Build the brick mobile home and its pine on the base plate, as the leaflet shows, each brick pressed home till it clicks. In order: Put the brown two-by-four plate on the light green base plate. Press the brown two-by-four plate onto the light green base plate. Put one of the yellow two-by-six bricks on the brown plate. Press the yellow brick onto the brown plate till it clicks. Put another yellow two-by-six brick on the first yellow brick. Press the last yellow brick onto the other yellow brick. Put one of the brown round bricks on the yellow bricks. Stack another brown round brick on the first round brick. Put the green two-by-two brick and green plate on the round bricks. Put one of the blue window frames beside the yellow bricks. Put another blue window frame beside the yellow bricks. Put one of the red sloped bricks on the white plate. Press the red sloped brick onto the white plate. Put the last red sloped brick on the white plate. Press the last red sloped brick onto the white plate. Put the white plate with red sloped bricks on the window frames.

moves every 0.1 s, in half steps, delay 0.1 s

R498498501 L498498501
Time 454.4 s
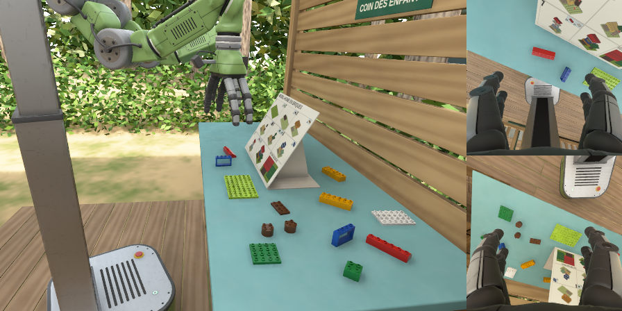C521 R502538424500600500448500586126t518426647i518574647m482574647r482426647e432503443 L499551542500600500552500414126t518574647i518426647m482426647r482574647e424509534

hold
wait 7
R496502500500498500500 L495498504
R496520500500490500500t500506500i500494500m500494500r500506500 L491498522500492500500
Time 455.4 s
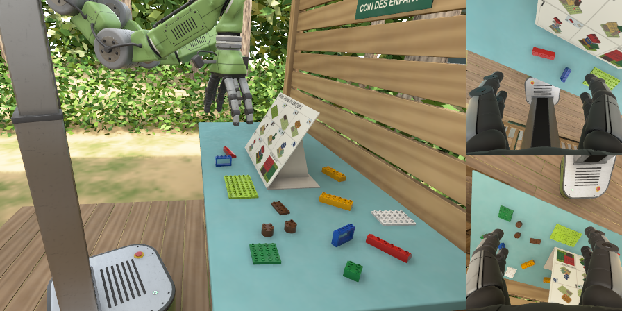C521 R502538424500600500448500586126t518426647i518574647m482574647r482426647e432503443 L499551542500600500552500414126t518574647i518426647m482426647r482574647e425509534

R496544502499478498500t500512500i500489500m500489500r500511500e490520502 L485498547499482498500
R498568501499454498500t500511500i500489500m500489500r500511500e485520505 L474498581499470498500
R498582501500432500500t500509499i500489499m500489499r500511499 L462496608500460500500
R496586502500416500500t500506500i500489500m500489500r500511500 L451494620500454500500
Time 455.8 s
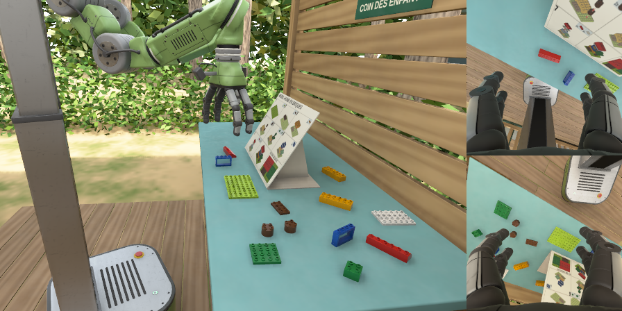C521 R502547424500600500434500575111t518437647i518564647m482564647r482436647e430506444 L496551550501600500561500421126t518574647i518426647m482426647r482574647e423510537

R496586502499410498500t500505500i500489500m500489500r500511500 L442494622500452500500
R498584501501406497500t500506500i500488500m500488500r500512500 L436494618501450502500
R497582499501404497500t500507500i500489498m500489498r500511498 L430494615501450502500
R497584499499406498500t500508500i500489493m500489493r500511493 L422494612501450502500
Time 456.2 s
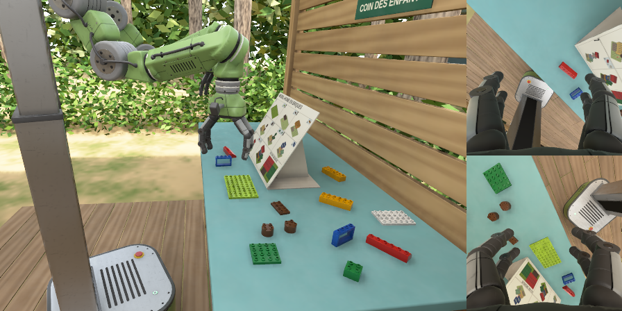C521 R502564424499600500403499523090t518444647i518551647m482551647r482449647e428510444 L485550575500600499584499446126t518574647i518426647m482426647r482574647e418511546

R497586499499408498500t500508500i500488487m500488487r500512487 L415494606501450502500
R497584499499418498500t500508498i500488486m500488486r500512486 L410492600501450502500
R497578499499430498500t500509494i500496493m500496493r500504493 L406492595502450499500
R497562499499454498500t500509491i500496496m500496496r500504496 L399492590502448499500
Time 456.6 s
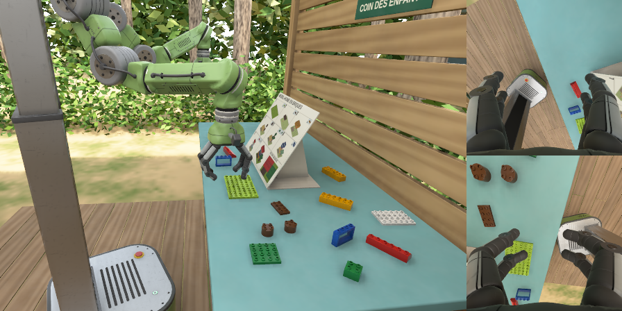C521 R502582424499600500408500461064t518454646i518534635m482534635r482466635e428513444 L468548597500600499598500479126t518574647i518426647m482426647r482574647e410512554

R499544498499476498500t500510487i500498498m500498498r500502498 L393494583501448502500
R497524499499490498500t500511493i500496498m500496498r500504498 L389492574501448502500
Rt500511500i500486494m500486494r500514494 L386492567501448502500
Rt500497502i500500499m500500499r500500499 L382492560501448502500
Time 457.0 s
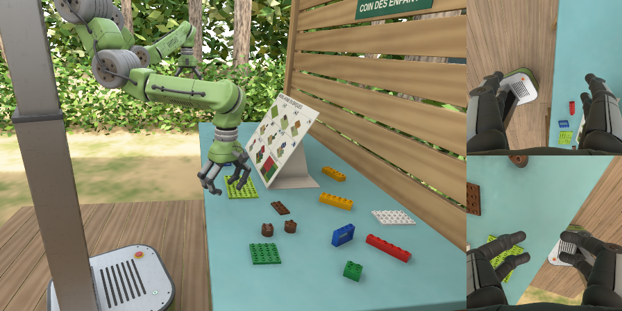C521 R502592424500600500419500441047t518467634i518530631m482530631r482470631e428515444 L447547615501600500599499517126t518574647i518426647m482426647r482574647e401513559

Rt500498496i500503501m500503501r500497501 L379494553501448502500
Rt500497495 L375494545501446502500
Rt500502495 L372492538501446502500
Rt500501498 L370492528501446502500e454482497
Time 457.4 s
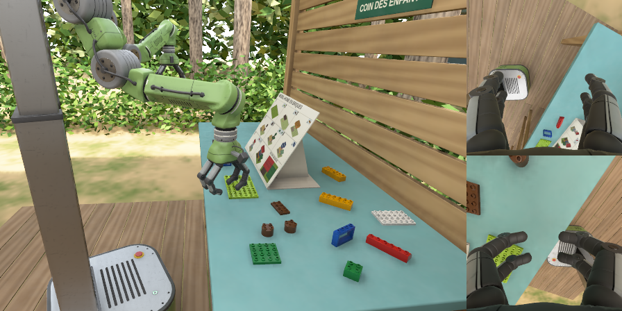C521 R501592424500600500419500441045t518468632i518529630m482529630r482471630e428515444 L422546627501600500585499552126t518574647i518426647m482426647r482574647e392512561

Re502502499 L370494519501446502500e456478492
L370494510501446502500e457476489
L368494502499446503500e458478486
L369492493500446500500e461476483
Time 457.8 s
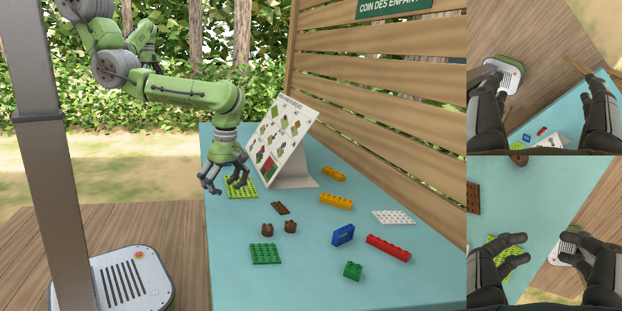C521 R501592425500600500419500441045t518469630i518530631m482530631r482470631e428515444 L395545631501600500559500581126t518574647i518426647m482426647r482574647e383508560

L370494486500446500500e464478479
L370496477501444502500e466486479
L373496469499444503500e468490480
L377496459499442503500e472492478
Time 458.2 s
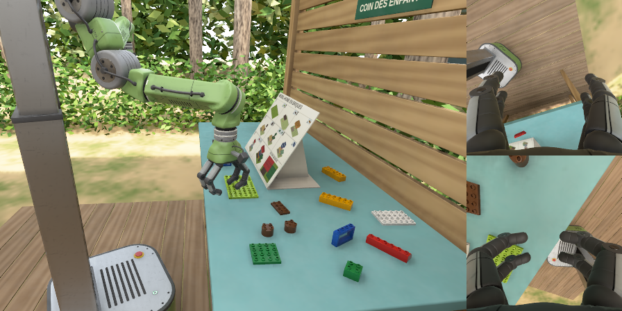C521 R501592424500600500419500441045t518469630i518530631m482530631r482470631e428515444 L368544629501600500523500597126t518574647i518426647m482426647r482574647e375504556

L380496452499442503500
L383496444499442503500
L390496439499444503500e479494474
L402498438500450500500
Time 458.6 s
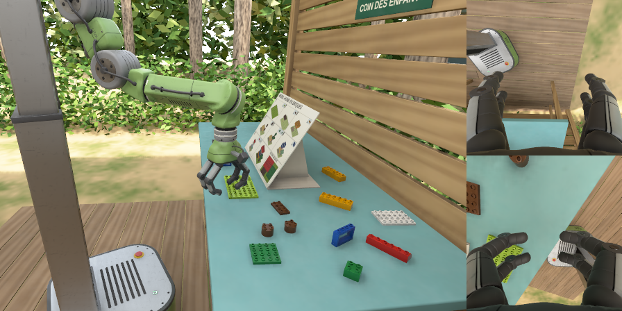C521 R501592424500600500419500441045t518469630i518530631m482530631r482470631e428515444 L343543620501600500482500598126t518574647i518426647m482426647r482574647e369503551

L420498443500456500500
L444498456499468503500
L466498470499480503500
L484500485498490501500
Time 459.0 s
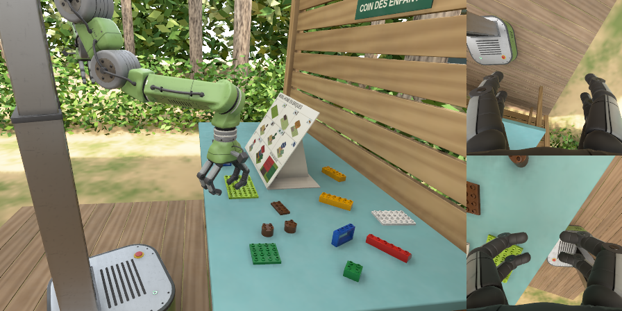C521 R501592424500600500419500441045t518469630i518530631m482530631r482470631e428515444 L326543608501600501452500588126t518574647i518426647m482426647r482574647e366503546

hold
L500500500
hold
hold
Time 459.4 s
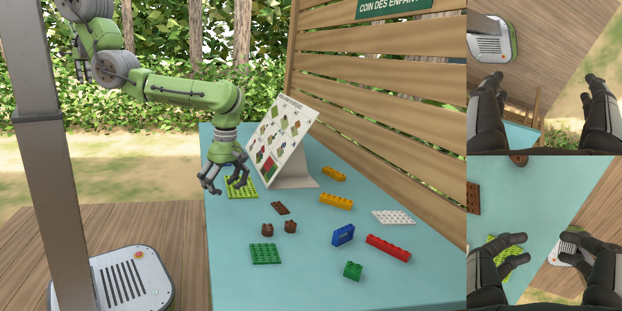C521 R501592424500600500419500441045t518469630i518530631m482530631r482470631e428515444 L324543606500600500448500585126t518574647i518426647m482426647r482574647e365503546

B504496497
B510489493
B518480487
B525472481
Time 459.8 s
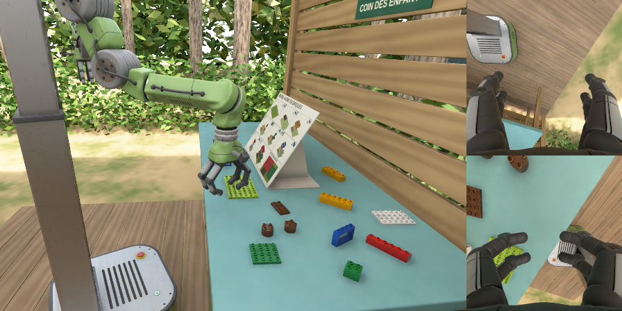C521 R503592422501600499419500442045t518469630i518530631m482530631r482470631e430515443 L328543606501600500449501586126t518574647i518426647m482426647r482574647e368503545

B532464476
B537458473
B541453470
B543449467
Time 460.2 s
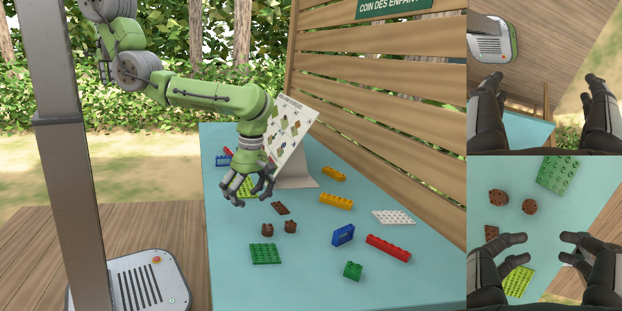C521 R519592408500600500415500448045t518469630i518530631m482530631r482470631e446515435 L358543603500600500455500589126t518574647i518426647m482426647r482574647e391503540

B545447465
B545446465
B545447466
B544449467
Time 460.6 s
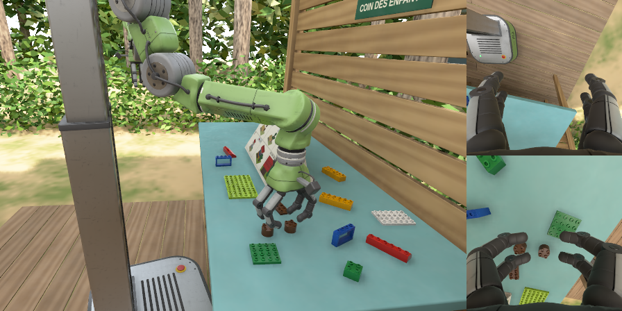C521 R539592385500600499410500456045t518469630i518530631m482530631r482470631e468515420 L398543596500600500464501593126t518574647i518426647m482426647r482574647e423503530

B541453469
B537458472
B531464476
B525471481
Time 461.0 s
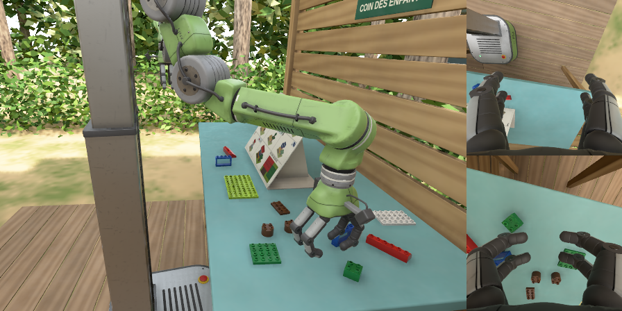C521 R555593364500600500407500464045t518469630i518530631m482530631r482470631e487515404 L433542586500600500473500596126t518574647i518426647m482426647r482574647e453503518

B519479486
B512488492
hold
hold
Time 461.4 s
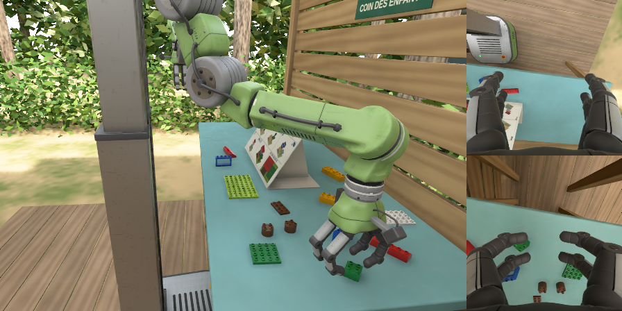C521 R561593354500600500405500468045t518469630i518530631m482530631r482470631e496515396 L446542581500600500476500597126t518574647i518426647m482426647r482574647e467503512

hold
R498498501
hold
hold
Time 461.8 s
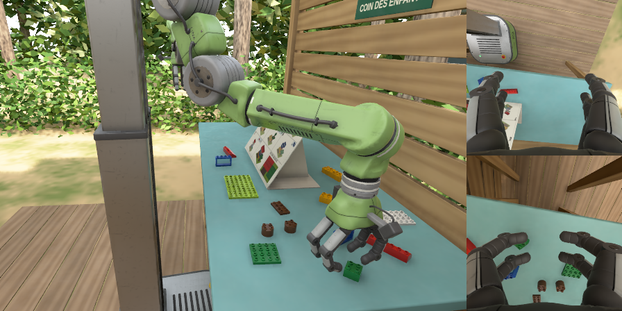C521 R560592356500600499405500467045t518469630i518530631m482530631r482470631e496515396 L445543582501600500476501597126t518574647i518426647m482426647r482574647e467503512

hold
hold
hold
hold
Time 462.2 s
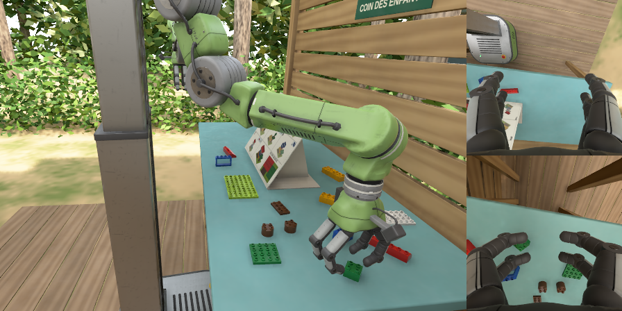C521 R560592355500600500405500467045t518469630i518530631m482530631r482470631e496515396 L446543582500600500476500597126t518574647i518426647m482426647r482574647e467503511

R503494525
R509496553
R517498587
R522500609
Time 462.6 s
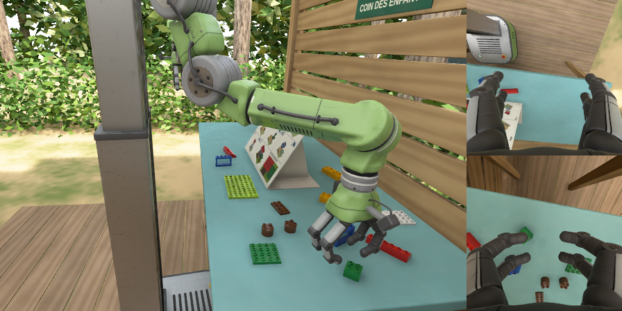C521 R561592362500600499405500468045t518469630i518530631m482530631r482470631e495515397 L445543582500600500476500597126t518574647i518426647m482426647r482574647e467503511

R524502626
R525500629
R525500632
R525500629
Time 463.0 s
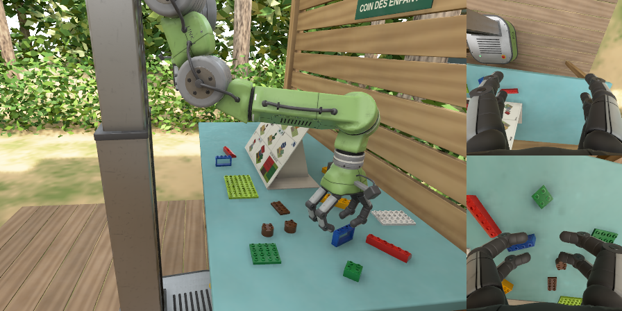C521 R566592388500600498405499467045t518469630i518530631m482530631r482470631e491516396 L445543582500600500476500597126t518574647i518426647m482426647r482574647e467503511

R522502618
R512502605
R479502592
R445504585
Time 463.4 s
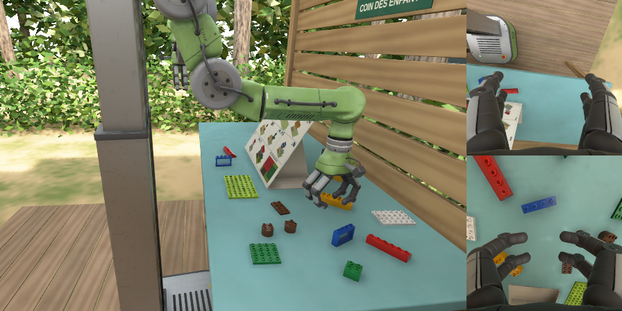C521 R570592412500600498405500467045t518469630i518530631m482530631r482470631e495516395 L445543582500600500476500597126t518574647i518426647m482426647r482574647e467503511

R413510583
R400516578
R401530562
R417542545
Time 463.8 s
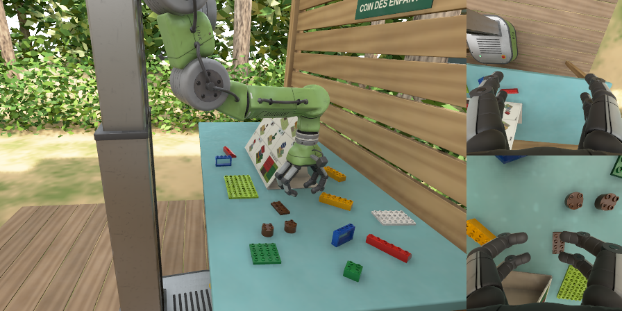C521 R552594428501600498405500467045t518469630i518530631m482530631r482470631e488516391 L445543582500600500476500597126t518574647i518426647m482426647r482574647e467503511

R448546526
R476542511
R493526503
R500510500503500501500
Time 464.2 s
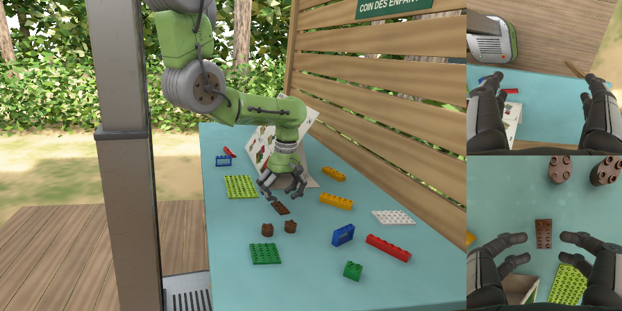C521 R543603433500600499405500467045t518469630i518530631m482530631r482470631e486517387 L445543582500600500476500597126t518574647i518426647m482426647r482574647e467503512

hold
hold
R499498498
hold
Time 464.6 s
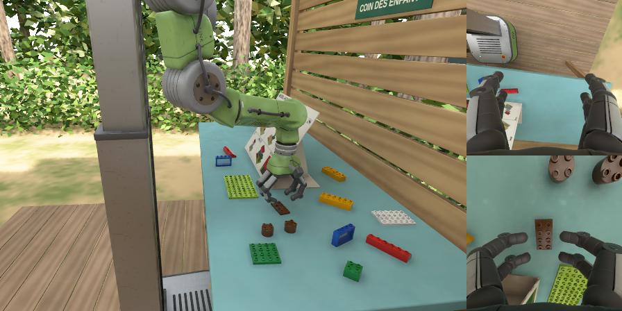C521 R543604433500600500405500468045t518469630i518530631m482530631r482470631e486517387 L445543582500600500476500597126t518574647i518426647m482426647r482574647e467503512

R501508497
R503526496
R502536495
R501534497
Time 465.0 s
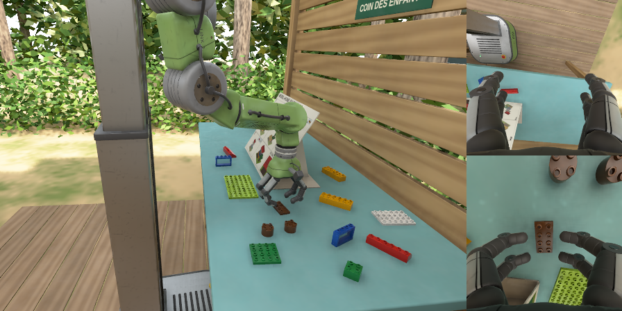C521 R543607433500600500405500467045t518469630i518530631m482530631r482470631e487518388 L445543582500600500476500597126t518574647i518426647m482426647r482574647e467503512

R499524498
R499516498
R499510498
hold
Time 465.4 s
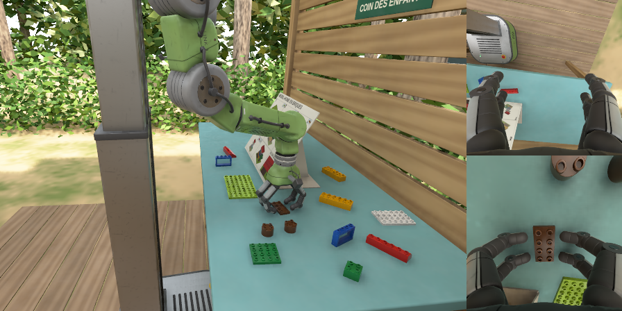C521 R543612433500600500405500467045t518469630i518530631m482530631r482470631e488519389 L445543582500600500476500597126t518574647i518426647m482426647r482574647e467503512

hold
Rt500504500i500497500m500497500r500503500
Rt500506500i500495500m500495500r500505500
Ri500495500
Rt500504500i500495500m500495500r500505500
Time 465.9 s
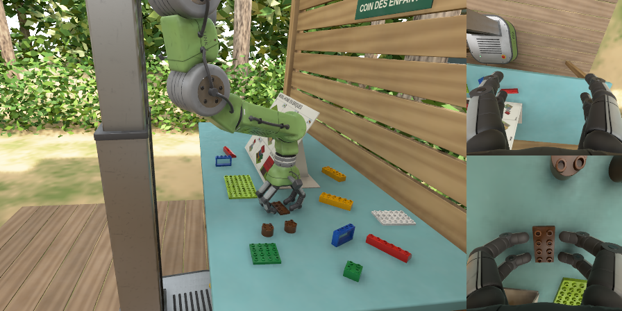C521 R543612433500600500405500468040t518473630i518528631m482528631r482472630e488519389 L445543582500600500476500597126t518574647i518426647m482426647r482574647e467503512

Ri500495500m500495500r500505500
Ri500495500m500495500r500505500
Rt500502500i500495500m500495500r500505500
Rt500503500i500498500m500500501r500499500
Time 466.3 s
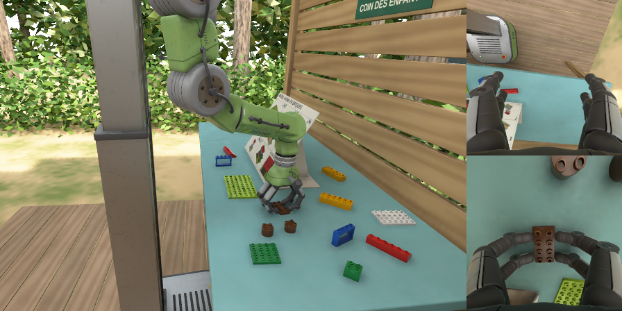C521 R543612433500600500405500467030t518476630i518522631m482523631r482477631e488519389 L445543582500600500476500597126t518574647i518426647m482426647r482574647e467503512

Rt500499500m500499499r500501499
Rt500506497i500488494m500487494r500513494
R501502497500502500500t500513492i500477486m500477486r500524486
Rt500518490i500472482m500472482r500529482
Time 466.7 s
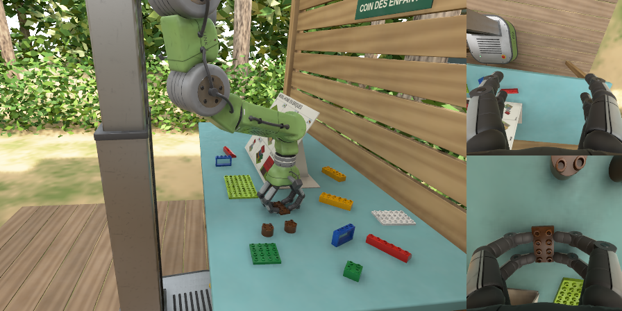C521 R543612433500600500405500468026t518478630i518520630m482520630r482479630e488519389 L445543582500600500476500597126t518574647i518426647m482426647r482574647e467503512

R499502498m500473483
Rr500529482
hold
hold
R495480498
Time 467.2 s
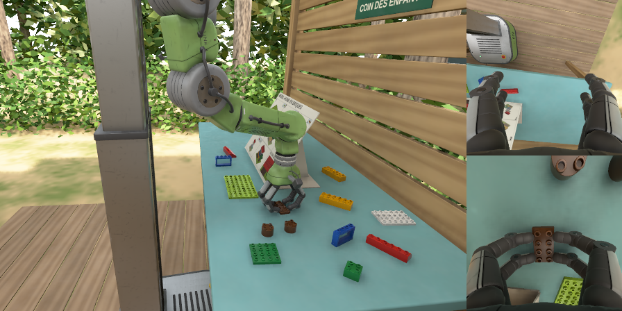C521 R543611433500600500405500468026t518478630i518520630m482520630r482478630e488519389 L445543582500600500476500597126t518574647i518426647m482426647r482574647e467503511

R487456501
R463442515500502500500
R430448531500506500500
R408462548500510500500
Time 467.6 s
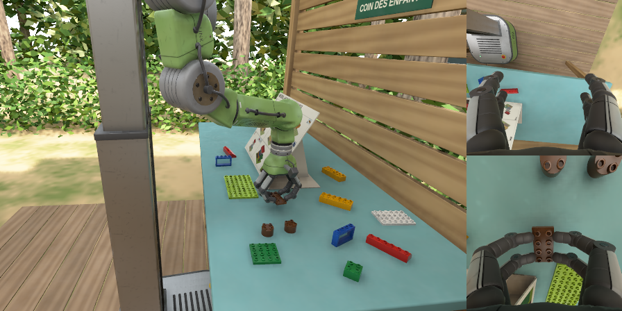C521 R538603435500600499405500469026t518478630i518520630m482520630r482478630e485517386 L445543582500600500476500597126t518574647i518426647m482426647r482574647e467503512

R401476562501514502500
R405488576501514502500
R411496588501514502500
R423502600502514504500
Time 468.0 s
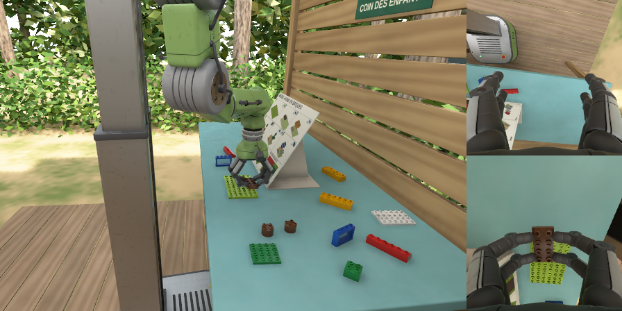C521 R519598449501600499402501478026t518478630i518520630m482520630r482478630e489516379 L445543582500600500476500597126t518574647i518426647m482426647r482574647e467503512

R435510606502514504500t500518489r500530481
R451520598501510502500
R464530583501508502500
R480536551
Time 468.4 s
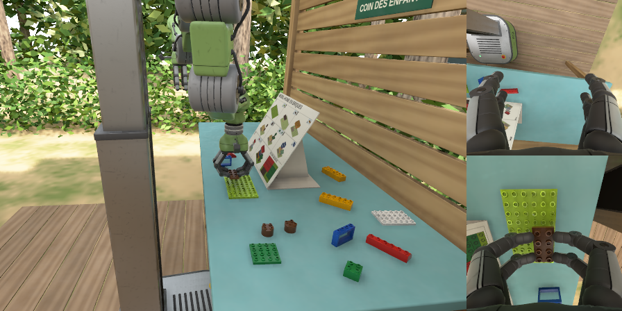C521 R507601469501600499401501486026t518478630i518520630m482520630r482479631e496519393 L445543582500600500476500597126t518574647i518426647m482426647r482574647e467503511

R491534522
R499522503503500501500
hold
hold
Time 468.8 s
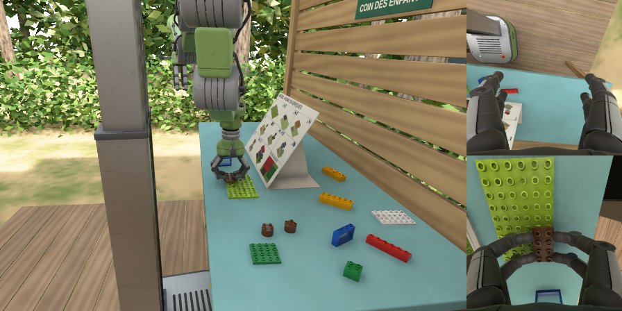C521 R505607474500600500401500488025t518478630i518520630m482520630r482479631e497520401 L445543582500600500476500597126t518574647i518426647m482426647r482574647e467503511

hold
hold
hold
R499502498
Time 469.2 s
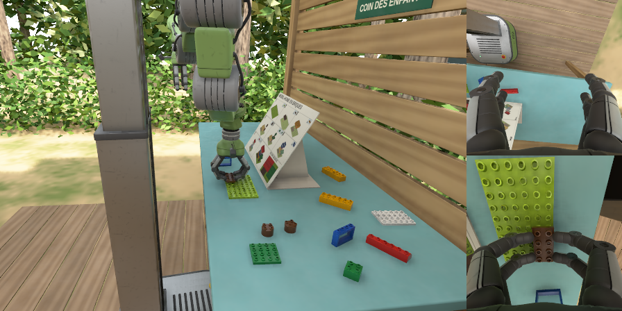C521 R505607474500600500401500488025t518478630i518520630m482520630r482479631e497520401 L445543582500600500476500597126t518574647i518426647m482426647r482574647e467503511

hold
hold
hold
R500500496
R501502493
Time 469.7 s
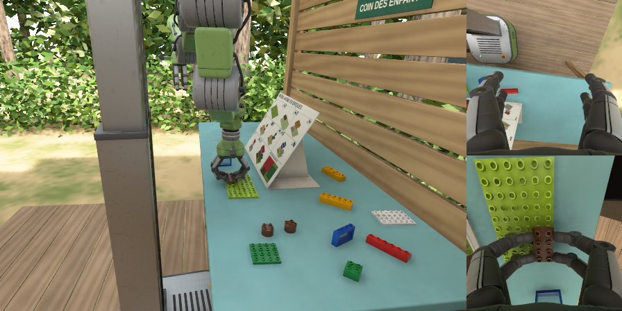C521 R505607474500600500401500488025t518478630i518520630m482520630r482479631e497520401 L445543582500600500476500597126t518574647i518426647m482426647r482574647e467503511

hold
R500504496
R499506498
R499508498
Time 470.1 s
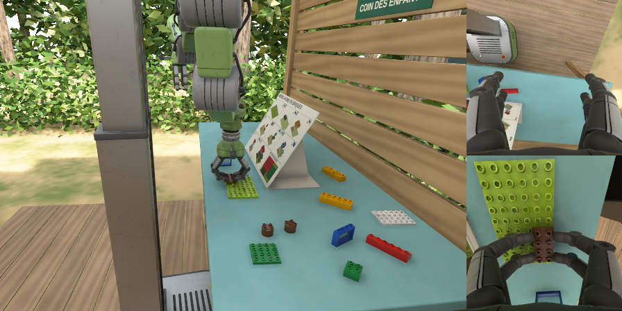C521 R505608473500600500401500488025t518478630i518520630m482520630r482479631e497520401 L445543582500600500476500597126t518574647i518426647m482426647r482574647e467503511

R499510498
R499512498
R499508498
R499504498
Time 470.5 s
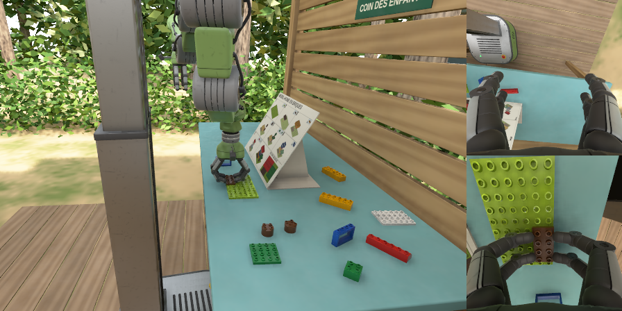C521 R505609473500600500401500488026t518478630i518520630m482520630r482479630e497520401 L445543582500600500476500597126t518574647i518426647m482426647r482574647e467503511

hold
hold
hold
hold
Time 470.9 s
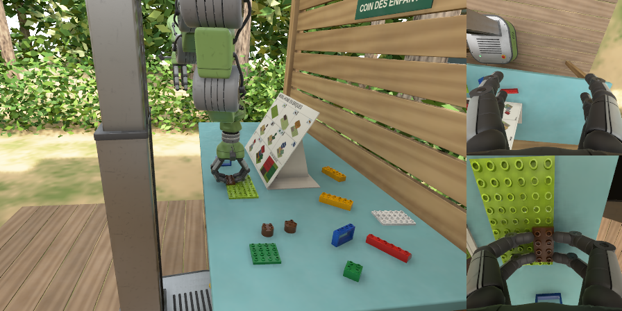C521 R505609473500600500401500488026t518478630i518520630m482520630r482479630e497520401 L445543582500600500476500597126t518574647i518426647m482426647r482574647e467503512

R499502498t500510495i500485493m500485494r500517492
Rt500501500i500499500m500499500r500501500
R499500498t500499500i500501500m500501500r500499500
Rt500498500i500502500m500502500r500498500
R499498498t500497500i500503500m500503500r500497500
R499496498t500496500i500503500m500503500r500497500
R501490497t500493500i500508500m500508500r500492500
R501482497i500508500r500494500
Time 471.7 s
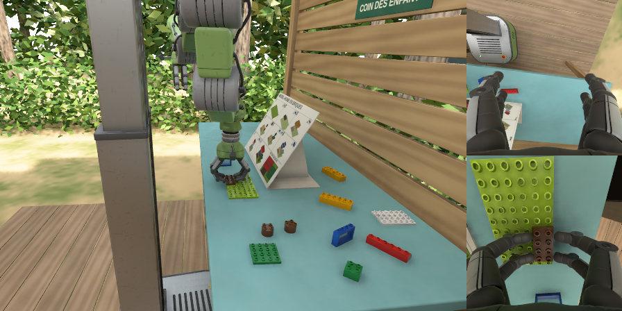C521 R505609473500600500401500488031t518475630i518522630m482522630r482476631e497520401 L445543582500600500476500597126t518574647i518426647m482426647r482574647e467503511

R501472493
R502466486t500499500
R505472478
R506484471
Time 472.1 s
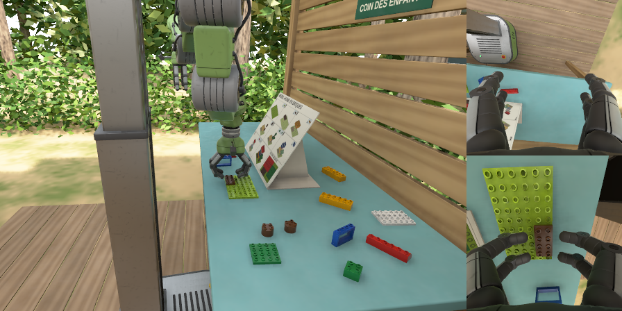C521 R505603472500600500401500488044t518470630i518530630m482529630r482470631e497519398 L445543582500600500476500597126t518574647i518426647m482426647r482574647e467503511

R503492479
hold
hold
hold
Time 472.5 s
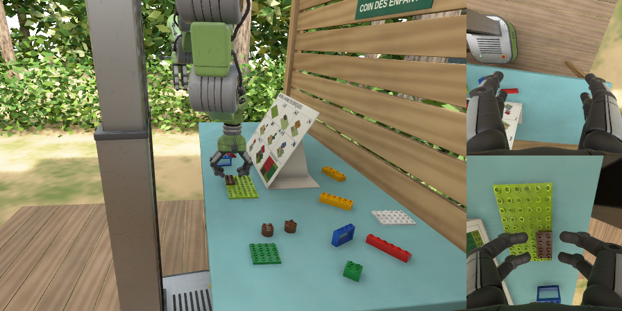C521 R506601468500600500401500488044t518470630i518530630m482529630r482470631e496519394 L445543582500600500476500597126t518574647i518426647m482426647r482574647e467503511

Rt500499502i500502502m500502502r500498502
R501500497t500490510i500511510m500512510r500489510
Rt500478516i500527517m500528517r500473516
Rt500463514i500533514m500533514r500467514
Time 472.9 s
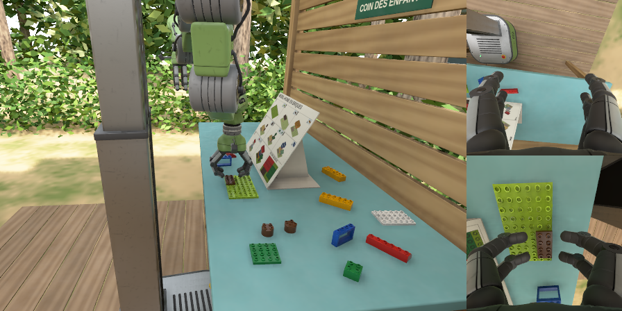C521 R506601468500600500401500488050t518467634i518533634m482533633r482467634e496519394 L445543582500600500476500597126t518574647i518426647m482426647r482574647e467503511

Rt500470507i500528507m500528507r500472507
Rt500481500i500519500m500519500r500481500
Rt500492498m500510499
hold
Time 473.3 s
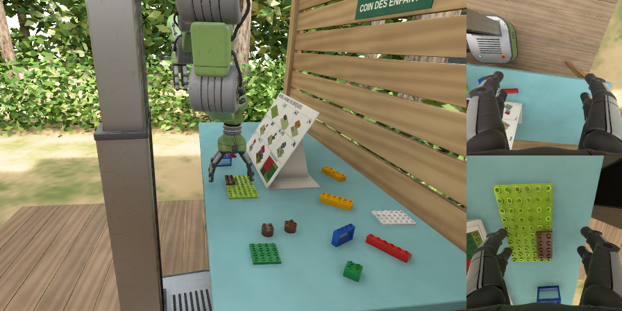C521 R506601468500600500401500488124t518430648i518570647m482570647r482430647e496519394 L445543582500600500476500597126t518574647i518426647m482426647r482574647e467503511

hold
Rt500499500
Rt500504500i500497499m500496500r500505500
Ri500497500m500482505r500518505
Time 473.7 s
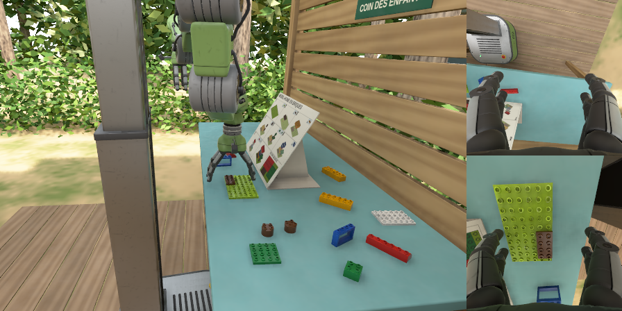C521 R506601468500600500401500488126t518426646i518574647m482574646r482427646e496519394 L445543582500600500476500597126t518574647i518426647m482426647r482574647e467503511

Rt500504500i500496500m500480505r500520505
Rm500480504r500520504
Rm500480502r500520502
Rm500480501r500520501
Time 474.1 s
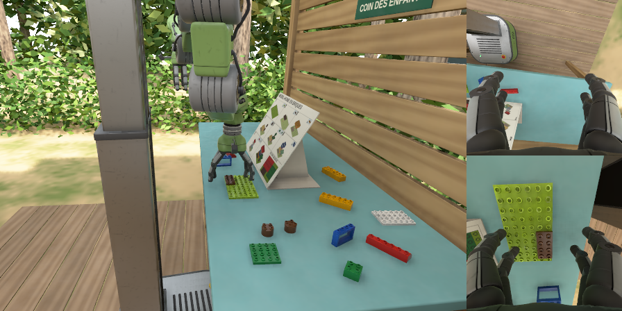C521 R506601468500600500401500488122t518431646i518569647m482553651r482448651e496519394 L445543582500600500476500597126t518574647i518426647m482426647r482574647e467503511

Rm500480500r500520500
Rm500480498r500520498
Rm500481497r500519497
Rm500481496r500519496
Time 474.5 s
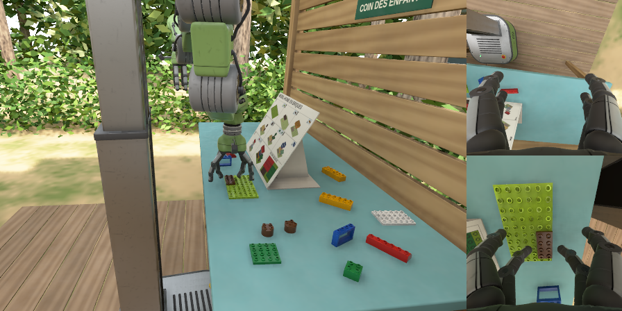C521 R506601468500600500401500488122t518431646i518569647m482528651r482472651e496519394 L445543582500600500476500597126t518574647i518426647m482426647r482574647e467503511

Rt500499500m500484496r500516496
Rt500498500m500488497r500511497
Rt500498500
R499502498t500498500
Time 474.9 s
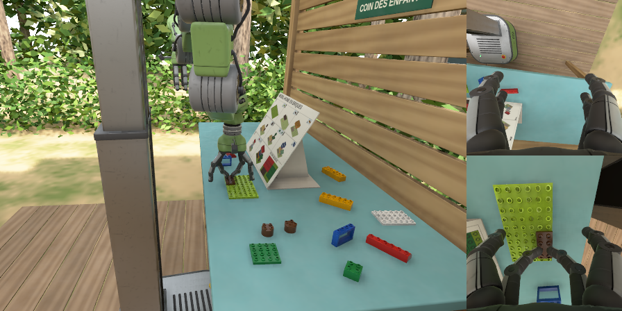C521 R506601468500600500401500488123t518430646i518569647m482510647r482490647e496519394 L445543582500600500476500597126t518574647i518426647m482426647r482574647e467503511

R499510498
R501516497m500499500r500501500
R500522496
R498526492
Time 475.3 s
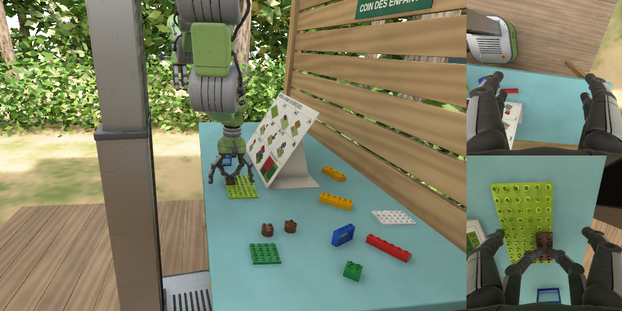C521 R506603468500600500401500488125t518428646i518569647m482508646r482492646e496519394 L445543582500600500476500597126t518574647i518426647m482426647r482574647e467503511

R499534487m500501502r500499502
R499532485m500502503r500499503
R497530484r500500503
R496518486r500501503
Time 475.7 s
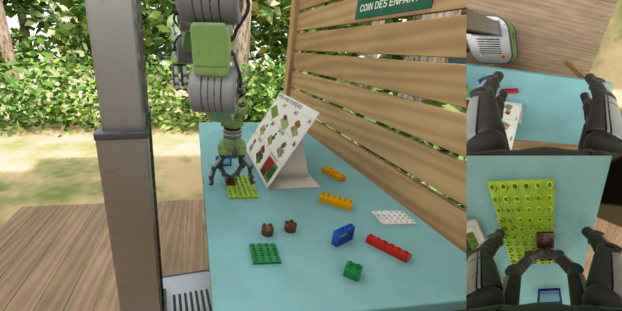C521 R506604468501600503401501488125t518428646i518569647m482506645r482494644e496519394 L445543582500600500476500597126t518574647i518426647m482426647r482574647e467503511

R497496493m500505504
R497488495
R499490498496500502500m500502500r500498501
R500492500m500499498
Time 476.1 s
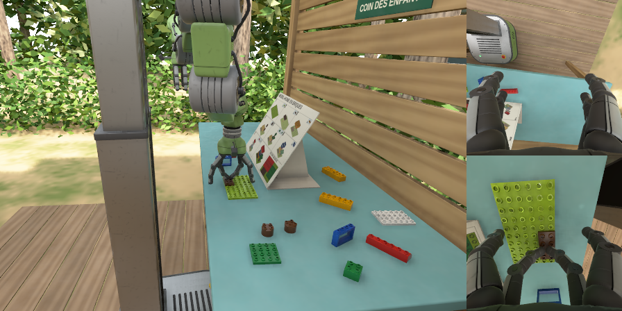C521 R506603468500600500401500488125t518428646i518569647m482510649r482494647e496519394 L445543582500600500476501597126t518574647i518426647m482426647r482574647e467503512

Rm500498498
hold
hold
R506478493
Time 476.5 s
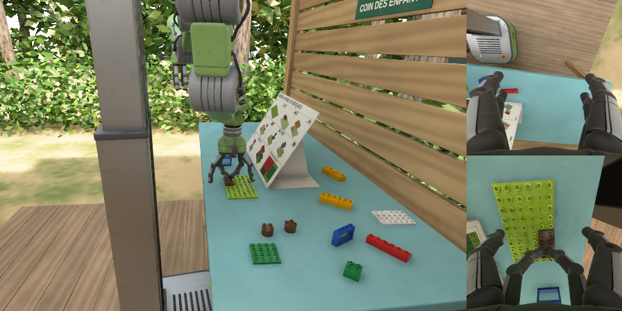C521 R506602468500600500401500488125t518428646i518569647m482508647r482492647e496519394 L445543582500600500476500597126t518574647i518426647m482426647r482574647e467503511

R517458483500502500500
R543452455500510500500
R571462429500518500500
R591476415500524500500
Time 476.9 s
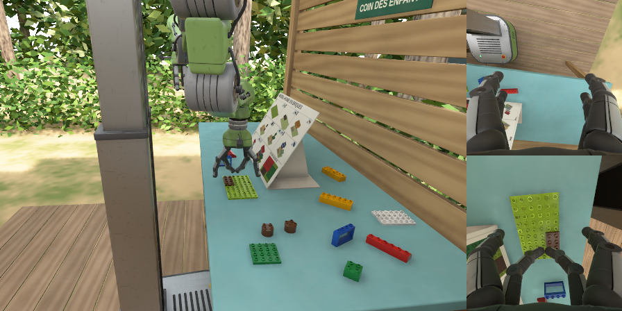C521 R512595462499600500400499492125t518428646i518569647m482508647r482492647e495518390 L445543582500600500476501597126t518574647i518426647m482426647r482574647e467503511

R602486417499528498500
R614494427499532498500
R619500438499534498500
R624502448497534499500
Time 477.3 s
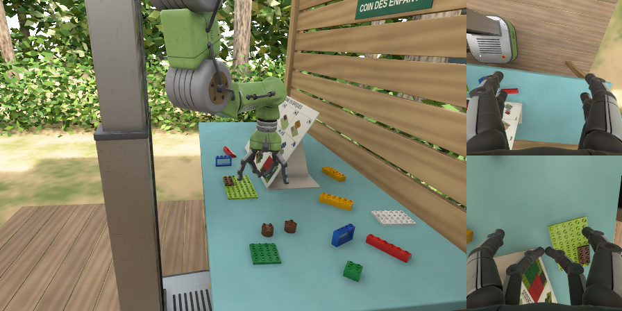C521 R533592447499600501401499513125t518428646i518569647m482508647r482492647e489517384 L445543582500600500476500597126t518574647i518426647m482426647r482574647e467503512

R628500462497534499500
R632500475497534499500
R635502487498534496500
R637504500498532496500
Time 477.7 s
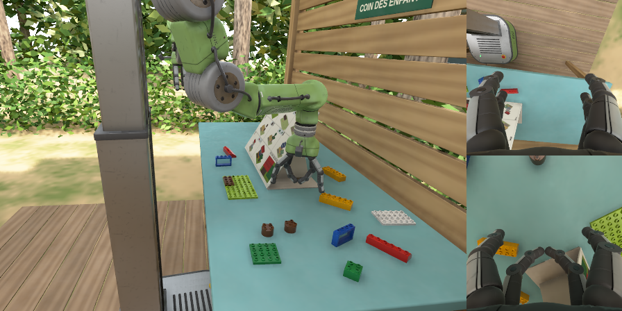C521 R559592440499600501407498536125t518428646i518569647m482508647r482492647e496518395 L445543582500600500476500597126t518574647i518426647m482426647r482574647e467503512

R632508509499530498500
R621516518499524498500
R603526522499518498500
R566534518499512498500
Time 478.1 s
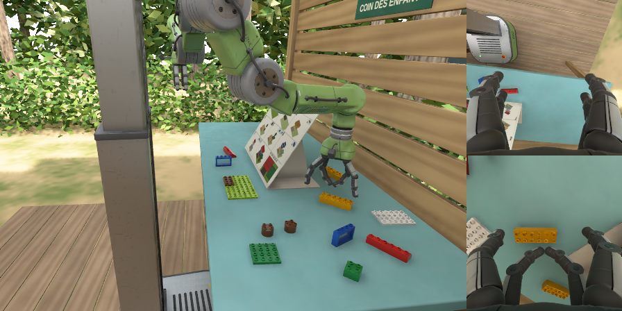C521 R585595443499600500415499553125t518428646i518569647m482508647r482492647e517516406 L446543582500600500476500597126t518574647i518426647m482426647r482574647e467503512

R531534510
R507522501
hold
hold
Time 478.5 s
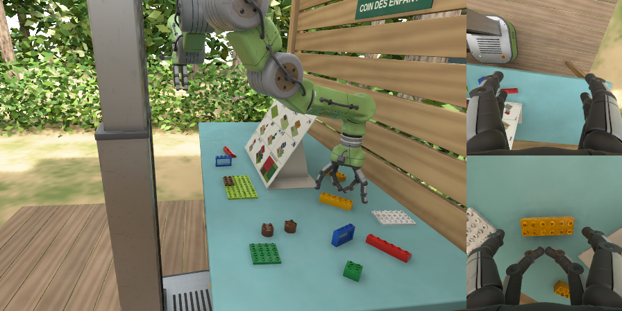C521 R592601445499600500417499556125t518428646i518569647m482508647r482492647e527513412 L446543582500600500476500597126t518574647i518426647m482426647r482574647e467503511

R499500498
hold
R499502498t500509501i500497500m500497500r500504500
R499512498t500516500i500495500m500496500
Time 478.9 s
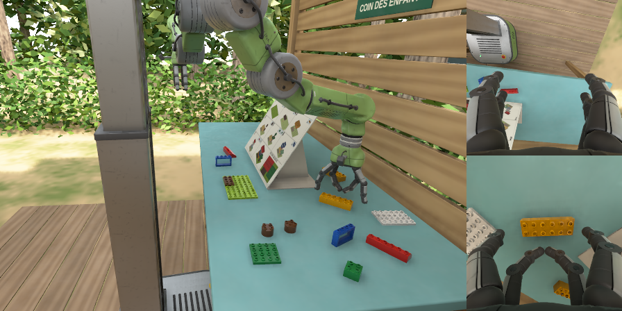C521 R592601445500600500417500556125t518428646i518569647m482508647r482492647e527513412 L445543582500600500476500597126t518574647i518426647m482426647r482574647e467503511

R499522498500498500500t500516500i500495500
R499524498t500513499i500495500
R496520497t500511500i500495500
R499514498t500510500i500496500
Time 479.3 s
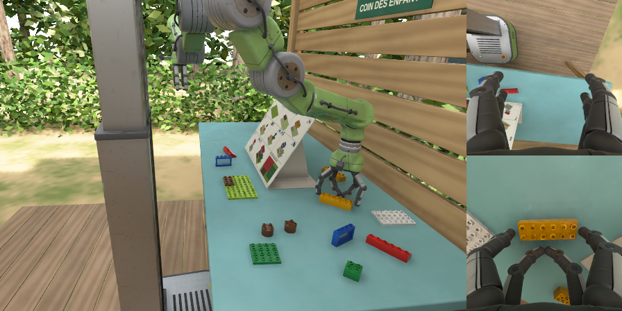C521 R592605445499600500417500555099t518448647i518562647m482507648r482494648e529513412 L445543582500600500476500597126t518574647i518426647m482426647r482574647e467503511

R499508498t500508500i500495500
Rt500507500i500490501m500489495r500511495
Rt500520498i500468501m500472484r500528483
Rt500533493i500448494m500459469r500541468
Rt500538491i500442491m500456464r500544463
Rt500538491i500442490m500456464r500545463
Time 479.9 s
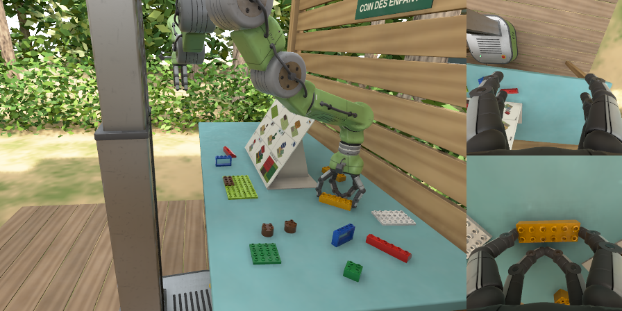C521 R592606445499600500417500555089t518454646i518559647m482505647r482495647e530513413 L446543582500600500476500597126t518574647i518426647m482426647r482574647e467503511

hold
R498496496i500441490
R496478495
R488456493
R458442478500508500500
R428442463500518500500
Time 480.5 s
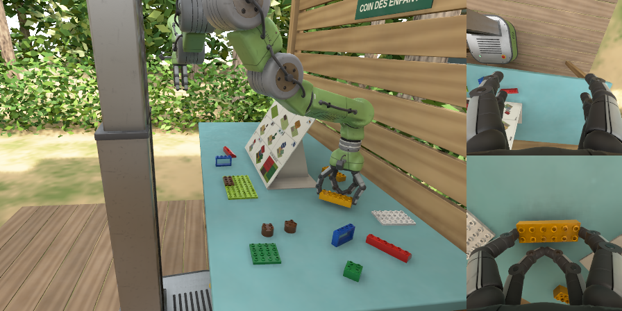C521 R591602445500600500417500555089t518455646i518559647m482505647r482496647e527514411 L446543582500600500476500597126t518574647i518426647m482426647r482574647e467503511

R401456454500526500500
R387472456500530500500
R378486467500532500500
R377492478501536502500
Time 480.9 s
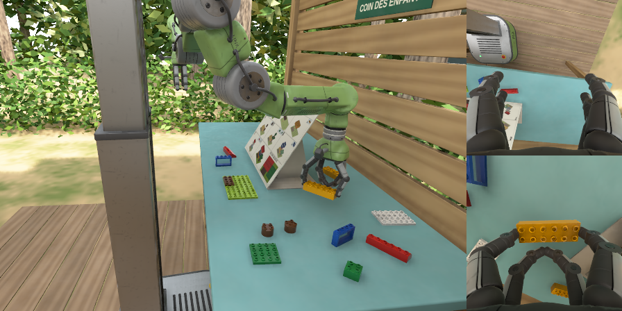C521 R573593437501600500427500568089t518455646i518559647m482505647r482496647e506518401 L445543582500600500476500597126t518574647i518426647m482426647r482574647e467503511

R377496498501538502500
R378500518499538503500
R385502543499538503500
R396502562501538502500
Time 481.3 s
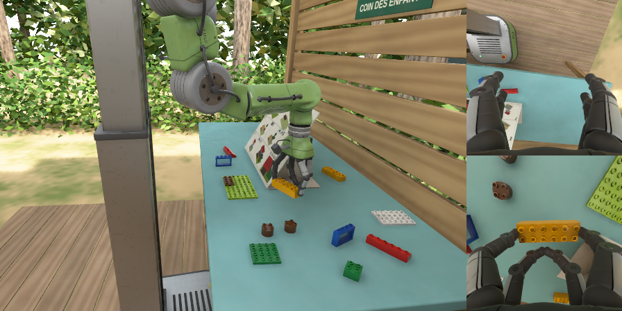C521 R548591436501600500447501585089t518455646i518559647m482505647r482496647e488518389 L445543582500600500476500597126t518574647i518426647m482426647r482574647e467503512

R410502582503536501500
R421504595501534502500
R433508607502532504500
R445514610502530504500
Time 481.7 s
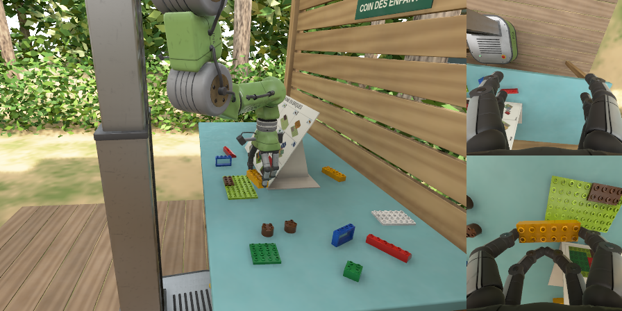C521 R529592451501600499470501595089t518455646i518559647m482505647r482496647e491518386 L445543582500600500476500597126t518574647i518426647m482426647r482574647e467503511

R457526597503524501500
R470536578503516501500
R484542545
R495538518
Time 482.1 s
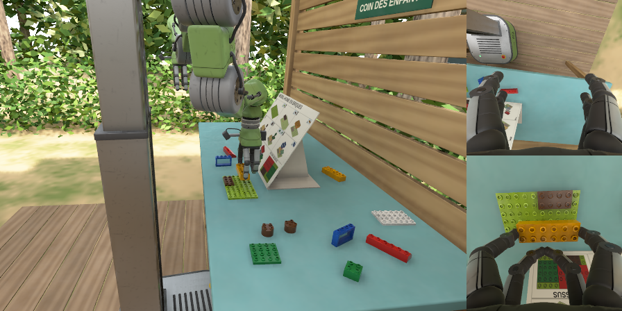C521 R520597471501600499487501599089t518455646i518559647m482505647r482496647e497520399 L445543582500600500476500597126t518574647i518426647m482426647r482574647e467503511

R498524501
hold
hold
hold
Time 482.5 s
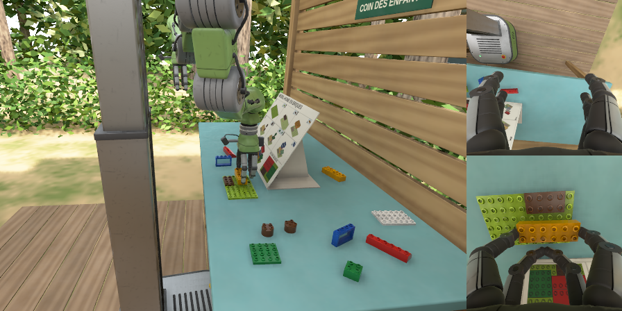C521 R519602473500600500487500599089t518455646i518559647m482505647r482496647e498520402 L445543582500600500476500597126t518574647i518426647m482426647r482574647e467503511

R495500498
R490502494500498500500
R488502493500496500500
R490502494500496500500
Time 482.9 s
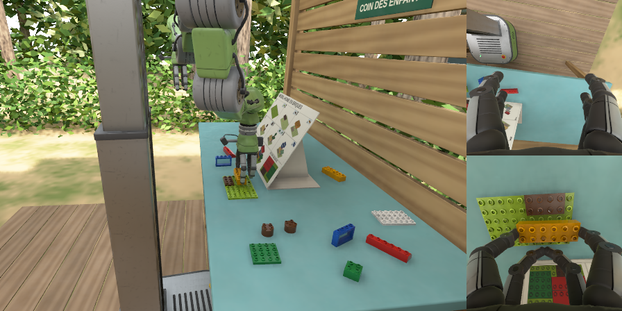C521 R518602473500600500487500599089t518455646i518559647m482505647r482496647e498520401 L445543582500600500476501597126t518574647i518426647m482426647r482574647e467503511

R493504494
R496506495
R496506497
R500506500
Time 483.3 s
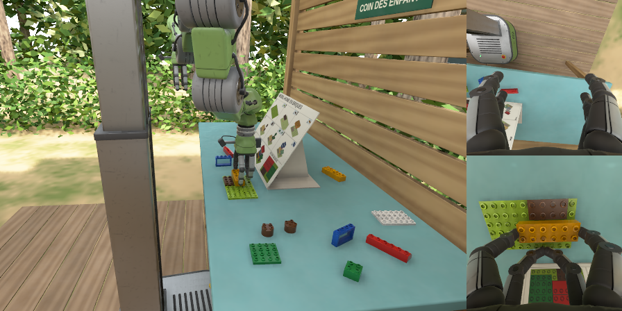C521 R517603472500600500485500599089t518455646i518559647m482505647r482496647e498520400 L445543582500600500476500597126t518574647i518426647m482426647r482574647e467503511

R499508498
R499510498
R498514496
R500514496
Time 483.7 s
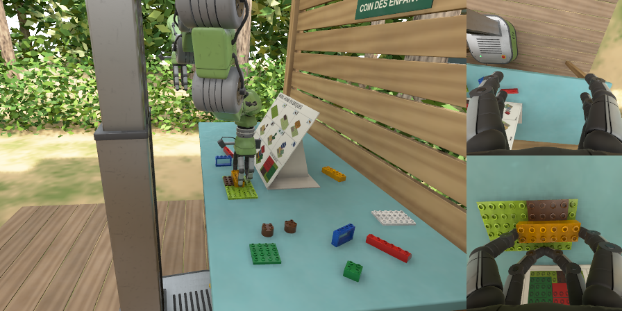C521 R517604473500600500485500599089t518455646i518559646m482505647r482496647e498520401 L445543582500600500476500597126t518574647i518426647m482426647r482574647e467503511

R501508497
R499502498
hold
hold
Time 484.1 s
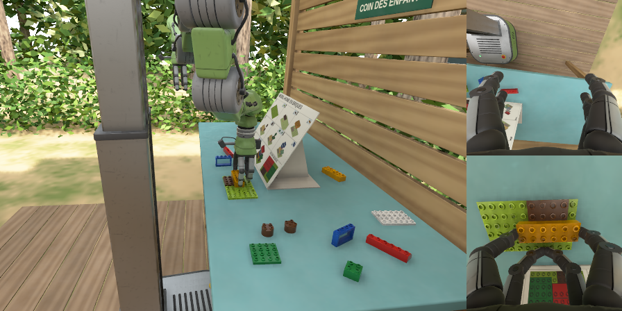C521 R517604472500600500485500599089t518455646i518559646m482505647r482496647e498520401 L445543582500600500476500597126t518574647i518426647m482426647r482574647e467503511

hold
hold
Rt500493501i500505501m500493496r500509495
Rt500486500i500504501m500503500r500496500
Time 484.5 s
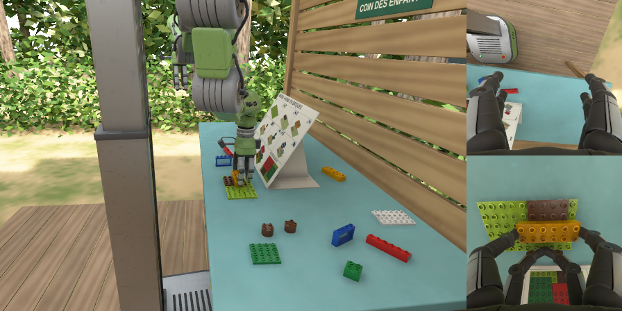C521 R517604472500600500485500599089t518455646i518559646m482505647r482496647e498521401 L445543582500600500476500597126t518574647i518426647m482426647r482574647e467503511

Rt500483499
Rt500484498i500506500
R502498499t500491500i500507499
Rt500496501
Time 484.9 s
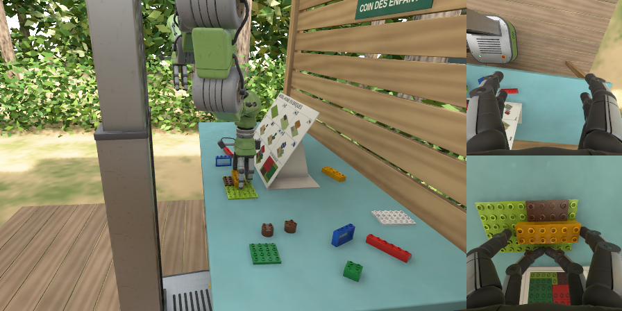C521 R516605472500600500485500599110t518438646i518564647m482508647r482492647e498521401 L445543582500600500476501597126t518574647i518426647m482426647r482574647e467503511

Rt500497501
Rt500495501i500501500
Rt500494500
hold
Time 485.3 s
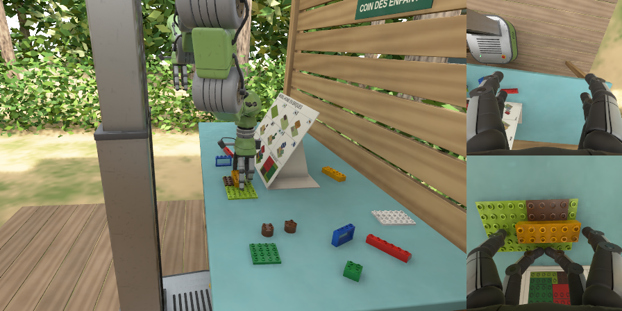C521 R517605472500600500485500599123t518430647i518570647m482508647r482492647e498521401 L445543582500600500476500597126t518574647i518426647m482426647r482574647e467503511

hold
hold
R497480499
R493464499
R473462499
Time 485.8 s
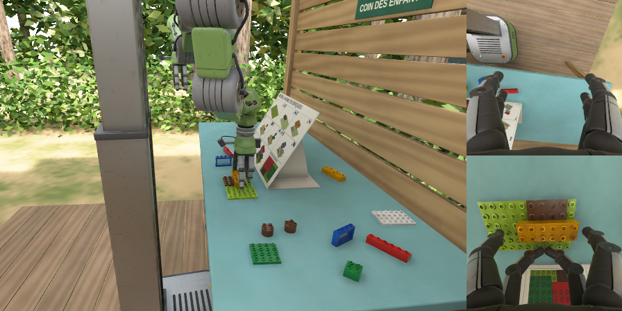C521 R516602473500600500485500599126t518427646i518570647m482508647r482492647e498520400 L445543582500600500476500597126t518574647i518426647m482426647r482574647e467503511

R455476499
R453492500
R464506499
R481522498
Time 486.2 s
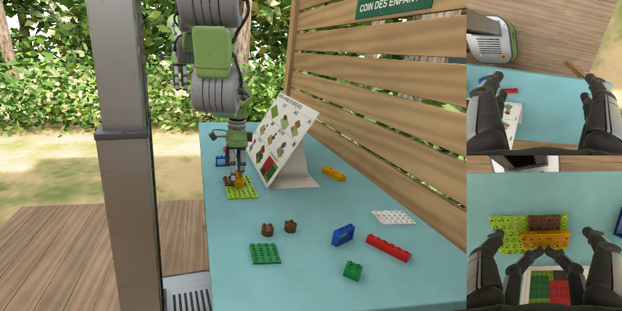C521 R509598473501600500485500599126t518427646i518570647m482508647r482492647e497520398 L445543582500600500476500597126t518574647i518426647m482426647r482574647e467503511

R493532494
R499536487
R497542479m500506504
R496540478m500507504r500498502
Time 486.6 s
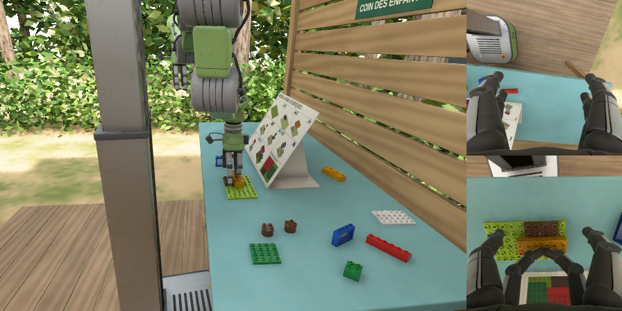C521 R507601474501600502485499599126t518427646i518569647m482504643r482493645e497520398 L445543582500600500476500597126t518574647i518426647m482426647r482574647e467502511

R493536477m500506504r500498503
Rm500505504r500500503
R494530478m500503504r500500503
R498508486m500501503
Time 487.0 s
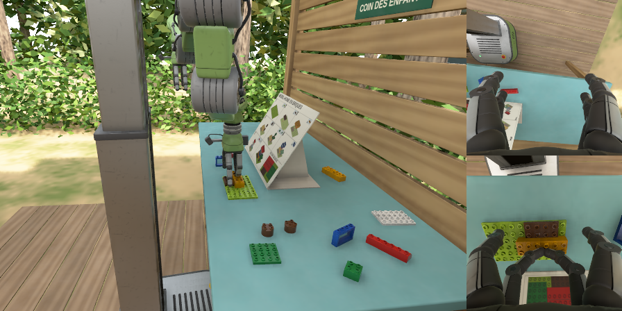C521 R507602474503600502485498599126t518427646i518569647m482505643r482494645e497520398 L445543582500600500476500597126t518574647i518426647m482426647r482574647e467503511

R501486493
R503484496m500501503r500497501
R503488501m500501502
Rr500499499
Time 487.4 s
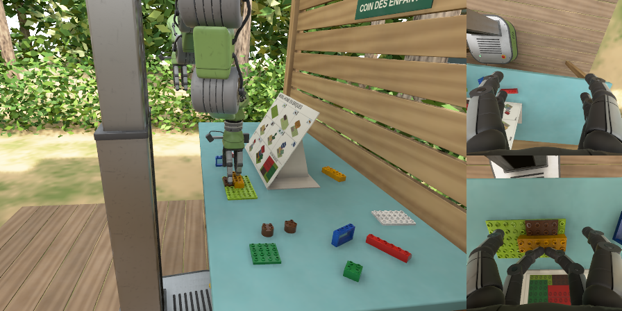C521 R507599473501600500485500599126t518427646i518569647m482508646r482493648e497520398 L445543582500600500476501597126t518574647i518426647m482426647r482574647e467503512

hold
R501496497m500499500
R503474496500498500500m500499499
R509450491500494500500
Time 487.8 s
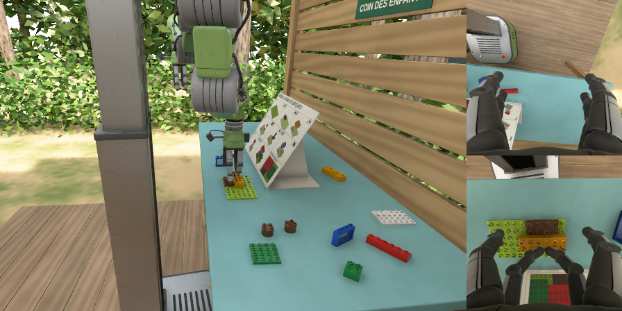C521 R507598473500600500485500599126t518427646i518569647m482508647r482492647e497520398 L445543582500600500476500597126t518574647i518426647m482426647r482574647e467503511

R528434476500474500500
R550432456500452500500
R568444444500434500500
R578460439500426500500
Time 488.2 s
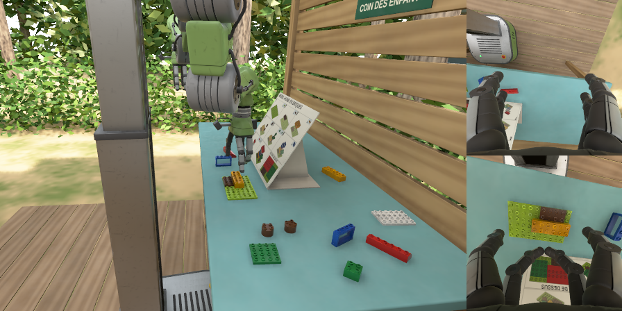C521 R514585467500600501463499593126t518427646i518569647m482508646r482492647e496519393 L445543582500600500476501597126t518574647i518426647m482426647r482574647e467503511

R582474439497422499500
R584482443499418498500
R585488445499414498500
R584492447498414496500
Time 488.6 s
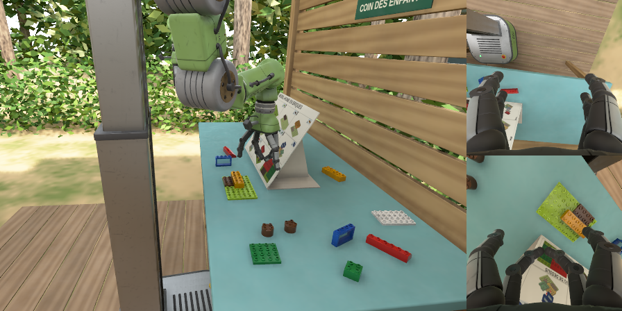C521 R531580455499600501419498559126t518427646i518569647m482508646r482492647e493516389 L445543582500600500476500597126t518574647i518426647m482426647r482574647e467503512

R584494449498414496500
R585498451499412498500
R585498456499410498500
R586500457499410498500
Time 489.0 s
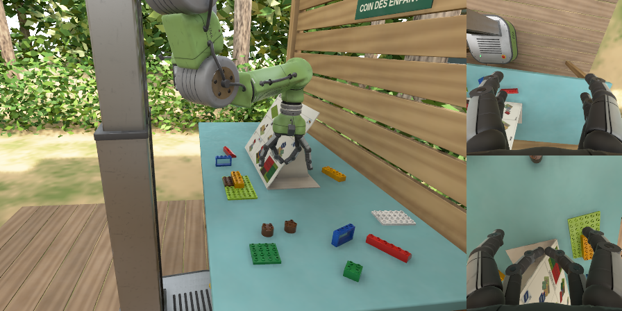C521 R548579446499600501400499501126t518427646i518569647m482508646r482492647e492515392 L445543582500600500476500597126t518574647i518426647m482426647r482574647e467503512

R587500459499412498500
R588500461499412498500
R590502462498414496500
R591504464498414496500
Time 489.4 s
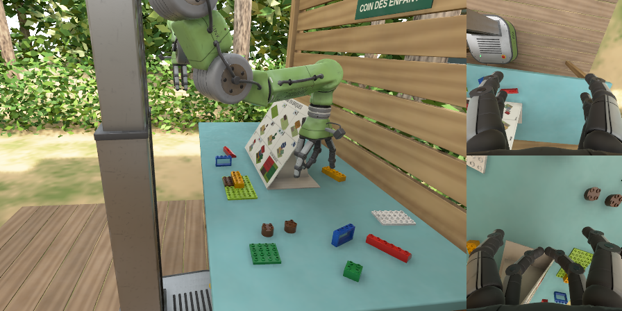C521 R566579438499600500419499442126t518427646i518569647m482508646r482492647e499514398 L445543582500600500476500597126t518574647i518426647m482426647r482574647e467503512

R593506467501416497500
R596508470501418497500
R597514472499420498500
R598522474499424498500
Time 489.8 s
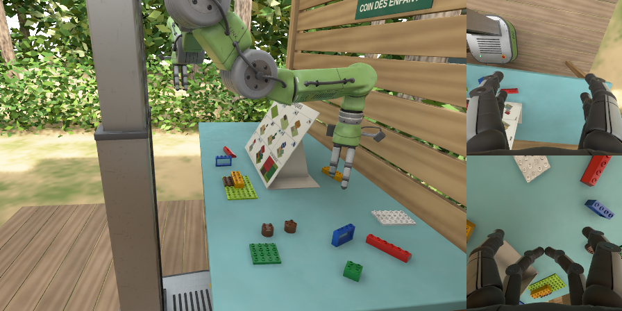C521 R585581432499600500465500407126t518427646i518569647m482508646r482492647e513512402 L445543582500600500476500597126t518574647i518426647m482426647r482574647e467503512

R589536478499434498500
R576544482501448497500
R548546489501468497500
R523540493501486497500
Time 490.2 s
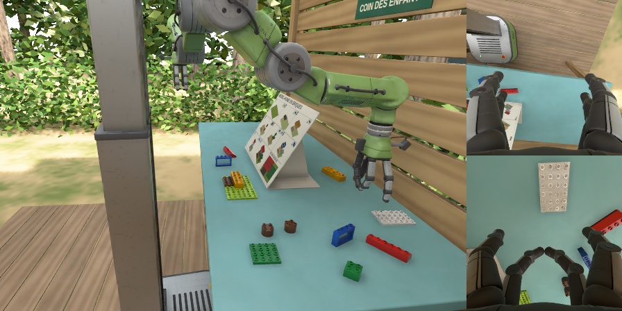C521 R603588428499600500507500400126t518427646i518569647m482508646r482492647e530508406 L446543582500600500476500597126t518574647i518426647m482426647r482574647e467503512

R505524497
R499508498
hold
hold
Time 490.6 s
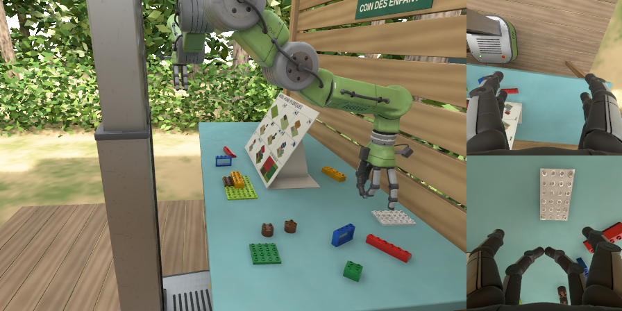C521 R605593428500600500510500401126t518427646i518569647m482508646r482492647e534508407 L445543582500600500476500597126t518574647i518426647m482426647r482574647e467503511

hold
hold
B501502504
B502508517
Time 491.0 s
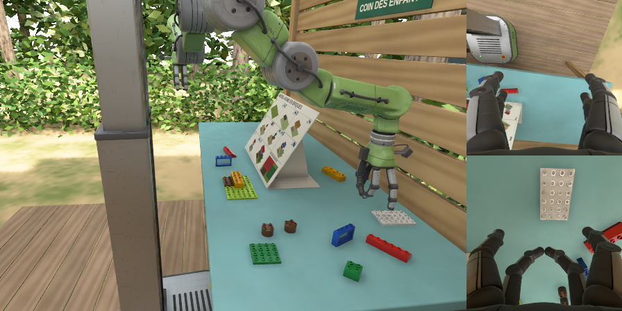C521 R605593428500600500510500400126t518427646i518569647m482508646r482492647e534508407 L446543582500600500476500597126t518574647i518426647m482426647r482574647e467503512

B504518535
B506527552
B508532563
B508534568
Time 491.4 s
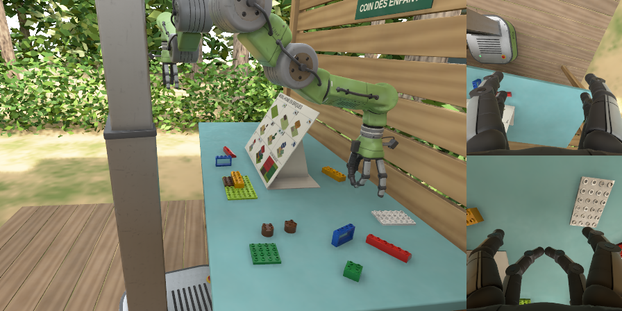C521 R605593450500600501521501402126t518427646i518569647m482508646r482492647e536508419 L430542586500600500466500594126t518574647i518426647m482426647r482574647e460503518

B507533565
B506529557
B505521543
B503512524
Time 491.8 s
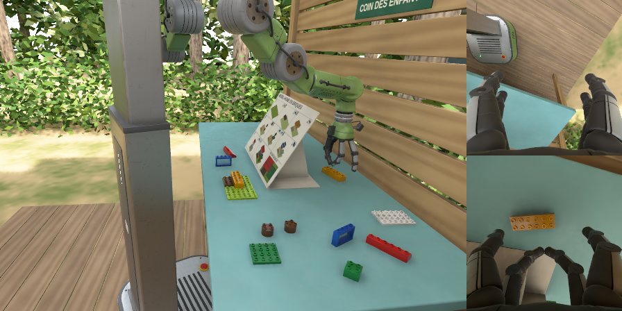C521 R600593490500600500538500407126t518427646i518569647m482508646r482492647e538508446 L403544593501600499449501586126t518574647i518426647m482426647r482574647e445503529

hold
hold
hold
hold
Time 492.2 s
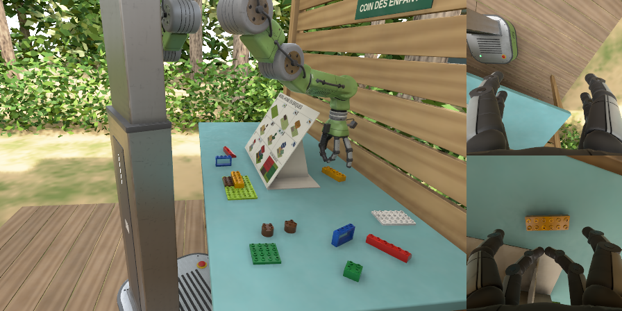C521 R599593494500600500540500408126t518427646i518569647m482508646r482492647e538508452 L400543591500600500447500585126t518574647i518426647m482426647r482574647e442503531

hold
hold
hold
hold
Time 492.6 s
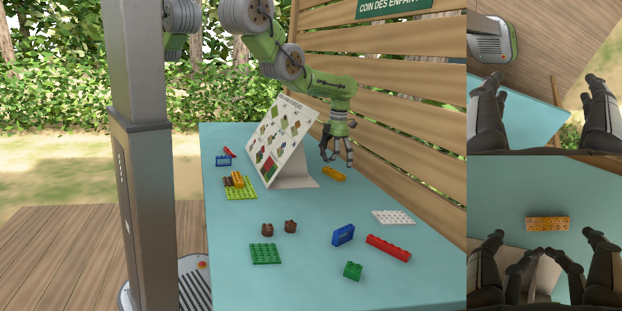C521 R599593494500600500540500408126t518427646i518569647m482508646r482492647e538508452 L400543592500600500447501585126t518574647i518426647m482426647r482574647e441503531

hold
hold
R500512496
R500528496
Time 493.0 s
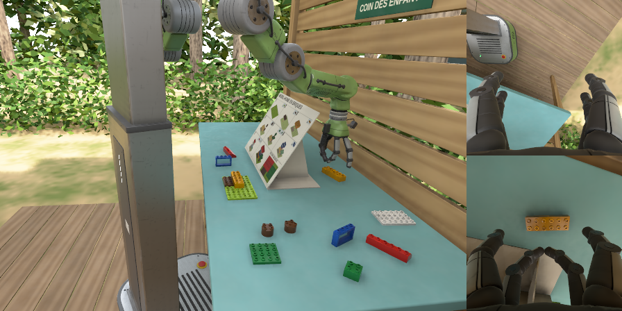C521 R599593494500600500540500408126t518427646i518569647m482508646r482492647e538508452 L400543592500600500447500585126t518574647i518426647m482426647r482574647e442503531

R500534496
R501528497
R499518498
hold
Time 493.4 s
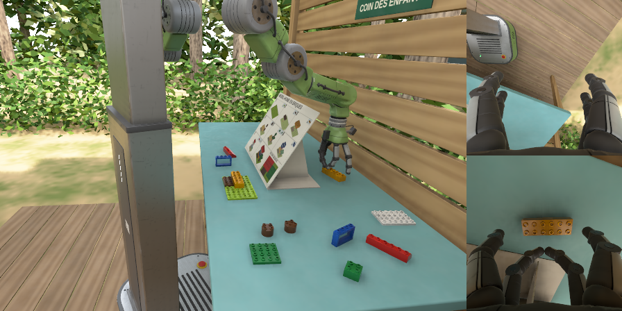C521 R599599494500600500540500408126t518427646i518569647m482508646r482492647e539508453 L400543592500600500447500585126t518574647i518426647m482426647r482574647e441503531

hold
hold
hold
R499512498t500510500i500498500m500498500r500503500
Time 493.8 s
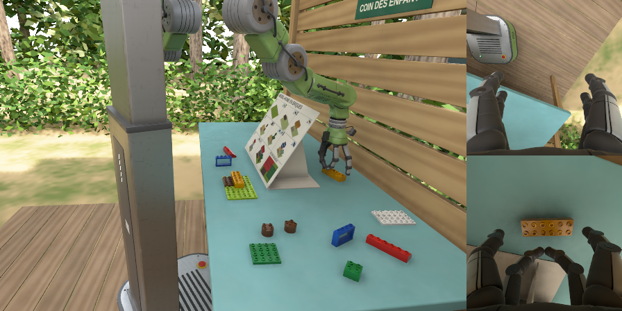C521 R599600494500600500540500408126t518427646i518569647m482508646r482492647e540508454 L400543592500600500447500585126t518574647i518426647m482426647r482574647e441503531

R499524498t500516500i500495500m500496500r500504500
R499528498t500516500
R499522498t500514500i500496500m500497500
R499514498t500512500i500496500
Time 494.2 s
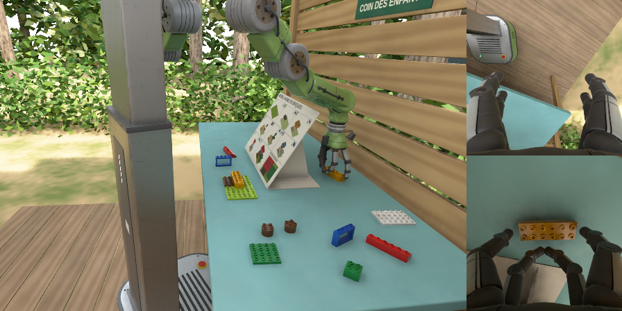C521 R599604494500600500540500408105t518444647i518565647m482507647r482493648e541508455 L400543592500600500447500585126t518574647i518426647m482426647r482574647e441503531

R499508498t500510500i500496500
Rt500507500i500496500
Rt500501500i500499500m500496498r500504498
Rt500514499i500478502m500479489r500521489
Rt500528495i500456498m500464475r500536475
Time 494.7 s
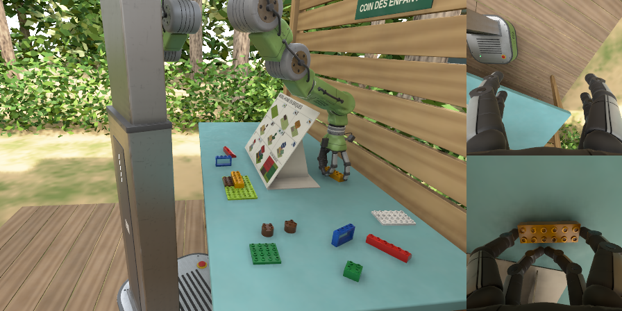C521 R599606494500600500540500408092t518454647i518562647m482505647r482494647e542508455 L400543592500600500447500585126t518574647i518426647m482426647r482574647e441503531

Rt500537491i500441492m500456464r500544464
hold
R499496498t500537491i500441491m500457465r500545464
R499474498m500457465
R499446498
R499410498
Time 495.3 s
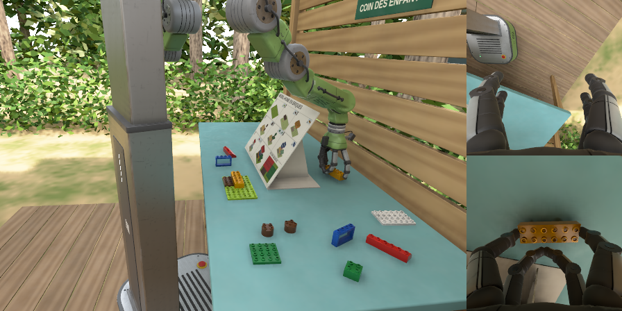C521 R599603494500600500540500408089t518456646i518560647m482504646r482495647e541508455 L400543592500600500447500585126t518574647i518426647m482426647r482574647e441503531

R498386496
R499370498
R499366498
R502364499
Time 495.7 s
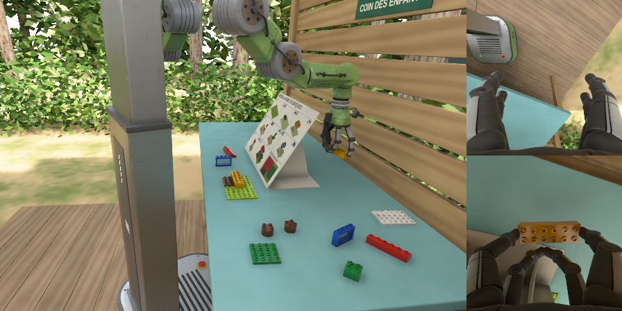C521 R599580494501600501540500408089t518456646i518560647m482504646r482495647e535507451 L400543592500600500447500585126t518574647i518426647m482426647r482574647e441503531

R501366497
R499364498
R496366495499504503500
R483376492499524503500
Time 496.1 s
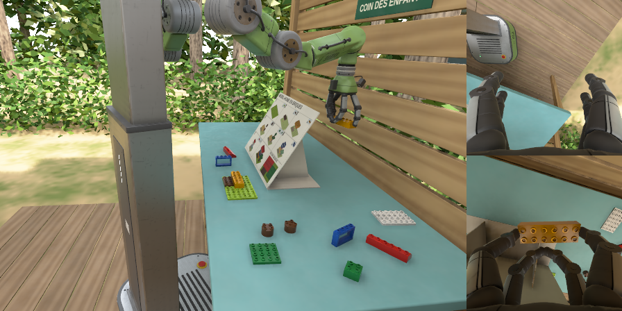C521 R599552494501600501540501408089t518456646i518560647m482504646r482495647e535501450 L400543592500600500447500585126t518574647i518426647m482426647r482574647e442503531

R465390488499546503500
R441412483499560503500e466462485
R424434478499568503500e448462474
R411458475499574503500e437474465
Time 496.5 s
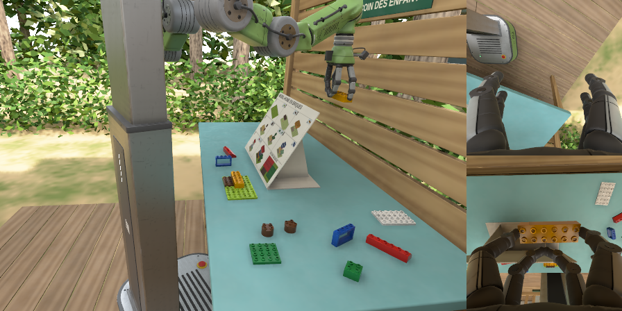C521 R590531491501600501508501400089t518456646i518560647m482504646r482495647e531492449 L400543592500600500447500585126t518574647i518426647m482426647r482574647e441503531

R408478473499576503500
R405496472499578503500
R407506471499582503500
R410514474499582503500
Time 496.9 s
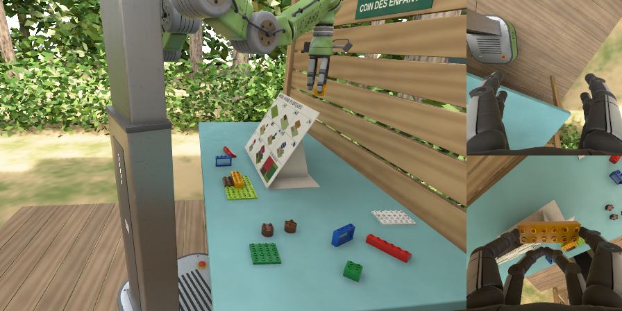C521 R571527486501600501456502410089t518456646i518560647m482504646r482495647e517491440 L399543592500600500447500585126t518574647i518426647m482426647r482574647e441503531

R411522475499582503500e441514450
R413532475499584503500e441508446
R417540475499586503500
R425550476499584503500
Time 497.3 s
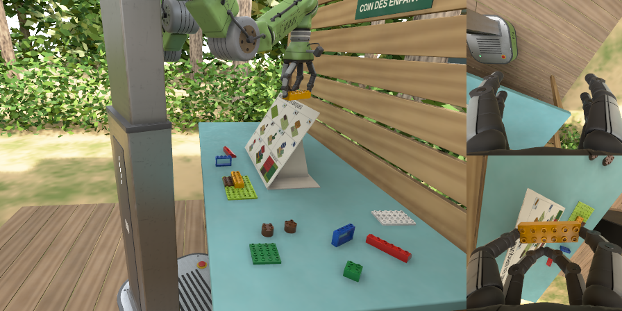C521 R554532481501600501413501451089t518456646i518560647m482504646r482495647e505495430 L400543592500600500447500585126t518574647i518426647m482426647r482574647e442503531

R431556480499584503500
R438564481499584503500
R444570484501584502500e475540452 Le500498500
R451578485501584502500
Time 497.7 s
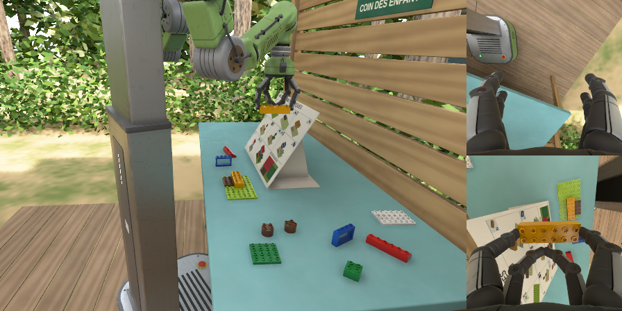C521 R540544477501600500400501508089t518456646i518560647m482504646r482495647e497506420 L399543592500600500447500585126t518574647i518426647m482426647r482574647e441503531

R456584487501584502500
R464586488501582502500
R469590490501580502500
R473594490501578502500
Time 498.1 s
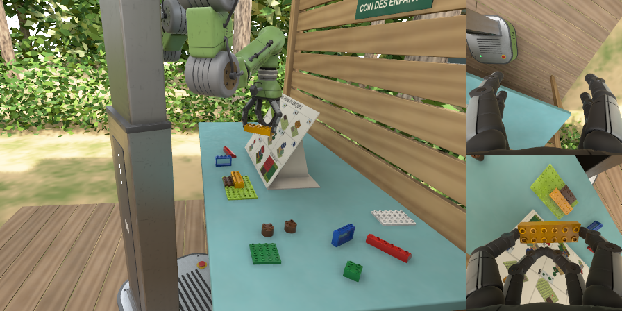C521 R531561475500600500421500561089t518456646i518560647m482504646r482495647e494514411 L399543592500600500447500585126t518574647i518426647m482426647r482574647e442502531

R479598492500576500500
R483602492500572500500
R489604494503568501500
R491602495503554501500
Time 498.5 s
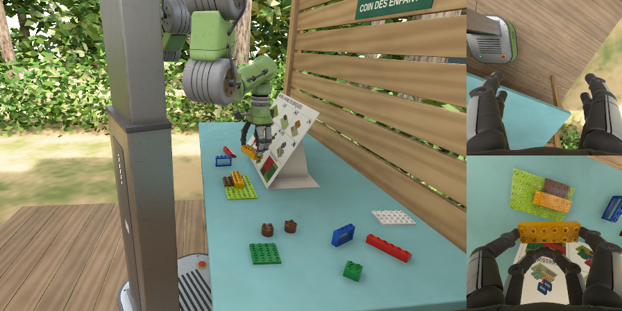C521 R527582474500600499462501593089t518456646i518560647m482504646r482495647e493517405 L399543592500600500447500585126t518574647i518426647m482426647r482574647e442502531

R496596495502538499500
R498574496500520500500
R501550497
R502526499
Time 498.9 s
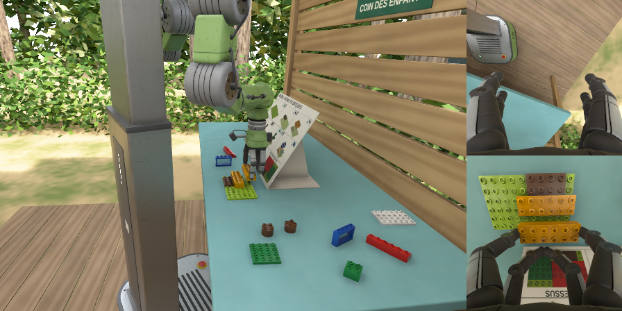C521 R526599474500600500485500599089t518456646i518560647m482504646r482495647e494518406 L399543592500600500447500585126t518574647i518426647m482426647r482574647e442502531

hold
hold
hold
R497500495
R492502493
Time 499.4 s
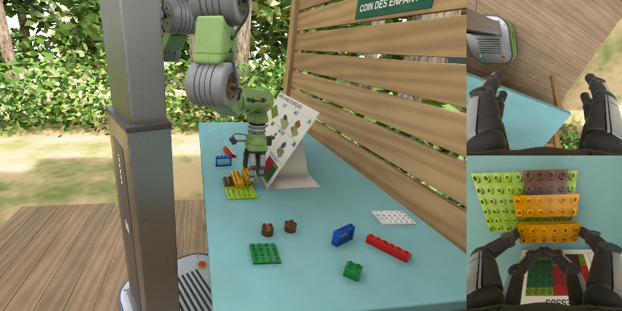C521 R526602474500600500485500599089t518456646i518560647m482504646r482495647e494519407 L399543592500600500447500585126t518574647i518426647m482426647r482574647e442502531

R491502491
R492502493
R496504495
R496506497
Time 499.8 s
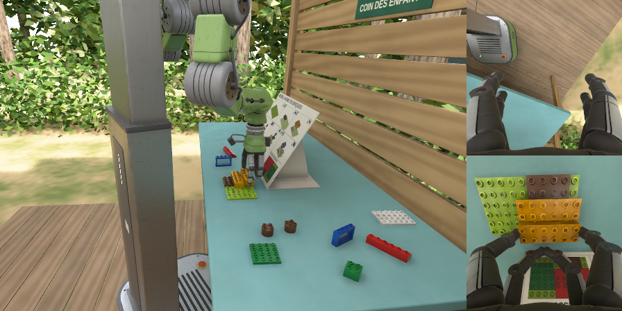C521 R524602472500600500485500599089t518456646i518560647m482504646r482495647e494518405 L399543592500600500447500585126t518574647i518426647m482426647r482574647e442502531

R497506499
R499508498
R501510497
R501510497
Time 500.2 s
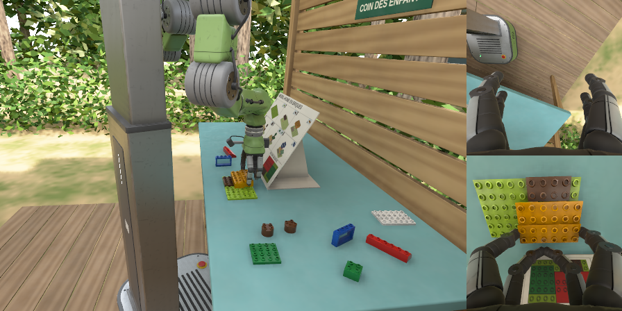C521 R524603472500600500485500599089t518456646i518560647m482504646r482495647e494518405 L399543592500600500447500585126t518574647i518426647m482426647r482574647e442502531

R499512498
hold
R501506497
R501502497
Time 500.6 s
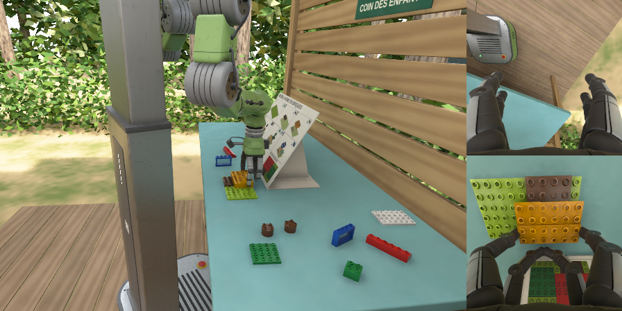C521 R524604472500600500485500599089t518456646i518560647m482504646r482495647e494518405 L399543592501600500447500585126t518574647i518426647m482426647r482574647e442502531

R501500497
hold
hold
hold
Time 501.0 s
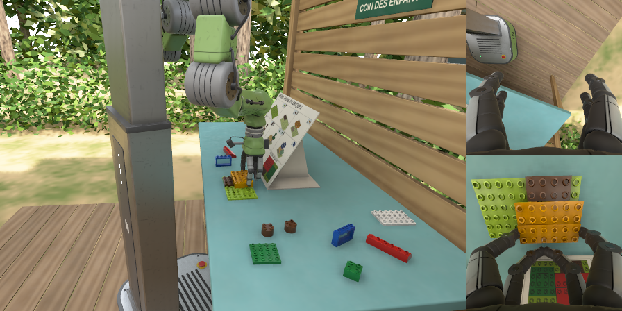C521 R524604472500600500485500599089t518456646i518560647m482504646r482495647e494518405 L399543592500600500447500585126t518574647i518426647m482426647r482574647e442503531

Rt500492501i500505501m500493496r500508495
Rt500486500i500504501m500504500r500497500
Rt500483499i500503501
Rt500485499i500505500m500502500
R500500500t500492500i500506499
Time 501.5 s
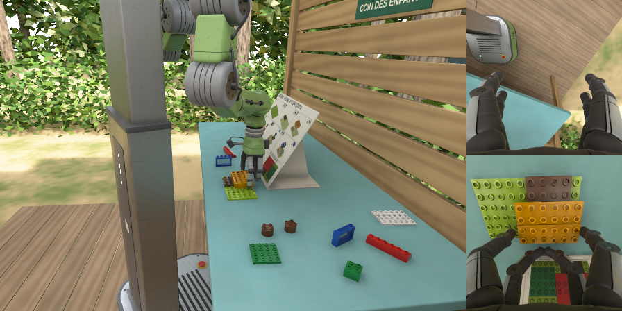C521 R524604472500600500485500599104t518444647i518564648m482507646r482492647e494518405 L399543592500600500447500585126t518574647i518426647m482426647r482574647e442503531

Rt500495501i500504499
Rt500495501
Rt500494500
Rt500494499
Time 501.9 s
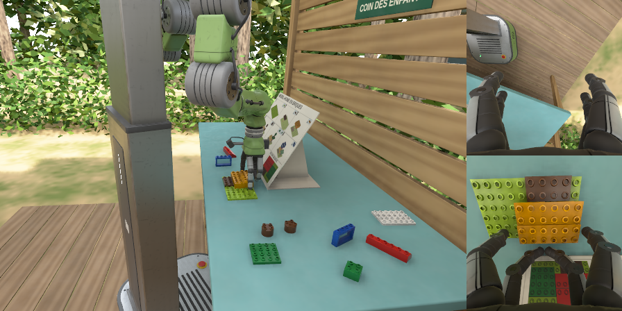C521 R524604472500600500485500599119t518434647i518569647m482508646r482492647e494518405 L399543592500600500447500585126t518574647i518426647m482426647r482574647e442502531

hold
hold
R499482498
R493466499
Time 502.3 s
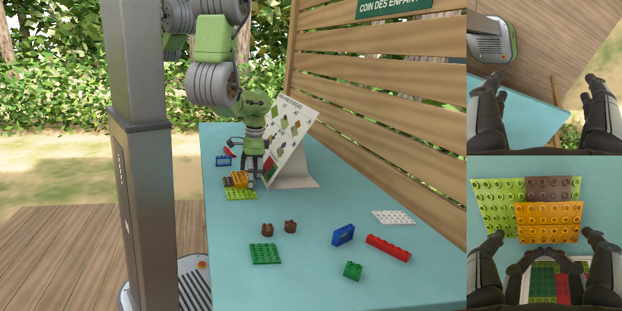C521 R524604472500600500485500599125t518428646i518569647m482508646r482492647e494518405 L399543592500600500447500585126t518574647i518426647m482426647r482574647e442502531

R476466500502500499500
R460476503
R457492503
R468506502
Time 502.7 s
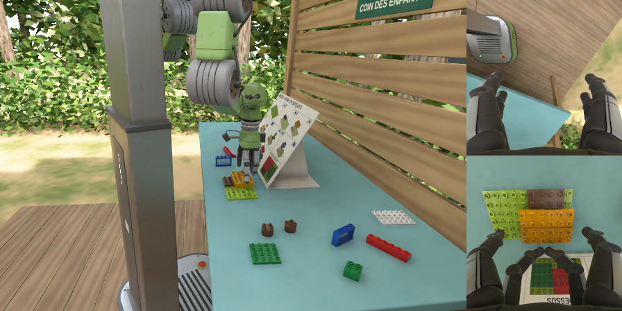C521 R519598472500600500485500599125t518428646i518569647m482508646r482492647e496517401 L399543592500600500447500585126t518574647i518426647m482426647r482574647e442502531

R483522497
R494532496
R499534494
R499540487m500504503r500498502
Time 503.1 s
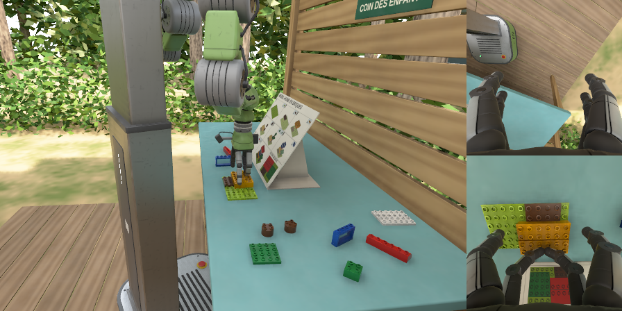C521 R515600473501600501485499599125t518428646i518569647m482506645r482493646e499517400 L399543592501600500447500585126t518574647i518426647m482426647r482574647e442502531

R498536486r500496503
R494532483m500503504r500495504
R493532481r500496504
R494528483m500502504
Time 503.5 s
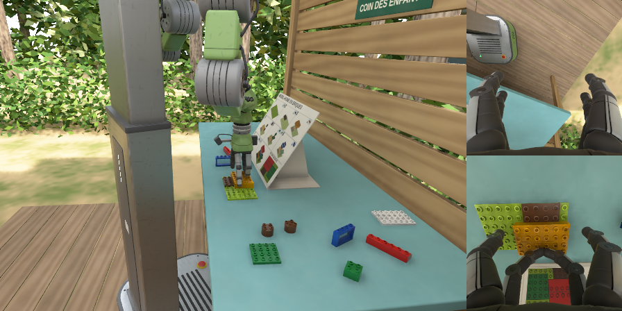C521 R514601474503600502484498599125t518428646i518569647m482505643r482494645e500517400 L399543592501600500447501585126t518574647i518426647m482426647r482574647e442502531

R499506487r500497504
R501486493
R503484496m500504503r500497501
R503488501m500501501
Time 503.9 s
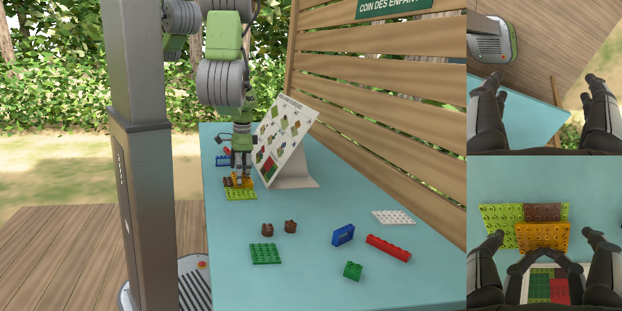C521 R514600473501600501485500599125t518428646i518569647m482507646r482492648e499517399 L399543592500600500447500585126t518574647i518426647m482426647r482574647e442503531

R502496499m500501500
Rr500500499
R502496499
R502474499
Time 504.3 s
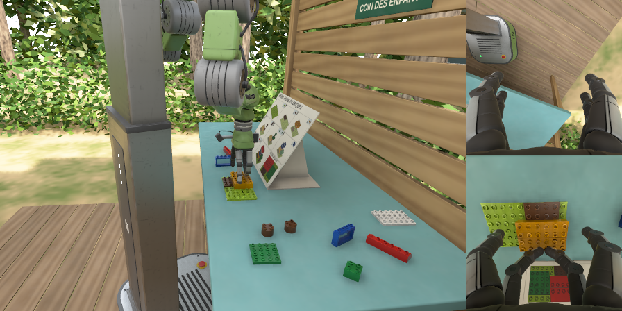C521 R515599473500600501485499599125t518428646i518569647m482508647r482491647e499517400 L399543592500600500447500585126t518574647i518426647m482426647r482574647e441502531

R502446499
R505410502
R509384505500502500500
R518370509498504501500
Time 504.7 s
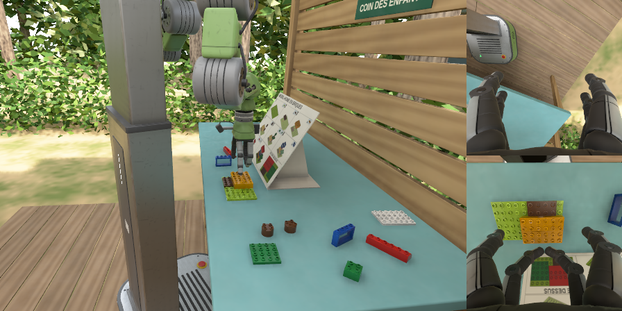C521 R515588473500600501485499599125t518428646i518569647m482508647r482492646e498516398 L399543592500600500447500585126t518574647i518426647m482426647r482574647e441502531

R526368514498504501500
R541370521498504501500
R550376527497506499500
R563390530497506499500
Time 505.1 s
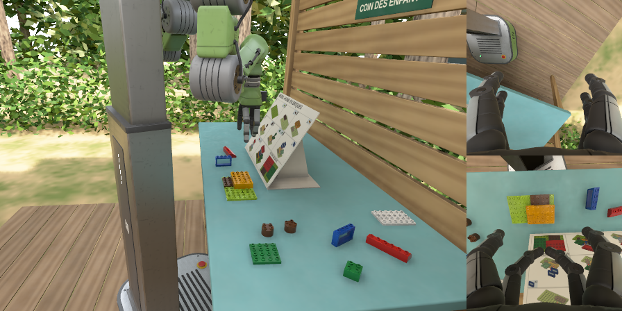C521 R520561476500600501487499599125t518428646i518569647m482508647r482492646e497515404 L399543592501600500447500585126t518574647i518426647m482426647r482574647e442502531

R571404533500506500500
R586414533500506500500
R600420530500506500500
R615430523499506498500e538424573
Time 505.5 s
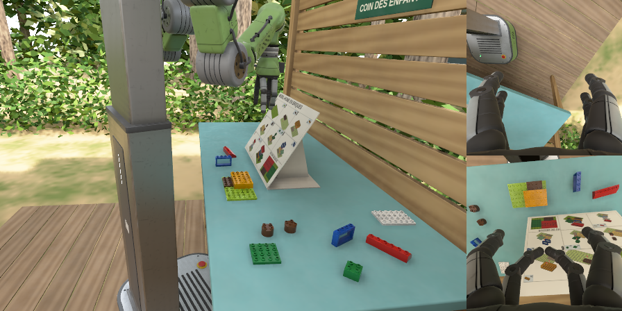C521 R534541483499600500492499600125t518428646i518569647m482508647r482492646e500507420 L399543592501600500447500585126t518574647i518426647m482426647r482574647e442502531

R626444514499506498500e549434567
R632458498501506497500e554452559
R635470481501506497500
R633482459501506497500
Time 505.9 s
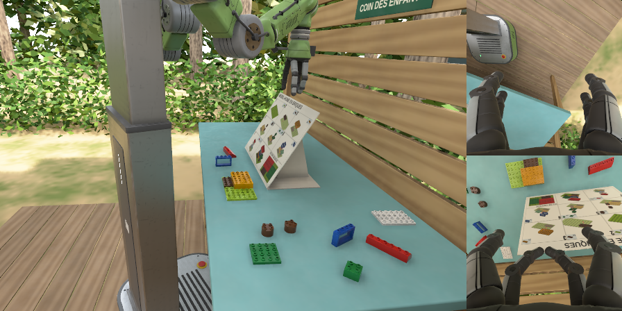C521 R559529486499600500496500600125t518428646i518569647m482508647r482492646e509493434 L399543592501600500447501585126t518574647i518426647m482426647r482574647e442502531

R628490442501506497500
R616502423501506497500
R606514410500506496500
R592536404500506496500e540512490
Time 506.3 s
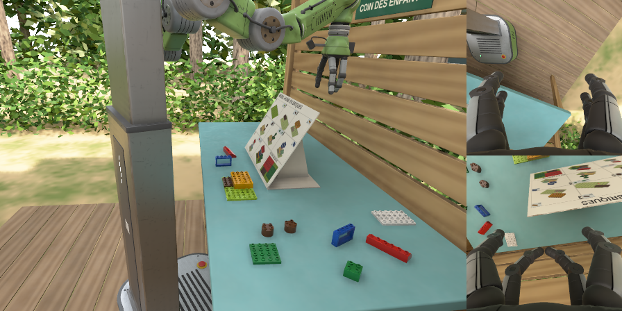C521 R584527475498600500500500600125t518428646i518569647m482508647r482492646e522489440 L400543592501600500447500585126t518574647i518426647m482426647r482574647e442502531

R580556403498506496500
R563582413499506498500
R547602427
R531612448500504496500
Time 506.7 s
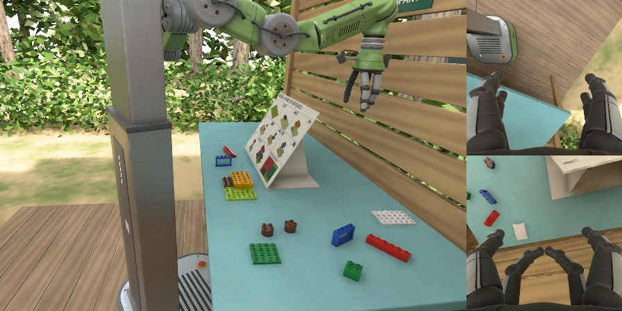C521 R601538457499600500504500600125t518428646i518569647m482508647r482492646e530493437 L400543592501600500447500585126t518574647i518426647m482426647r482574647e442502531

R518612467
R508592485
R504566494
R502536499
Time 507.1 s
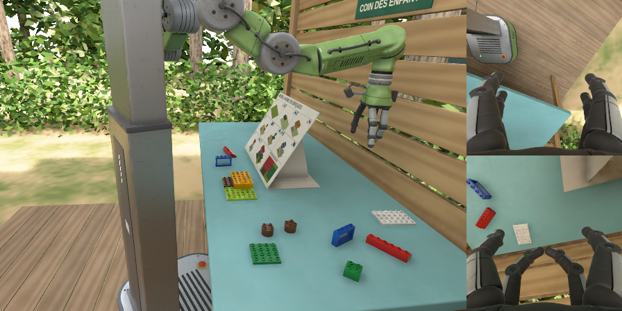C521 R606559449499600500506500600125t518428646i518569647m482508647r482492646e531503435 L400543592500600500447500585126t518574647i518426647m482426647r482574647e442502531

hold
hold
R497500499500502500500
hold
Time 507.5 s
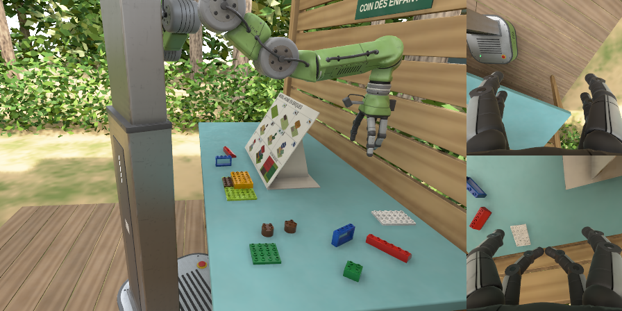C521 R606564449500600500506500600125t518428646i518569647m482508647r482492646e530505435 L400543592500600500447500585126t518574647i518426647m482426647r482574647e442502531

R499500498500500500500
B495501497
B485503491
B471506483
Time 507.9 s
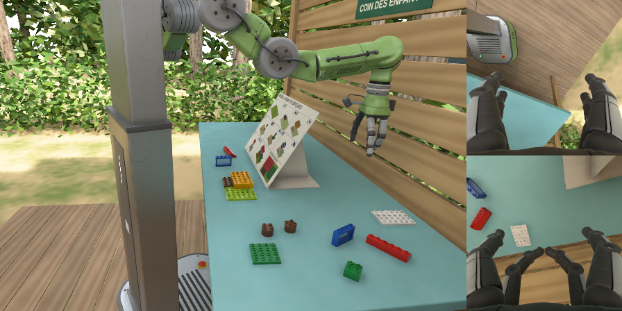C521 R606564449500600500507500600125t518428646i518569647m482508647r482492646e530505435 L400543592500600500448500585126t518574647i518426647m482426647r482574647e441502531

B458509476
B447511470
B440512466
B437513464
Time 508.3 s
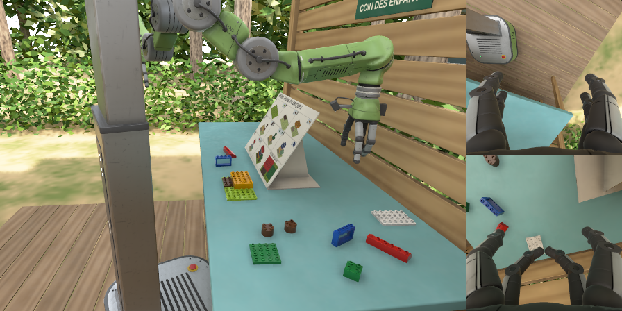C521 R590564434500600500513500599125t518428646i518569647m482508647r482492646e512505425 L393543590500600500453500588126t518574647i518426647m482426647r482574647e431502527

B439513465
B445512468
B453510472
B464508478
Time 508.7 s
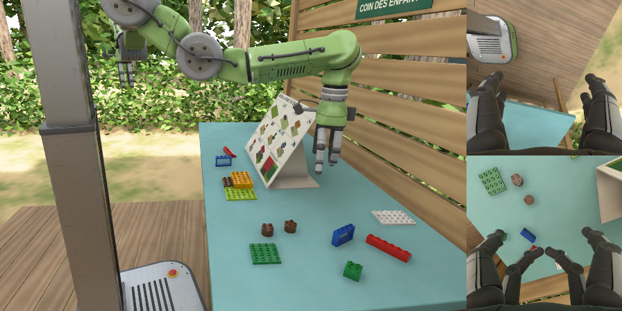C521 R561563413501600501523499597125t518428646i518569647m482508647r482492646e485505412 L381543588501600500462500593126t518574647i518426647m482426647r482574647e413502522

B477505486
hold
hold
hold
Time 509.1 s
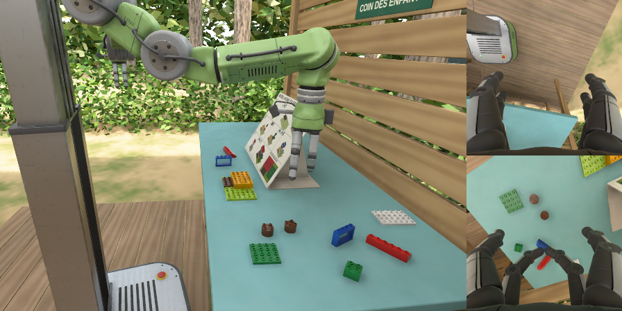C521 R548563405501600500527499596125t518428646i518569647m482508647r482492646e472505407 L376543588501600500466501594126t518574647i518426647m482426647r482574647e405502520

hold
hold
hold
B500500500
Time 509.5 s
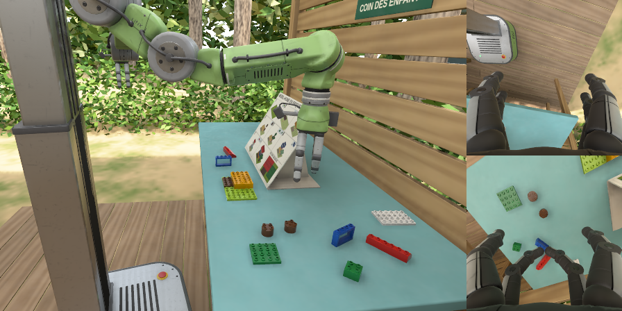C521 R551564406500600500527500596125t518428646i518569647m482508647r482492646e473505408 L378543588500600500466500594126t518574647i518426647m482426647r482574647e406502520

R497502499 L497504499
R502516499e502516499 L502514499e500516500
R504532498e500532500 L504530498e500532500
R502546499e500544500 L502544499e500544500
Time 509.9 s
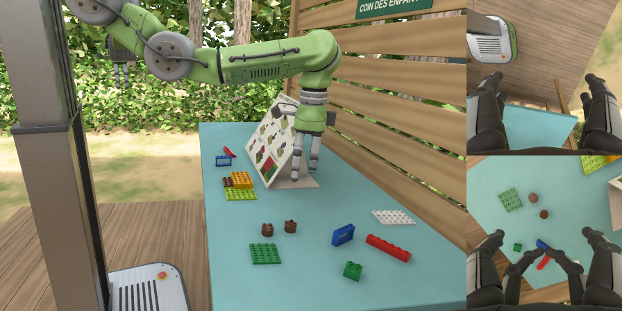C521 R549565406500600500527500596125t518428646i518569647m482508647r482492646e473506408 L377544588501600500466500594126t518574647i518426647m482426647r482574647e406503520

R500554500e500546500 L499554498e500550500
R497552499e500548500 L497554499e500550500
R496546497e498548501 L497548499e500548500
R497544499e500548500 L497546499e500546500
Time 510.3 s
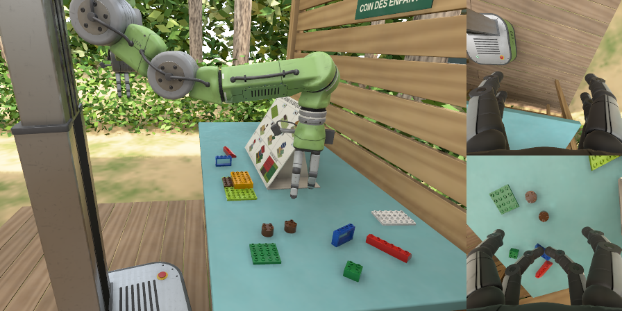C521 R550576406500600500527500596125t518428646i518569647m482508647r482492646e473515408 L378555588500600500466500594126t518574647i518426647m482426647r482574647e406513520

R499546498e500548500 L499546498e500548500
R500546500e500548500 L499546498e500548500
R499546498e500548500 L499544498e500546500
R499542498e500546500 L499542498e500544500
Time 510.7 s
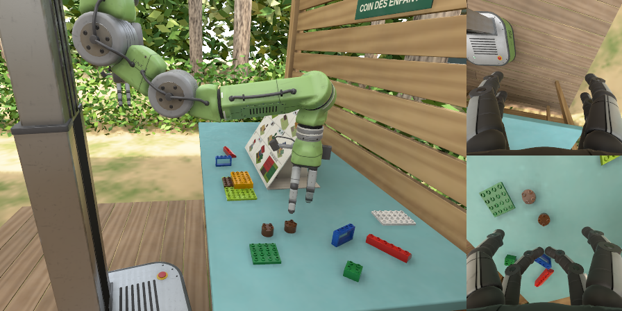C521 R550585406500600500527500596125t518428646i518569647m482508647r482492646e473525408 L378564588500600500466500594126t518574647i518426647m482426647r482574647e406523520

R499532498e500540500 L499532498e499538503
R499516498e500526500 L497518499e499524503
L497504499
hold
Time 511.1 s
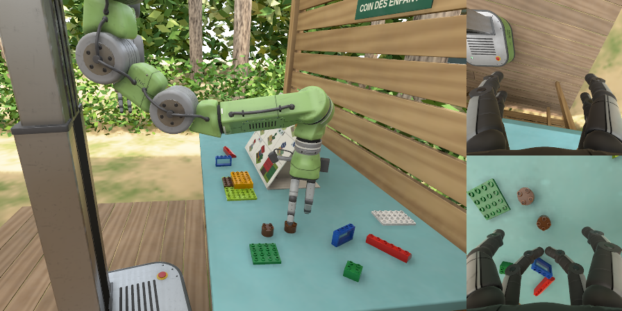C521 R550592406500600500527500596125t518428646i518569647m482508647r482492646e473533408 L378571588500600500466500594126t518574647i518426647m482426647r482574647e406531520

hold
R497502499
hold
R497506499500508500500
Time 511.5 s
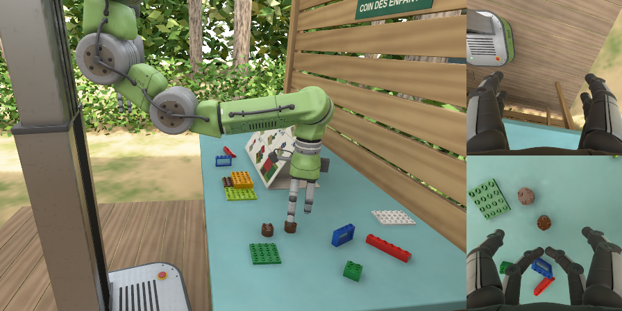C521 R550592406500600500527500596125t518428646i518569647m482508647r482492646e473533408 L378571588500600500466500594126t518574647i518426647m482426647r482574647e406531520

R498516496500520500500
R497524495500534500500
R497530493500546500500
R497528495500542500500
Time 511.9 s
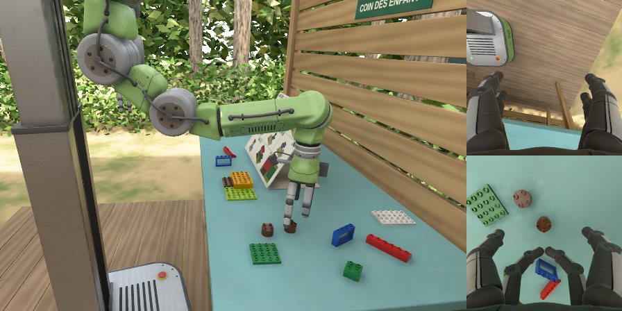C521 R550595405500600500539500592125t518428646i518569647m482508647r482492646e473535407 L377571588500600500466500594126t518574647i518426647m482426647r482574647e406531520

R497526495500528500500
R498516496500514500500
R497508499
hold
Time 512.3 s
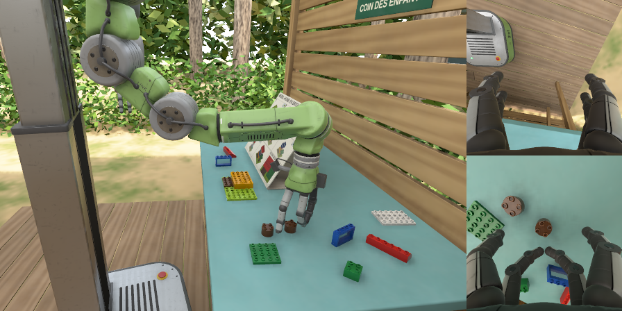C521 R549600404500600500559500581125t518428646i518569647m482508647r482492646e473537407 L378571588500600500466500594126t518574647i518426647m482426647r482574647e406531520

R497500499
hold
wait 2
R497496499
hold
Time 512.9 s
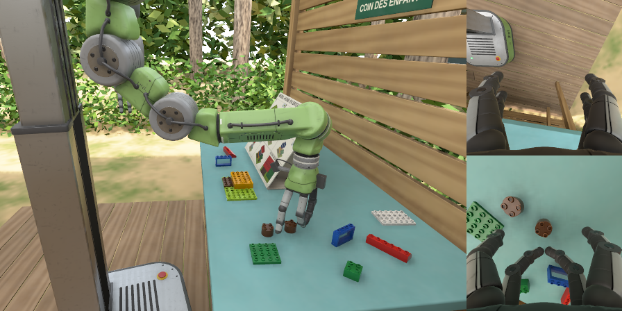C521 R549601404500600500559500581125t518428646i518569647m482508647r482492646e473537407 L378571588500600500466500594126t518574647i518426647m482426647r482574647e406531520

hold
R499498498
hold
Rt500505501i500495500
Rt500521503i500488502
Rt500526504i500480504
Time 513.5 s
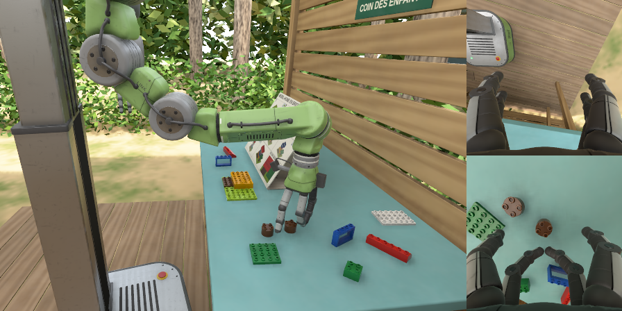C521 R549600404500600500559500581123t518429646i518568647m482508647r482492646e472537407 L378571588500600500466500594126t518574647i518426647m482426647r482574647e406531520

Rt500524502i500480503
Rt500519498i500484501
Rt500513497i500490499
Ri500493499
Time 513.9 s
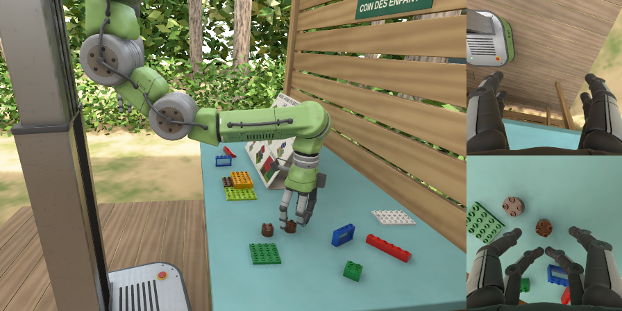C521 R549600404500600500559500581072t518459649i518546650m482508647r482492646e472537407 L378571588500600500466500594126t518574647i518426647m482426647r482574647e406531520

Ri500494498
Ri500494498
Ri500494498
hold
Ri500498499
hold
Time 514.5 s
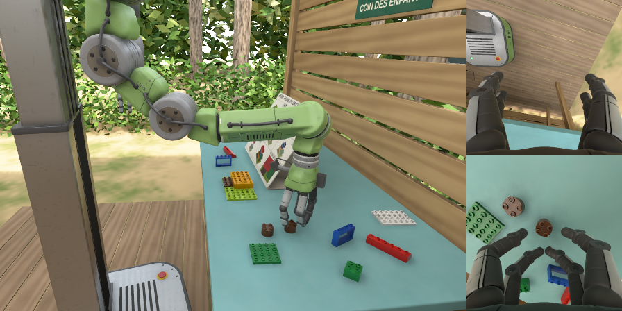C521 R549600404500600500559500581052t518466647i518534647m482508647r482492646e472537407 L378571588500600500466500594126t518574647i518426647m482426647r482574647e406531520

Rt500502500i500498500m500498500r500501500
R499510498t500505500i500495500m500496500r500504500
R501522497t500505500
R501526497t500505500i500495500r500504500
R502522499t500506500i500495500
R499516498t500505500i500495500
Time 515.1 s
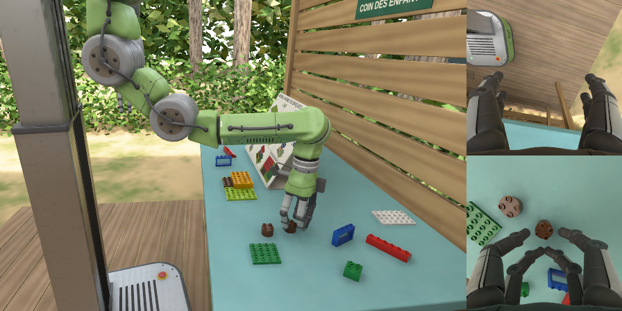C521 R549604404499600500559500581043t518471647i518530647m482507648r482493647e473537407 L377571588500600500466500594126t518574647i518426647m482426647r482574647e406531520

R497508499501500497500t500506500i500495500
R497504499t500506500i500495500
Rt500506500i500495500
Rt500501500i500498500
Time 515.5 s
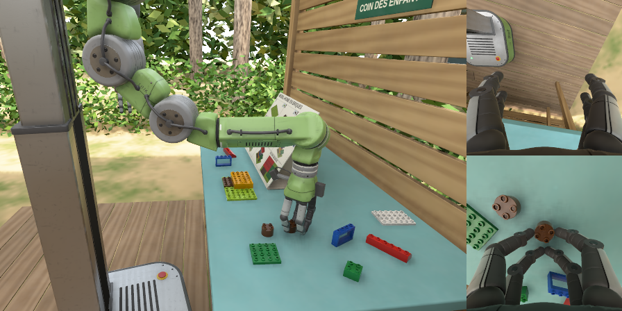C521 R549606404500600500559500581030t518478647i518524647m482507648r482494647e472538407 L378571588500600500466500594126t518574647i518426647m482426647r482574647e406531520

Rt500510496i500485495m500483491r500516492
Rt500523489i500467485m500467478r500532479
Rt500533481i500455472m500456463r500544464
Rt500532483i500455473r500543465
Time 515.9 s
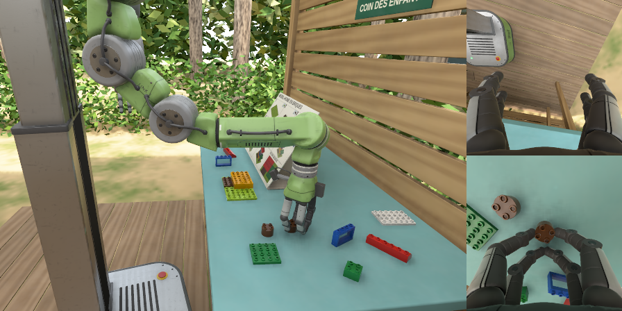C521 R549606404500600500559499581025t518481646i518522646m482505646r482495646e472538407 L378571588500600500466500594126t518574647i518426647m482426647r482574647e406531520

Rm500457465
R499498498
R498482501
R495462504
R481448525500504500500
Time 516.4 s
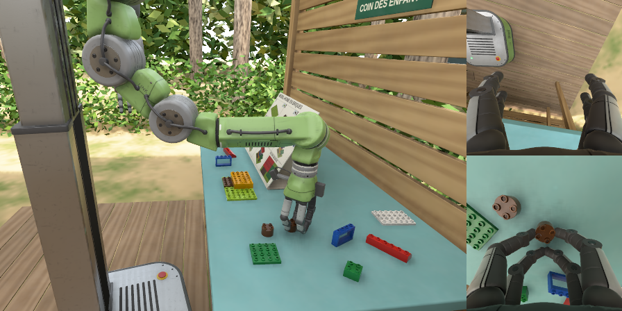C521 R549605404500600500559499581025t518482646i518522646m482505646r482496646e472538407 L378571588500600500466500594126t518574647i518426647m482426647r482574647e406531520

R462446551500508500500
R444456575500512500500
R433472589501516502500
R428486596501518502500
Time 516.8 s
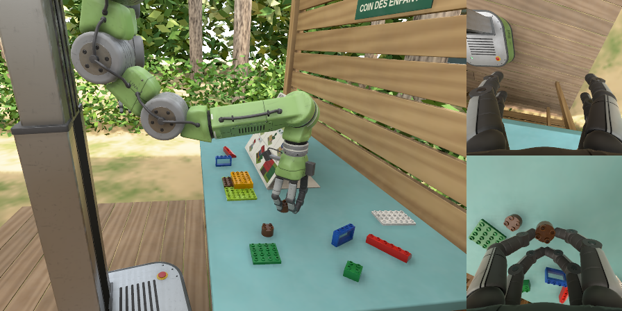C521 R543595413501600500563499578025t518482646i518522646m482505646r482496646e465537409 L378571588500600500466500594126t518574647i518426647m482426647r482574647e406531520

R429494598501520502500
R429502598501520502500
R429510598501518502500
R437522587503514501500
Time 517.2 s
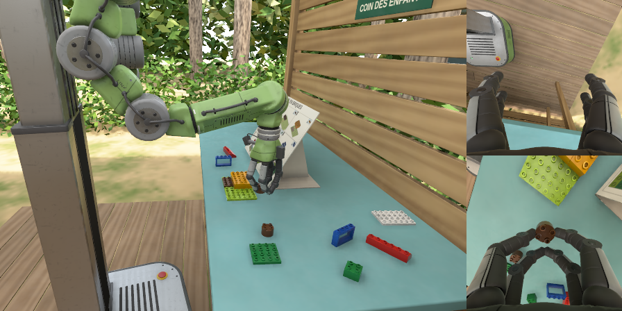C521 R528593433501600499573500569025t518482646i518522646m482505646r482496646e455539411 L377571588500600500466500594126t518574647i518426647m482426647r482574647e406531520

R447532571503512501500
R466536545
R483536521
R496524506
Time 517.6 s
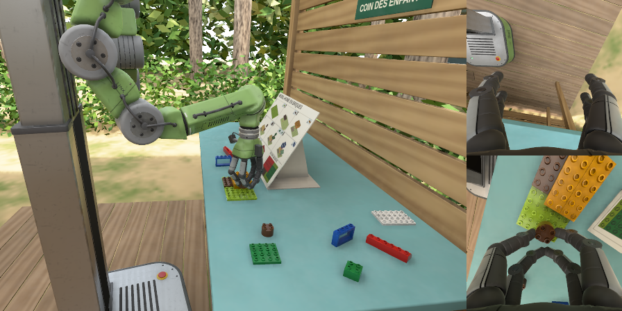C521 R518598448501600499578500562025t518482646i518522646m482505646r482496646e451541410 L377571588500600500466500594126t518574647i518426647m482426647r482574647e406531520

R500510500
hold
hold
R496500495500502500500
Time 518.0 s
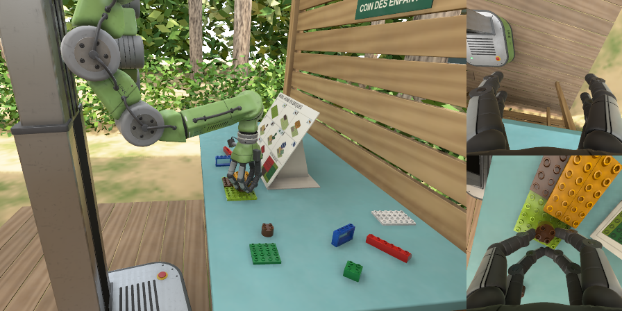C521 R517602449500600500578500562025t518482646i518522646m482505646r482496646e451542410 L377571588500600500466500594126t518574647i518426647m482426647r482574647e406531520

R494502492
R494504492500502500500
R497504495500502500500
R498504496
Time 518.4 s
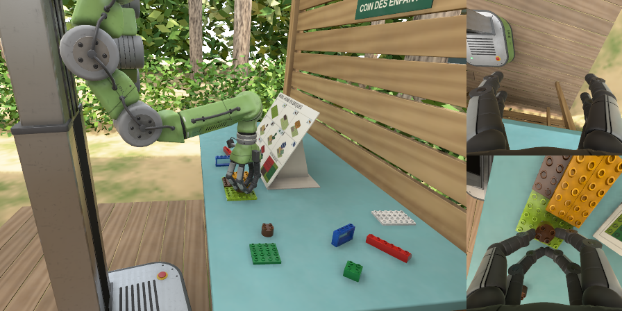C521 R516602448500600500579500562025t518482646i518522646m482505646r482496646e450542410 L377571588500600500466500594126t518574647i518426647m482426647r482574647e406531520

R499506498
R499506498
R499508498
R501512497
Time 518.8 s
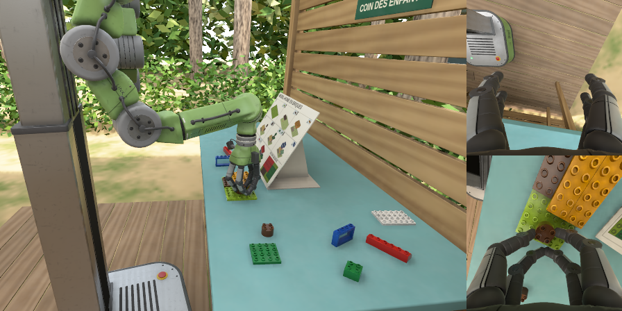C521 R516603448500600500579500561025t518482646i518522646m482505646r482496646e450543409 L377571588500600500466500594126t518574647i518426647m482426647r482574647e406531520

R499516498
R498520496
R498524496
R498520496500500500500
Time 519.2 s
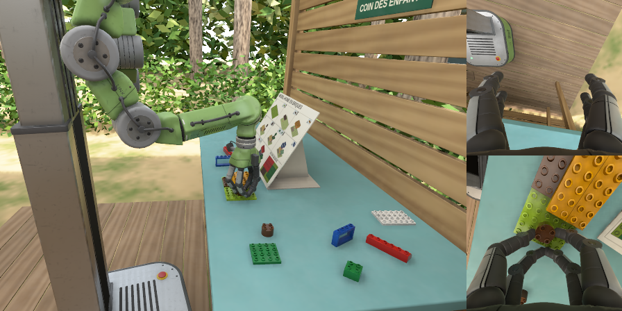C521 R516605448500600500579500561024t518481646i518522645m482505646r482496646e450543409 L377571588501600500466500594126t518574647i518426647m482426647r482574647e406531520

hold
R498510496
R499500498
R499500498
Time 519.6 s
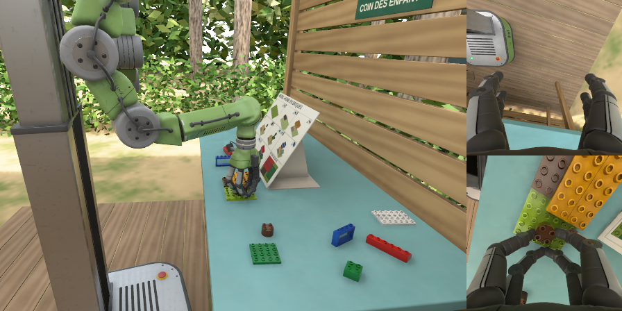C521 R516605448500600501579499561024t518481645i518522645m482505646r482496646e449543409 L377571588501600500466500594126t518574647i518426647m482426647r482574647e406531520

R499500498
hold
hold
Rt500493500i500497498m500494497r500504498
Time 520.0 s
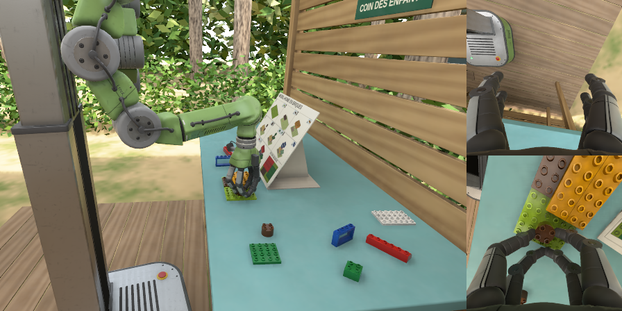C521 R516605448500600500579500561024t518481646i518522645m482505646r482496646e449543409 L377571588500600500466500594126t518574647i518426647m482426647r482574647e406531520

Rt500480500i500511500m500503501r500496501
Rt500481499m500503500
Rt500480498i500513500
Rt500496500i500510501
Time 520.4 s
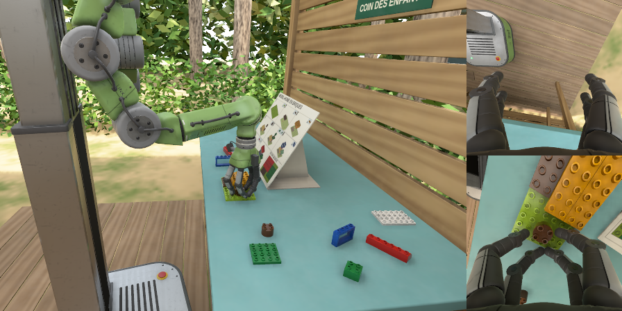C521 R516605448500600500579500561046t518466646i518528645m482507647r482492647e449543409 L377571588500600500466500594126t518574647i518426647m482426647r482574647e406531520

Rt500503502i500504501
Rt500507502i500501501
Rt500505501
hold
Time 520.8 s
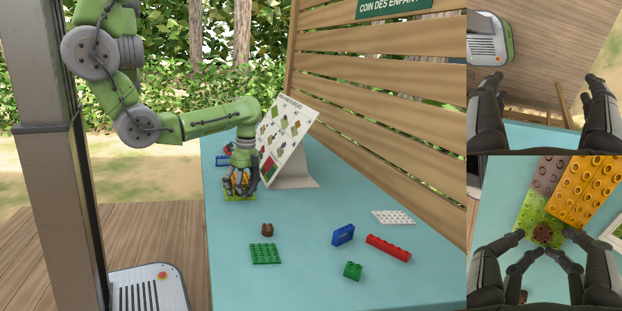C521 R516605448500600500579500561057t518463646i518536646m482508646r482492647e449543409 L377571588500600500466500594126t518574647i518426647m482426647r482574647e406531520

hold
hold
R501474497
R504450489
R514440458500502500500
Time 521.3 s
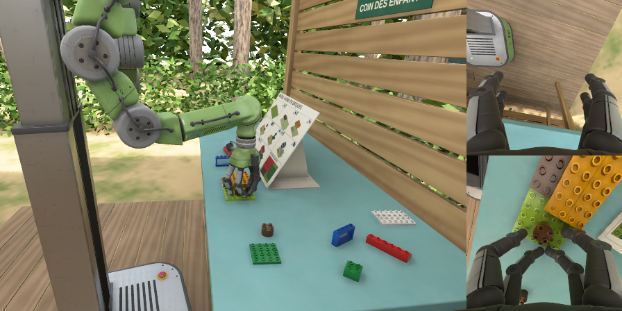C521 R516603448500600500579500561054t518465646i518535646m482508646r482492647e449543409 L377571588500600500466500594126t518574647i518426647m482426647r482574647e406531520

R523448423500504500500
R533464392500506500500
R540482373498508501500
R543496365498508501500
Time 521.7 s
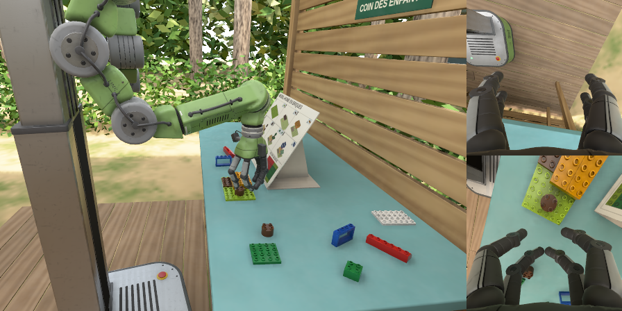C521 R521593435501600501581499559054t518465646i518535646m482508646r482492647e448540409 L377571588500600500466501594126t518574647i518426647m482426647r482574647e406531520

R544504367498506501500
R539518376498506501500
R534530393
R522538430497504499500
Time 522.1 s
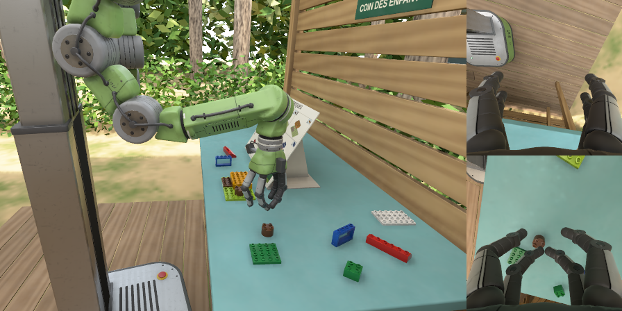C521 R529593408500600501583499555054t518465646i518535646m482508646r482492647e453540408 L377571588500600500466500594126t518574647i518426647m482426647r482574647e406531520

R510538464497502499500
R501526488
R500510496
hold
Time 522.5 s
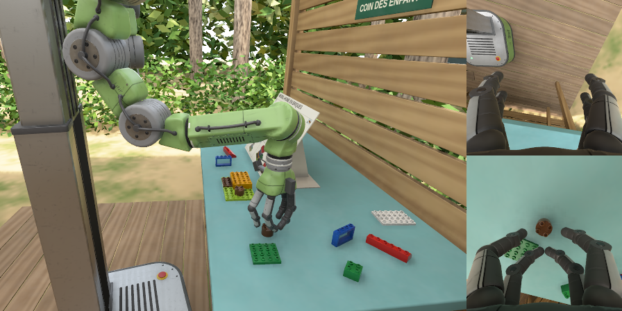C521 R532600399500600500584500554054t518465646i518535646m482508646r482492647e456541407 L378571588500600500466500594126t518574647i518426647m482426647r482574647e406531520

hold
R499512498t500505500i500495500m500496500r500504499
R499524498
R499526498t500505500r500504500
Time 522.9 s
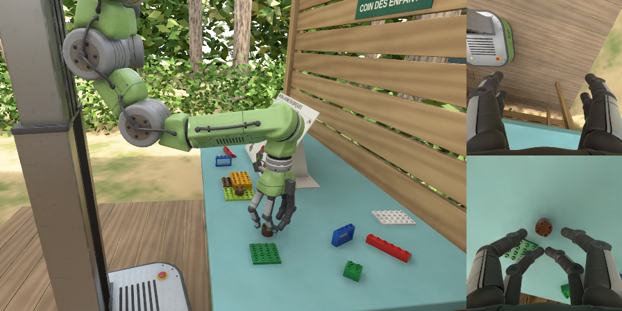C521 R532601399500600500584500554052t518466646i518534646m482508647r482492647e456541407 L377571588500600500466500594126t518574647i518426647m482426647r482574647e406531520

R500520500t500505500i500495500
R498514501t500505500i500495500
R499508498t500505500
R499504498t500505500i500495500
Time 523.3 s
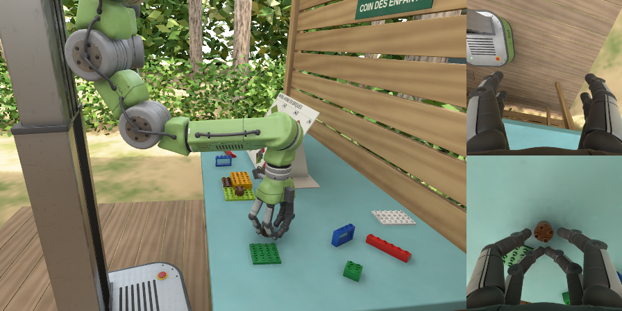C521 R532606399500600500584500554039t518473647i518528646m482507647r482493648e456542407 L377571588500600500466500594126t518574647i518426647m482426647r482574647e406531520

Rt500505500i500496500
Rt500505500i500496500
Rt500505500i500496500
Rt500506498i500490497m500488495r500513494
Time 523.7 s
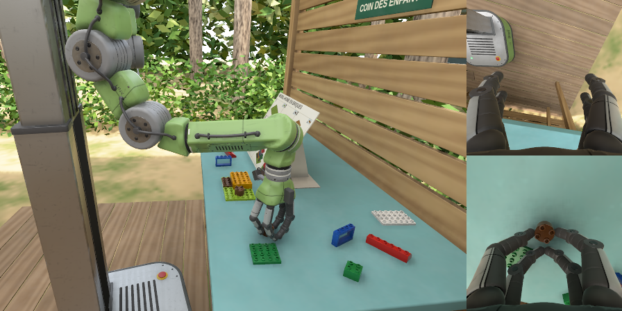C521 R532606399500600500584500554029t518479647i518524647m482507647r482494648e456542407 L377571588500600500466500594126t518574647i518426647m482426647r482574647e406531520

Rt500518492i500472488m500472483r500530482
Rt500529484i500458476m500459468r500542467
Rt501531483i500456474m500457464r500544463
R500494500t501531483i500456474m500456464
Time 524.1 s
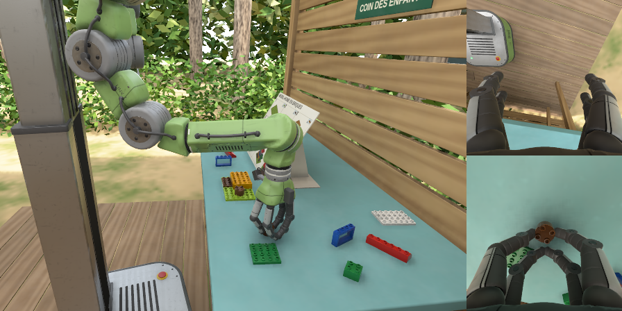C521 R532606399500600500584500554025t518481646i518522646m482505646r482496647e456542407 L377571588500600500466500594126t518574647i518426647m482426647r482574647e406531520

R499472503m500457465
R496448511
R486430540500498500500
R474426576500494500500
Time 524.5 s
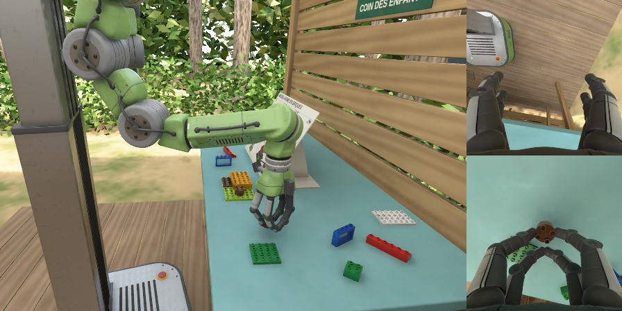C521 R532599400501600500584500554025t519482645i518522646m482505646r482496647e455541407 L378571588500600500466500594126t518574647i518426647m482426647r482574647e406531520

R464442607500492500500
R459464625501492502500
R456484631501492502500
R457498630503492501500
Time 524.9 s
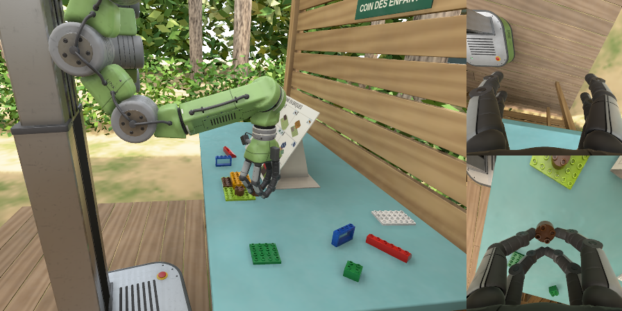C521 R525589423501600499581500558025t519482645i518522646m482505646r482496647e450539409 L377571588500600500466500594126t518574647i518426647m482426647r482574647e406531520

R461516620503494501500
R467532604503494501500
R479540567
R490540531
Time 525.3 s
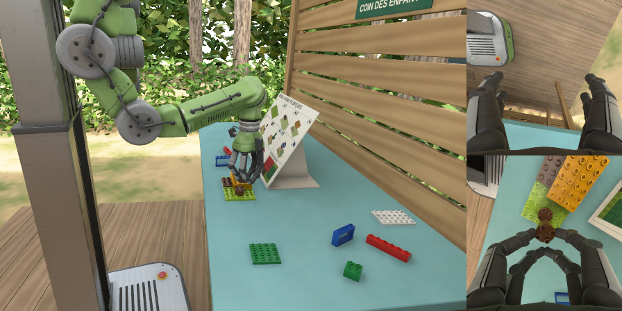C521 R517593446501600499578500562025t519482645i518522646m482505646r482496647e450541410 L377571588500600500466500594126t518574647i518426647m482426647r482574647e406531520

R497526508
R498510501
hold
Rt499530484i501455474
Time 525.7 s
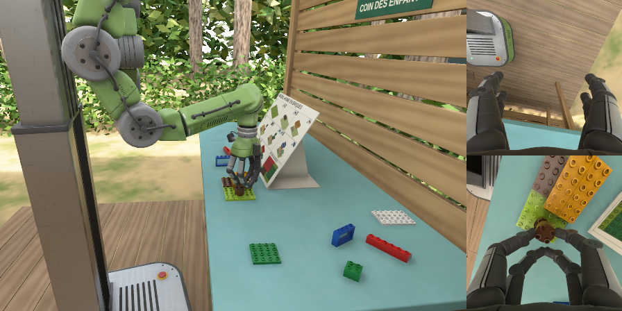C521 R517597448501600500578500562025t519482645i518522646m482505646r482496647e450543410 L377571588500600500466500594126t518574647i518426647m482426647r482574647e406531520

Ri501455474
R496502497i501455474
R493502494i501455474
R493504494i501455474
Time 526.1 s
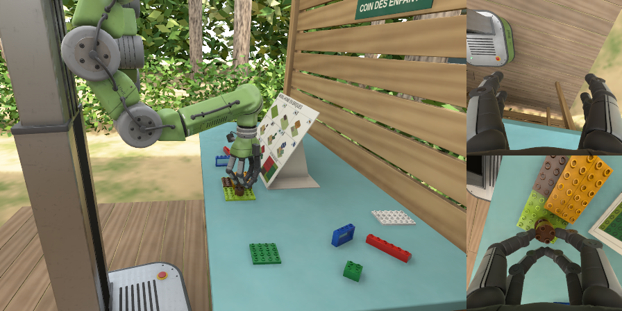C521 R516597448500600500578500562025t518482645i518522646m482505646r482496647e450543410 L377571588500600500466500594126t518574647i518426647m482426647r482574647e406531520

R496504495500502500500i501455474
R496504497i501455474
R499506498i501455474
R499506498i501455474
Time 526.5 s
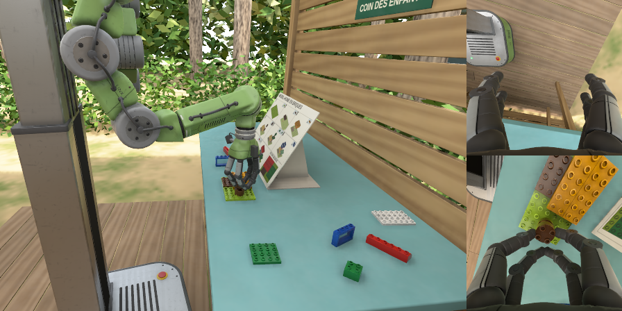C521 R515598447500600500579500561025t518482645i518522646m482505646r482496647e449543409 L377571588500600500466500594126t518574647i518426647m482426647r482574647e406531520

R501508497i501455474
R499512498i501455474
R499516498i501455474
R496520497i501456474
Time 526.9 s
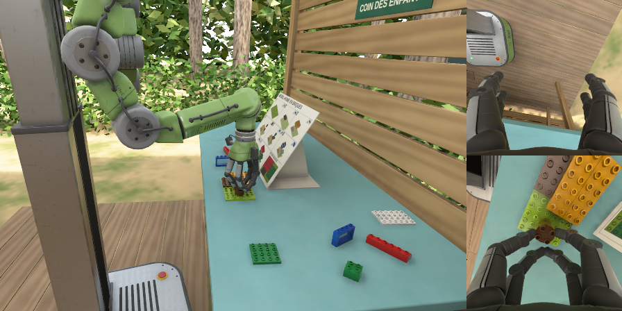C521 R515600447501600500579500561025t518482645i518522645m482505646r482496647e449543409 L377571588500600500466500594126t518574647i518426647m482426647r482574647e406531520

R496524497i501456474
R496522497i501456474
R496518497
R498510496
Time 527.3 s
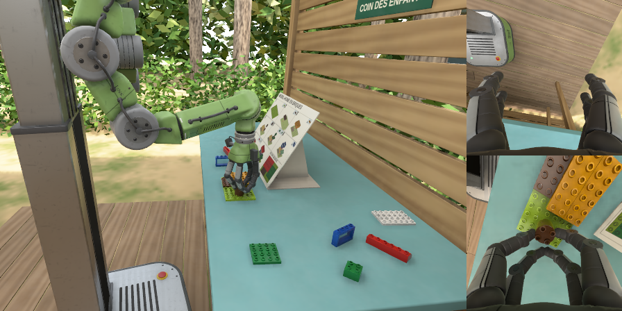C521 R515601447501600501579499561024t518482645i518522645m482505646r482496647e449544409 L377571588501600500466500594126t518574647i518426647m482426647r482574647e406531520

R499500498
R499500498
hold
hold
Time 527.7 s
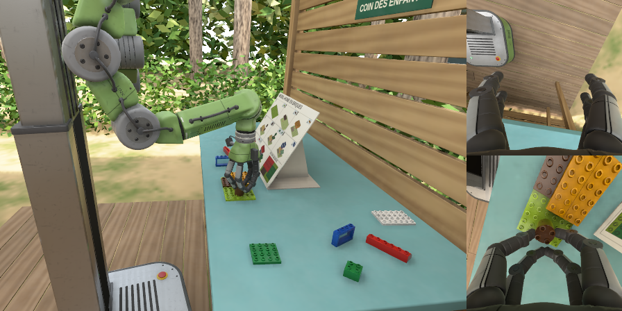C521 R515600447500600500579500561024t518481645i518522645m482505646r482496647e449544409 L377571588500600500466500594126t518574647i518426647m482426647r482574647e406531520

Rt500512495i500475490m500473484r500528482
Rt500480500i500511500m500503501r500496500
hold
Rt500480499m500502500
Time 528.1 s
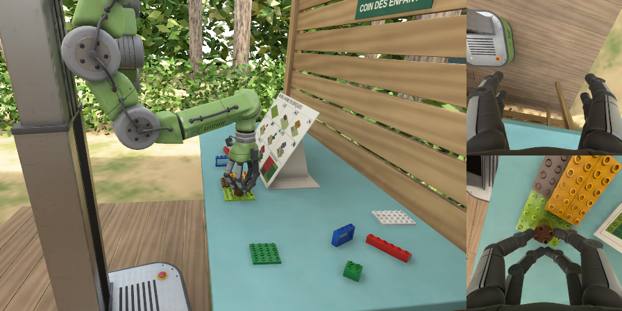C521 R515600447500600500579500561034t518473645i518523645m482506647r482494647e449544409 L377571588500600500466500594126t518574647i518426647m482426647r482574647e406531520

Rt500491500i500513501
Rt500501501i500506501
Rt500506502i500502501
hold
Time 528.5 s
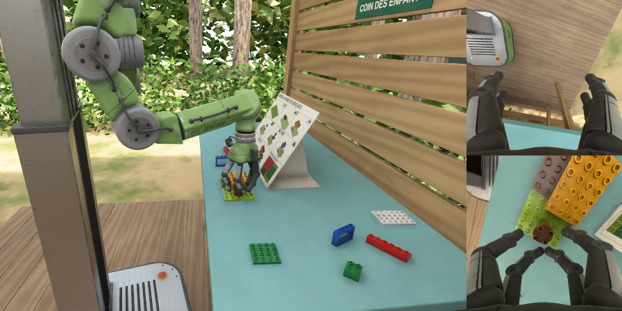C521 R515601447500600500579500561059t518461646i518536646m482508647r482492647e449544409 L377571588500600500466500594126t518574647i518426647m482426647r482574647e406531520

hold
hold
hold
R501478497
R505456491
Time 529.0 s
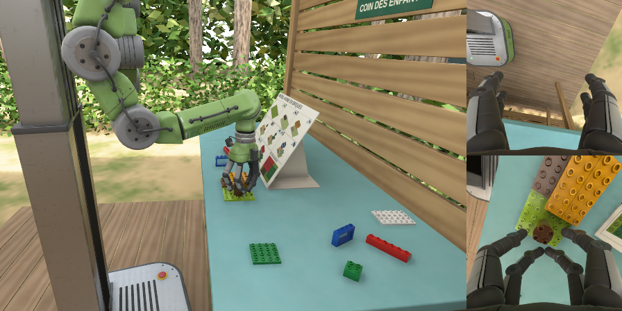C521 R515601447500600500579500561054t518465647i518535646m482508647r482492647e449544409 L377571588500600500466500594126t518574647i518426647m482426647r482574647e406531520

R522454467500498500500
R544466438501496502500
R563478413501492502500
R572488400500490500500
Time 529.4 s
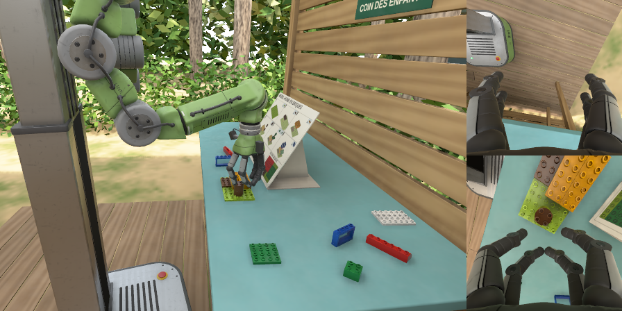C521 R520593441500600500578500563054t518465647i518535646m482508647r482492647e450542410 L377571588500600500466501594126t518574647i518426647m482426647r482574647e406531520

R578496393497488499500
R577498391497486499500
R578498393499486498500
R578500393499486498500
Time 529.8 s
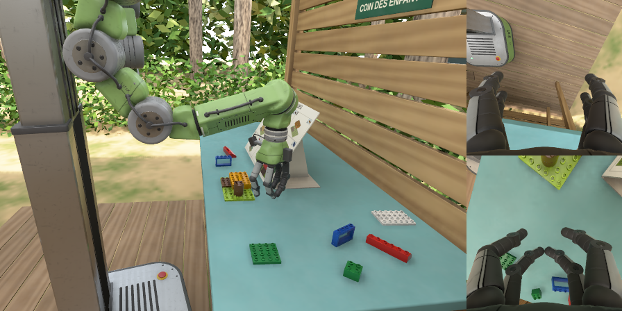C521 R535591420500600501573500569054t518465647i518535646m482508647r482492647e460540410 L377571588500600500466500594126t518574647i518426647m482426647r482574647e406531520

R578500393497486499500
R577500391497484499500
R578500393499484498500
R578502393499486498500
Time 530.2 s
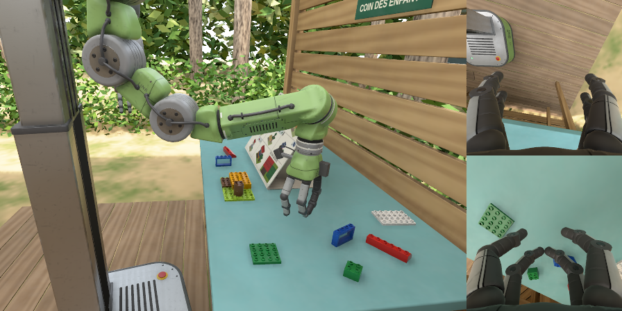C521 R551591399500600501565500576054t518465647i518535646m482508647r482492647e475537406 L377571588500600500466500594126t518574647i518426647m482426647r482574647e406531520

R578504393497488499500
R577510395497488499500
R569522406499490498500
R556532423498492496500
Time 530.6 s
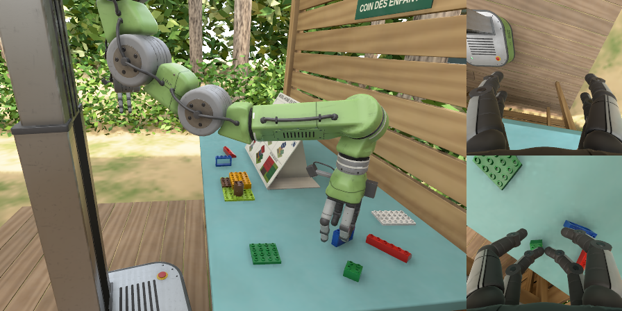C521 R567592377499600501558500582054t518465647i518535646m482508647r482492647e493529396 L378571588500600500466500594126t518574647i518426647m482426647r482574647e406531520

R536536450
R518532476
R505520496499500498500
R500506500
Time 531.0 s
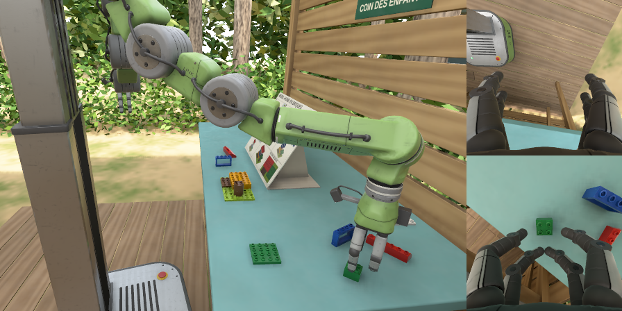C521 R575599365499600500555500584054t518465647i518535646m482508647r482492647e504523389 L378571588500600500466500594126t518574647i518426647m482426647r482574647e406531520

hold
hold
hold
hold
hold
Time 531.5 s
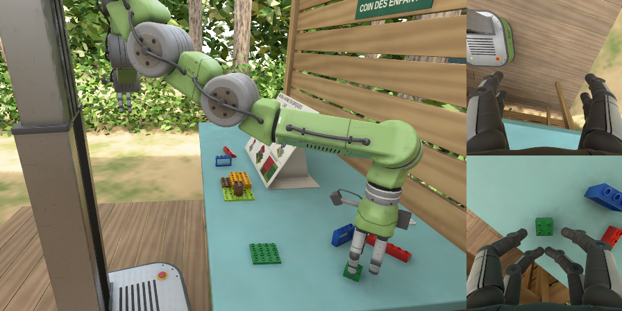C521 R576600365500600500555500584054t518465647i518535646m482508647r482492647e504523389 L378571588500600500466500594126t518574647i518426647m482426647r482574647e406531520

R499498503
hold
hold
hold
R499512498t501505500i500495501m500496500r500504500
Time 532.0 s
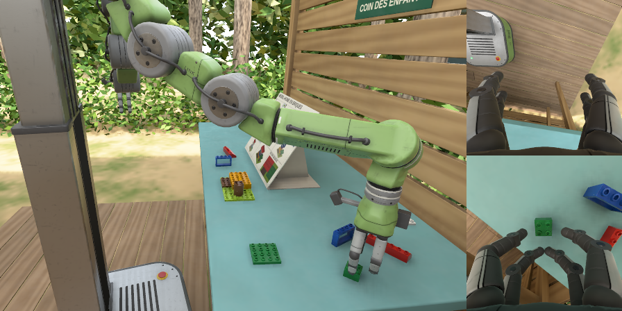C521 R576600366500600500555500584054t518465647i518535646m482508647r482492647e504523389 L378571588500600500466500594126t518574647i518426647m482426647r482574647e406531520

R499522498
R497526499t500505500i500495500
R498520501t500506500i500494500
R498512501t500506500i500494500
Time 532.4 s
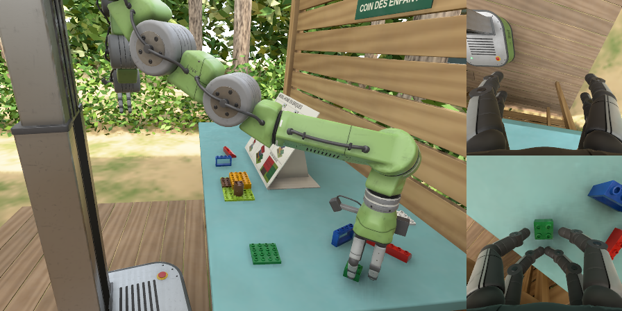C521 R576605366500600500555500584044t518471647i518530647m482507648r482493648e505523389 L378571588500600500466500594126t518574647i518426647m482426647r482574647e406531520

R498506501t500506500i500495500
Rt500506500i500494500
Rt500506500i500494500
Rt500506500i500494500
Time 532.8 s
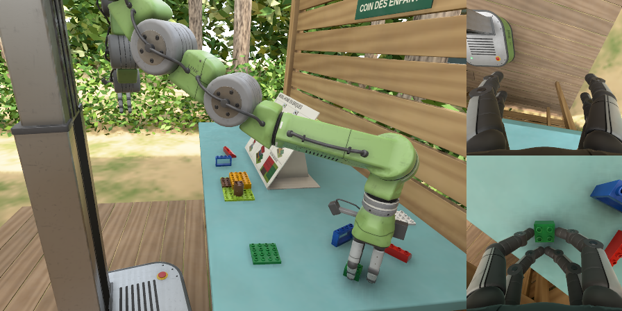C521 R576606366500600500555500584030t518478647i518524647m482507648r482493648e505523389 L378571588500600500466500594126t518574647i518426647m482426647r482574647e406531520

Rt500507498i500490497m500488495r500512495
Rt500519492i500472488m500471483r500529483
Rt500530483i500457475m500459468r500541468
Rt500532481i500454471m500456463r500544463
Rt500532482m500456464r500544464
R497494499i500453471m500456464
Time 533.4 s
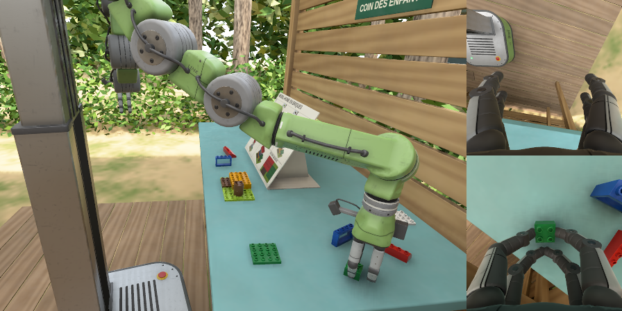C521 R576606366500600500555500584025t518482646i518522646m482504647r482495647e505523389 L378571588500600500466500594126t518574647i518426647m482426647r482574647e406531520

R494474501
R485452505500494500500i500454472
R455444517500482500500
R421446528500468500500
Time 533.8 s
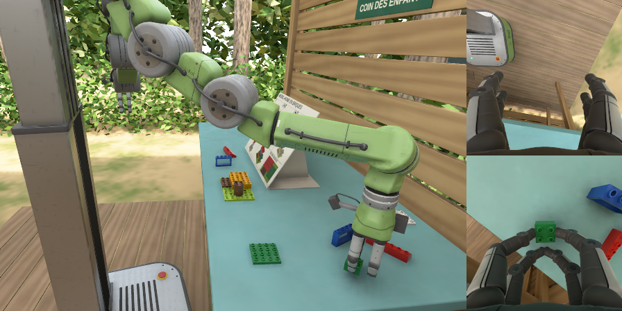C521 R575601366500600500554500584025t518482646i518522647m482504647r482495647e503524390 L378571588500600500466500594126t518574647i518426647m482426647r482574647e406531520

R394462539500456500500
R385478543501450502500
R380494545501446502500
R384504544501448502500
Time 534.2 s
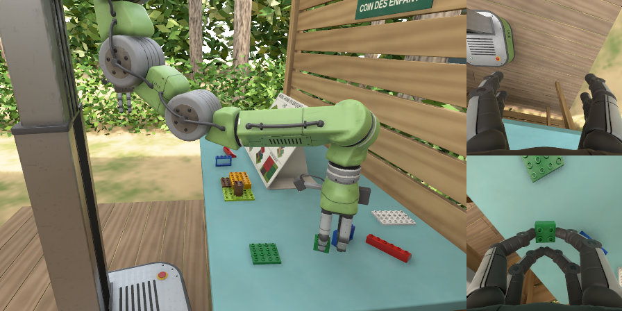C521 R556593373501600500529500596025t518482646i518522647m482504647r482495647e482534397 L377571588500600500466500594126t518574647i518426647m482426647r482574647e406531520

R393520541501454502500
R408534534500462504500e412506530 Le500502500
R440542522500478504500
R471540509501490502500
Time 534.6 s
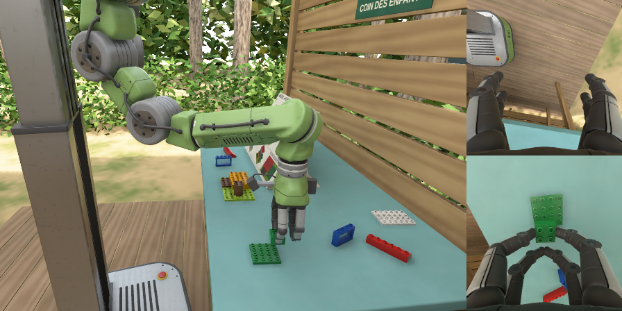C521 R534596381501600500496500600025t518482646i518522647m482504647r482495647e461538404 L377571588500600500466500594126t518574647i518426647m482426647r482574647e406531520

R492526502
R499510498
hold
hold
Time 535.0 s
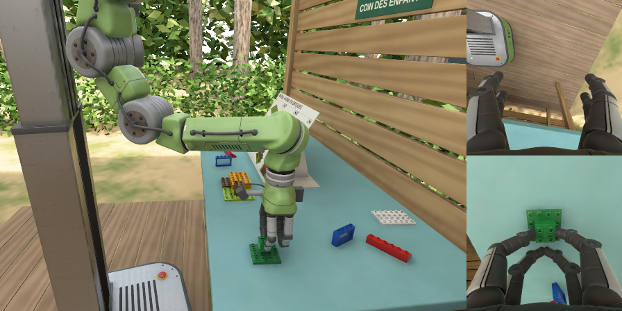C521 R531602382500600500492500600025t518482646i518522647m482504647r482495647e457539405 L377571588500600500466500594126t518574647i518426647m482426647r482574647e406531520

R497502499
R497504499500498500500
R499506498
R499506498
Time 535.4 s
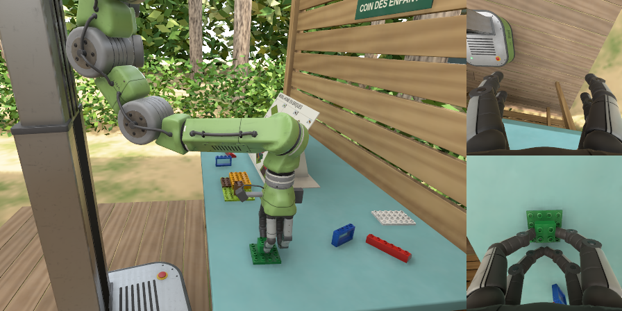C521 R531602382500600500491500600025t518482646i518522647m482504647r482495647e457539405 L377571588500600500466500594126t518574647i518426647m482426647r482574647e406531520

R499508498
R500508500
R500512500
R498516501
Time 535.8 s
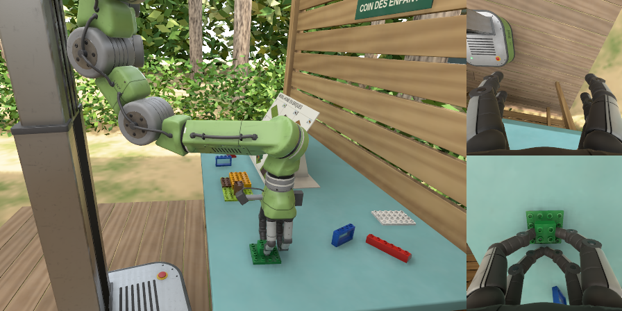C521 R531604382500600500491500600025t518482646i518522646m482504647r482495647e457539405 L377571588500600500466500594126t518574647i518426647m482426647r482574647e406531520

R496522500
R496526500
R496522500
R496520500
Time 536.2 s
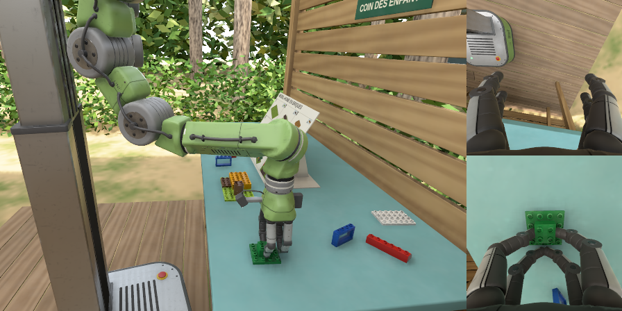C521 R531605382500600500491500600024t519482645i518522646m482504647r482495647e458540405 L377572588501600500466501594126t518574647i518426647m482426647r482574647e406531520

R497510499
R499500498
R499500498
hold
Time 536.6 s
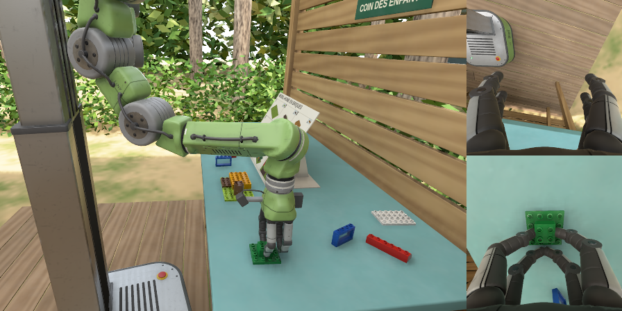C521 R531605382500600500491500600024t519482646i518522646m482504647r482495647e458540405 L377571588500600500466500594126t518574647i518426647m482426647r482574647e406531520

hold
hold
R498476501
R500450509
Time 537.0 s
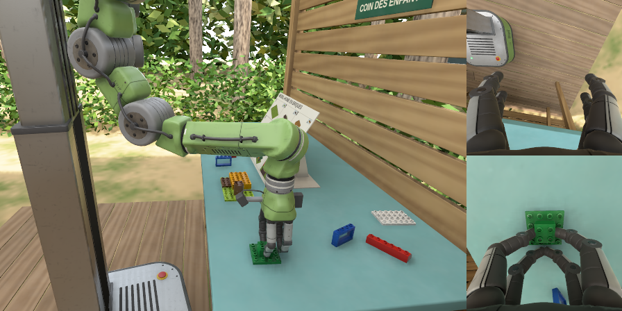C521 R531605382500600500491500600024t519481646i518522646m482504647r482495647e458540405 L377571588500600500466500594126t518574647i518426647m482426647r482574647e406531520

R506424532
R509416562500498500500
R511424594
R508442616
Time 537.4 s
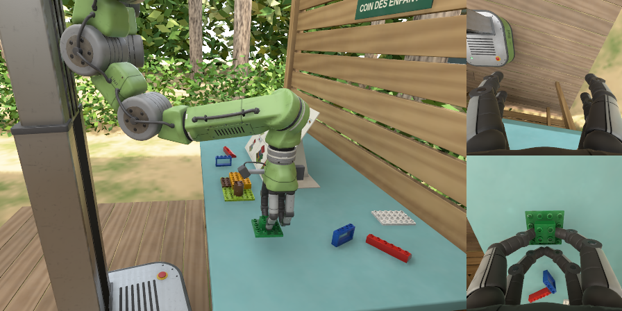C521 R532590391501600500490501600024t519482646i518522646m482504647r482495647e457537406 L377571588500600500466500594126t518574647i518426647m482426647r482574647e406531520

R500462626501498502500
R492476628503496501500
R481486628503496501500
R470492629
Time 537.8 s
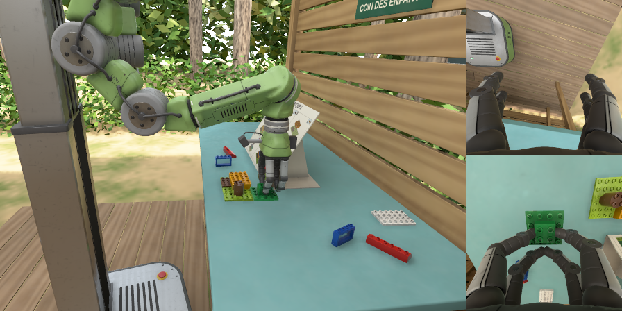C521 R531582417500600499489501599024t519482646i518522646m482504647r482495647e456535409 L377571588500600500466500594126t518574647i518426647m482426647r482574647e406531520

R460498627502498499500
R451506620503498501500
R447520604503498501500
R454532586503498501500e488510503 Le500502500
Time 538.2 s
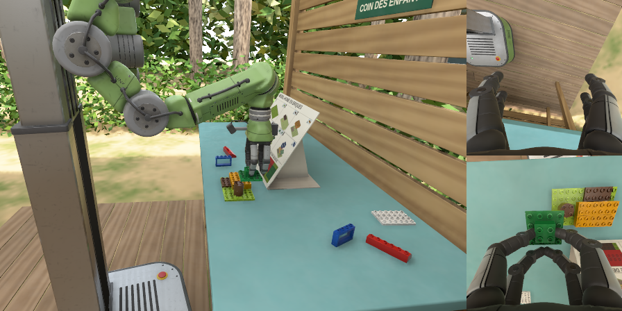C521 R523582442500600499487501599024t519482646i518522646m482504647r482495647e455536411 L377571588500600500466500594126t518574647i518426647m482426647r482574647e406531520

R469540552
R484538523
R494524505
R498508501
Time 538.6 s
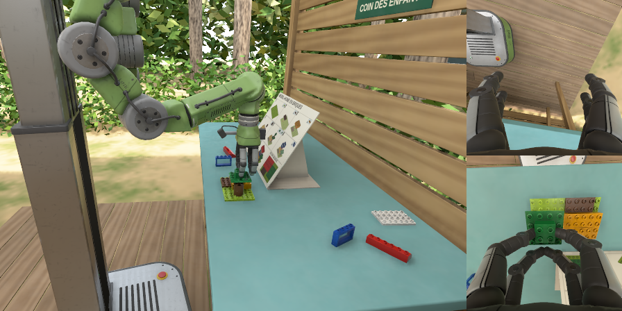C521 R517590452500600499487501599024t519482646i518522646m482504647r482495647e453539412 L377571588500600500466500594126t518574647i518426647m482426647r482574647e406531520

hold
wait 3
R500500496
hold
hold
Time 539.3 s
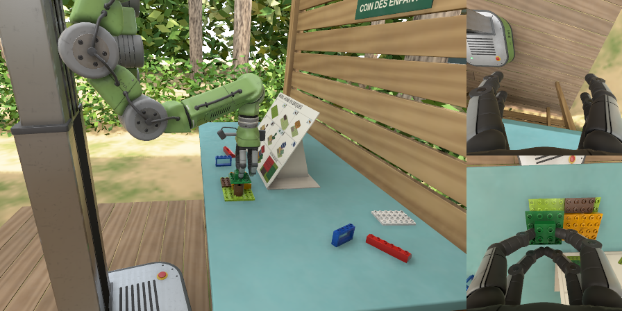C521 R517590452500600500487500599024t519482646i518522646m482504647r482495647e453539411 L377571588500600500466500594126t518574647i518426647m482426647r482574647e406531520

R499500498
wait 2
R498504496500498500500
R496508495
R496508495
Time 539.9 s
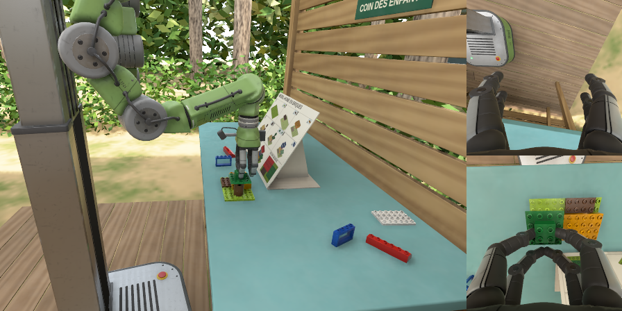C521 R517591451500600500486500599024t519482646i518522646m482504647r482495647e452539411 L377571588500600500466500594126t518574647i518426647m482426647r482574647e406531520

R498508496
R499506498
R499508498
R499512498
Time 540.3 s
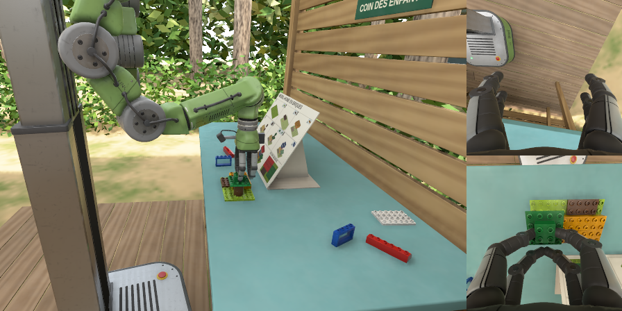C521 R517592451500600500486500599024t519482646i518522646m482504647r482495647e452540411 L377571588500600500466500594126t518574647i518426647m482426647r482574647e406531520

R498516496
R498522496
R496526497
R496522495
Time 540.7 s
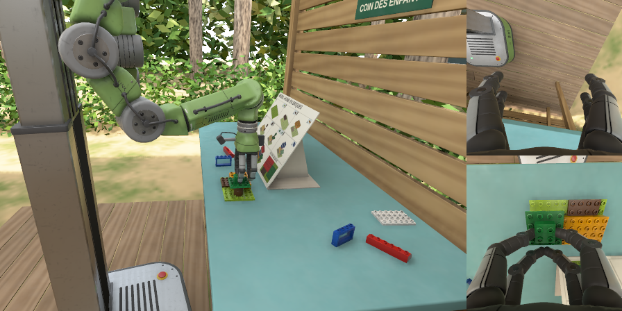C521 R517594451500600500486500599024t519481645i518522646m482504647r482495647e452540411 L377571588501600500466500594126t518574647i518426647m482426647r482574647e406531520

R497520495
R498510496
R499502498
R499500498
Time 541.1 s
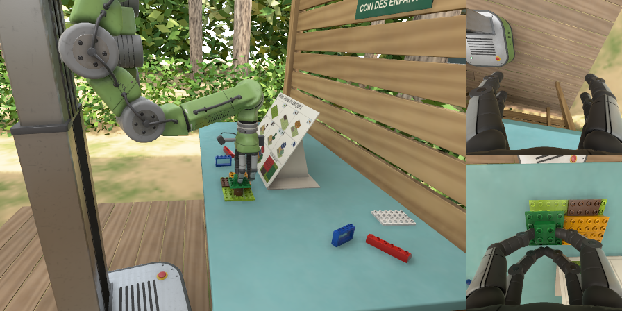C521 R517594451500600500486500599024t518481645i518522645m482504647r482495647e452540411 L377571588501600500466500594126t518574647i518426647m482426647r482574647e406531520

hold
hold
Rt500514494i500473489m500472482r500528483
Rt500480500i500511500m500504500r500497500
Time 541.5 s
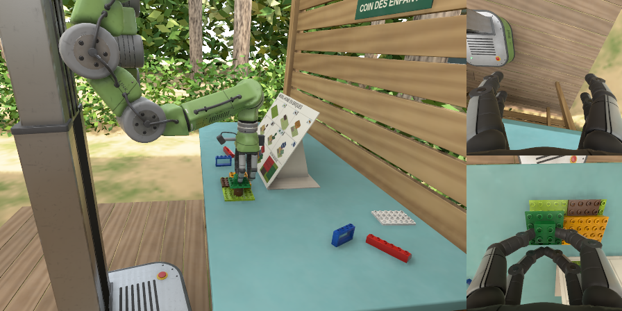C521 R517594451500600500486500599024t518481645i518522646m482504647r482495647e452540411 L377571588500600500466500594126t518574647i518426647m482426647r482574647e406531520

hold
Rt500480499
R501500497t500491500i500514500
Rt500501501i500507501
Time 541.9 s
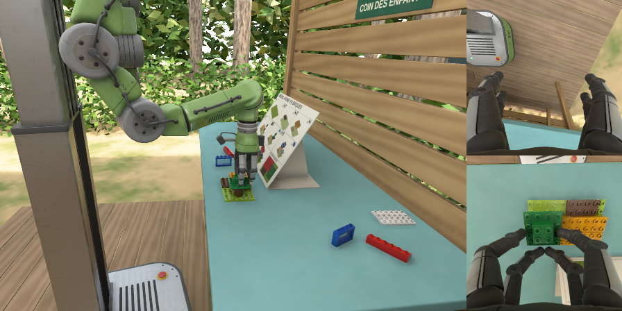C521 R517594451500600500486500599052t518462645i518530646m482508647r482493647e452540411 L377571588500600500466500594126t518574647i518426647m482426647r482574647e406531520

Rt500506501i500502501
Rt500506501
hold
hold
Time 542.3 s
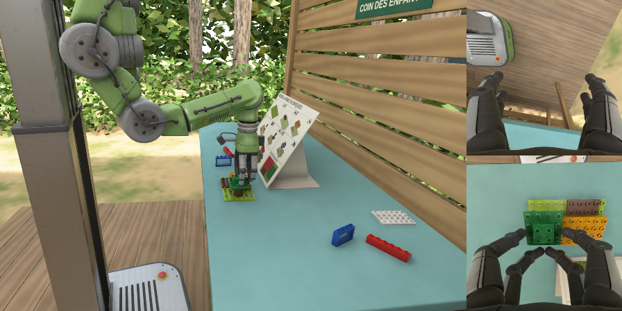C521 R517594451500600500486500599055t518465646i518536646m482508647r482492647e452540411 L377571588500600500466500594126t518574647i518426647m482426647r482574647e406531520

hold
R498478501t500508500i500491500m500516500r500484500
R497456508m500518500r500482500
R487452539t500507500
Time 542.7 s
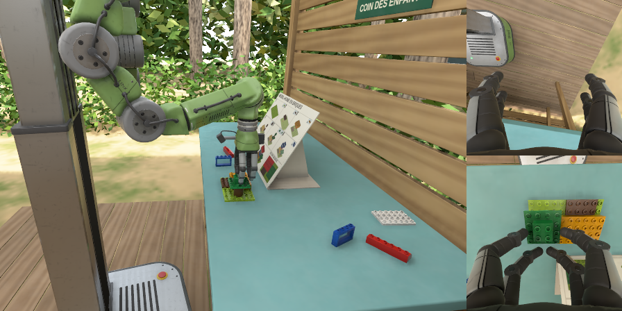C521 R517591451500600500486500599046t518470647i518531647m482515647r482486647e452540411 L377571588500600500466500594126t518574647i518426647m482426647r482574647e406531520

R476464575500498500500
R469480607
R465490623500496500500
R461496629
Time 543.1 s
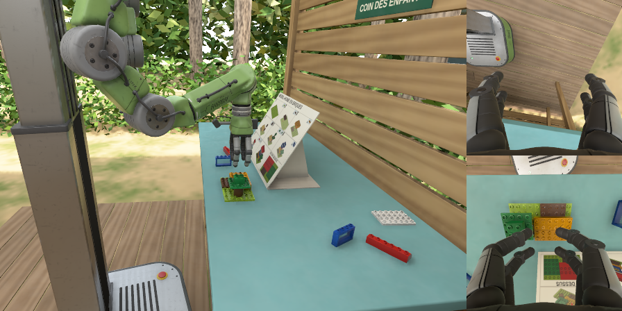C521 R512585468501600499485501599036t518474646i518526647m482526647r482475647e456538415 L377571588500600500466500594126t518574647i518426647m482426647r482574647e406531520

R460500631503496501500
R460508631503496501500
R461514629503496501500
R465526614
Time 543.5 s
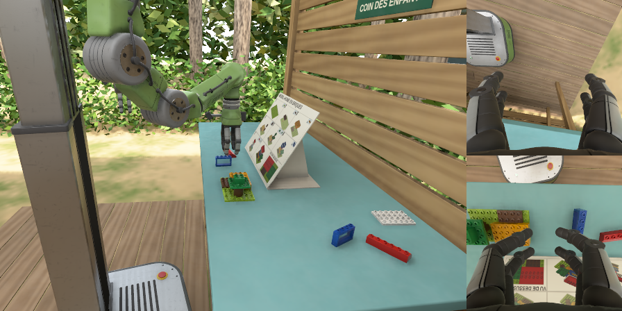C521 R504586495500600499482501598036t518474646i518526647m482526647r482474647e462537430 L377571588500600500466500594126t518574647i518426647m482426647r482574647e406531520

R472538595503498501500
R482544559
R490538527
R498524505
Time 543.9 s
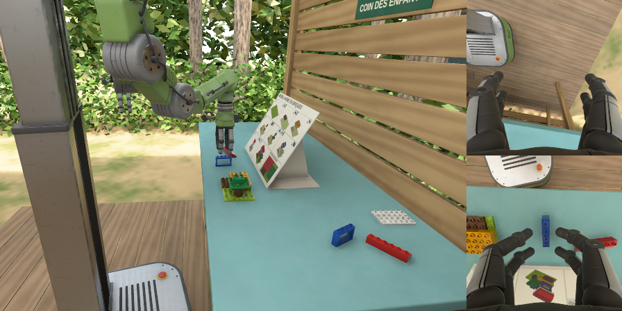C521 R498594512500600498481502598036t518474646i518526647m482526647r482474647e465535443 L377571588500600500466500594126t518574647i518426647m482426647r482574647e406531520

hold
hold
hold
R499510498t500502500i500497500m500497500r500503500
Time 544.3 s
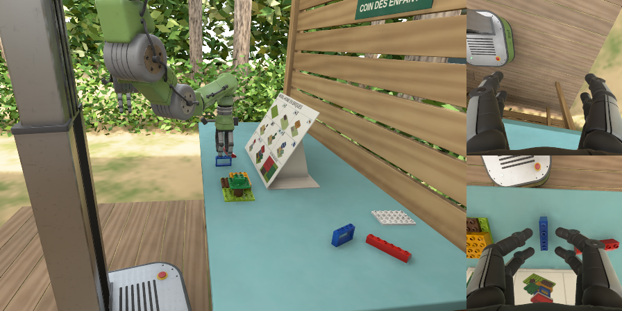C521 R498596513500600500481500598036t518474646i518526647m482526647r482474647e465535444 L377571588500600500466500594126t518574647i518426647m482426647r482574647e406531520

R498520496t500505500i500495500m500495500r500505500
R498522496i500495500m500495500r500505500
R498518496t500505500i500495500m500495500r500505500
R499512498t500505500i500495500m500495500r500505500
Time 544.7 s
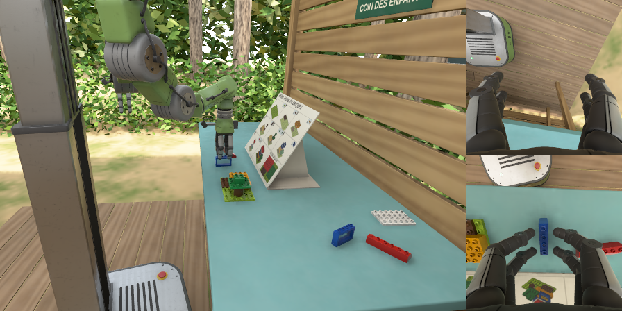C521 R498599513500600500481500598027t518479646i518522647m482522647r482479647e465536443 L377571588500600500466500594126t518574647i518426647m482426647r482574647e406531520

R499506498t500505500i500495500m500495500r500505500
Rt500505500i500495500m500495500r500505500
Rt500505500i500495500m500495500r500505500
Rt500505500i500495500m500495500r500505500
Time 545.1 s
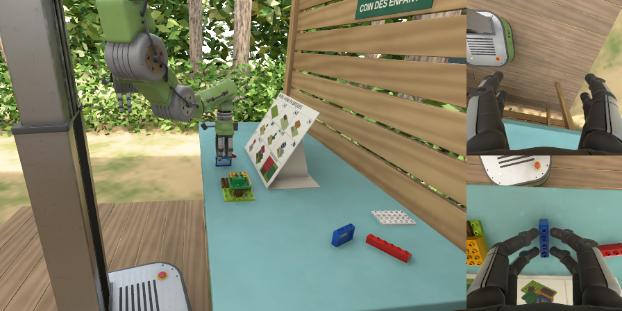C521 R498601513500600500481500598015t518485646i518516647m482516647r482484647e465536443 L377571588500600500466500594126t518574647i518426647m482426647r482574647e406531520

Rt500499500i500498500m500494500r500505500
Rt500506497i500490496m500490496r500510496
Rt500519490i500473485m500473485r500527485
Rt500530482i500460473m500460472r500541471
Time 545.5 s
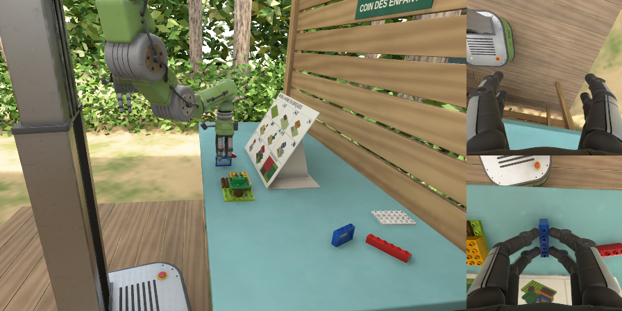C521 R498601513500600500481500598012t518486646i518514646m482514647r482486647e465536443 L377571588500600500466500594126t518574647i518426647m482426647r482574647e406531520

Rt500531481i500458471m500458469r500543469
R499496498502498499500i500459472
R500474496502494499500m500459471
R501450488500488500500
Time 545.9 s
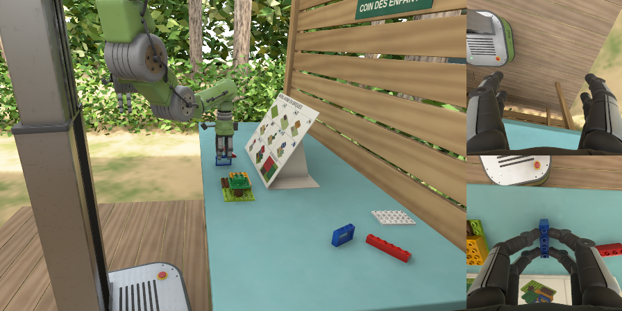C521 R498600513500600500480500598009t518488645i518513645m482512646r482488646e465536443 L377571588500600500466500594126t518574647i518426647m482426647r482574647e406531520

R505432469500466500500
R510430447500440500500
R514444427498422501500
R516462417497412499500
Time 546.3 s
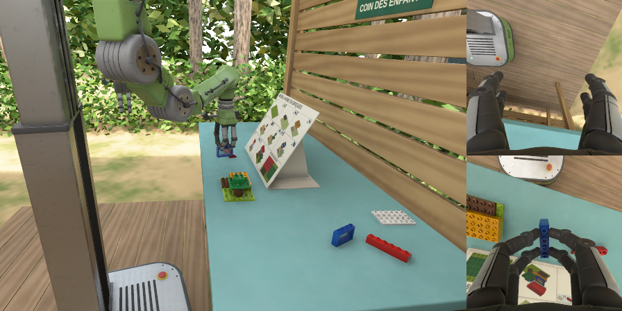C521 R500587505500600501452499588009t518488645i518513645m482512646r482488646e464536439 L377571588500600500466501594126t518574647i518426647m482426647r482574647e406531520

R517478410497410499500
R519488409498408501500
R520496407498410501500
R520504407497412499500
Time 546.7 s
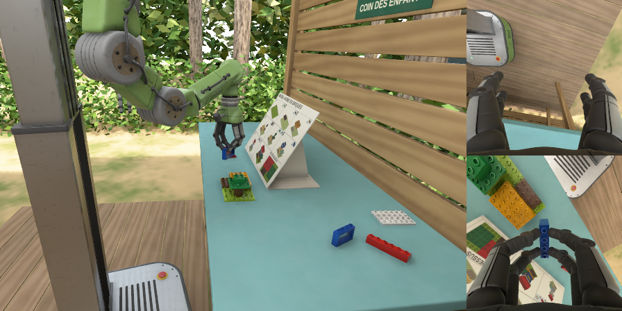C521 R504583488500600501409499542009t518488645i518513645m482512646r482488646e460535427 L377571588500600500466501594126t518574647i518426647m482426647r482574647e406531520

R518518412497422499500
R514532423497436499500
R509540449500460500500
R504538476500480500500
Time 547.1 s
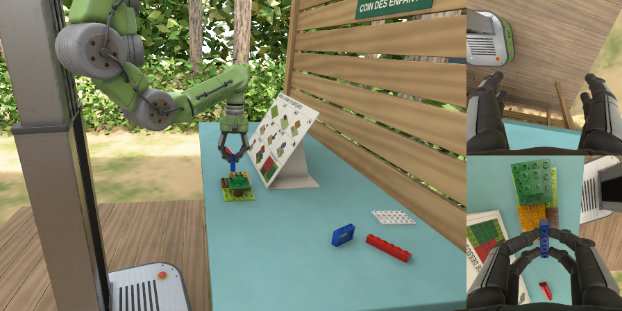C521 R507587471500600500400500492009t518488645i518513645m482512646r482488646e455535417 L377571588500600500466500594126t518574647i518426647m482426647r482574647e406531520

R501524493
hold
hold
hold
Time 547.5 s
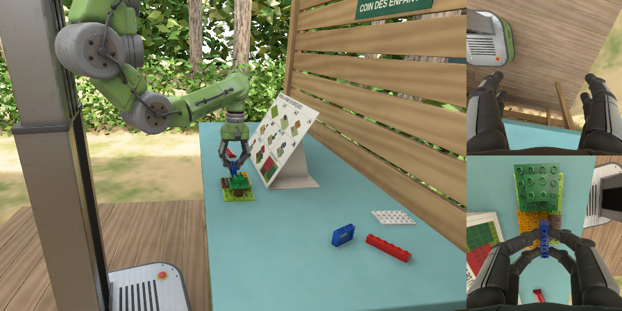C521 R508592470500600500401500487009t518488645i518513645m482512646r482488646e454537415 L377571588500600500466500594126t518574647i518426647m482426647r482574647e406531520

R499504498
R499508498
R499510498
R499508498
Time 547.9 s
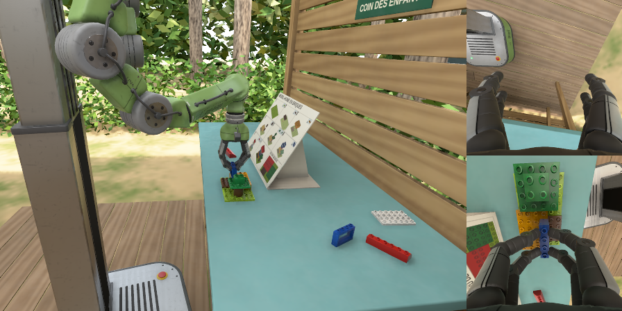C521 R508593470500600500401500487009t518488645i518513645m482512646r482488646e454537415 L377571588500600500466500594126t518574647i518426647m482426647r482574647e406531520

R499506498
R499506498
R499512498
R498518496
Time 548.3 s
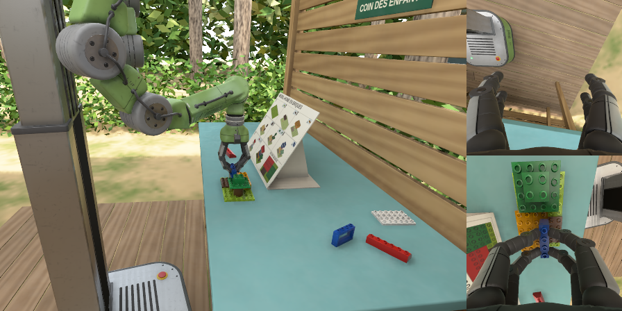C521 R508594470500600500401500487009t518488645i518513645m482513646r482488646e454537415 L377571588500600500466500594126t518574647i518426647m482426647r482574647e406531520

R497524495
R497526495500500500500
R497526495
R497524495
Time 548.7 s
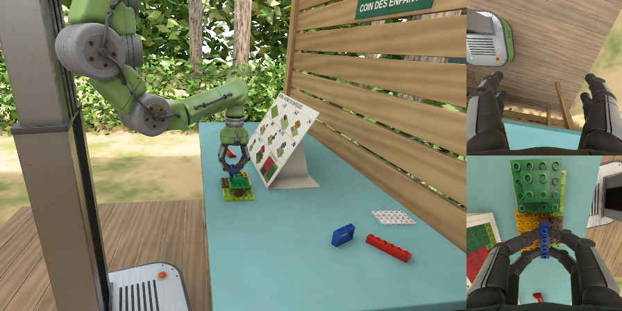C521 R508595470501600501401501487008t519488645i518513645m482512645r482488645e454538415 L377571588501600500466500594126t518574647i518426647m482426647r482574647e406531520

R498514496
R498504496
R499502498
hold
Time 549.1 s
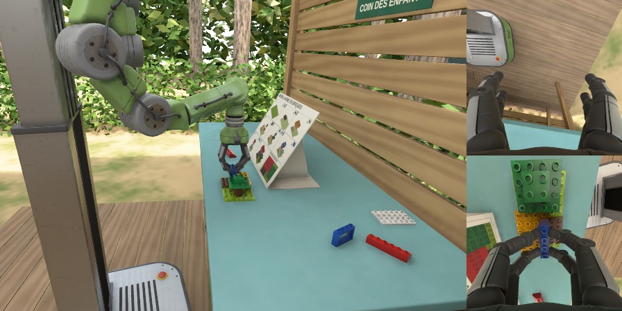C521 R508595470500600500401500487009t519488645i518513645m482512645r482488646e454538415 L377571588500600500466500594126t518574647i518426647m482426647r482574647e406531520

hold
R498504496
Rt500523488i500467481m500467480r500533480
Rt500508497i500488495m500487495r500513495
R498502496t500499500i500500501m500500501r500500501
Rt500499500i500501500m500501500r500499500
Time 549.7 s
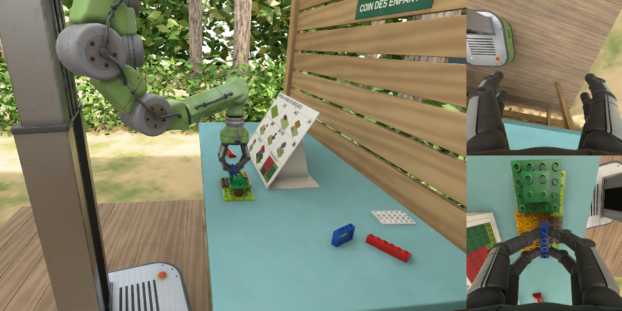C521 R508595470500600500401500487010t519487645i518513645m482513646r482487646e454538415 L377571588500600500466500594126t518574647i518426647m482426647r482574647e406531520

R501500497t500499500i500501500m500501500r500499500
Rt500499499i500502499m500502499r500499499
R500496496t500494500i500505500m500506500r500494500
R503478492t500488501i500511501m500512500r500488500
R510462484500502500500t500491501i500509501m500510500r500490500
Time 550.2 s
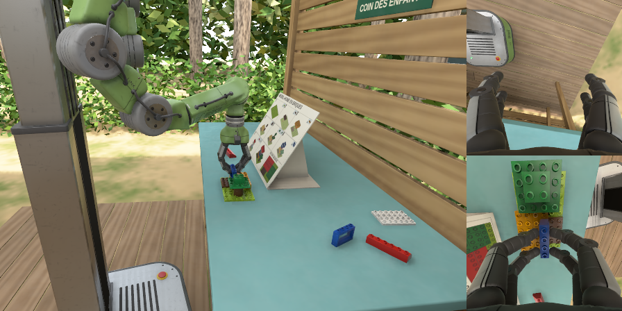C521 R508595470500600500401500487017t519484645i518517646m482516646r482484646e454538415 L377571588500600500466500594126t518574647i518426647m482426647r482574647e406531520

R535460461500510500500m500506500r500494500
R560472434500520500500
R579484414500530500500t500499500
R585492407500536500500
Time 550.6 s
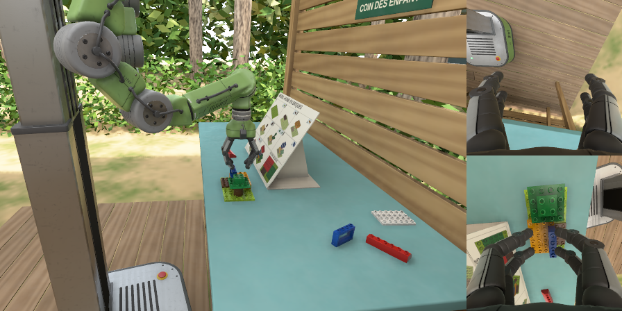C521 R514588463500600500400500494034t519475646i518525647m482526646r482475646e455535414 L377571588500600500466501594126t518574647i518426647m482426647r482574647e406531520

R586496405498542501500
R584500405497546499500
R585500407497548499500
R583500408499548498500
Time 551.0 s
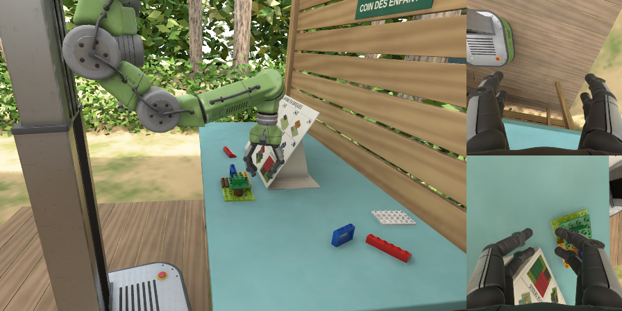C521 R532587444499600501403499522035t519474646i518525647m482526646r482475646e462535414 L377571588500600500466500594126t518574647i518426647m482426647r482574647e406531520

R583500408499548498500
R583500408499548498500
R585498407499548498500
R585500407499548498500
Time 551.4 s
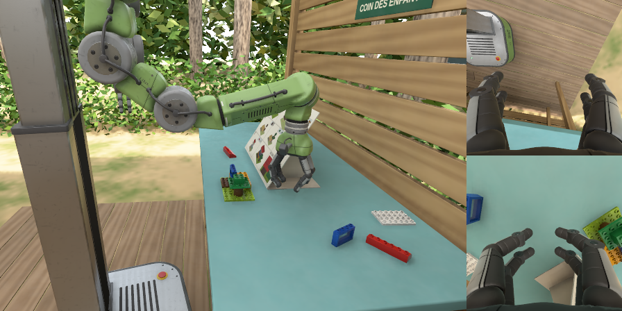C521 R549587425500600501416499554035t519474646i518525647m482526646r482475646e474533412 L377571588500600500466500594126t518574647i518426647m482426647r482574647e406531520

R585504407497544499500
R583510408497540499500
R578518417499534498500
R566528429499526498500
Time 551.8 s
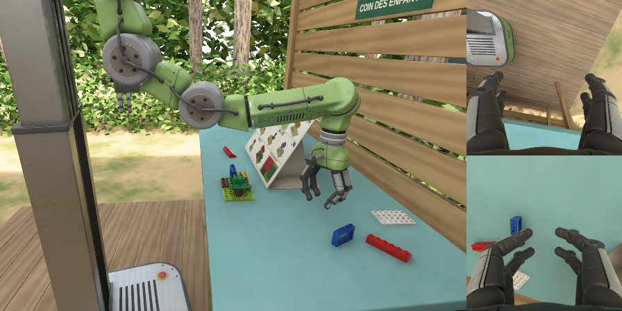C521 R567588406499600500436499577035t519474646i518525647m482526646r482475646e490529407 L378571588500600500466500594126t518574647i518426647m482426647r482574647e406531520

R542534454499514498500
R520534477499506498500
R504524494
hold
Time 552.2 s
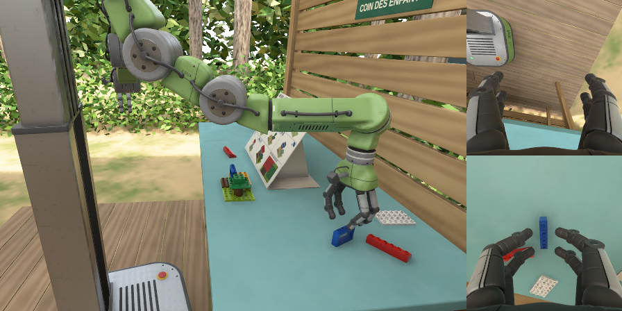C521 R577594396499600500447499585035t519474646i518525647m482526646r482475646e500526403 L378571588500600500466500594126t518574647i518426647m482426647r482574647e406531520

hold
hold
hold
hold
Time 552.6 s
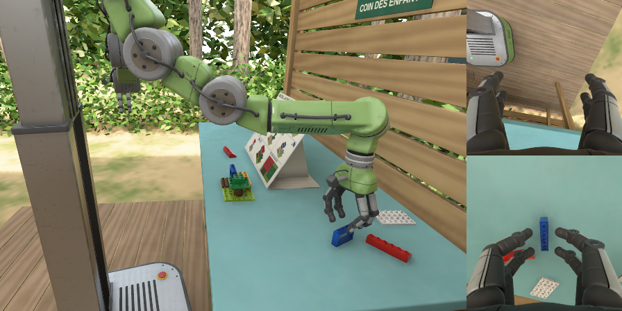C521 R576596396500600500447500585035t519474646i518526647m482526646r482475646e500526403 L377571588500600500466500594126t518574647i518426647m482426647r482574647e406531520

R500510500t500504500i500495500m500496500r500504500
R500520500
R498522501t500504500i500495500m500496500r500504500
R500516500t500504500i500495500m500496500r500504500
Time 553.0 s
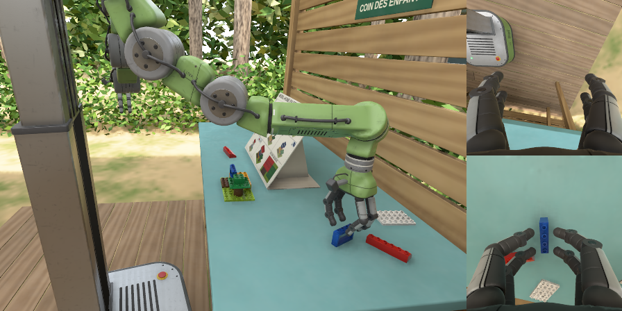C521 R577598396500600500447500585028t519478646i518522647m482523646r482478646e501526403 L378571588500600500466500594126t518574647i518426647m482426647r482574647e406531520

R497512499t500504500i500495500m500496500r500504500
R499506498t500504500i500495500m500496500r500504500
Rt500504500i500495500m500496500r500504500
Rt500504500i500495500m500496500r500504500
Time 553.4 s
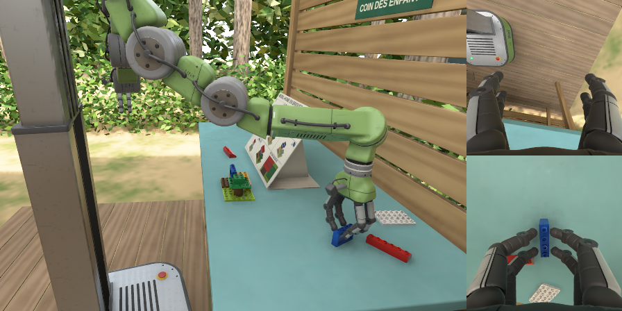C521 R577601396500600500447500585018t519482646i518516647m482518646r482482646e501526403 L378571588500600500466500594126t518574647i518426647m482426647r482574647e406531520

Rt500504500i500495500m500496500r500504500
Rt500501500i500498500m500496500r500504500
Rt500499500i500500499m500496500r500504500
Rt500505498i500491496m500493497r500507497
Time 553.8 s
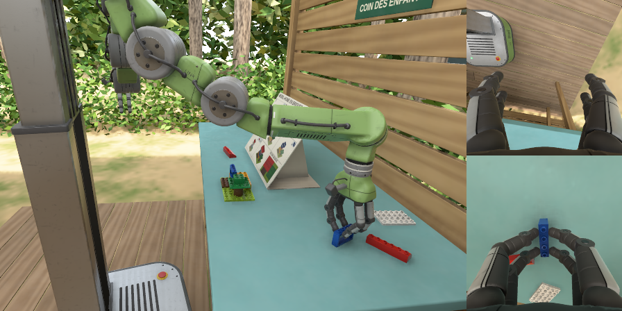C521 R577601396500600500447500585014t519485647i518514647m482515646r482485647e501526403 L378571588500600500466500594126t518574647i518426647m482426647r482574647e406531520

Rt500518492i500473487m500476489r500524488
Rt500529484i500460474m500462475r500539474
R498494501t500531481i500457470m500458471r500542470
R496474502m500460472
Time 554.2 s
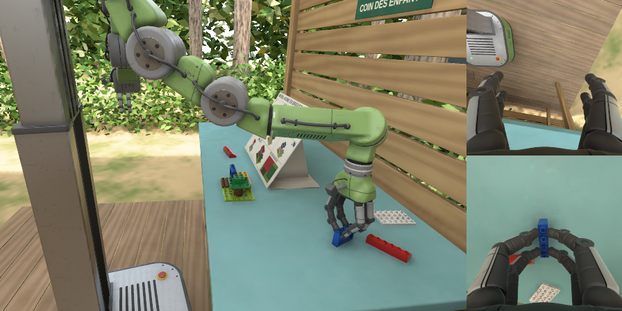C521 R577601396500600500447500585009t519487646i518511646m482512645r482487645e501526403 L378571588500600500466500594126t518574647i518426647m482426647r482574647e406531520

R492448506499496498500t500530482r500541471
R477424526499488498500r500541472
R458414553500476500500
R443424576501468502500
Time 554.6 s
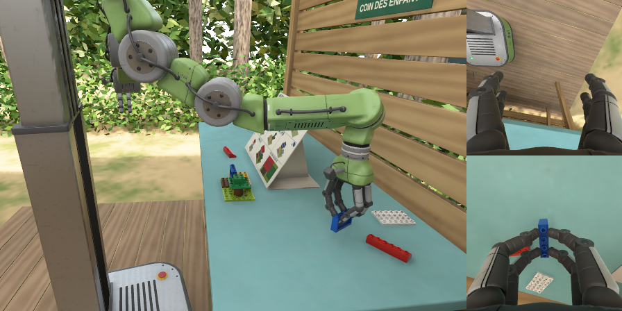C521 R574589400501600500442501582009t519487645i518512646m482512645r482488645e497527404 L378571588500600500466500594126t518574647i518426647m482426647r482574647e406531520

R432444590501462502500
R424464597501458502500
R422474598501454502500
R422484598499452503500
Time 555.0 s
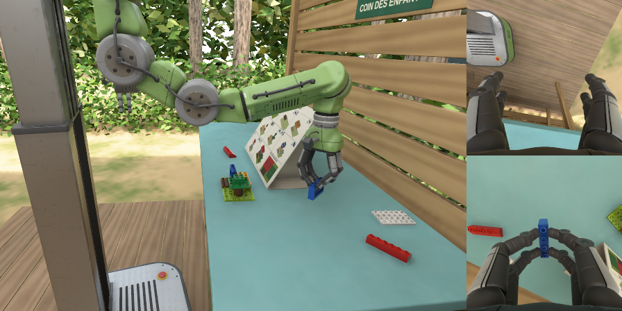C521 R560579418501600500422501563009t519487645i518512646m482512645r482488645e485529411 L377571588500600500466500594126t518574647i518426647m482426647r482574647e406531520

R423490600499452503500
R423496600501452502500
R423498600501452502500
R423502600501452502500
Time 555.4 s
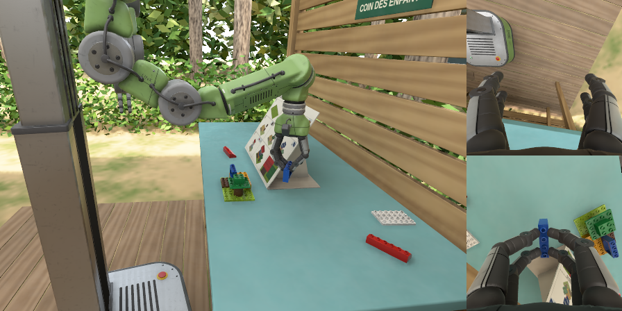C521 R545577438501600499406501533009t519487645i518512646m482512645r482488645e473530416 L378571588500600500466500594126t518574647i518426647m482426647r482574647e406531520

R423506600501454502500
R422516598501458502500
R423528596503462501500
R434544584503468501500
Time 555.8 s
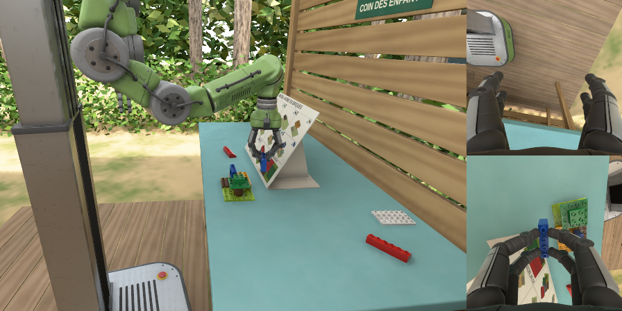C521 R529579459501600499400501502009t519487645i518512646m482512645r482488645e466532419 L377571588500600500466500594126t518574647i518426647m482426647r482574647e406531520

R447558567501474502500
R470556539501486502500
R487546515
R496526502
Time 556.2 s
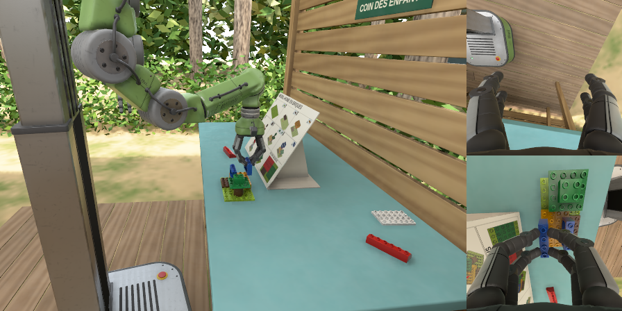C521 R520589471500600499401500487009t519487645i518512646m482512645r482488645e462535421 L377571588500600500466500594126t518574647i518426647m482426647r482574647e406531520

hold
hold
hold
R500504500502502499500
R500508500
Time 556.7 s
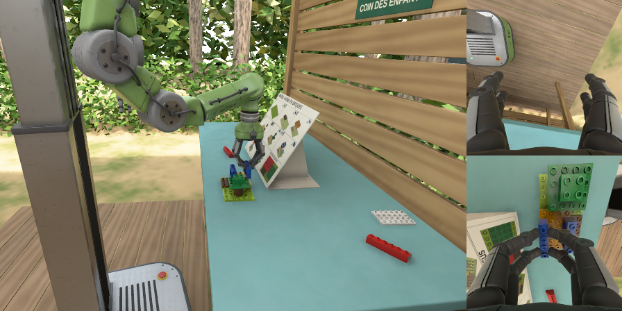C521 R519591471500600499401500488009t519487645i518512646m482512645r482488645e462537421 L377571588500600500466500594126t518574647i518426647m482426647r482574647e406531520

R500508500500502500500
R499508498
R498506496
R498508496
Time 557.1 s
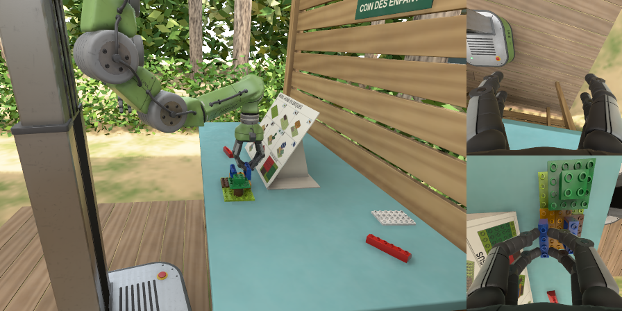C521 R520593472500600500401500489009t519487645i518512646m482512645r482488645e462537421 L377571588500600500466500594126t518574647i518426647m482426647r482574647e406531520

R499512498
R498518496
R497524495
R497526495
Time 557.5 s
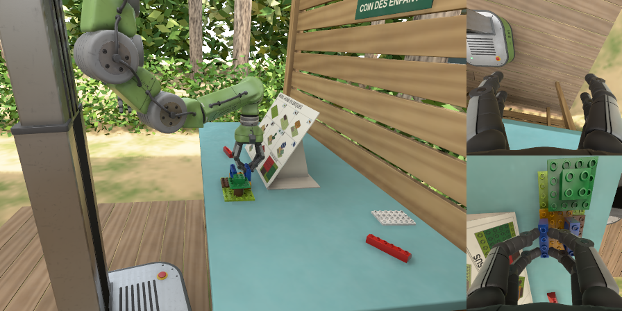C521 R519595472501600500401501489009t519487645i518512646m482512645r482488645e462538421 L377571588500600500466500594126t518574647i518426647m482426647r482574647e406531520

R497526495
hold
R498514496
R499504498
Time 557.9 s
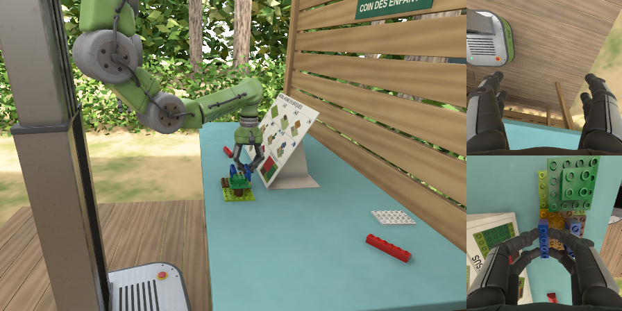C521 R519595472501600500401501489008t519487645i518512645m482512645r482488645e462538421 L377571588501600500466500594126t518574647i518426647m482426647r482574647e406531520

R501502497
hold
hold
hold
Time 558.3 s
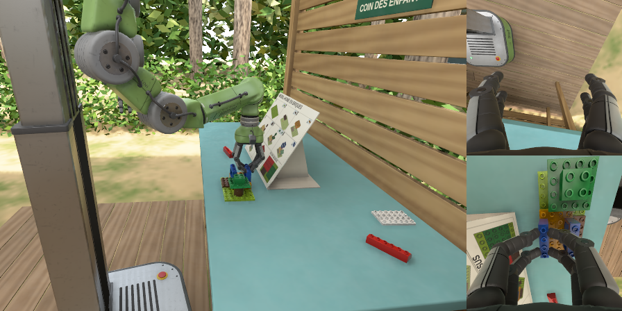C521 R520595472500600500401500489009t519487645i518512646m482512645r482488645e462538421 L377571588500600500466500594126t518574647i518426647m482426647r482574647e406531520

Rt500516493i500476488m500477489r500523489
R499502498t500501500i500499500m500499500r500501500
R499500498t500499500i500501500m500501500r500499500
Rt500499500i500501500m500501500r500499500
R498500496t500498499i500501499m500501499r500499499
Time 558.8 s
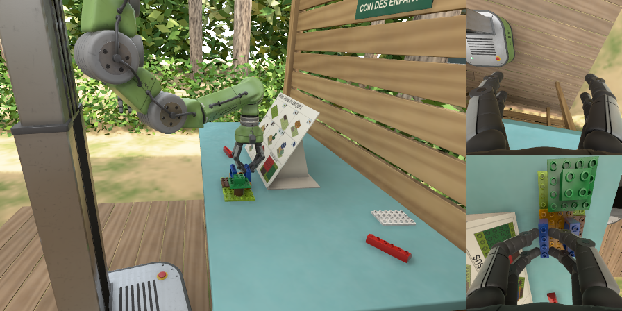C521 R520595472500600500401500489013t519485646i518514646m482515646r482486646e462538421 L377571588500600500466500594126t518574647i518426647m482426647r482574647e406531520

R498494496i500501500m500502500r500498500
R500472496t500498500i500502500
R505450487502502499500t500499500i500501500m500501500r500499500
R516438455500510500500i500504500m500502500r500498500
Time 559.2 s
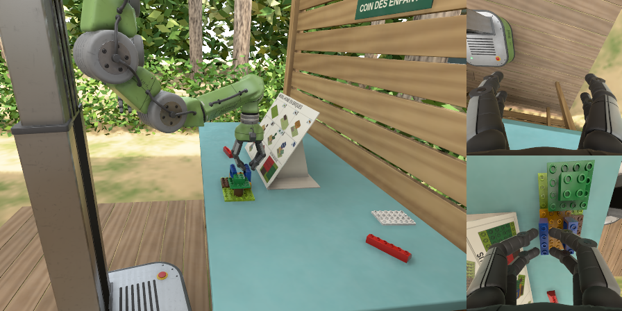C521 R520591471500600500401500489016t519483645i518515646m482516646r482484646e462537421 L377571588500600500466500594126t518574647i518426647m482426647r482574647e406531520

R529440420500518500500t500499501m500502501r500497501
R539454395501526502500t500498501m500503501
R544470382500530500500
R548484376498536501500r500499500
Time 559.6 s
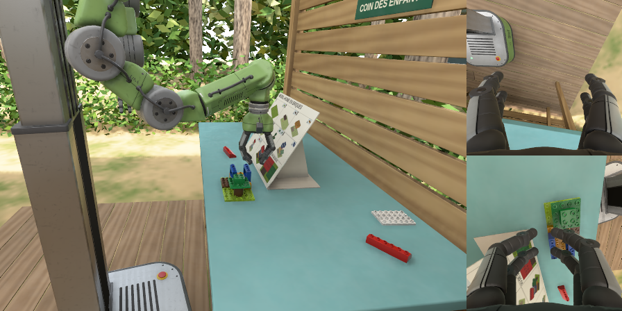C521 R526580455500600501400500503021t519482646i518519646m482518646r482481646e461534417 L377571588500600500466500594126t518574647i518426647m482426647r482574647e406531520

R549492373498538501500t500499500i500501500r500499500
R547498374498540501500
R548500376497540499500
R548500376497542499500
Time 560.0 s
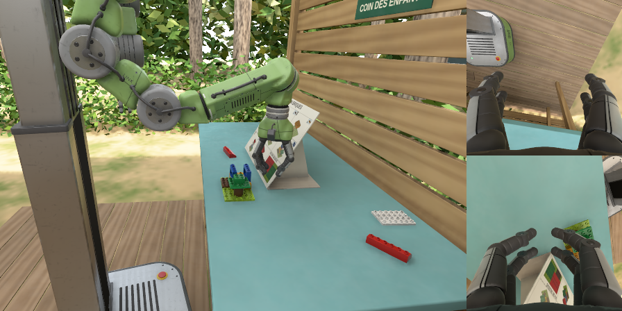C521 R536579430500600501404500529023t519481646i518520646m482519646r482480647e462533412 L377571588500600500466500594126t518574647i518426647m482426647r482574647e406531520

R547500374498542501500
R547504374498540501500
R547508374497538499500
R548516376499538498500
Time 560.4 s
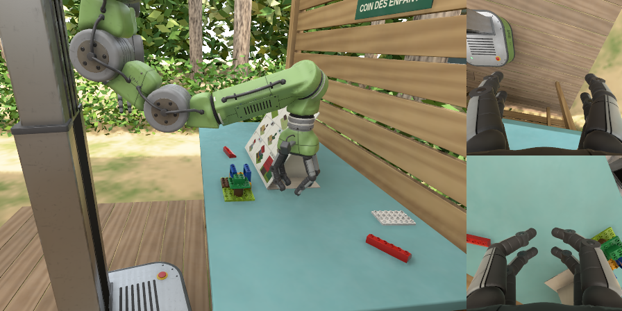C521 R546579405500600501417499555023t519480646i518520646m482519646r482480647e470532408 L377571588500600500466500594126t518574647i518426647m482426647r482574647e406531520

R547524379499534498500
R541538390497528499500
R534548409497522499500
R521550441499514498500
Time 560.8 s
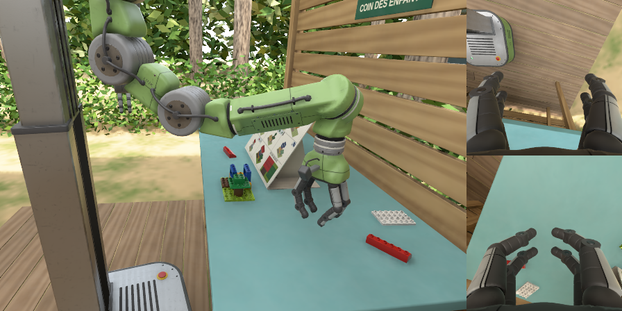C521 R555585382499600501431499572023t519480646i518520646m482519646r482480647e480532401 L378571588500600500466500594126t518574647i518426647m482426647r482574647e406531520

R511542471
R502526490
R499508498497502499500
hold
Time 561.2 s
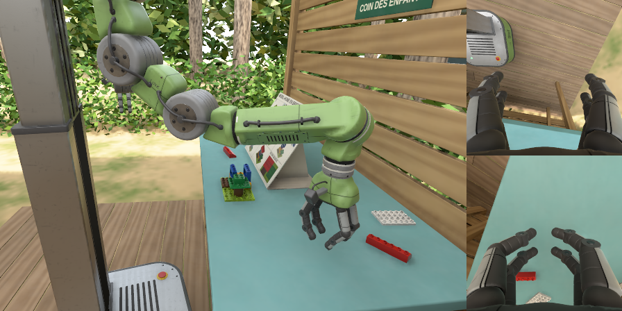C521 R557593376500600501434499575023t519480646i518520646m482519646r482480647e483533398 L378571588500600500466500594126t518574647i518426647m482426647r482574647e406531520

hold
R499500498
B506500500
B517499500
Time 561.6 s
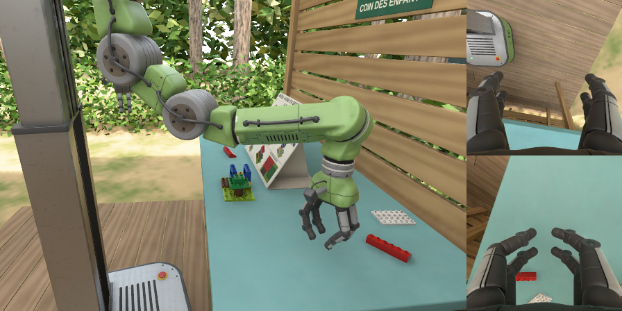C521 R557593376500600500435500576023t519480646i518520646m482519646r482480647e483533398 L378571588500600500466500594126t518574647i518426647m482426647r482574647e406531520

B530498500
B541498500
B550498499
B556497499
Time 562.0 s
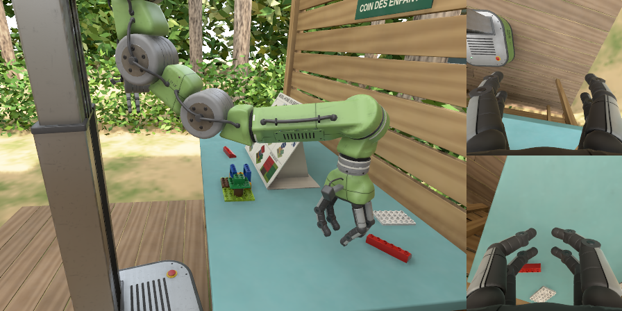C521 R569592380500600500435500576023t519480646i518520646m482519646r482480647e493533401 L389571591501600500466500594126t518574647i518426647m482426647r482574647e416531523

B558496499
B557497500
B553497500
B546498500
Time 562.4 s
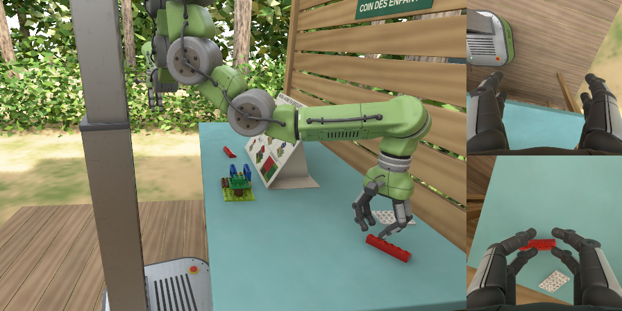C521 R593593387500600500435500576023t519480646i518520646m482519646r482480647e516533407 L414571599500600500466500594126t518574647i518426647m482426647r482574647e439531530

B537498499
B527499499
B514499500
hold
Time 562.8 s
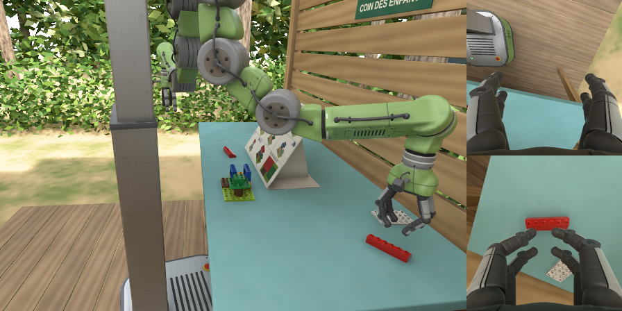C521 R606593390500600500435500576023t519480646i518520646m482519646r482480647e531533412 L428571603500600500466500594126t518574647i518426647m482426647r482574647e454531535

hold
hold
hold
hold
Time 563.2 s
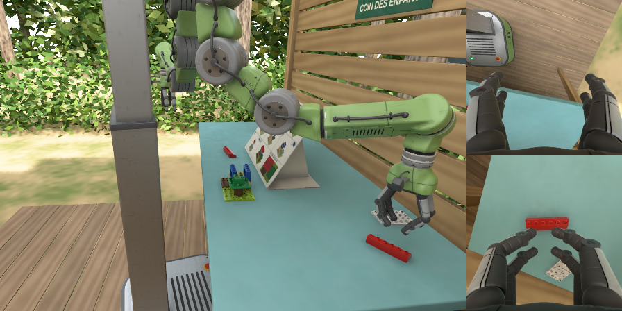C521 R605592390500600500435500576023t519480646i518520646m482519646r482480647e532533412 L426571602501600500466500594126t518574647i518426647m482426647r482574647e455531535

hold
hold
hold
hold
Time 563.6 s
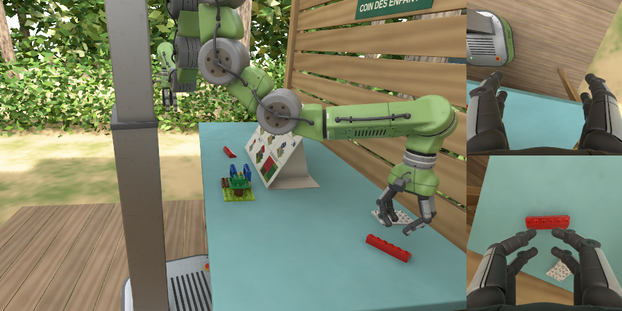C521 R606593391500600500435500576023t519480646i518520646m482519646r482480647e532533412 L427571603500600500466500594126t518574647i518426647m482426647r482574647e455531535

R496516500t500496500i500504500m500504500r500496500
R496532502t500490500i500510500m500510500r500490500
R499538503500498500500t500485500i500515500m500515500r500485500
R501530502t500483500i500517500m500518500r500483500
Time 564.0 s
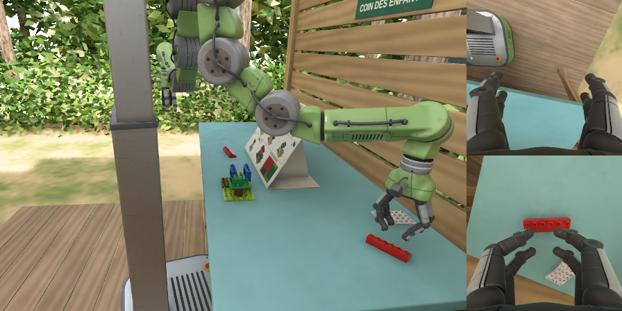C521 R606597391500600500435500576036t519474646i518525646m482525647r482475647e532534412 L427571603500600500466500594126t518574647i518426647m482426647r482574647e455531535

R498518501t500483500i500518500m500519500r500482500
R497506499t500483500i500519500m500519500r500481500
Rt500482500i500519500m500519500r500481500
Rt500482500i500519500m500519500r500481500
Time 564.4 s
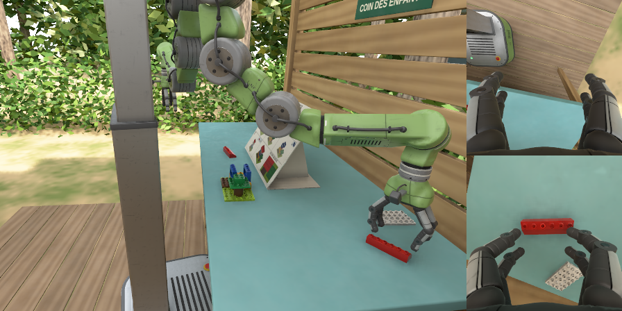C521 R606600391500600500434500575079t519452646i518547647m482547647r482453647e532535412 L427571603500600500466500594126t518574647i518426647m482426647r482574647e455531535

Rt500485501i500518500m500518500r500482500
Rt500488500
Rt500493500
hold
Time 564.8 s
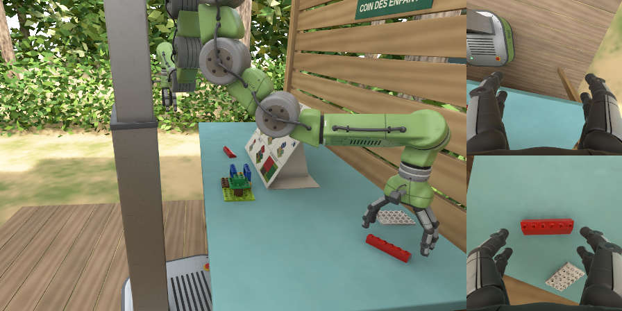C521 R606600391500600500434500575118t519433647i518567647m482567647r482433647e532535412 L427571603500600500466500594126t518574647i518426647m482426647r482574647e455531535

Rt500497500i500502500m500496500r500504500
Rt500499500m500487502r500513502
Ri500501500m500480504r500520504
Rt500501500m500480503r500520503
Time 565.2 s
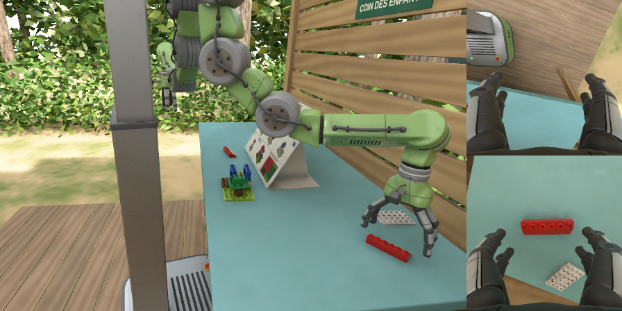C521 R606600391500600500434500575123t519430647i518569647m482560648r482440648e532535412 L427571603500600500466500594126t518574647i518426647m482426647r482574647e455531535

Rm500480501r500520501
Rm500480500r500520500
Rm500481499r500519499
Rm500483499r500517499
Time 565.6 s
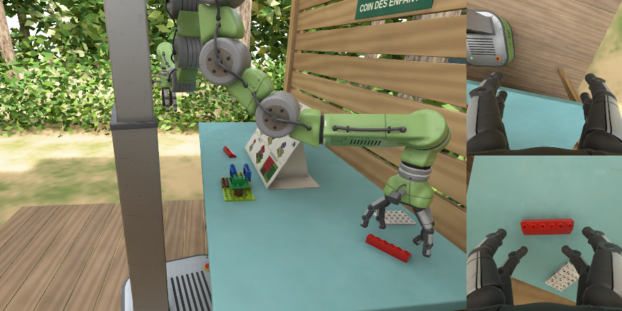C521 R606600391500600500434500575123t519431647i518569647m482536650r482464650e532535412 L427571603500600500466500594126t518574647i518426647m482426647r482574647e455531535

Rm500484498r500516498
Rm500486498r500515498
Rt500499500m500486498r500514498
Rt500498500m500489498r500511498
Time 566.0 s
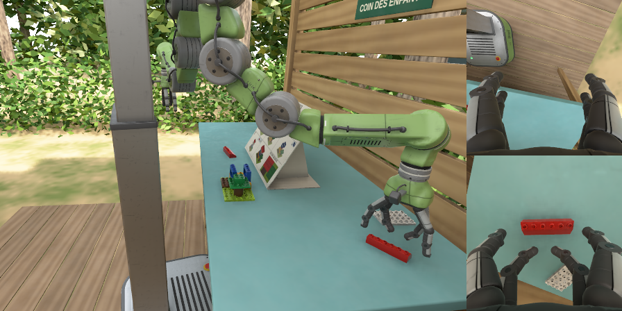C521 R606600391500600500434500575123t519431647i518569647m482517648r482483648e532535412 L427571603500600500466500594126t518574647i518426647m482426647r482574647e455531535

Rt500498500
Rt500504500i500498500
R498510501t500515500i500495500m500494500r500506500
R500524500t500516500i500495500m500495500r500505500
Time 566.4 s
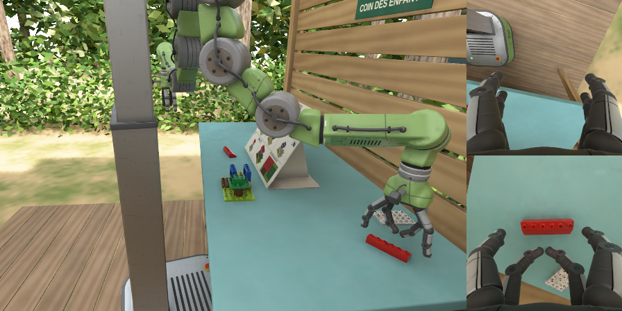C521 R606600391500600500434500575120t519432647i518568647m482509647r482492647e532535412 L427571603500600500466500594126t518574647i518426647m482426647r482574647e455531535

R500528500t500514500i500495500
R500524500t500511500i500495500
R500516500t500509500i500495500
R499510498t500507500i500495500
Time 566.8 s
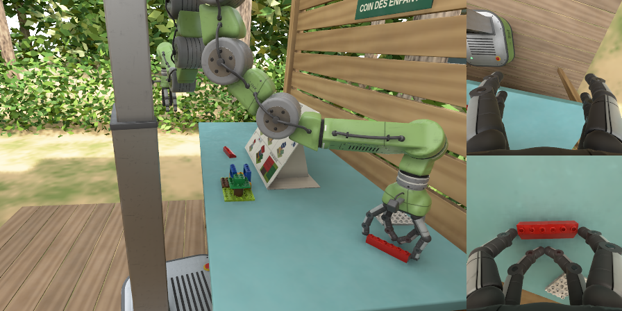C521 R606606391500600500434500575095t519450647i518561647m482507648r482493648e532536412 L427571603500600500466500594126t518574647i518426647m482426647r482574647e455531535

Rt500504500i500496501m500494497r500507497
R497502499t500517498i500473501m500476486r500524486
Rt500531494i500452496m500462472r500538472
Rt500538491i500442491m500456464r500544464
Rm500457465
Rt500537491i500442490m500456465r500544465
R498498501
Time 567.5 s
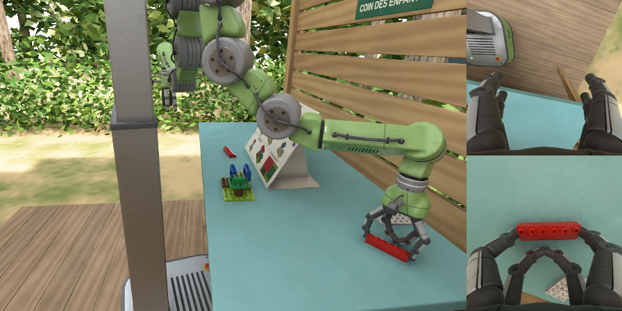C521 R606607391500600500434500575089t519455646i518559647m482505646r482496646e533536412 L427571603500600500466500594126t518574647i518426647m482426647r482574647e455531535

R499480503502498499500
R503454507502494499500
R515440533500478500500
R529442566498458501500
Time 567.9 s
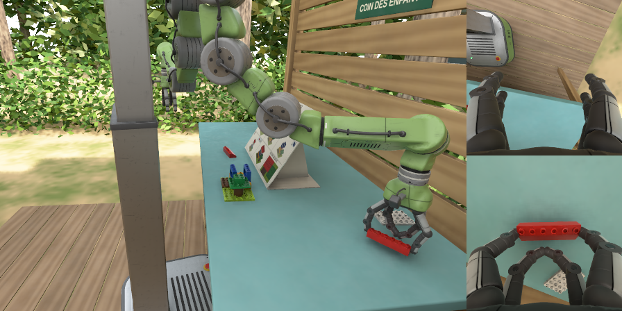C521 R607601392500600501432500573089t519455646i518559646m482504646r482496647e532535412 L427571603500600500466500594126t518574647i518426647m482426647r482574647e455531535

R540458590500442500500
R546476598500434500500
R547490600500432500500
R548500601502432499500
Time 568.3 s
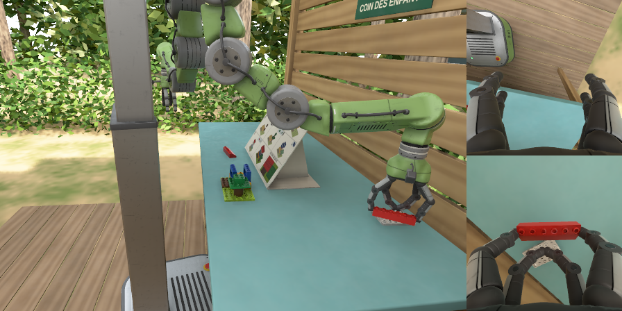C521 R615594411500600500408500539089t519455646i518559646m482504646r482496647e537532418 L427571603500600500466500594126t518574647i518426647m482426647r482574647e455531535

R542514595502440499500
R537526584502448499500
R525536557502466499500
R511538528501484497500
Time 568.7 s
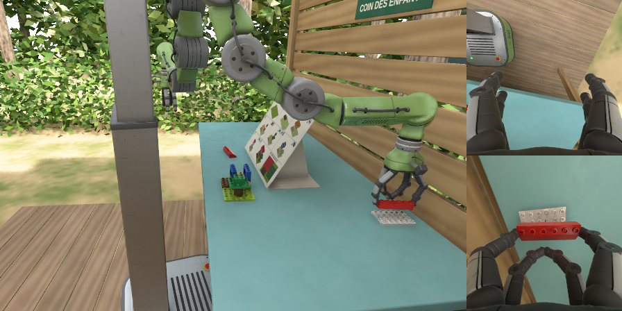C521 R624598430499600500400499499089t519455646i518559646m482504646r482496647e546527425 L427571603500600500466500594126t518574647i518426647m482426647r482574647e455531535

R502528508
hold
hold
hold
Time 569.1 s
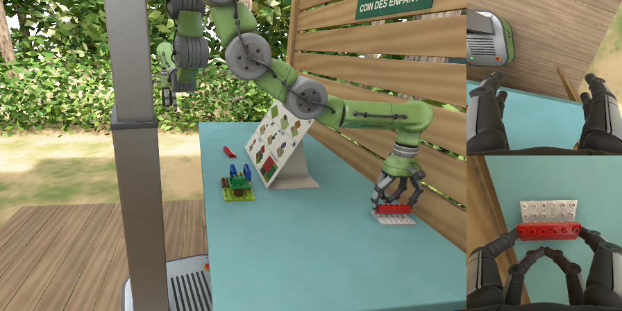C521 R625602432500600500400500495089t519455646i518559646m482504646r482496647e549527426 L427571603500600500466500594126t518574647i518426647m482426647r482574647e455531535

R498502496
R496504497
R496506497
R496506497
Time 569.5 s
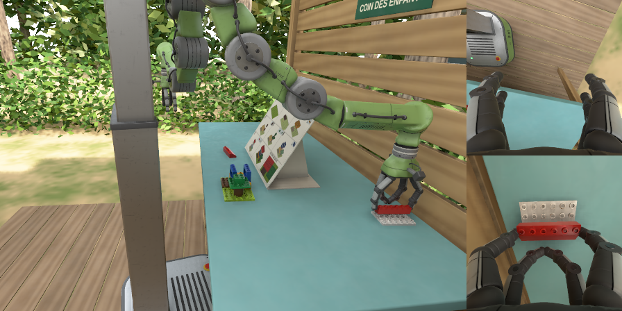C521 R624603432500600500400500495089t519455646i518559646m482504646r482496647e548527426 L427571603500600500466500594126t518574647i518426647m482426647r482574647e455531535

R498506496
R499506498
R500508500
R498512501
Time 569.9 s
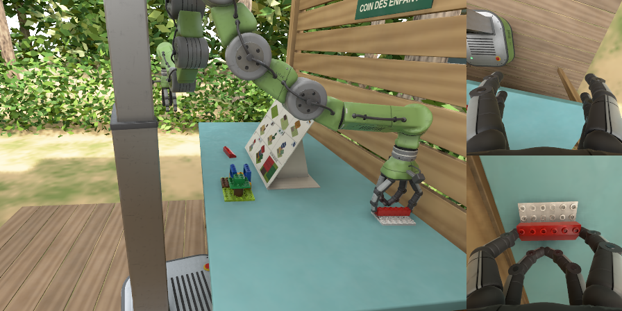C521 R624604431500600500400500495089t519455646i518560646m482504646r482496647e548528426 L427571603500600500466500594126t518574647i518426647m482426647r482574647e455531535

R496514500
R496516500
R496510500
R497504499
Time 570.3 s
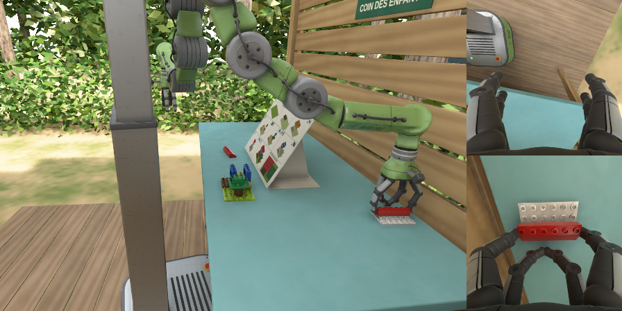C521 R624604431500600499400500495089t519456646i518560646m482504646r482496647e549527426 L427571603500600500466500594126t518574647i518426647m482426647r482574647e455531535

R497504499
hold
hold
R497498499
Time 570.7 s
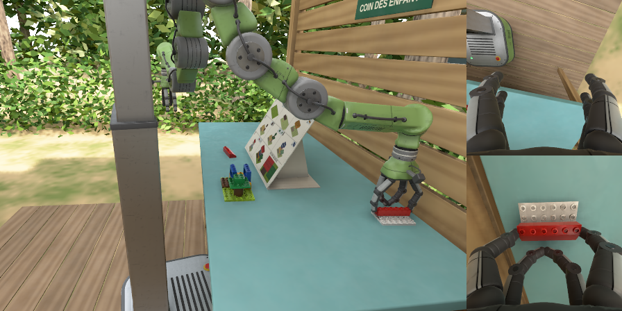C521 R624604431500600500400500495089t519455646i518560646m482504646r482496647e549527426 L427571603500600500466500594126t518574647i518426647m482426647r482574647e455531535

R499494498
R499492498
R500492500500498500500
R498498501
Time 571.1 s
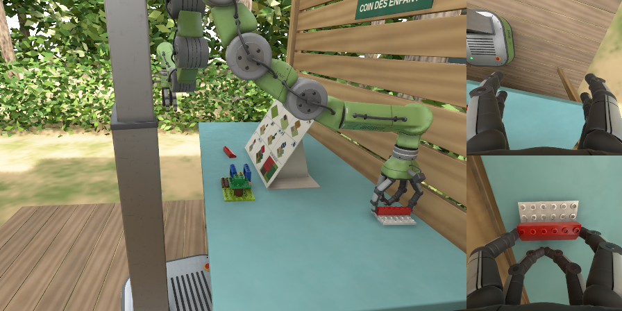C521 R624604431500600500400500495089t519455646i518560646m482504646r482496647e548527426 L427571603500600500466500594126t518574647i518426647m482426647r482574647e455531535

R498502501
R497504499
R499504498
R499508498
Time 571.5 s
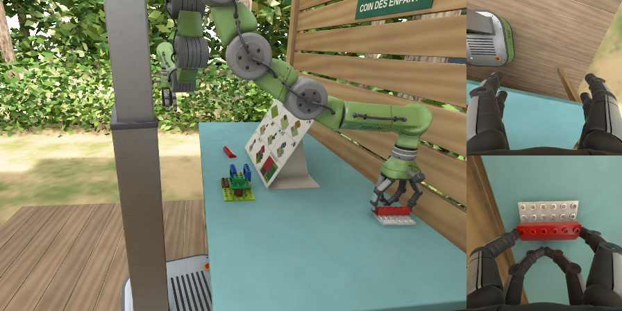C521 R624604431500600500400500494089t519455646i518560646m482504646r482496647e549527426 L427571603500600500466500594126t518574647i518426647m482426647r482574647e455531535

R497512499
R496516500
hold
R497510499
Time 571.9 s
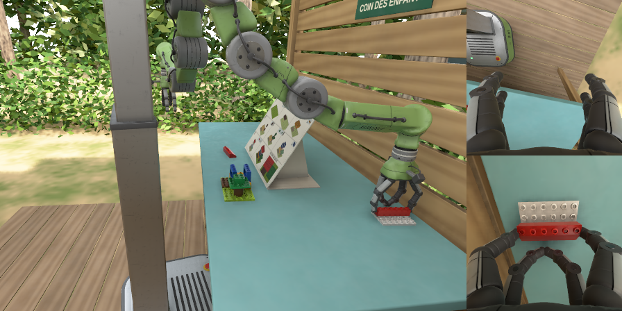C521 R625605431501600499400500494089t519456646i518560646m482504646r482496647e549527426 L427571603501600500466501594126t518574647i518426647m482426647r482574647e455531535

R497504499
hold
R497504499
hold
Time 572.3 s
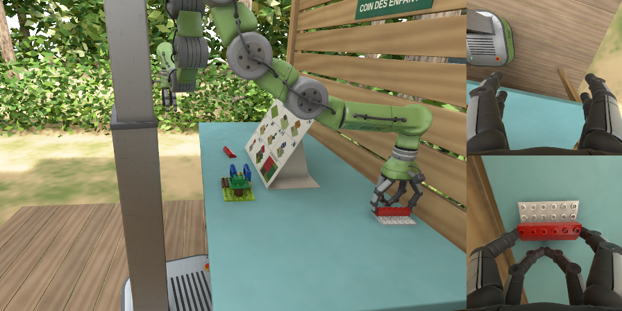C521 R625605431500600499400500494089t519456646i518560646m482504646r482496647e549527426 L427571603500600500466500594126t518574647i518426647m482426647r482574647e455531535

hold
Rt500491501i500505501m500493497r500508496
Rt500486500i500504501m500504500r500496500
Rt500483499m500503500
Rt500484499i500505500
Rt500492500i500506499
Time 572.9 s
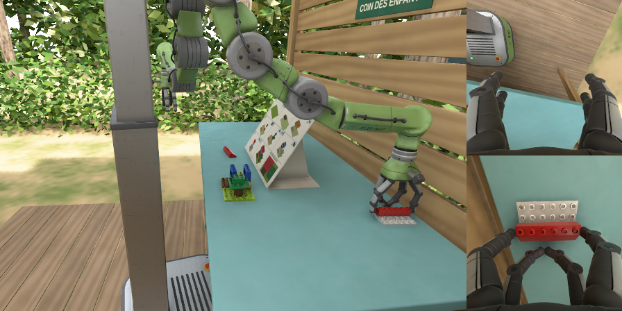C521 R625605432500600500400500494104t519443646i518563647m482507647r482493647e549527426 L427571603500600500466500594126t518574647i518426647m482426647r482574647e455531535

Rt500496501
Rt500496501
Rt500495501i500501500
Rt500494500
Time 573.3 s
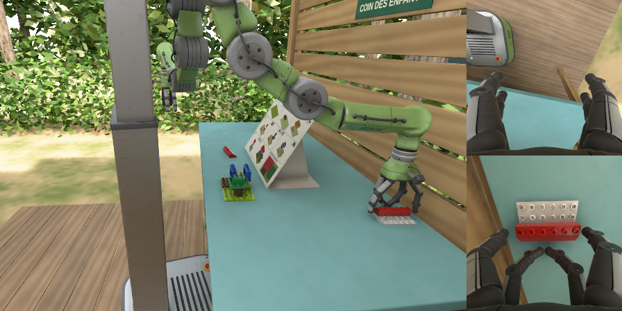C521 R624605432500600500400500494119t519434647i518569647m482508647r482492647e549527426 L427571603500600500466500594126t518574647i518426647m482426647r482574647e455531535

hold
hold
hold
R498478496
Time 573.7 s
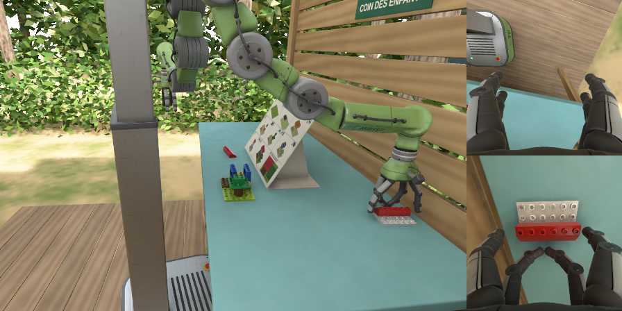C521 R624605432500600500400500494125t519428647i518569647m482508647r482492647e549527426 L427571603500600500466500594126t518574647i518426647m482426647r482574647e455531535

R498460490
R497458470
R493472452
R494490450
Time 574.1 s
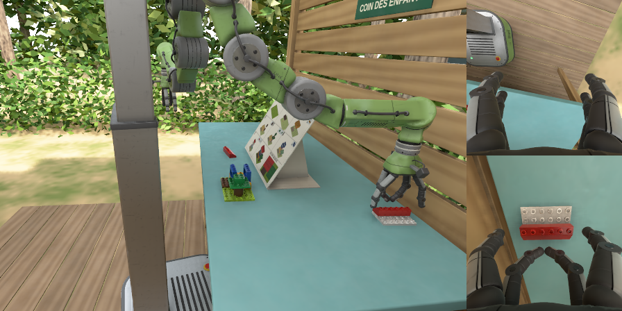C521 R624599428500600500400500494125t519428647i518569647m482508647r482492647e548527425 L427571603500600500466500594126t518574647i518426647m482426647r482574647e455531535

R493506461
R494524478
R492536493
R487542500
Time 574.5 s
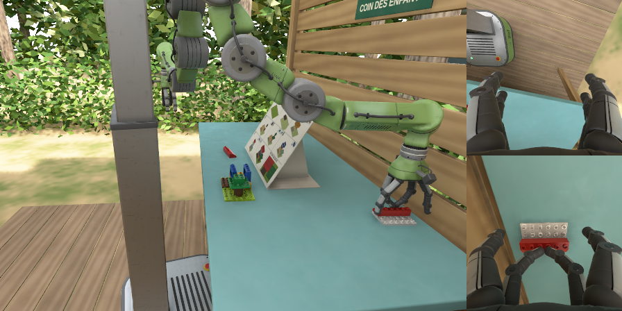C521 R624600421501600500400501494125t519428647i518569647m482508646r482493646e547528422 L427571603500600500466500594126t518574647i518426647m482426647r482574647e455531535

R479554503m500501502r500499502
R481552507r500497504
R482550509m500503504r500499503
Rr500500503
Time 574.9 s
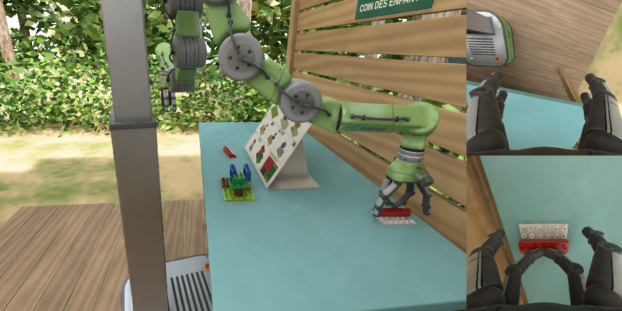C521 R623601421503600501400503494125t519428647i518569647m482504643r482494644e546529422 L426572603501600500466501594126t518574647i518426647m482426647r482574647e455531535

R486544504m500505504r500501503
R493516499
R500488496
R505484496m500503503r500498502
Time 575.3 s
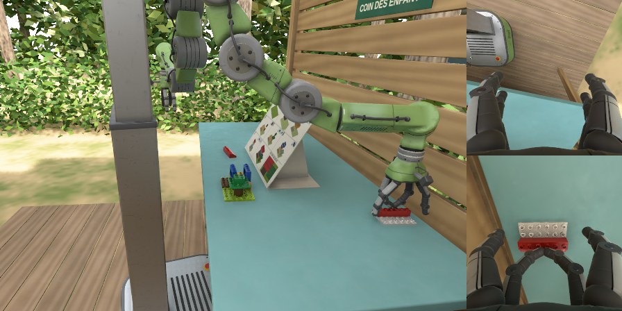C521 R622601422501600501400501494125t519428647i518569647m482506645r482493646e546529422 L426572603501600500466500594126t518574647i518426647m482426647r482574647e455531535

Rm500502502r500498500
Rm500499500r500499499
hold
R497496499m500499499
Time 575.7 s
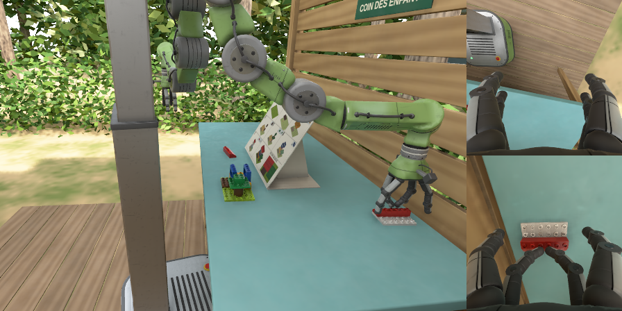C521 R623599421500600500400500494125t519428647i518569647m482508647r482492647e547528422 L427571603500600500466500594126t518574647i518426647m482426647r482574647e455531535

hold
hold
hold
hold
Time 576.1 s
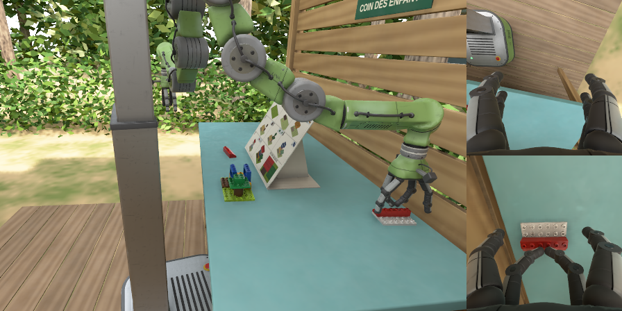C521 R623599421500600500400500494125t519428647i518569647m482508647r482492646e547528422 L427571603500600500466500594126t518574647i518426647m482426647r482574647e455531535

R497498499
hold
hold
R499490498500512500500
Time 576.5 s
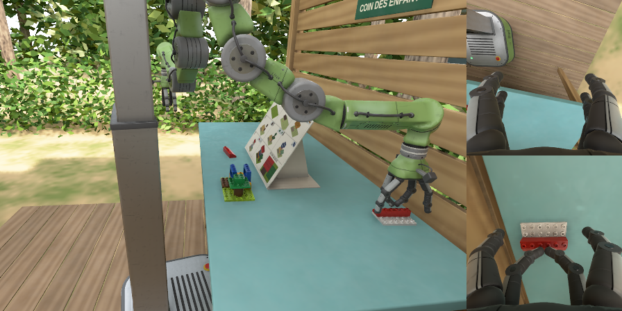C521 R623599421500600500400500494125t519428647i518569647m482508647r482492646e547528422 L427571603500600500466500594126t518574647i518426647m482426647r482574647e455531535

R499480498500528500500
R500480500502558499500
R500486500502584499500
R497490499500600500500
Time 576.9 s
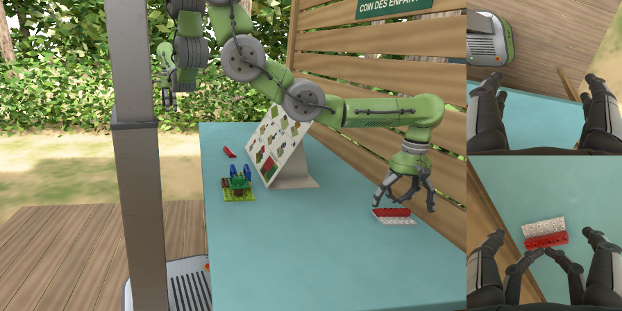C521 R623596421500600500403500523125t519428647i518569647m482508647r482492646e546528422 L427571603500600500466500594126t518574647i518426647m482426647r482574647e455531535

R499490498500606500500
R497492499501608502500
R499490498500606500500
R499492498500596500500
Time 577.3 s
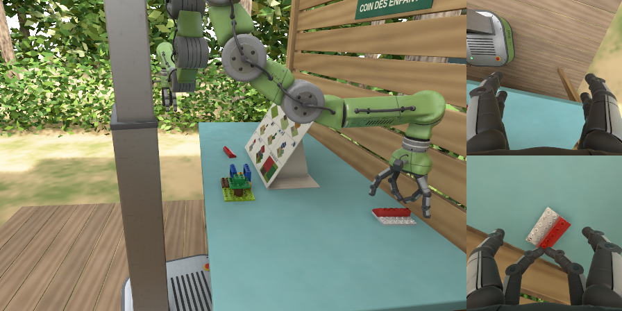C521 R623594421500600500445500583125t519428647i518569647m482508647r482492646e546529422 L427571603500600500466500594126t518574647i518426647m482426647r482574647e455531535

R497492499500582500500
R497492499500562500500
R498494501500540500500
R498496501500520500500
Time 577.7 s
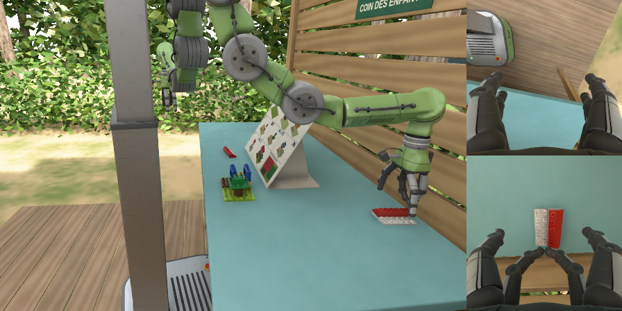C521 R623593421500600500495500600125t519428647i518569647m482508647r482492646e546529422 L427571603500600500466500594126t518574647i518426647m482426647r482574647e455531535

R499498498
hold
hold
B500500501
B496498510
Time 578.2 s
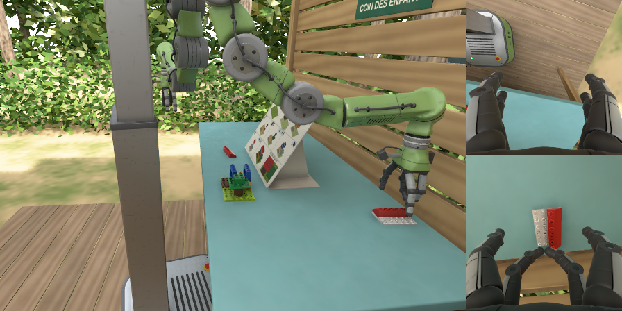C521 R623592421500600500500500600125t519428647i518569647m482508647r482492646e546529422 L427571603500600500466500594126t518574647i518426647m482426647r482574647e455531535

B490494526
B484489544
R494496496502500499500 B479485557
B475483565
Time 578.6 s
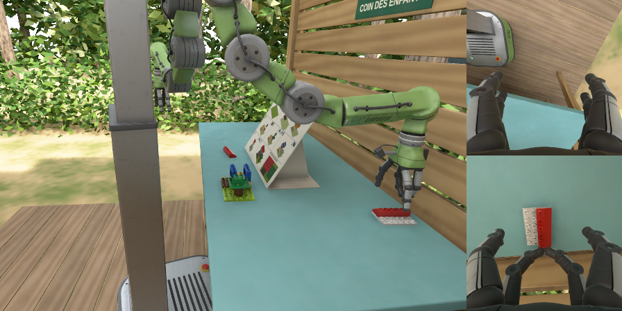C521 R624593429500600499493501600125t519428647i518569647m482508647r482492646e546530425 L416572598500600499460501592126t518574647i518426647m482426647r482574647e448531531

B475483567
B477484563
B482487552
B487491535
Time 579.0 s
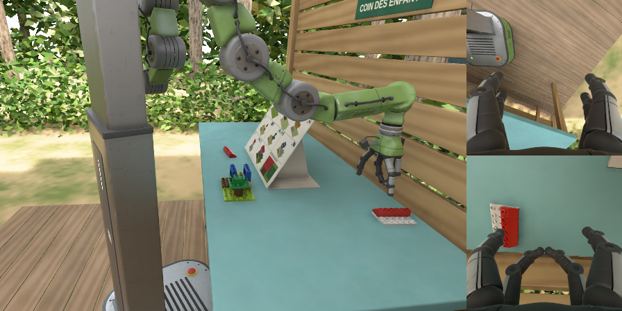C521 R619592449500600500475500597125t519428647i518569647m482508647r482492646e545529431 L384571576501600500444500583126t518574647i518426647m482426647r482574647e429531518

B494496516
hold
hold
hold
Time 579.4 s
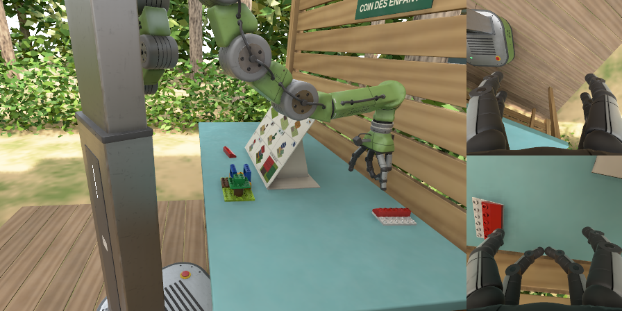C521 R618592456500600500469500595125t519428647i518569647m482508647r482492646e545529433 L375571567501600500439500579126t518574647i518426647m482426647r482574647e423531512

hold
hold
hold
hold
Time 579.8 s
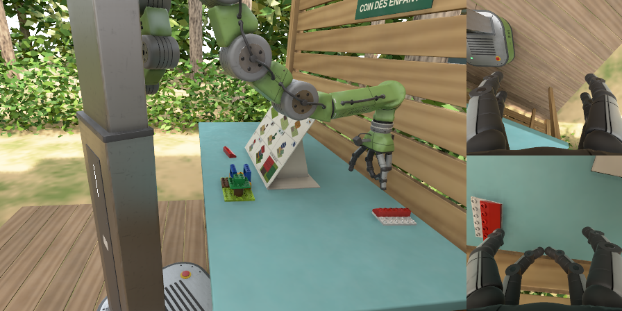C521 R618592456500600500469500595125t519428647i518569647m482508647r482492646e544529433 L375571568500600500439500579126t518574647i518426647m482426647r482574647e423531512

hold
hold
R498474501
R498444501
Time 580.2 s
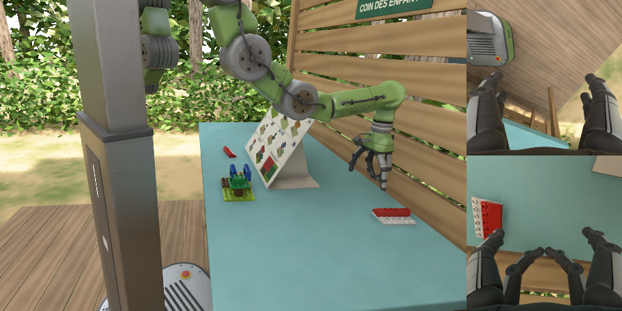C521 R618593456500600500469500595125t519428647i518569647m482508647r482492646e544529433 L375571568500600500439500579126t518574647i518426647m482426647r482574647e423531512

R495408504
R492384511
R486370522
R480370534
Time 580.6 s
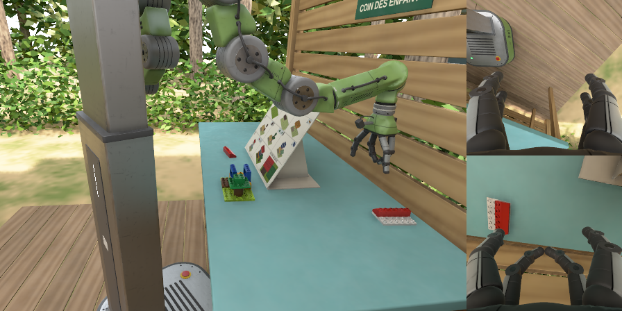C521 R617576457501600500469500595125t519428647i518569647m482508647r482492646e545526434 L375571568500600500439500579126t518574647i518426647m482426647r482574647e423531512

R473376546499500503500
R467382557
R457394569
R446404578
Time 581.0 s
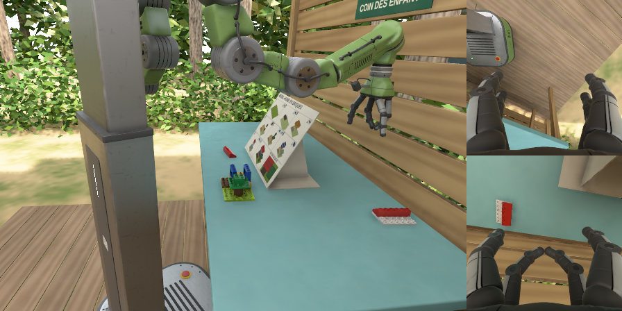C521 R613551466501600500469500595125t519428647i518569647m482508647r482492646e545514438 L375571568500600500439500579126t518574647i518426647m482426647r482574647e423531512

R435418588
R429434593
R422448597
R415460597
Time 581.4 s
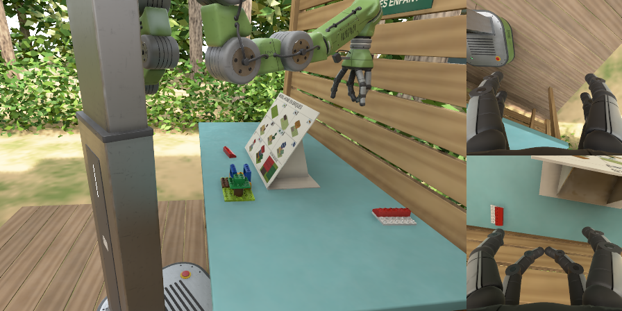C521 R600534484501600500469500595125t519428647i518569647m482508647r482492646e540499445 L375571568500600500439500579126t518574647i518426647m482426647r482574647e423531512

R410474595e458458533 Le500502500
R406482593
R403492590
R397500586
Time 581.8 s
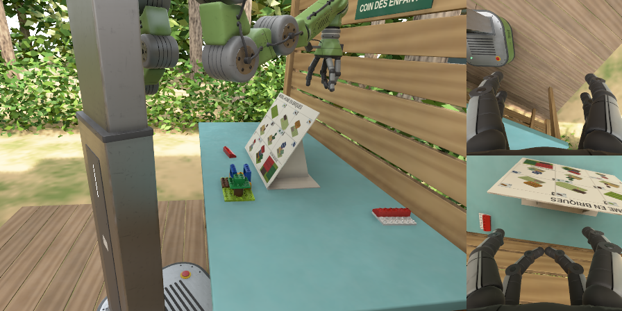C521 R582527504500600499469501595125t519428647i518569647m482508647r482492646e531491453 L375571568500600500439500579126t518574647i518426647m482426647r482574647e423531512

R394506581e459506535 Le500502500
R392512575e458508533
R389520570e456512529
R389530565e455514526
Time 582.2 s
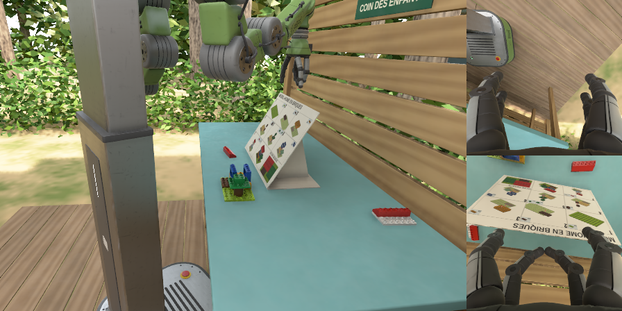C521 R560529522500600499469501595125t519428647i518569647m482508647r482492646e522492460 L375571568500600500439500579126t518574647i518426647m482426647r482574647e423532512

R389542559e455516521
R392554553e457526520
R396566547 Le502492499
R403580539
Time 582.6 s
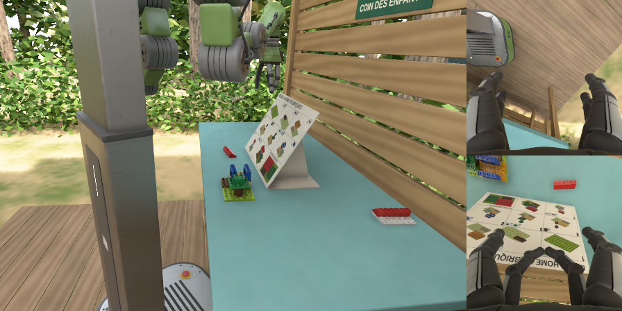C521 R537537535500600499469501595125t519428647i518569647m482508647r482492646e513496465 L375571568500600500439500579126t518574647i518426647m482426647r482574647e423532512

R413594532
R423606525
R436614519
R449622513
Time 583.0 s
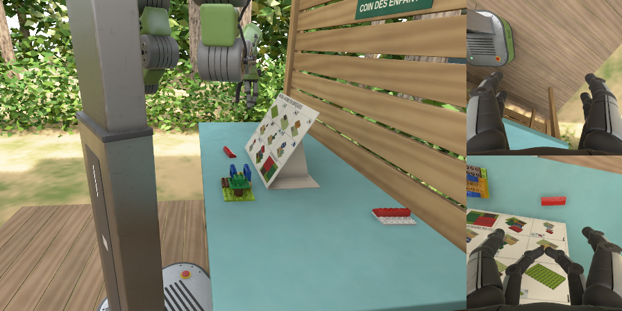C521 R519556543500600499469501595125t519428647i518569647m482508647r482492646e506508468 L375571568500600500439500579126t518574647i518426647m482426647r482574647e423531512

R462628509
R472628506
R484622503
R492608502
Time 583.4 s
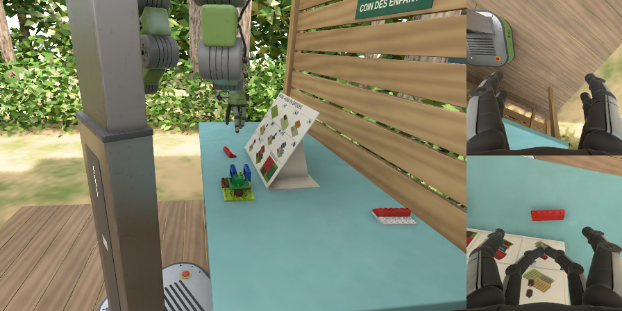C521 R510582545500600499469501595125t519428647i518569647m482508647r482492646e502520469 L375571568500600500439500579126t518574647i518426647m482426647r482574647e423531512

R499582498
R503554496
R503526496
hold
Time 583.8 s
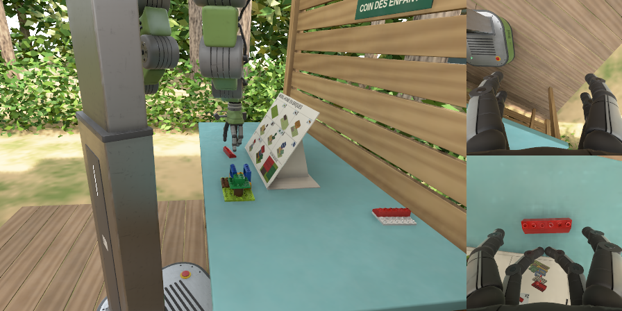C521 R508599546500600499469501595125t519428647i518569647m482508647r482492646e502525470 L375571568500600500439500579126t518574647i518426647m482426647r482574647e423531512

hold
hold
R503512496t500509500i500497500m500497500r500503500
R503524496t500516500i500495500m500496500r500504500
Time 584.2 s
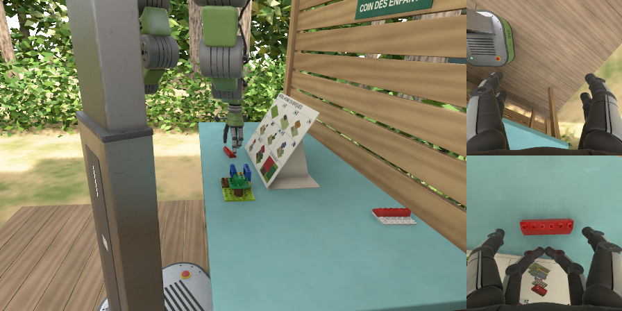C521 R508601546500600500469500595125t519428647i518569647m482508647r482492646e502525470 L375571568500600500439500579126t518574647i518426647m482426647r482574647e423531512

R503528496t500515500
R501522497t500513500i500496500
R499514498t500511500i500496500
R499508498502498499500t500510500i500496500
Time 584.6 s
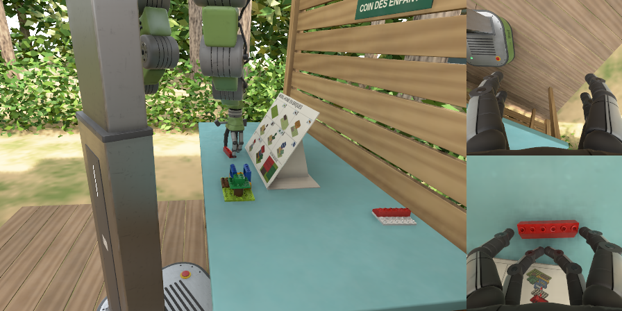C521 R509606546500600500469500595103t519445647i518564647m482507648r482493647e502526471 L375571568500600500439500579126t518574647i518426647m482426647r482574647e423531512

Rt500507500i500496500
Rt500501500i500499500
Rt500514499i500478502m500480490r500520490
Rt500527495i500456498m500465476r500535476
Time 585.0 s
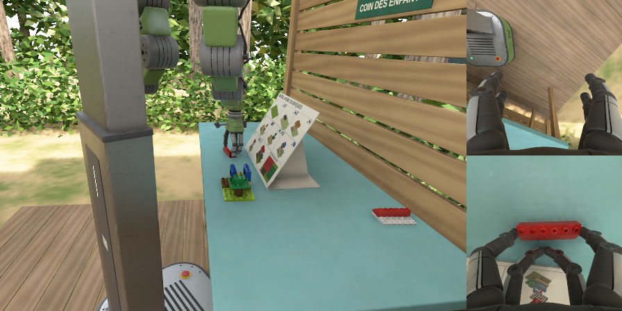C521 R509607546500600500468500595092t519453647i518561647m482506647r482494647e502526470 L375571568500600500439500579126t518574647i518426647m482426647r482574647e423531512

Rt500538491i500441492m500456464r500544464
Ri500442491
R501494497t500537491i500441490m500456464r500544465
R501472497
R501442497500502500500
R505406496500504500500
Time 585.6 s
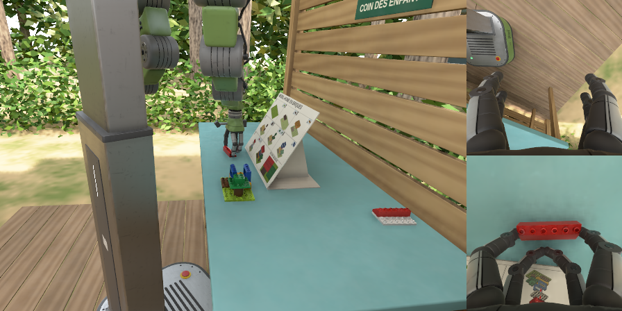C521 R509605546500600500468500595089t519455646i518560647m482505647r482496646e502526470 L375571568500600500439500579126t518574647i518426647m482426647r482574647e423531512

R512380492500510500500
R522364490498516501500
R529364486498520501500
R542368482498522501500
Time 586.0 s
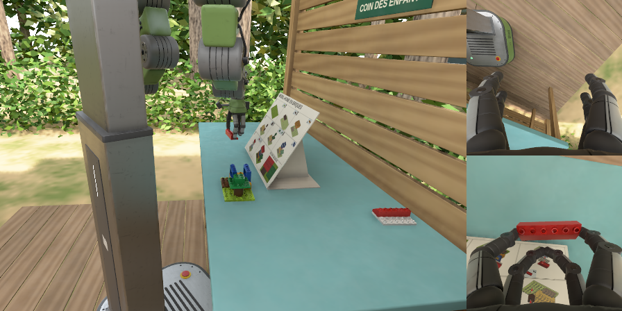C521 R511583545500600501474499597089t519455646i518560647m482505647r482496646e503523467 L375571568500600500439501579126t518574647i518426647m482426647r482574647e423531512

R554374474497524499500
R567382469497526499500
R576392464498528501500
R588404457498528501500
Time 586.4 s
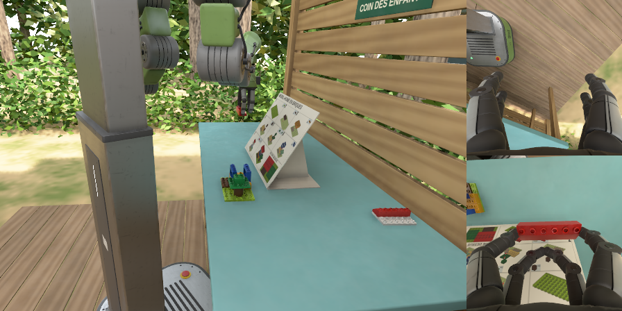C521 R522557540500600501491499600089t519455646i518560647m482505647r482496646e507513466 L375571568500600500439501579126t518574647i518426647m482426647r482574647e423531512

R596412450497530499500
R602426443497530499500
R604436435498532501500
R607448427498532501500
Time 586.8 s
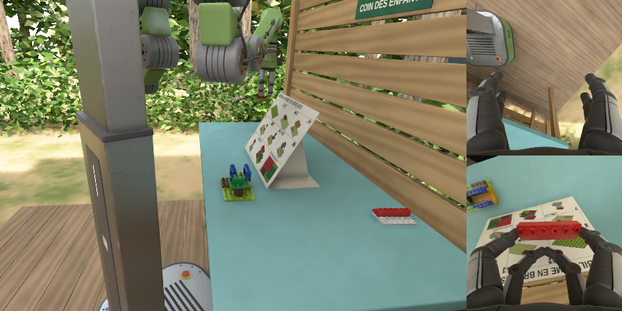C521 R541539531500600501511499599089t519455646i518560647m482505647r482496646e514502463 L375571568501600500439501579126t518574647i518426647m482426647r482574647e423531512

R607456423499532498500e537448465 Le500502500
R608466419499534498500
R603474414499534498500
R599484409497534499500
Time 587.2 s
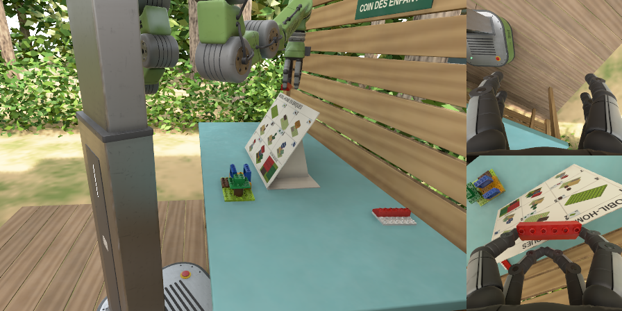C521 R563530516500600501534499594089t519455646i518560647m482505647r482496646e522493456 L375571568500600500439500579126t518574647i518426647m482426647r482574647e423531512

R596486404497534499500
R590492400500534500500
R588496395500534500500
R581502391499534498500
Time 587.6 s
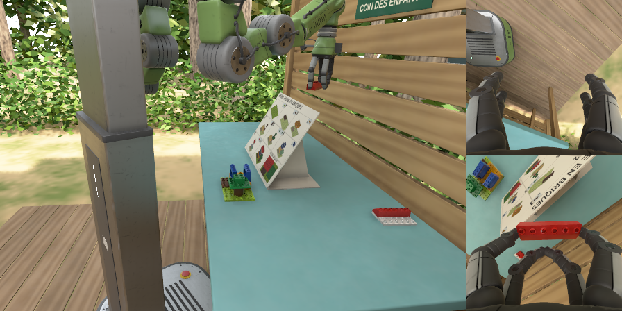C521 R583527497499600500556500583089t519455646i518560647m482505647r482496646e530491448 L375571568500600500439501579126t518574647i518426647m482426647r482574647e423531512

R578506388499534498500
R573512386499532498500e527506459 Le500502500
R567518384499532498500
R560526383499532498500
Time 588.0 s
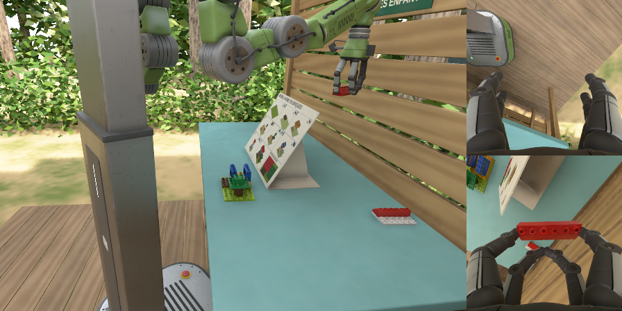C521 R599529475500600501574500567089t519455646i518560647m482505647r482496646e536493440 L375571568501600500439500579126t518574647i518426647m482426647r482574647e423531512

R555534381498532501500
R549544380498532501500e522528457
R545552384499532498500e517528457
R538566389499530498500e511532457
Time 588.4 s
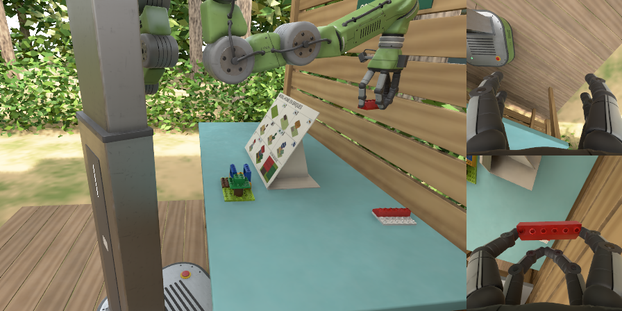C521 R611535451499600500587501549089t519455646i518560647m482505647r482496646e542497431 L375571568500600500439500579126t518574647i518426647m482426647r482574647e423531512

R532576394499528498500
R526590404499528498500
R522600415499526498500
R517612428499524498500
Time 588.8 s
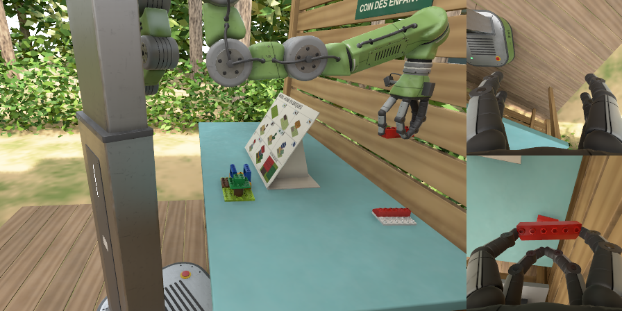C521 R619551429499600501596500529089t519455646i518560647m482505647r482496646e544506422 L375571568500600500439500579126t518574647i518426647m482426647r482574647e423532512

R513622439499524498500
R507630455499522498500
R504630467499520498500
R502626481499514498500
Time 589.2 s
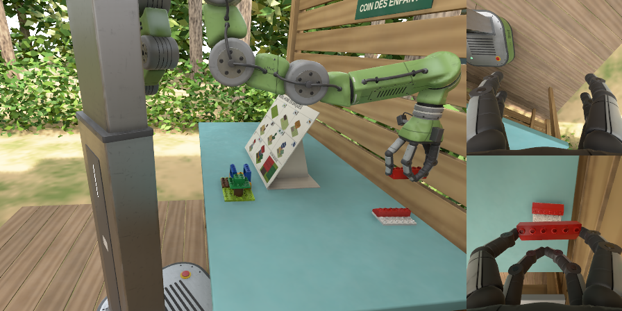C521 R622576416499600500599501512089t519455646i518560647m482505647r482496646e546518417 L375571568500600500439500579126t518574647i518426647m482426647r482574647e423532512

R500614491499508498500
R499586498
R498556501
R498526501
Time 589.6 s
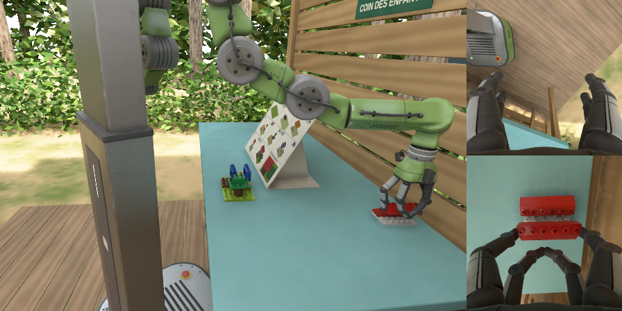C521 R622599413499600500600501505089t519455646i518560647m482505647r482496646e547525416 L375571568500600500439500579126t518574647i518426647m482426647r482574647e423532512

hold
hold
hold
hold
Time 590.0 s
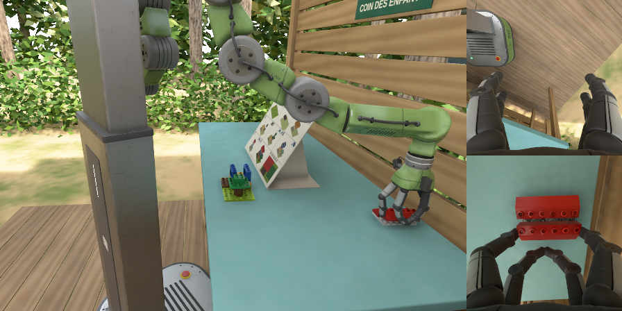C521 R622603413499600500600501505089t519455646i518560647m482505647r482496646e547526416 L375571568500600500439500579126t518574647i518426647m482426647r482574647e423532512

R500500500
R499500503
R496502506i501442490
R496504506
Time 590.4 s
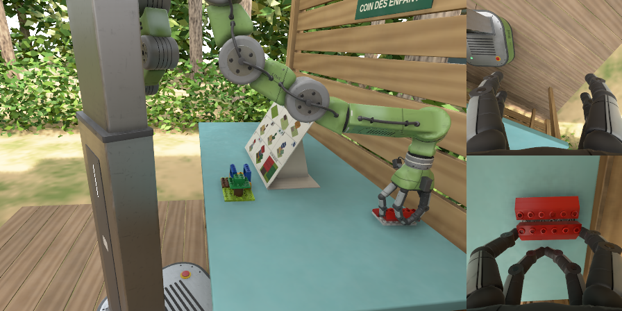C521 R623603414500600500600500505089t519455646i518560647m482505647r482496646e547526416 L375571568500600500439500579126t518574647i518426647m482426647r482574647e423532512

R498506505
R499506503
R498506501
R497506499
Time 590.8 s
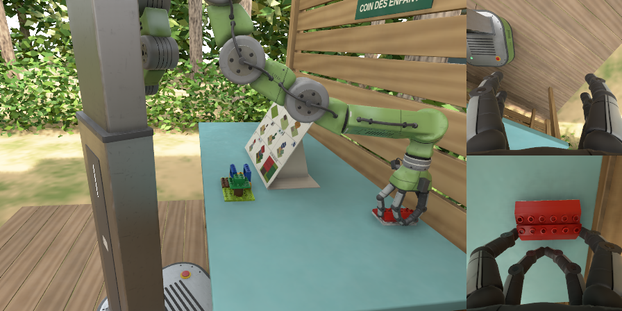C521 R622604415500600500600501505089t519455646i518560647m482505647r482496646e547527417 L375571568500600500439500579126t518574647i518426647m482426647r482574647e423532512

R497510499
R496514500i501442490
R496518500i501442490
R496516500i501442490
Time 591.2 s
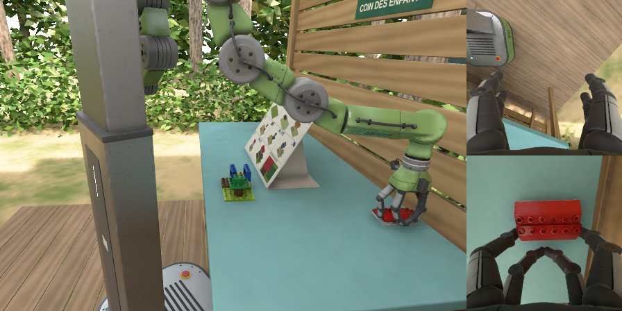C521 R622605415501600500600499505089t519455646i518560647m482505647r482496646e547527417 L375571568501600500439501579126t518574647i518426647m482426647r482574647e423532512

R497508499i501442490
R497504499i501443491
Ri501443491
Ri501442490
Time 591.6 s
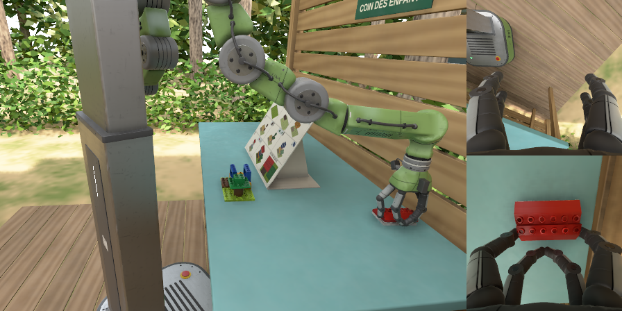C521 R622604415500600500600500505089t519455646i518560647m482505647r482496646e547527417 L375571568500600500439500579126t518574647i518426647m482426647r482574647e423532512

Ri501443490
Ri501443491
R500502500i501443491
R500496500500500500500i502443491
R500494500i502443490
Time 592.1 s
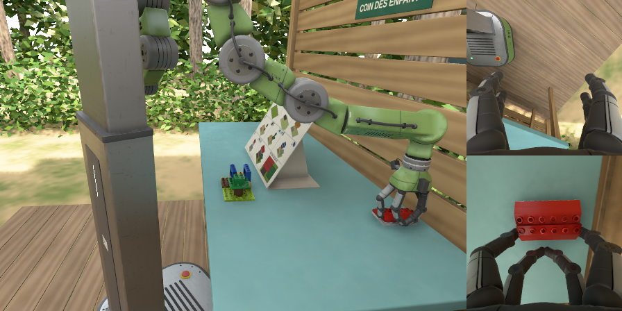C521 R622604415500600500600500505089t519455646i518560647m482505647r482496646e547527417 L375571568500600500439500579126t518574647i518426647m482426647r482574647e423532512

R497494499500502500500i502443491
Ri502443491
R497500499i502443491
R497502499i502443491
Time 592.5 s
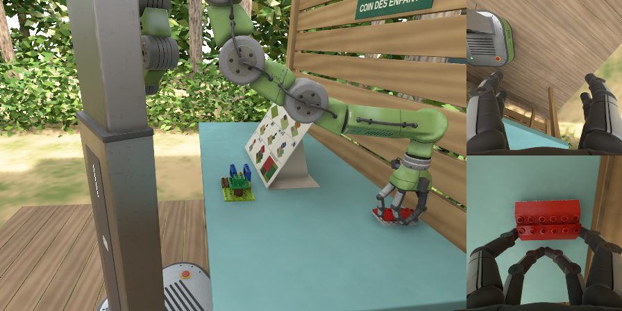C521 R622604415500600500600500505089t519455646i518560647m482505647r482496646e547527417 L375571568500600500439500579126t518574647i518426647m482426647r482574647e423532512

R499504498i502443491
R499506498i502443491
R499510498i502443491
R496514500i502443490
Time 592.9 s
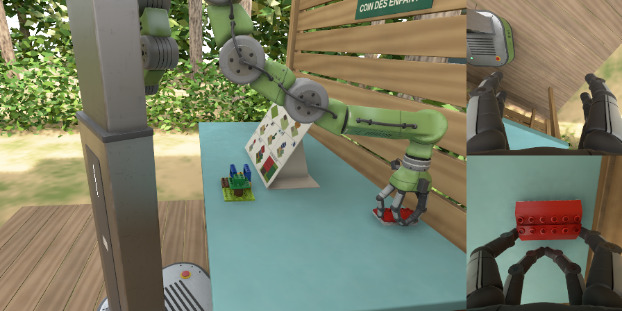C521 R622605415500600500600500505089t519455646i518560647m482505647r482496646e547527417 L375571568500600500439500579126t518574647i518426647m482426647r482574647e423532512

R496518500i502443491
R496514500i502443490
R497506499i502443491
R497504499i502443491
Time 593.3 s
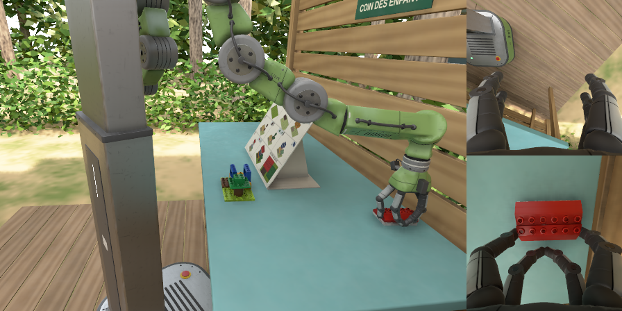C521 R622605415501600501600499505089t519455646i518560647m482505647r482496646e547527417 L375571568501600500439501579126t518574647i518426647m482426647r482574647e423532512

Ri502442490
R497504499i502443490
Ri502443490
Ri502442490
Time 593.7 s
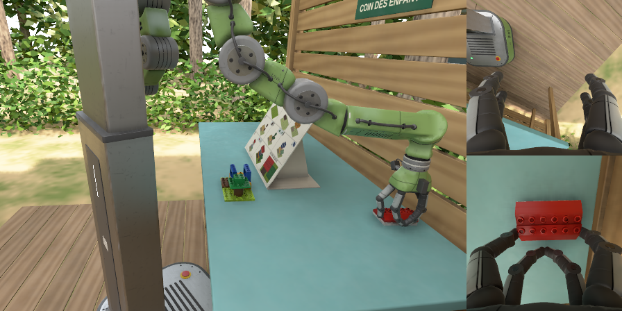C521 R622605415500600501600499505089t519455646i518560647m482505647r482496646e547527417 L375571568500600500439500579126t518574647i518426647m482426647r482574647e423532512

Rt500492501i500504501m500492496r500507496
Rt500486500m500503500r500496500
Rt500483499i500503501m500503500
Rt500484498i500505500
Rt500491500i500506499
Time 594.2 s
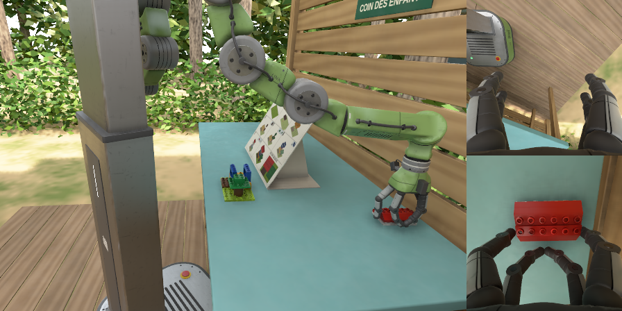C521 R622605415500600500600500504104t519443647i518563648m482507647r482492647e547527417 L375571568500600500439500579126t518574647i518426647m482426647r482574647e423532512

hold
Rt499497501
Rt499495500
Rt500494500
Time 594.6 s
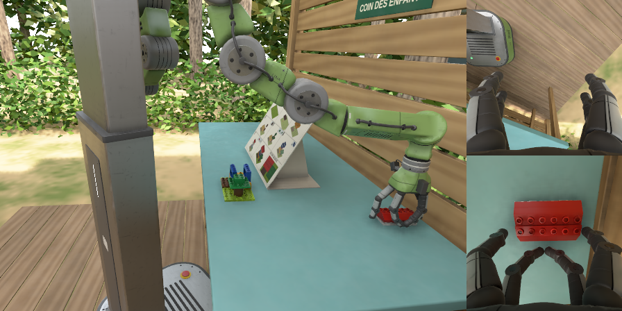C521 R622605415500600500600500504120t519433647i518569647m482508647r482492646e547527417 L375571568500600500439500579126t518574647i518426647m482426647r482574647e423532512

Rt500496500
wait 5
R497498499
hold
hold
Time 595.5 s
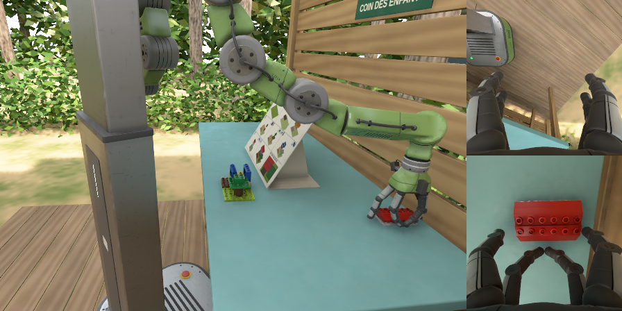C521 R622605415500600500600500504125t518428647i518569647m482508647r482492646e547527417 L375571568500600500439500579126t518574647i518426647m482426647r482574647e423532512

hold
R499478503e498492501
R500460509e497488504
R505458529e501486511
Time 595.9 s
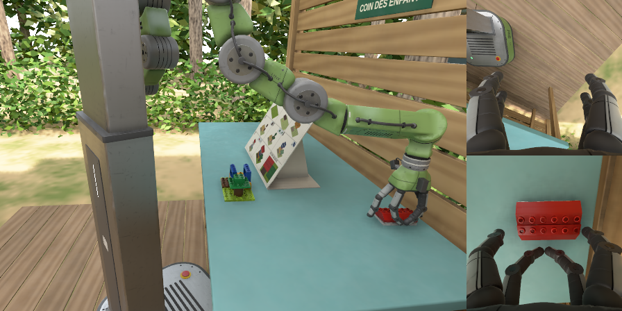C521 R622603415500600500600500504125t518428647i518569647m482508647r482492646e546527417 L375571568500600500439500579126t518574647i518426647m482426647r482574647e423532512

R504474547
R508490549
R504506538
R500522520
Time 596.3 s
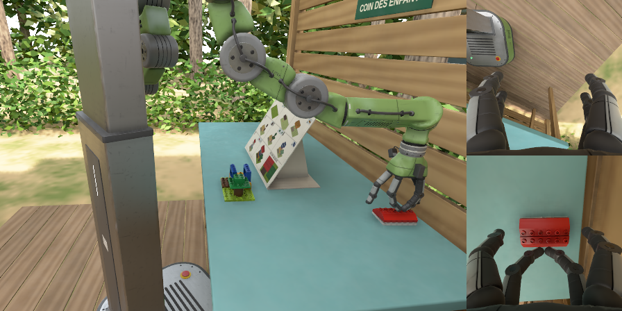C521 R623599424500600500600500505125t518428647i518569647m482508647r482492646e547525420 L375571568500600500439500579126t518574647i518426647m482426647r482574647e423531512

R494534505
R486544498
R478556495m500505503r500499502
R477556493r500498503
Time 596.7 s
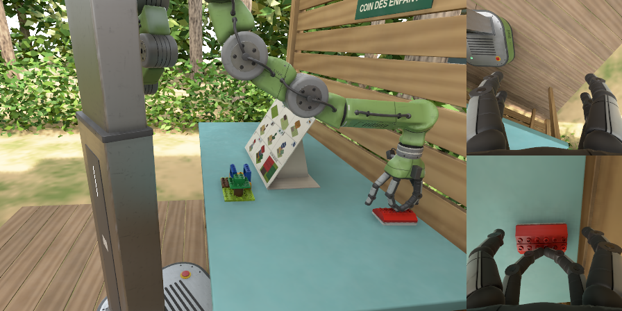C521 R624601426502600499600498505125t518428647i518569647m482506644r482493645e548525421 L374572568501600500439501579126t518574647i518426647m482426647r482574647e423531512

R480550490m500502503r500498503
Rm500498503r500496504
R483544492m500495502r500494504
R489518496
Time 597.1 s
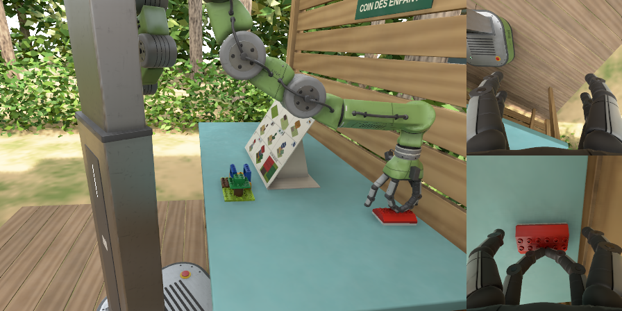C521 R624601425503600499600497505125t518428647i518569647m482507643r482495645e547526421 L374572568501600500439501579126t518574647i518426647m482426647r482574647e423531512

R496490500
R498486501
Rm500503501r500499499
Rm500504501r500502498
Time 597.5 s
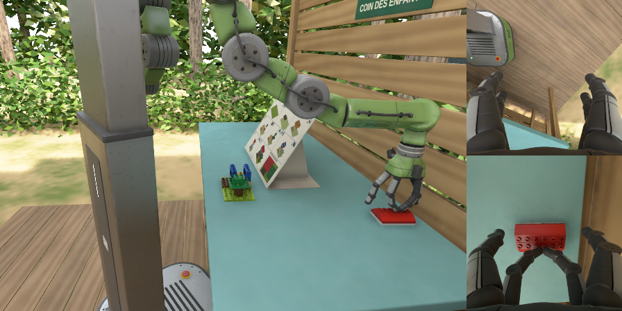C521 R624600425500600500600500505125t518428647i518569647m482504646r482490649e548525421 L376571568500600500439500579126t518574647i518426647m482426647r482574647e423531512

hold
Rm500501500
hold
hold
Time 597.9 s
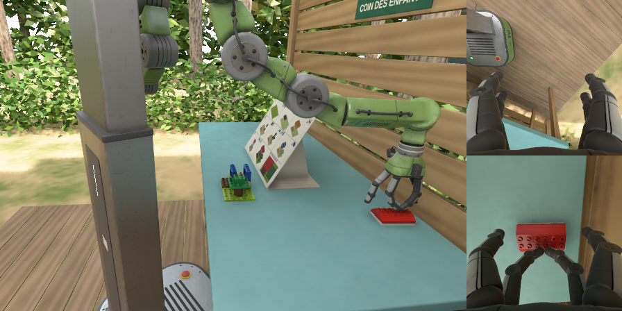C521 R624599426500600500600500504125t518428647i518569647m482508647r482492647e548525421 L375571568500600500439500579126t518574647i518426647m482426647r482574647e423531512

R500500500
R500500500
hold
hold
R497490495t500510501i500479500m500519502r500481502
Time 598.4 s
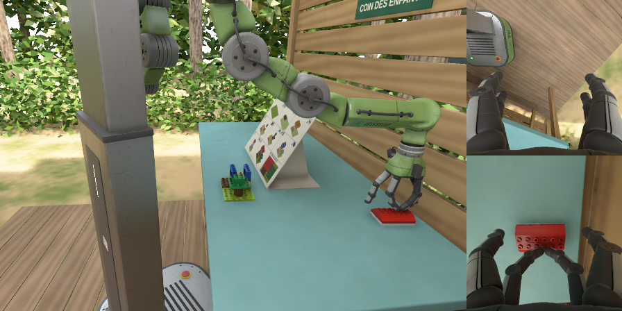C521 R624599426500600500600500504125t518428647i518569647m482508647r482492647e548525421 L375571568500600500439500579126t518574647i518426647m482426647r482574647e423531512

R497484488t500519500i500484500m500545500r500455500
R496492486500498500500t500511500i500494500m500548500r500453500
R495508489t500498499i500510500m500540498r500460498
Rt500490500i500513500m500524498r500476498
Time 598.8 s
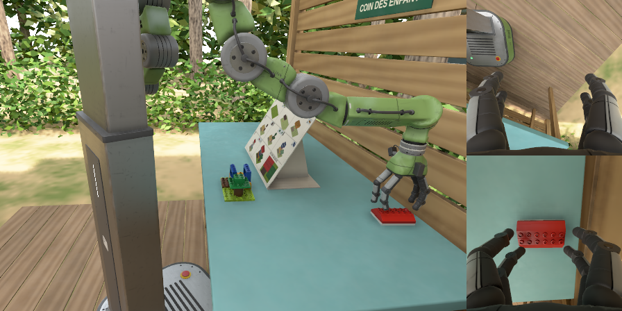C521 R624598424500600500600500505097t518443647i518556647m482549649r482451648e547525421 L375571568500600500439500579126t518574647i518426647m482426647r482574647e423531512

R499504498
Rt500496500r500495499
hold
Rt500500499
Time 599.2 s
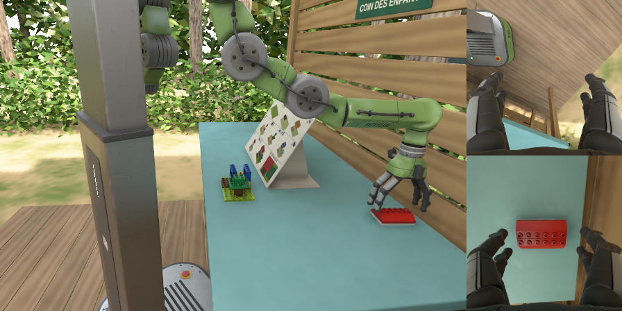C521 R624599424500600500600500505117t518433647i518566647m482566647r482434647e548525420 L375571568500600500439500579126t518574647i518426647m482426647r482574647e423531512

Rt500507500i500498500m500498500r500502500
R495500498i500496500m500496500r500505500
R492506497500502500500t500505500r500505500
R492518497i500496500m500496500r500505500
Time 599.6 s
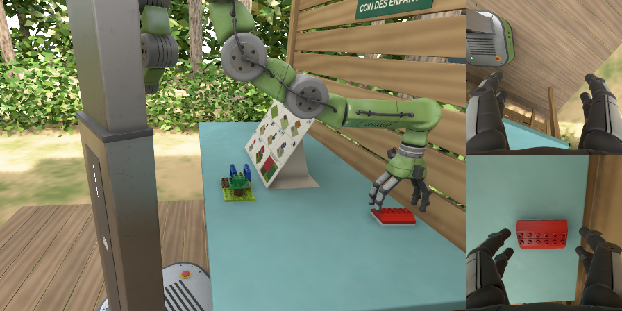C521 R623599424500600500600500505109t518439647i518564647m482563647r482437647e547525420 L375571568500600500439500579126t518574647i518426647m482426647r482574647e423531512

R496530500t500501500i500497500m500496500r500505500
R497530499t500501500i500497500r500505500
R499522498t500502500i500497500m500496500r500505500
R499510498t500503500i500496500m500496500r500505500
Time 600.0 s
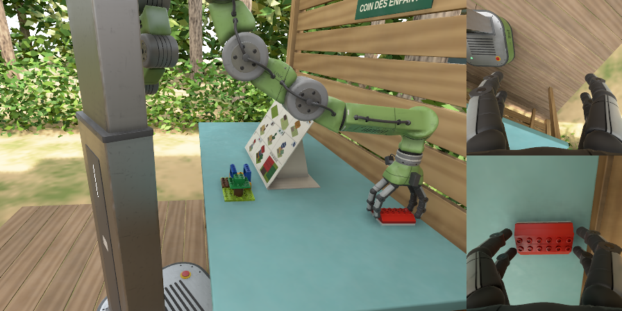C521 R622605423500600500600500504104t518441647i518560647m482559647r482443647e547527420 L375571568500600500439500579126t518574647i518426647m482426647r482574647e423531512

Rt500503500r500505500
R497500499t500503500i500496500m500496500r500505500
Rt500503500i500496500m500501500r500505500
Rt500503500r500500501
Rt500503500i500501500r500500501
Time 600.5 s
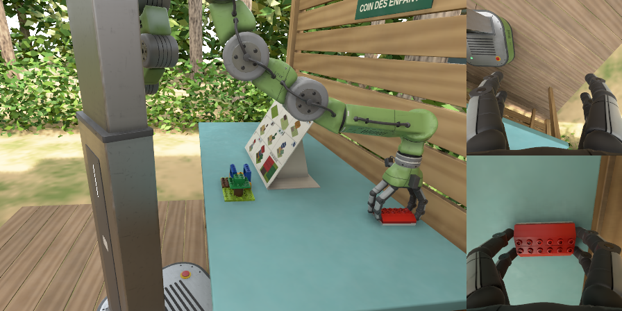C521 R622606423500600500600500504095t518445647i518556647m482557647r482447646e547527420 L375571568500600500439500579126t518574647i518426647m482426647r482574647e423531512

Rt500503500
Rt500505500i500491500m500491500r500509500
Rt500519499i500468498m500470499r500530497
Rt500532496i500448491m500450492r500549490
Rt500537494i500444488m500446489r500554486
R499496498
R499484498500492500500i500446488
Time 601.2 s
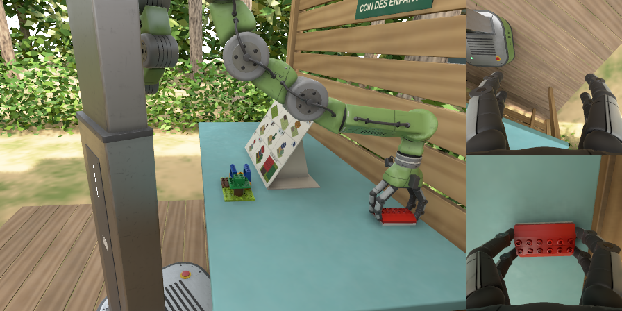C521 R622606423500600500600500504089t518448646i518553647m482553647r482449647e547527420 L375571568500600500439500579126t518574647i518426647m482426647r482574647e423531512

R497470499500476500500
R498466501502444499500
R498468501500414500500
R499472498499398498500
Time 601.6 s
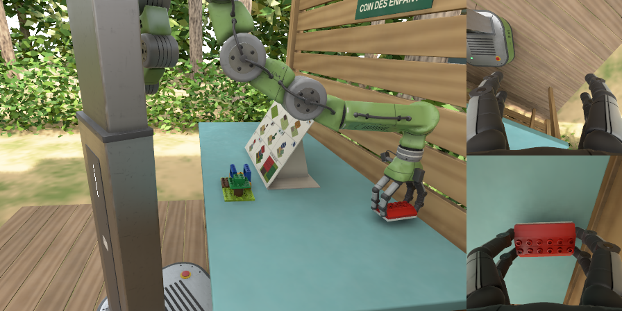C521 R622601423500600501595500531089t518448646i518553647m482554647r482449647e546526420 L375571568500600500439500579126t518574647i518426647m482426647r482574647e423531512

R499474498500392500500
R499476498500390500500
R500476500500390500500
R497478499500400500500
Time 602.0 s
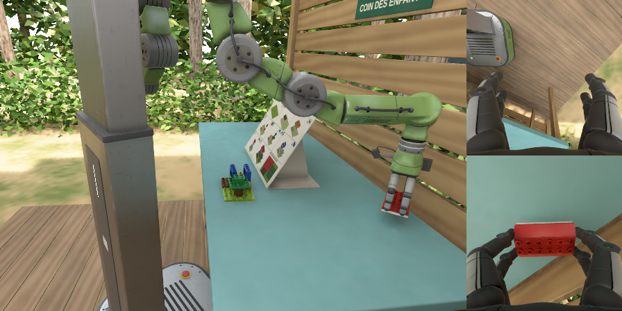C521 R623596423501600500547499588089t518448646i518553647m482554647r482449647e546524420 L375571568500600500439500579126t518574647i518426647m482426647r482574647e423531512

R499476498498412501500
R499478498498436501500
R498482501500460500500
R498490501500480500500
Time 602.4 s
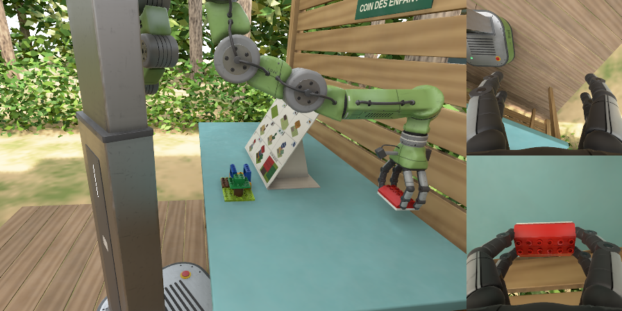C521 R623591423500600500493500600089t518448646i518553647m482554647r482449647e546522420 L375571568500600500439500579126t518574647i518426647m482426647r482574647e423531512

hold
R499498498
hold
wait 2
R499494498 L497496499
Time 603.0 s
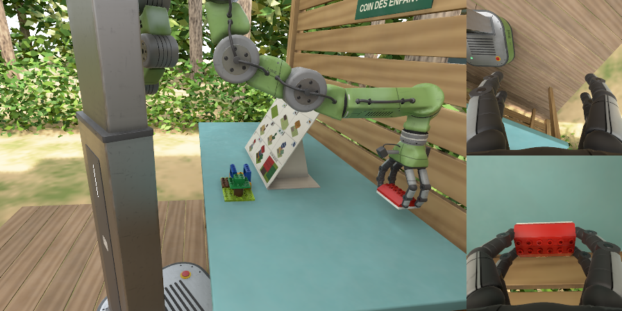C521 R622590423500600500488500599089t518448646i518553647m482554647r482449647e546521420 L375571568500600500439500579126t518574647i518426647m482426647r482574647e423531512

R499484498 L497484499
R499468498e502456499 L499468498e500470500
R497452499e502436499 L499454498e500454500
R497442499e502436499 L497446499e500446500
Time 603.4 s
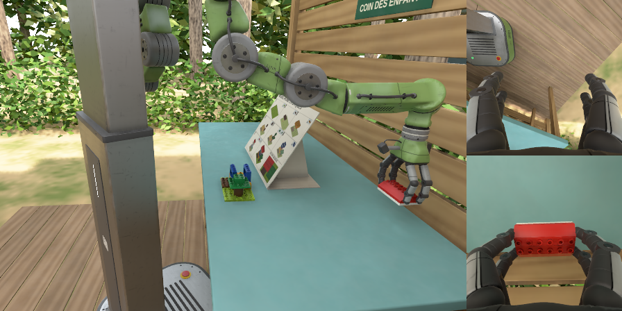C521 R623586423500600500488500599089t518448646i518553647m482554647r482449647e546518420 L375567568500600500439500579126t518574647i518426647m482426647r482574647e423529512

R497450499e500450500 L497450499e500450500
R500452500e502452499 L499452498e500452500
R498452501e502452499 L500452500e500452500
R498450501e500452500 L500452500e500452500
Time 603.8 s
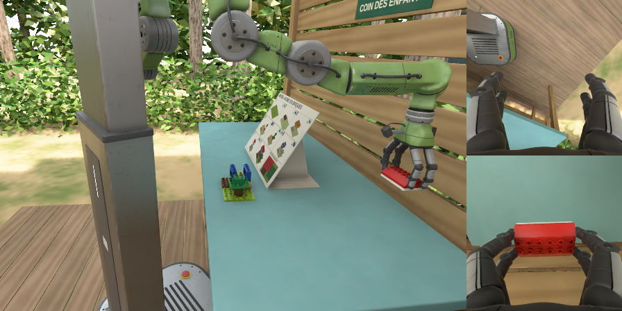C521 R622575423500600500488500599089t518448646i518553647m482554647r482449647e546506420 L375556568500600500439500579126t518574647i518426647m482426647r482574647e423518512

R499452498e500454500 L497454499e500454500
R499458498e502456499 L496460497e500458500
R497468499e502460499 L496470497e502464499
L499484498
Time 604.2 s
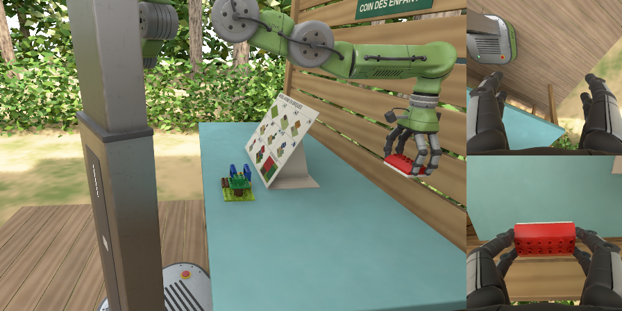C521 R623566423500600500488500599089t518448646i518553647m482554647r482449647e546497420 L375547568500600500439500579126t518574647i518426647m482426647r482574647e423508512

hold
hold
hold
hold
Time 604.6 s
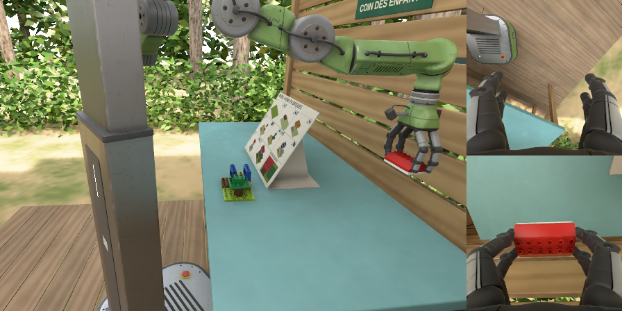C521 R622565424500600500488500599089t518448646i518553647m482554647r482449647e546494420 L375546568500600500439500579126t518574647i518426647m482426647r482574647e423506512

R497472499
R498444501
R498412510
R496392520
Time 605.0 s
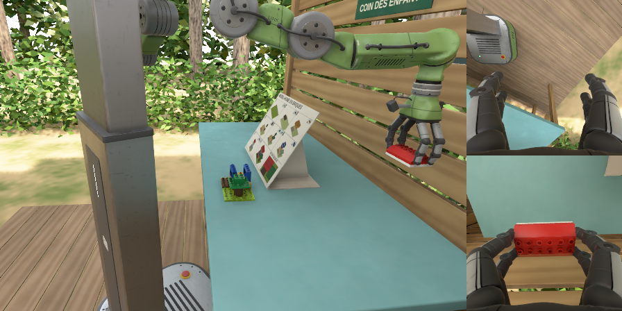C521 R622558424500600500488500599089t518448646i518553647m482554647r482449647e545493420 L375546568500600500439500579126t518574647i518426647m482426647r482574647e423506512

R496378537
R492380554501500502500
R488392572
R484404587
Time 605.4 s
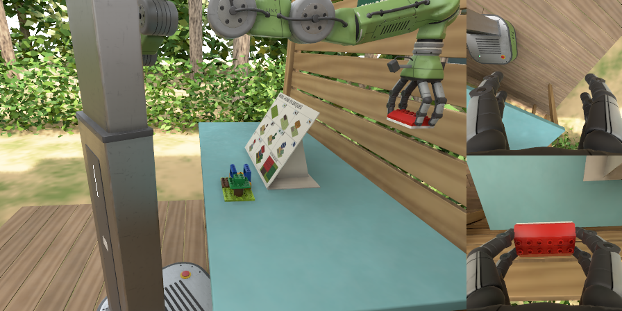C521 R621535432501600500488500599089t518448646i518553647m482554647r482449647e545484423 L375546568500600500439500579126t518574647i518426647m482426647r482574647e423506512

R478418603
R475432611e499458545
R468448615e495466546
R460458618e492476548
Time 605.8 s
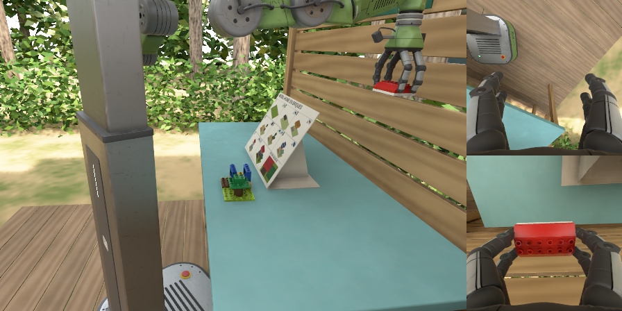C521 R617519454500600500488500599089t518448646i518553647m482554647r482449647e545475431 L375546568500600500439500579126t518574647i518426647m482426647r482574647e423506512

R451470618e485488549
R444478615e480492547
R431486607e471498542
R419492600e464504537
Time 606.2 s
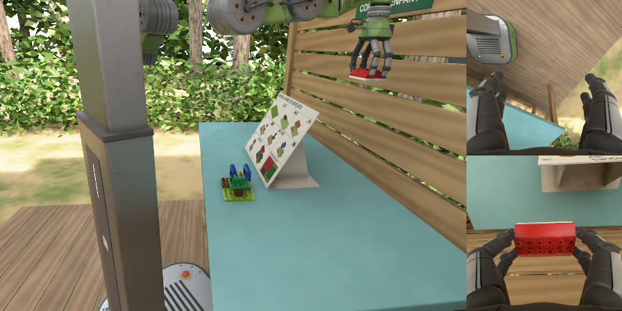C521 R607514478500600500488500599089t518449646i518553647m482554647r482449647e542472441 L375546568500600500439500579126t518574647i518426647m482426647r482574647e423505512

R406496586e453512527
R394500570e443516516
R383508546e433520498
R374512524e428528483
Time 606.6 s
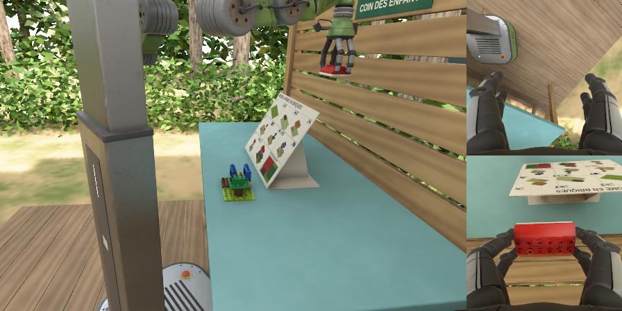C521 R587513496501600500488500599089t518449646i518553647m482554647r482449647e532474447 L375546568500600500439500579126t518574647i518426647m482426647r482574647e423505512

R372518500e426542469 Le500500500
R373524484e424546456 Le500498500
R377532469
R381540459
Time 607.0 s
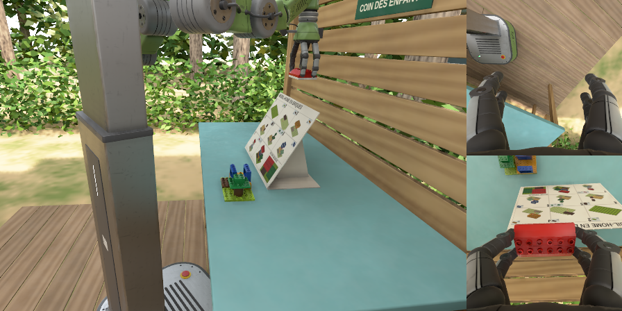C521 R560517496501600501488500599089t518449646i518553647m482554647r482449647e516482441 L375546568500600500439500579126t518574647i518426647m482426647r482574647e423505512

R388548451
R393556446
R400568443
R409580443
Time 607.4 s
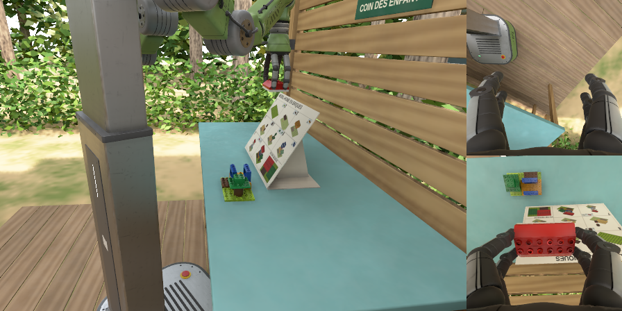C521 R537527487501600501488499599089t518449646i518553647m482554647r482449647e502492427 L375546568500600500439501579126t518574647i518426647m482426647r482574647e423505512

R422592446
R430602449e464542418
R442610457
R452616463
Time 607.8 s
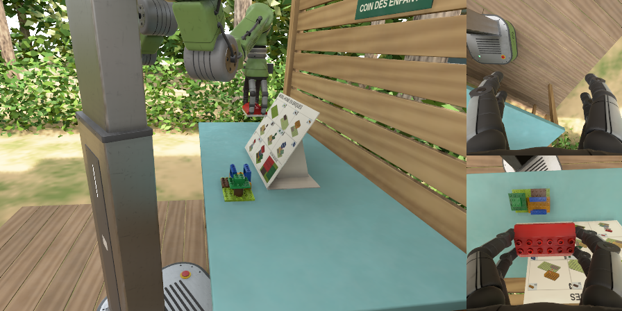C521 R521547476501600500488500599089t518449646i518553647m482554647r482449647e493505410 L375546568501600500439501579126t518574647i518426647m482426647r482574647e423505512

R464622470
R473624480
R483616488
R491602491
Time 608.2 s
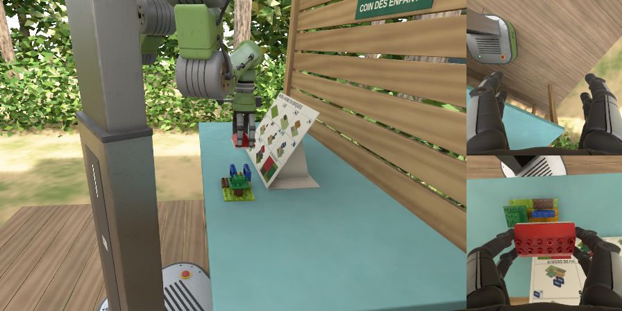C521 R514572471500600500488500599089t518449646i518553647m482554647r482449647e491513399 L375546568501600500439500579126t518574647i518426647m482426647r482574647e423505512

R497576495
R501550497
R502524499
hold
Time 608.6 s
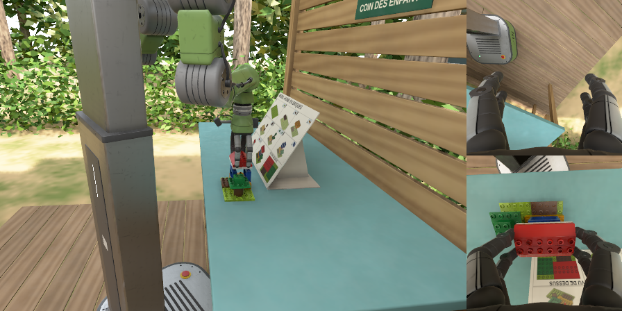C521 R513586470500600500488500599089t518449646i518553647m482554647r482449647e490516397 L375546568500600500439500579126t518574647i518426647m482426647r482574647e423505512

hold
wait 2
R501504497
R501508497
R501510497
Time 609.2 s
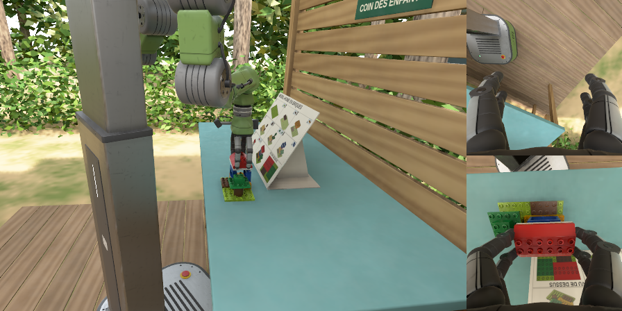C521 R513587470500600500488500599089t518449646i518553647m482554647r482449647e490516397 L375546568501600500439500579126t518574647i518426647m482426647r482574647e423505512

R502508499
R501506497
R499506498
R499514498
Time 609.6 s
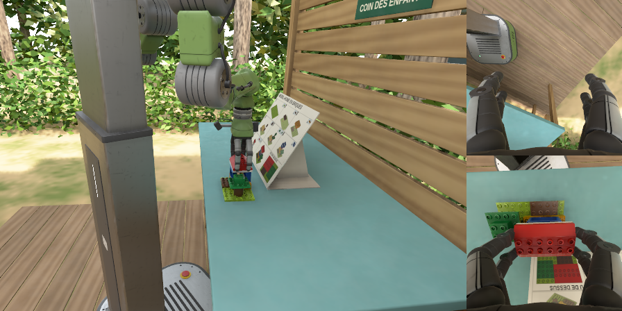C521 R513589470500600500488500599089t518449646i518553647m482554647r482449647e490517397 L375546568501600500439500579126t518574647i518426647m482426647r482574647e423505512

R501520497
R500528496
R499534494
R499530494
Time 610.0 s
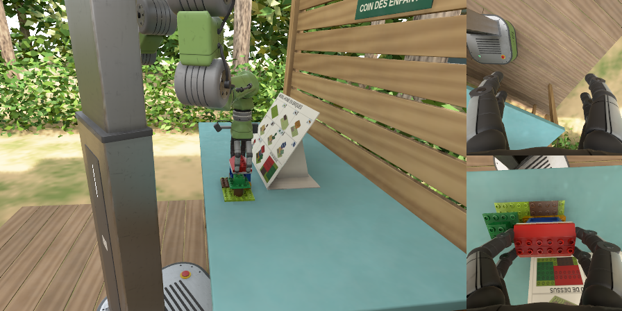C521 R513590470500600501488499599089t518448646i518553647m482553647r482449647e490517398 L375546567501600500439500579126t518574647i518426647m482426647r482574647e423505512

R499528494
R500516496
R501504497
R501502497
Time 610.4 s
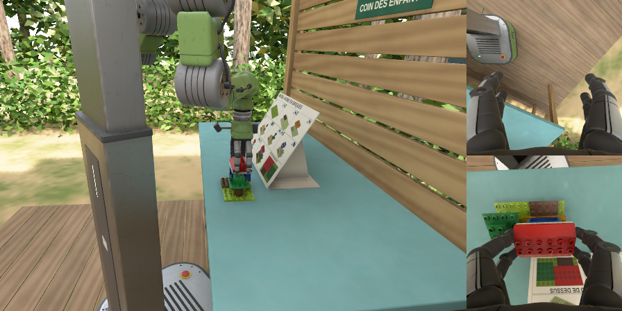C521 R513590470500600500488500599089t518448646i518553647m482553647r482449647e491517398 L375546567501600500439500579126t518574647i518426647m482426647r482574647e423505512

hold
hold
hold
R501502497t500519500i500472499m500472499r500529498
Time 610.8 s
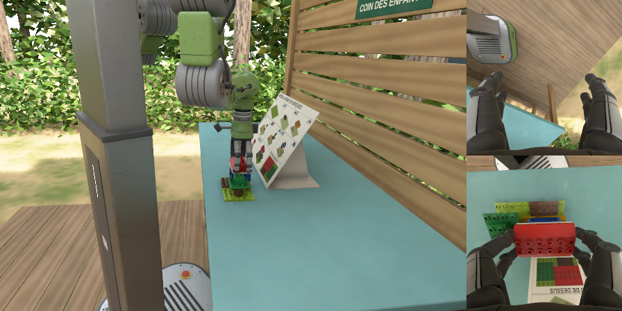C521 R513590470500600500488500599089t518448646i518553647m482553647r482449647e490517398 L375546568501600500439500579126t518574647i518426647m482426647r482574647e423505512

Rt500501500i500499500m500499500r500500501
R501500497t500499500i500501500m500501500r500499500
Rt500499500i500501500m500501500r500499500
R502498499t500498500i500501500m500501500r500499500
R502494499t500498500i500501500m500502500r500498500
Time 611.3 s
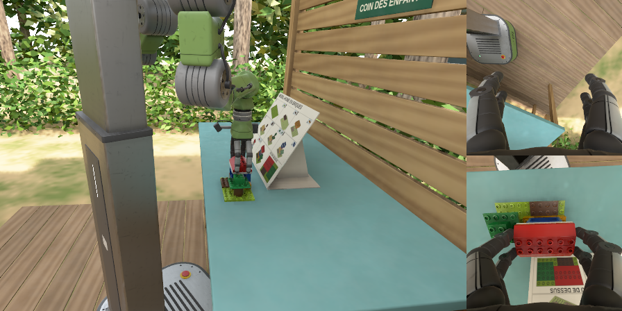C521 R513590470500600500488500599094t518446646i518556646m482556647r482446647e490517397 L375546568501600500439500579126t518574647i518426647m482426647r482574647e423505512

R501474497t500491500i500507500m500507500r500492500
R500450500t500494500r500493500
R497422512i500504500m500503500r500496500
R496404533t500501500i500499500m500499500
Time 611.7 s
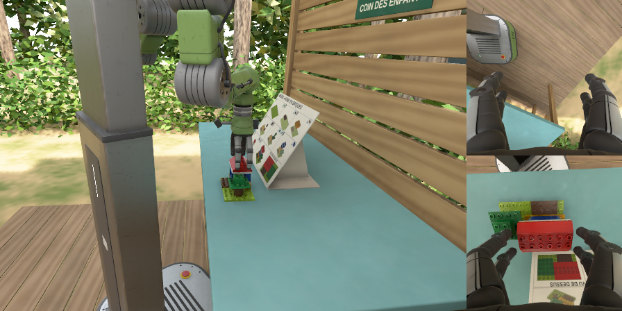C521 R513585470500600500488500599106t518439646i518561647m482561647r482440647e490516397 L375546568500600500439500579126t518574647i518426647m482426647r482574647e423505512

R492408563m500498500
R488426592
R487454612m500499500
R485478620
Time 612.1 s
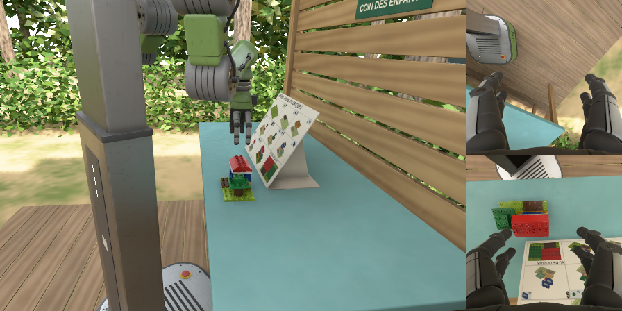C521 R512567482500600500488500599104t518440646i518560647m482561647r482440647e495515408 L375546567501600500439500579126t518574647i518426647m482426647r482574647e423505512

R485504609
R488522587
R493534552
R497534521
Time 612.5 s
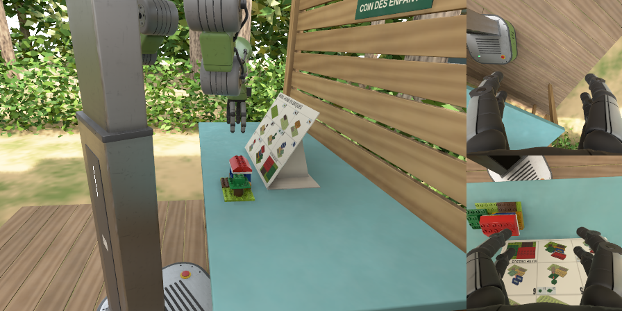C521 R509567504500600499488501599104t518440646i518560647m482560647r482440647e498516429 L375546568500600500439500579126t518574647i518426647m482426647r482574647e423505512

R498522501
R500508496
hold
hold
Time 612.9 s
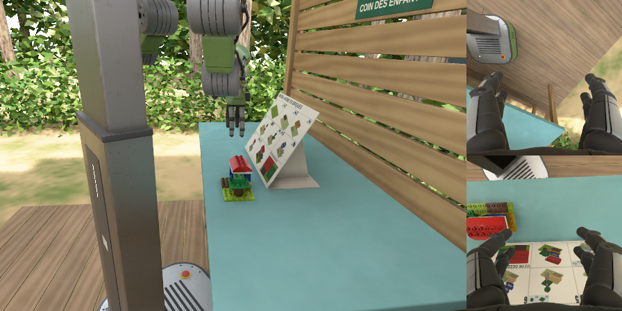C521 R508571507500600500488500599104t518440646i518560647m482560647r482440647e499517431 L375546568500600500439500579126t518574647i518426647m482426647r482574647e423505512

R500500500
hold
hold
hold
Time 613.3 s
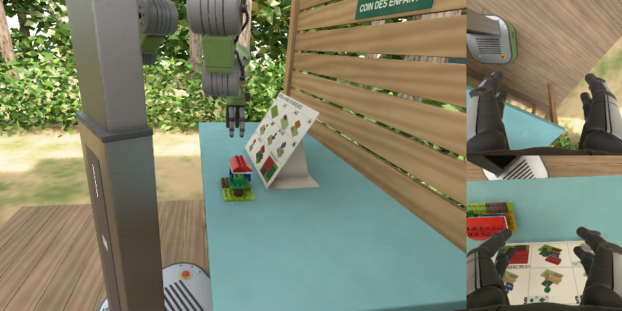C521 R508571508500600500488500599104t518440646i518560647m482560647r482440647e499517431 L375546568500600500439500579126t518574647i518426647m482426647r482574647e423505512

hold
hold
hold
hold
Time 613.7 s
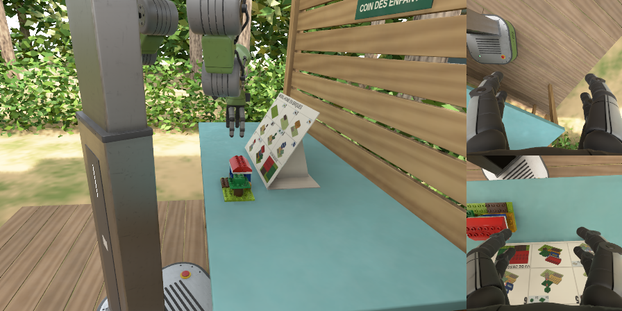C521 R508571507500600500488500599104t518440646i518560647m482560647r482440647e499517431 L375546568500600500439500579126t518574647i518426647m482426647r482574647e423505512

hold
hold
hold
hold
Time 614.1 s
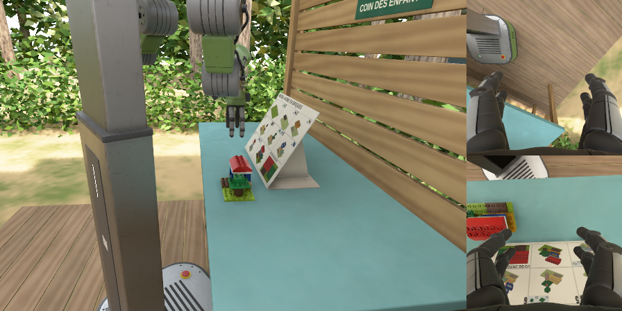C521 R508571507500600500488500599104t518440646i518560647m482560647r482440647e499517431 L375546568500600500439500579126t518574647i518426647m482426647r482574647e423505512

done
